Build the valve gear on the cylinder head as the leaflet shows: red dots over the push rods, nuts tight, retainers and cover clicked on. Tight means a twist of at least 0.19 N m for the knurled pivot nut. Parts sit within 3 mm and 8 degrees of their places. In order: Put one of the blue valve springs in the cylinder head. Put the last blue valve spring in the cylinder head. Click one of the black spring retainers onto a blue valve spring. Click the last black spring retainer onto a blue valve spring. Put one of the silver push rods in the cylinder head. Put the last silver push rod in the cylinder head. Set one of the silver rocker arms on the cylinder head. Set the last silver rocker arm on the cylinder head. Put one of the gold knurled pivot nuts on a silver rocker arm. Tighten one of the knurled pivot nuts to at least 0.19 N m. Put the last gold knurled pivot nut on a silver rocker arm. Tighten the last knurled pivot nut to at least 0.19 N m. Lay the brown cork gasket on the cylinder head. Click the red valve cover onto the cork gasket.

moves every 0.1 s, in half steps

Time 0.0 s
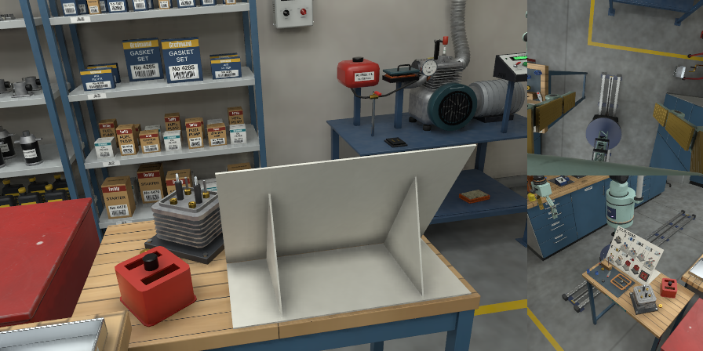C523 R676546513500600500599500513176e682384424

hold
B502500503
B506500511
B511500523
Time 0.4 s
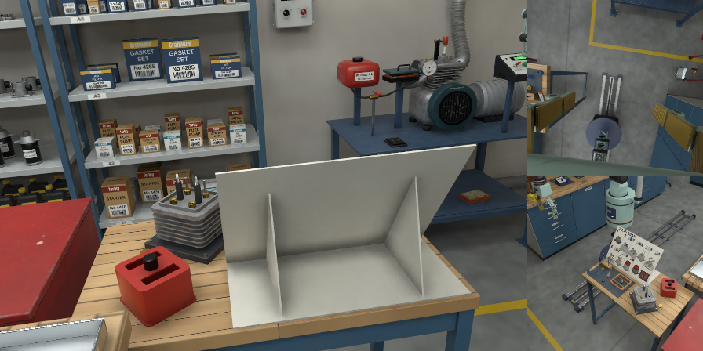C523 R672546514500600500599500515176e680384425

B517500535
B522499546
B527498555
B531497563
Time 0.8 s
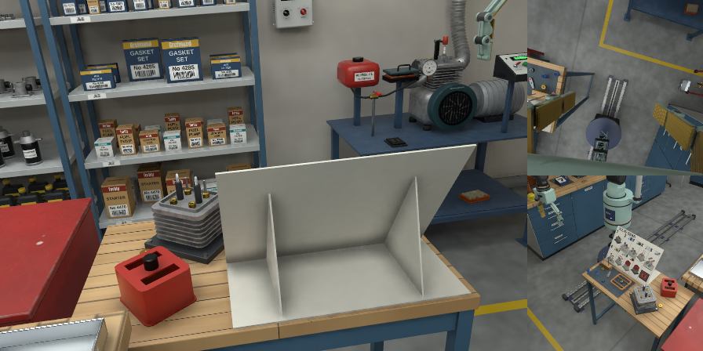C523 R644546520500600500596500529176e666384431

B533496570
B535494575
B535492579
B535489580
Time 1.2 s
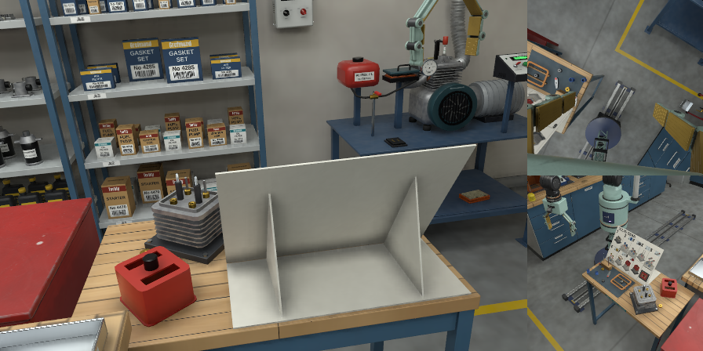C523 R601546521501600500587499549176e642384439

B533487581
B531487579
B528486576
B525486570
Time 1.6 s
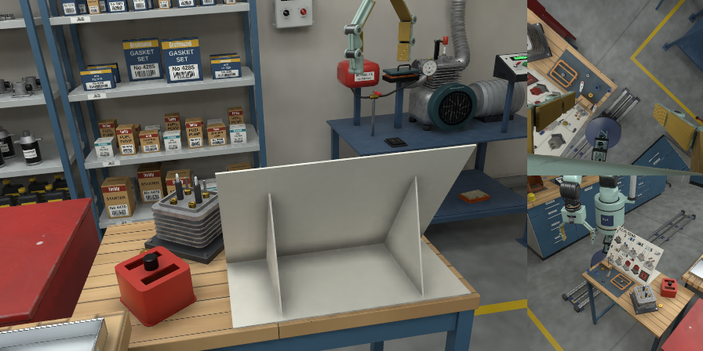C523 R562546511501600500573499568176e620384441

B521487563
B517488554
B512489545
B509492535
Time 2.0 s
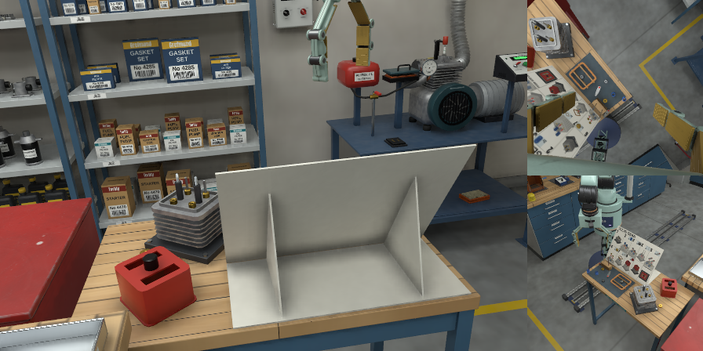C523 R540546499501600501562499578176e606384439

B506495524
B503497512
hold
hold
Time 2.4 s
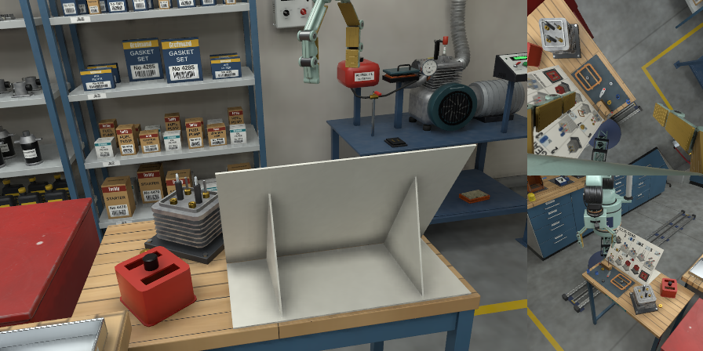C523 R535546496500600500560499580176e603384437

hold
hold
hold
hold
R500504500
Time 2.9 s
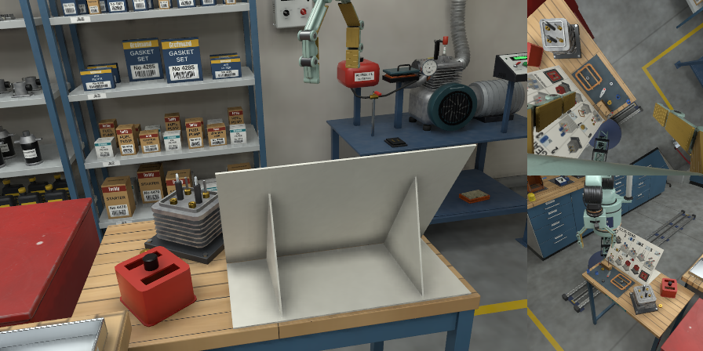C523 R535546496500600500560500580176e603384437

R500514500e500514500
R500528500e502528499
R500540500e500540500
R500548500e497544502
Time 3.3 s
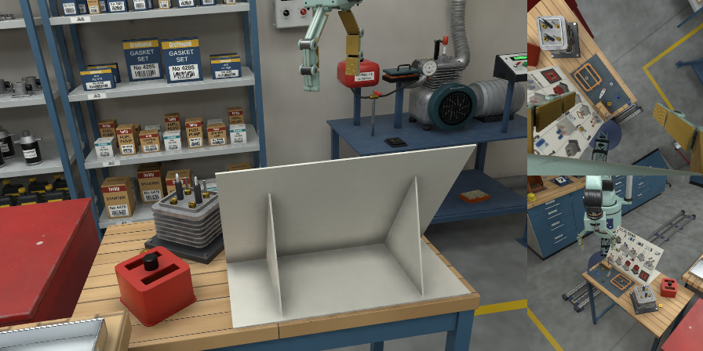C523 R535551496500600500560500580176e603389438

R500552500e495546504
R500548500e498544501
R500542500e502542499
R500540500e502542499
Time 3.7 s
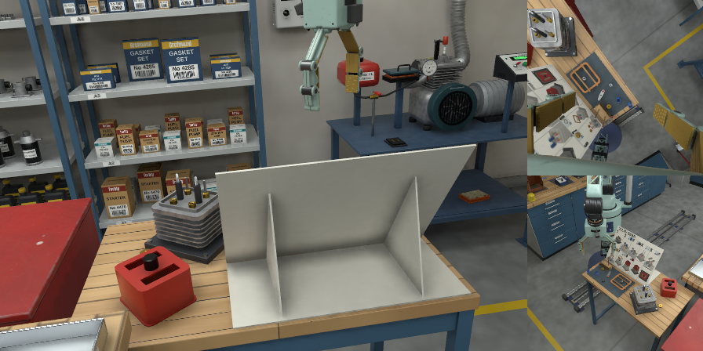C523 R535561496500600500560500580176e602399438

R500542500e500542500
R500542500e500542500
R502542499e500542500
R500542500e500542500
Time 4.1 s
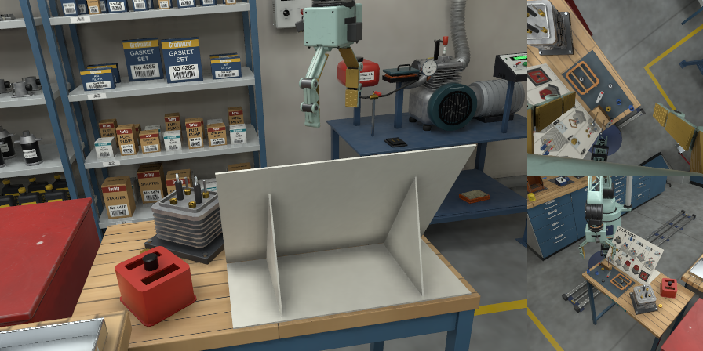C523 R535570496500600500560500580176e602408438

R500540500e502540499
R500540500e500542500
R500540500e502540499
R500540500e500542500
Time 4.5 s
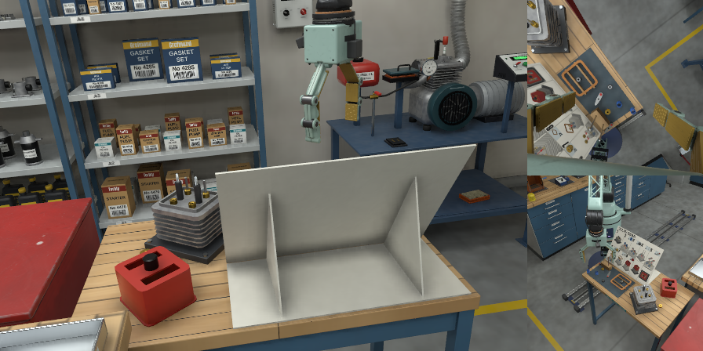C523 R535579496500600500560500580176e603416438

R500540500e502540499
R500532500e505538496
R500518500e505526496
hold
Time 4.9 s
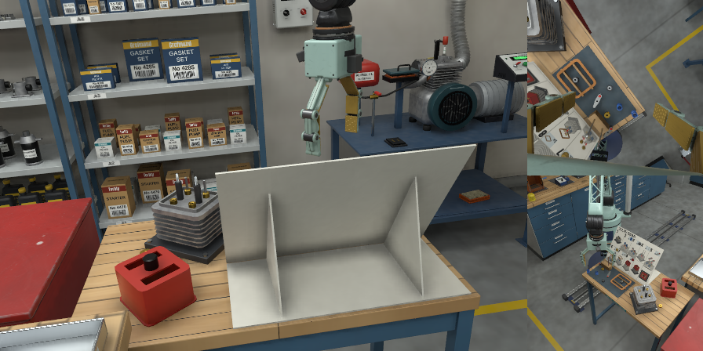C523 R535586496500600500560500580176e603424438

hold
hold
R500504500
hold
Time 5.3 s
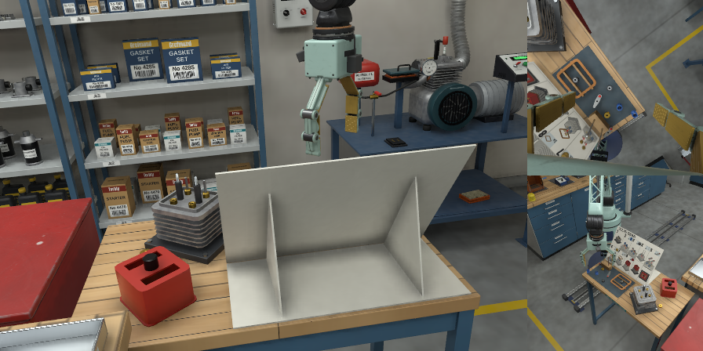C523 R535585496500600500560500580176e603424438

R503502500500504500460
R508504501500512500460
R518508503500524500460
R532514505500540500460
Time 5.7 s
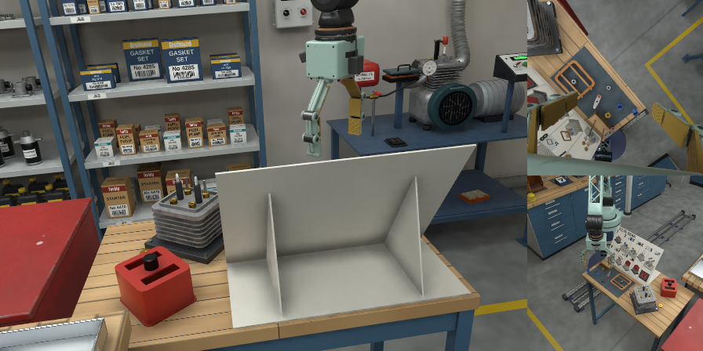C523 R537586496500600500567500574162e604424438

R543518506500554500460
R550520509500560500460
R552522507500564500460
R552522507500564500460
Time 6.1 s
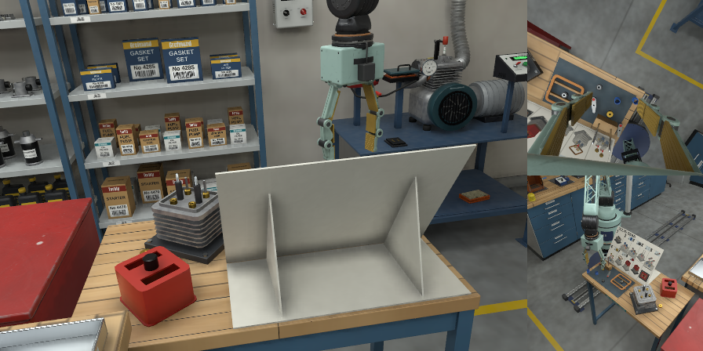C523 R547591498499600500592501539104e608423440

R552520507502564499460
R550520509500564497460
R550522509499564498463
R550522509499562498500
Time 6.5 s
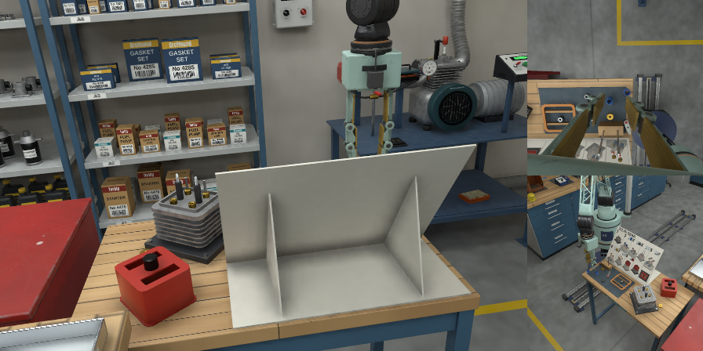C523 R558595500499600500600500492047e612422443

R545520508502556499500
R535524505502546499500
R527534504500534497500
R517548502500520497500
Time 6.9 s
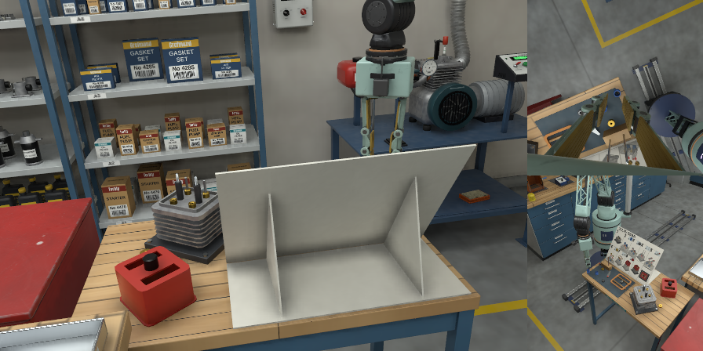C523 R566600501500600500591500458039e614423446

R508552501502508499500
R503540500500502500500
R502522499
R500510500
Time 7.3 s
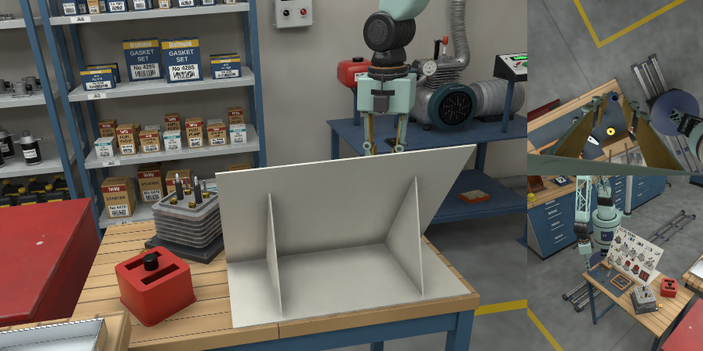C523 R567609502500600499589500454039e611427451

hold
hold
R500512500
R500526500
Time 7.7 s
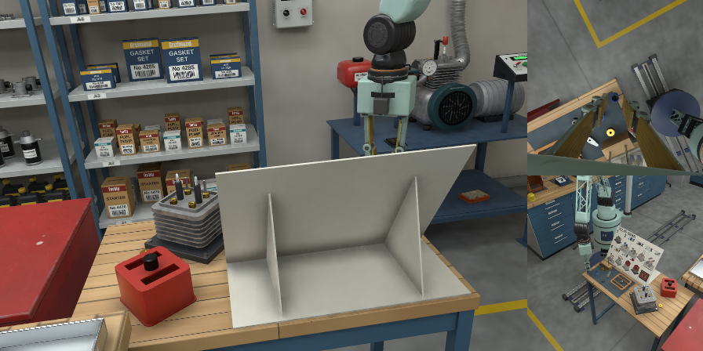C523 R567611502500600500589500455039e610428452

R500538500
R500538500
R500530500
R500520500
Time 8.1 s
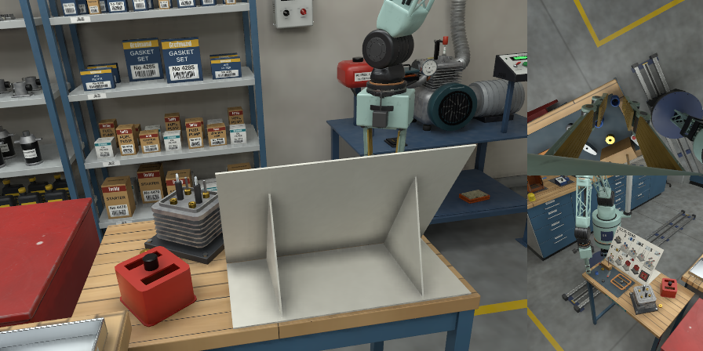C523 R567618502500600499589500455039e607432455

hold
hold
hold
R500500500502500499474
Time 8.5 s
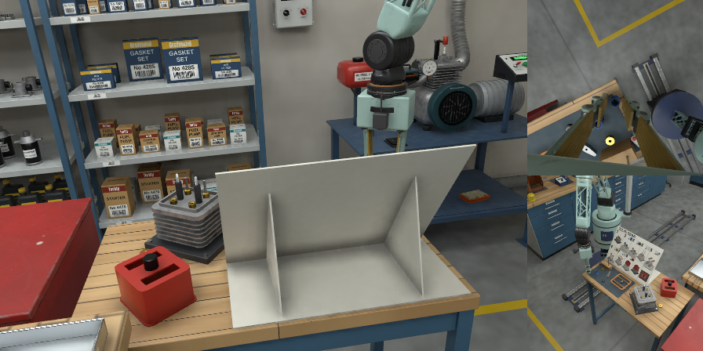C523 R567619502500600500589500455039e606433456

R500502500
R499502498
R500502500
hold
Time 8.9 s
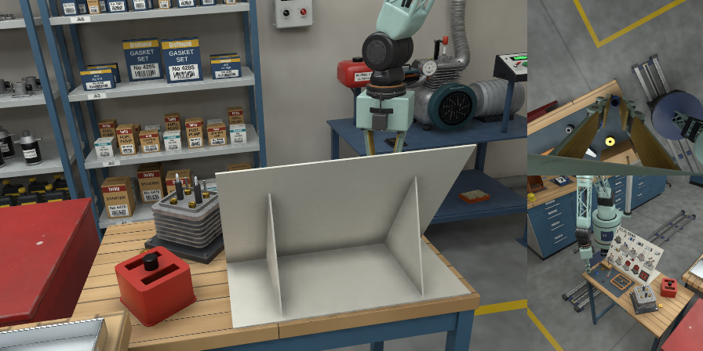C523 R567619502501600500589500455022e606433456

hold
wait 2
R500486500
R494468499
R471448492
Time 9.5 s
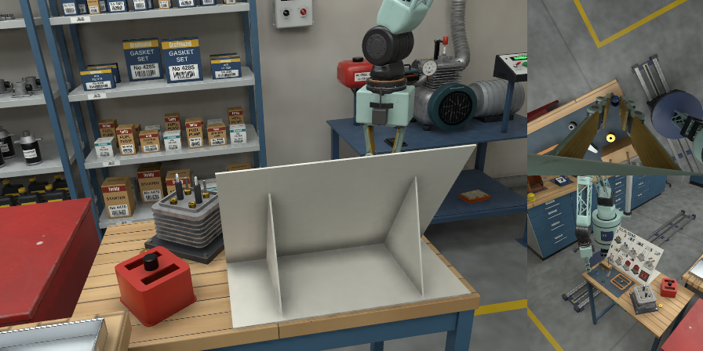C523 R566614501500600501589500455022e607431454

R442440488
R417446482
R400458480
R390466478
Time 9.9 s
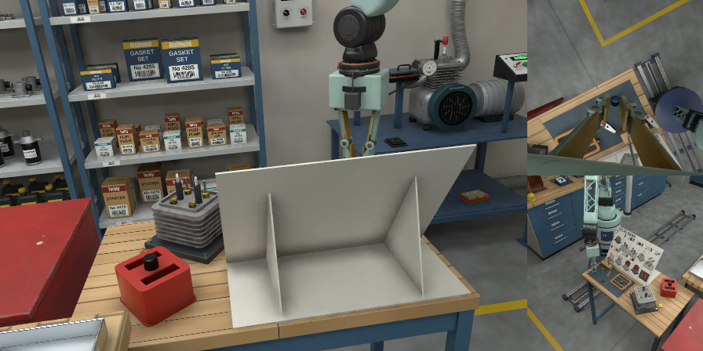C523 R548604497502600501589499455022e603428446

R389466476
R392468476498500504500
R392468476
R390466478
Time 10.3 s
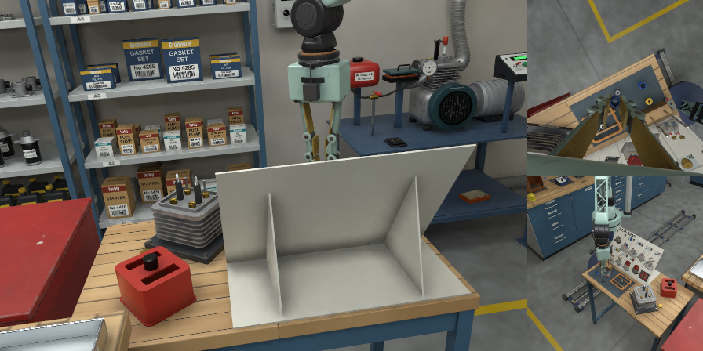C523 R525596492502600500589498454022e593431440

R390464478
R392466476
R392468476
R391468479
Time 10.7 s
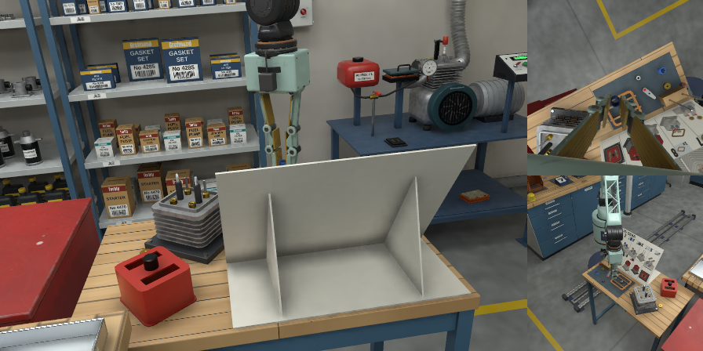C523 R502589487502600500589498454022e584436435

R391466479
R390466478
R392468476
R390468478
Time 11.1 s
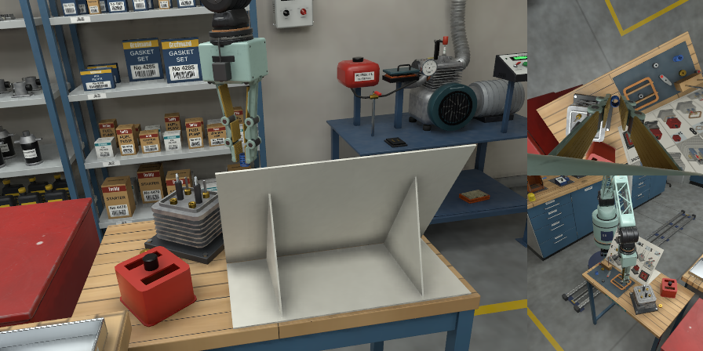C523 R480581482502600500589498454022e573443432

R391468479
R394468480
R400472480
R412482483
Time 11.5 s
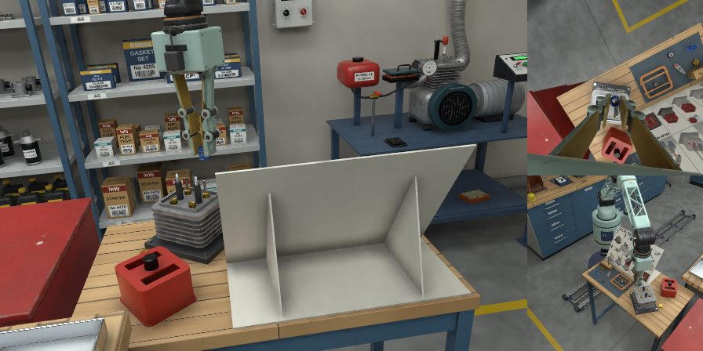C523 R458574477502600500589498454022e561454429

R430496486
R455524492
R473546496
R487546500
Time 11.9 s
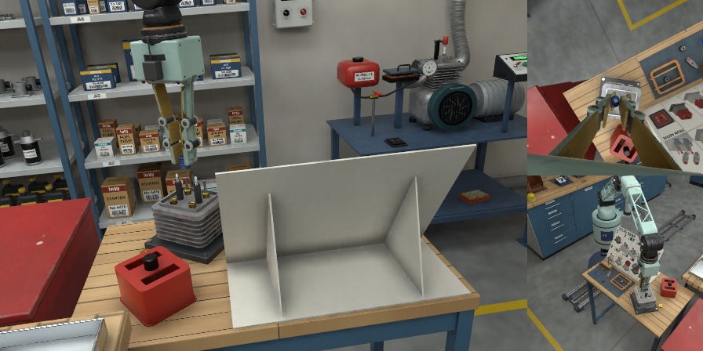C523 R450580475501600500589499454022e553463429

R498528501
R501512502
hold
R500502500
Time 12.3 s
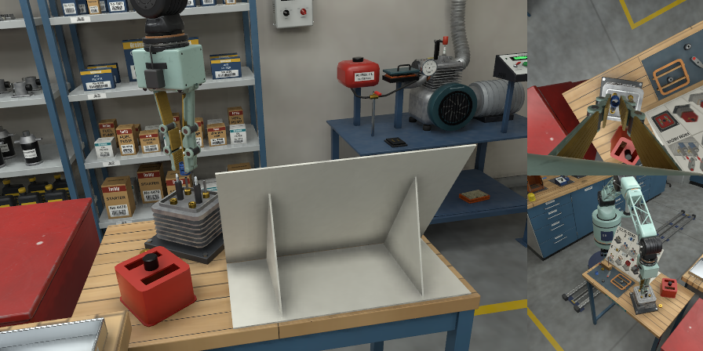C523 R450582475500600500589500454022e553464429

hold
hold
R500510500
R498520501
R498534501
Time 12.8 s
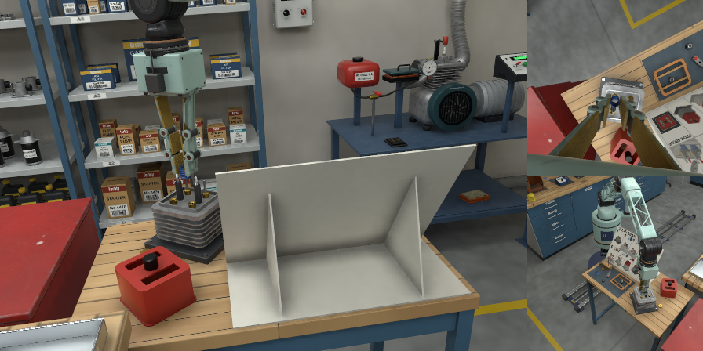C523 R449585475501600500589499454022e552465430

R498540501
R500538500501500502500
R500532500
R502524499
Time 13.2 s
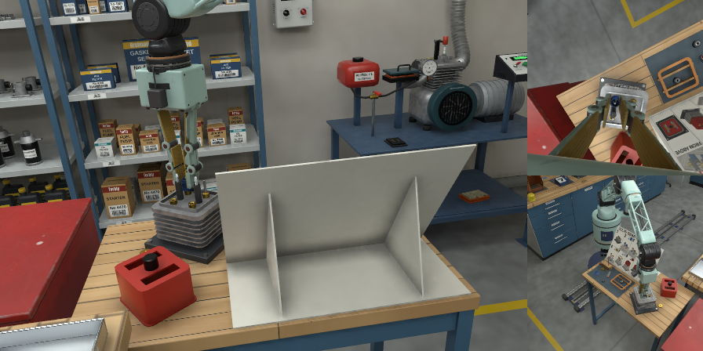C523 R449593475500600500589500454022e551467430

R500520500
R500512500
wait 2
R500502500500500500511
hold
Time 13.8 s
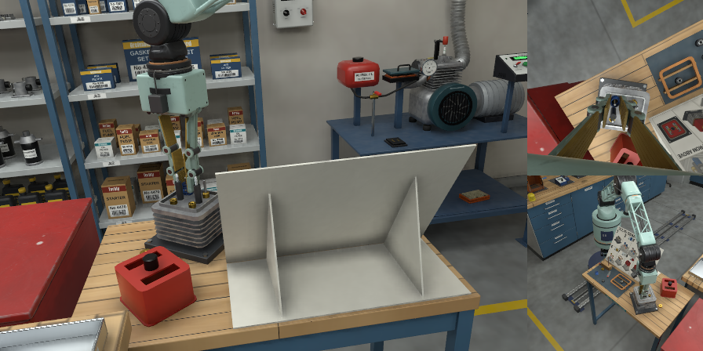C523 R449595475500600500589500454022e550468430

hold
hold
hold
hold
R500492500
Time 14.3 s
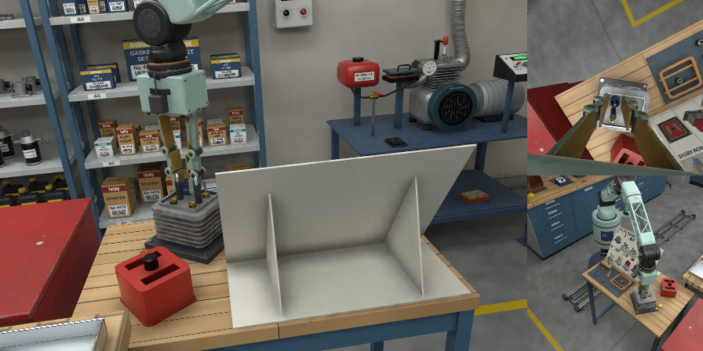C523 R449595475500600500589500454033e550468430

R500478500
R506458501
R517442502
R541446506500500500505
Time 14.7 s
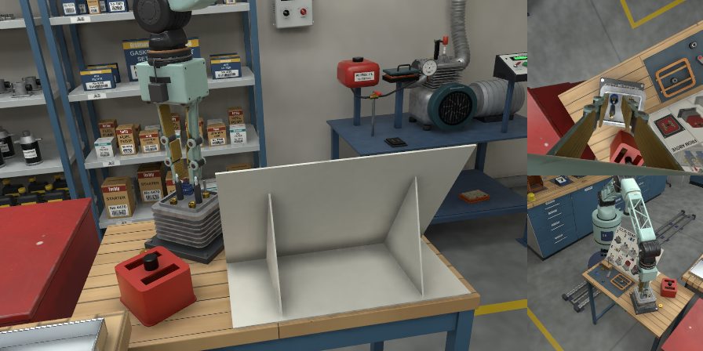C523 R451587476500600500589500454033e553464430

R573468511
R598494514
R606508515
R609514515
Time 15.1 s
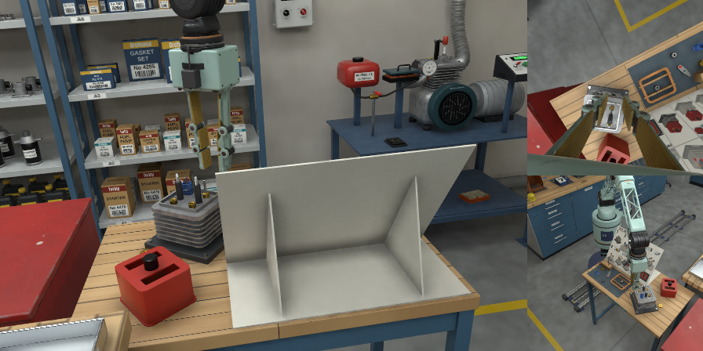C523 R469584479499600501589502454038e566449430

R611518517
R611518517
R611516517
R609518515
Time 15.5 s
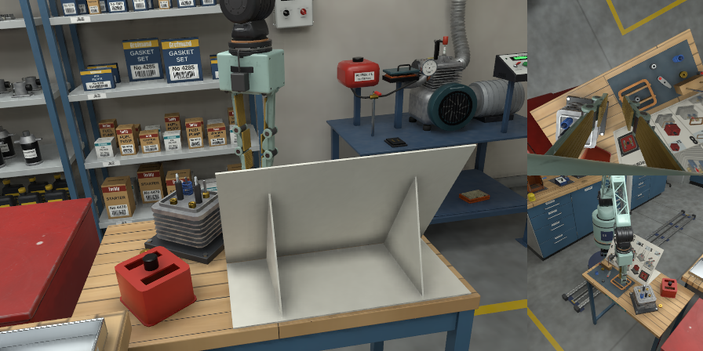C523 R492588482498600501589502454038e579438432

R609518515
R611518517
R611518517
R609518515
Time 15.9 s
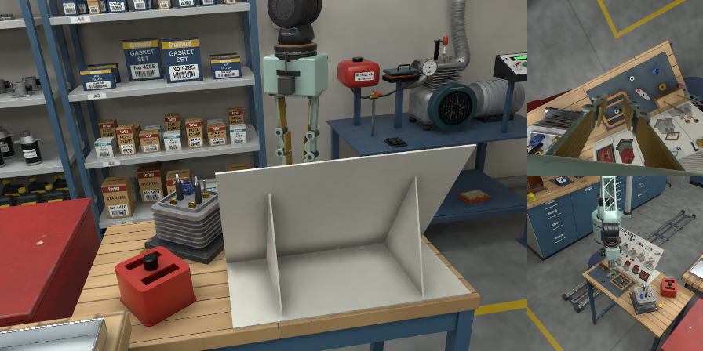C523 R516592486498600501589502455038e590430434

R608518516
R608518516
R608518516
R601522514
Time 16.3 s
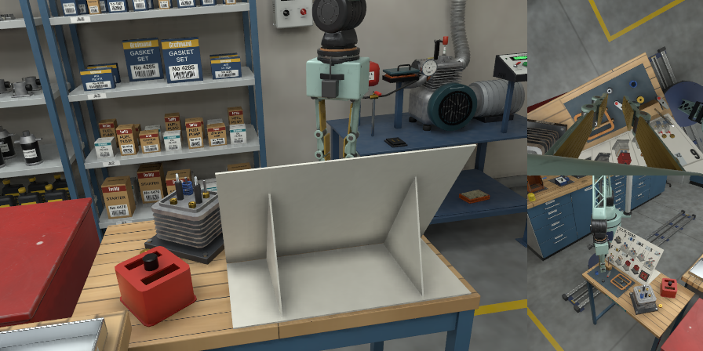C523 R539596490498600500589502454038e601425438

R584526512
R559538509
R533550507
R514552504
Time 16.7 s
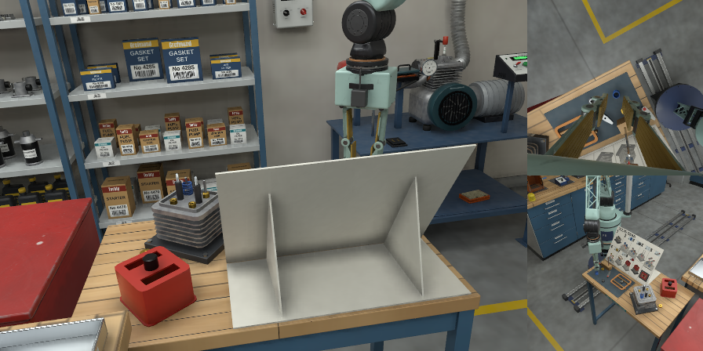C523 R552604492498600500589501454038e605425442

R504536502
R502518499
R499508498
hold
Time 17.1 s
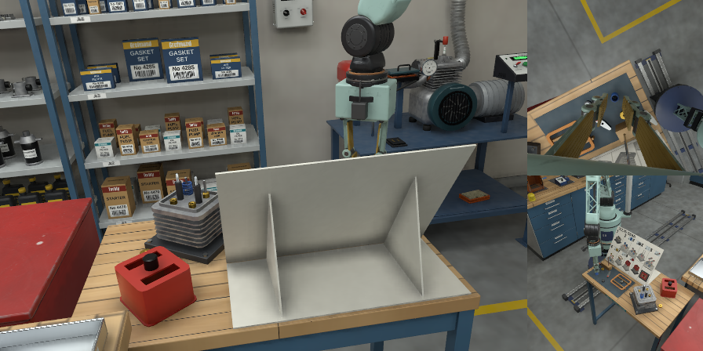C523 R553609492500600500589500454038e602428445

hold
hold
R500512500
R498526501
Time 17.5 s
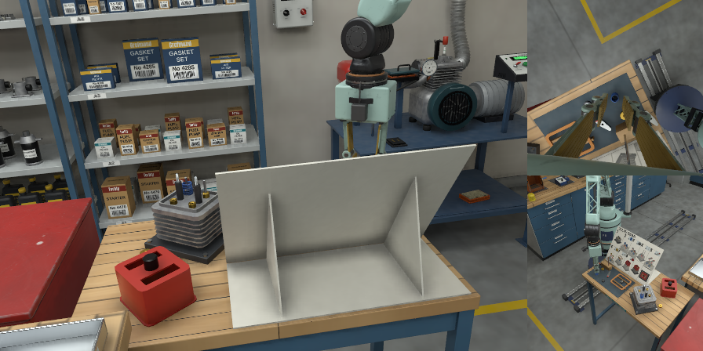C523 R552611492500600500589500454038e602429445

R498536501
R500538500
R500530500
R500520500
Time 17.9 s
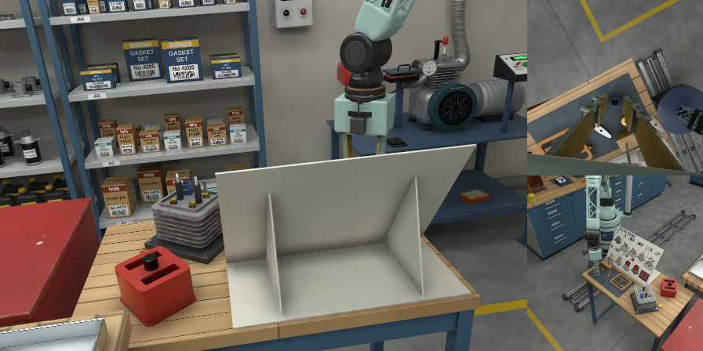C523 R552618492500600500589500454038e598433449

R500508500
R500502500
hold
R500500500500500500474
hold
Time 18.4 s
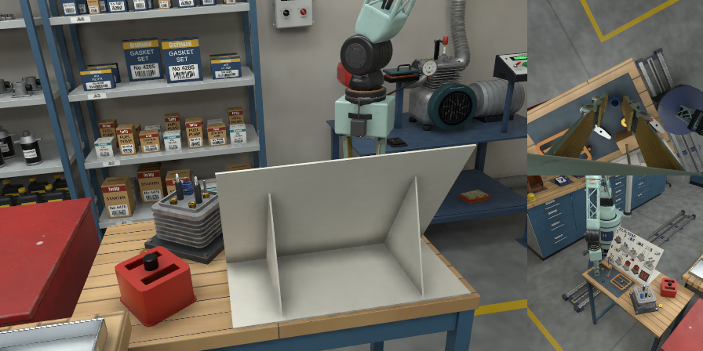C523 R552619492500600500589500454033e597433449

R500502500
hold
hold
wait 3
R498486501
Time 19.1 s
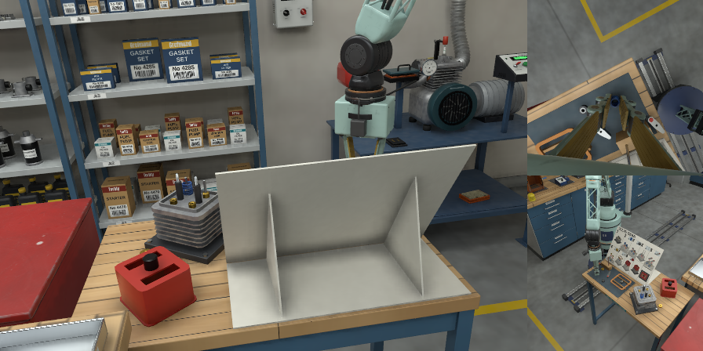C523 R552619492500600500589500454022e597434449

R494468499
R471444492
R443436486
R418440481
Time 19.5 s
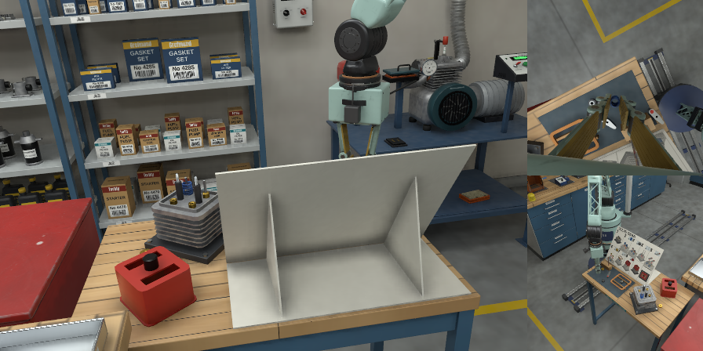C523 R546609491500600501589501454022e599429443

R403450478
R393458475
R393458475
R393460475
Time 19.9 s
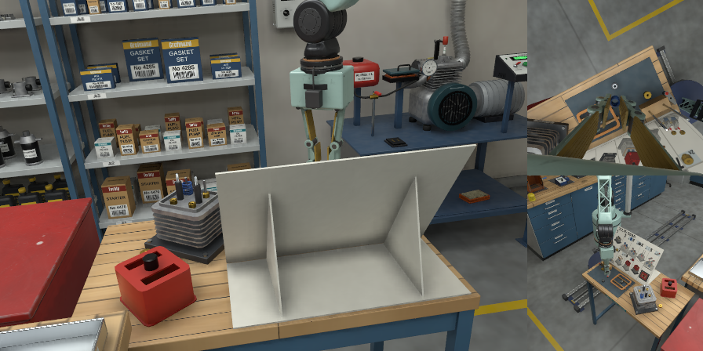C523 R526599485502600501589499454022e592430436

R392458476
R392456476
R394458477
R394458477
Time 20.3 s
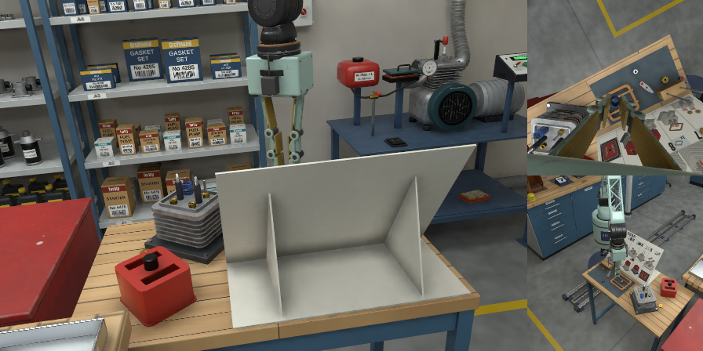C523 R503589480501600501589499454022e583434431

R393458475
R393458475
R394460477
R397460477
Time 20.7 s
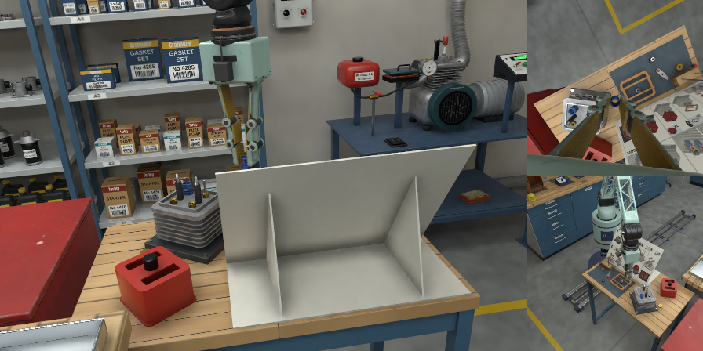C523 R481580475502600500589499454022e573440427

R403464478
R415474480
R433490487
R457520491
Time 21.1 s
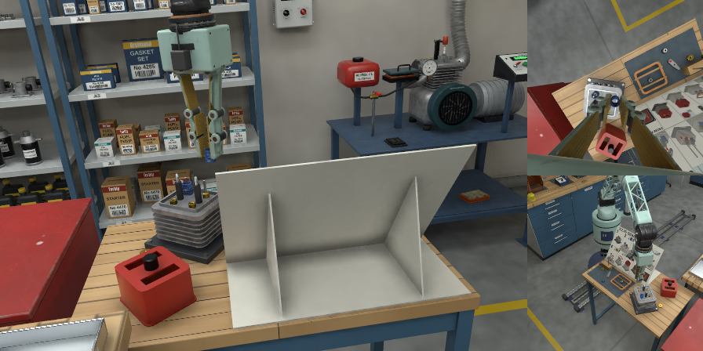C523 R464574470502600500589499454022e564448425

R473544496
R489546499
R497528500
R500512500
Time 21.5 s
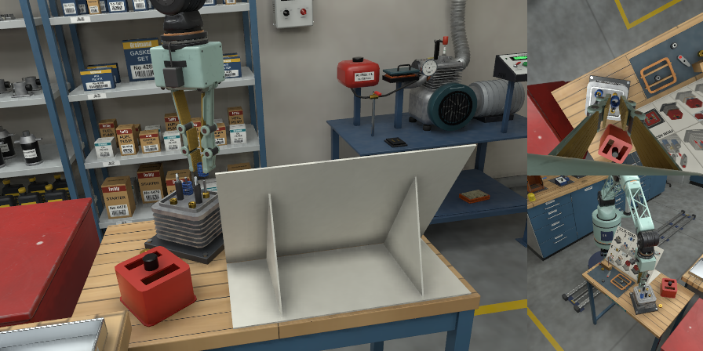C523 R460582470501600500589500454022e560453426

hold
R501502502
hold
R500500500
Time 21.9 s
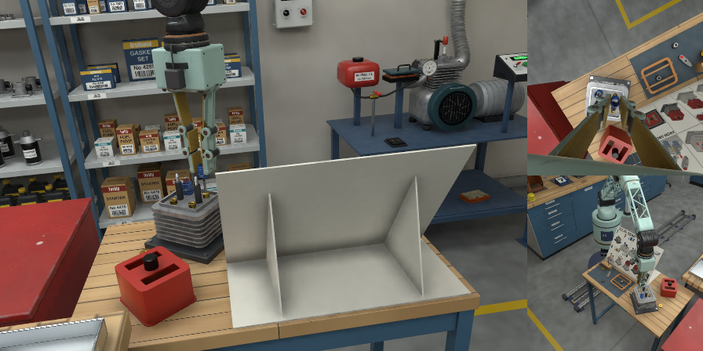C523 R461582470500600500589500454022e560452426

hold
R500502500
R500510500
R500520500
R499532498
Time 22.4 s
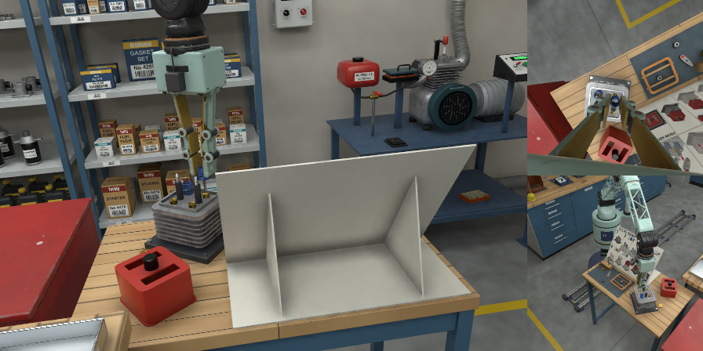C523 R461584470500600500589500454022e560453426

R500540500
R500540500
R500534500
R500524500
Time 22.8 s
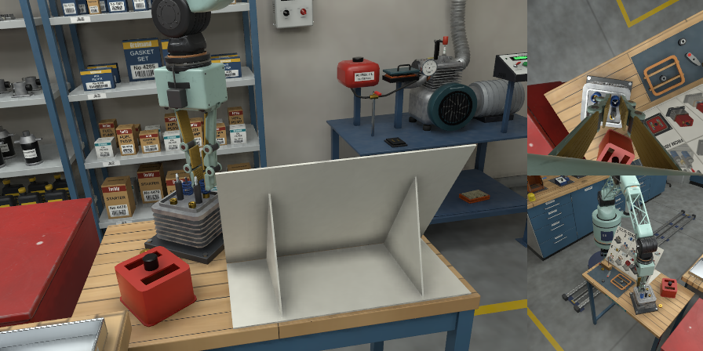C523 R460592470500600500589500454022e558456427

R500518500
R500510500
hold
hold
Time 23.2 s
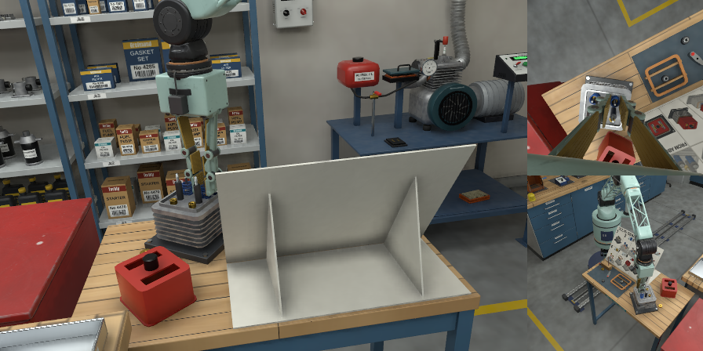C523 R460595470500600500589500454022e557457427

R500502500500500500511
hold
hold
hold
hold
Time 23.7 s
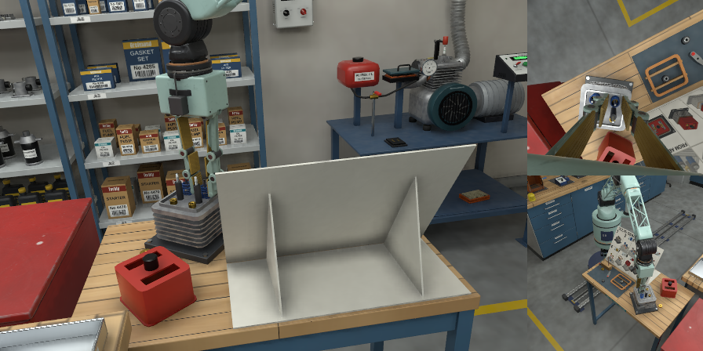C523 R460595470500600500589500454034e557457427

hold
R500492500
R500478500
R504460502
R511446504
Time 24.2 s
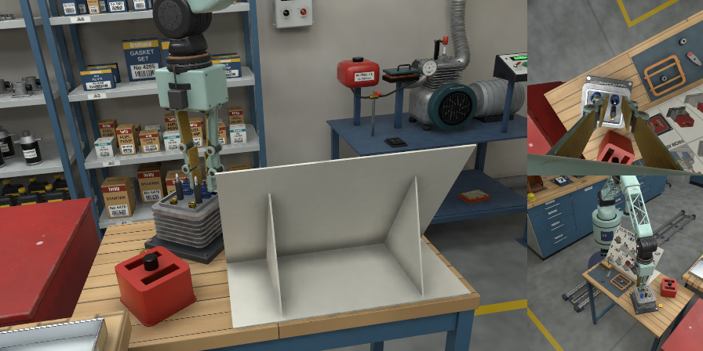C523 R461591470500600500589500454034e559455426

R533452509
R561474518
R585500527499500498505
R595520529
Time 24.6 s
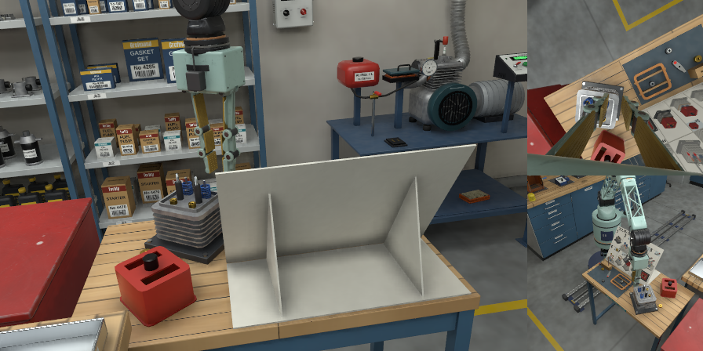C523 R472585474499600501589501455034e567446427

R601528530
R599530528
R599530531
R599530531
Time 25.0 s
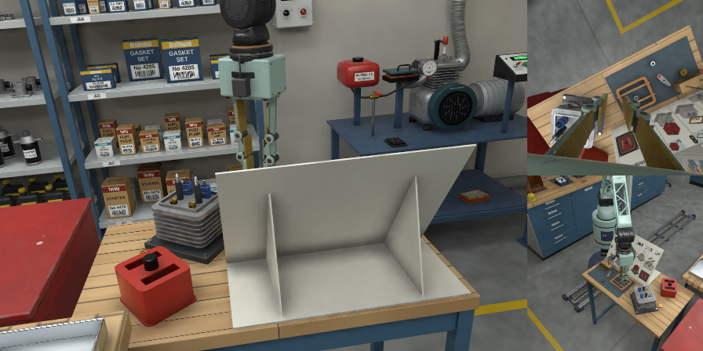C523 R493591480499600500589501455039e578439432

R599530531
R598530530
R598530530
R598530530
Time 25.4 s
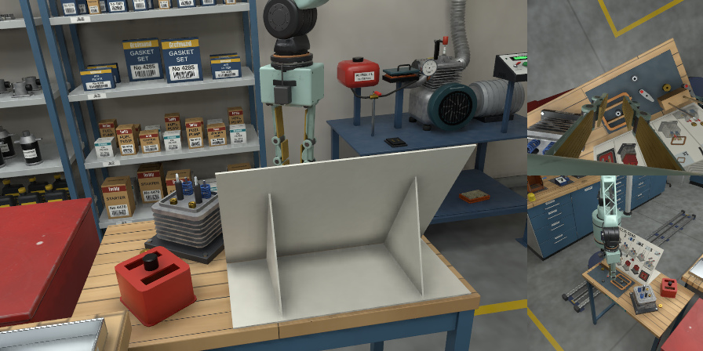C523 R514598487499600500589501455039e587434437

R591532527
R574538523
R551548516
R527554509
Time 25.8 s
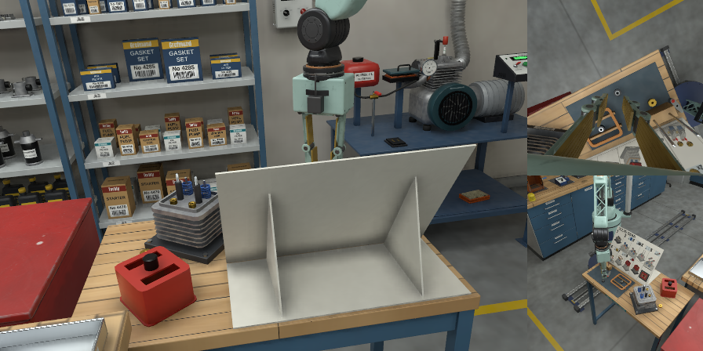C523 R530606492499600500589501454039e592433443

R510548503
R503534500
R500516500
R499508498
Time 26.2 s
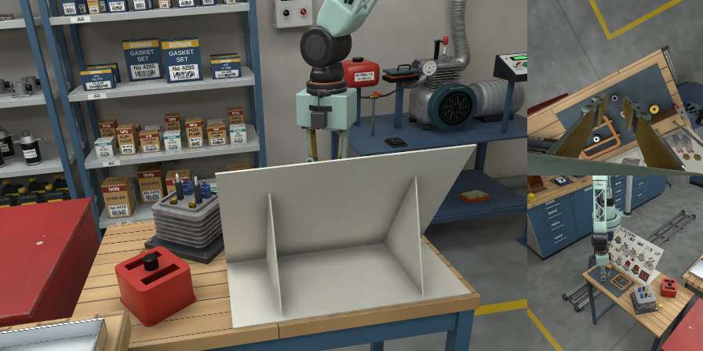C523 R531613493500600500589500455039e589437446

hold
R500500500
hold
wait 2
R500510500
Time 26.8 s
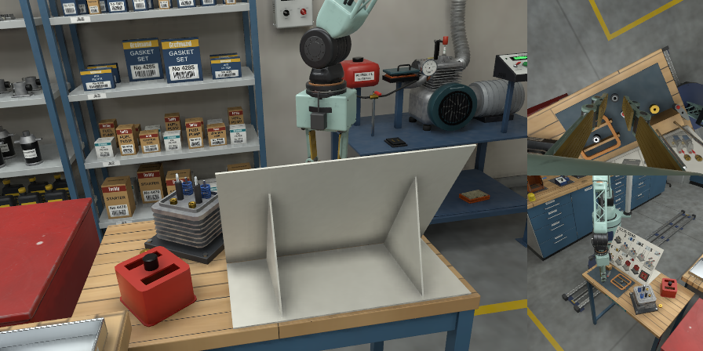C523 R531614492500600500589500454039e589437445

R500520500
R500530500
R500532500
R498526501
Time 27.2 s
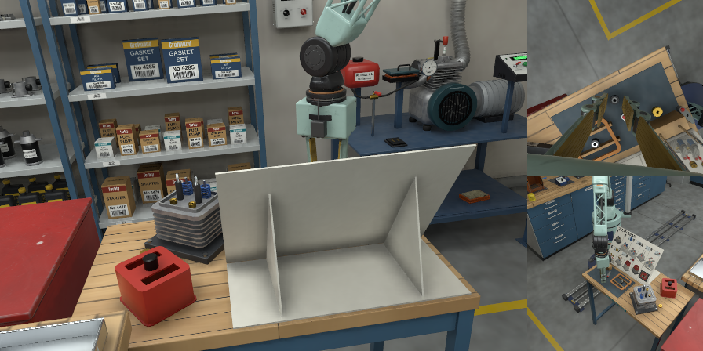C523 R531619492501600500589499454039e586441447

R500516500
R500504500
R500502500
hold
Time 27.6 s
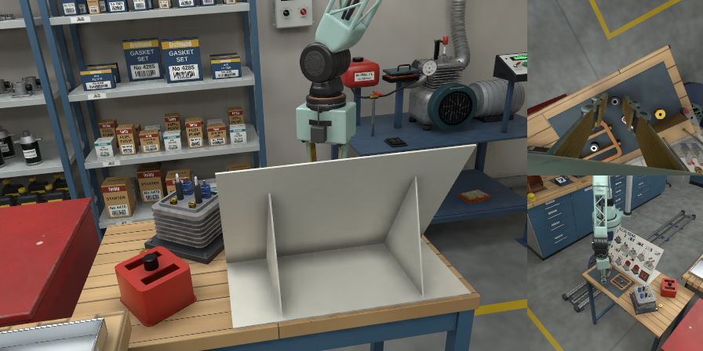C523 R531621492500600500589500454039e585442448

R500500500500500500475
hold
hold
hold
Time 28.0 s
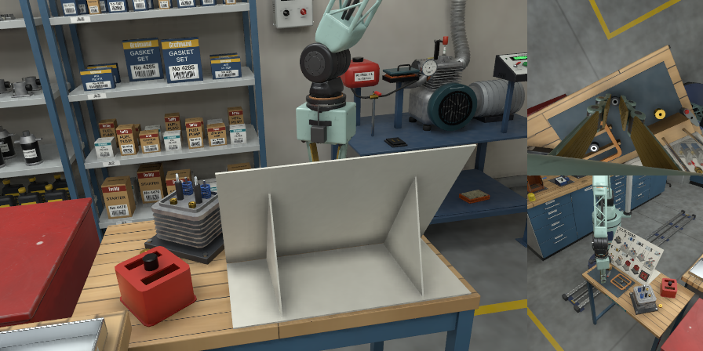C523 R531621492501600500589500454022e585442448

R500502500
hold
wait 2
R500488500
R497472500
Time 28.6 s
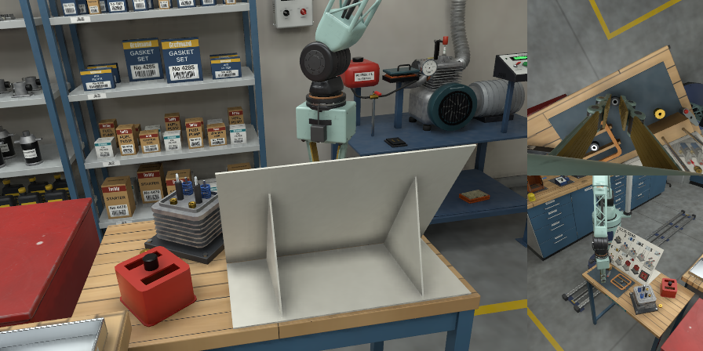C523 R531620492500600500589500454022e585441448

R478448495
R454436491
R429438485
R412448486
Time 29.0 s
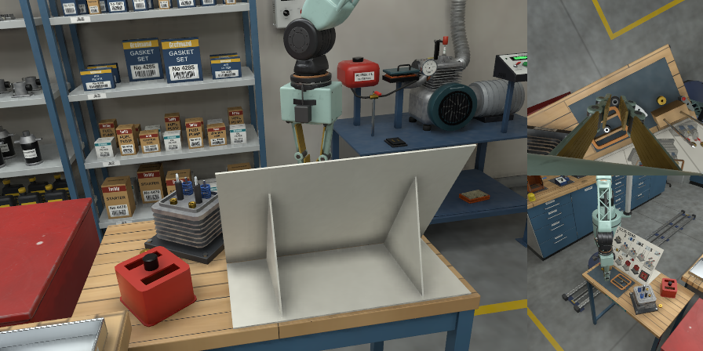C523 R520607490501600500589500454022e586437442

R402454483
R401456482
R403456480
R403458480
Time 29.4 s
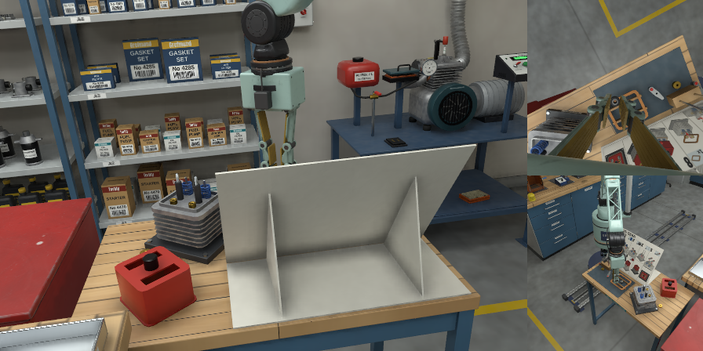C523 R500598486502600500589498454022e579440437

R403456480
R401456482
R402456483
R402456483
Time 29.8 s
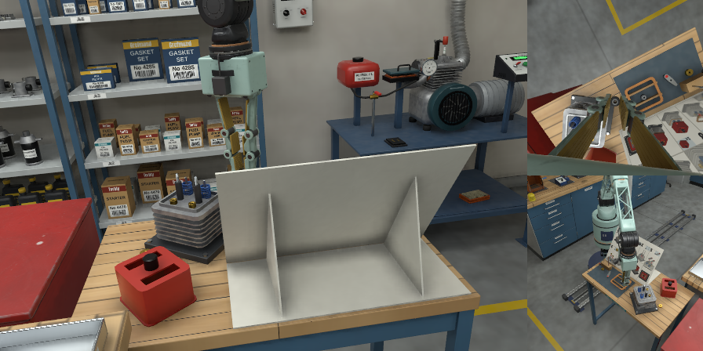C523 R479588482502600500589498454022e570446433

R404456482
R403458480
R407460482
R416466485
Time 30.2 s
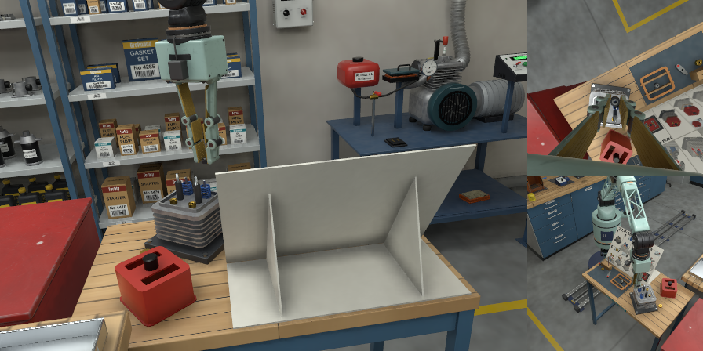C523 R460578478502600500589498454022e561455430

R432480488
R447498491
R464524493
R479544496
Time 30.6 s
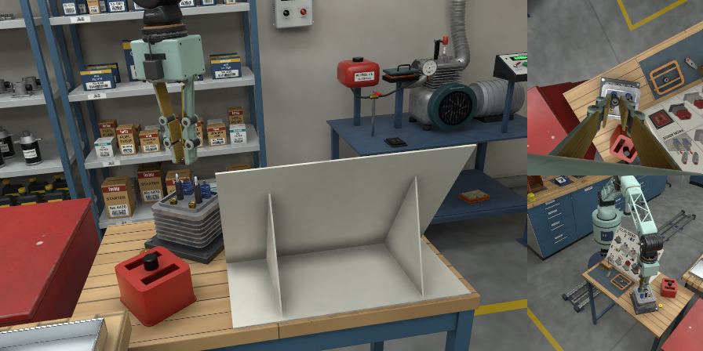C523 R450579475502600500589499455022e553463429

R493542501
R500526500
R503508500
R500504500
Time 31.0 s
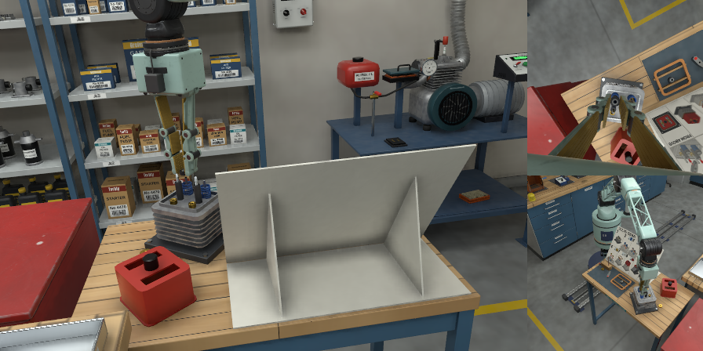C523 R449585475500600500589500454022e552465430

hold
hold
hold
hold
R500506500
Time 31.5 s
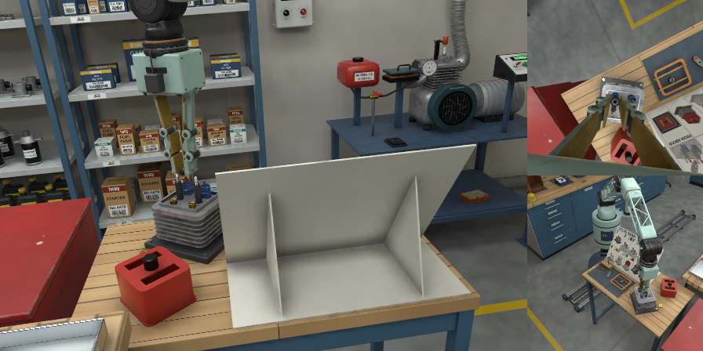C523 R449585475501600500589500454022e552465430

R501514502
R501520502
R500522500
R500522500501500502500
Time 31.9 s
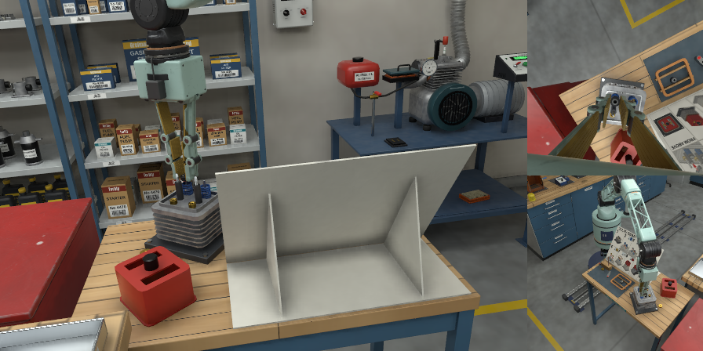C523 R449589476500600500589500454022e551466430

R500524500
R500520500
R500520500
hold
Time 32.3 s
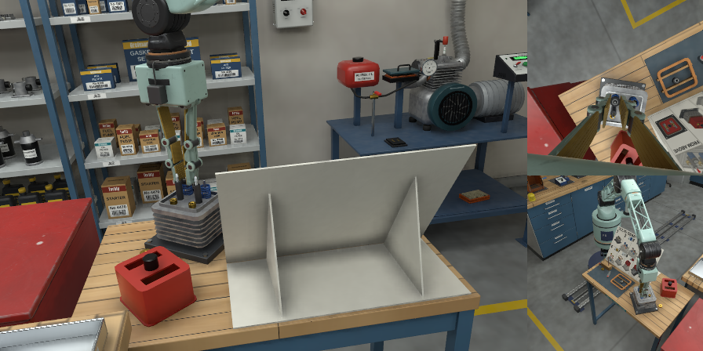C523 R449590475500600501589500455022e551466430

hold
R501512502
R501506502
R500500500
R500498500
R500496500
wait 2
R501496502500500500511
hold
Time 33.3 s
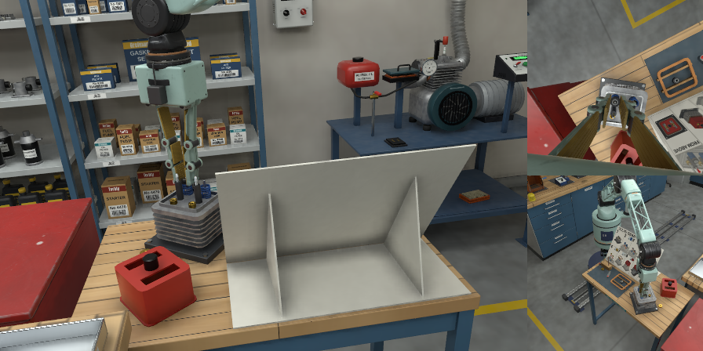C523 R449590476500600500589500455022e551466430

hold
hold
hold
hold
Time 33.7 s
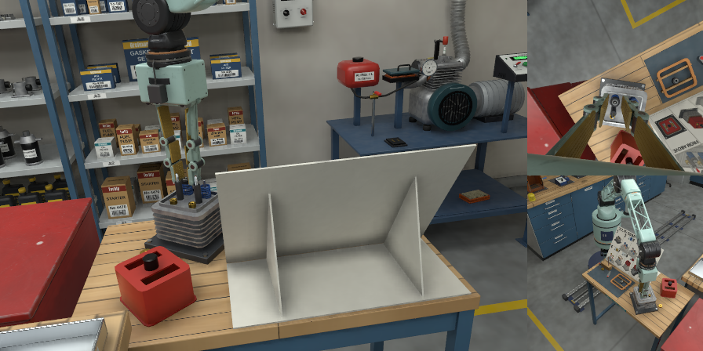C523 R450590476500600500589500455033e552466430

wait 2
R500486500
R502470499
R520460497500494500500
R542462495500484500505
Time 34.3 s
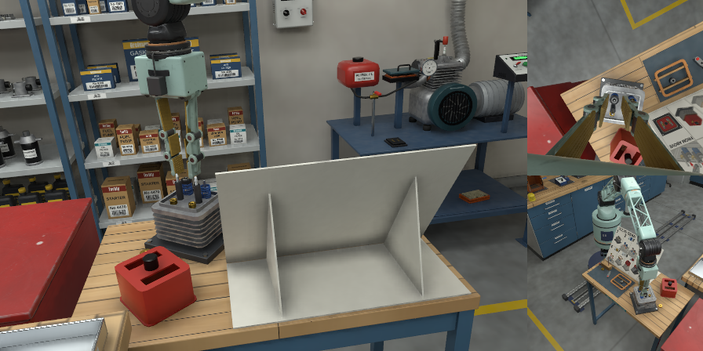C523 R451585475500600501590500456033e554463429

R568478492500474500500
R585496488499466498500
R596510485499462498500
R598510485499462498500
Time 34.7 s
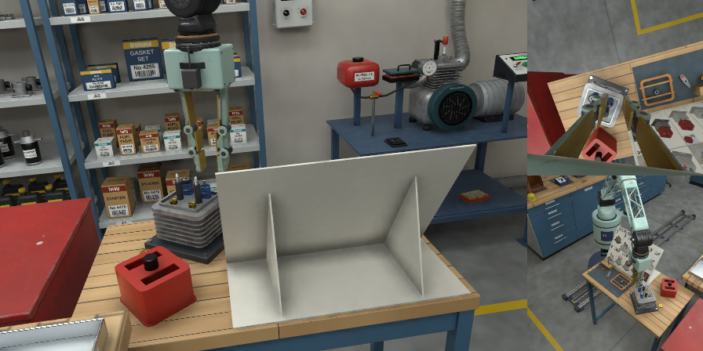C523 R467583473499600501598501478038e565448427

R600510487498462497500
R598512488499462496500
R594510486499466496500
R588510486499472496500
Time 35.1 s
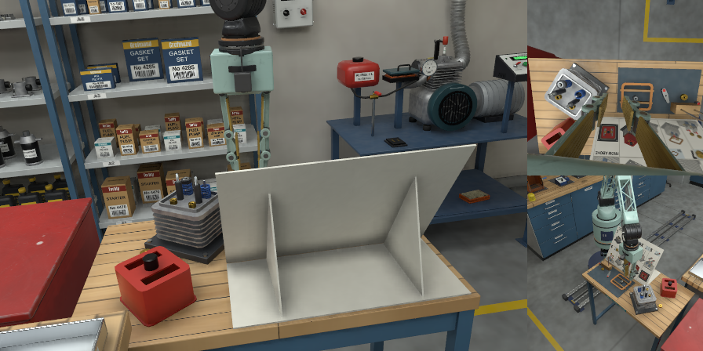C523 R488586471498600501600502505038e577436425

R584512490499482496500
R577518490499492496500
R559538491
R539562494
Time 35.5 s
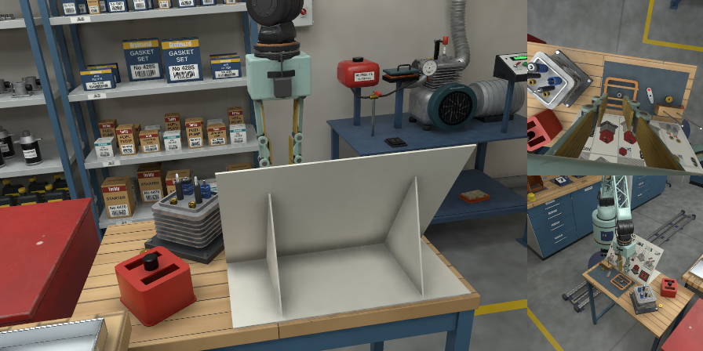C523 R504590469498600501599502514038e585430425

R522580498
R510580500
R503574500
R500564500
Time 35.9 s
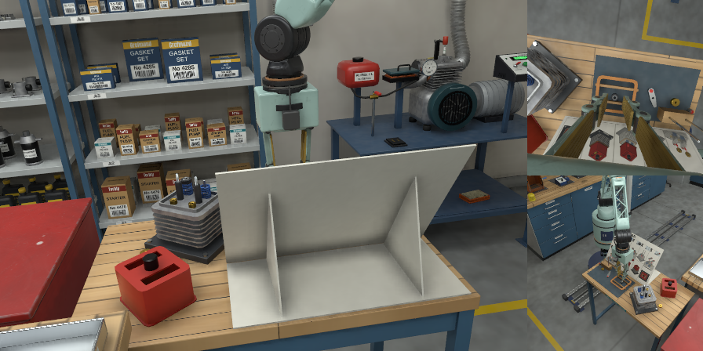C523 R507607469500600500599500513038e578437429

R502544499
R502526499
R500510500
R500506500
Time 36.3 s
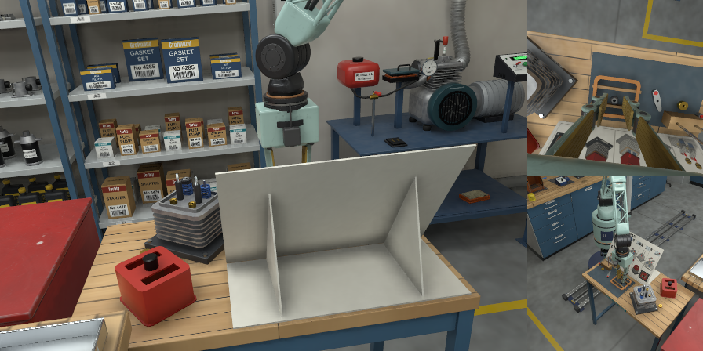C523 R507614469500600500599500513038e575440431

hold
hold
hold
R498508501
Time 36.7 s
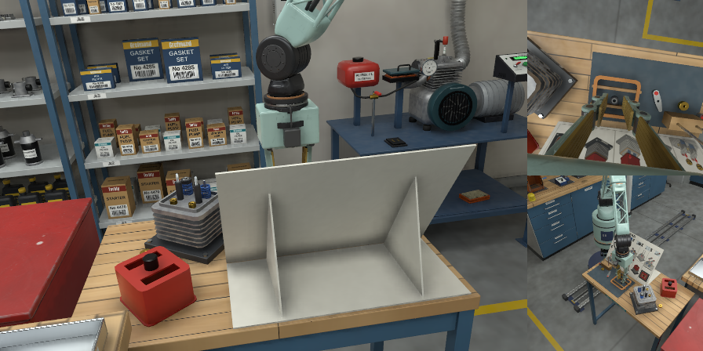C523 R507614469500600500599500513038e575440431

R498518501
R498530501
R500532500
R500526500
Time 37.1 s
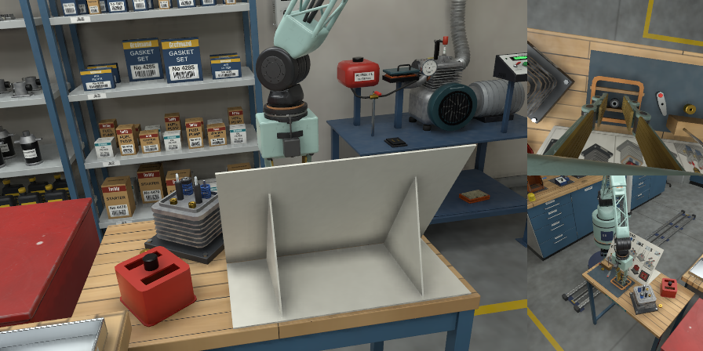C523 R507620469500600500599500513038e573443432

R500516500
R500506500
hold
hold
R500498500500500500475
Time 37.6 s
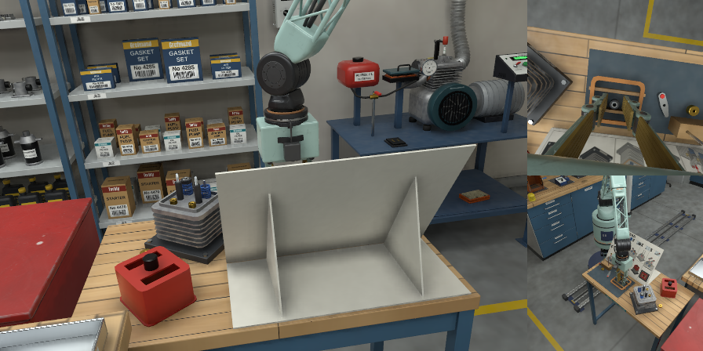C523 R507621469500600500599500513038e572444433

R500500500
hold
hold
hold
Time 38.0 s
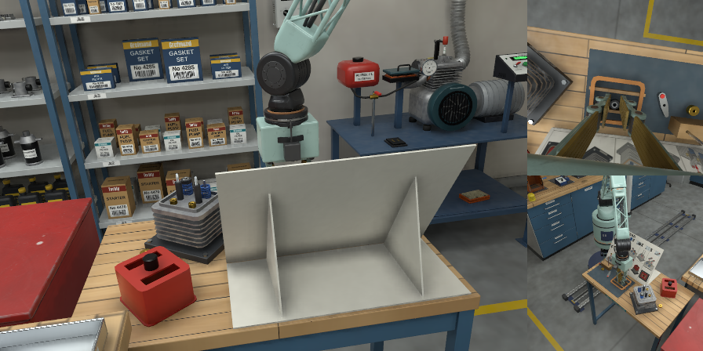C523 R507621469500600500599500513024e572444433

hold
hold
hold
R498486501
R496466501
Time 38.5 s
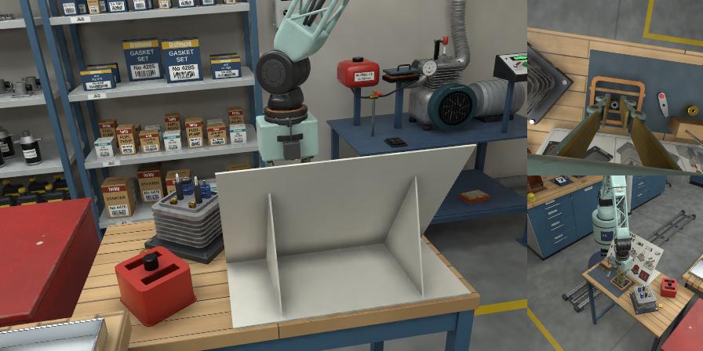C523 R507619469500600500599500513023e572444432

R478438502500510500500
R458424502500520500500
R435420506499528498500
R420422505499534498500
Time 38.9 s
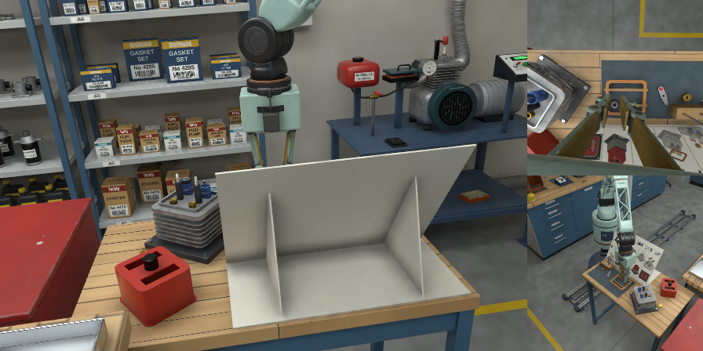C523 R497603470500600500600500497023e575440429

R411428504499538498500
R410428505500540500500
R409426508500540503500
R411428507500538503500
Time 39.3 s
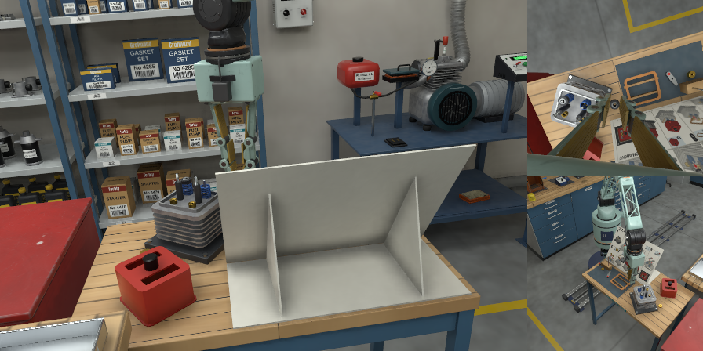C523 R478587471501600500595499469023e570443427

R418434506500532503500
R427446505501526502500
R444460504
R456482502500506503500
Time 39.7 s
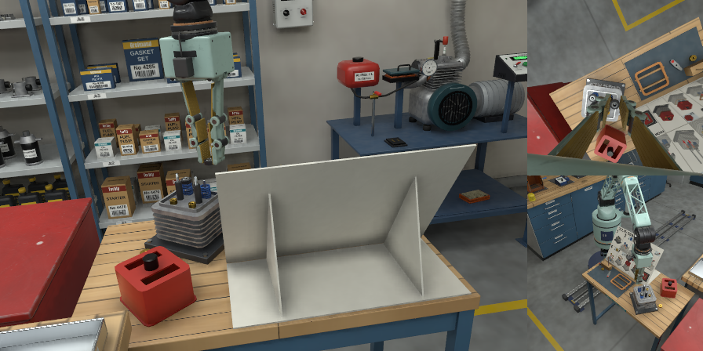C523 R464577471501600500589499455023e564449426

R471516502
R483540501
R493544501501500502500
R499526498
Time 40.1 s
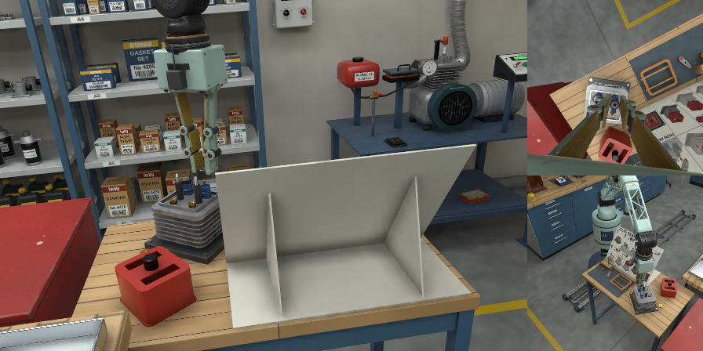C523 R461583472501600500589499454023e560453427

R502512499
hold
hold
hold
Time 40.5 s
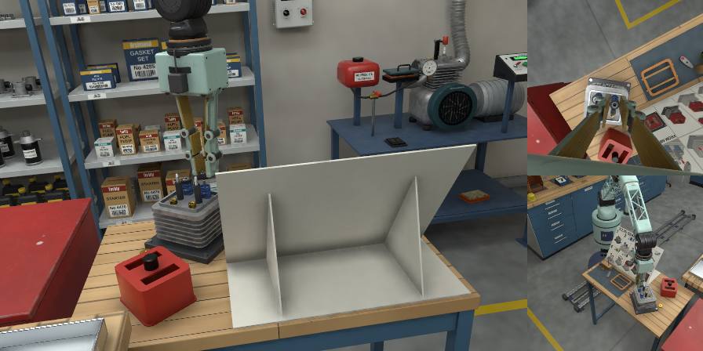C523 R461585472500600500589500454023e560453427

R500506500
R500514500
R498520501
R500522500
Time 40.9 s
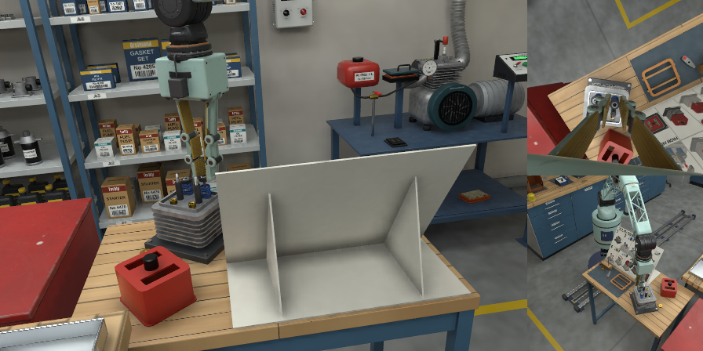C523 R461587472500600500589500454023e559454427

R500524500
R500526500
R500522500
R500520500
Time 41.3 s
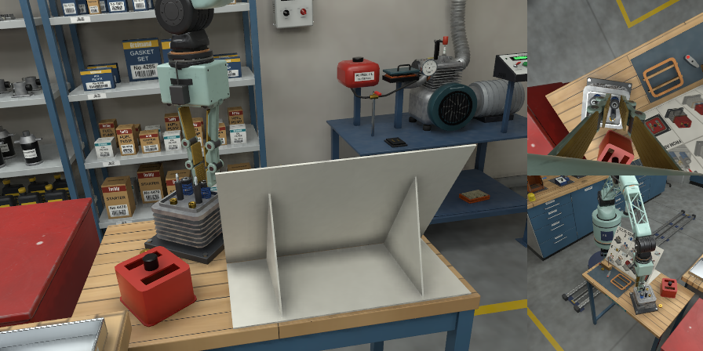C523 R461590471500600500589500454023e559455428

R500520500500500500500
hold
R500510503
R498506501
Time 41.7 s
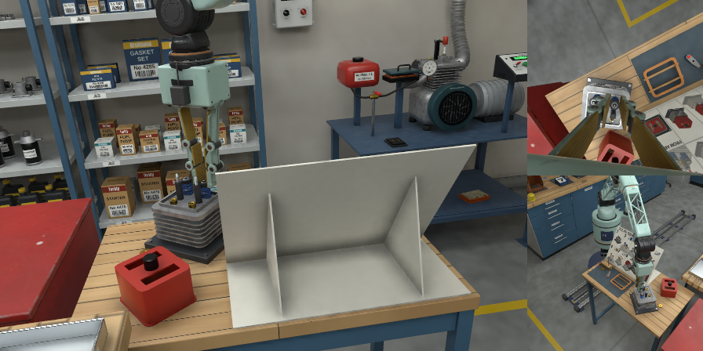C523 R461591471500600500589500454023e559455428

R500500500
R500496500
hold
hold
R500496500500500500510
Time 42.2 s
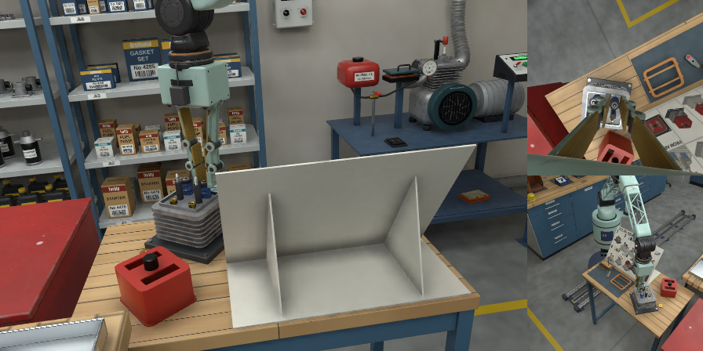C523 R461591471500600500589500454023e559455428

hold
hold
hold
hold
hold
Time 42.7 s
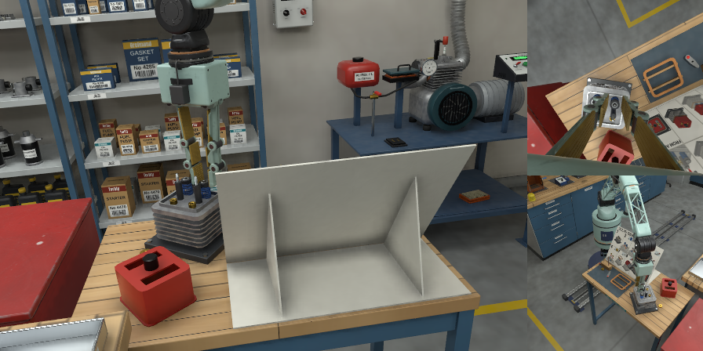C523 R461590471500600500589500454034e559455428

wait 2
R500484500
R506468501
R527454499
R553454496500500500491
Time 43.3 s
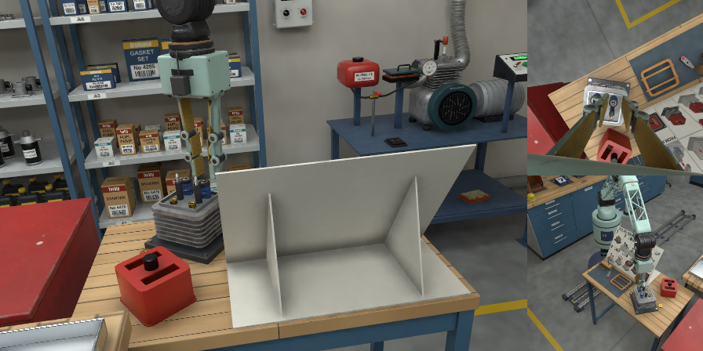C523 R464585471500600500589500454034e562451427

R583462495
R605478493
R613490491
R616490492
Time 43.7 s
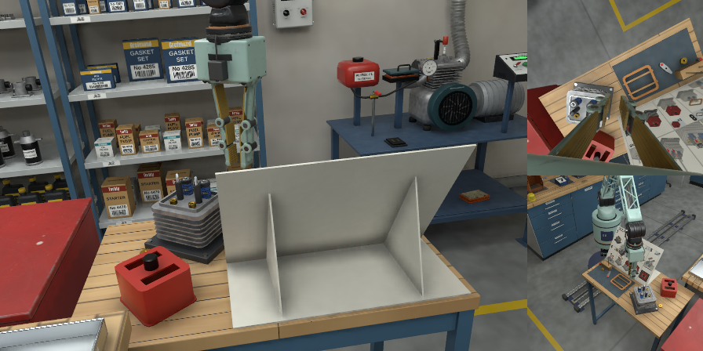C523 R483580470498600501589502454025e577436424

R618490491
R618490491
R615490490
R616490492
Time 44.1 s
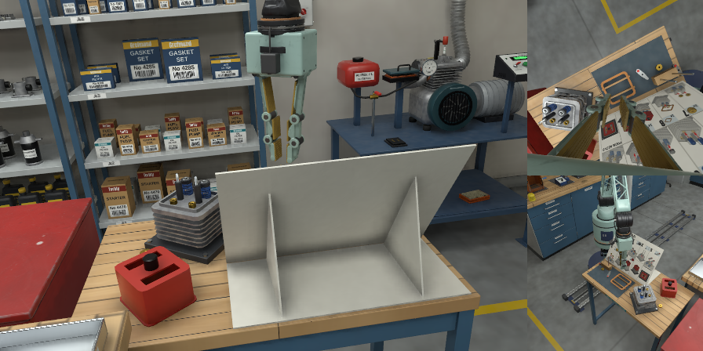C523 R508578468498600501589502454025e593423421

R615492493
R615492493
R616492492
R616490492
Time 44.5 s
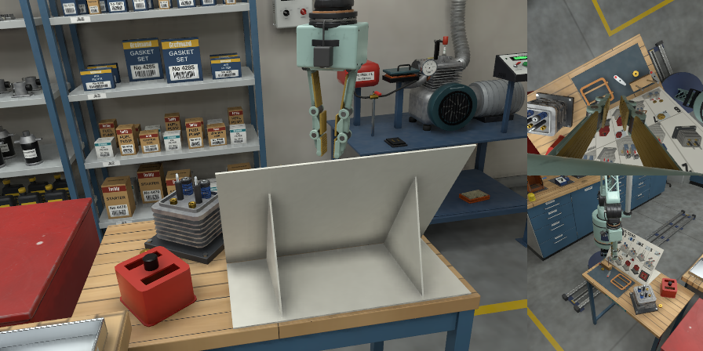C523 R532576467498600500589502454025e609414418

R613490491
R611492491
R595500494
R576510496
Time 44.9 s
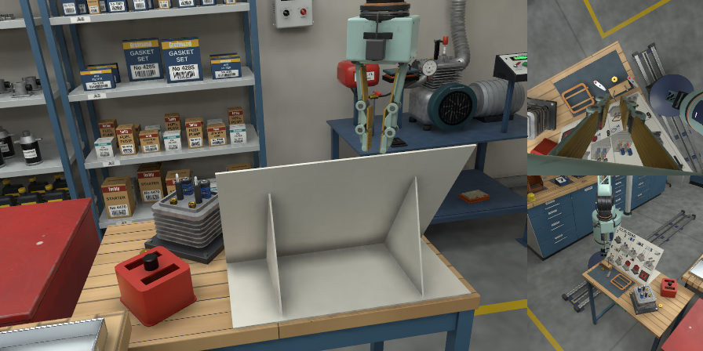C523 R553574466497600500589502454025e624407415

R550532499
R527548499
R508546501
R503528500
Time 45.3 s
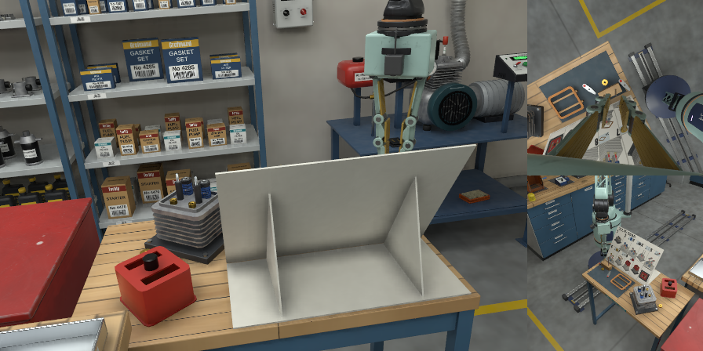C523 R562583465499600500589501454025e623408418

R502512499
R500506500
hold
hold
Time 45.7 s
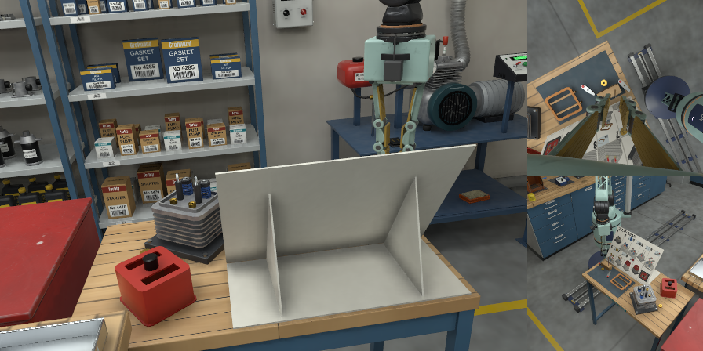C523 R562584465500600500589500454025e621408419

hold
R500512500
R500524500
R500534500
R500536500
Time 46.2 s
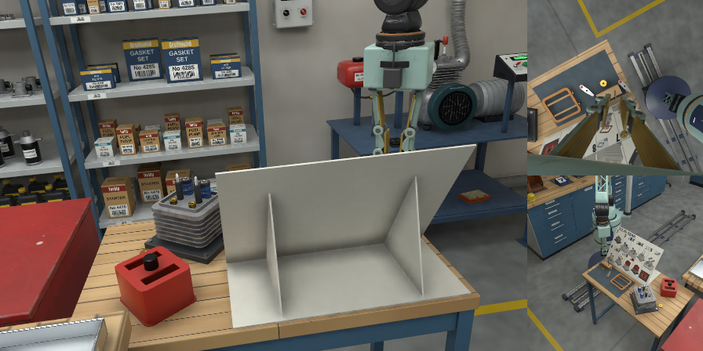C523 R562588465500600500589500454025e619410421

R500530500
R498520501
hold
hold
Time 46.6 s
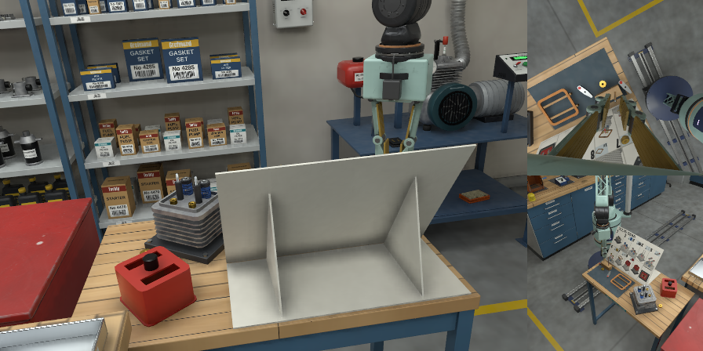C523 R562593465500600500589500454025e616412423

hold
R500500500500500500476
R500502500
hold
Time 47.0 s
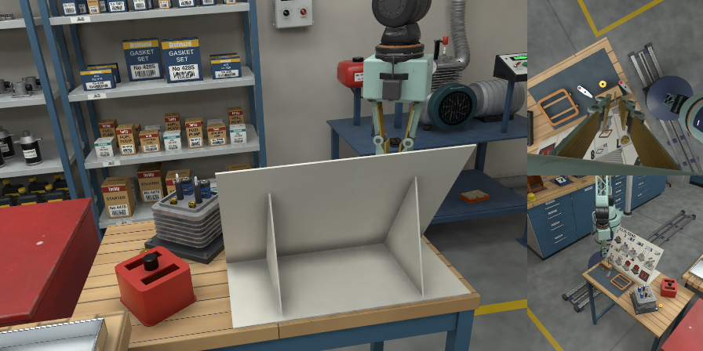C523 R562593465500600500589500454016e616412423

hold
hold
hold
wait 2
R500486500
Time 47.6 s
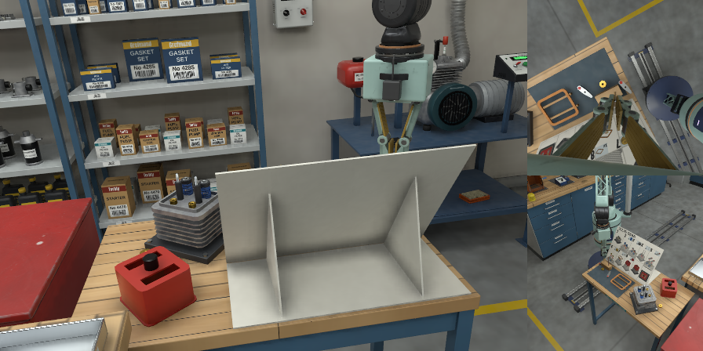C523 R562593465500600500589500454005e616412423

R500466500
R502434499
R500410500
R499394498
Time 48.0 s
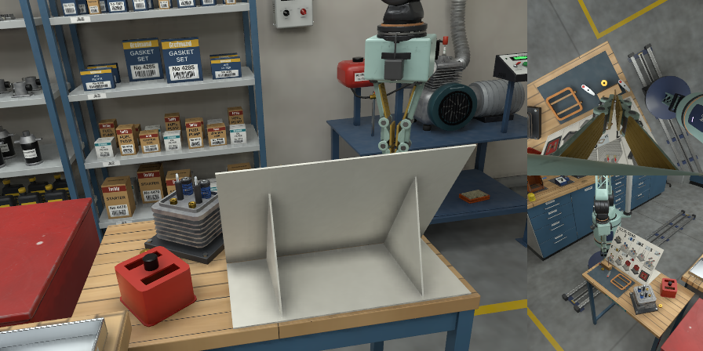C523 R562581465499600500589501454005e624407417

R490392500
R467400501
R439418500
R412444501
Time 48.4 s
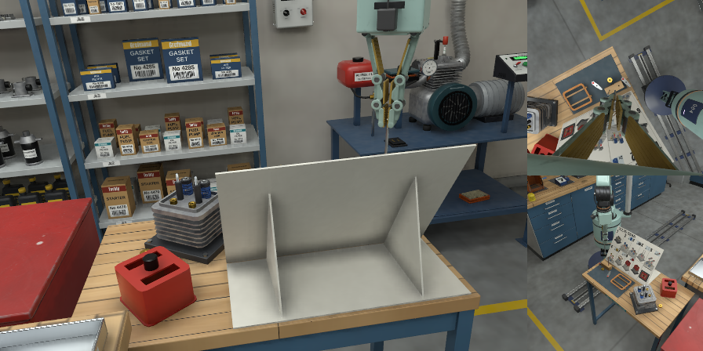C523 R556560465500600500589500454005e631403409

R395466500
R386484501
R383492501
R385494500
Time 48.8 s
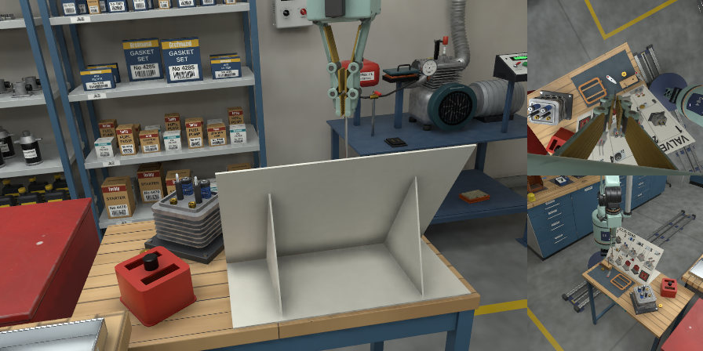C523 R533554465502600500589498454005e617408412

R385496500
R382496499
R382496499
R385496500
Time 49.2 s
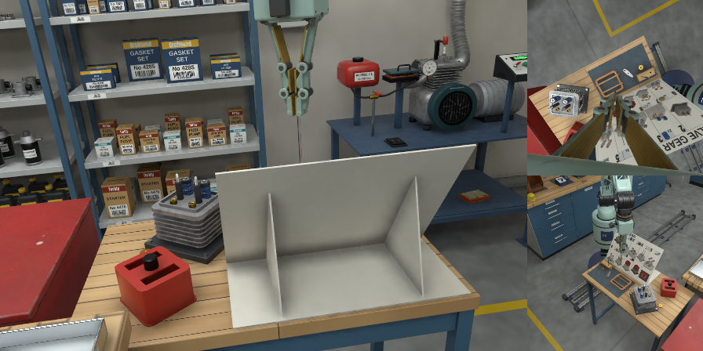C523 R509553464502600500589498454005e601416415

R385496500
R385496500
R383496498
R383496498
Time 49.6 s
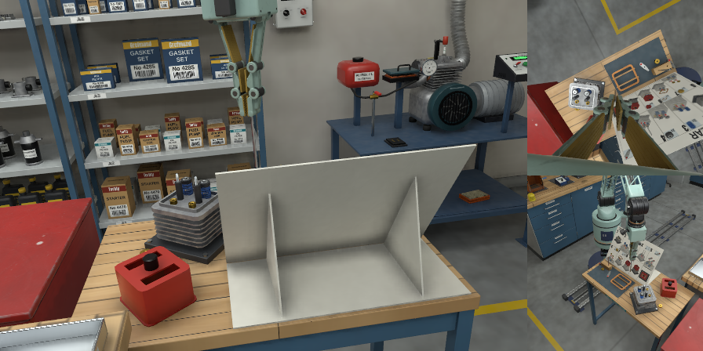C523 R486551464502600499589498454005e585427417

R383496501
R383496501
R385498500
R389500499
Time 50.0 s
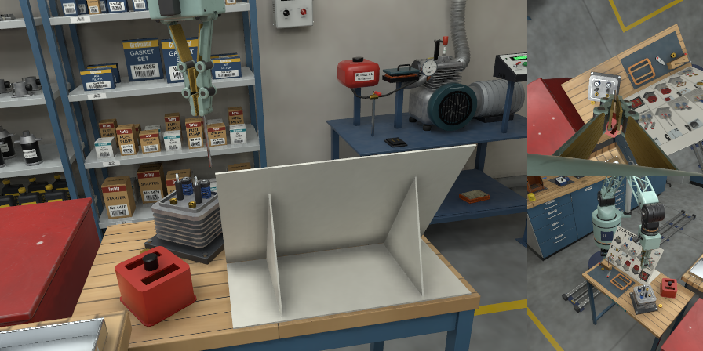C523 R462549463502600499589498454005e568442420

R396504498
R419526501
R442550501
R467564501
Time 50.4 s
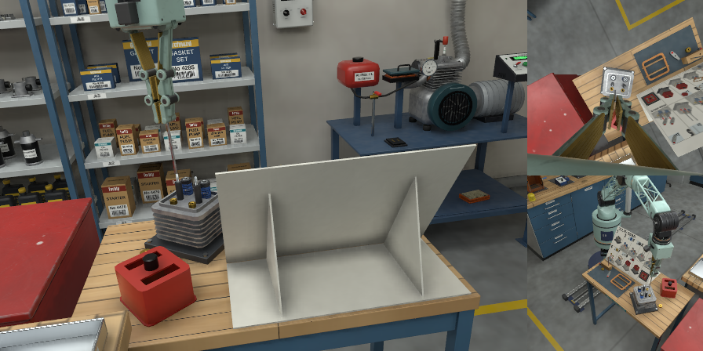C523 R445553463502600500589498454005e553459421

R484564500
R497548500
R500530500
R502512499
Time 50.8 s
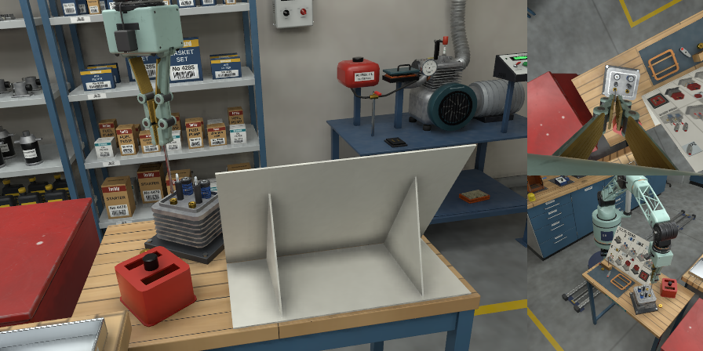C523 R443563463500600500589499454005e552461422

R498506501
hold
R500502500
hold
hold
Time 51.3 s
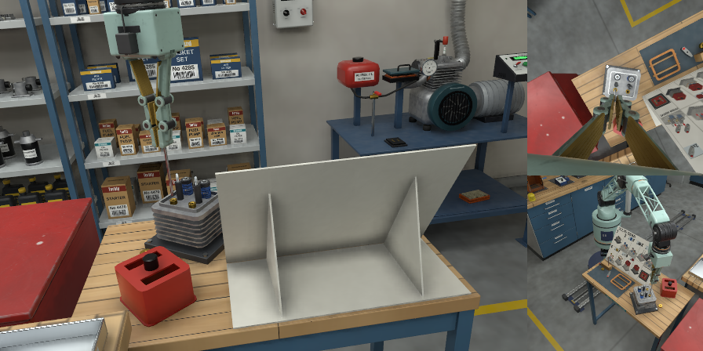C523 R443564463500600500589500454005e552461422

R500508500
R500516500
R500524500
R500528500
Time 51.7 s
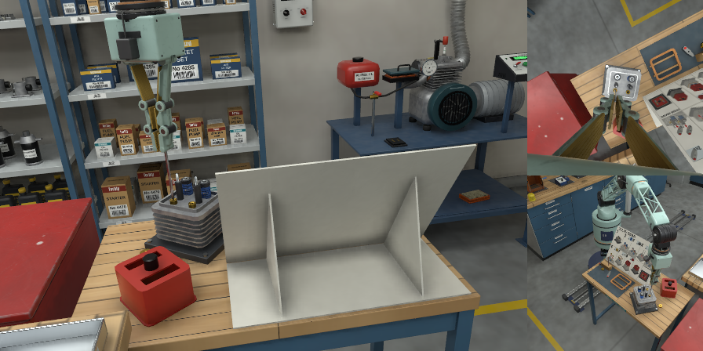C523 R443567463500600500589500454005e551462422

R500540500
R500554500
R500566500
R498568501
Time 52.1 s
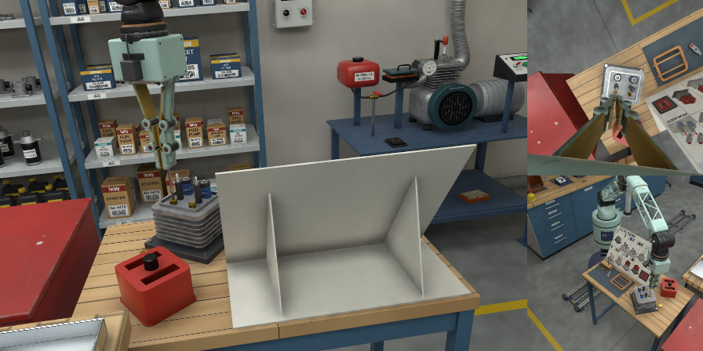C523 R443576463500600500589499454005e550464423

R498560501
R500548500
R500532500
R502522499
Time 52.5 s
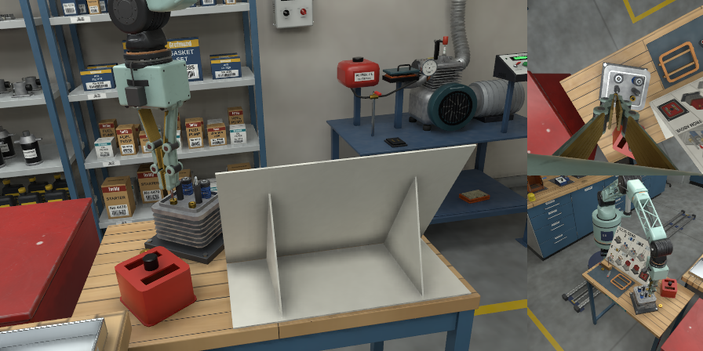C523 R443589463500600500589500454005e548468424

R502510499
R500504500
hold
hold
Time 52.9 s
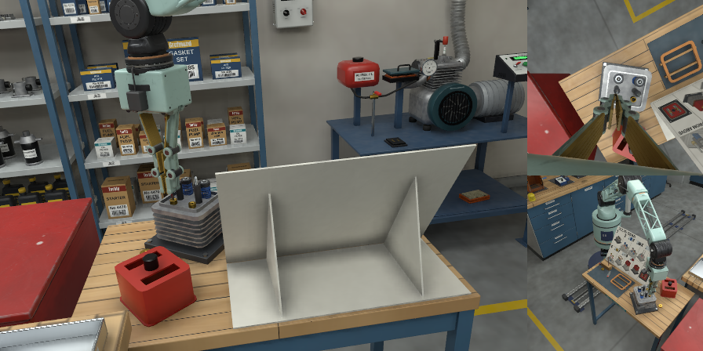C523 R443590463500600500589500454005e548468424

R500500500500500500512
hold
hold
hold
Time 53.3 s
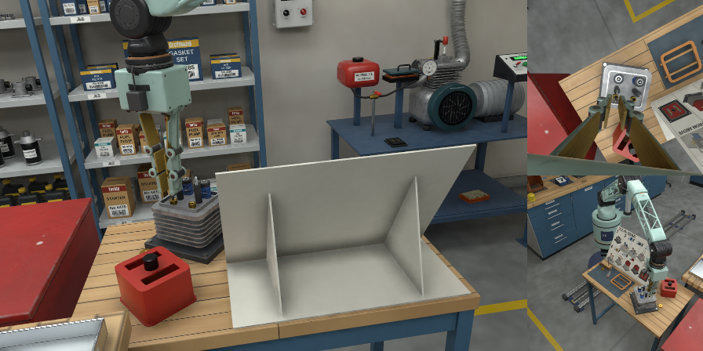C523 R443590463500600500589500454018e548468424

R500492500
R500478500
R507456499
R518438501
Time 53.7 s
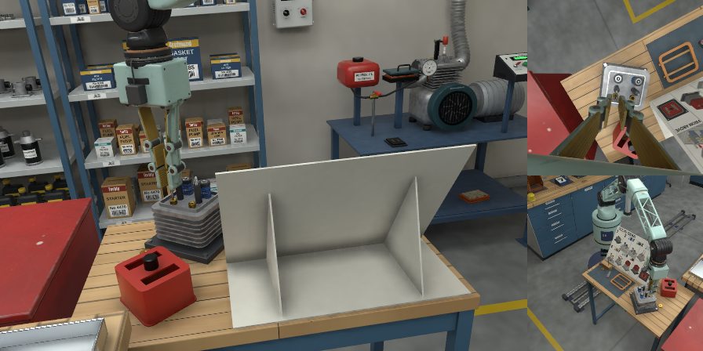C523 R443586463500600500589500454018e549466423

R546436499500500500506
R578454499
R602474500
R611488501
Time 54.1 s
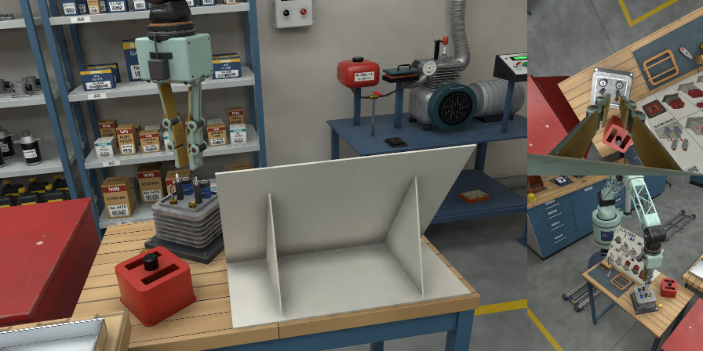C523 R458576463499600500589501454024e561450421

R614494499
R616496497
R614496499
R614496501
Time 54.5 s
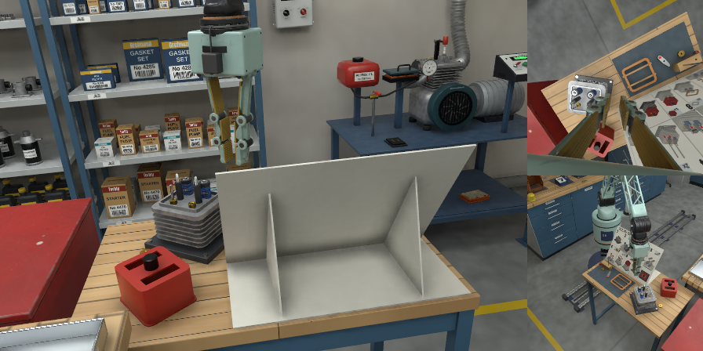C523 R482575463498600501589502454024e578433420

R614498499
R615496500
R612496500
R614498499
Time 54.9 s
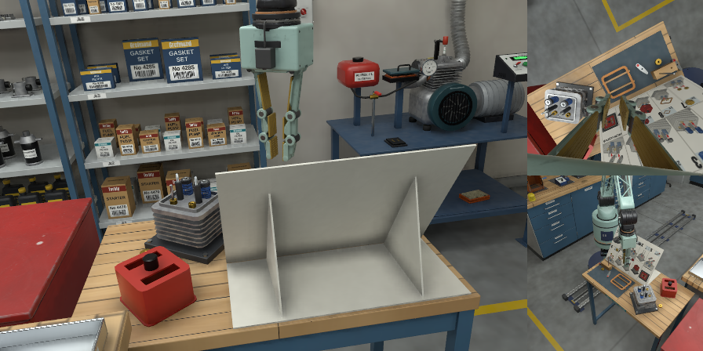C523 R506575463498600500589502454024e593422418

R614498499
R614496499
R612496500
R612496500
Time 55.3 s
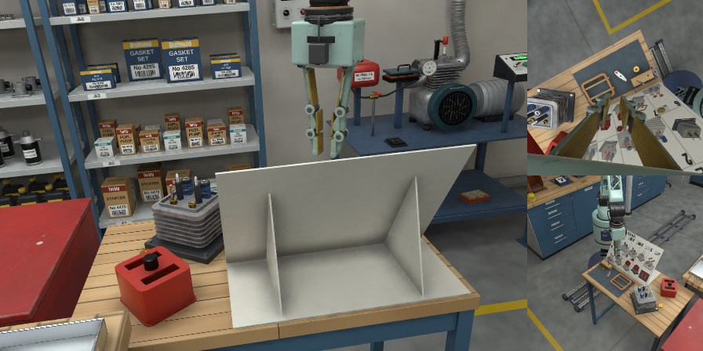C523 R530574463498600500589502454024e609413416

R601502501
R585510501
R561526500
R534544501
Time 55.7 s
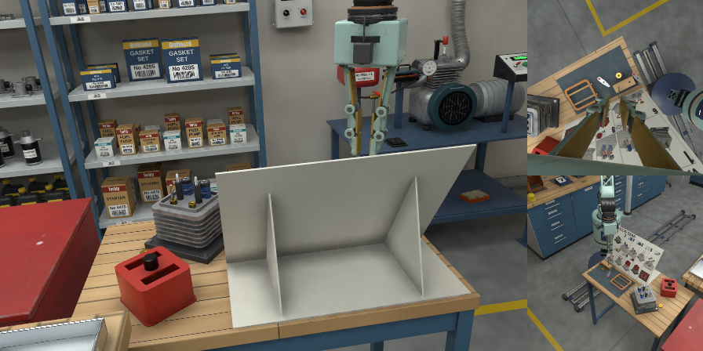C523 R548576463498600500589502454024e618409415

R514548502
R504536502
R500518500
R500508500
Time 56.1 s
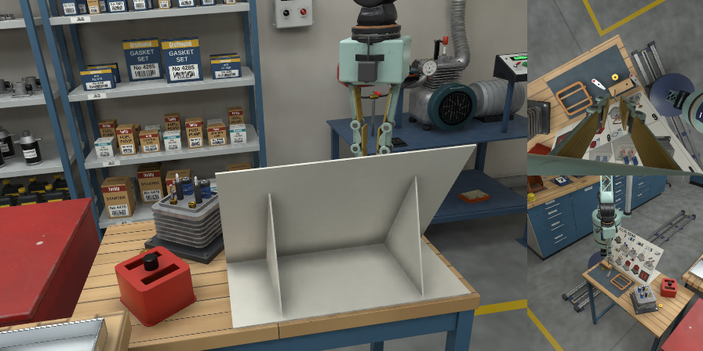C523 R550584464500600500589500454024e614411418

R500504500
hold
hold
R500510500
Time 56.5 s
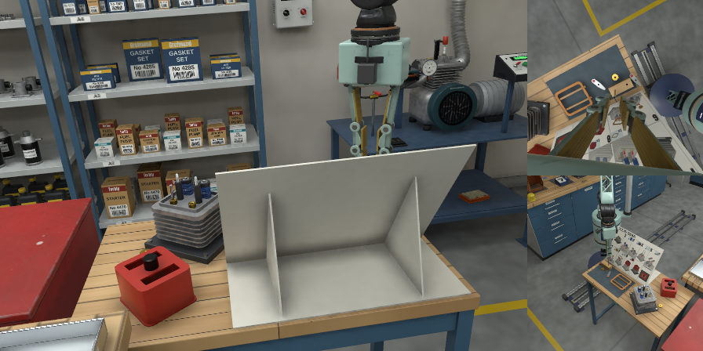C523 R550584464500600500589500454024e614411419

R500522500
R498534501
R500536500
R500530500
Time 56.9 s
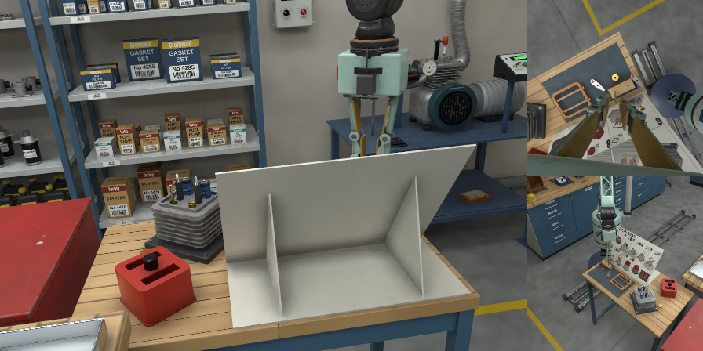C523 R550591464500600500589500454024e610414421

R502518499
R500508500
hold
hold
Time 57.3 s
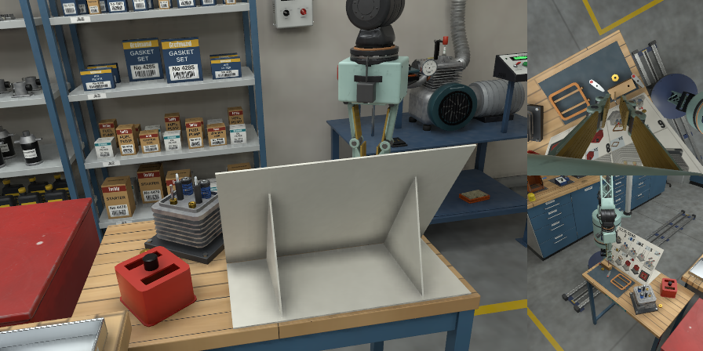C523 R550593464500600500589500454024e609415422

R500500500500500500476
hold
R500502500
hold
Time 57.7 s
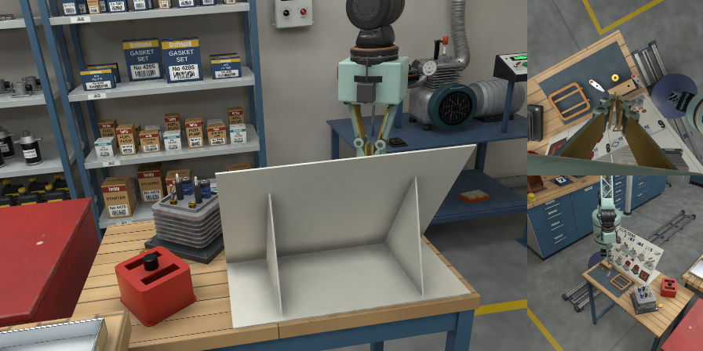C523 R550593464500600500589500454005e609415422

hold
hold
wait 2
R500486500
R500468500
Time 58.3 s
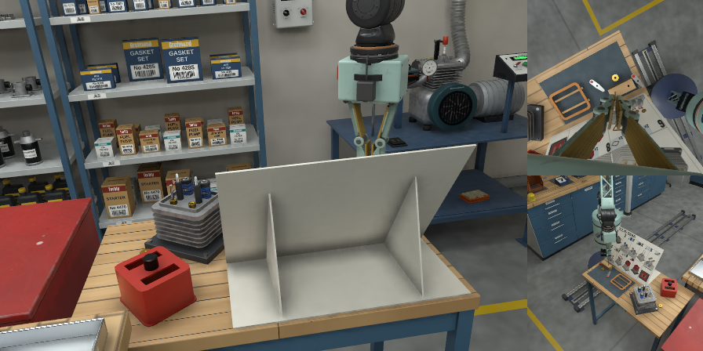C523 R550591464500600500589500454005e609415422

R499442498
R492426499
R466426496
R435440498
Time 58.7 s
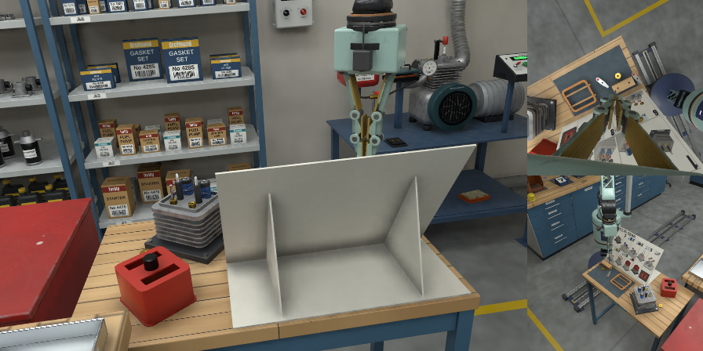C523 R545577463499600500589501454005e616410416

R408460497
R397470495
R388476494
R388476494
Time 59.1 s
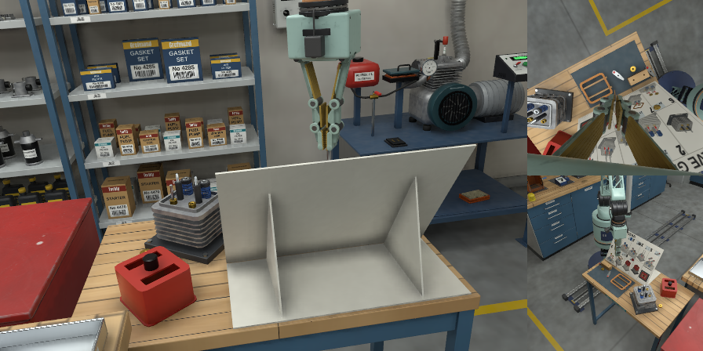C523 R527571462502600500589498454005e606414415

R388476494501500504500
R388476494
R388476494
R388478494
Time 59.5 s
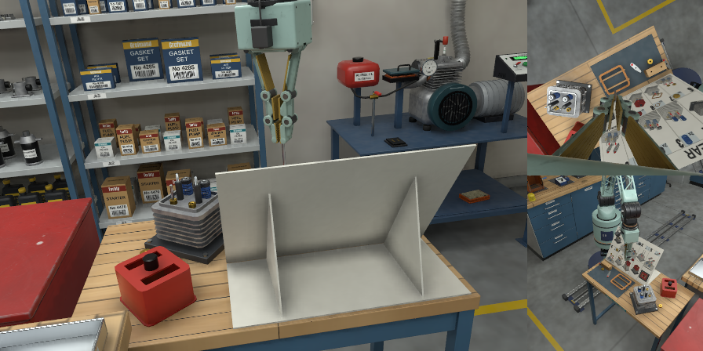C523 R501564460502600500589498454005e594421415

R388478494
R389476496
R388476494
R390478493
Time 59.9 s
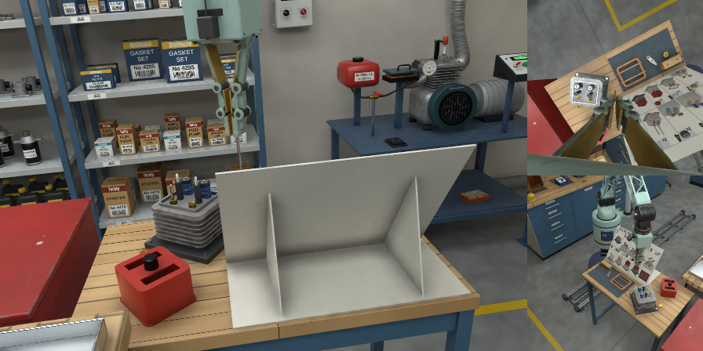C523 R478559459502600500589498454005e580430416

R391478495
R398482497
R413492497
R432506498
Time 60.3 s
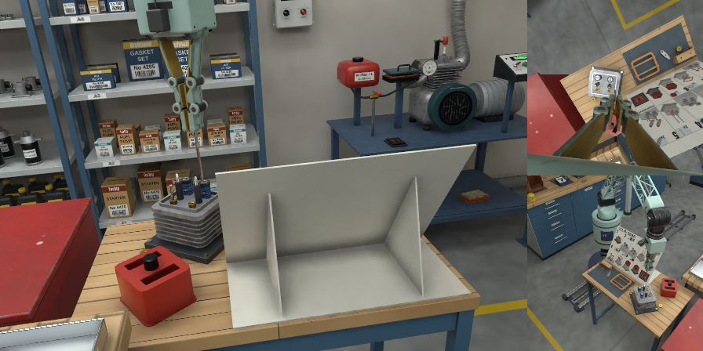C523 R459555457502600500589498454005e566443417

R455528498
R474546500
R490544500
R497528500
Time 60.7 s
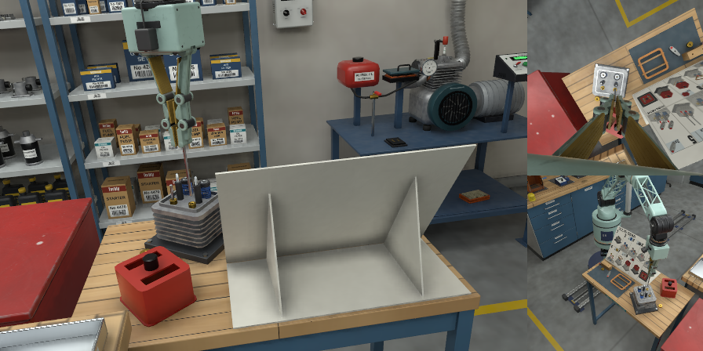C523 R454563457501600500589499454005e561449417

R500512500
hold
hold
R500500500
hold
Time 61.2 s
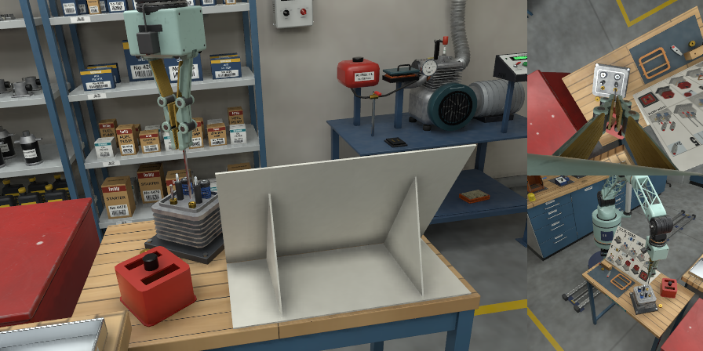C523 R454564457500600500589500454005e561448417

hold
R500508503
R500516503497500500500
R500524503
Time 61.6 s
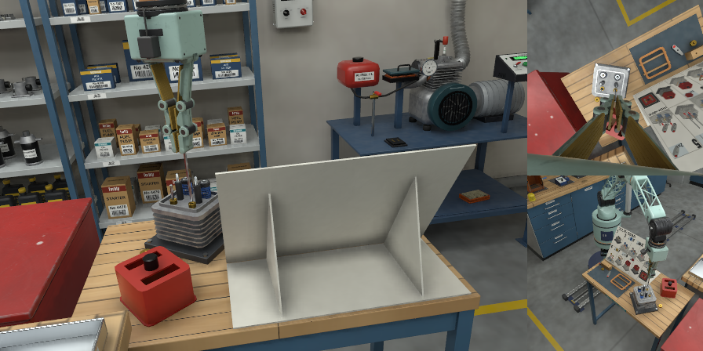C523 R454566458500600499589499454005e560449418

R500528500
R500540500
R500554500
R500568500
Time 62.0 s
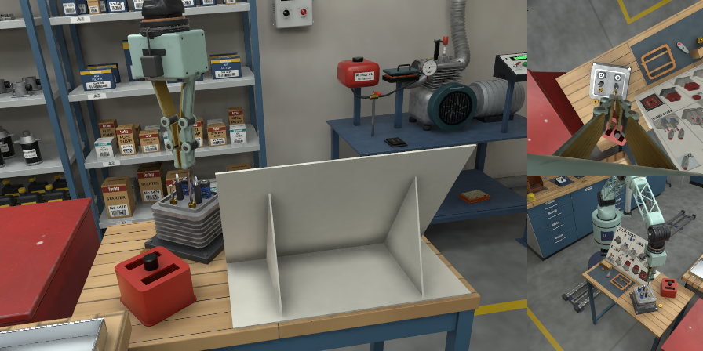C523 R454576458501600499589499454005e558452419

R500568500501500502500
R500560500
R502548499
R500534500
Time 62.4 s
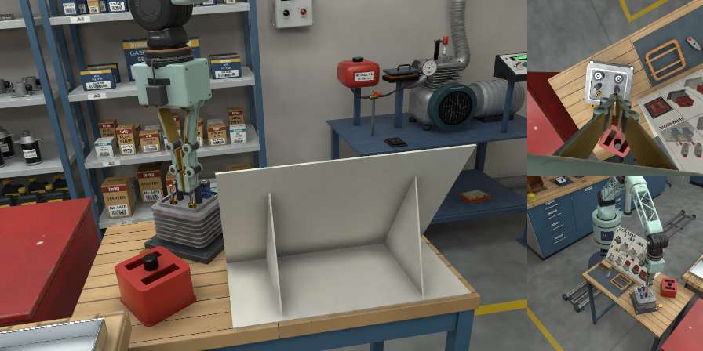C523 R454588458500600499589500454005e555456420

R500522500
hold
R500502500
R500500500
hold
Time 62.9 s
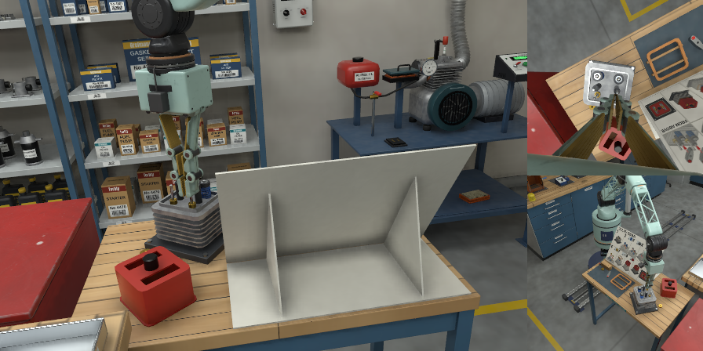C523 R454590458500600499589500454005e555456420

R500500500500500500512
hold
hold
hold
hold
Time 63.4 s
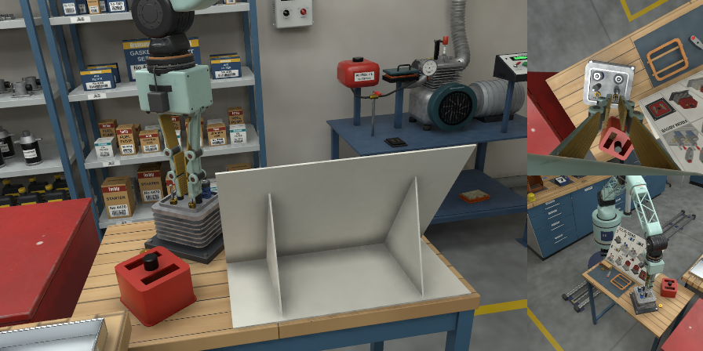C523 R454590458500600499589500454018e555456420

hold
R500496500
R500484500
R500468500
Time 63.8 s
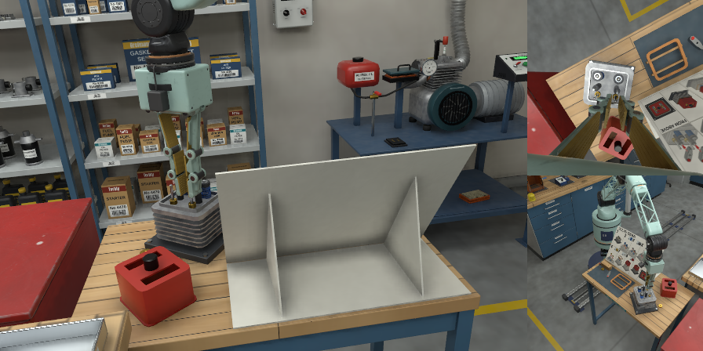C523 R454589458500600499589500454018e555456420

R504444502500498500500
R515430503500494500500
R542442508500484500500
R568470512499474498514
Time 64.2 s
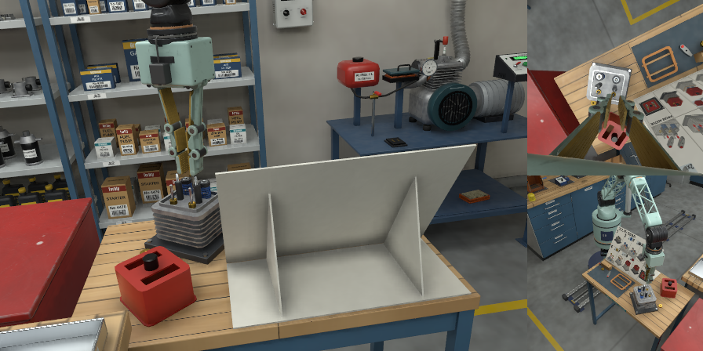C523 R458577458499600500591501459018e561449419

R591502517499464498500
R601524521500460497500
R606534520500458497500
R603538520500458497500
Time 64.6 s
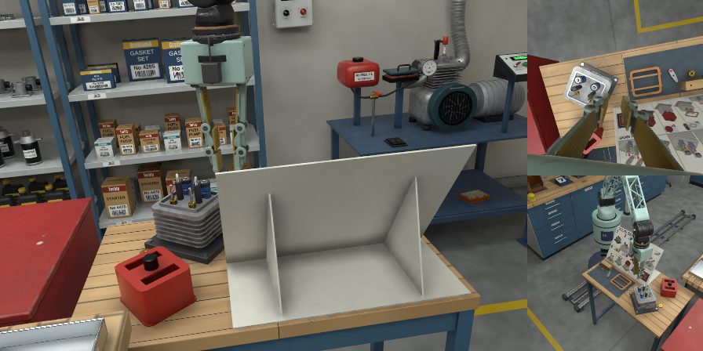C523 R478580463499600500599501486032e573438421

R606538520500458497500
R606538520500458497500
R604538522500458497500
R603538520500458497500
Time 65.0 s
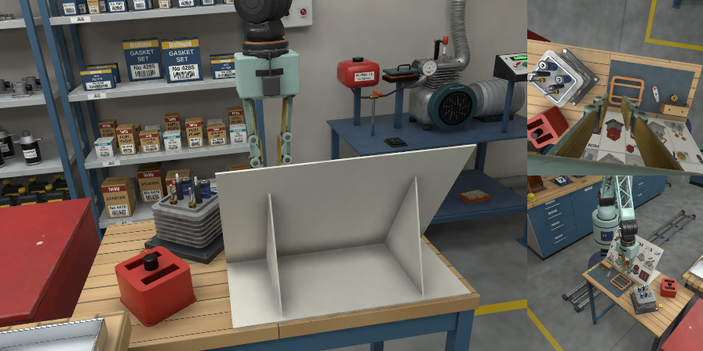C523 R500588467498600500598502518032e583431424

R603538520500460497500
R605540519501460494500
R602538519501462494500
R595536519502466496500
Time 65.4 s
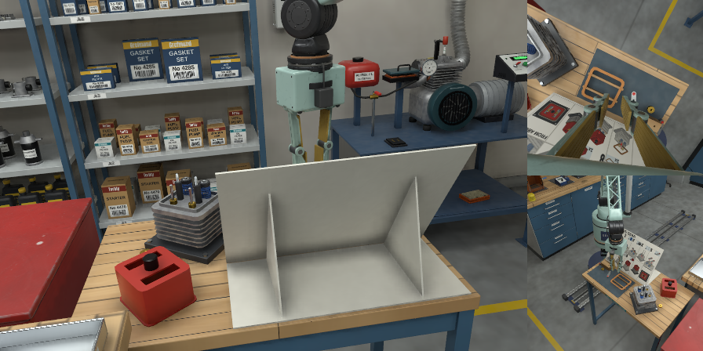C523 R522597472499600500589501546032e592427428

R582536516500480497500
R563542511500492497500
R537552508
R518556503
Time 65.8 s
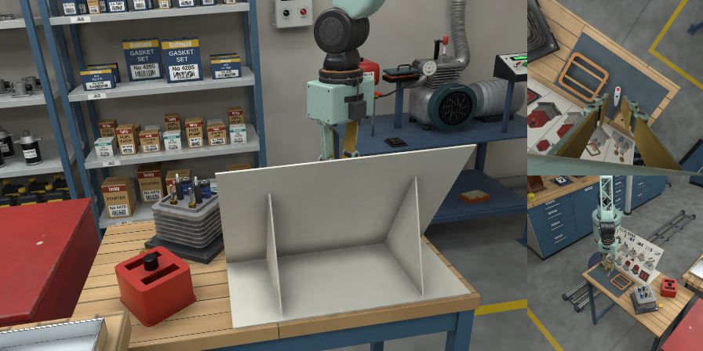C523 R535606475498600500584501555032e595427433

R504546502
R502526499
R500510500
R500506500
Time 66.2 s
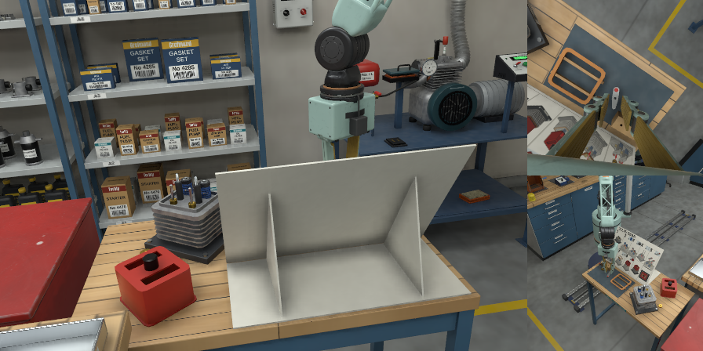C523 R536613475500600500584500554032e591431436

hold
hold
hold
R500510500
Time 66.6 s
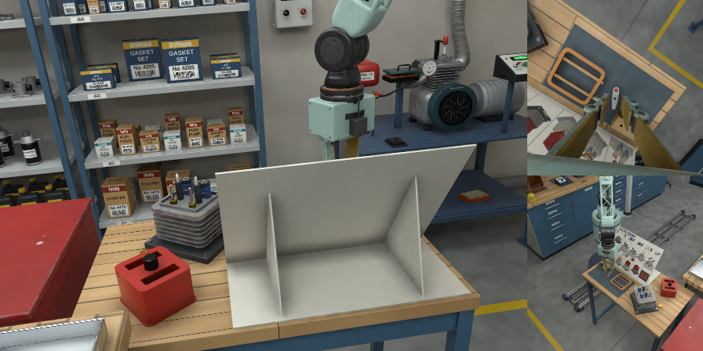C523 R536613475500600500584500554032e591431436

R500522500
R498534501
R500536500
R500530500
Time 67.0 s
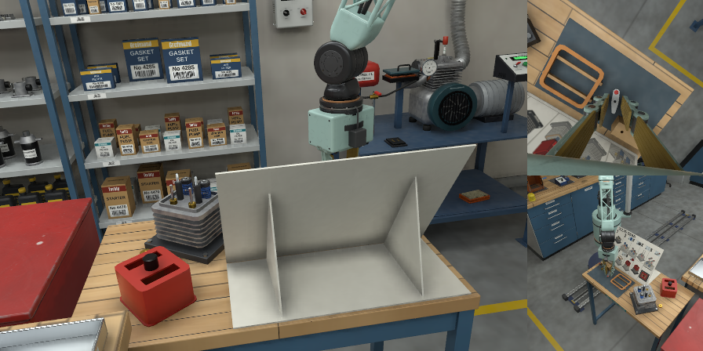C523 R536620475500600500584500554032e587434438

R500516500500500500500
R500506500
hold
R500500500500500500477
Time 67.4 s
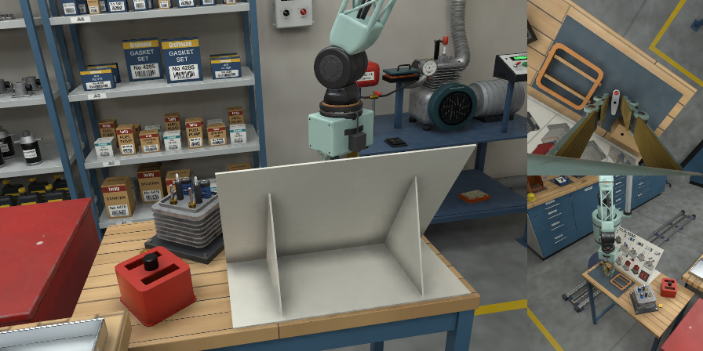C523 R536621475500600500584500554032e586436439

R500500500
R500502500
hold
hold
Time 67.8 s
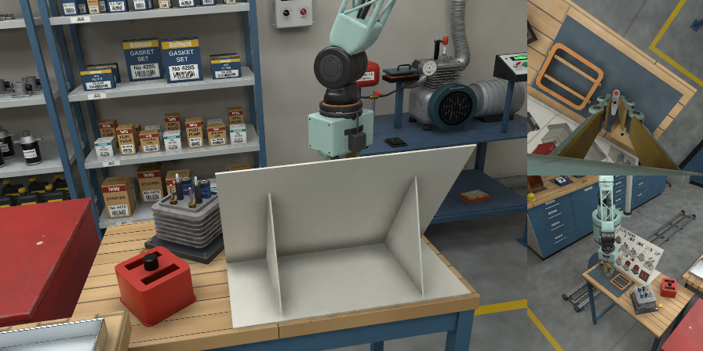C523 R536621475500600500584500554017e586436439

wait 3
R499488498
R496472498500498500500
R479448499500484500500
R458436498500468500500
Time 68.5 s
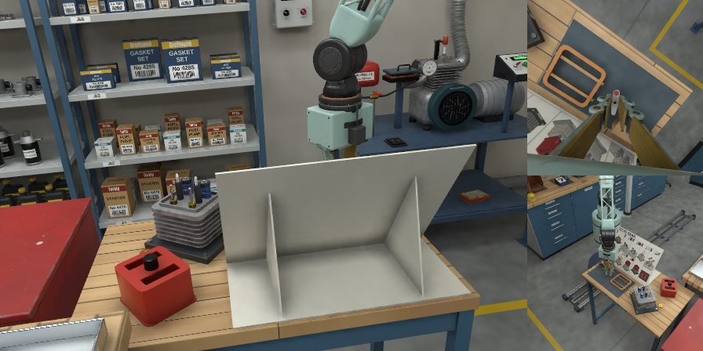C523 R534616475499600500581500558017e588433437

R433438497499454498500
R421450497499444498500
R413458497500438500500
R412458496500438503500
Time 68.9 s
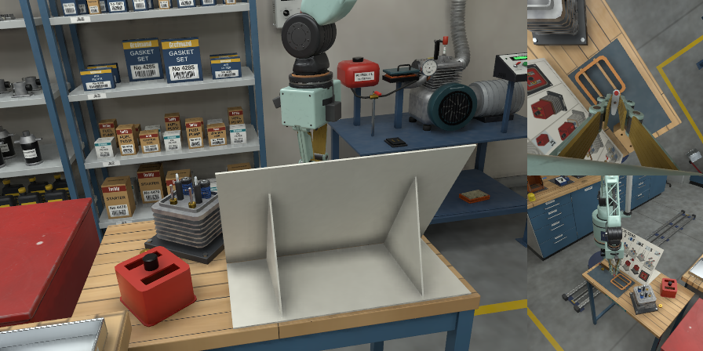C523 R519604474501600500553499585017e586432431

R414460495500438503500
R414460495500438503500
R413460497500440503500
R413458497500440503500
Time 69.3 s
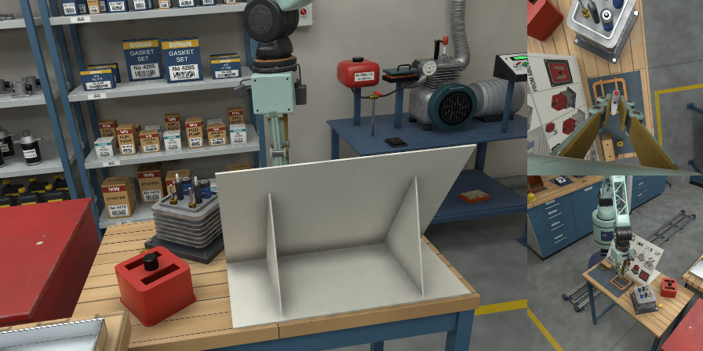C523 R501595472501600500511500599017e580435428

R415458496500438503500
R415460496500438503500
R414458495500438503500
R414460495500440503500
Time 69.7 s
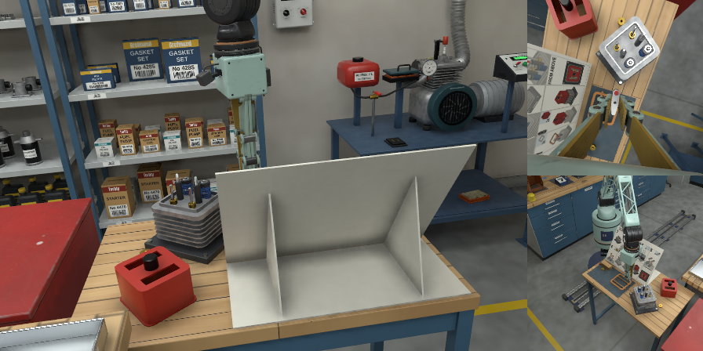C523 R483586471501600500465501594017e572441426

R415460496500440503500
R413460497501440504500
R413462497501438504500
R415460496500440503500
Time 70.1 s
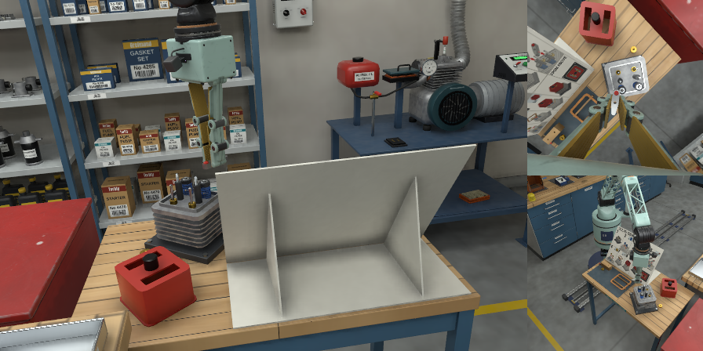C523 R465577470501600500428501569017e564448425

R419464495500450503500
R428470496500464503500
R442482498500480503500
R456500499
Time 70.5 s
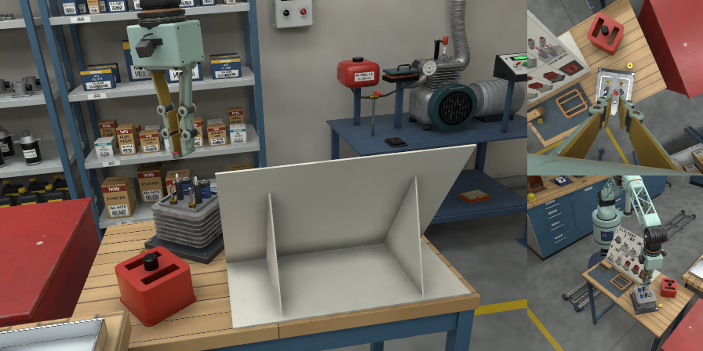C523 R450570469501600500411501546017e555458425

R472528500
R484544500
R493540501
R498524501
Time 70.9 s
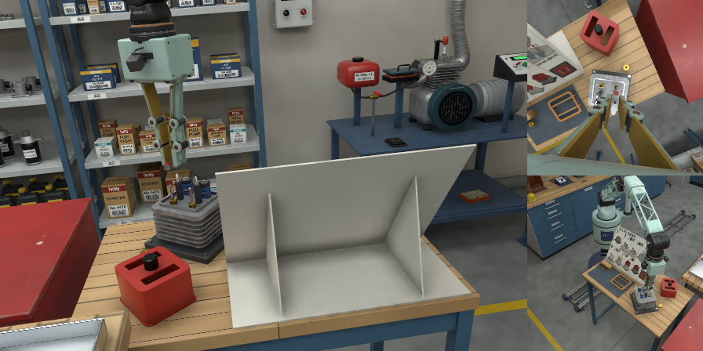C523 R446577469501600499411501546017e551464426

R501510502501500502500
R501504502
R502500499
hold
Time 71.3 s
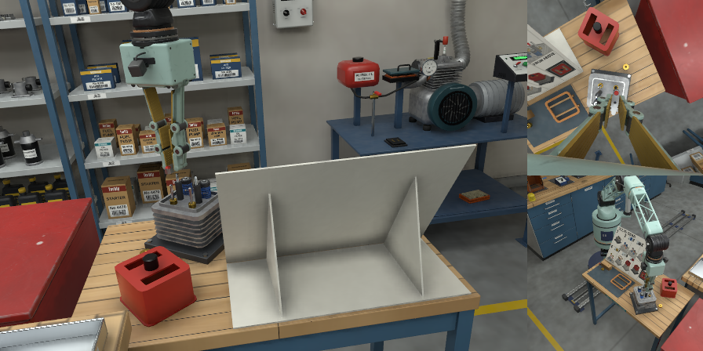C523 R446579469500600500411500546017e551464426

R500500500
hold
hold
hold
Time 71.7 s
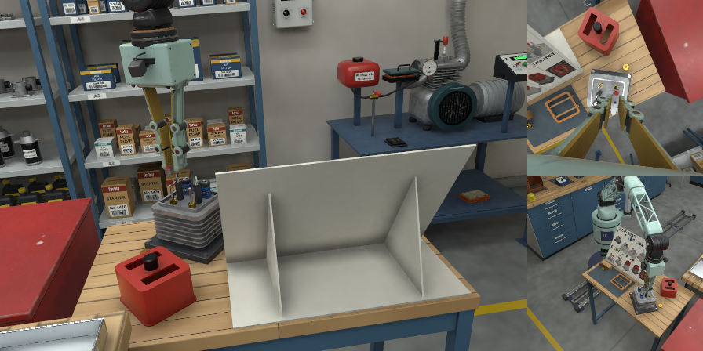C523 R446579469500600500411500546017e551464426

R500506500
R500512500
R499518498
R499518498
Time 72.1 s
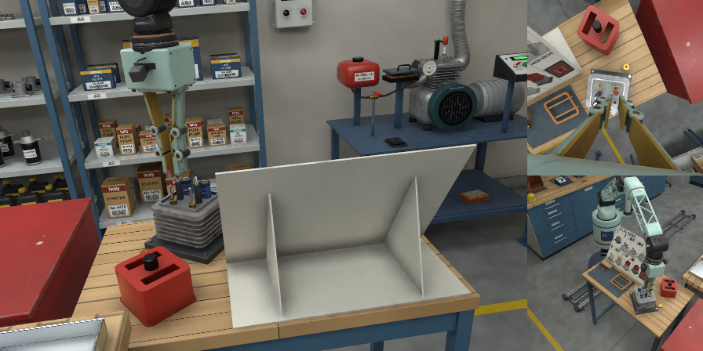C523 R446582469500600500411500546017e551465426

R500520500
R501522502
R500520500
R500516500
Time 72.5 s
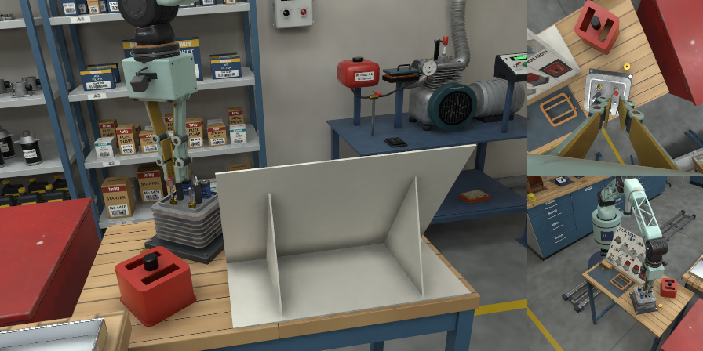C523 R446586469500600500411500546017e550466426

R500508500501500502500
R500502500
hold
hold
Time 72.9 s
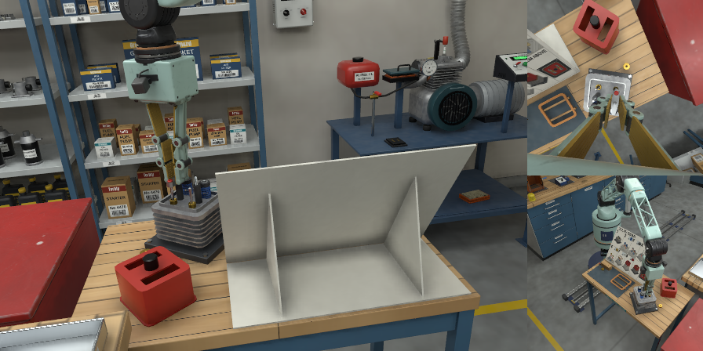C523 R446587469500600500411500546017e550465426

R500502500499500498510
hold
hold
hold
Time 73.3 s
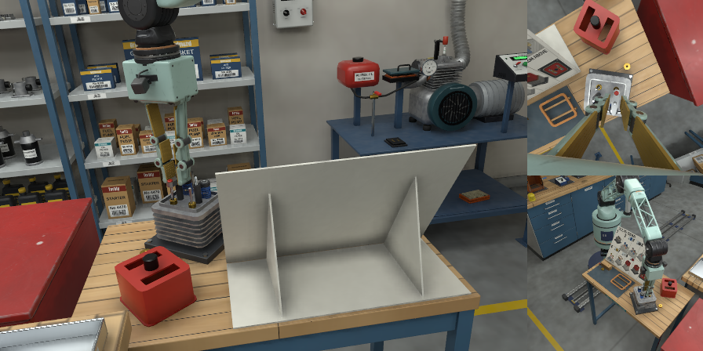C523 R446587469500600500411500546027e550466426

hold
hold
R500492500
R500478500
R507464499500506500500
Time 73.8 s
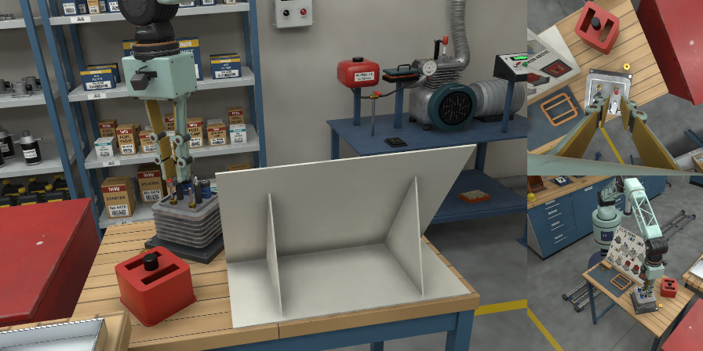C523 R446584469500600500411500546027e550465426

R519460498500518500500
R537470499500532500540
R553488499500546500540
R564504500500558500540
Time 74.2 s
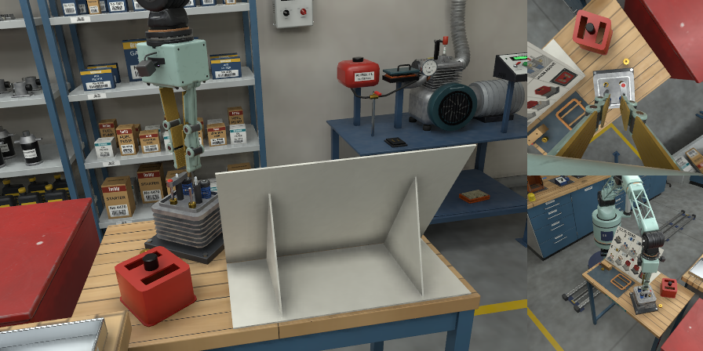C523 R455580469499600500427499568032e556457425

R570510498499562498540
R573512498499564498540
R571512499499564498500
R571512499499562498500
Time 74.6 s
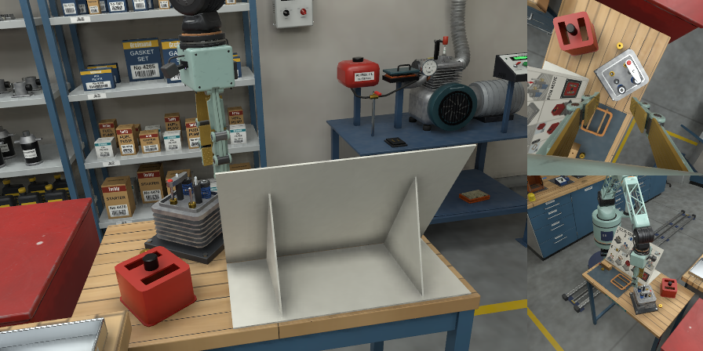C523 R470582469499600500466499594078e566446425

R570512498499562498500
R572512497500564497500
R571512499499562496500
R571512499498562497500
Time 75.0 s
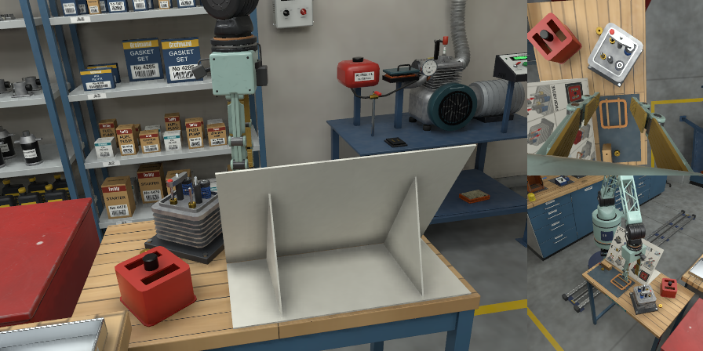C523 R485585468499600501512500599078e574438424

R571512499498562497500
R572512497499564498500
R570514498500562497500
R571512499499562496500
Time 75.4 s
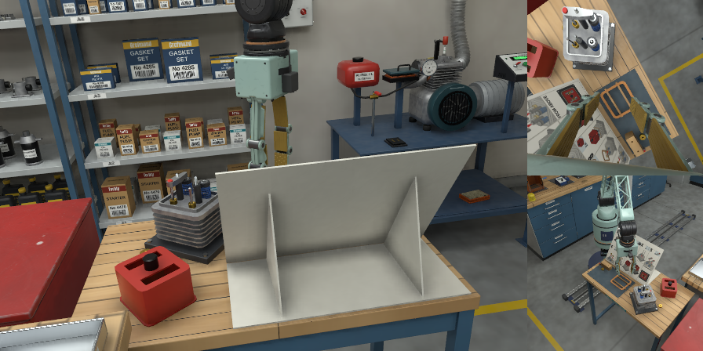C523 R500588468499600501556500583078e582432424

R570512498498562497500
R570512498499564498500
R573512498500564497500
R573512498500562497500
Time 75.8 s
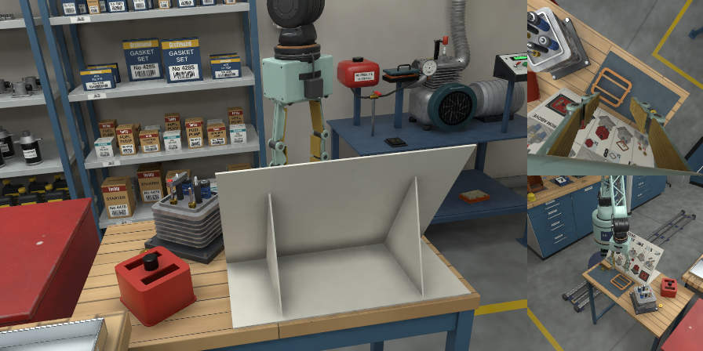C523 R515591468499600501588501548078e590426424

R570512498498562497500
R570512498499562498500
R571514499499562498500
R573512498500562497500
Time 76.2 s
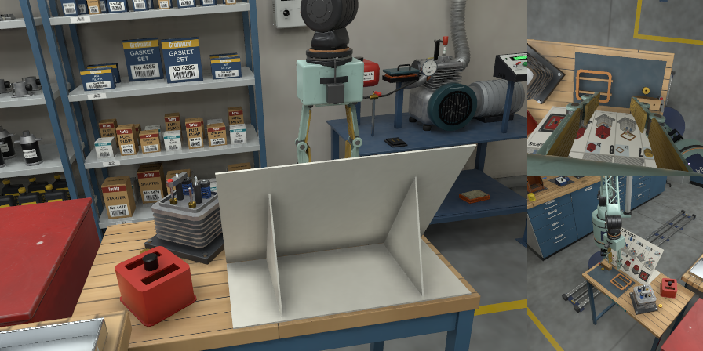C523 R530594468498600500600502503078e597422425

R571514499499564496500
R570512498498564497500
R570512498499562498500
R570514498500562497500
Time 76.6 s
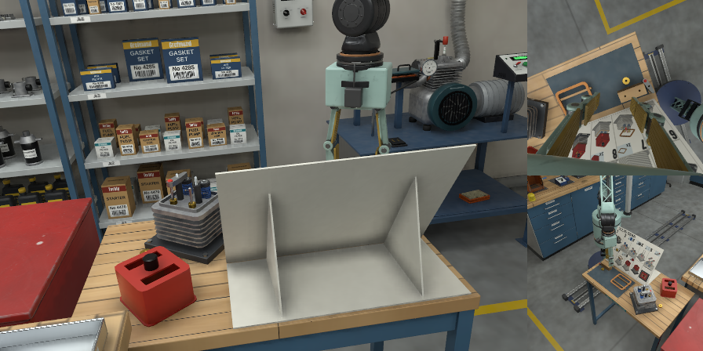C523 R545596468499600500590501457078e604419426

R570514498500562497500
R570512501500562497500
R571512499499562498500
R567512498499558498500
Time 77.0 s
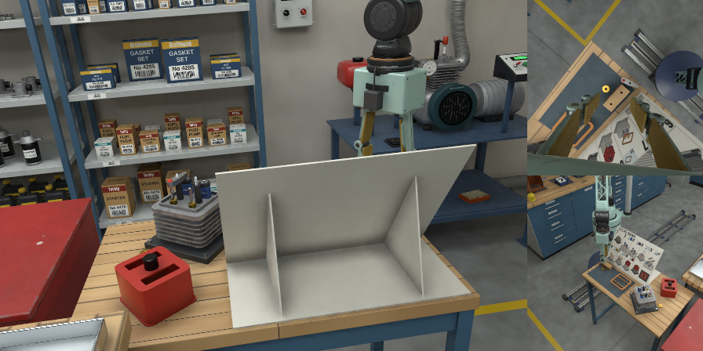C523 R560599468498600500562501421078e610416427

R566512499500548497500
R562516497499534496500
R560524498499518496500
R546536499
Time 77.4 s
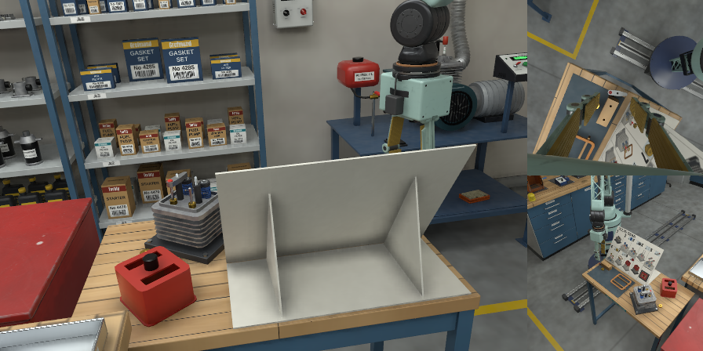C523 R573603468499600500543500410078e615415429

R530550499
R510550500
R503536500
R500516500
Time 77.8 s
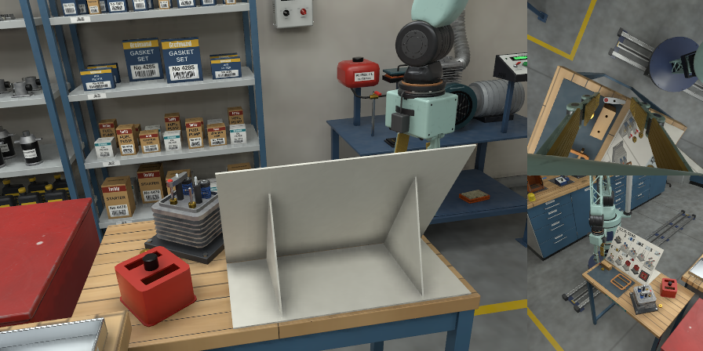C523 R575612468500600500544500410078e610419436

R500506500
R499502498
R500502500
hold
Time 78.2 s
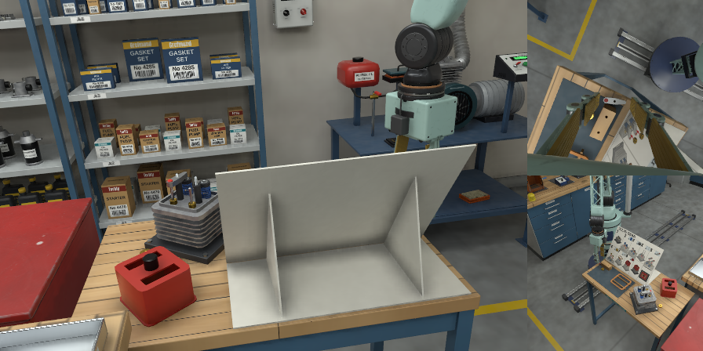C523 R575613468500600500544500410078e609420436

hold
hold
R500510500
R500522500
R498532501
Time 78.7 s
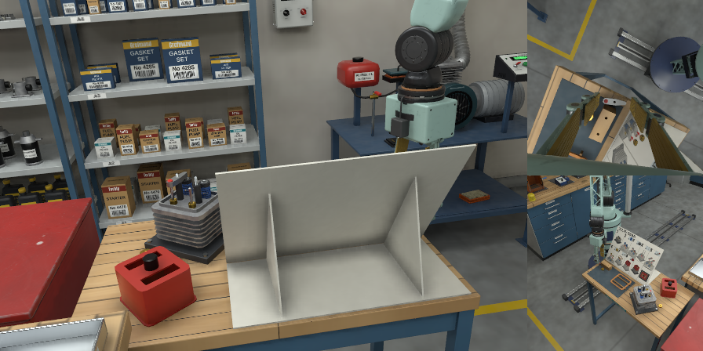C523 R575615468500600500544500410078e608421437

R498534501
R500528500
R502518499
R500506500
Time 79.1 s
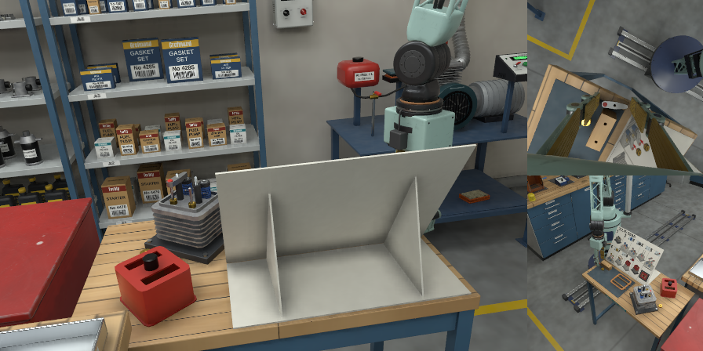C523 R575621468501600500544500410078e604425441

hold
hold
R500500500501500502476
hold
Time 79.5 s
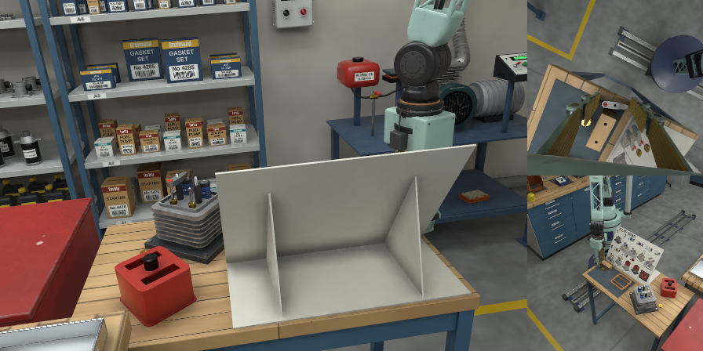C523 R575621468500600500544500410076e604425441

hold
hold
hold
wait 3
R502486499
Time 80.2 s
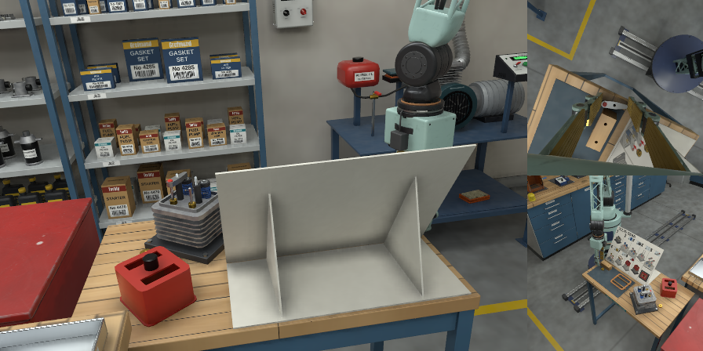C523 R575621468500600500544501410064e604425441

R499468498
R493438498500498500500
R482418499500490500500
R456414499500474500500
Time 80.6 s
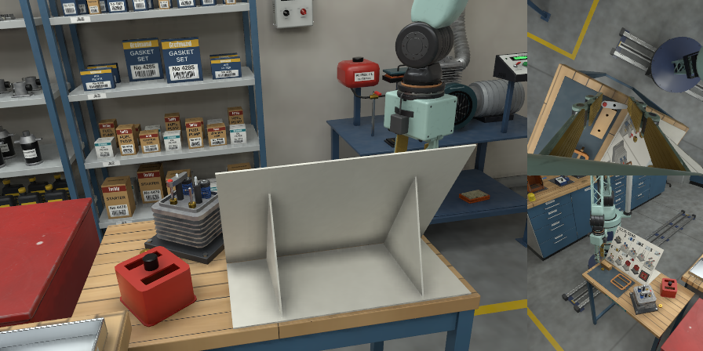C523 R573610468499600501546501411064e611418433

R428426499501458502500
R406444498503446500500
R397456495504440502500
R388468497504438505500
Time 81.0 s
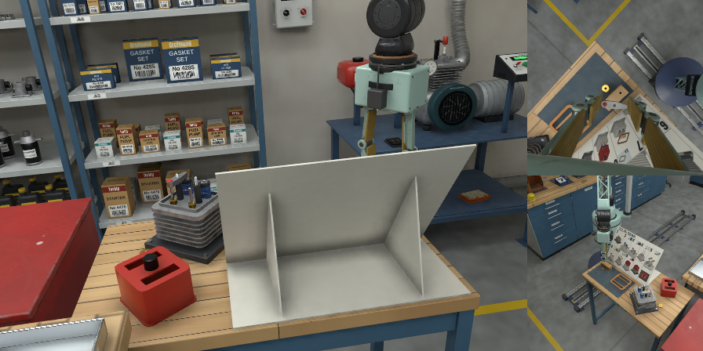C523 R556596467499600503575503434064e610415424

R389470499504438505500
R391470498504438505500
R392468496507438505500
R391470498507438505500
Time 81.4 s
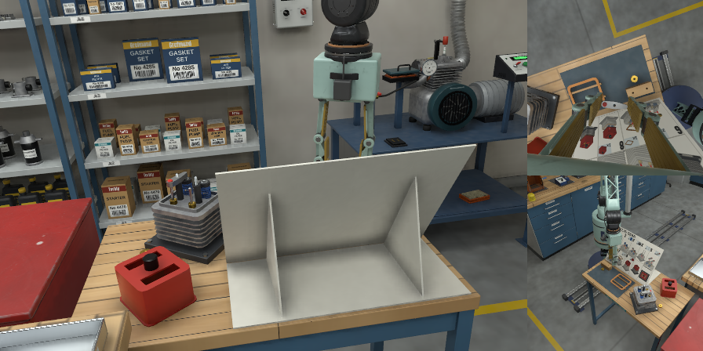C523 R533590466497600505596504474064e603417420

R389470496507438505500
R391470498507438502500
R392468496508438504500
R391470498508438504500
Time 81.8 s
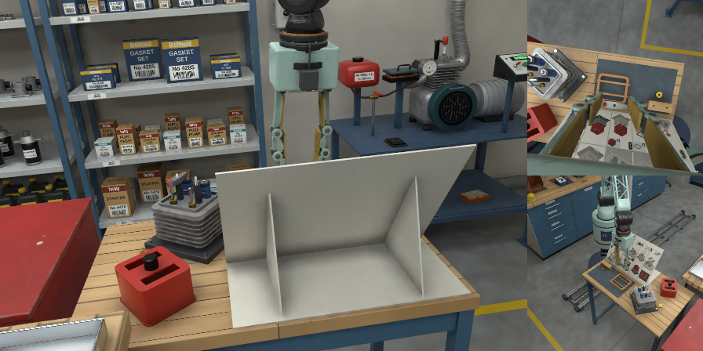C523 R510583465494600507598504520064e594421417

R392470496510438503500
R392470496510438503500
R392470496511440501500
R391470498511440501500
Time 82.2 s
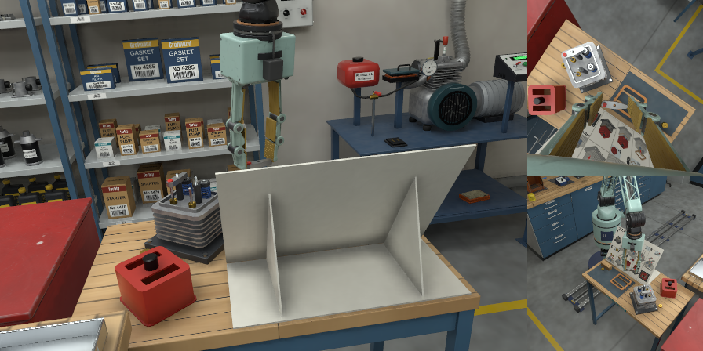C523 R487576464491599510579501561064e585427415

R392470496510440500500
R399472499508446501500
R406476498508456501500
R423486500505474503500
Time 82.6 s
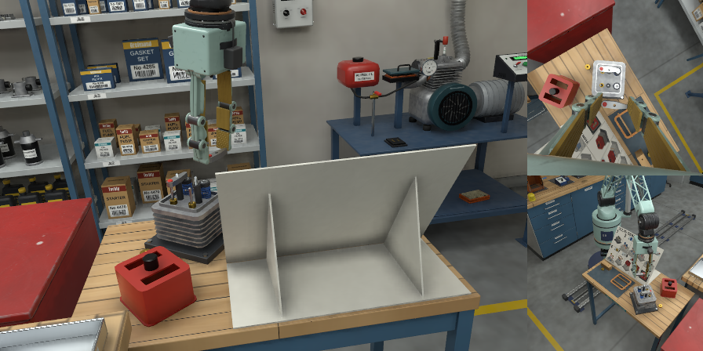C523 R466570463490599512549495587064e574435414

R439500500504490505500
R460526504
R474544506
R488544507
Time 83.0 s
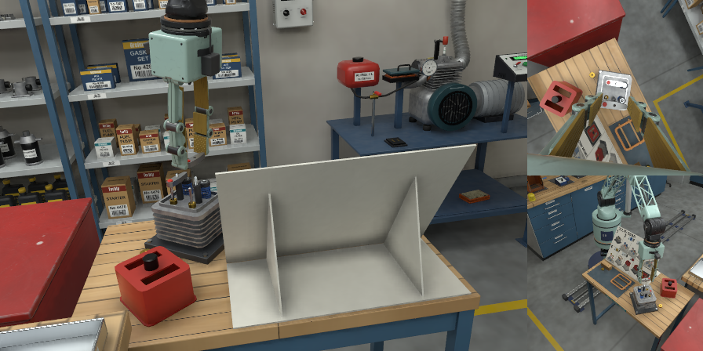C523 R456574463488598513545494589064e567441415

R497526505
R502510503
R501506502
hold
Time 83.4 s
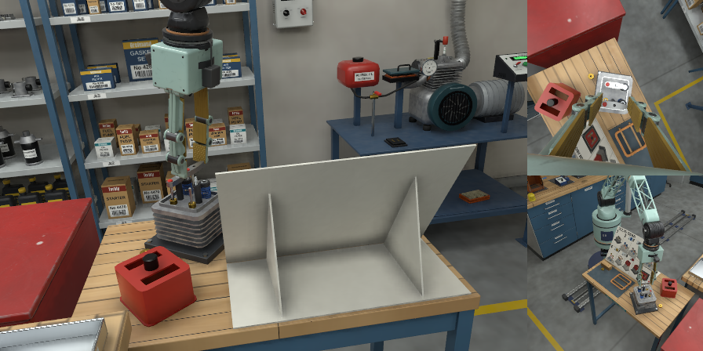C523 R456578464487598513546494589064e566442416

hold
hold
R500506500499500498500
R500512500
R500518500499500498500
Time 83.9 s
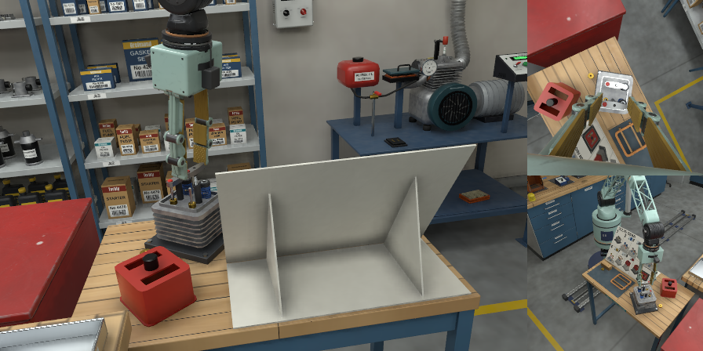C523 R456579464488598513546494589064e565443416

R502518499
R500520500
R500522500
R500520500
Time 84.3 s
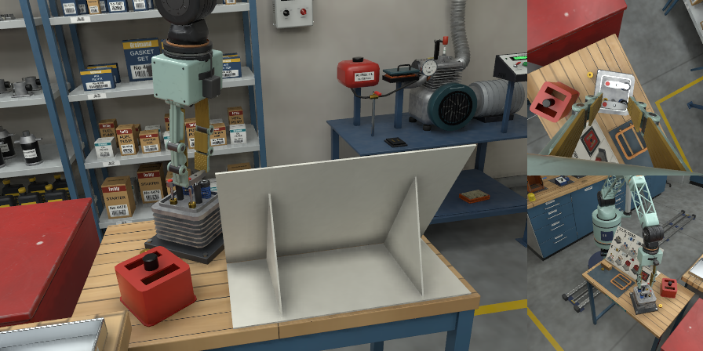C523 R456584464488599512546494589064e564445417

R500514500
R500506500
hold
R500500500
hold
R500500500500500500510
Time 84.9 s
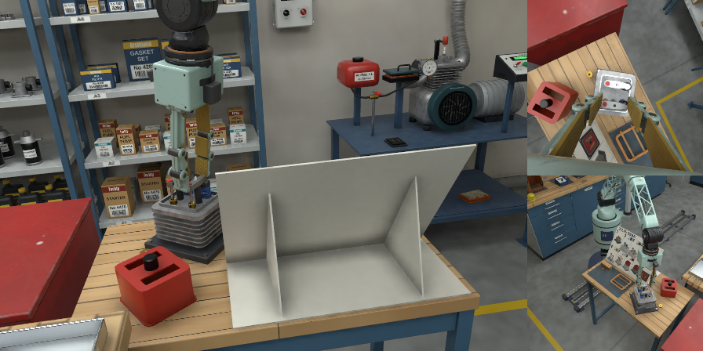C523 R456586464488598512546495589064e563446417

R500500500500500500509
hold
hold
R500498500
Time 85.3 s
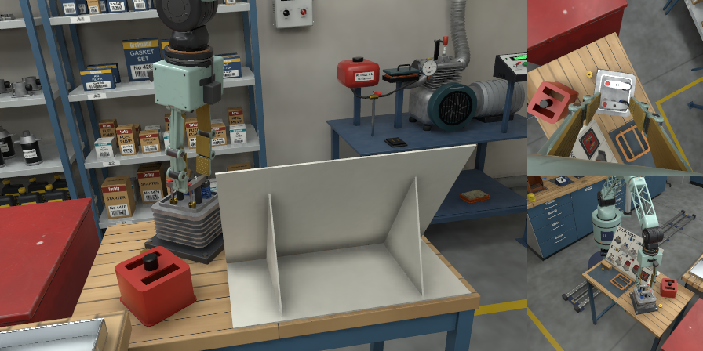C523 R456586464488598512546495589073e563446417

R500488497
R502474496500498500500
R499462493500492497500
R493460491499482496466
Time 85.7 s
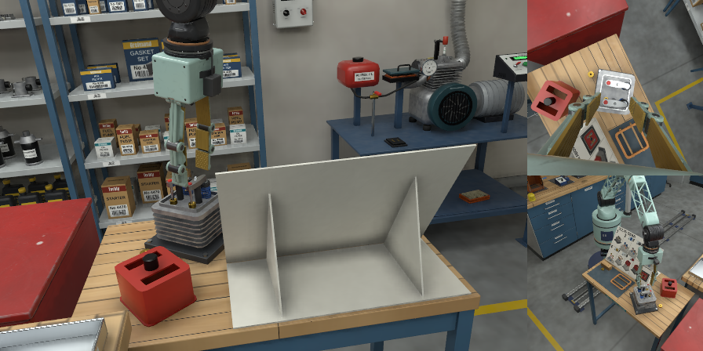C523 R456581463488599512543494590073e565444416

R480476485501466492500
R470492485503452490500
R462506484501444489500
R462508484500440490500
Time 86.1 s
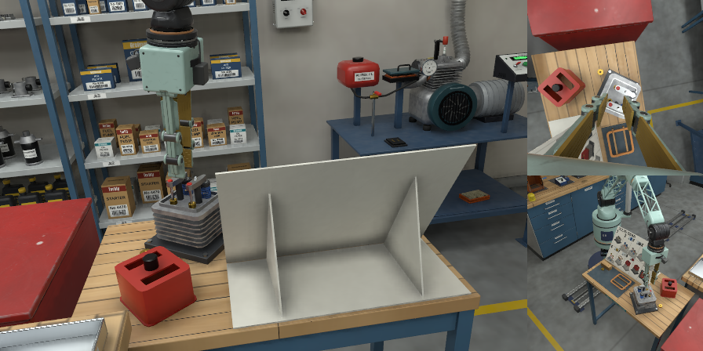C523 R450578460491599510512491599039e561448416

R461510483500440490500
R461510483499440493500
R458510482499440493500
R459508484498440494500
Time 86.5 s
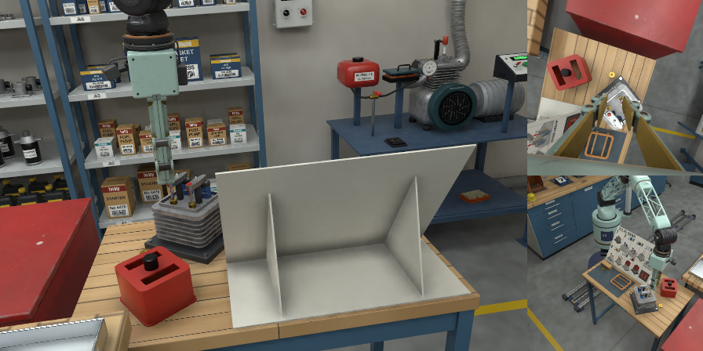C523 R442579456495600506468492594039e553457416

R459510484498440494500
R462510484498440494500
R461510483496442495500
R465514485496444495500
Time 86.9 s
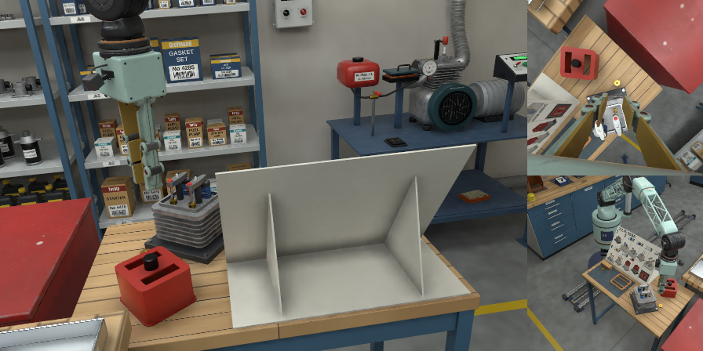C523 R434581452498600503430497571039e545468416

R470532488498452497500
R474552490496464498500
R482570494497476500500
R490576497498486501500
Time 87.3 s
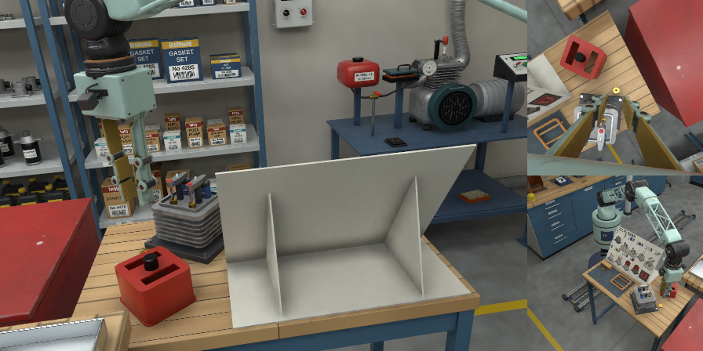C523 R429589450501600500413500550039e538479417

R495578497
R499578498501498502500
R500570500
R500558500
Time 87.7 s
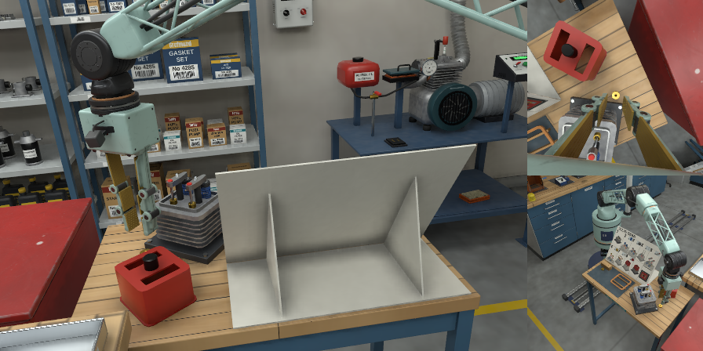C523 R428607450501600500411501546039e535486417

R500542500
R500524500
R500508500
hold
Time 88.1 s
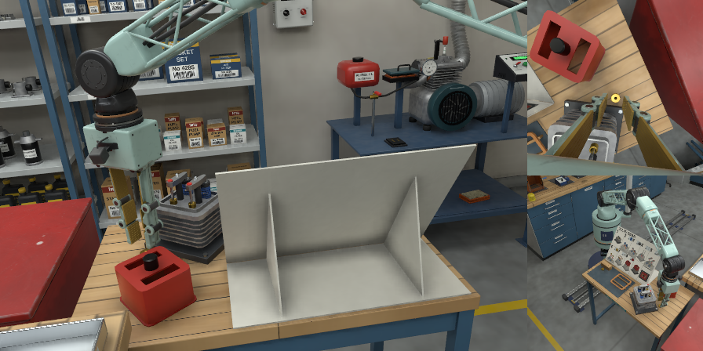C523 R428613450500600500411500546039e534488418

R500500500
hold
hold
hold
R500510500
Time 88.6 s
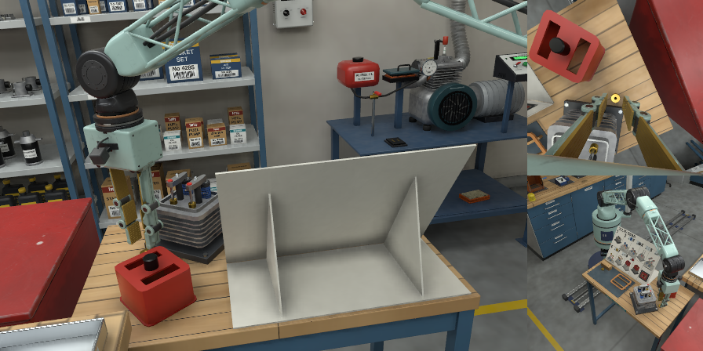C523 R428613450500600501411500546039e534488418

R498520501
R498530501
R500532503
R501528502
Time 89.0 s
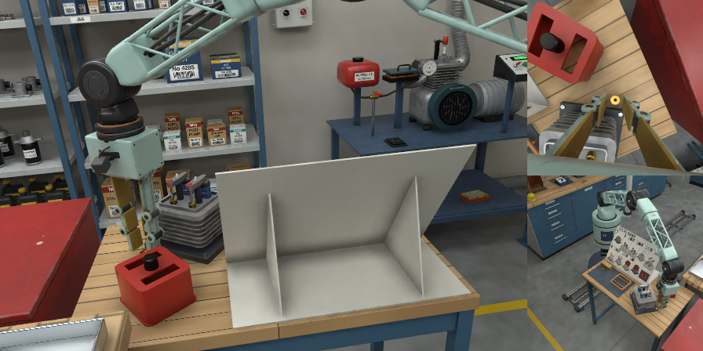C523 R428618450500600500411500546039e533491418

R500518500
hold
hold
R500500500498500501475
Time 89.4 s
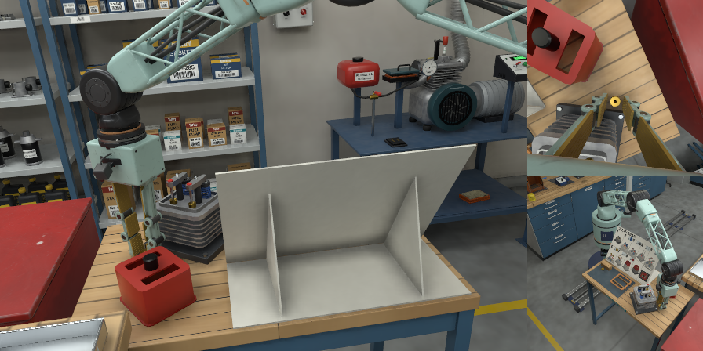C523 R428621450500600500411500546039e532492418

hold
R500502500500500500500
hold
hold
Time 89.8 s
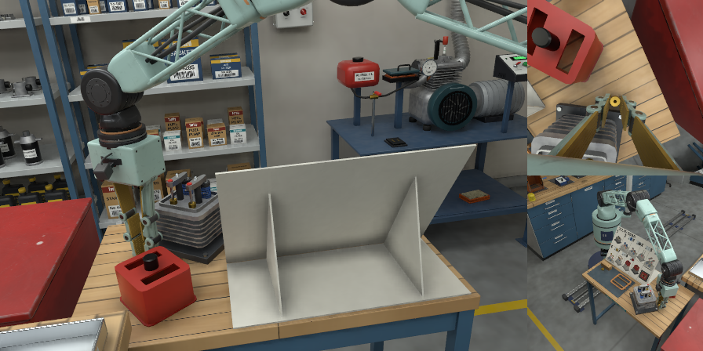C523 R428621450500600500411500546024e532492418

hold
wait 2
R500486500
R500468500
R500438500
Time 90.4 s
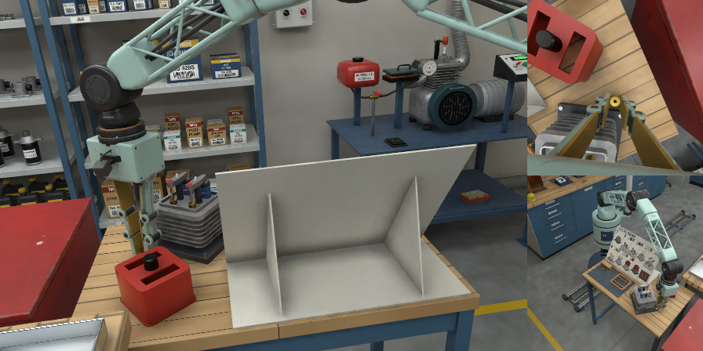C523 R428618450500600500411500546024e533490418

R500418500
R501402502499498498500
R502396503499494498500
R510400510499480498500
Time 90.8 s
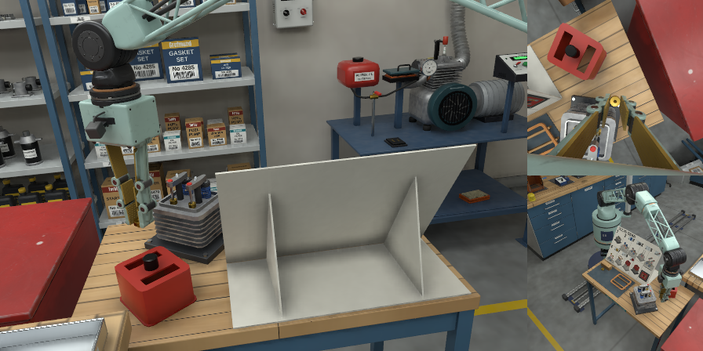C523 R428599451499600500410499544024e537481417

R518408516500462497500
R524426524500450497500
R527446527499442498500
R529460530499440498500
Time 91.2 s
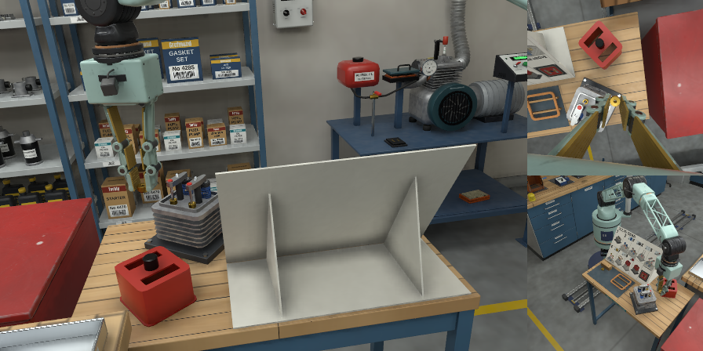C523 R432582455499600500401499511024e543473419

R529466530499440498500
R528470529500440497500
R528470529502438499500
R530468528502440499500
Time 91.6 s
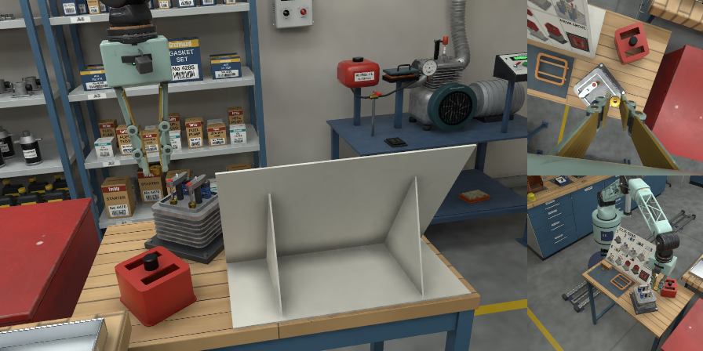C523 R438576461500600500406500466024e547467422

R530468528500440500500
R526472526499444498500
R524476524500450497500
R518492519500460497500
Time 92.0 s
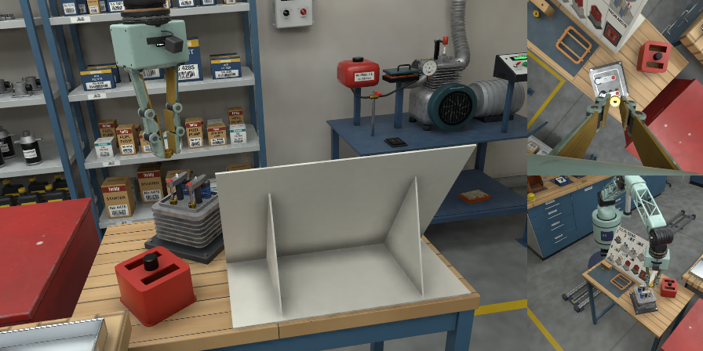C523 R444569467499600500427499431024e552462424

R514508514502470499500
R510528510500482500500
R507542505500490500500
R501538502
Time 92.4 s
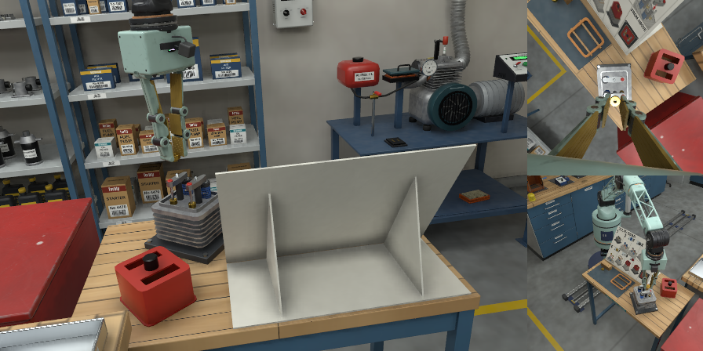C523 R446574469500600500439500421024e552462426

R500526500
R500510500
hold
hold
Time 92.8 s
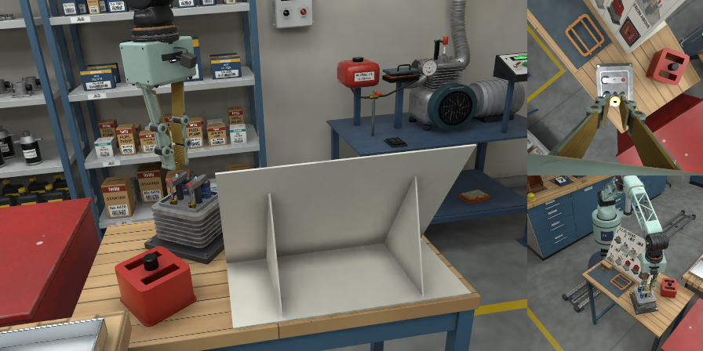C523 R446578469500600500439500420024e552463426

hold
hold
R499506498
R497512500
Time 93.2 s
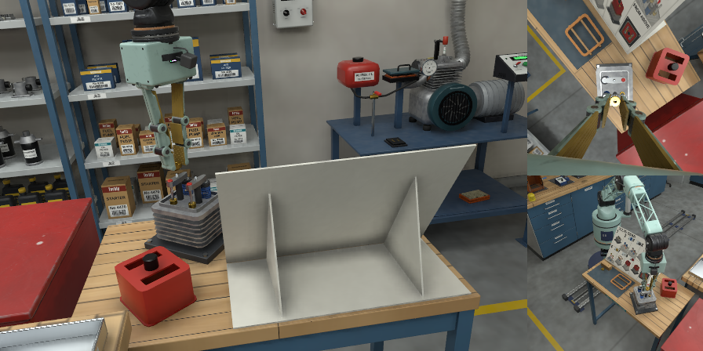C523 R446579469500600500439500420024e552463426

R498518501
R500516500
R500514500
R500510500
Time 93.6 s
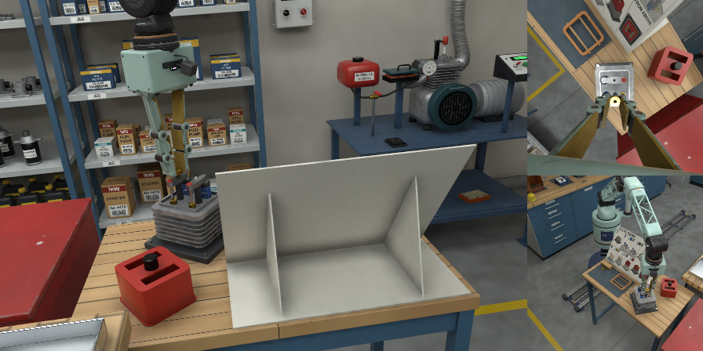C523 R446582469500600500439500420024e551464426

R500506500
hold
hold
R500504500500526500500
R500504500500552500500
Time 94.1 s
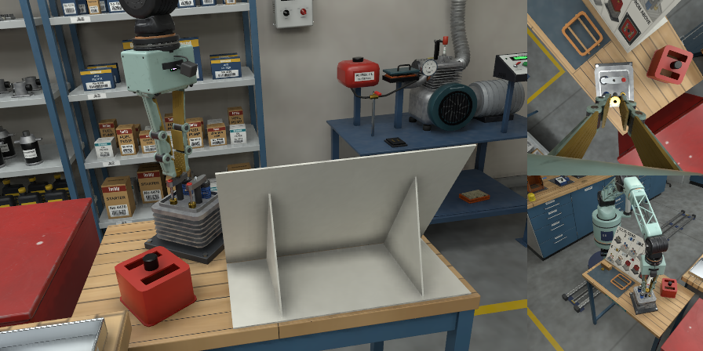C523 R446582469500600500434500425024e551464426

R500504500500570500500
R500504500500578500500
R499504498500584500500
R499504498500584500500
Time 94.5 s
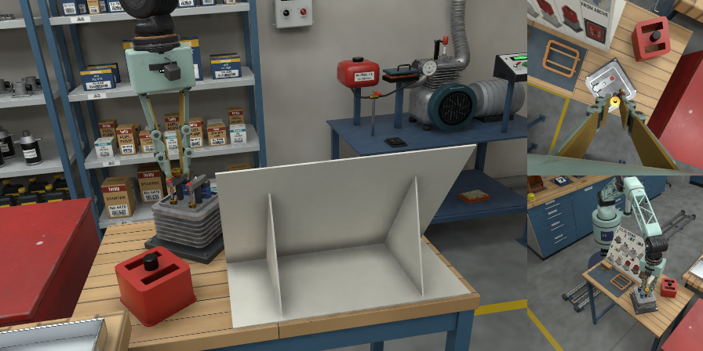C523 R446582469500600500405500470024e551464426

R499504498500586500500
R500504500500586500500
R500504500500584500500
R499504498500584500500
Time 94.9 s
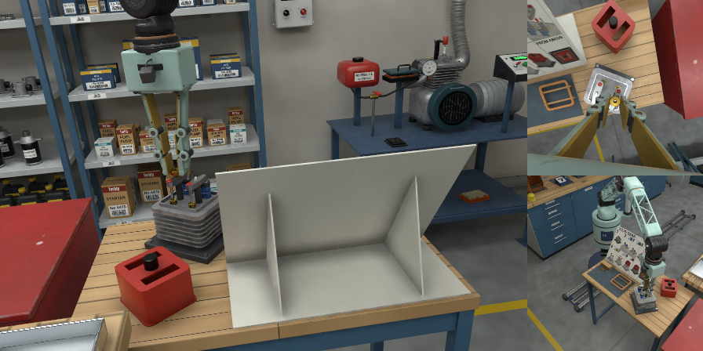C523 R446582469500600500405500532024e551464426

R499504498500586500500
R497504500500586500500
R497504500500584500500
R497504500500584500500
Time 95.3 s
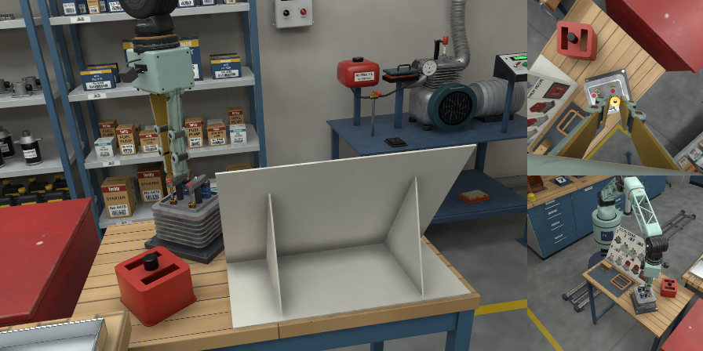C523 R446582469500600500441500581024e551465426

R497504500498586501500
R497504500498586501500
R497504500501584502500
R497504500500584500500
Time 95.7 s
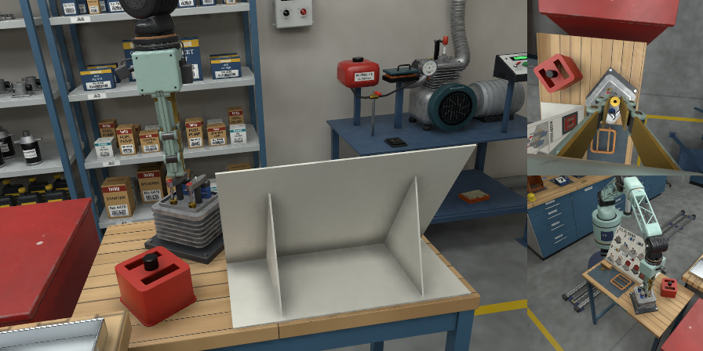C523 R446582469500600500499500600024e551464426

R497504500500584500500
R497504500498586501500
R497504500501586502500
R498504501501584502500
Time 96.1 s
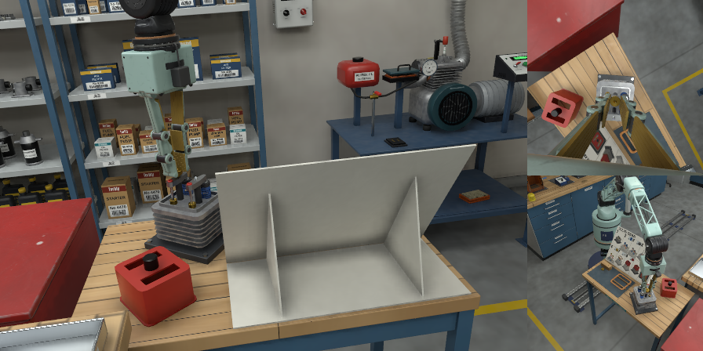C523 R446582469500600500558500582024e551464426

R498502501500584500500
R498502501498586501500
R498502501500586500500
R498502501501584502500
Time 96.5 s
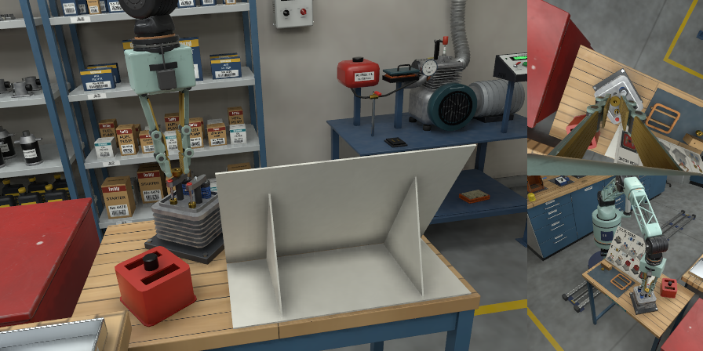C523 R446582469500600500595500533024e551465426

R498502501501584502500
R498502501500584500500
R498502501500584500500
R498502501501584502500
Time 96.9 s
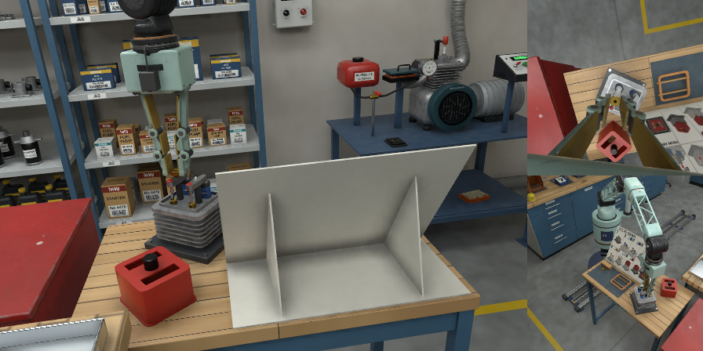C523 R446582469501600500596499472024e551465426

R498502501501586502500
R498502501500584500500
R498502501500584503500
R500502500501584502500
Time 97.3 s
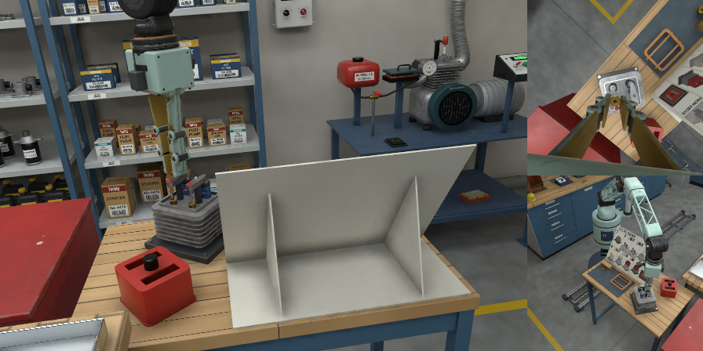C523 R446582469500600500561500421024e551465426

R500502500500584500500
R500502500500582500500
R500502500500580500500
R500502500500564500500
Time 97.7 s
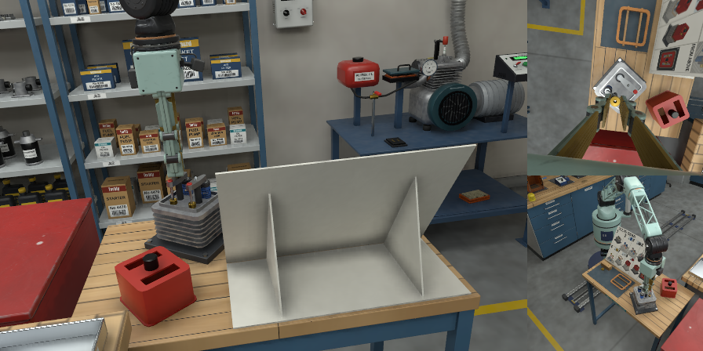C523 R446582469500600500505500400024e551464426

R500502500500542500510
R500502500500520500508
hold
hold
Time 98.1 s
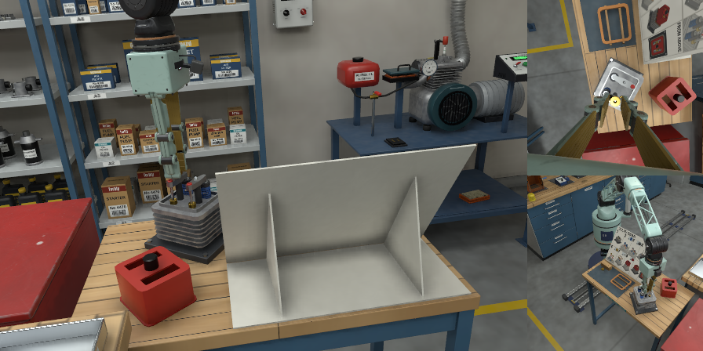C523 R446583469500600500485500401032e551465426

R500498500500496500500
R500500500500474500500
R500500500500450500500
R500500500500432500500
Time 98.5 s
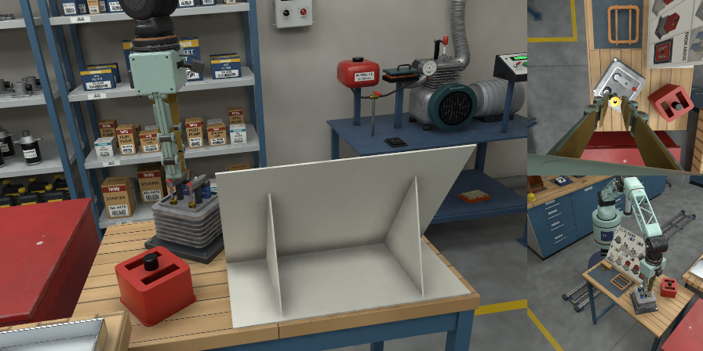C523 R446583469500600500504500400032e551465426

R500500500500422500500
R500500500500418500500
R500500500500418500500
R500500500500418500500
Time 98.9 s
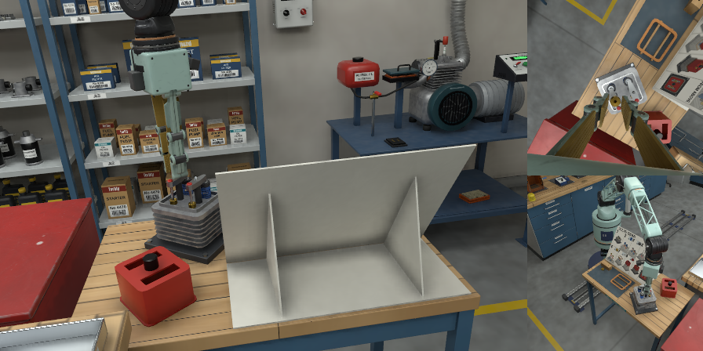C523 R446582469500600500559500419032e551465426

R500500500500418500500
R500500500500418500500
R500500500500418500500
R500500500500418500500
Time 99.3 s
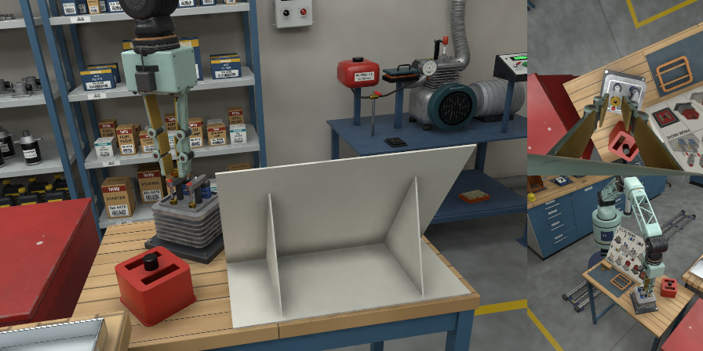C523 R446582469500600500595500467032e551464426

R500500500500418500500
R500500500500418500500
R500500500500418500500
R500500500500418500500
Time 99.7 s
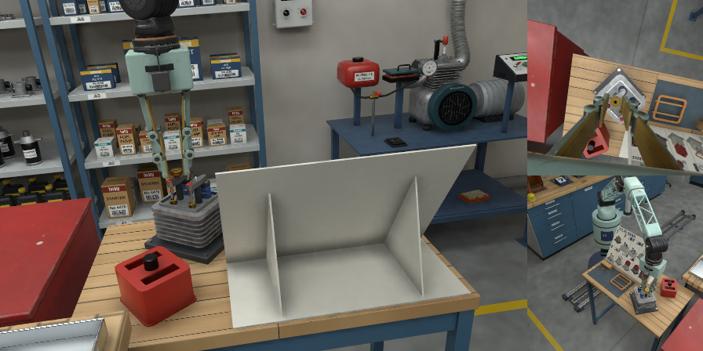C523 R446583469500600500596500528032e551464426

R500500500500420500500
R500500500500420500500
R500500500500418500500
R500500500500418500500
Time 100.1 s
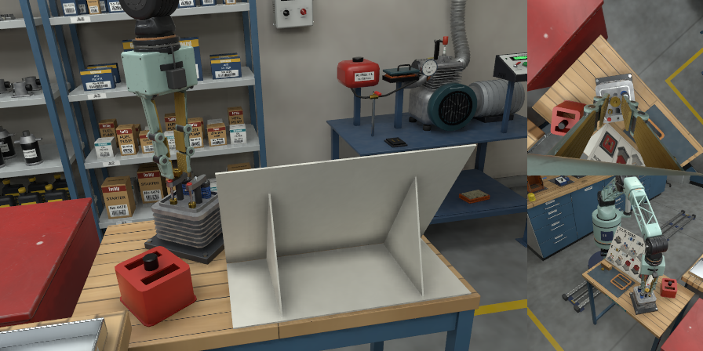C523 R446582469500600500563500577032e551464426

R500500500500418500500
R500500500500418500500
R500500500500418500500
R500500500500420500500
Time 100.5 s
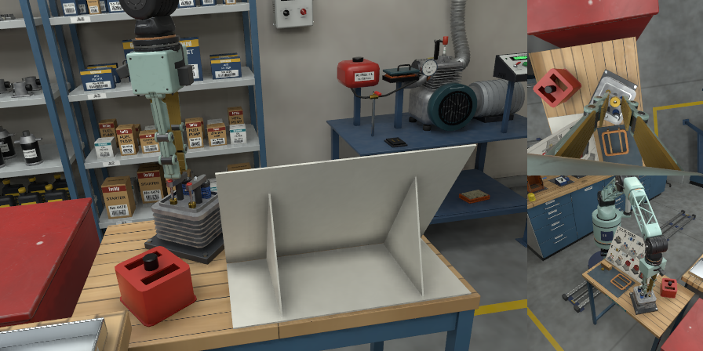C523 R446582469500600500507500600032e551465426

R500500500500420500500
R500500500500418500500
R500500500500418500500
R500500500501418502500
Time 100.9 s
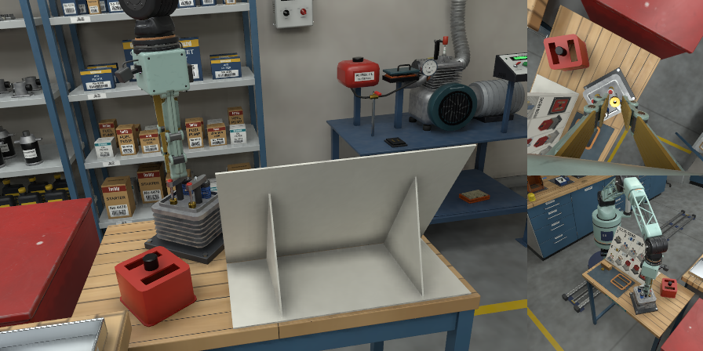C523 R446583469500600499449501586032e551465426

R500500500501418502500
R500500500500418500500
R500500500500418500500
R500500500500418500500
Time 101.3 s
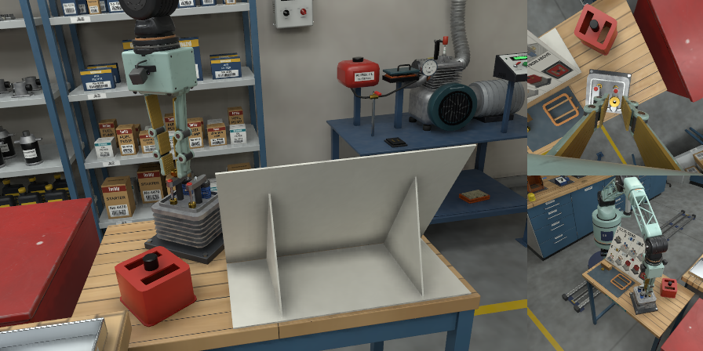C523 R446583469500600500409500541032e551465426

R500498500500420500500
R500500500500418500500
R500500500500418500500
R500500500500418500500
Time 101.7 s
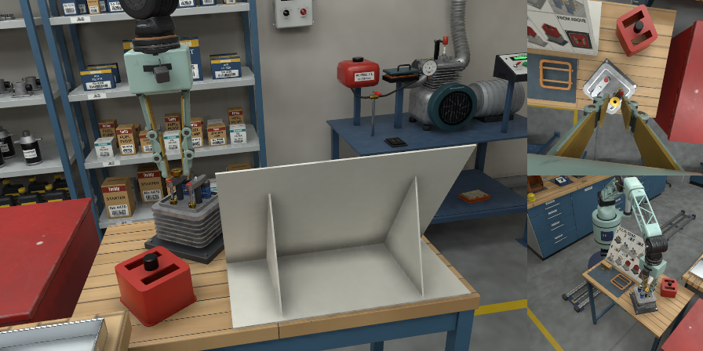C523 R446582469500600500402500482032e551465426

R500502500500424500500
R500500500500442500500
R500498500500464500500
R500500500500484500500
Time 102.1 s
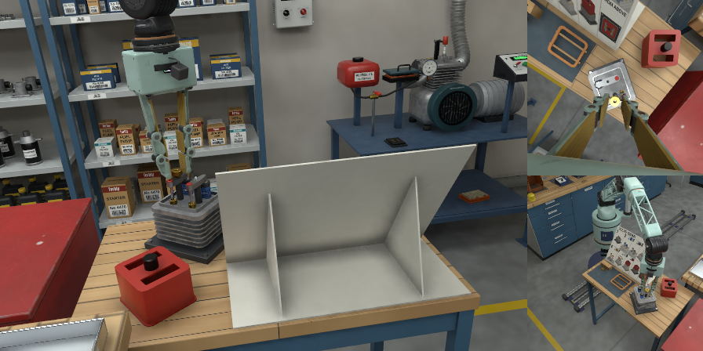C523 R446582469500600500419500442032e551465426

hold
hold
R500500500500502500482
hold
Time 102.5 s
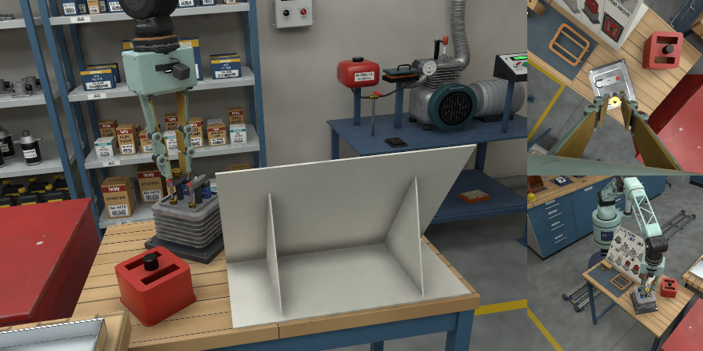C523 R446582469500600500420500440032e551465426

hold
hold
hold
hold
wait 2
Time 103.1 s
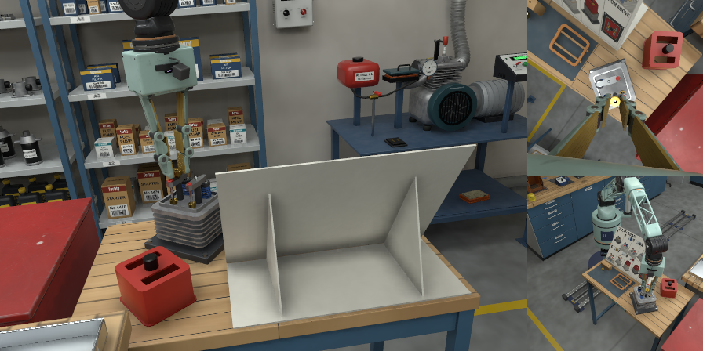C523 R446582469500600500420500441024e551465426

R500500500500524500500
R500500500500552500500
R500500500500570500500
R499500498500578500500
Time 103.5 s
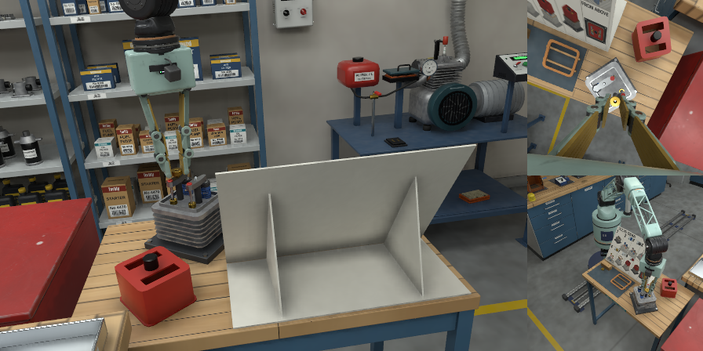C523 R446582469500600500405500469024e551465426

R499500498500580500500
R499500498500582500500
R499500498500582500500
R499500498500582500500
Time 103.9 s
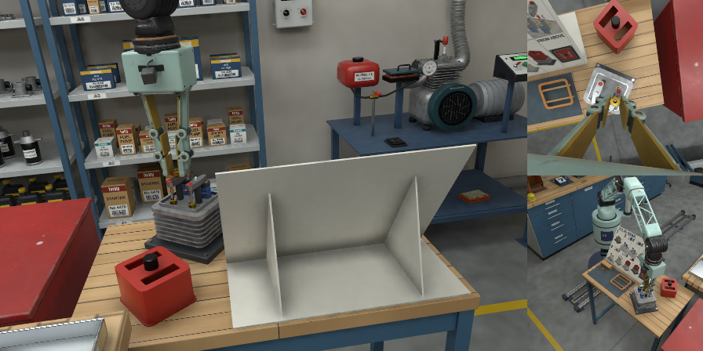C523 R446582469500600500404500529024e551465426

R499500498500580500500
R499500498500582500500
R497500500500582500500
R497500500500582500500
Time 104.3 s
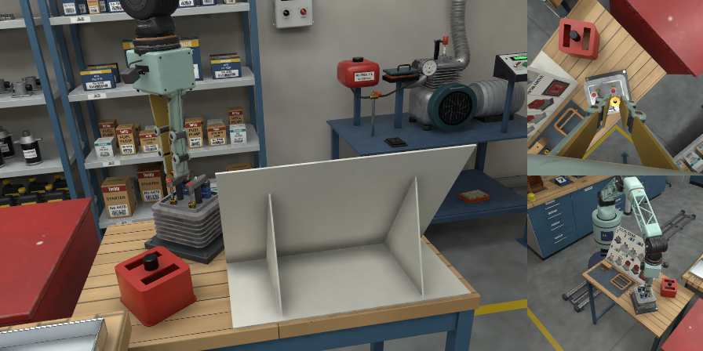C523 R446583469500600500437500578024e551464426

R497500500500582500500
R497500500500582500500
R497500500500582500500
R497500500500582500500
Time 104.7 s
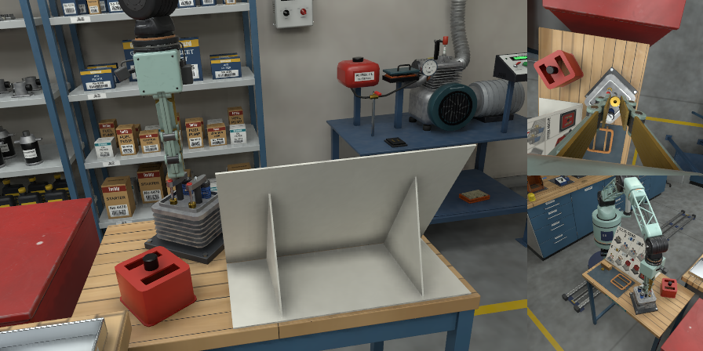C523 R446583469501600500494500600024e551465426

R497500500501582502500
R497500500501582502500
R497500500501582502500
R498500501500582500500
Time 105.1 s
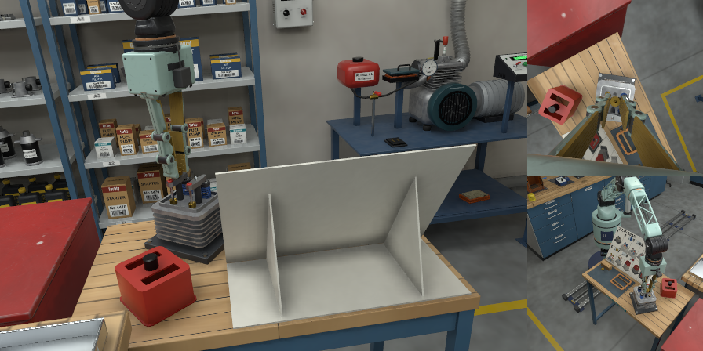C523 R446583469500600500552500586024e551464426

R498498501500582500500
R498498501500582500500
R497498500501582502500
R498498501501582502500
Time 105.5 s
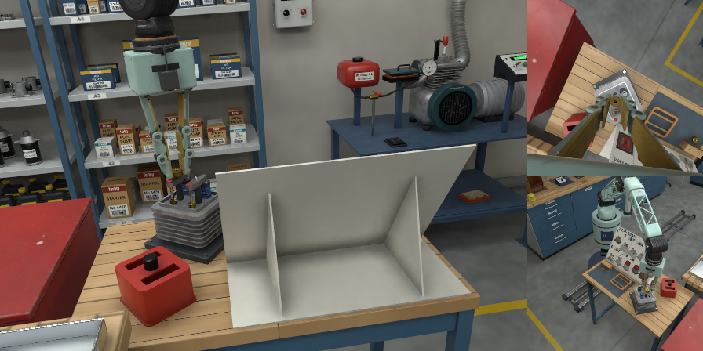C523 R446583469500600500592500540024e551465426

R498498501500582500500
R498498501500582500500
R498498501500582500500
R498498501500582500500
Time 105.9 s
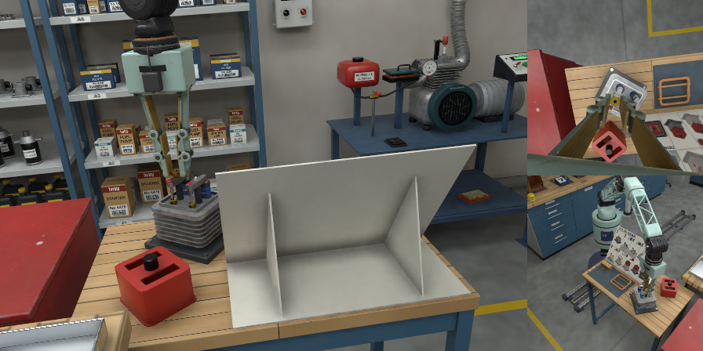C523 R446583469500600500598500481024e551465426

R498498501500580500500
R498498501500580500500
R498498501500582500500
R500498500500582500500
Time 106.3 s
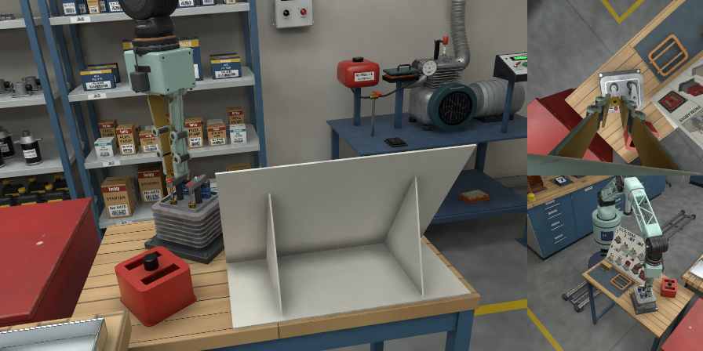C523 R446583469500600500570500428024e551465426

R500498500500582500500
R500498500500582500500
R500498500500582500500
R500498500500576500500
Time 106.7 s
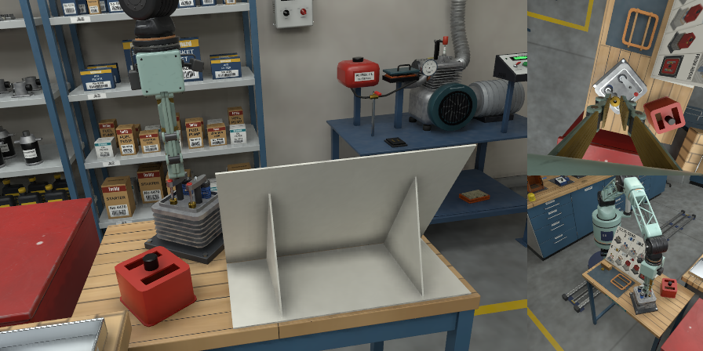C523 R446583469500600500516500401024e551465426

R500498500500558500500
R500498500500536500510
R500498500500518500508
hold
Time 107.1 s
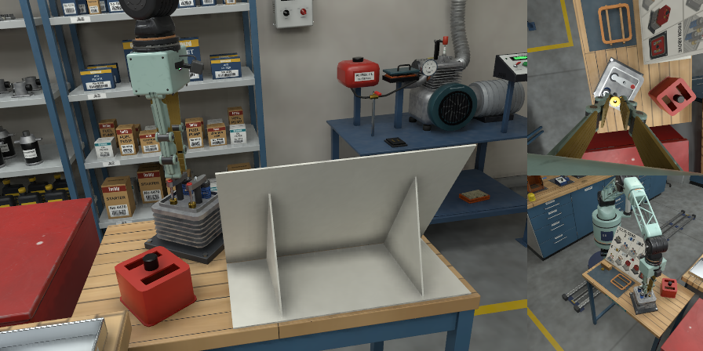C523 R446582469500600500485500401033e551464426

hold
R500502500500492500500
R500500500500470500500
R500500500500446500500
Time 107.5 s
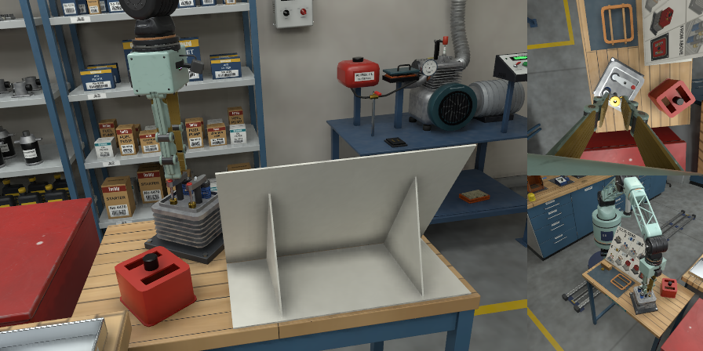C523 R446582469500600500494500400032e551465426

R500500500500428500500
R500500500500420500500
R500500500500418500500
R500500500500418500500
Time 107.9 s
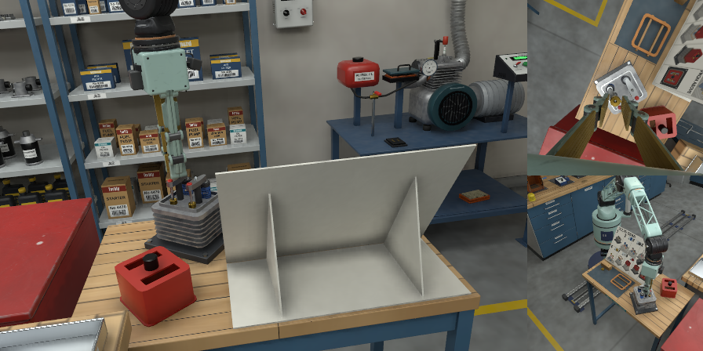C523 R446582469500600500549500413032e551465426

R500500500500418500500
R500500500500418500500
R500500500500418500500
R500500500500418500500
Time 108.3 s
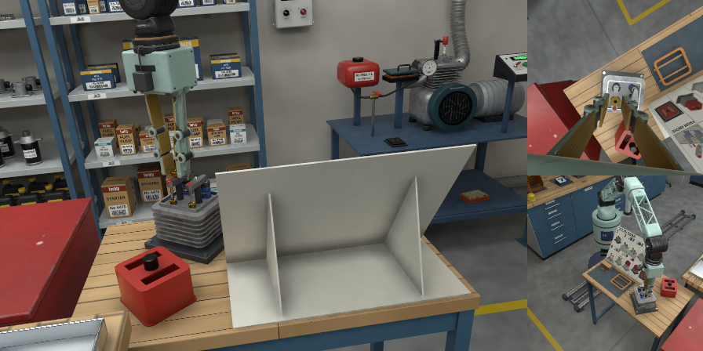C523 R446582469500600500590500456032e551465426

R500500500500418500500
R500500500500418500500
R500500500500420500500
R500500500500418500500
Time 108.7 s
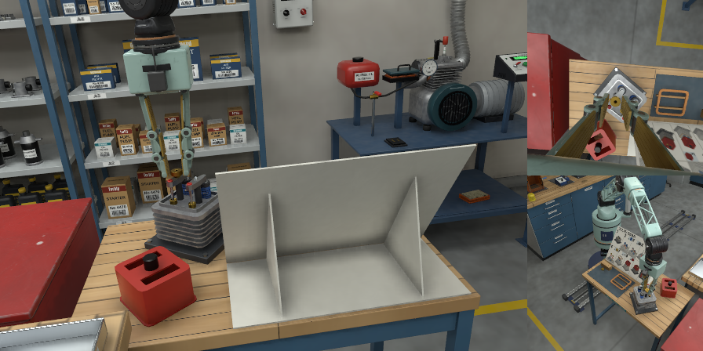C523 R446582469500600500599500515032e551465426

R500500500500418500500
R500500500500418500500
R500500500500420500500
R500500500500418500500
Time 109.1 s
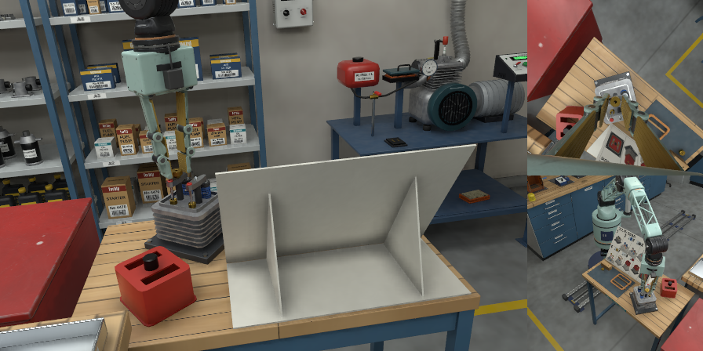C523 R446582469500600500572500569032e551465426

R500500500500418500500
R500500500500418500500
R500500500500418500500
R500500500500418500500
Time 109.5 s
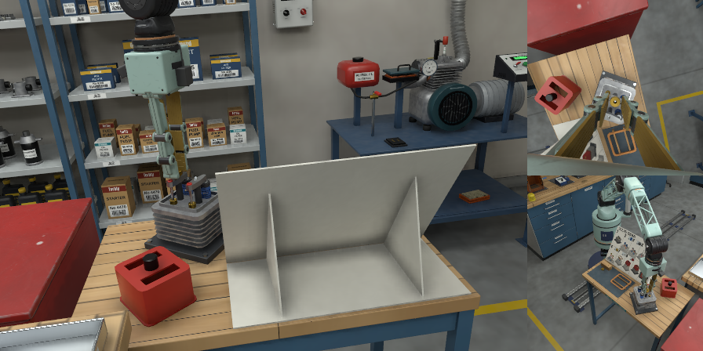C523 R446582469500600500520500598032e551465426

R500500500500418500500
R500500500500418500500
R500500500500418500500
R500500500500418500500
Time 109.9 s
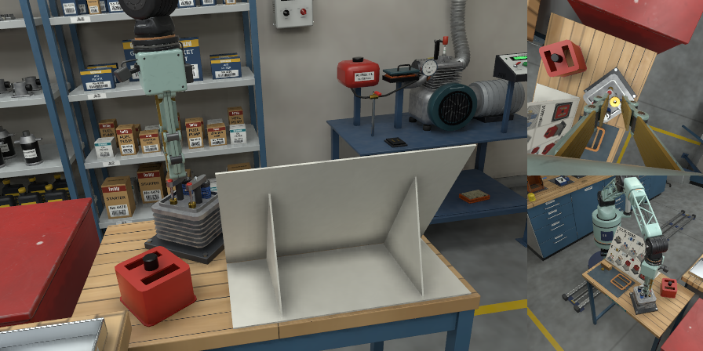C523 R446582469500600500460500592032e551465426

R500500500500418500500
R500500500500418500500
R500500500501420502500
R500500500501420502500
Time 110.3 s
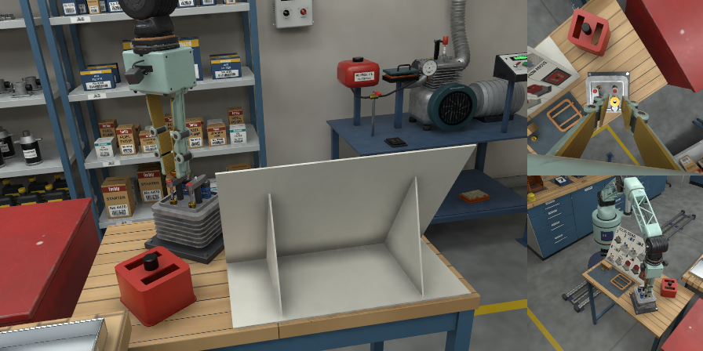C523 R446583469500600500415500552032e551465426

R500500500500418500500
R500500500500418500500
R500500500500418500500
R500498500500418500500
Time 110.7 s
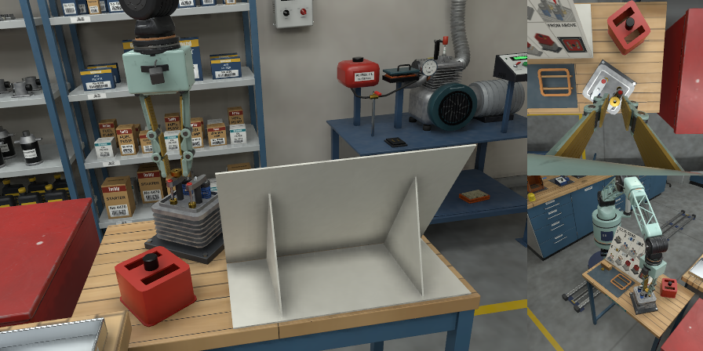C523 R446582469500600500400500494032e551464426

R500500500500418500500
R500502500500428500500
R500500500500446500500
R500500500500468500500
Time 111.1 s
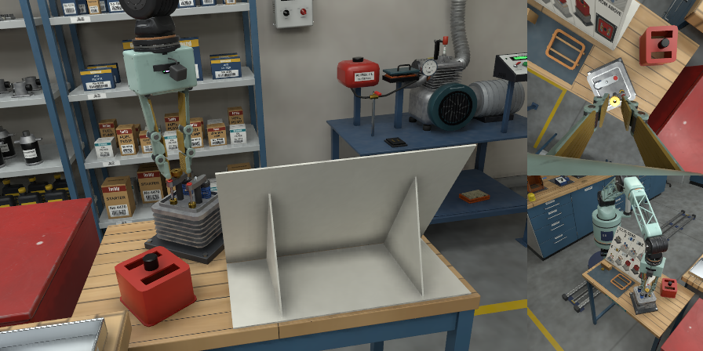C523 R446582469500600500416500445032e551464426

R500500500500486500500
hold
hold
R502500499500502500482
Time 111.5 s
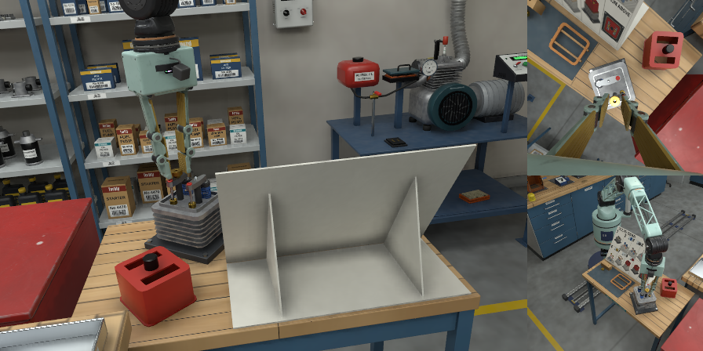C523 R446583469500600500420500440032e551465426

hold
R500500500
hold
hold
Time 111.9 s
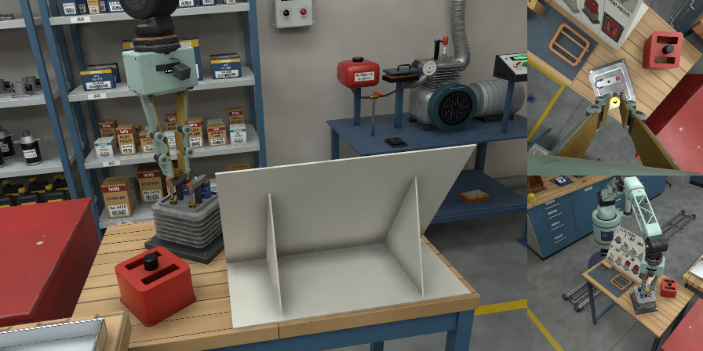C523 R446582469500600500420500440024e551464426

hold
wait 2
R498500501500526500500
R498500501500552500500
R498500501500570500500
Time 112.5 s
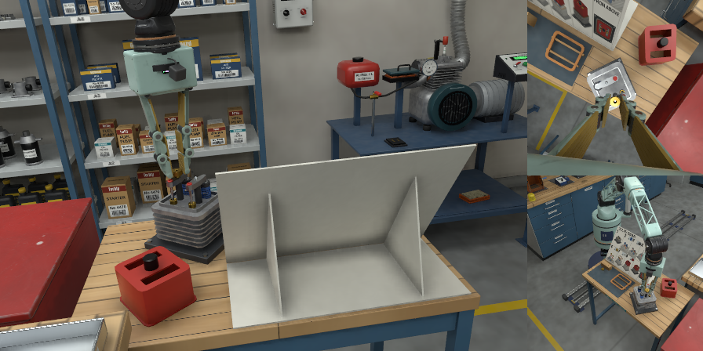C523 R446582469500600500410500456024e551464426

R498500501500578500500
R498500501500582500500
R498500501500584500500
R498500501500584500500
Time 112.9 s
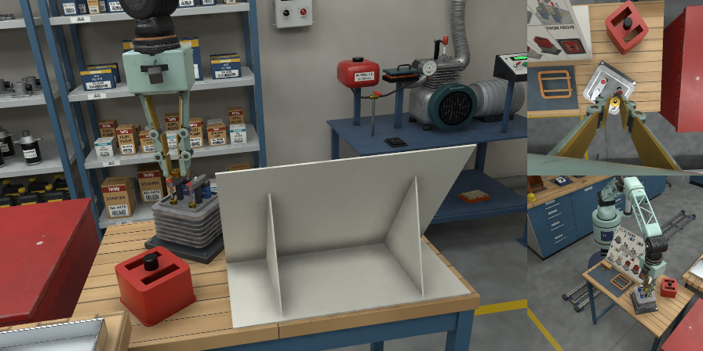C523 R446582469500600500401500513024e551464426

R498500501500584500500
R498500501500582500500
R498500501500582500500
R498500501500584500500
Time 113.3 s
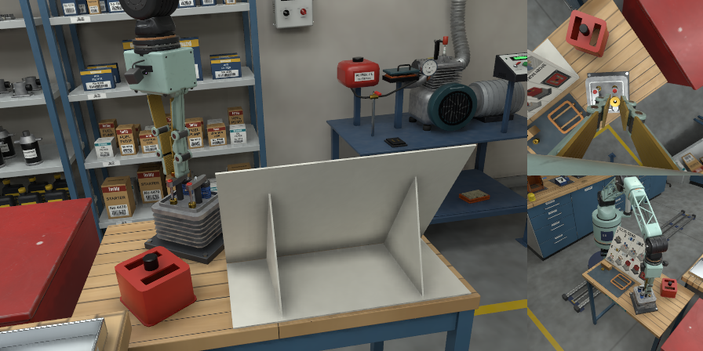C523 R446582469500600500426500567024e551464426

R498500501500584500500
R498500501500584500500
R498500501500584500500
R500500500500582500500
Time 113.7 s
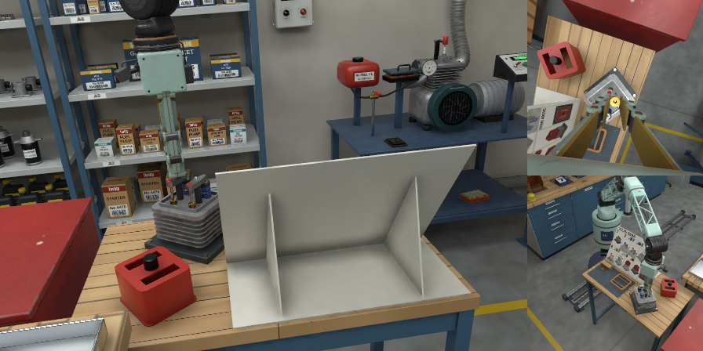C523 R446582469500600500478500598024e551464426

R500500500500582500500
R500500500500584500500
R498500501500582500500
R498500501500582500500
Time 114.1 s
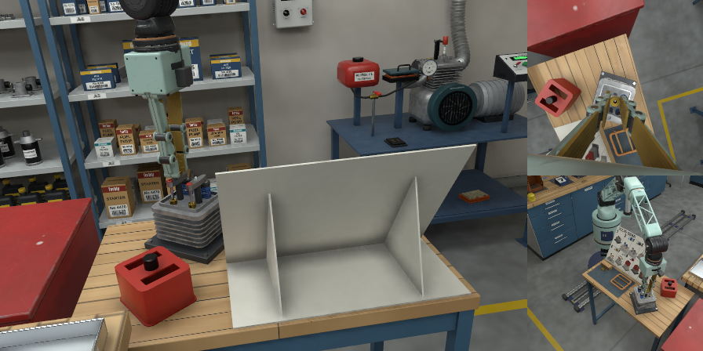C523 R446583469500600500538500592024e551464426

R500500500500582500500
R500500500500582500500
R500500500500582500500
R500500500500582500500
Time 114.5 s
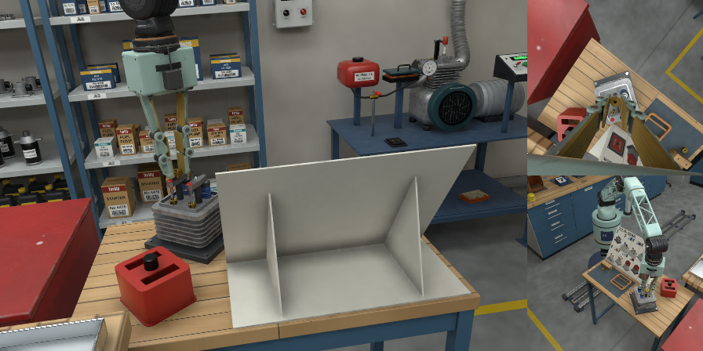C523 R446583469500600500584500554024e551465426

R500500500500582500500
R500500500500582500500
R500500500500582500500
R500500500500582500500
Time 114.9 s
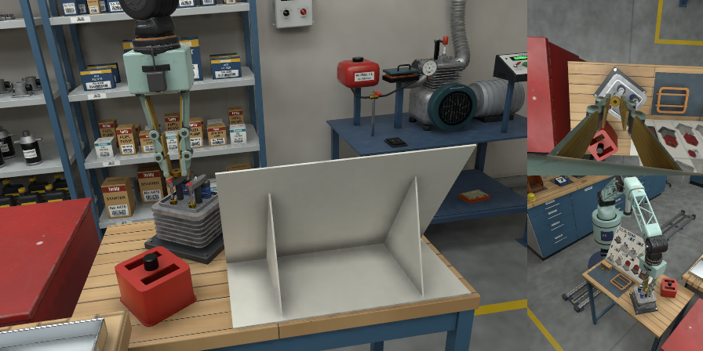C523 R446583469500600500600500496024e551465426

R499500498500582500500
R499498498500582500500
R498498501500582500500
R498498501500580500500
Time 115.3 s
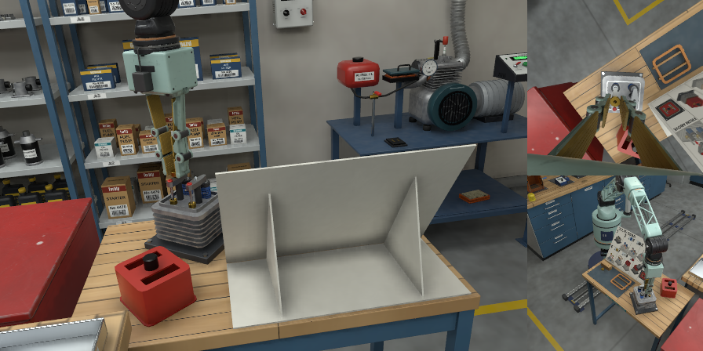C523 R446583469500600500580500440024e551465426

R498498501500582500500
R499498498500582500500
R497498500500582500500
R497498500500582500500
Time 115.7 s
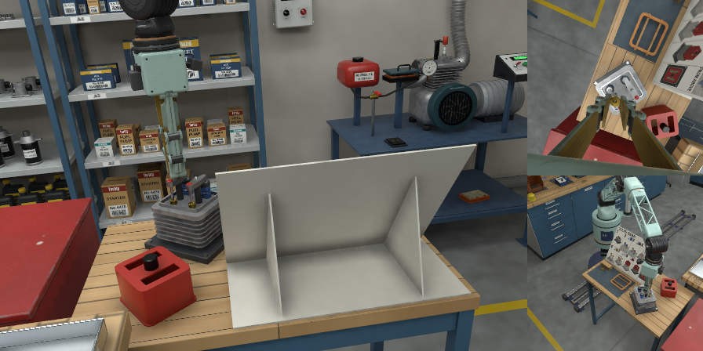C523 R446583469500600500531500405024e551465426

R498498501500576500500
R498498501501558502500
R498498501501536502510
R497498500501518502508
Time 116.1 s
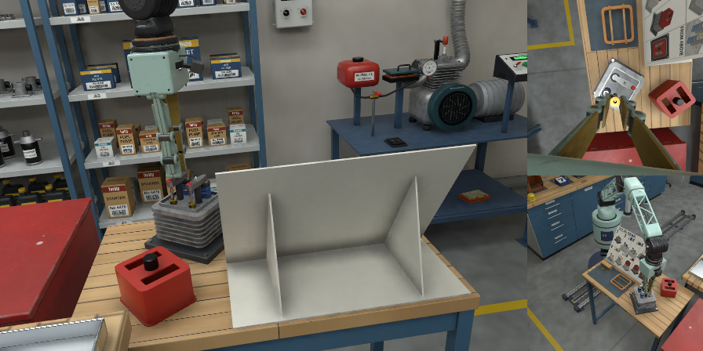C523 R446583469500600500488500401024e551465426

hold
hold
R501500502500490500500
R503502500500468500500
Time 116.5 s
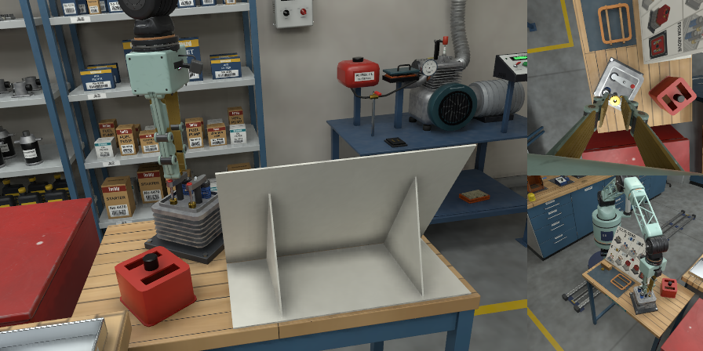C523 R446582469500600500486500401032e551465426

R502500499500446500500
R500500500500430500500
R500500500500420500500
R500502500500416500500
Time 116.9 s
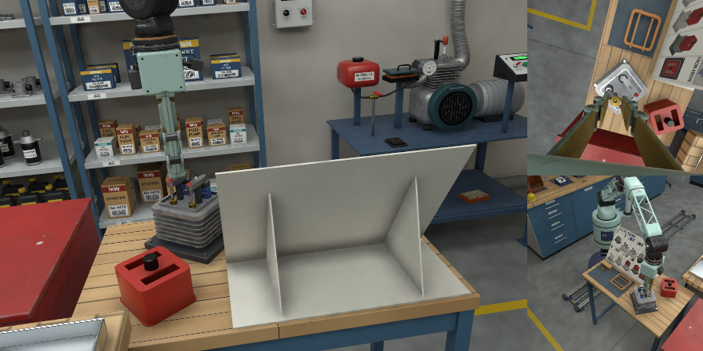C523 R446582469500600500535500406032e551464426

R500500500500418500500
R500498500500418500500
R500500500500418500500
R500500500500418500500
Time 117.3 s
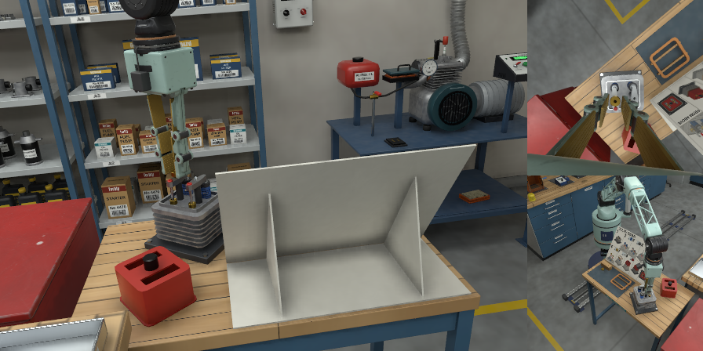C523 R446582469500600500582500443032e551464426

R500500500500418500500
R500500500500418500500
R500500500500418500500
R498500501500418500500
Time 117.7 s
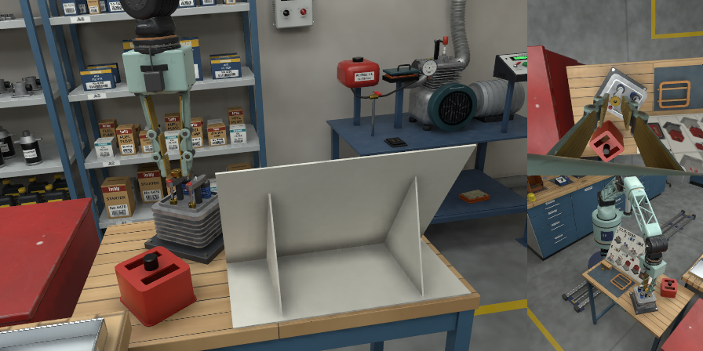C523 R446582469500600500600500501032e551464426

R500500500500418500500
R500500500500418500500
R500500500502418499500
R500500500502418499500
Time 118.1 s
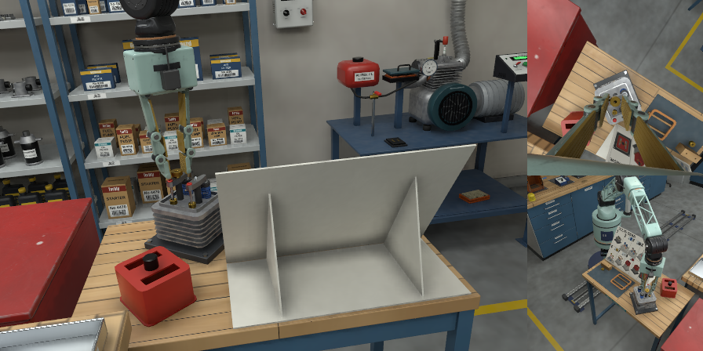C523 R446582469500600500581500558032e551464426

R500500500500418500500
R500500500500418500500
R500500500500418500500
R499500498500418500500
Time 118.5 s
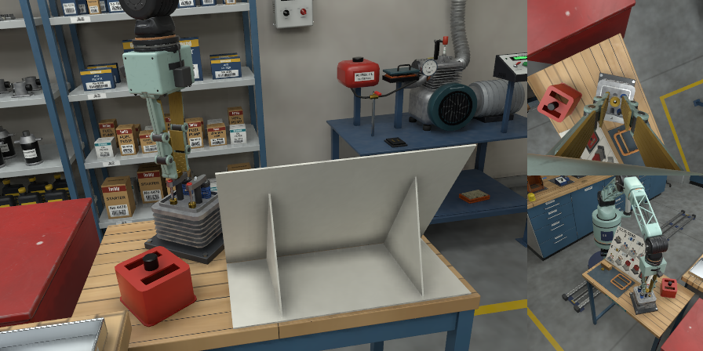C523 R446582469500600500533500594032e551464426

R500500500500418500500
R500500500500418500500
R500500500500418500500
R500500500500420500500
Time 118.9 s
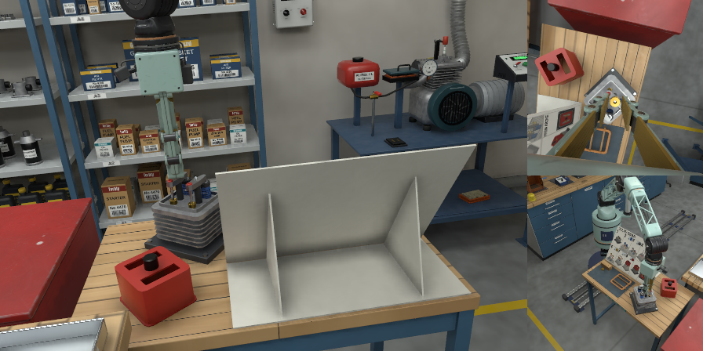C523 R446582469500600500473500596032e551464426

R500500500500434500500
R500500500500454500500
R500500500500476500500
hold
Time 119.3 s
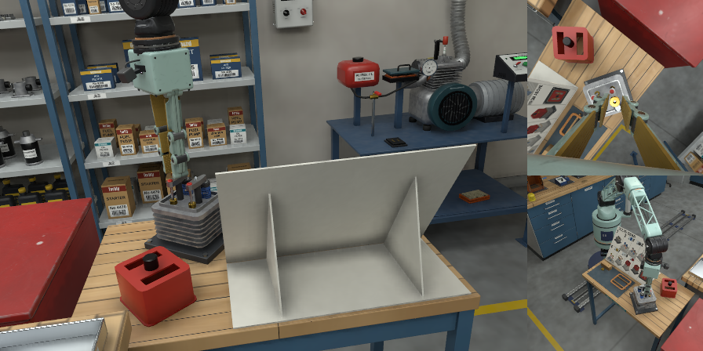C523 R446582469500600500440500580032e551465426

hold
R500500500500502500482
hold
hold
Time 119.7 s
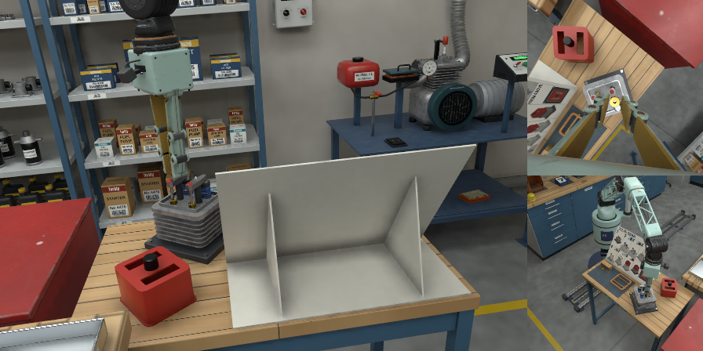C523 R446582469500600500440500580026e551465426

hold
hold
hold
R501500502500524500500
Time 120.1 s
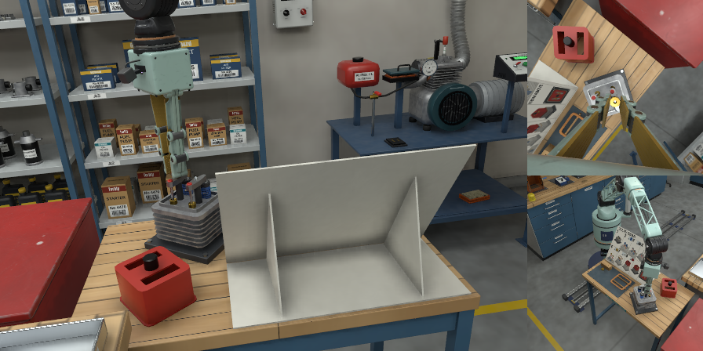C523 R446582469500600500441500580024e551465426

R501500502500550500500
R500500500500570500500
R500500500500578500500
R500500500500580500500
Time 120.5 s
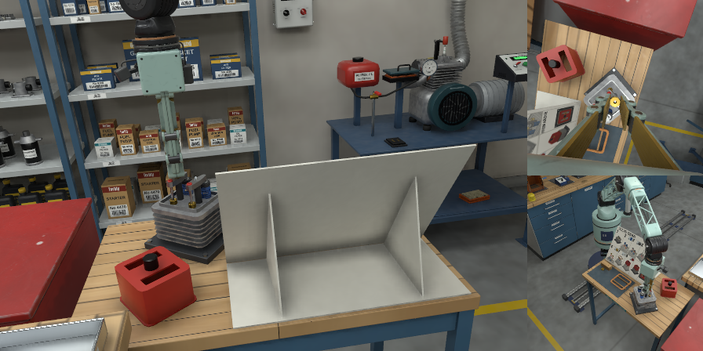C523 R446583469500600500483500599024e551464426

R501500502500582500500
R500500500500582500500
R500500500500580500500
R500500500500582500500
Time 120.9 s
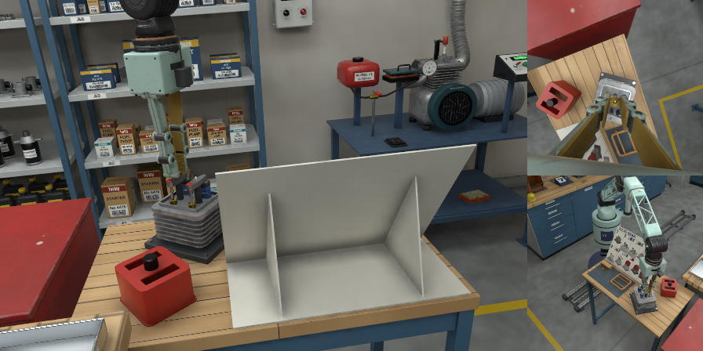C523 R446583469500600500541500591024e551464426

R500500500500582500500
R500500500500582500500
R500500500500582500500
R500500500500582500500
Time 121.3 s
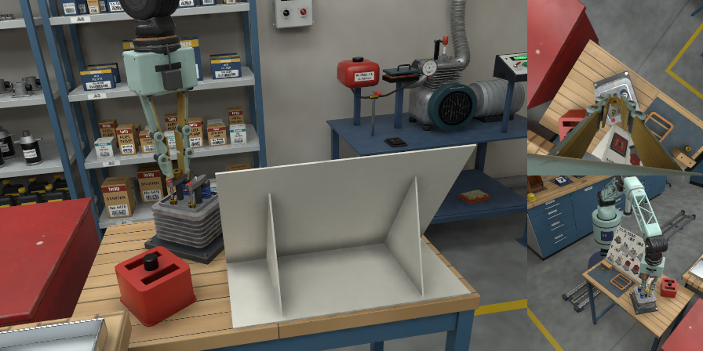C523 R446583469500600500586500551024e551464426

R499500498499580498500
R499500498499580498500
R499498498500582500500
R499498498501582502500
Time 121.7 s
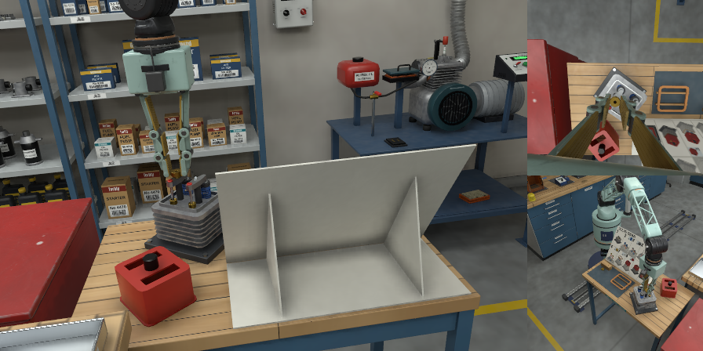C523 R446583469500600500600500493024e551465426

R499498498500582500500
R499498498498582501500
R498500501498582501500
R498500501501580502500
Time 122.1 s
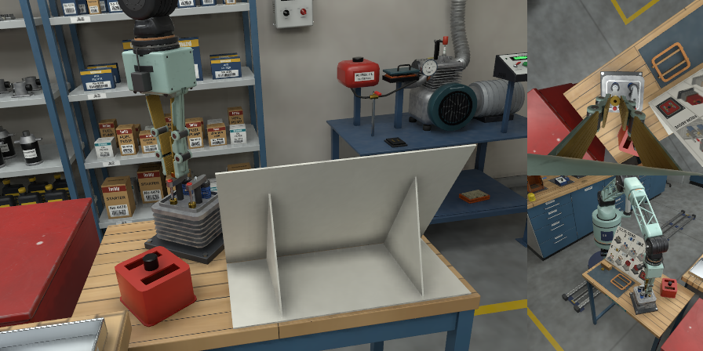C523 R446583469500600500578500438023e551465426

R500500500500582500500
R500500500500584500500
R501500502500584500500
R500500500500574500500
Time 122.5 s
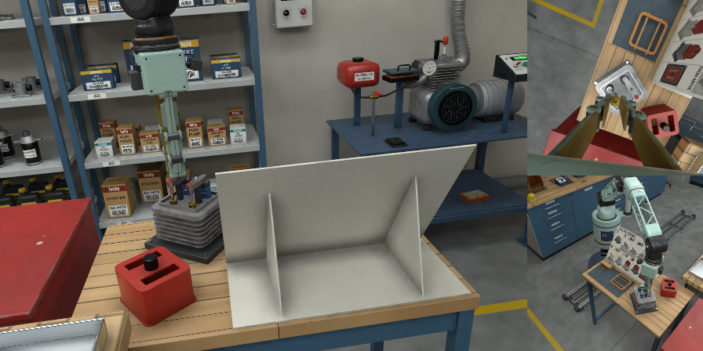C523 R446583469500600500530500405024e551465426

R500500500500554500500
R500500500500532500500
hold
R500498500500502500500
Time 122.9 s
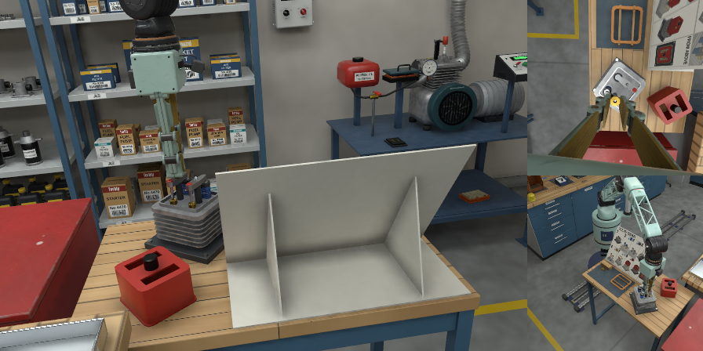C523 R446583469500600500503500400023e551465426

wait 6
R500496500500500500510
hold
hold
hold
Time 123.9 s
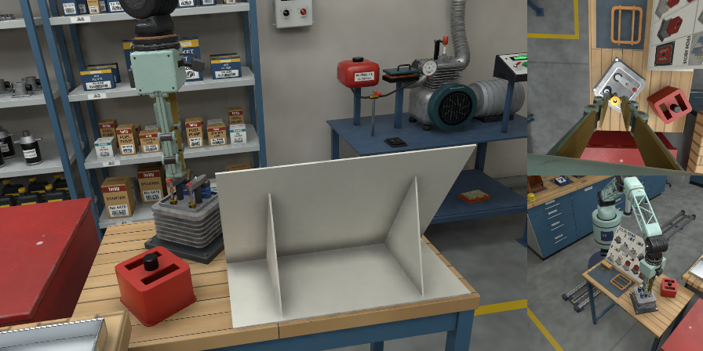C523 R446582469500600500503500400033e551464426

hold
R500502500
R500494500
R500480500
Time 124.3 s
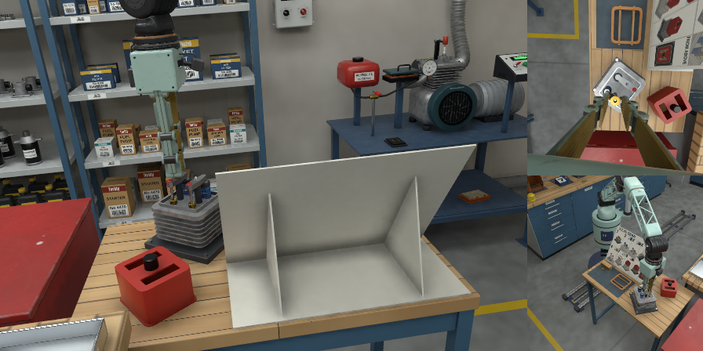C523 R446581469500600500503500400033e551464426

R510468500500494500500
R527464502500486500500
R554476503500474500506
R579496503500462500500
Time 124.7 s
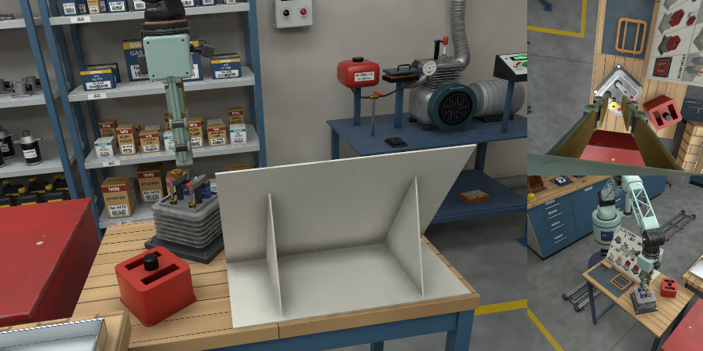C523 R454576470500600500517500401036e556457425

R598516504500454500500
R605524506499450498500
R605524506500450497500
R603526505500448497500
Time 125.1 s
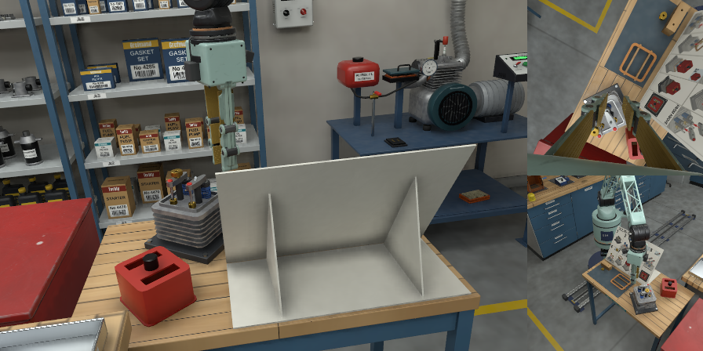C523 R473580471499600500547501412039e569443425

R605526506500448497500
R606526508499450496500
R603524505499450496500
R603526505499450496500
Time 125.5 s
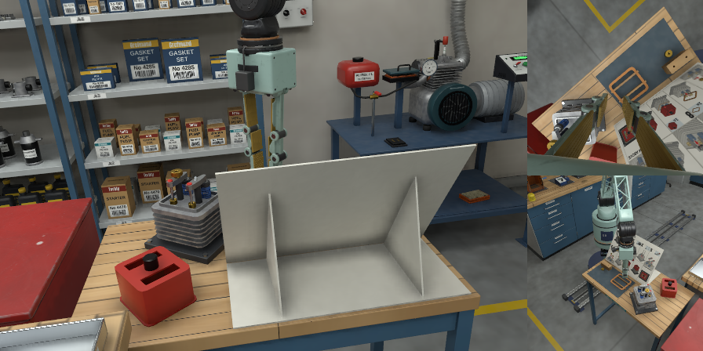C523 R497587472498600500580502439039e581433426

R603526505499450496500
R605528506499450496500
R605526506499450496500
R606526505499450496500
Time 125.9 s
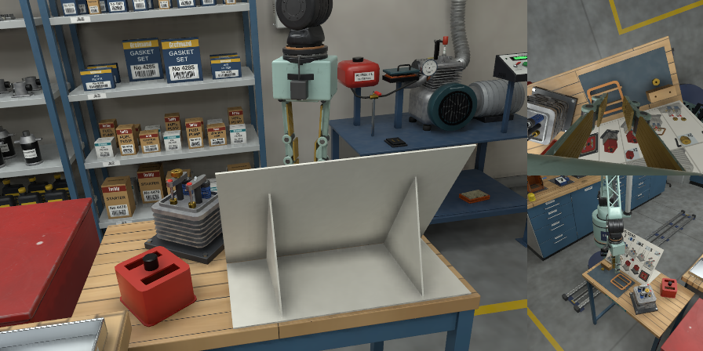C523 R520593474498600500596502473039e591427428

R605526506500448497500
R605526506502448496500
R602526506501454494500
R597526502499460496500
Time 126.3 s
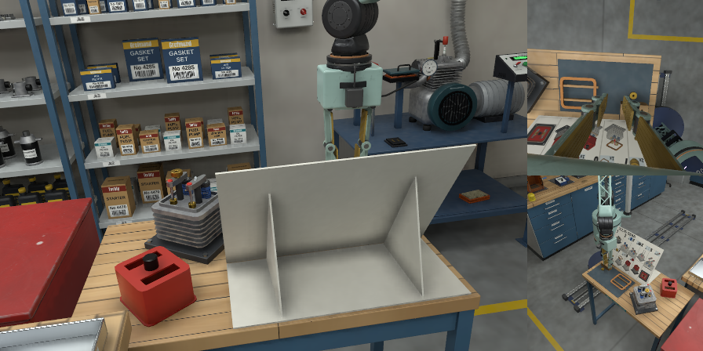C523 R541598475498600500600502508039e601422430

R582528504499472496500
R567530503
R544540504502498496500
R522552503500500497500
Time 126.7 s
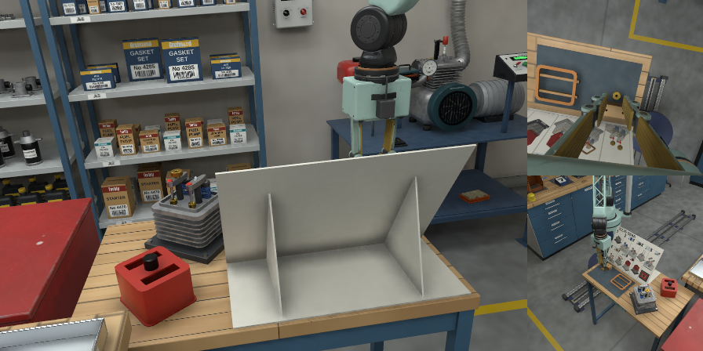C523 R553604476499600500598501518039e605422434

R507548499
R501534502500500497500
R500516500
hold
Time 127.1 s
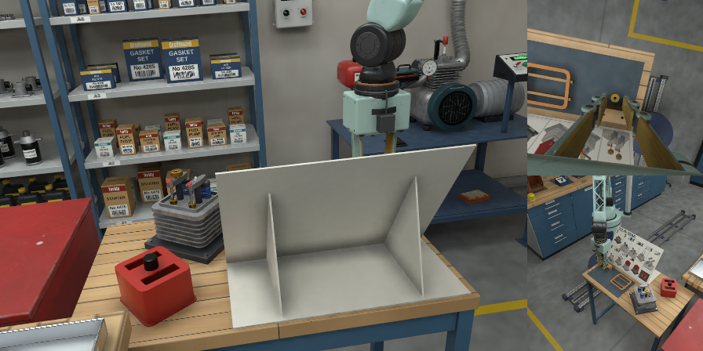C523 R554612476500600500598500518039e601426438

R500502500
hold
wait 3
R500502500
hold
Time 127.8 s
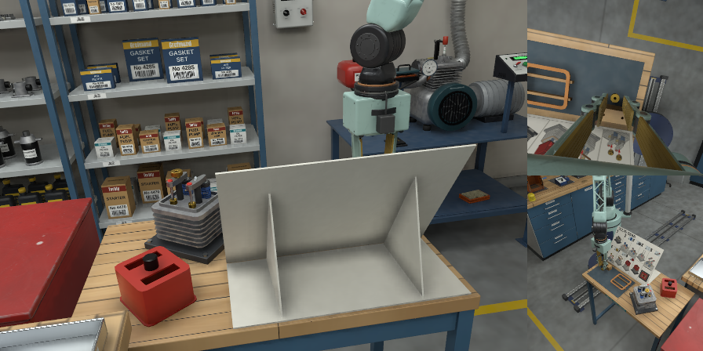C523 R554612476500600500598500518039e600426438

hold
hold
R500510500
R500520500
R500530500
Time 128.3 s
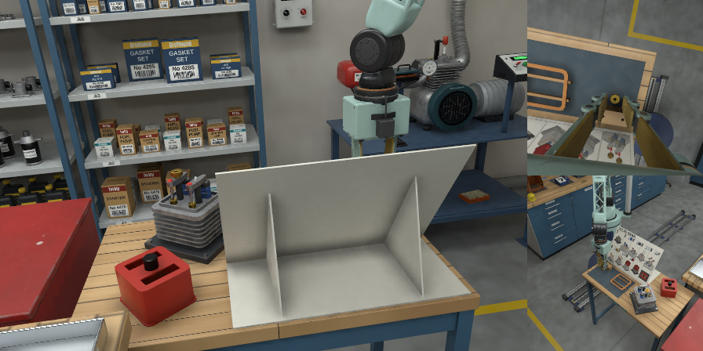C523 R554615476500600500598500518039e599427439

R500530500
R500524500
R500516500
R500508500
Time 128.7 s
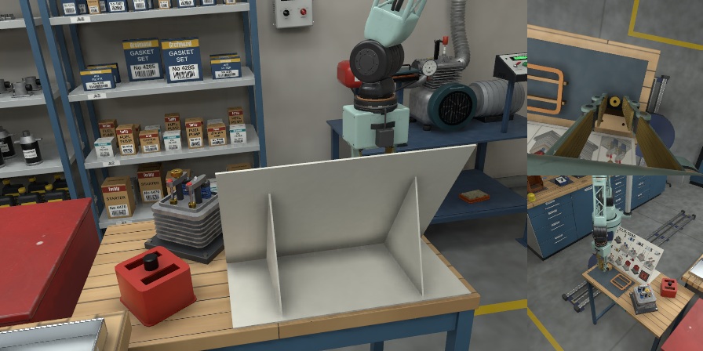C523 R554620476500600500598500518039e596430442

hold
hold
R500498500500500500475
R500500500
hold
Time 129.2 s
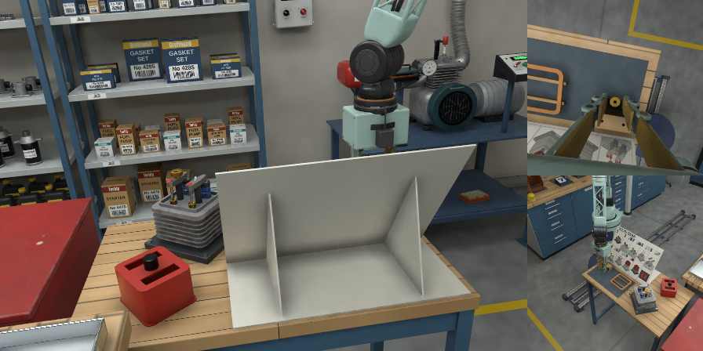C523 R554620476500600500598500518037e596430442

hold
hold
hold
hold
hold
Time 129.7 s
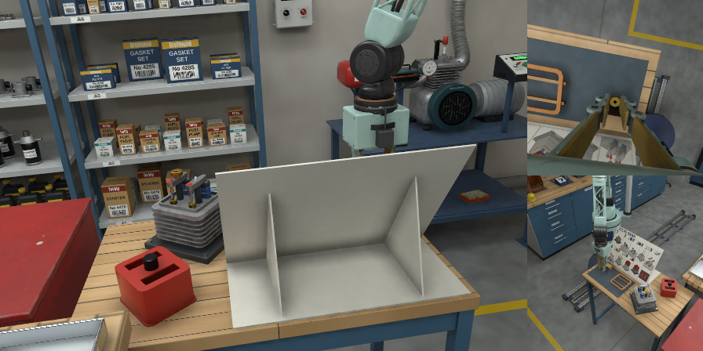C523 R554620476500600500598500518023e596430442

R500486500
R499470498500498500500
R489452499500486500500
R475450497500470500500
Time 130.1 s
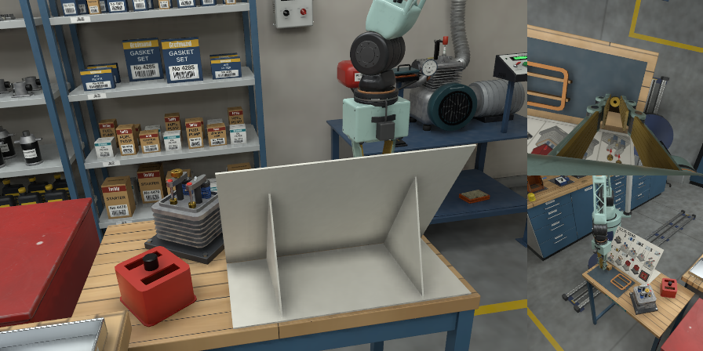C523 R553615476499600500598501522023e599427439

R462456494499454498500
R452468495499442498500
R447476494500436500500
R447478494500434500500
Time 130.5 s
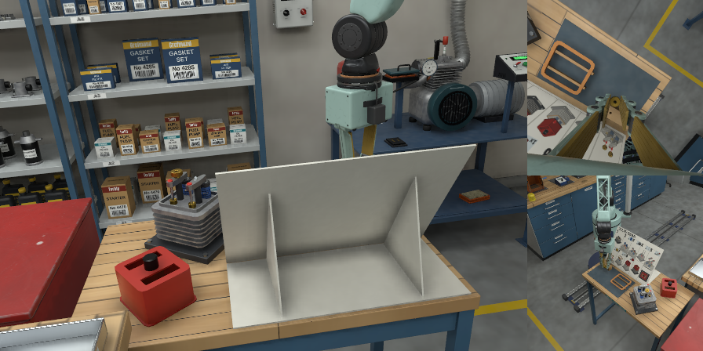C523 R544607475501600500581499558023e598425434

R447478494500434503500
R447478494500436503500
R449476494498436501500
R447476494498436501500
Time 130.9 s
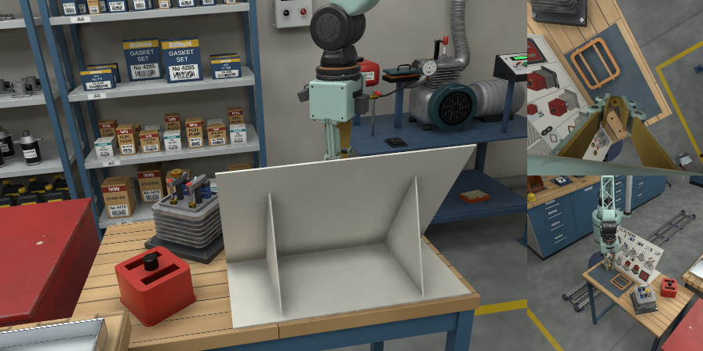C523 R533602473501600500545500589023e595426431

R447478494500436500500
R448478493500436503500
R448478493500436503500
R448474496500436503500
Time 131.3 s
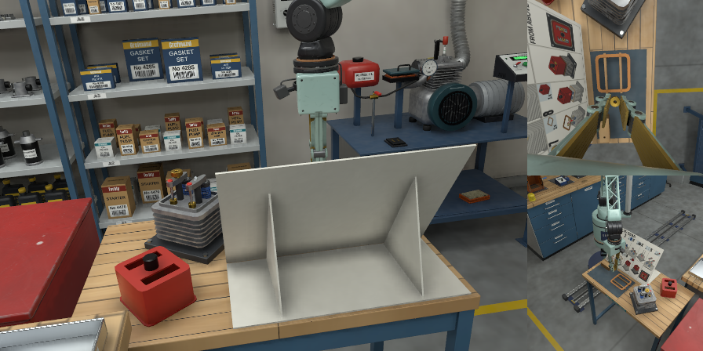C523 R522597472501600500499500600023e591427428

R447476494500436503500
R448476493500436500500
R448476496500436500500
R448478496500436503500
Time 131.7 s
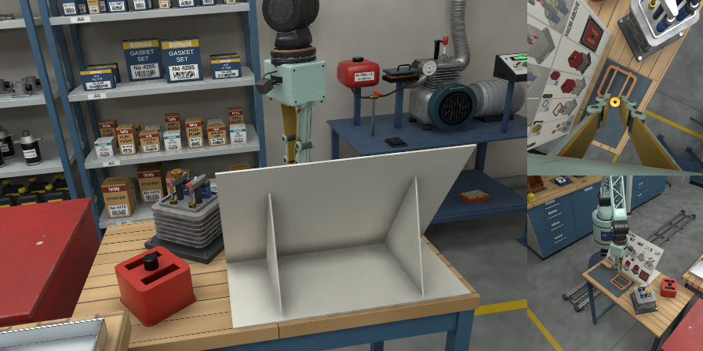C523 R511591470501600500453500588023e587429426

R447478494500434503500
R448478493500436503500
R447476494500436500500
R448476496498436501500
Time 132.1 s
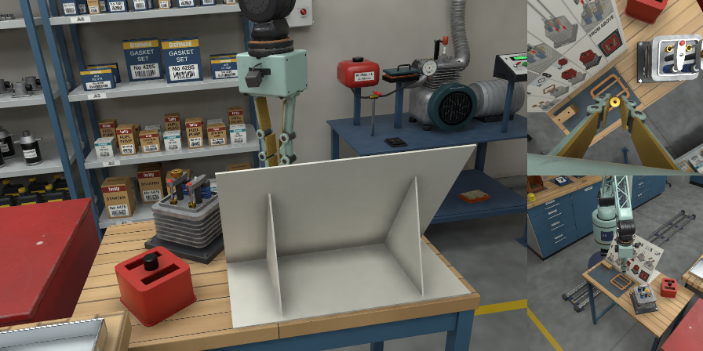C523 R500587469501600500417501556023e583431424

R447476494500436503500
R447478494500436503500
R447478494501436502500
R447478494501434502500
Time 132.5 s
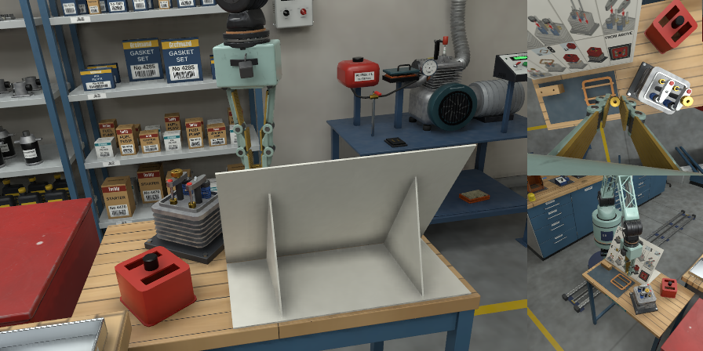C523 R489582468501600500401501512023e578435423

R448476493500434503500
R448478493500436503500
R448478496498436501500
R447476494500436500500
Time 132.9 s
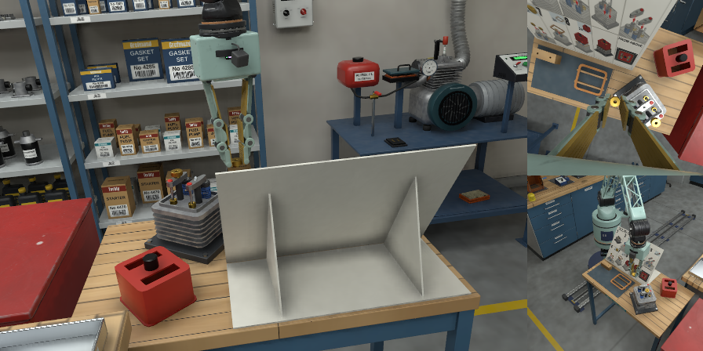C523 R478577466501600500407501464023e573438422

R449476494500438500500
R451478493500440503500
R452480495500448503500
R452480495500458503500
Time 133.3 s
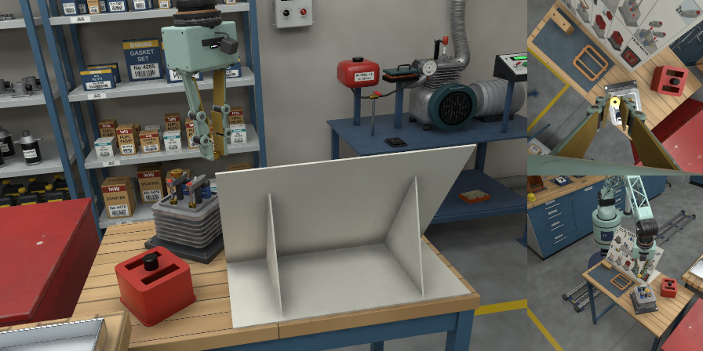C523 R467571465501600500431500427023e567443421

R452488495501476502500
R454496493501490502500
R465522495
R480544498
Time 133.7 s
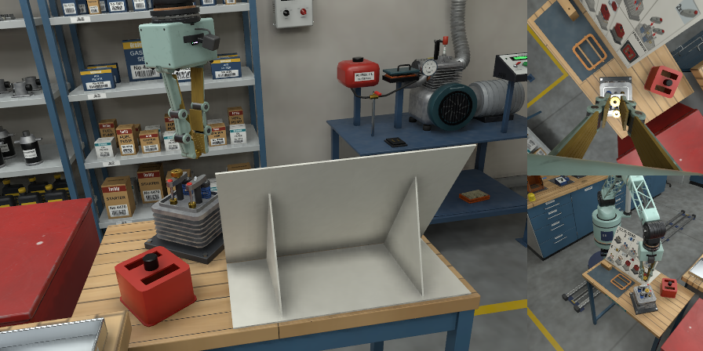C523 R458571463501600500440501420023e561449421

R493544501
R500526500
R501510502
R501504502
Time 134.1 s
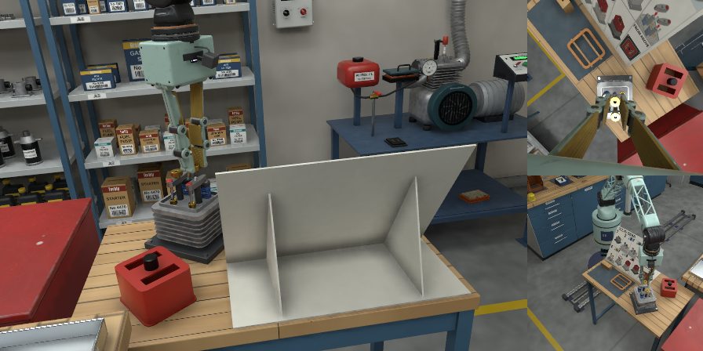C523 R457578463500600501440500420023e560451422

hold
hold
hold
R500506500
R500512500
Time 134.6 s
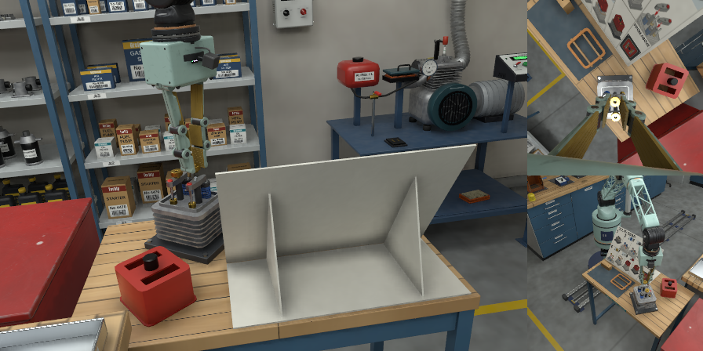C523 R457578463500600500440500420023e560451422

R500516500
R500516500
R500514500
R500512500
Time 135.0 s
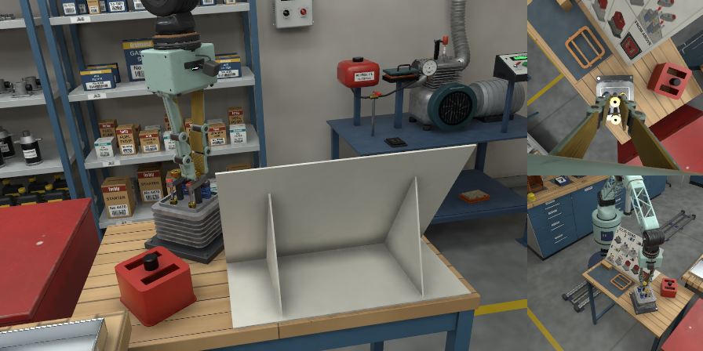C523 R457582463500600500440500420023e559453422

R500506500
hold
hold
R500504500500526500500
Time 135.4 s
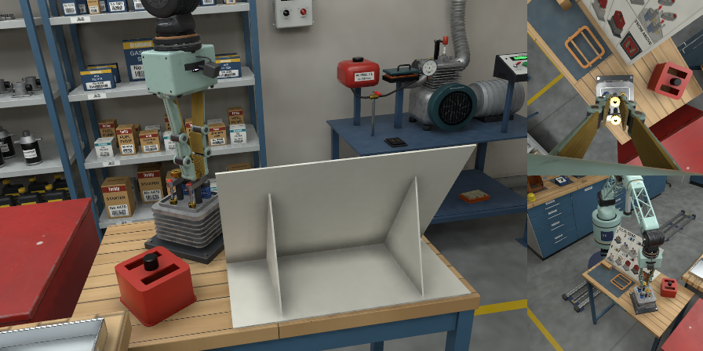C523 R457582463500600501438500421023e559453422

R500504500498552501500
R500504500498570501500
R500504500500578500500
R500504500499584498500
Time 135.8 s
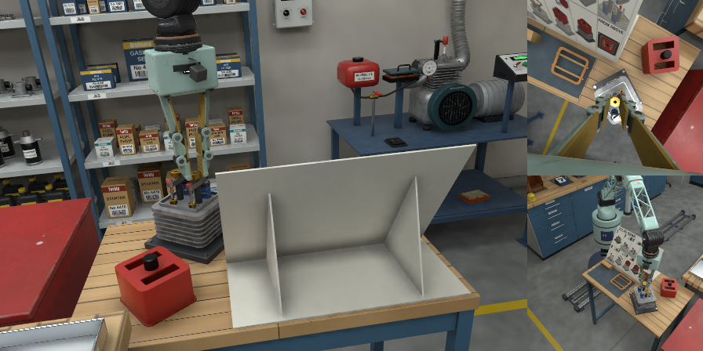C523 R457582463500600500407500463022e559452422

R500504500499584498500
R500504500500584500500
R500504500500586500500
R500502500500586500500
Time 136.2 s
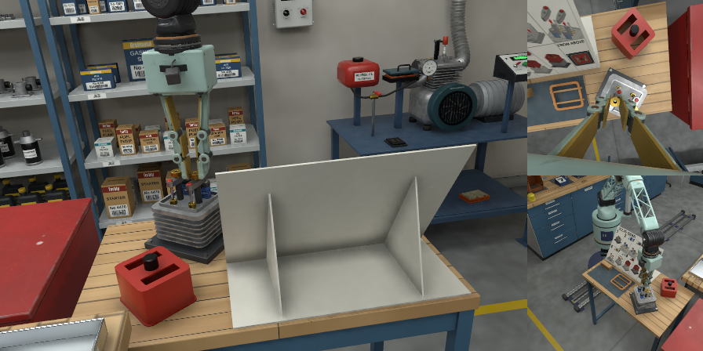C523 R457582463500600500403500524022e559453422

R500502500500584500500
R500502500500584500500
R500502500500584500500
R500502500500584500500
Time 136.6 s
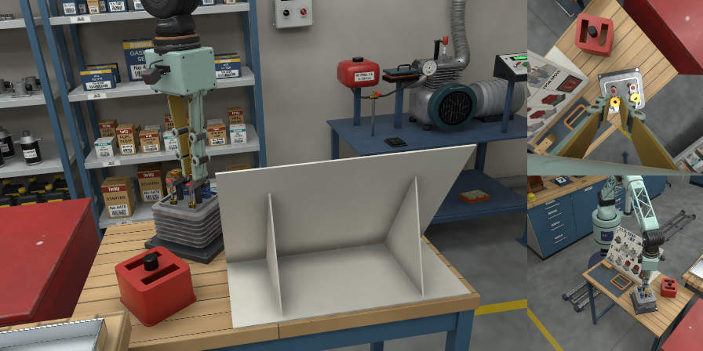C523 R457582463500600501435499576022e559453422

R500502500500584500500
R500502500498584501500
R500502500498584501500
R500502500500584500500
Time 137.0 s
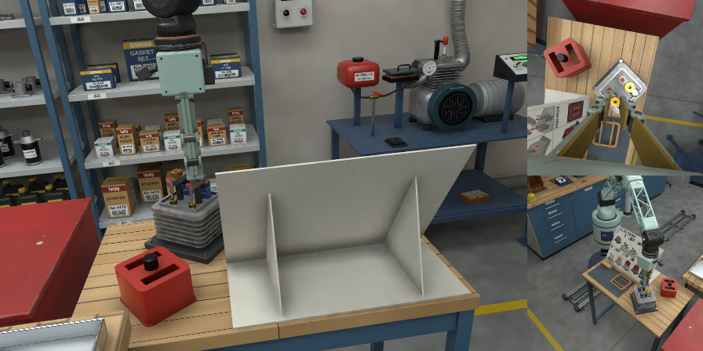C523 R457582463499600500491500600022e559452422

R500502500499584498500
R502502499499584498500
R502502499500582500500
R502502499500582500500
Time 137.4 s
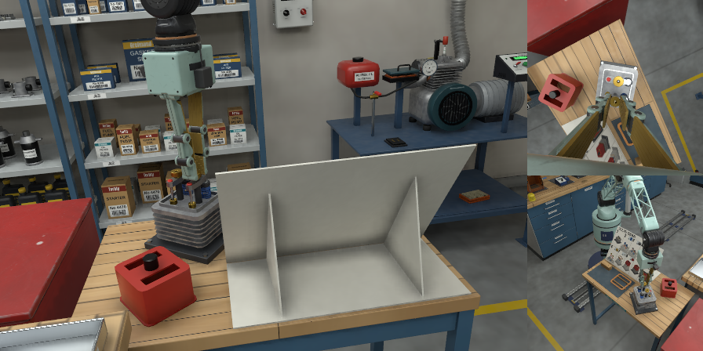C523 R457582463500600501551500586022e559453422

R502502499500584500500
R502502499499584498500
R502502499498582501500
R502502499498584501500
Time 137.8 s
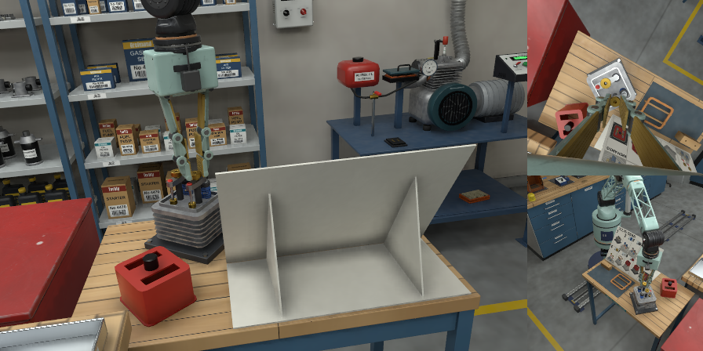C523 R457582464499600500591500541022e559453422

R502502499500584500500
R500502500499584498500
R500502500497582500500
R500502500497582500500
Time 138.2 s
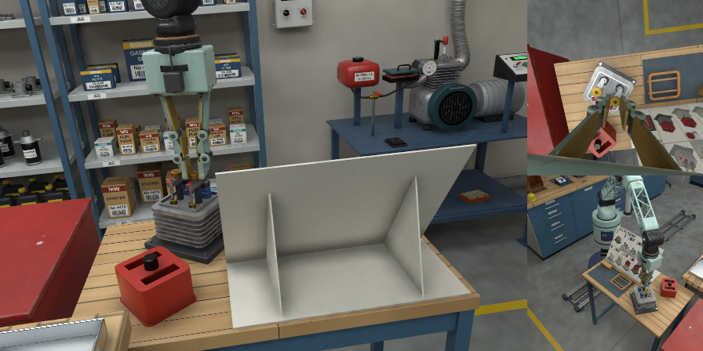C523 R457582464500600500598500480022e559453422

R502502499500584500500
R500502497500584500500
R499502498500582500500
R500502500500582500500
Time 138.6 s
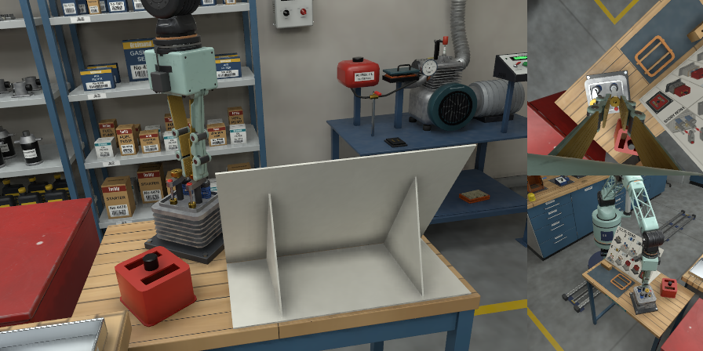C523 R457582464500600500568500427022e559453422

R500502500500584500500
R500502500500584500500
R500502500500584500500
R500502500498580501500
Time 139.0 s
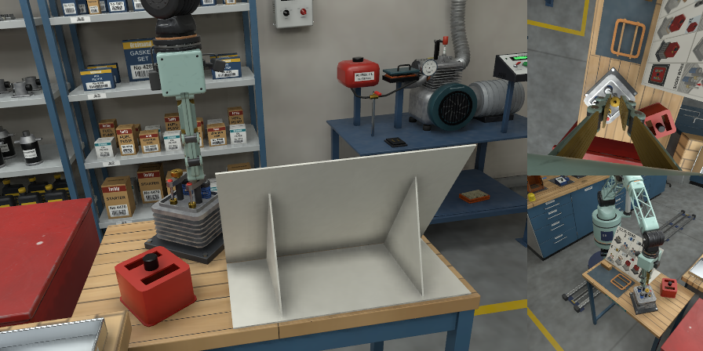C523 R457582463500600500513500401022e559453422

R500502500498562501500
R500502500500542500510
R499502498500520500500
R500502500500506500500
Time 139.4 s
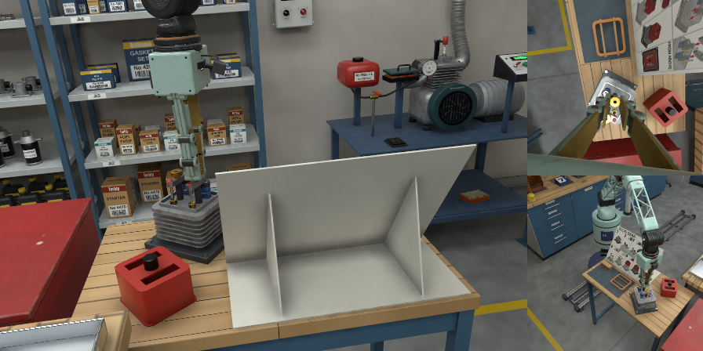C523 R457583463500600500486500401028e559453422

hold
R500498500500494500500
R500498500500474500500
R500500500500450500500
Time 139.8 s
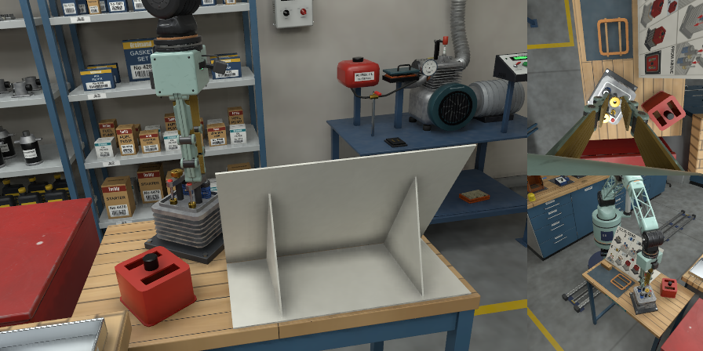C523 R457583463500600500499500400033e559453422

R498500501500432500500
R500500500500422500500
R500500500500418500500
R500500500500418500500
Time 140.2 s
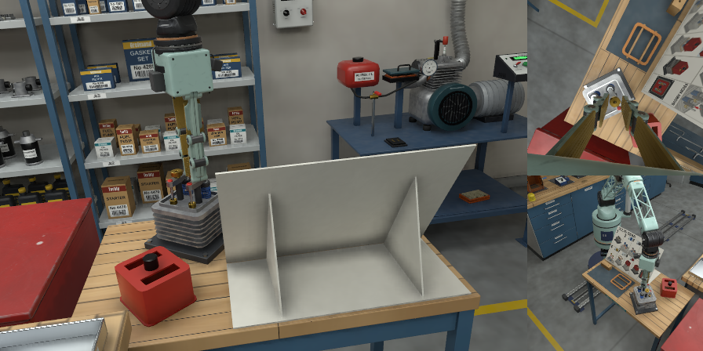C523 R457583463500600500553500415033e559453422

R500500500500418500500
R500500500500418500500
R500500500500418500500
R500500500500418500500
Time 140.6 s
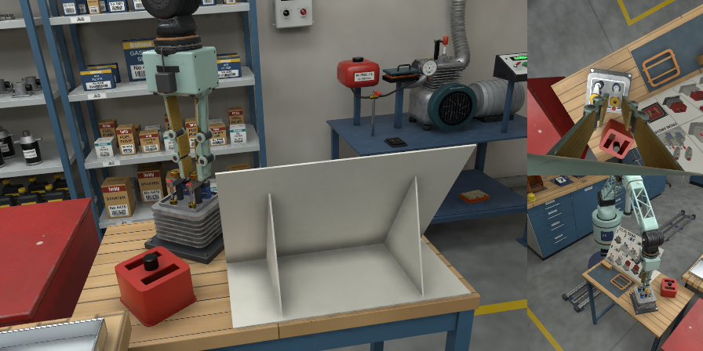C523 R457583463500600500592500461033e559453423

R500500500500418500500
R500500500500418500500
R500500500500418500500
R500500500500420500500
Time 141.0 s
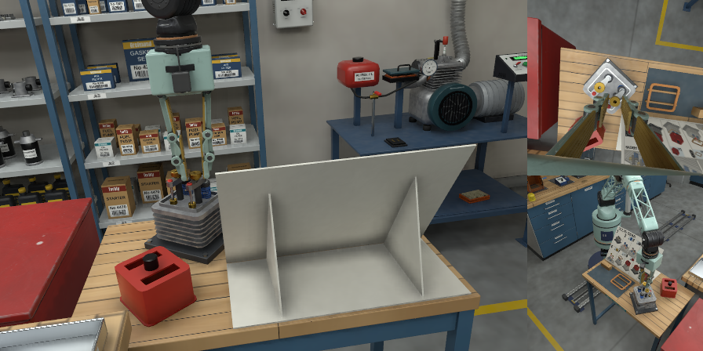C523 R457583463500600500598500521033e559453423

R500500500502418499500
R500500500502418499500
R499500498500418500500
R500500500500420500500
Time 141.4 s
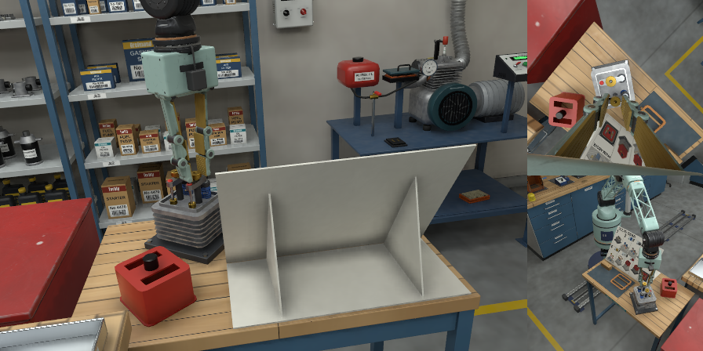C523 R457583463500600500568500573033e558453422

R500500500500420500500
R500500500500418500500
R500500500500418500500
R500500500500418500500
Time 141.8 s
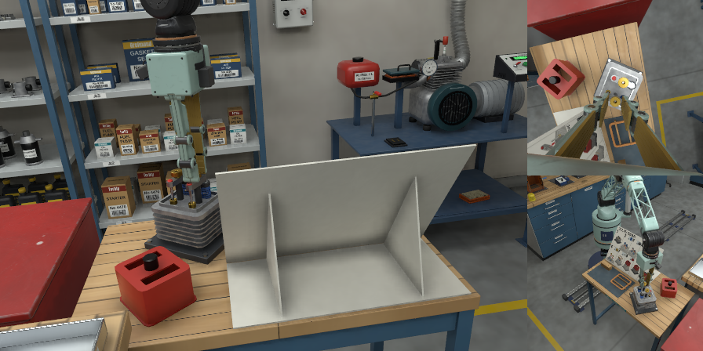C523 R457583463500600500514500599033e558453422

R500500500500418500500
R500500500500418500500
R500500500500418500500
R500500500500418500500
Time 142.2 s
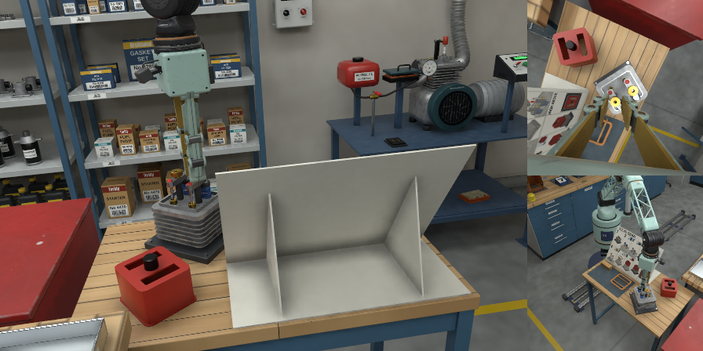C523 R457583463500600500455500589033e558453422

R500500500500418500500
R500500500500420500500
R500500500500420500500
R500500500500418500500
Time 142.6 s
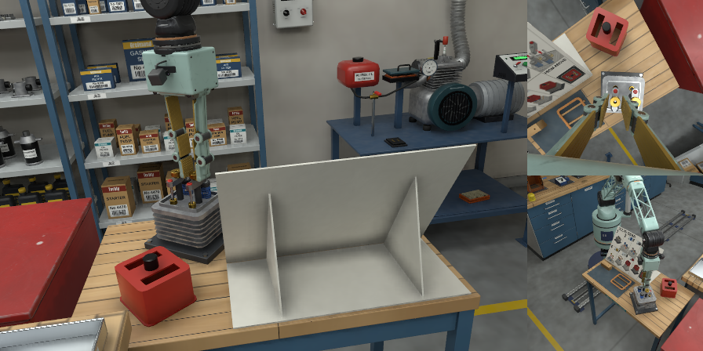C523 R457583463500600500412500548033e558453422

R500500500500418500500
R500500500500418500500
R500500500500418500500
R500500500500418500500
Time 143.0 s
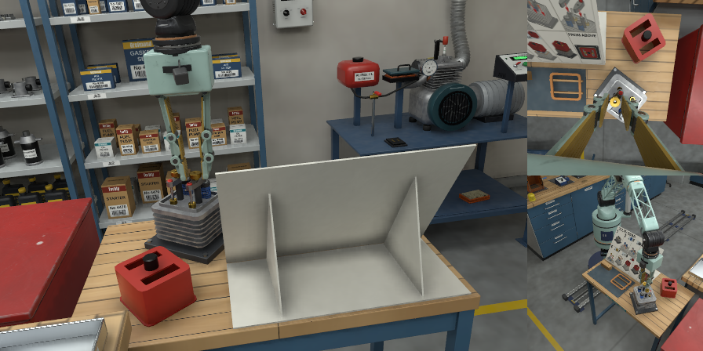C523 R457583463500600500401500488033e558453422

R500500500500418500500
R500500500500424500500
R500500500500442500500
R500500500500464500500
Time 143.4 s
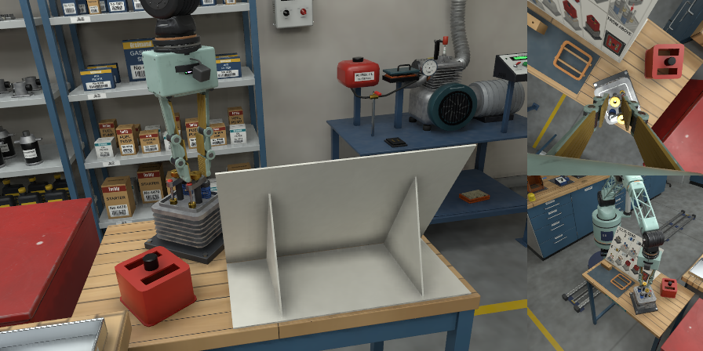C523 R457583463500600500418500443033e558453422

R500500500500484500500
hold
hold
R500500500500502500482
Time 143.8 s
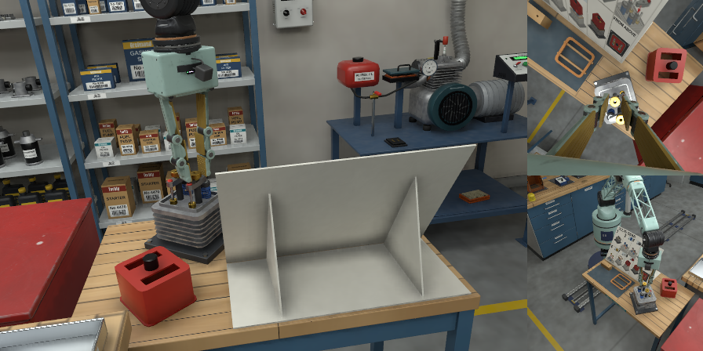C523 R457583463500600500420500439033e558453422

hold
hold
hold
R500500500
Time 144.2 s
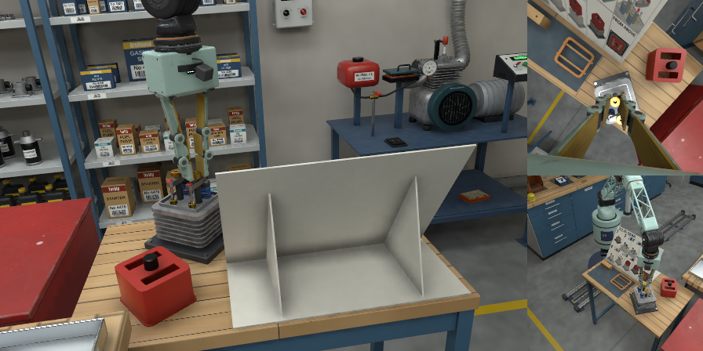C523 R457583463500600500420500440023e559453422

hold
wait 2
R500500500500524500500
R500500500500552500500
R500500500500570500500
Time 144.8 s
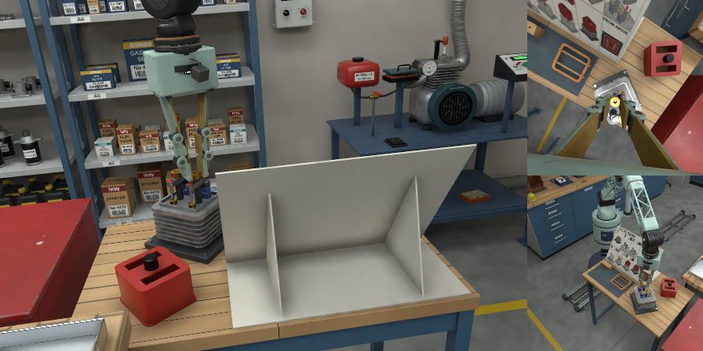C523 R457583463500600500411500455022e559453422

R500500500500578500500
R500500500500582500500
R500500500500582500500
R500500500500582500500
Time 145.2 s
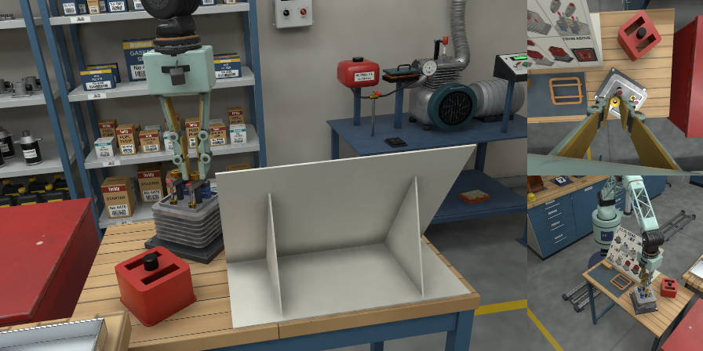C523 R457583463500600500401500513022e559453422

R500500500500580500500
R500500500500582500500
R500500500500582500500
R500500500500582500500
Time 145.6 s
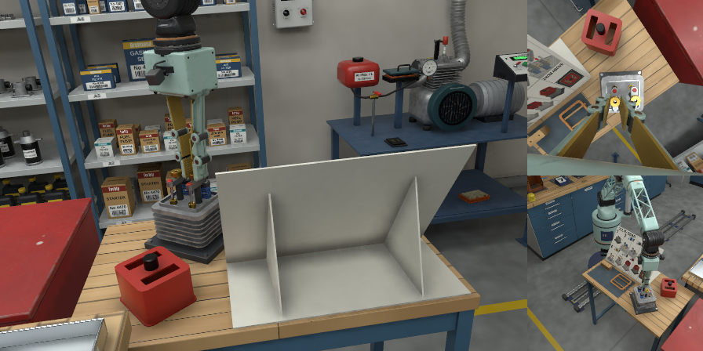C523 R457583463500600500426500567022e559453422

R500500500500582500500
R500500500500582500500
R500500500500582500500
R500500500500582500500
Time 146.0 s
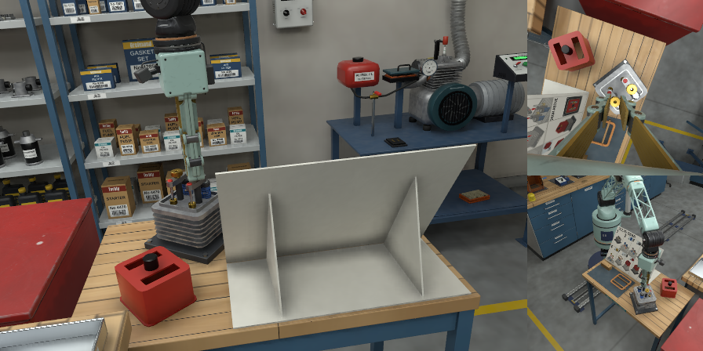C523 R457583463500600500477500597022e558453422

R500500500500582500500
R502500499500582500500
R502500499500582500500
R502500499500582500500
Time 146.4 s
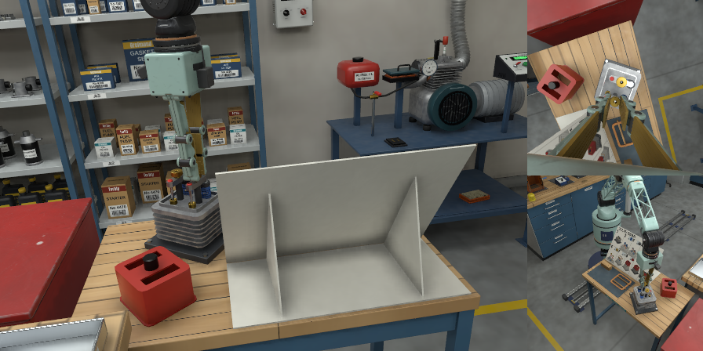C523 R457583463500600500537500593022e559453422

R502500499500582500500
R502500499500582500500
R502500499500582500500
R502500499500582500500
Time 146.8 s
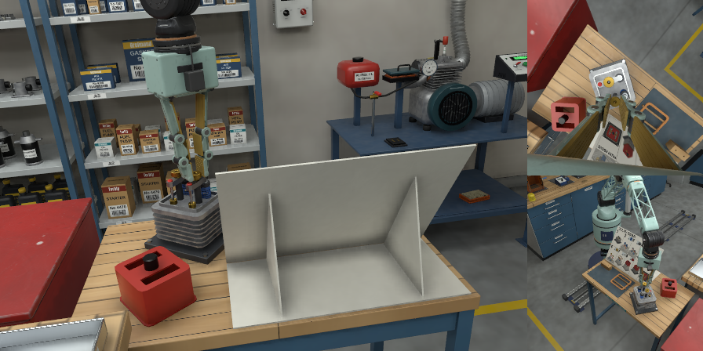C523 R457583463500600500584500555022e558453422

R502500499500582500500
R502498499500580500500
R502498499500582500500
R502498499500582500500
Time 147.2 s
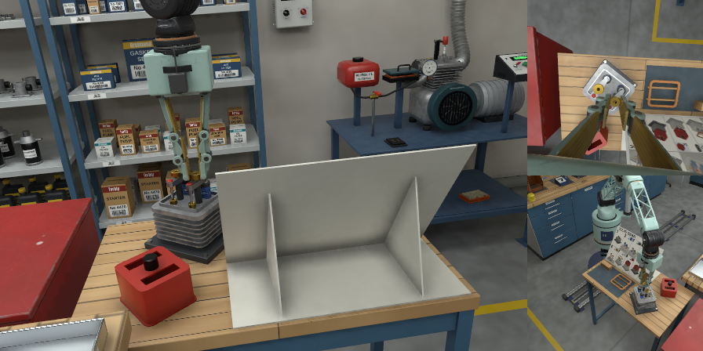C523 R457583464500600500600500497022e558453422

R500498500500582500500
R500498500500582500500
R500498500500582500500
R502498499500582500500
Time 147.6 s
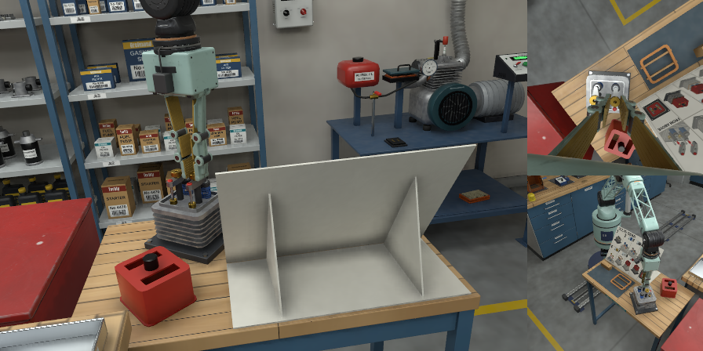C523 R457583464500600500585500447022e558453422

R500498500500582500500
R500498500500582500500
R500498500500582500500
R500498500500582500500
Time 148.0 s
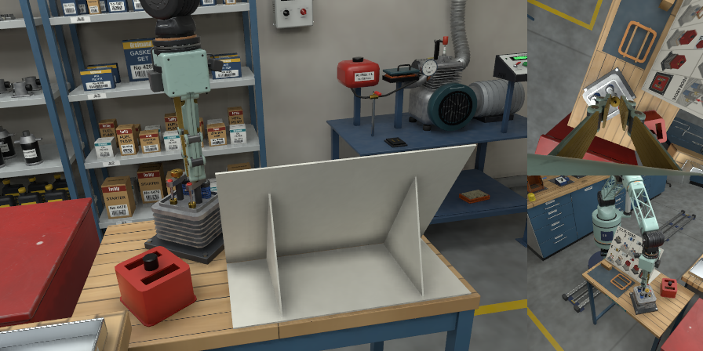C523 R457583463500600500531500405022e558453422

R500498500500574500500
R500498500500558500500
R500498500500536500510
R500498500500516500500
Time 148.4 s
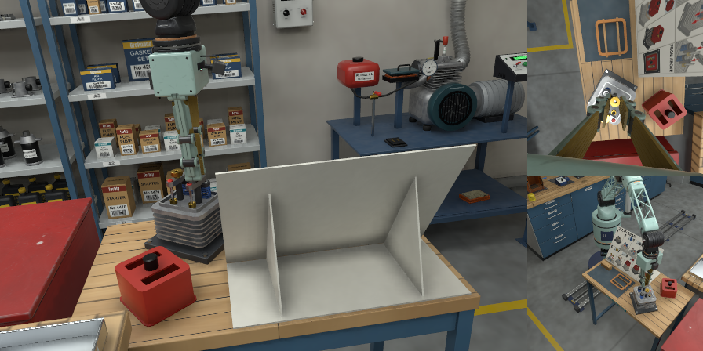C523 R457583463500600500489500401022e558453423

hold
R500500500500500500500
R500502500500492500500
R502500499500470500500
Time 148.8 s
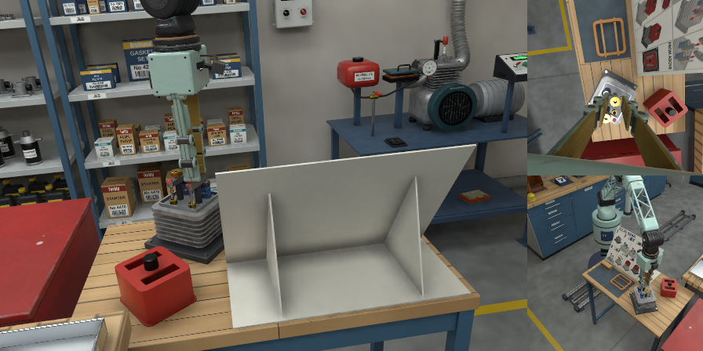C523 R457583464500600500489500401033e558453423

R502500499500446500500
R500500500500430500500
R498500501500422500500
R500500500500418500500
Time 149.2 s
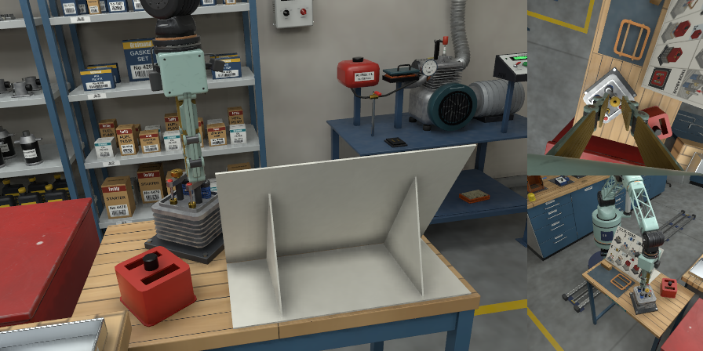C523 R457583463500600500535500406033e558453422

R500500500500418500500
R500500500500418500500
R500500500500418500500
R500500500500418500500
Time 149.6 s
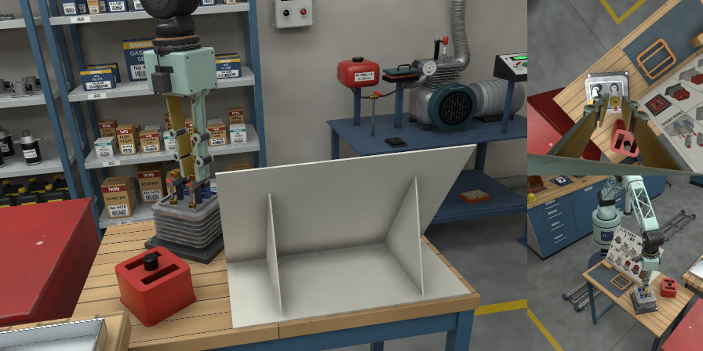C523 R457583463500600500582500443033e558453422

R500500500500418500500
R500500500500418500500
R500500500500418500500
R500500500500418500500
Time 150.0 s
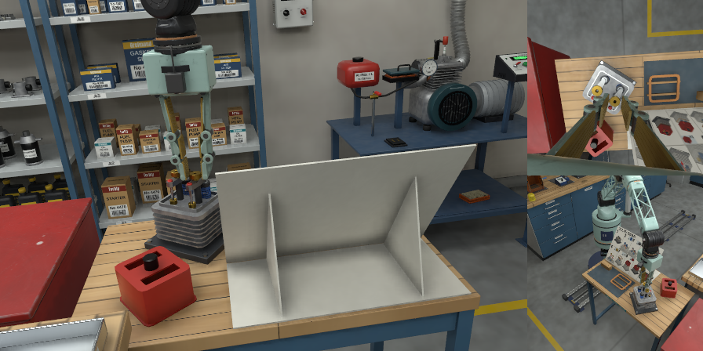C523 R457583463500600500600500501033e559453422

R500500500500418500500
R500500500500418500500
R500500500500420500500
R500500500500418500500
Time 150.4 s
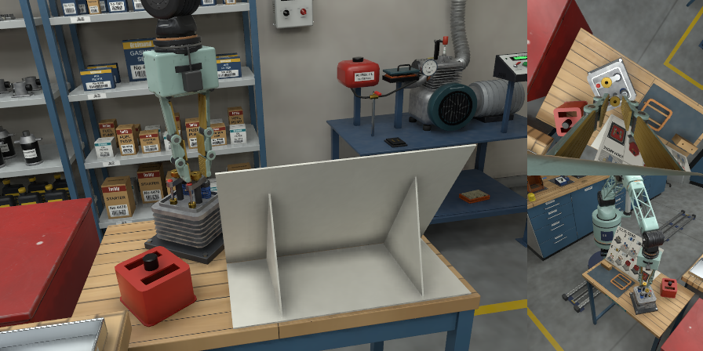C523 R457583463500600500581500558033e559453422

R500498500500418500500
R500500500500418500500
R500500500500418500500
R500500500500418500500
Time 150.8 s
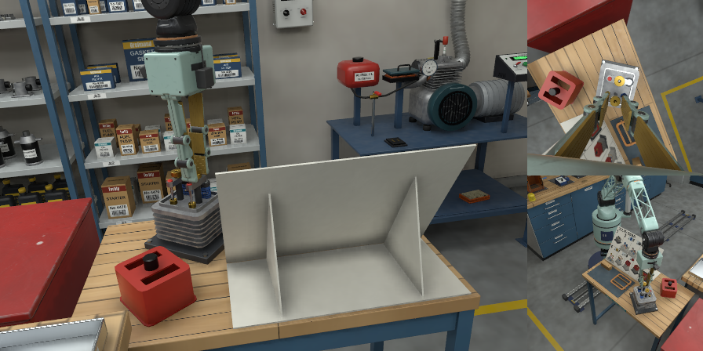C523 R457583463500600500533500594033e559453422

R500500500500420500500
R500500500500418500500
R500500500500418500500
R500500500500418500500
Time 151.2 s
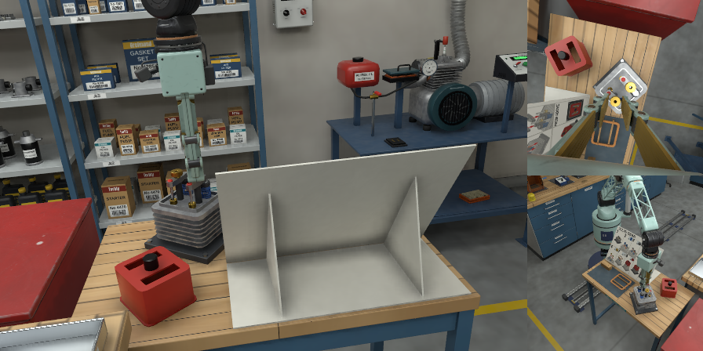C523 R457583463500600500473500596033e559453422

R500500500500418500500
R500500500500420500500
R500500500500418500500
R500500500500418500500
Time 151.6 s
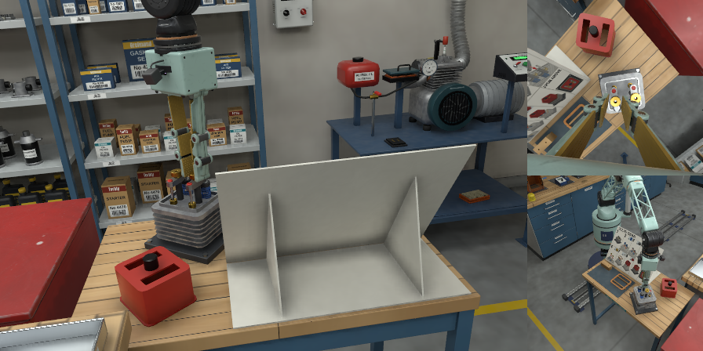C523 R457582463500600500423500564033e559453423

R500500500500418500500
R500500500500418500500
R500500500500418500500
R500500500500418500500
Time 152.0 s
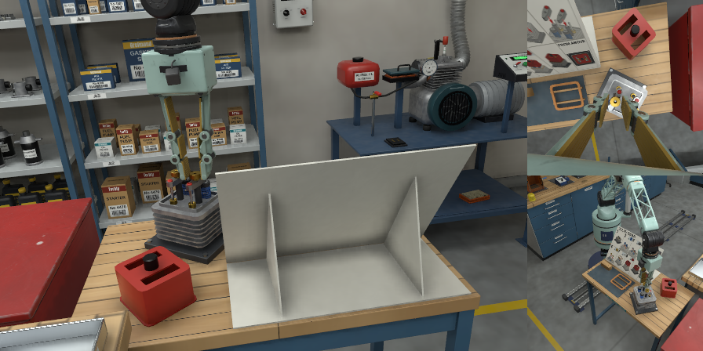C523 R457583463500600500400500508033e558453423

R500500500500420500500
R500500500500418500500
R500500500500428500500
R500500500500446500500
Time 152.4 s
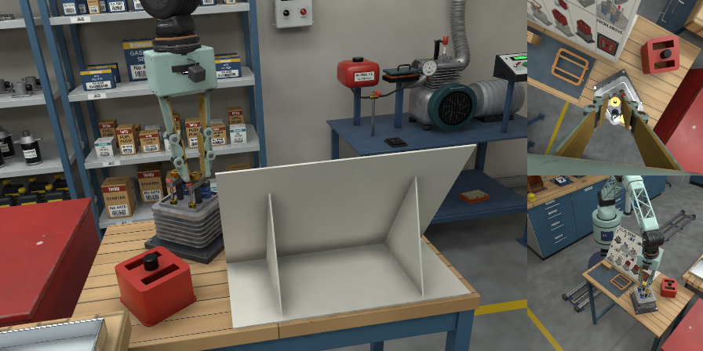C523 R457582463500600500412500452033e558453422

R500500500500468500500
R500500500500486500500
R500500500
hold
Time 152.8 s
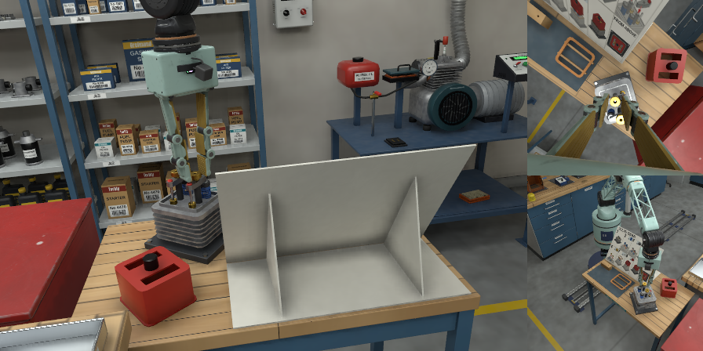C523 R457582463500600500421500439033e558453422

R500500500500502500482
R500500500
hold
hold
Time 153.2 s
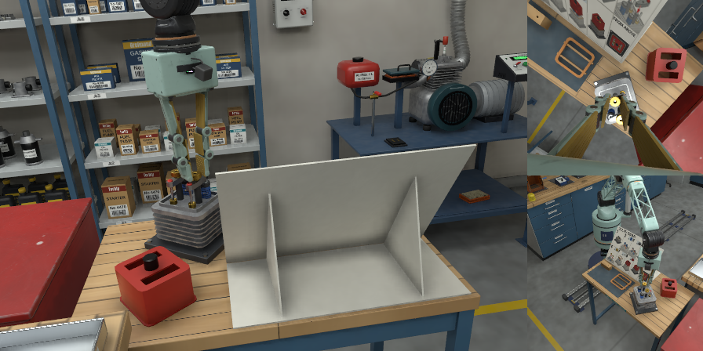C523 R457583463500600500420500440023e558453422

hold
hold
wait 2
R500500500500524500500
R500500500500552500500
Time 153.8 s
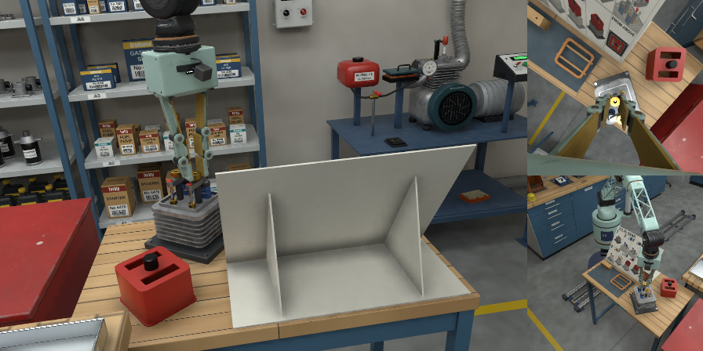C523 R457583463500600500417500445022e558453422

R500500500500570500500
R500500500500578500500
R500500500500580500500
R500500500500582500500
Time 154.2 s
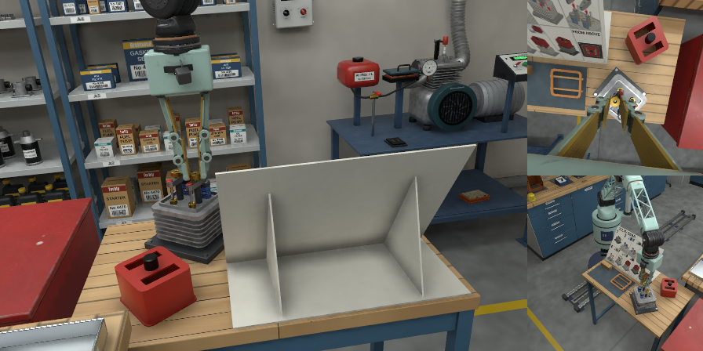C523 R457583463500600500400500497022e558453423

R500500500500582500500
R500500500500582500500
R500500500500582500500
R500500500500582500500
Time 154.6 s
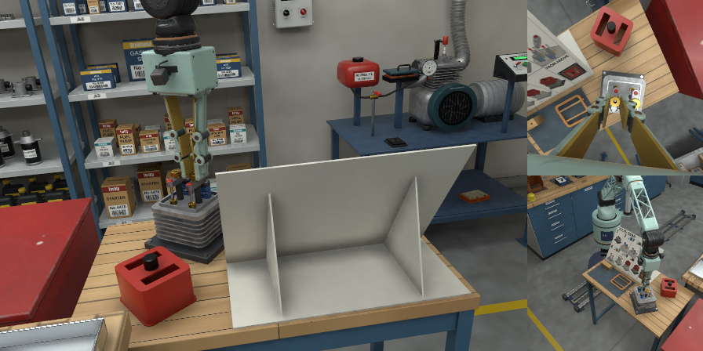C523 R457583463500600500416500555022e558453423

R500500500500582500500
R500500500500582500500
R500500500500582500500
R500500500500582500500
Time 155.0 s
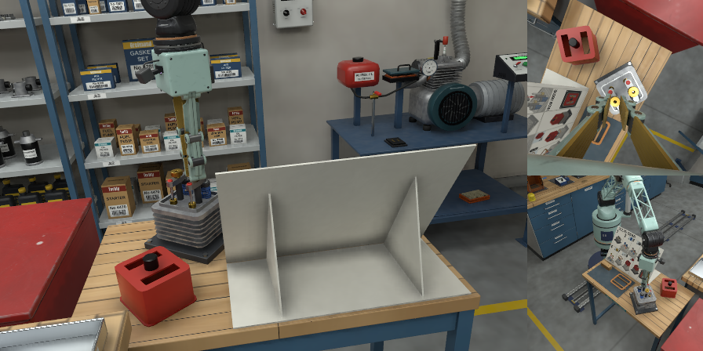C523 R457583463500600500463500593022e559453423

R500500500500580500500
R500500500500582500500
R500500500500582500500
R500500500500582500500
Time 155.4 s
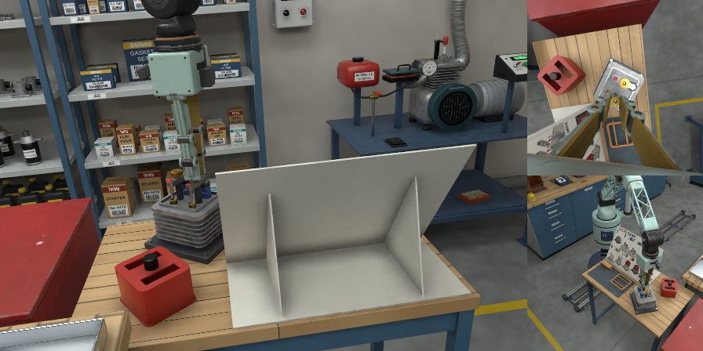C523 R457583463500600500523500597022e559453423

R500500500500582500500
R500500500500582500500
R500500500500582500500
R500500500500582500500
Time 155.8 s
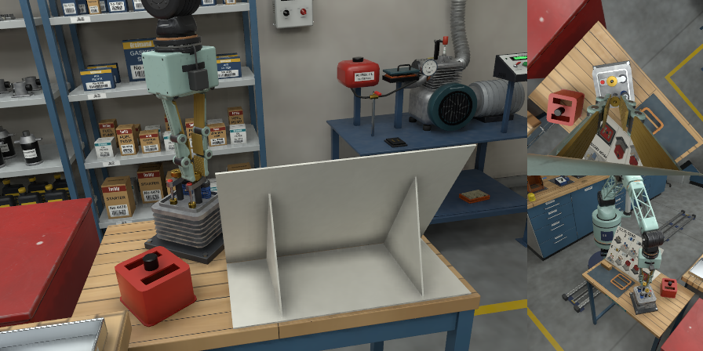C523 R457583463500600500574500567022e559453422

R500500500500582500500
R500500500500582500500
R500500500500582500500
R500500500500582500500
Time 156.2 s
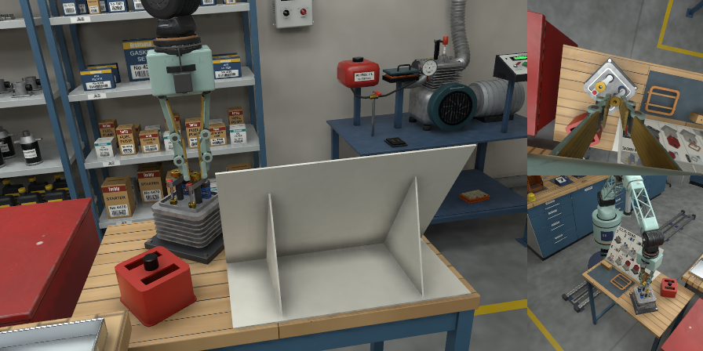C523 R457583463500600500598500520022e559453422

R500500500500582500500
R500500500500582500500
R500500500500582500500
R500500500500582500500
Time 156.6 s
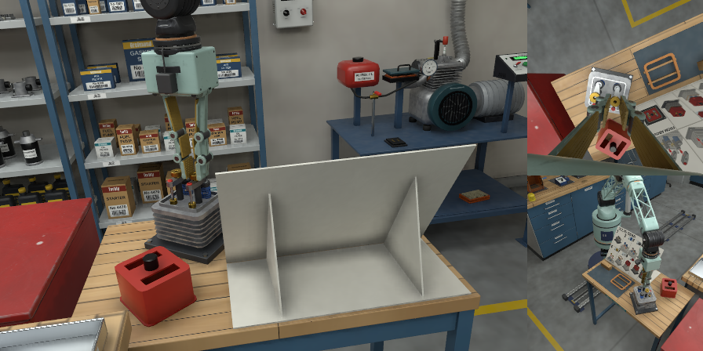C523 R457583463500600500588500453022e558453422

R500498500500582500500
R500498500500580500500
R500498500500582500500
R500498500500582500500
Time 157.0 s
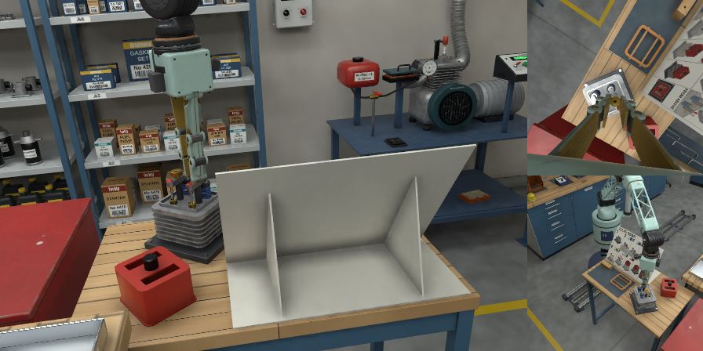C523 R457583463500600500546500411022e558453422

R500498500500582500500
R500498500500576500500
R500498500500558500500
R500498500500536500510
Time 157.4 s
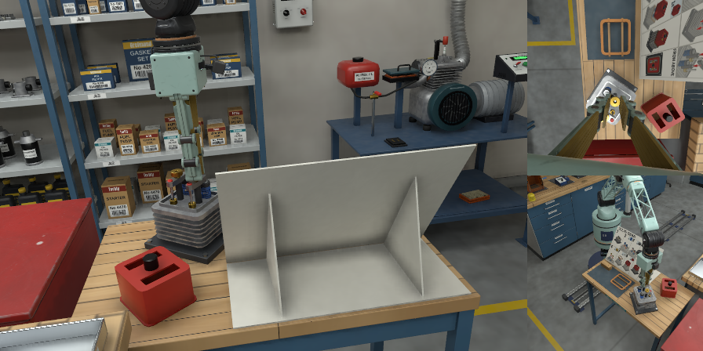C523 R457583463500600500494500400022e558453422

R500498500500518500500
hold
hold
R502502499500492500500
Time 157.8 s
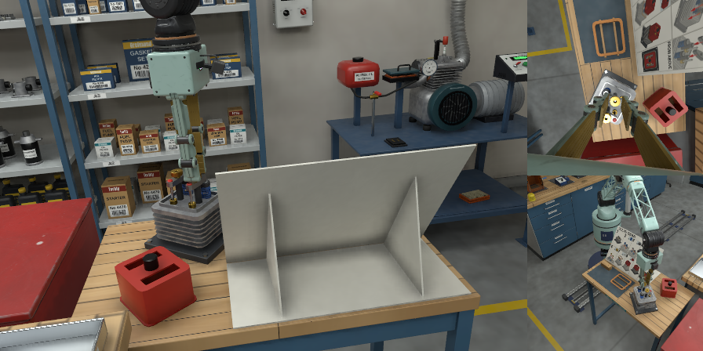C523 R457582464500600500486500401033e558453422

R502502499500468500500
R500500500500446500500
R498500501500430500500
R500500500500420500500
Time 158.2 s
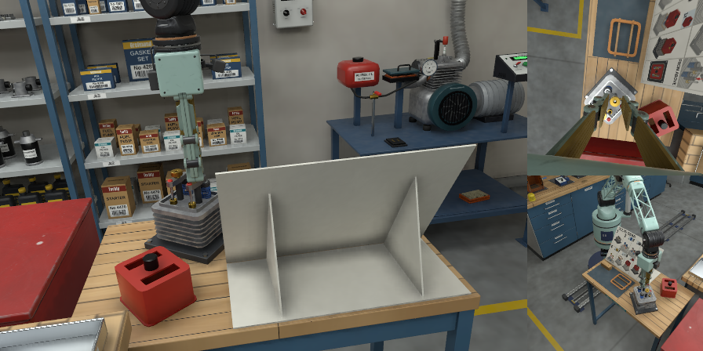C523 R457583463500600500521500402033e558453422

R500500500500418500500
R500500500500418500500
R500500500500418500500
R500500500500418500500
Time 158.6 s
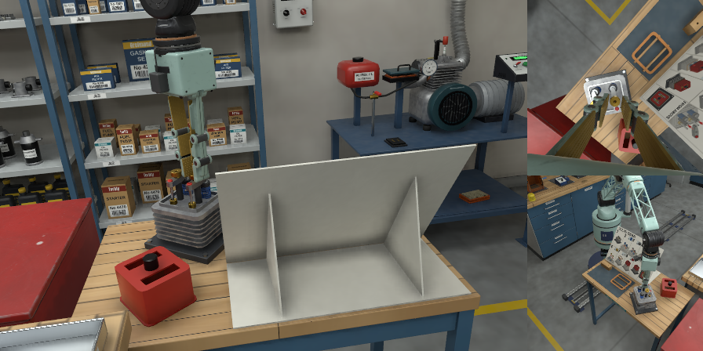C523 R457583463500600500573500432033e558453422

R500498500500418500500
R500500500500418500500
R500500500500418500500
R500500500500418500500
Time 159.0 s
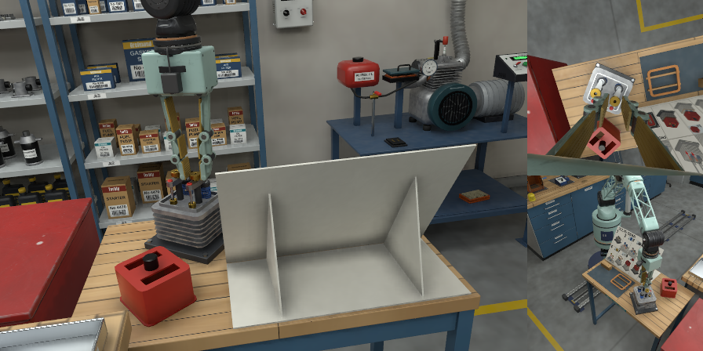C523 R457583463500600500599500486033e559453422

R500500500500418500500
R500500500500418500500
R500500500500418500500
R500500500500420500500
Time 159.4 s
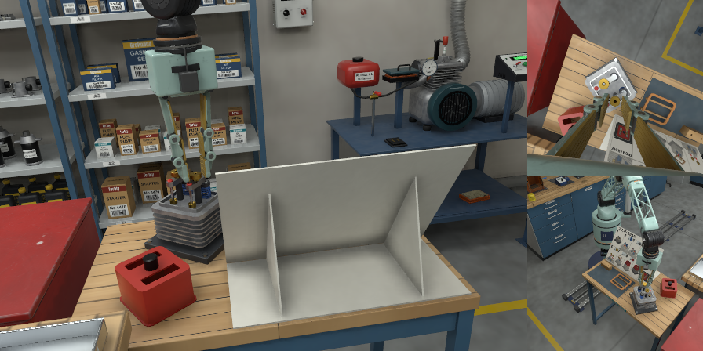C523 R457583463500600500589500546033e559453422

R500500500500420500500
R498500501500418500500
R500500500500418500500
R500500500500418500500
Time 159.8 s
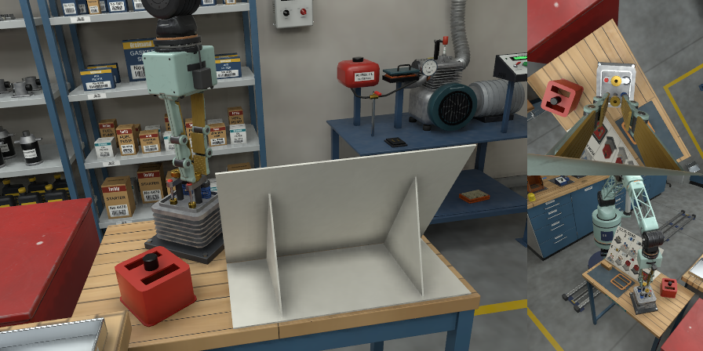C523 R457583463500600500547500588033e559453422

R500500500500418500500
R500500500500418500500
R500500500500418500500
R500500500500418500500
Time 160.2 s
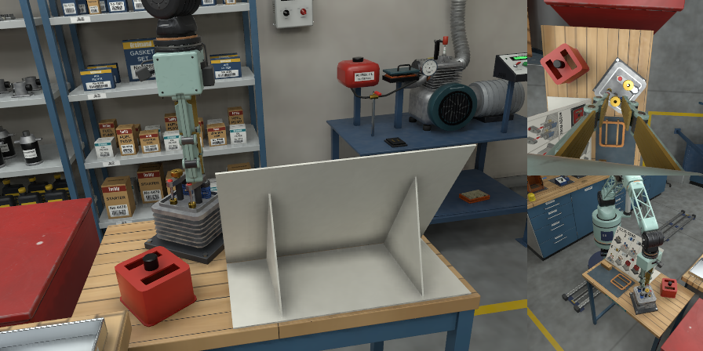C523 R457583463500600500488500599033e559453423

R500500500500418500500
R500500500502418499500
R500500500500418500500
R500500500500418500500
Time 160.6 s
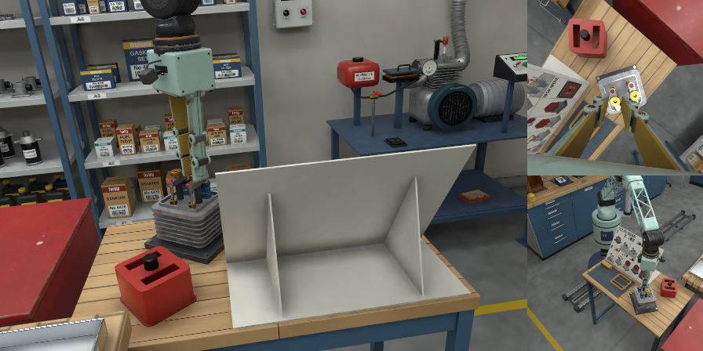C523 R457582463500600500433500574033e558453422

R501500502500418500500
R499500498500418500500
R500500500500432500500
R500500500500452500500
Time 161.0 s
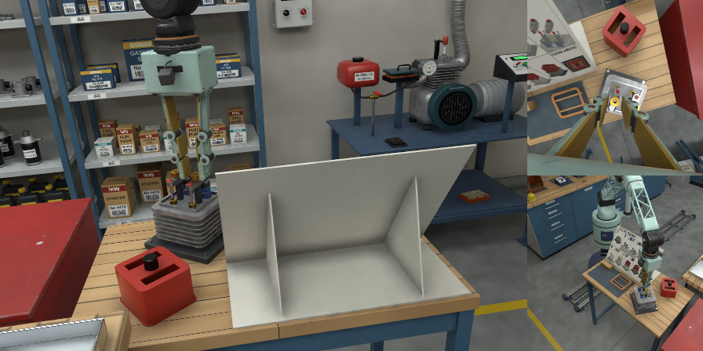C523 R457583463500600500403500526033e558453422

R502500499500472500500
R500500500
hold
R500500500500500500482
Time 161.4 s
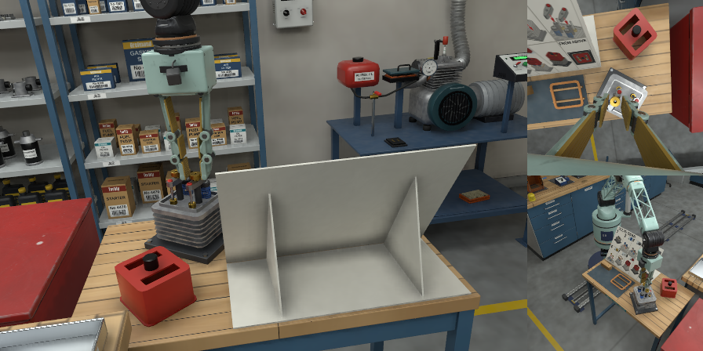C523 R457583463500600500401500513033e558453422

hold
hold
hold
hold
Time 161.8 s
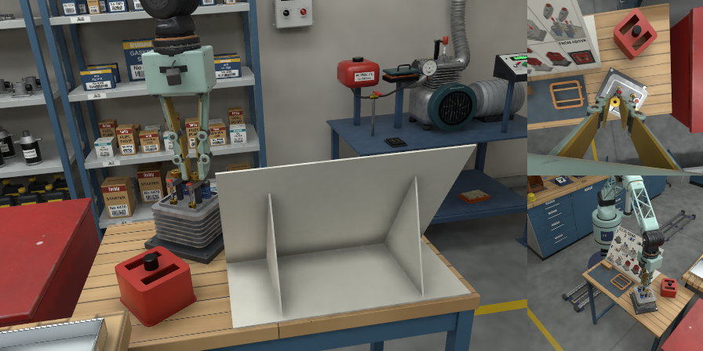C523 R457583463500600500401500513023e558453422

hold
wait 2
R500500500500526500500
R500500500500552500500
R500500500500570500500
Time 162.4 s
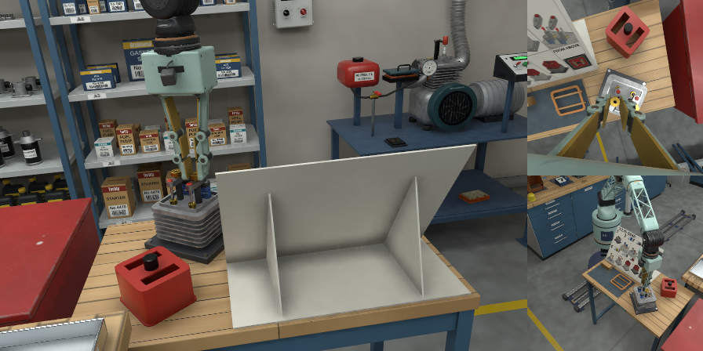C523 R457583463500600500403500526022e558453422

R500500500500578500500
R500500500500582500500
R500500500500580500500
R500500500500580500500
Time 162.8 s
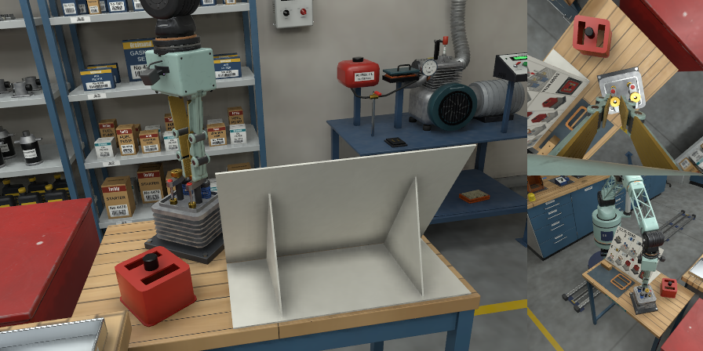C523 R457583463500600500438500579022e558453422

R502498499500582500500
R502498499500582500500
R502498499500582500500
R502498499500582500500
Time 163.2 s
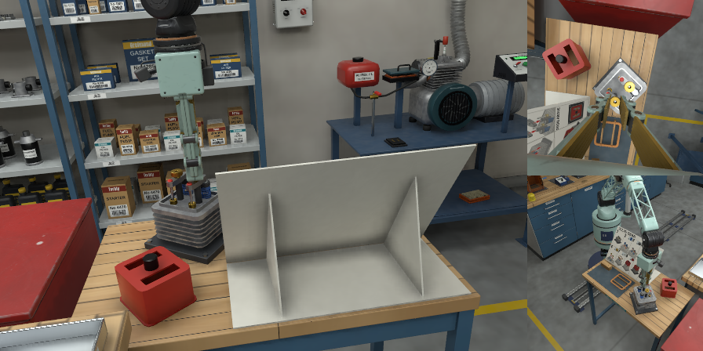C523 R457583463500600500494500600022e559453422

R502498499500582500500
R502498499500580500500
R502498499499580498500
R502498499499582498500
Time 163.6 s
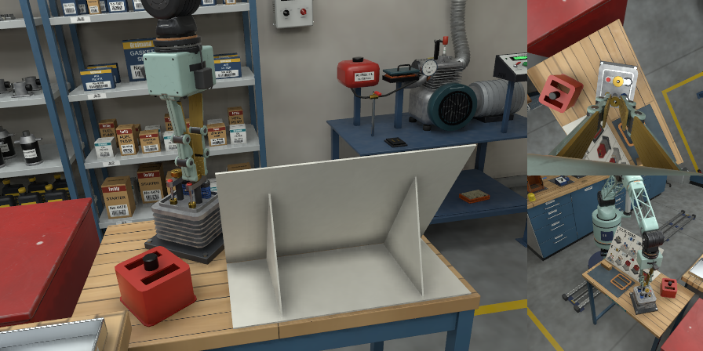C523 R457583464500600500552500585022e559453422

R502498499500582500500
R502498499500582500500
R502498499500582500500
R502498499499582498500
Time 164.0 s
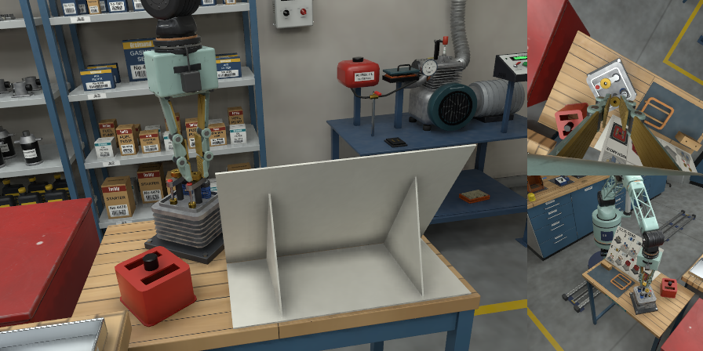C523 R457583464500600500591500541022e559453422

R502498499499582498500
R500498500500582500500
R500498500500584500500
R500500500498584501500
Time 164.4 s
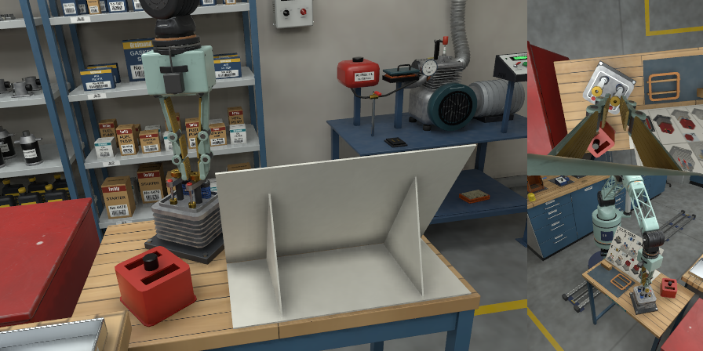C523 R457583463500600500598500482025e558453422

R500500500500584500500
R500500500500572500500
R500500500500550500500
R500500500500530500500
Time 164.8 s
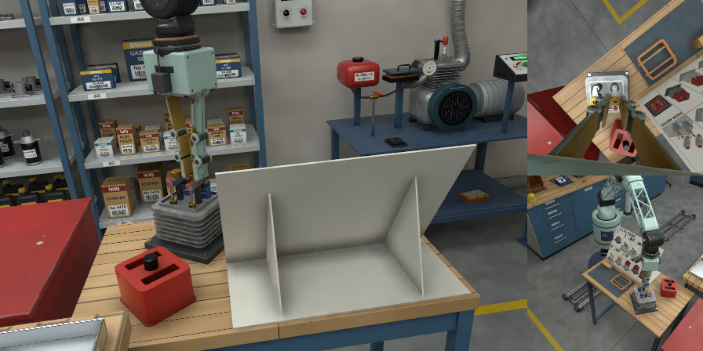C523 R457583463500600500577500437024e558453423

R500500500500514500500
hold
hold
R500500500500502500510
R500500500500502500508
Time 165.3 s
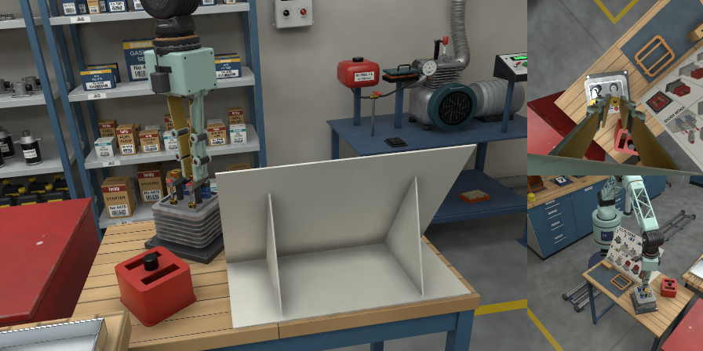C523 R457583463500600500574500432024e558453422

hold
hold
R500498500
R500486500
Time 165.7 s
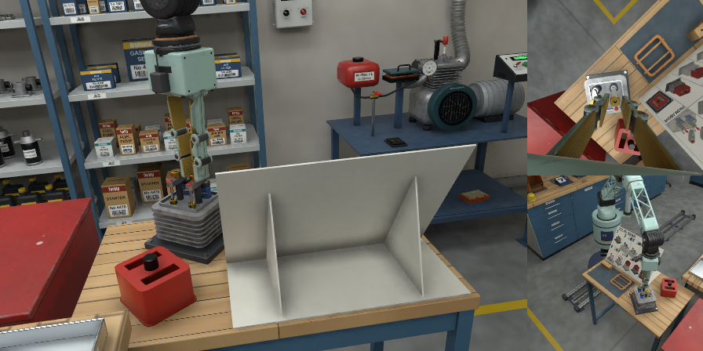C523 R457583463500600500573500432032e558453422

R503472500500498500500
R516464500500490500500
R532468502500478500540
R556486506500462500540
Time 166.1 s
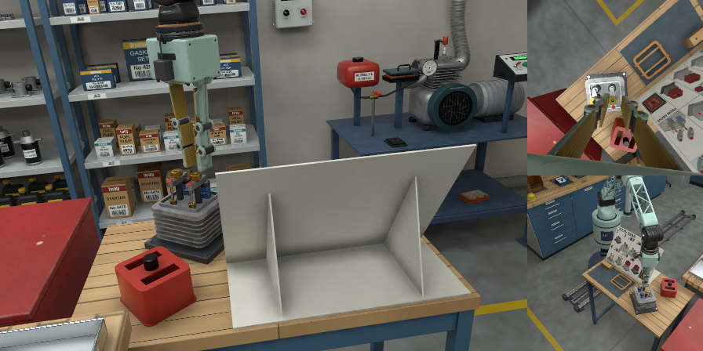C523 R460576464500600500578500438032e562449422

R576506509500450500540
R587522507499442498540
R590524507499440498540
R589526509500442497540
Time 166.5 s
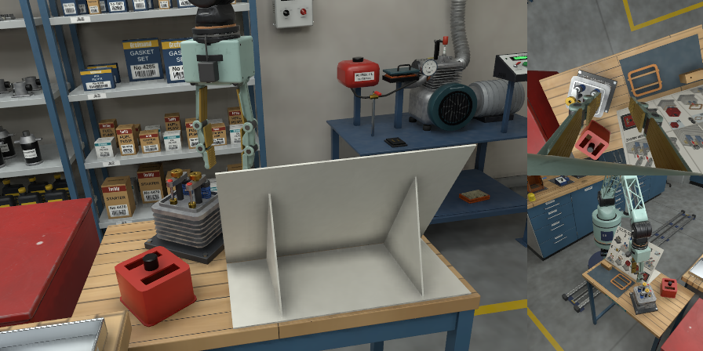C523 R478580466499600500597501474079e573438422

R589524509500444497540
R585524507500452497540
R583524508499462496534
R576528506499478496500
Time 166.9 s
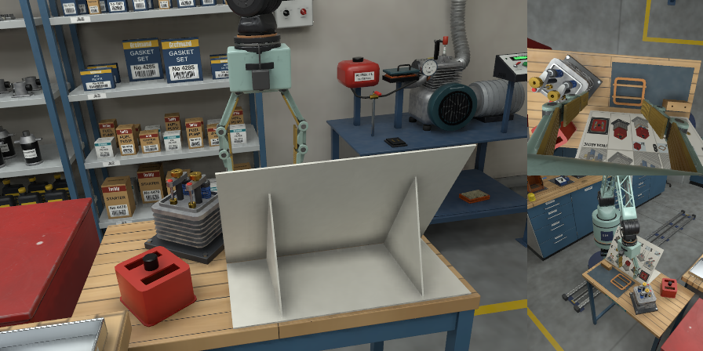C523 R496585467499600500600501510137e582431423

R566536506499492496500
R549552504
R531568503
R515580503
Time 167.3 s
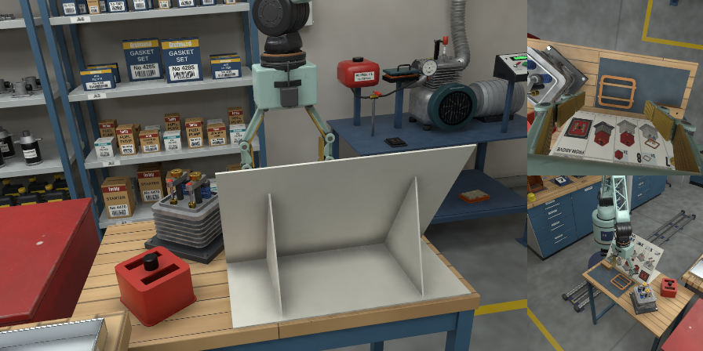C523 R507596469499600500599501514142e583432426

R507576502
R500568500
R500560500
R502540499501500502500
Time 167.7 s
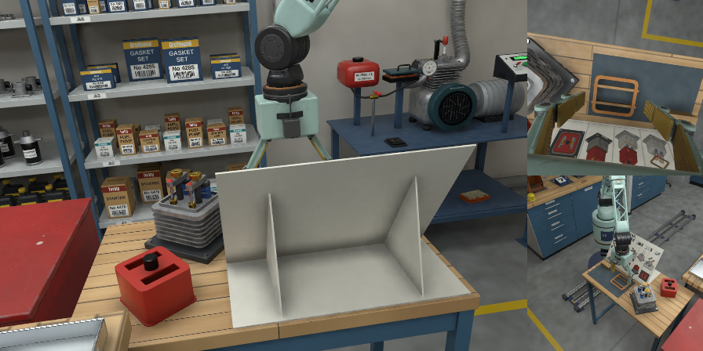C523 R507611469501600499599499513142e576439430

R502524499
R500510500
hold
R500500500
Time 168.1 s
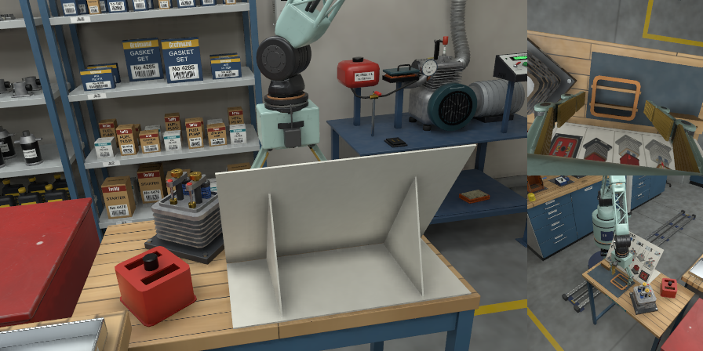C523 R507614469500600500599500513142e575440431

hold
hold
R500508500
R500516500
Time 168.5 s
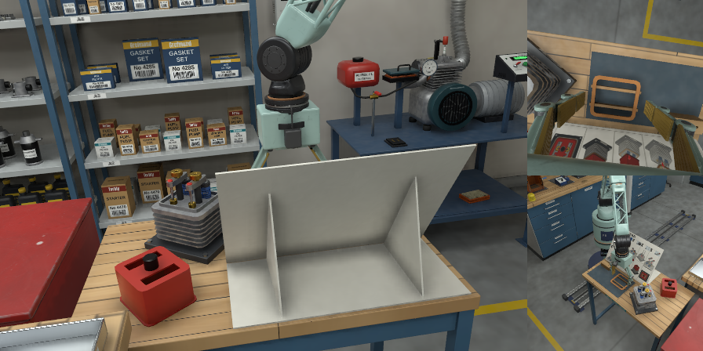C523 R508615469500600500599500513142e575441431

R500524500
R500526500
R498522501
R500516500
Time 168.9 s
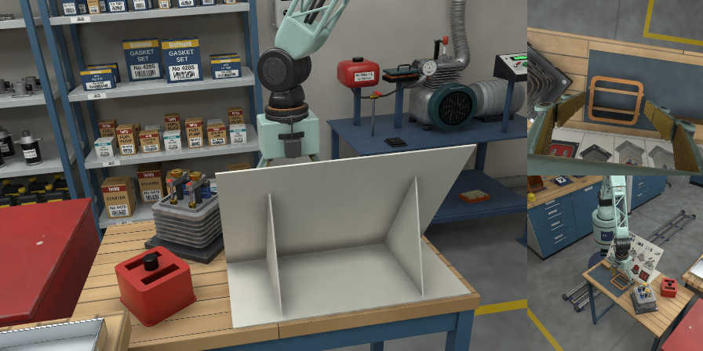C523 R507620469500600500599500513142e573444433

hold
hold
hold
R498500501500500500471
hold
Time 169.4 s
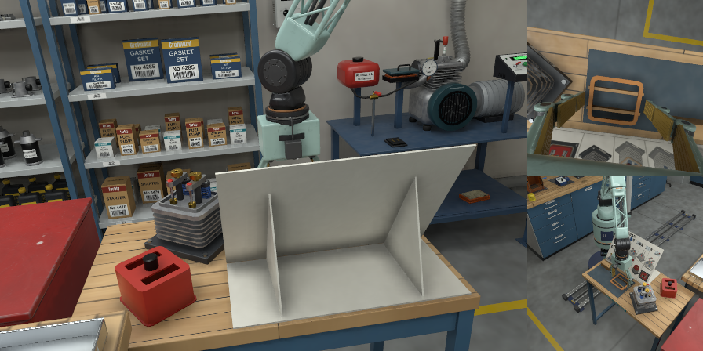C523 R507620469500600500599500513142e572444433

hold
hold
hold
hold
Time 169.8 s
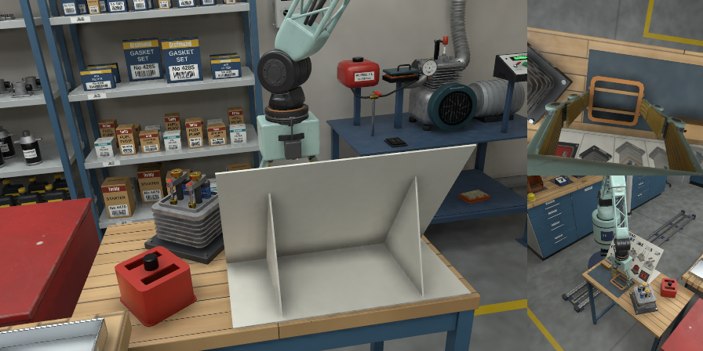C523 R507620469500600500599500513123e572444433

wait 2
R500486500
R500466500
R502434499
R499410498
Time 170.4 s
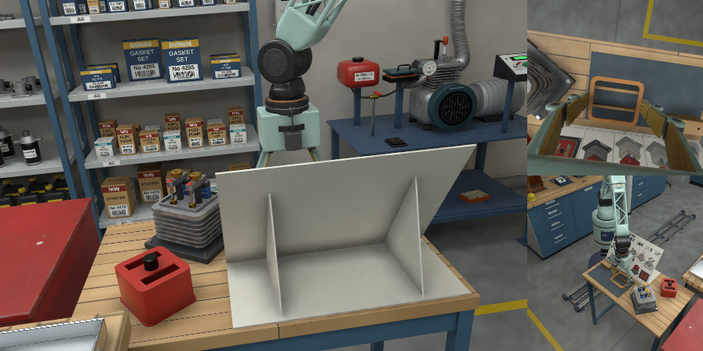C523 R507614469500600500599500513123e576440431

R486394498499506498500
R466396499499512498500
R442412498498522497500
R421422497499528498500
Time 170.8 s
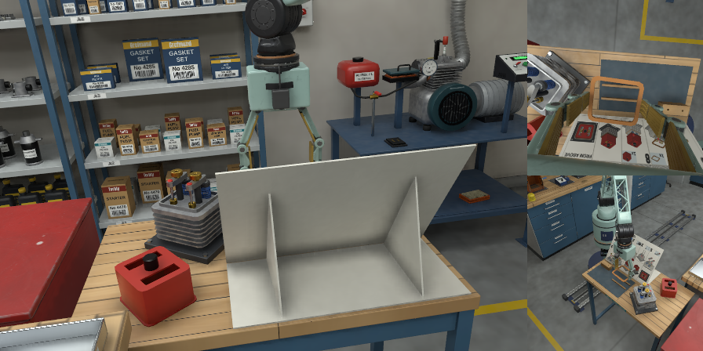C523 R501592468500600500600500504123e582432425

R403440498499534498500
R398452497500538500500
R393458498501540502500
R394458495501538502500
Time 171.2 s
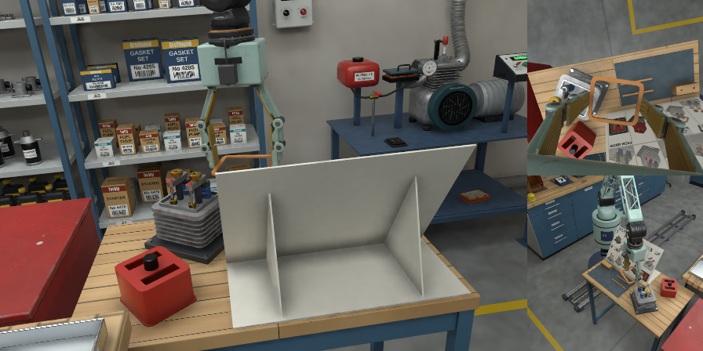C523 R481580468502600500597498478123e573439423

R392460496501536504500
R398464497501532504500
R412470499501522504500
R428480499500512503500
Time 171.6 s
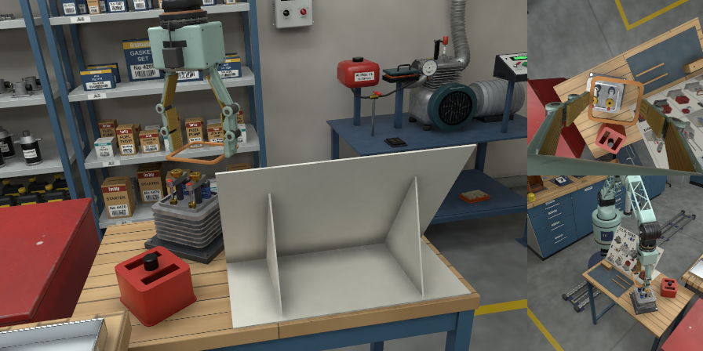C523 R460571467502600500590498456123e562449423

R448512498
R462544497
R479572499
R492582499
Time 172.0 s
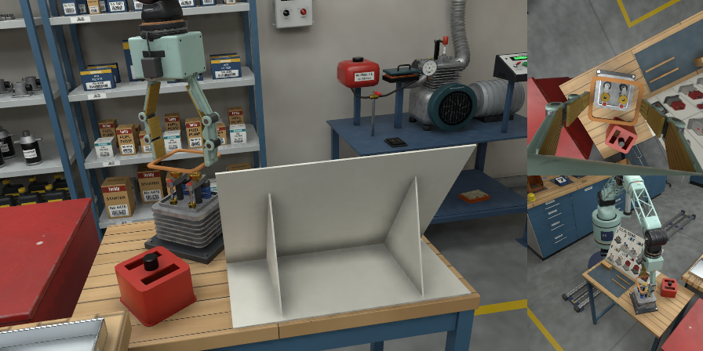C523 R452578466502600499589498455123e555458424

R500580500
R500568500
R500548500
R500526500
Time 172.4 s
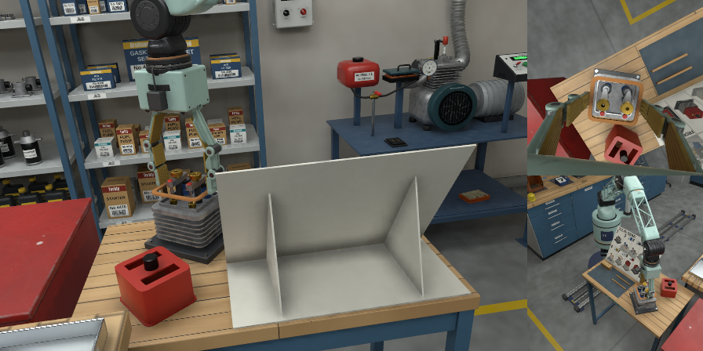C523 R452592466501600499589499455123e552462425

R502512499
R500506500
hold
hold
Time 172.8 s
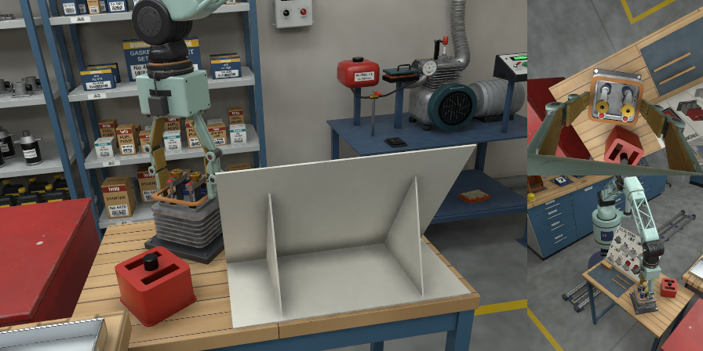C523 R452594466500600500589500455123e552463425

hold
R500508500
R500516500
R500520500
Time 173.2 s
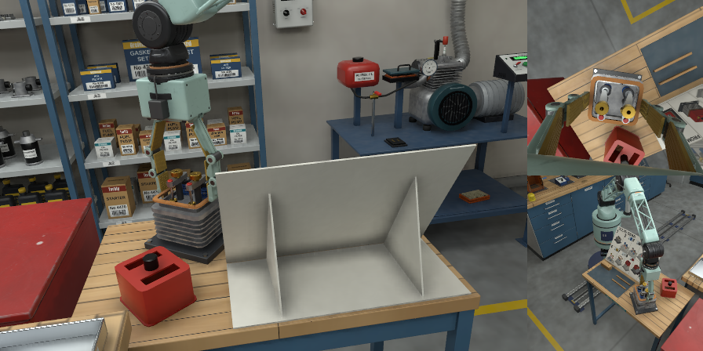C523 R452596466501600500589499455123e551463426

R500518500501500502500
R500516500
R500514500
R500508500
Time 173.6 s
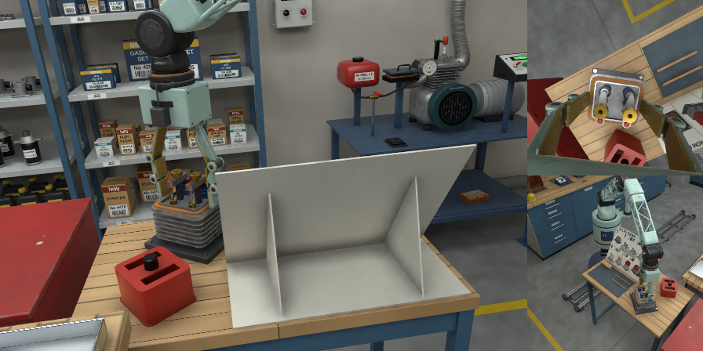C523 R452599466500600500589500455123e551464426

hold
hold
R500502500500502500512
hold
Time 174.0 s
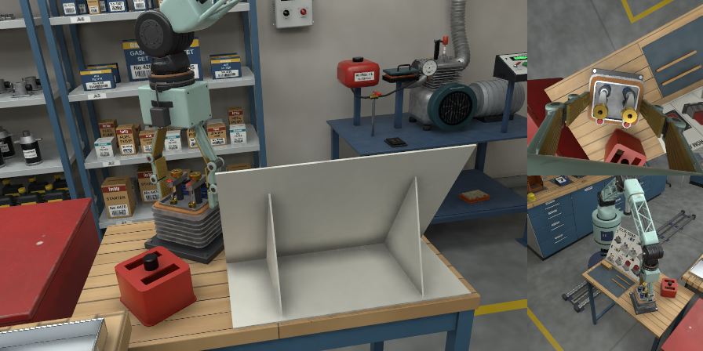C523 R452599466500600500589500454124e551465426

R500502500500500500500
hold
hold
hold
R500492500
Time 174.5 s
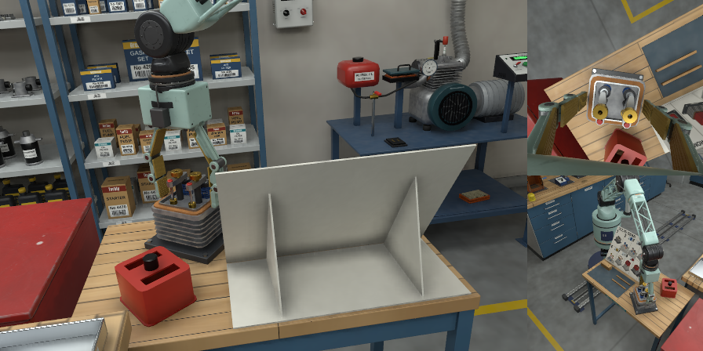C523 R452599466500600500589500454135e551465426

R500478500
R500452500
R499424498
R497412480
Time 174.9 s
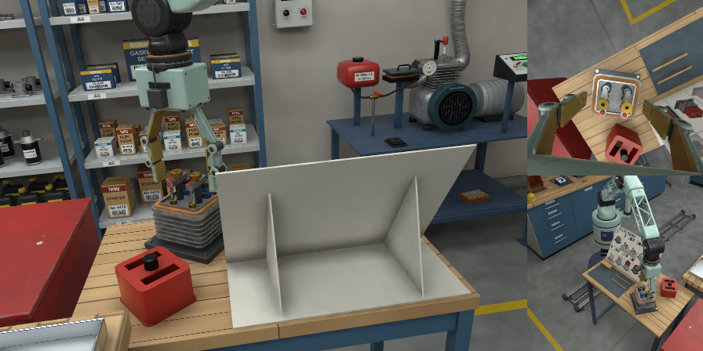C523 R451588466500600500589501454135e553461425

R490422452
R485450423500500497460
R480478404500500497460
R478498392499500498460
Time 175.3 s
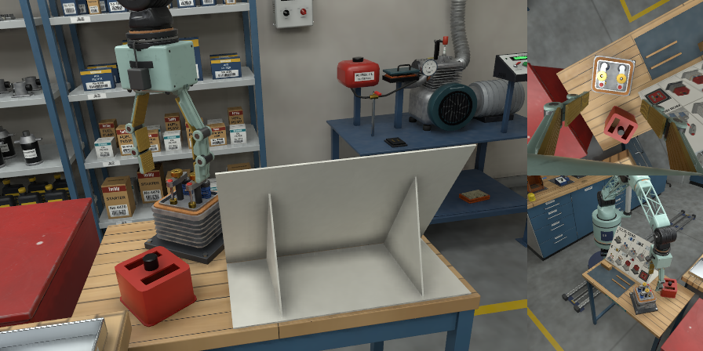C523 R448578449500600501589500454119e555455416

R478512389500500500460
R478518389500500500460
R478516389497498500460
R478518402497498500460
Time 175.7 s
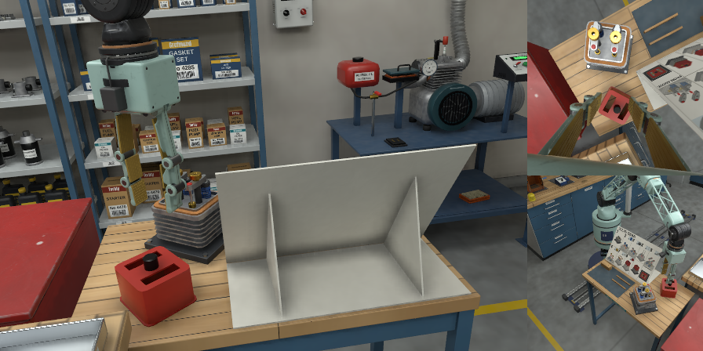C523 R444582426500600501589500454062e552454403

R482524417
R487538439
R494552467
R497552487
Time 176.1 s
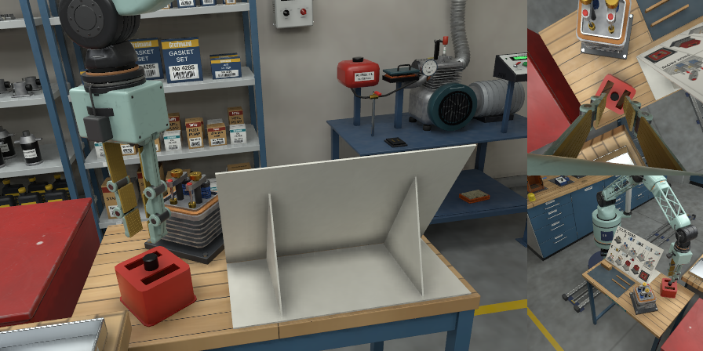C523 R442590415501600501589500454044e548457396

R500536497
R500516500
R500508500
hold
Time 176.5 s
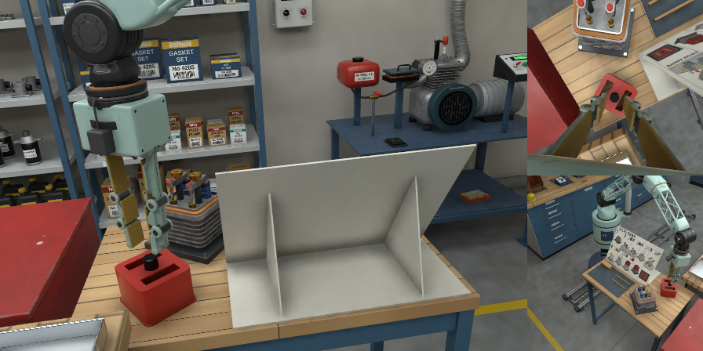C523 R442594414500600500589500455044e547458397

hold
hold
R498514501
R498528501
R498542501
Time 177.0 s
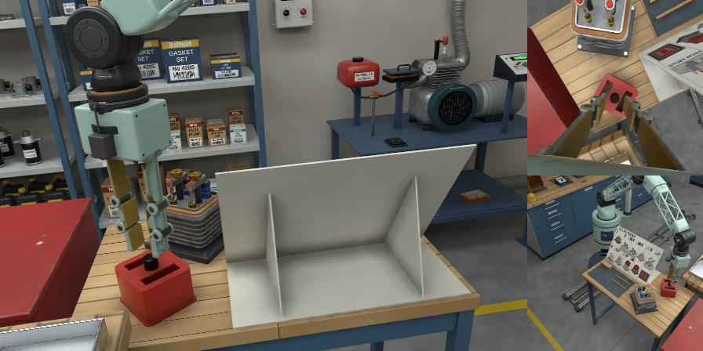C523 R442597415500600500589500455044e546460397

R500542500
R500534500
R500522500501500502471
R500512500
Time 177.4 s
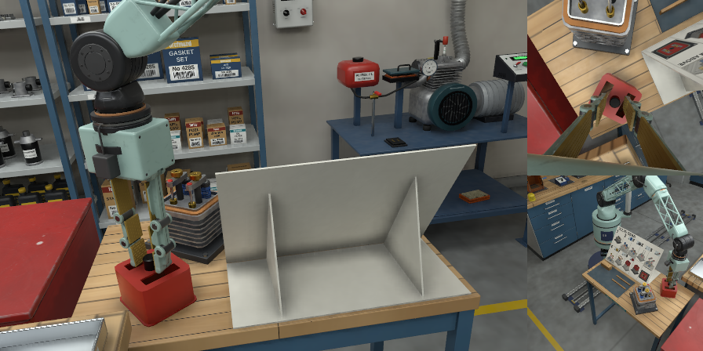C523 R442604415500600500589500455044e544463397

hold
R500502500
hold
hold
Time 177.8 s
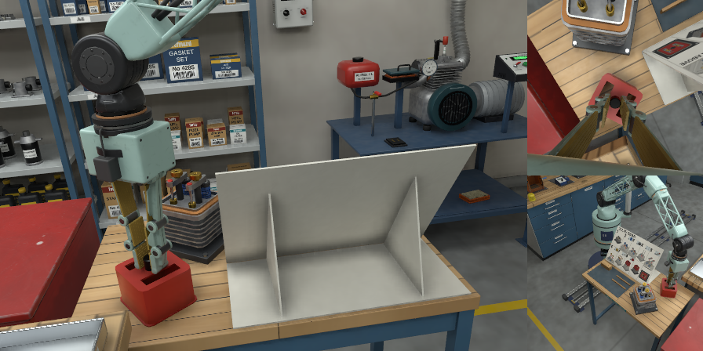C523 R442605415500600500589500455025e544463397

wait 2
R500486500
R500468500
R500432500
R498404501
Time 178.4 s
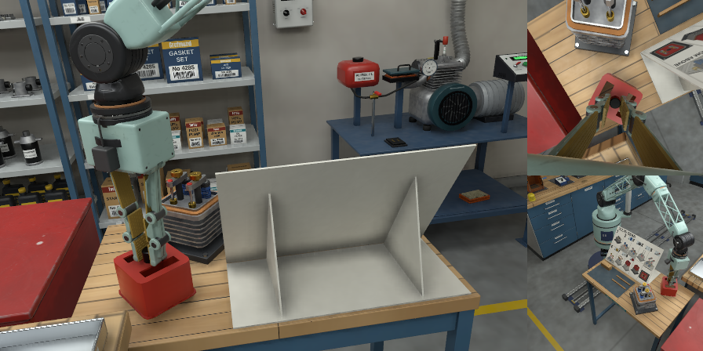C523 R442598415499600500589501455025e546460397

R501388504499500498500
R503388513499498498500
R506396533499494498500
R512408557500488500500
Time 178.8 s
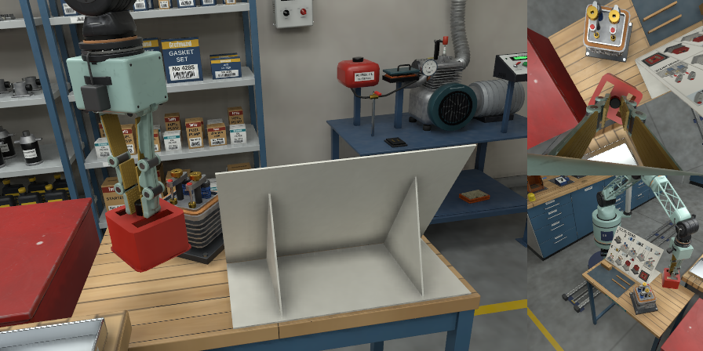C523 R442578417500600500590500456025e552452398

R517424579500484500500
R520436592499482498500
R520446599499482498500
R520452602502482499500
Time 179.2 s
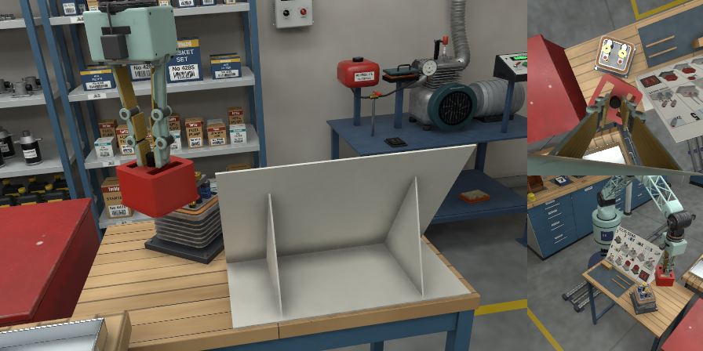C523 R446561436500600499595500468025e557449407

R520454602503480500500
R520456599503480500500
R518460590503482500500
R515472577503486500500
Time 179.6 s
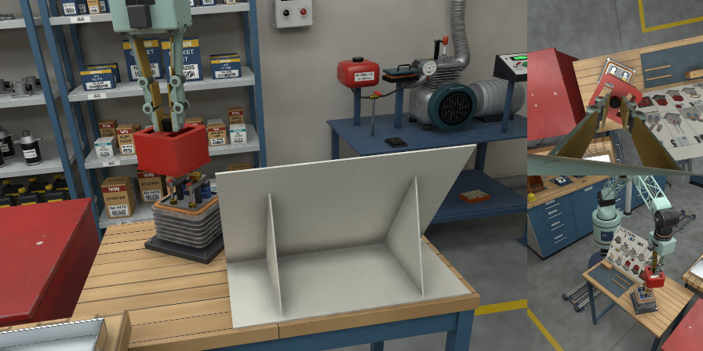C523 R449553455500600499598500481025e560449417

R513506558502488499500
R510538541502492499500
R505566522
R501574507
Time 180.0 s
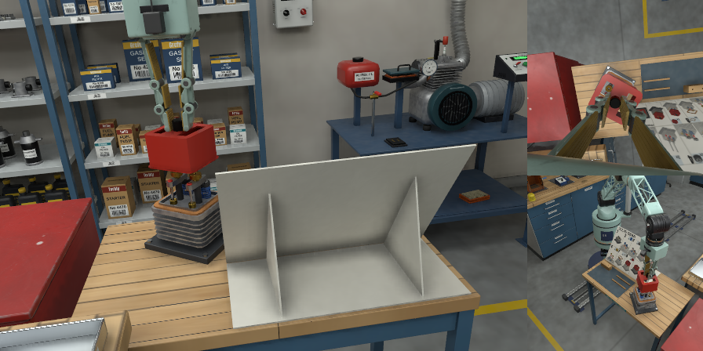C523 R452559466500600499599499488025e559453423

R498572501
R500562497
R502544499
R502524499
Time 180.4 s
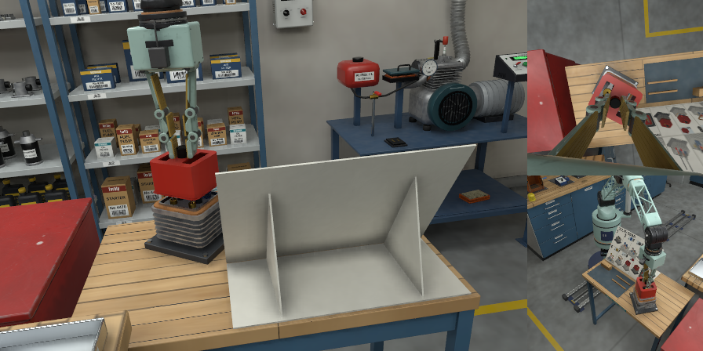C523 R452572466500600500599500488025e557455423

R500508500
R500502500
hold
hold
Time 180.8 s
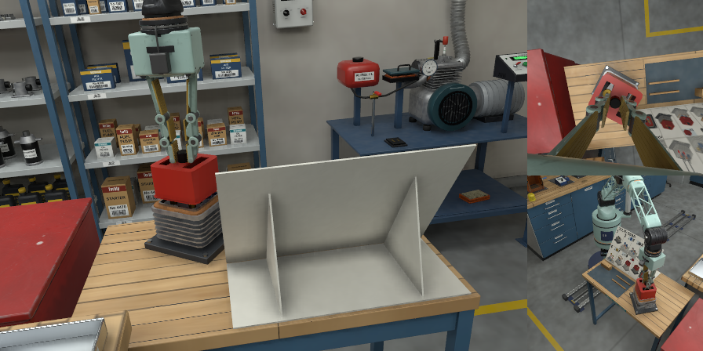C523 R452574467500600500599500488025e557456424

hold
R500504497
R500512497
R500518500
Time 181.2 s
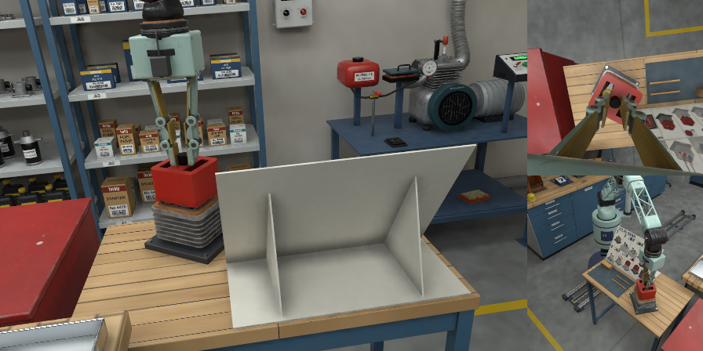C523 R452576466500600500599500488025e556456424

R500518500
R500518500
R500520500
R500520500
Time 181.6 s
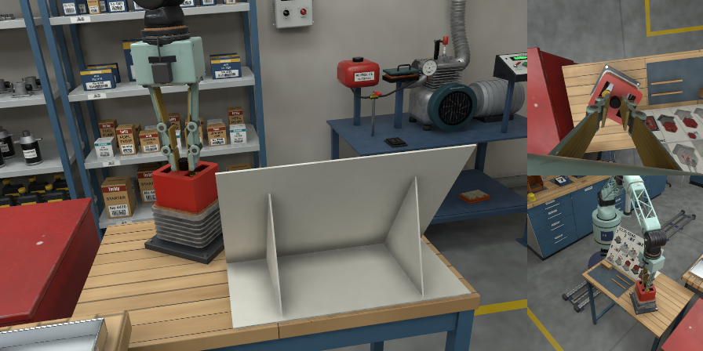C523 R452578466500600500599500488025e556457424

R500526500
hold
R500524500500498500500
R500516500
R500508500
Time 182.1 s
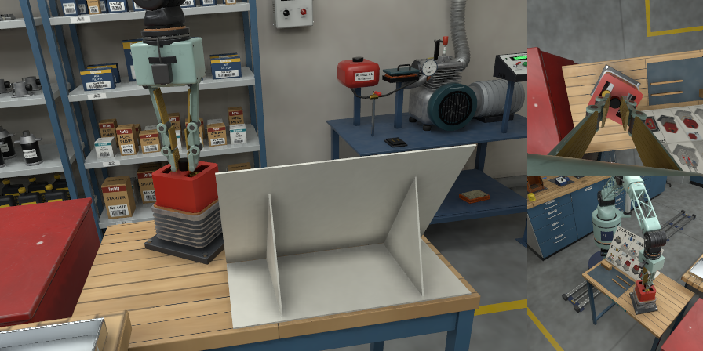C523 R452579466500600500599500488025e556457424

R500502500
R500496500
R500494500
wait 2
R500496500500500500516
hold
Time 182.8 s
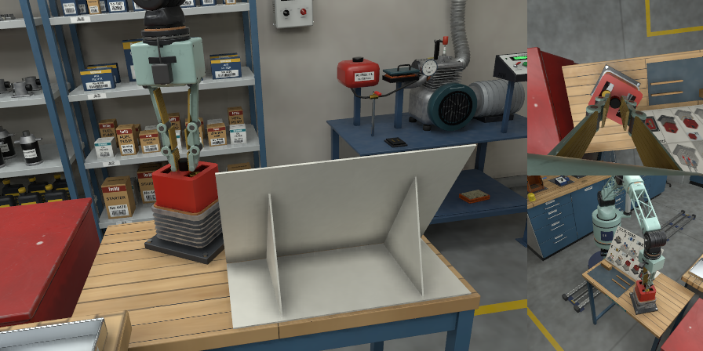C523 R452579466500600500599500488025e556457424

hold
hold
hold
hold
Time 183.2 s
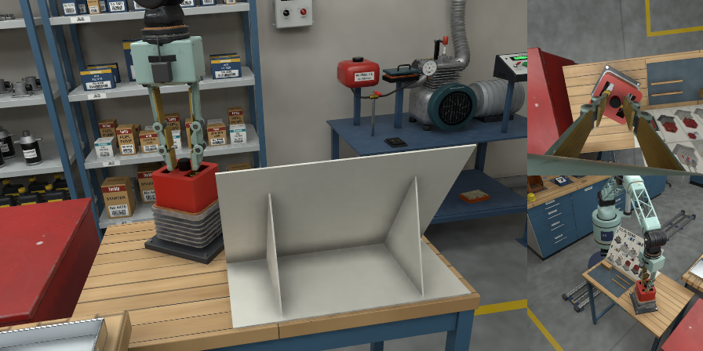C523 R452578466500600500599500488041e556457424

R502494499500500500519
R500484500
R500466500
R500446500
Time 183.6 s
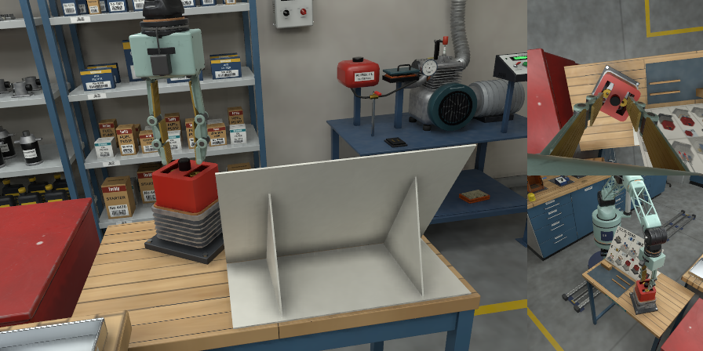C523 R452573466499600500599501488060e557455423

R500428500
R500424500
R500434500
R500444500
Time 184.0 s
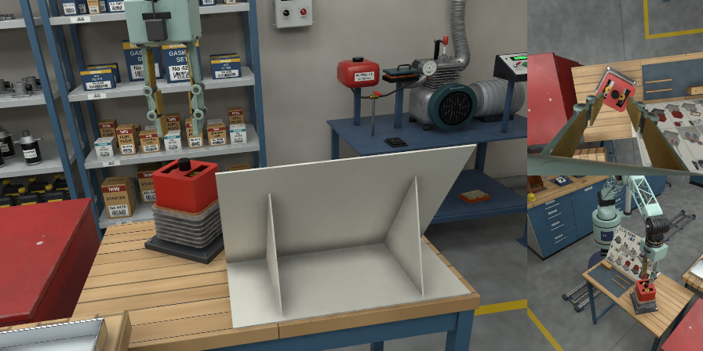C523 R452558466499600500599501488060e560451422

R500460500
R500476500
R500488500
hold
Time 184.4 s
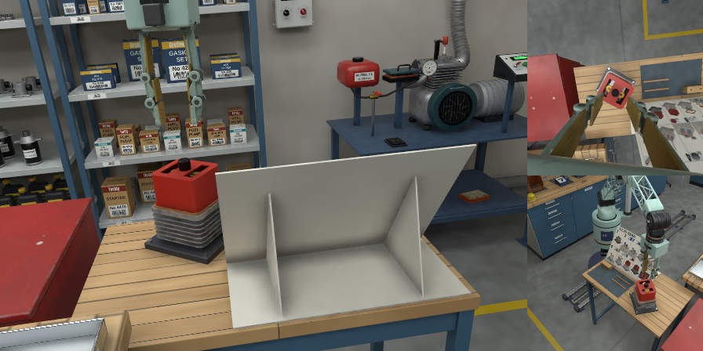C523 R452553466499600500599501488060e561450422

R500500500
hold
hold
hold
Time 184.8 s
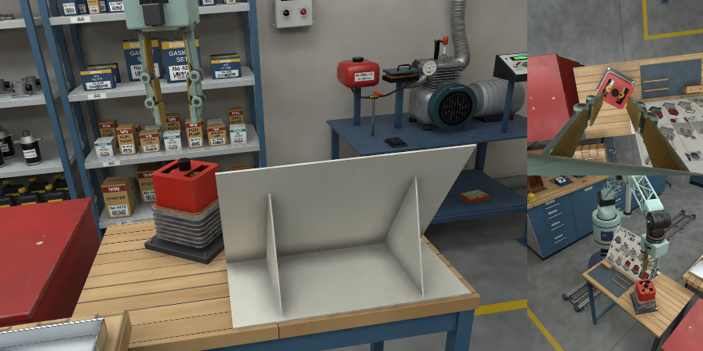C523 R452553466500600500599500488060e560451422

hold
hold
hold
hold
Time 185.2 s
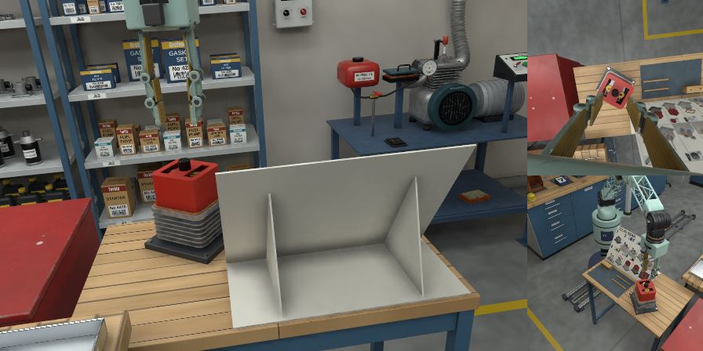C523 R452553466500600500599500488060e560451422

hold
hold
hold
hold
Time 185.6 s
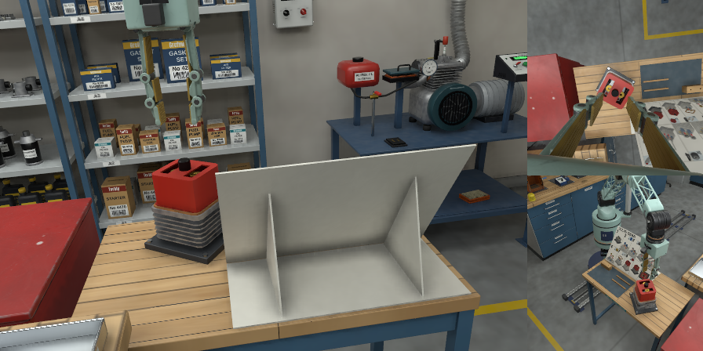C523 R452553466500600500599500488060e560451422

done
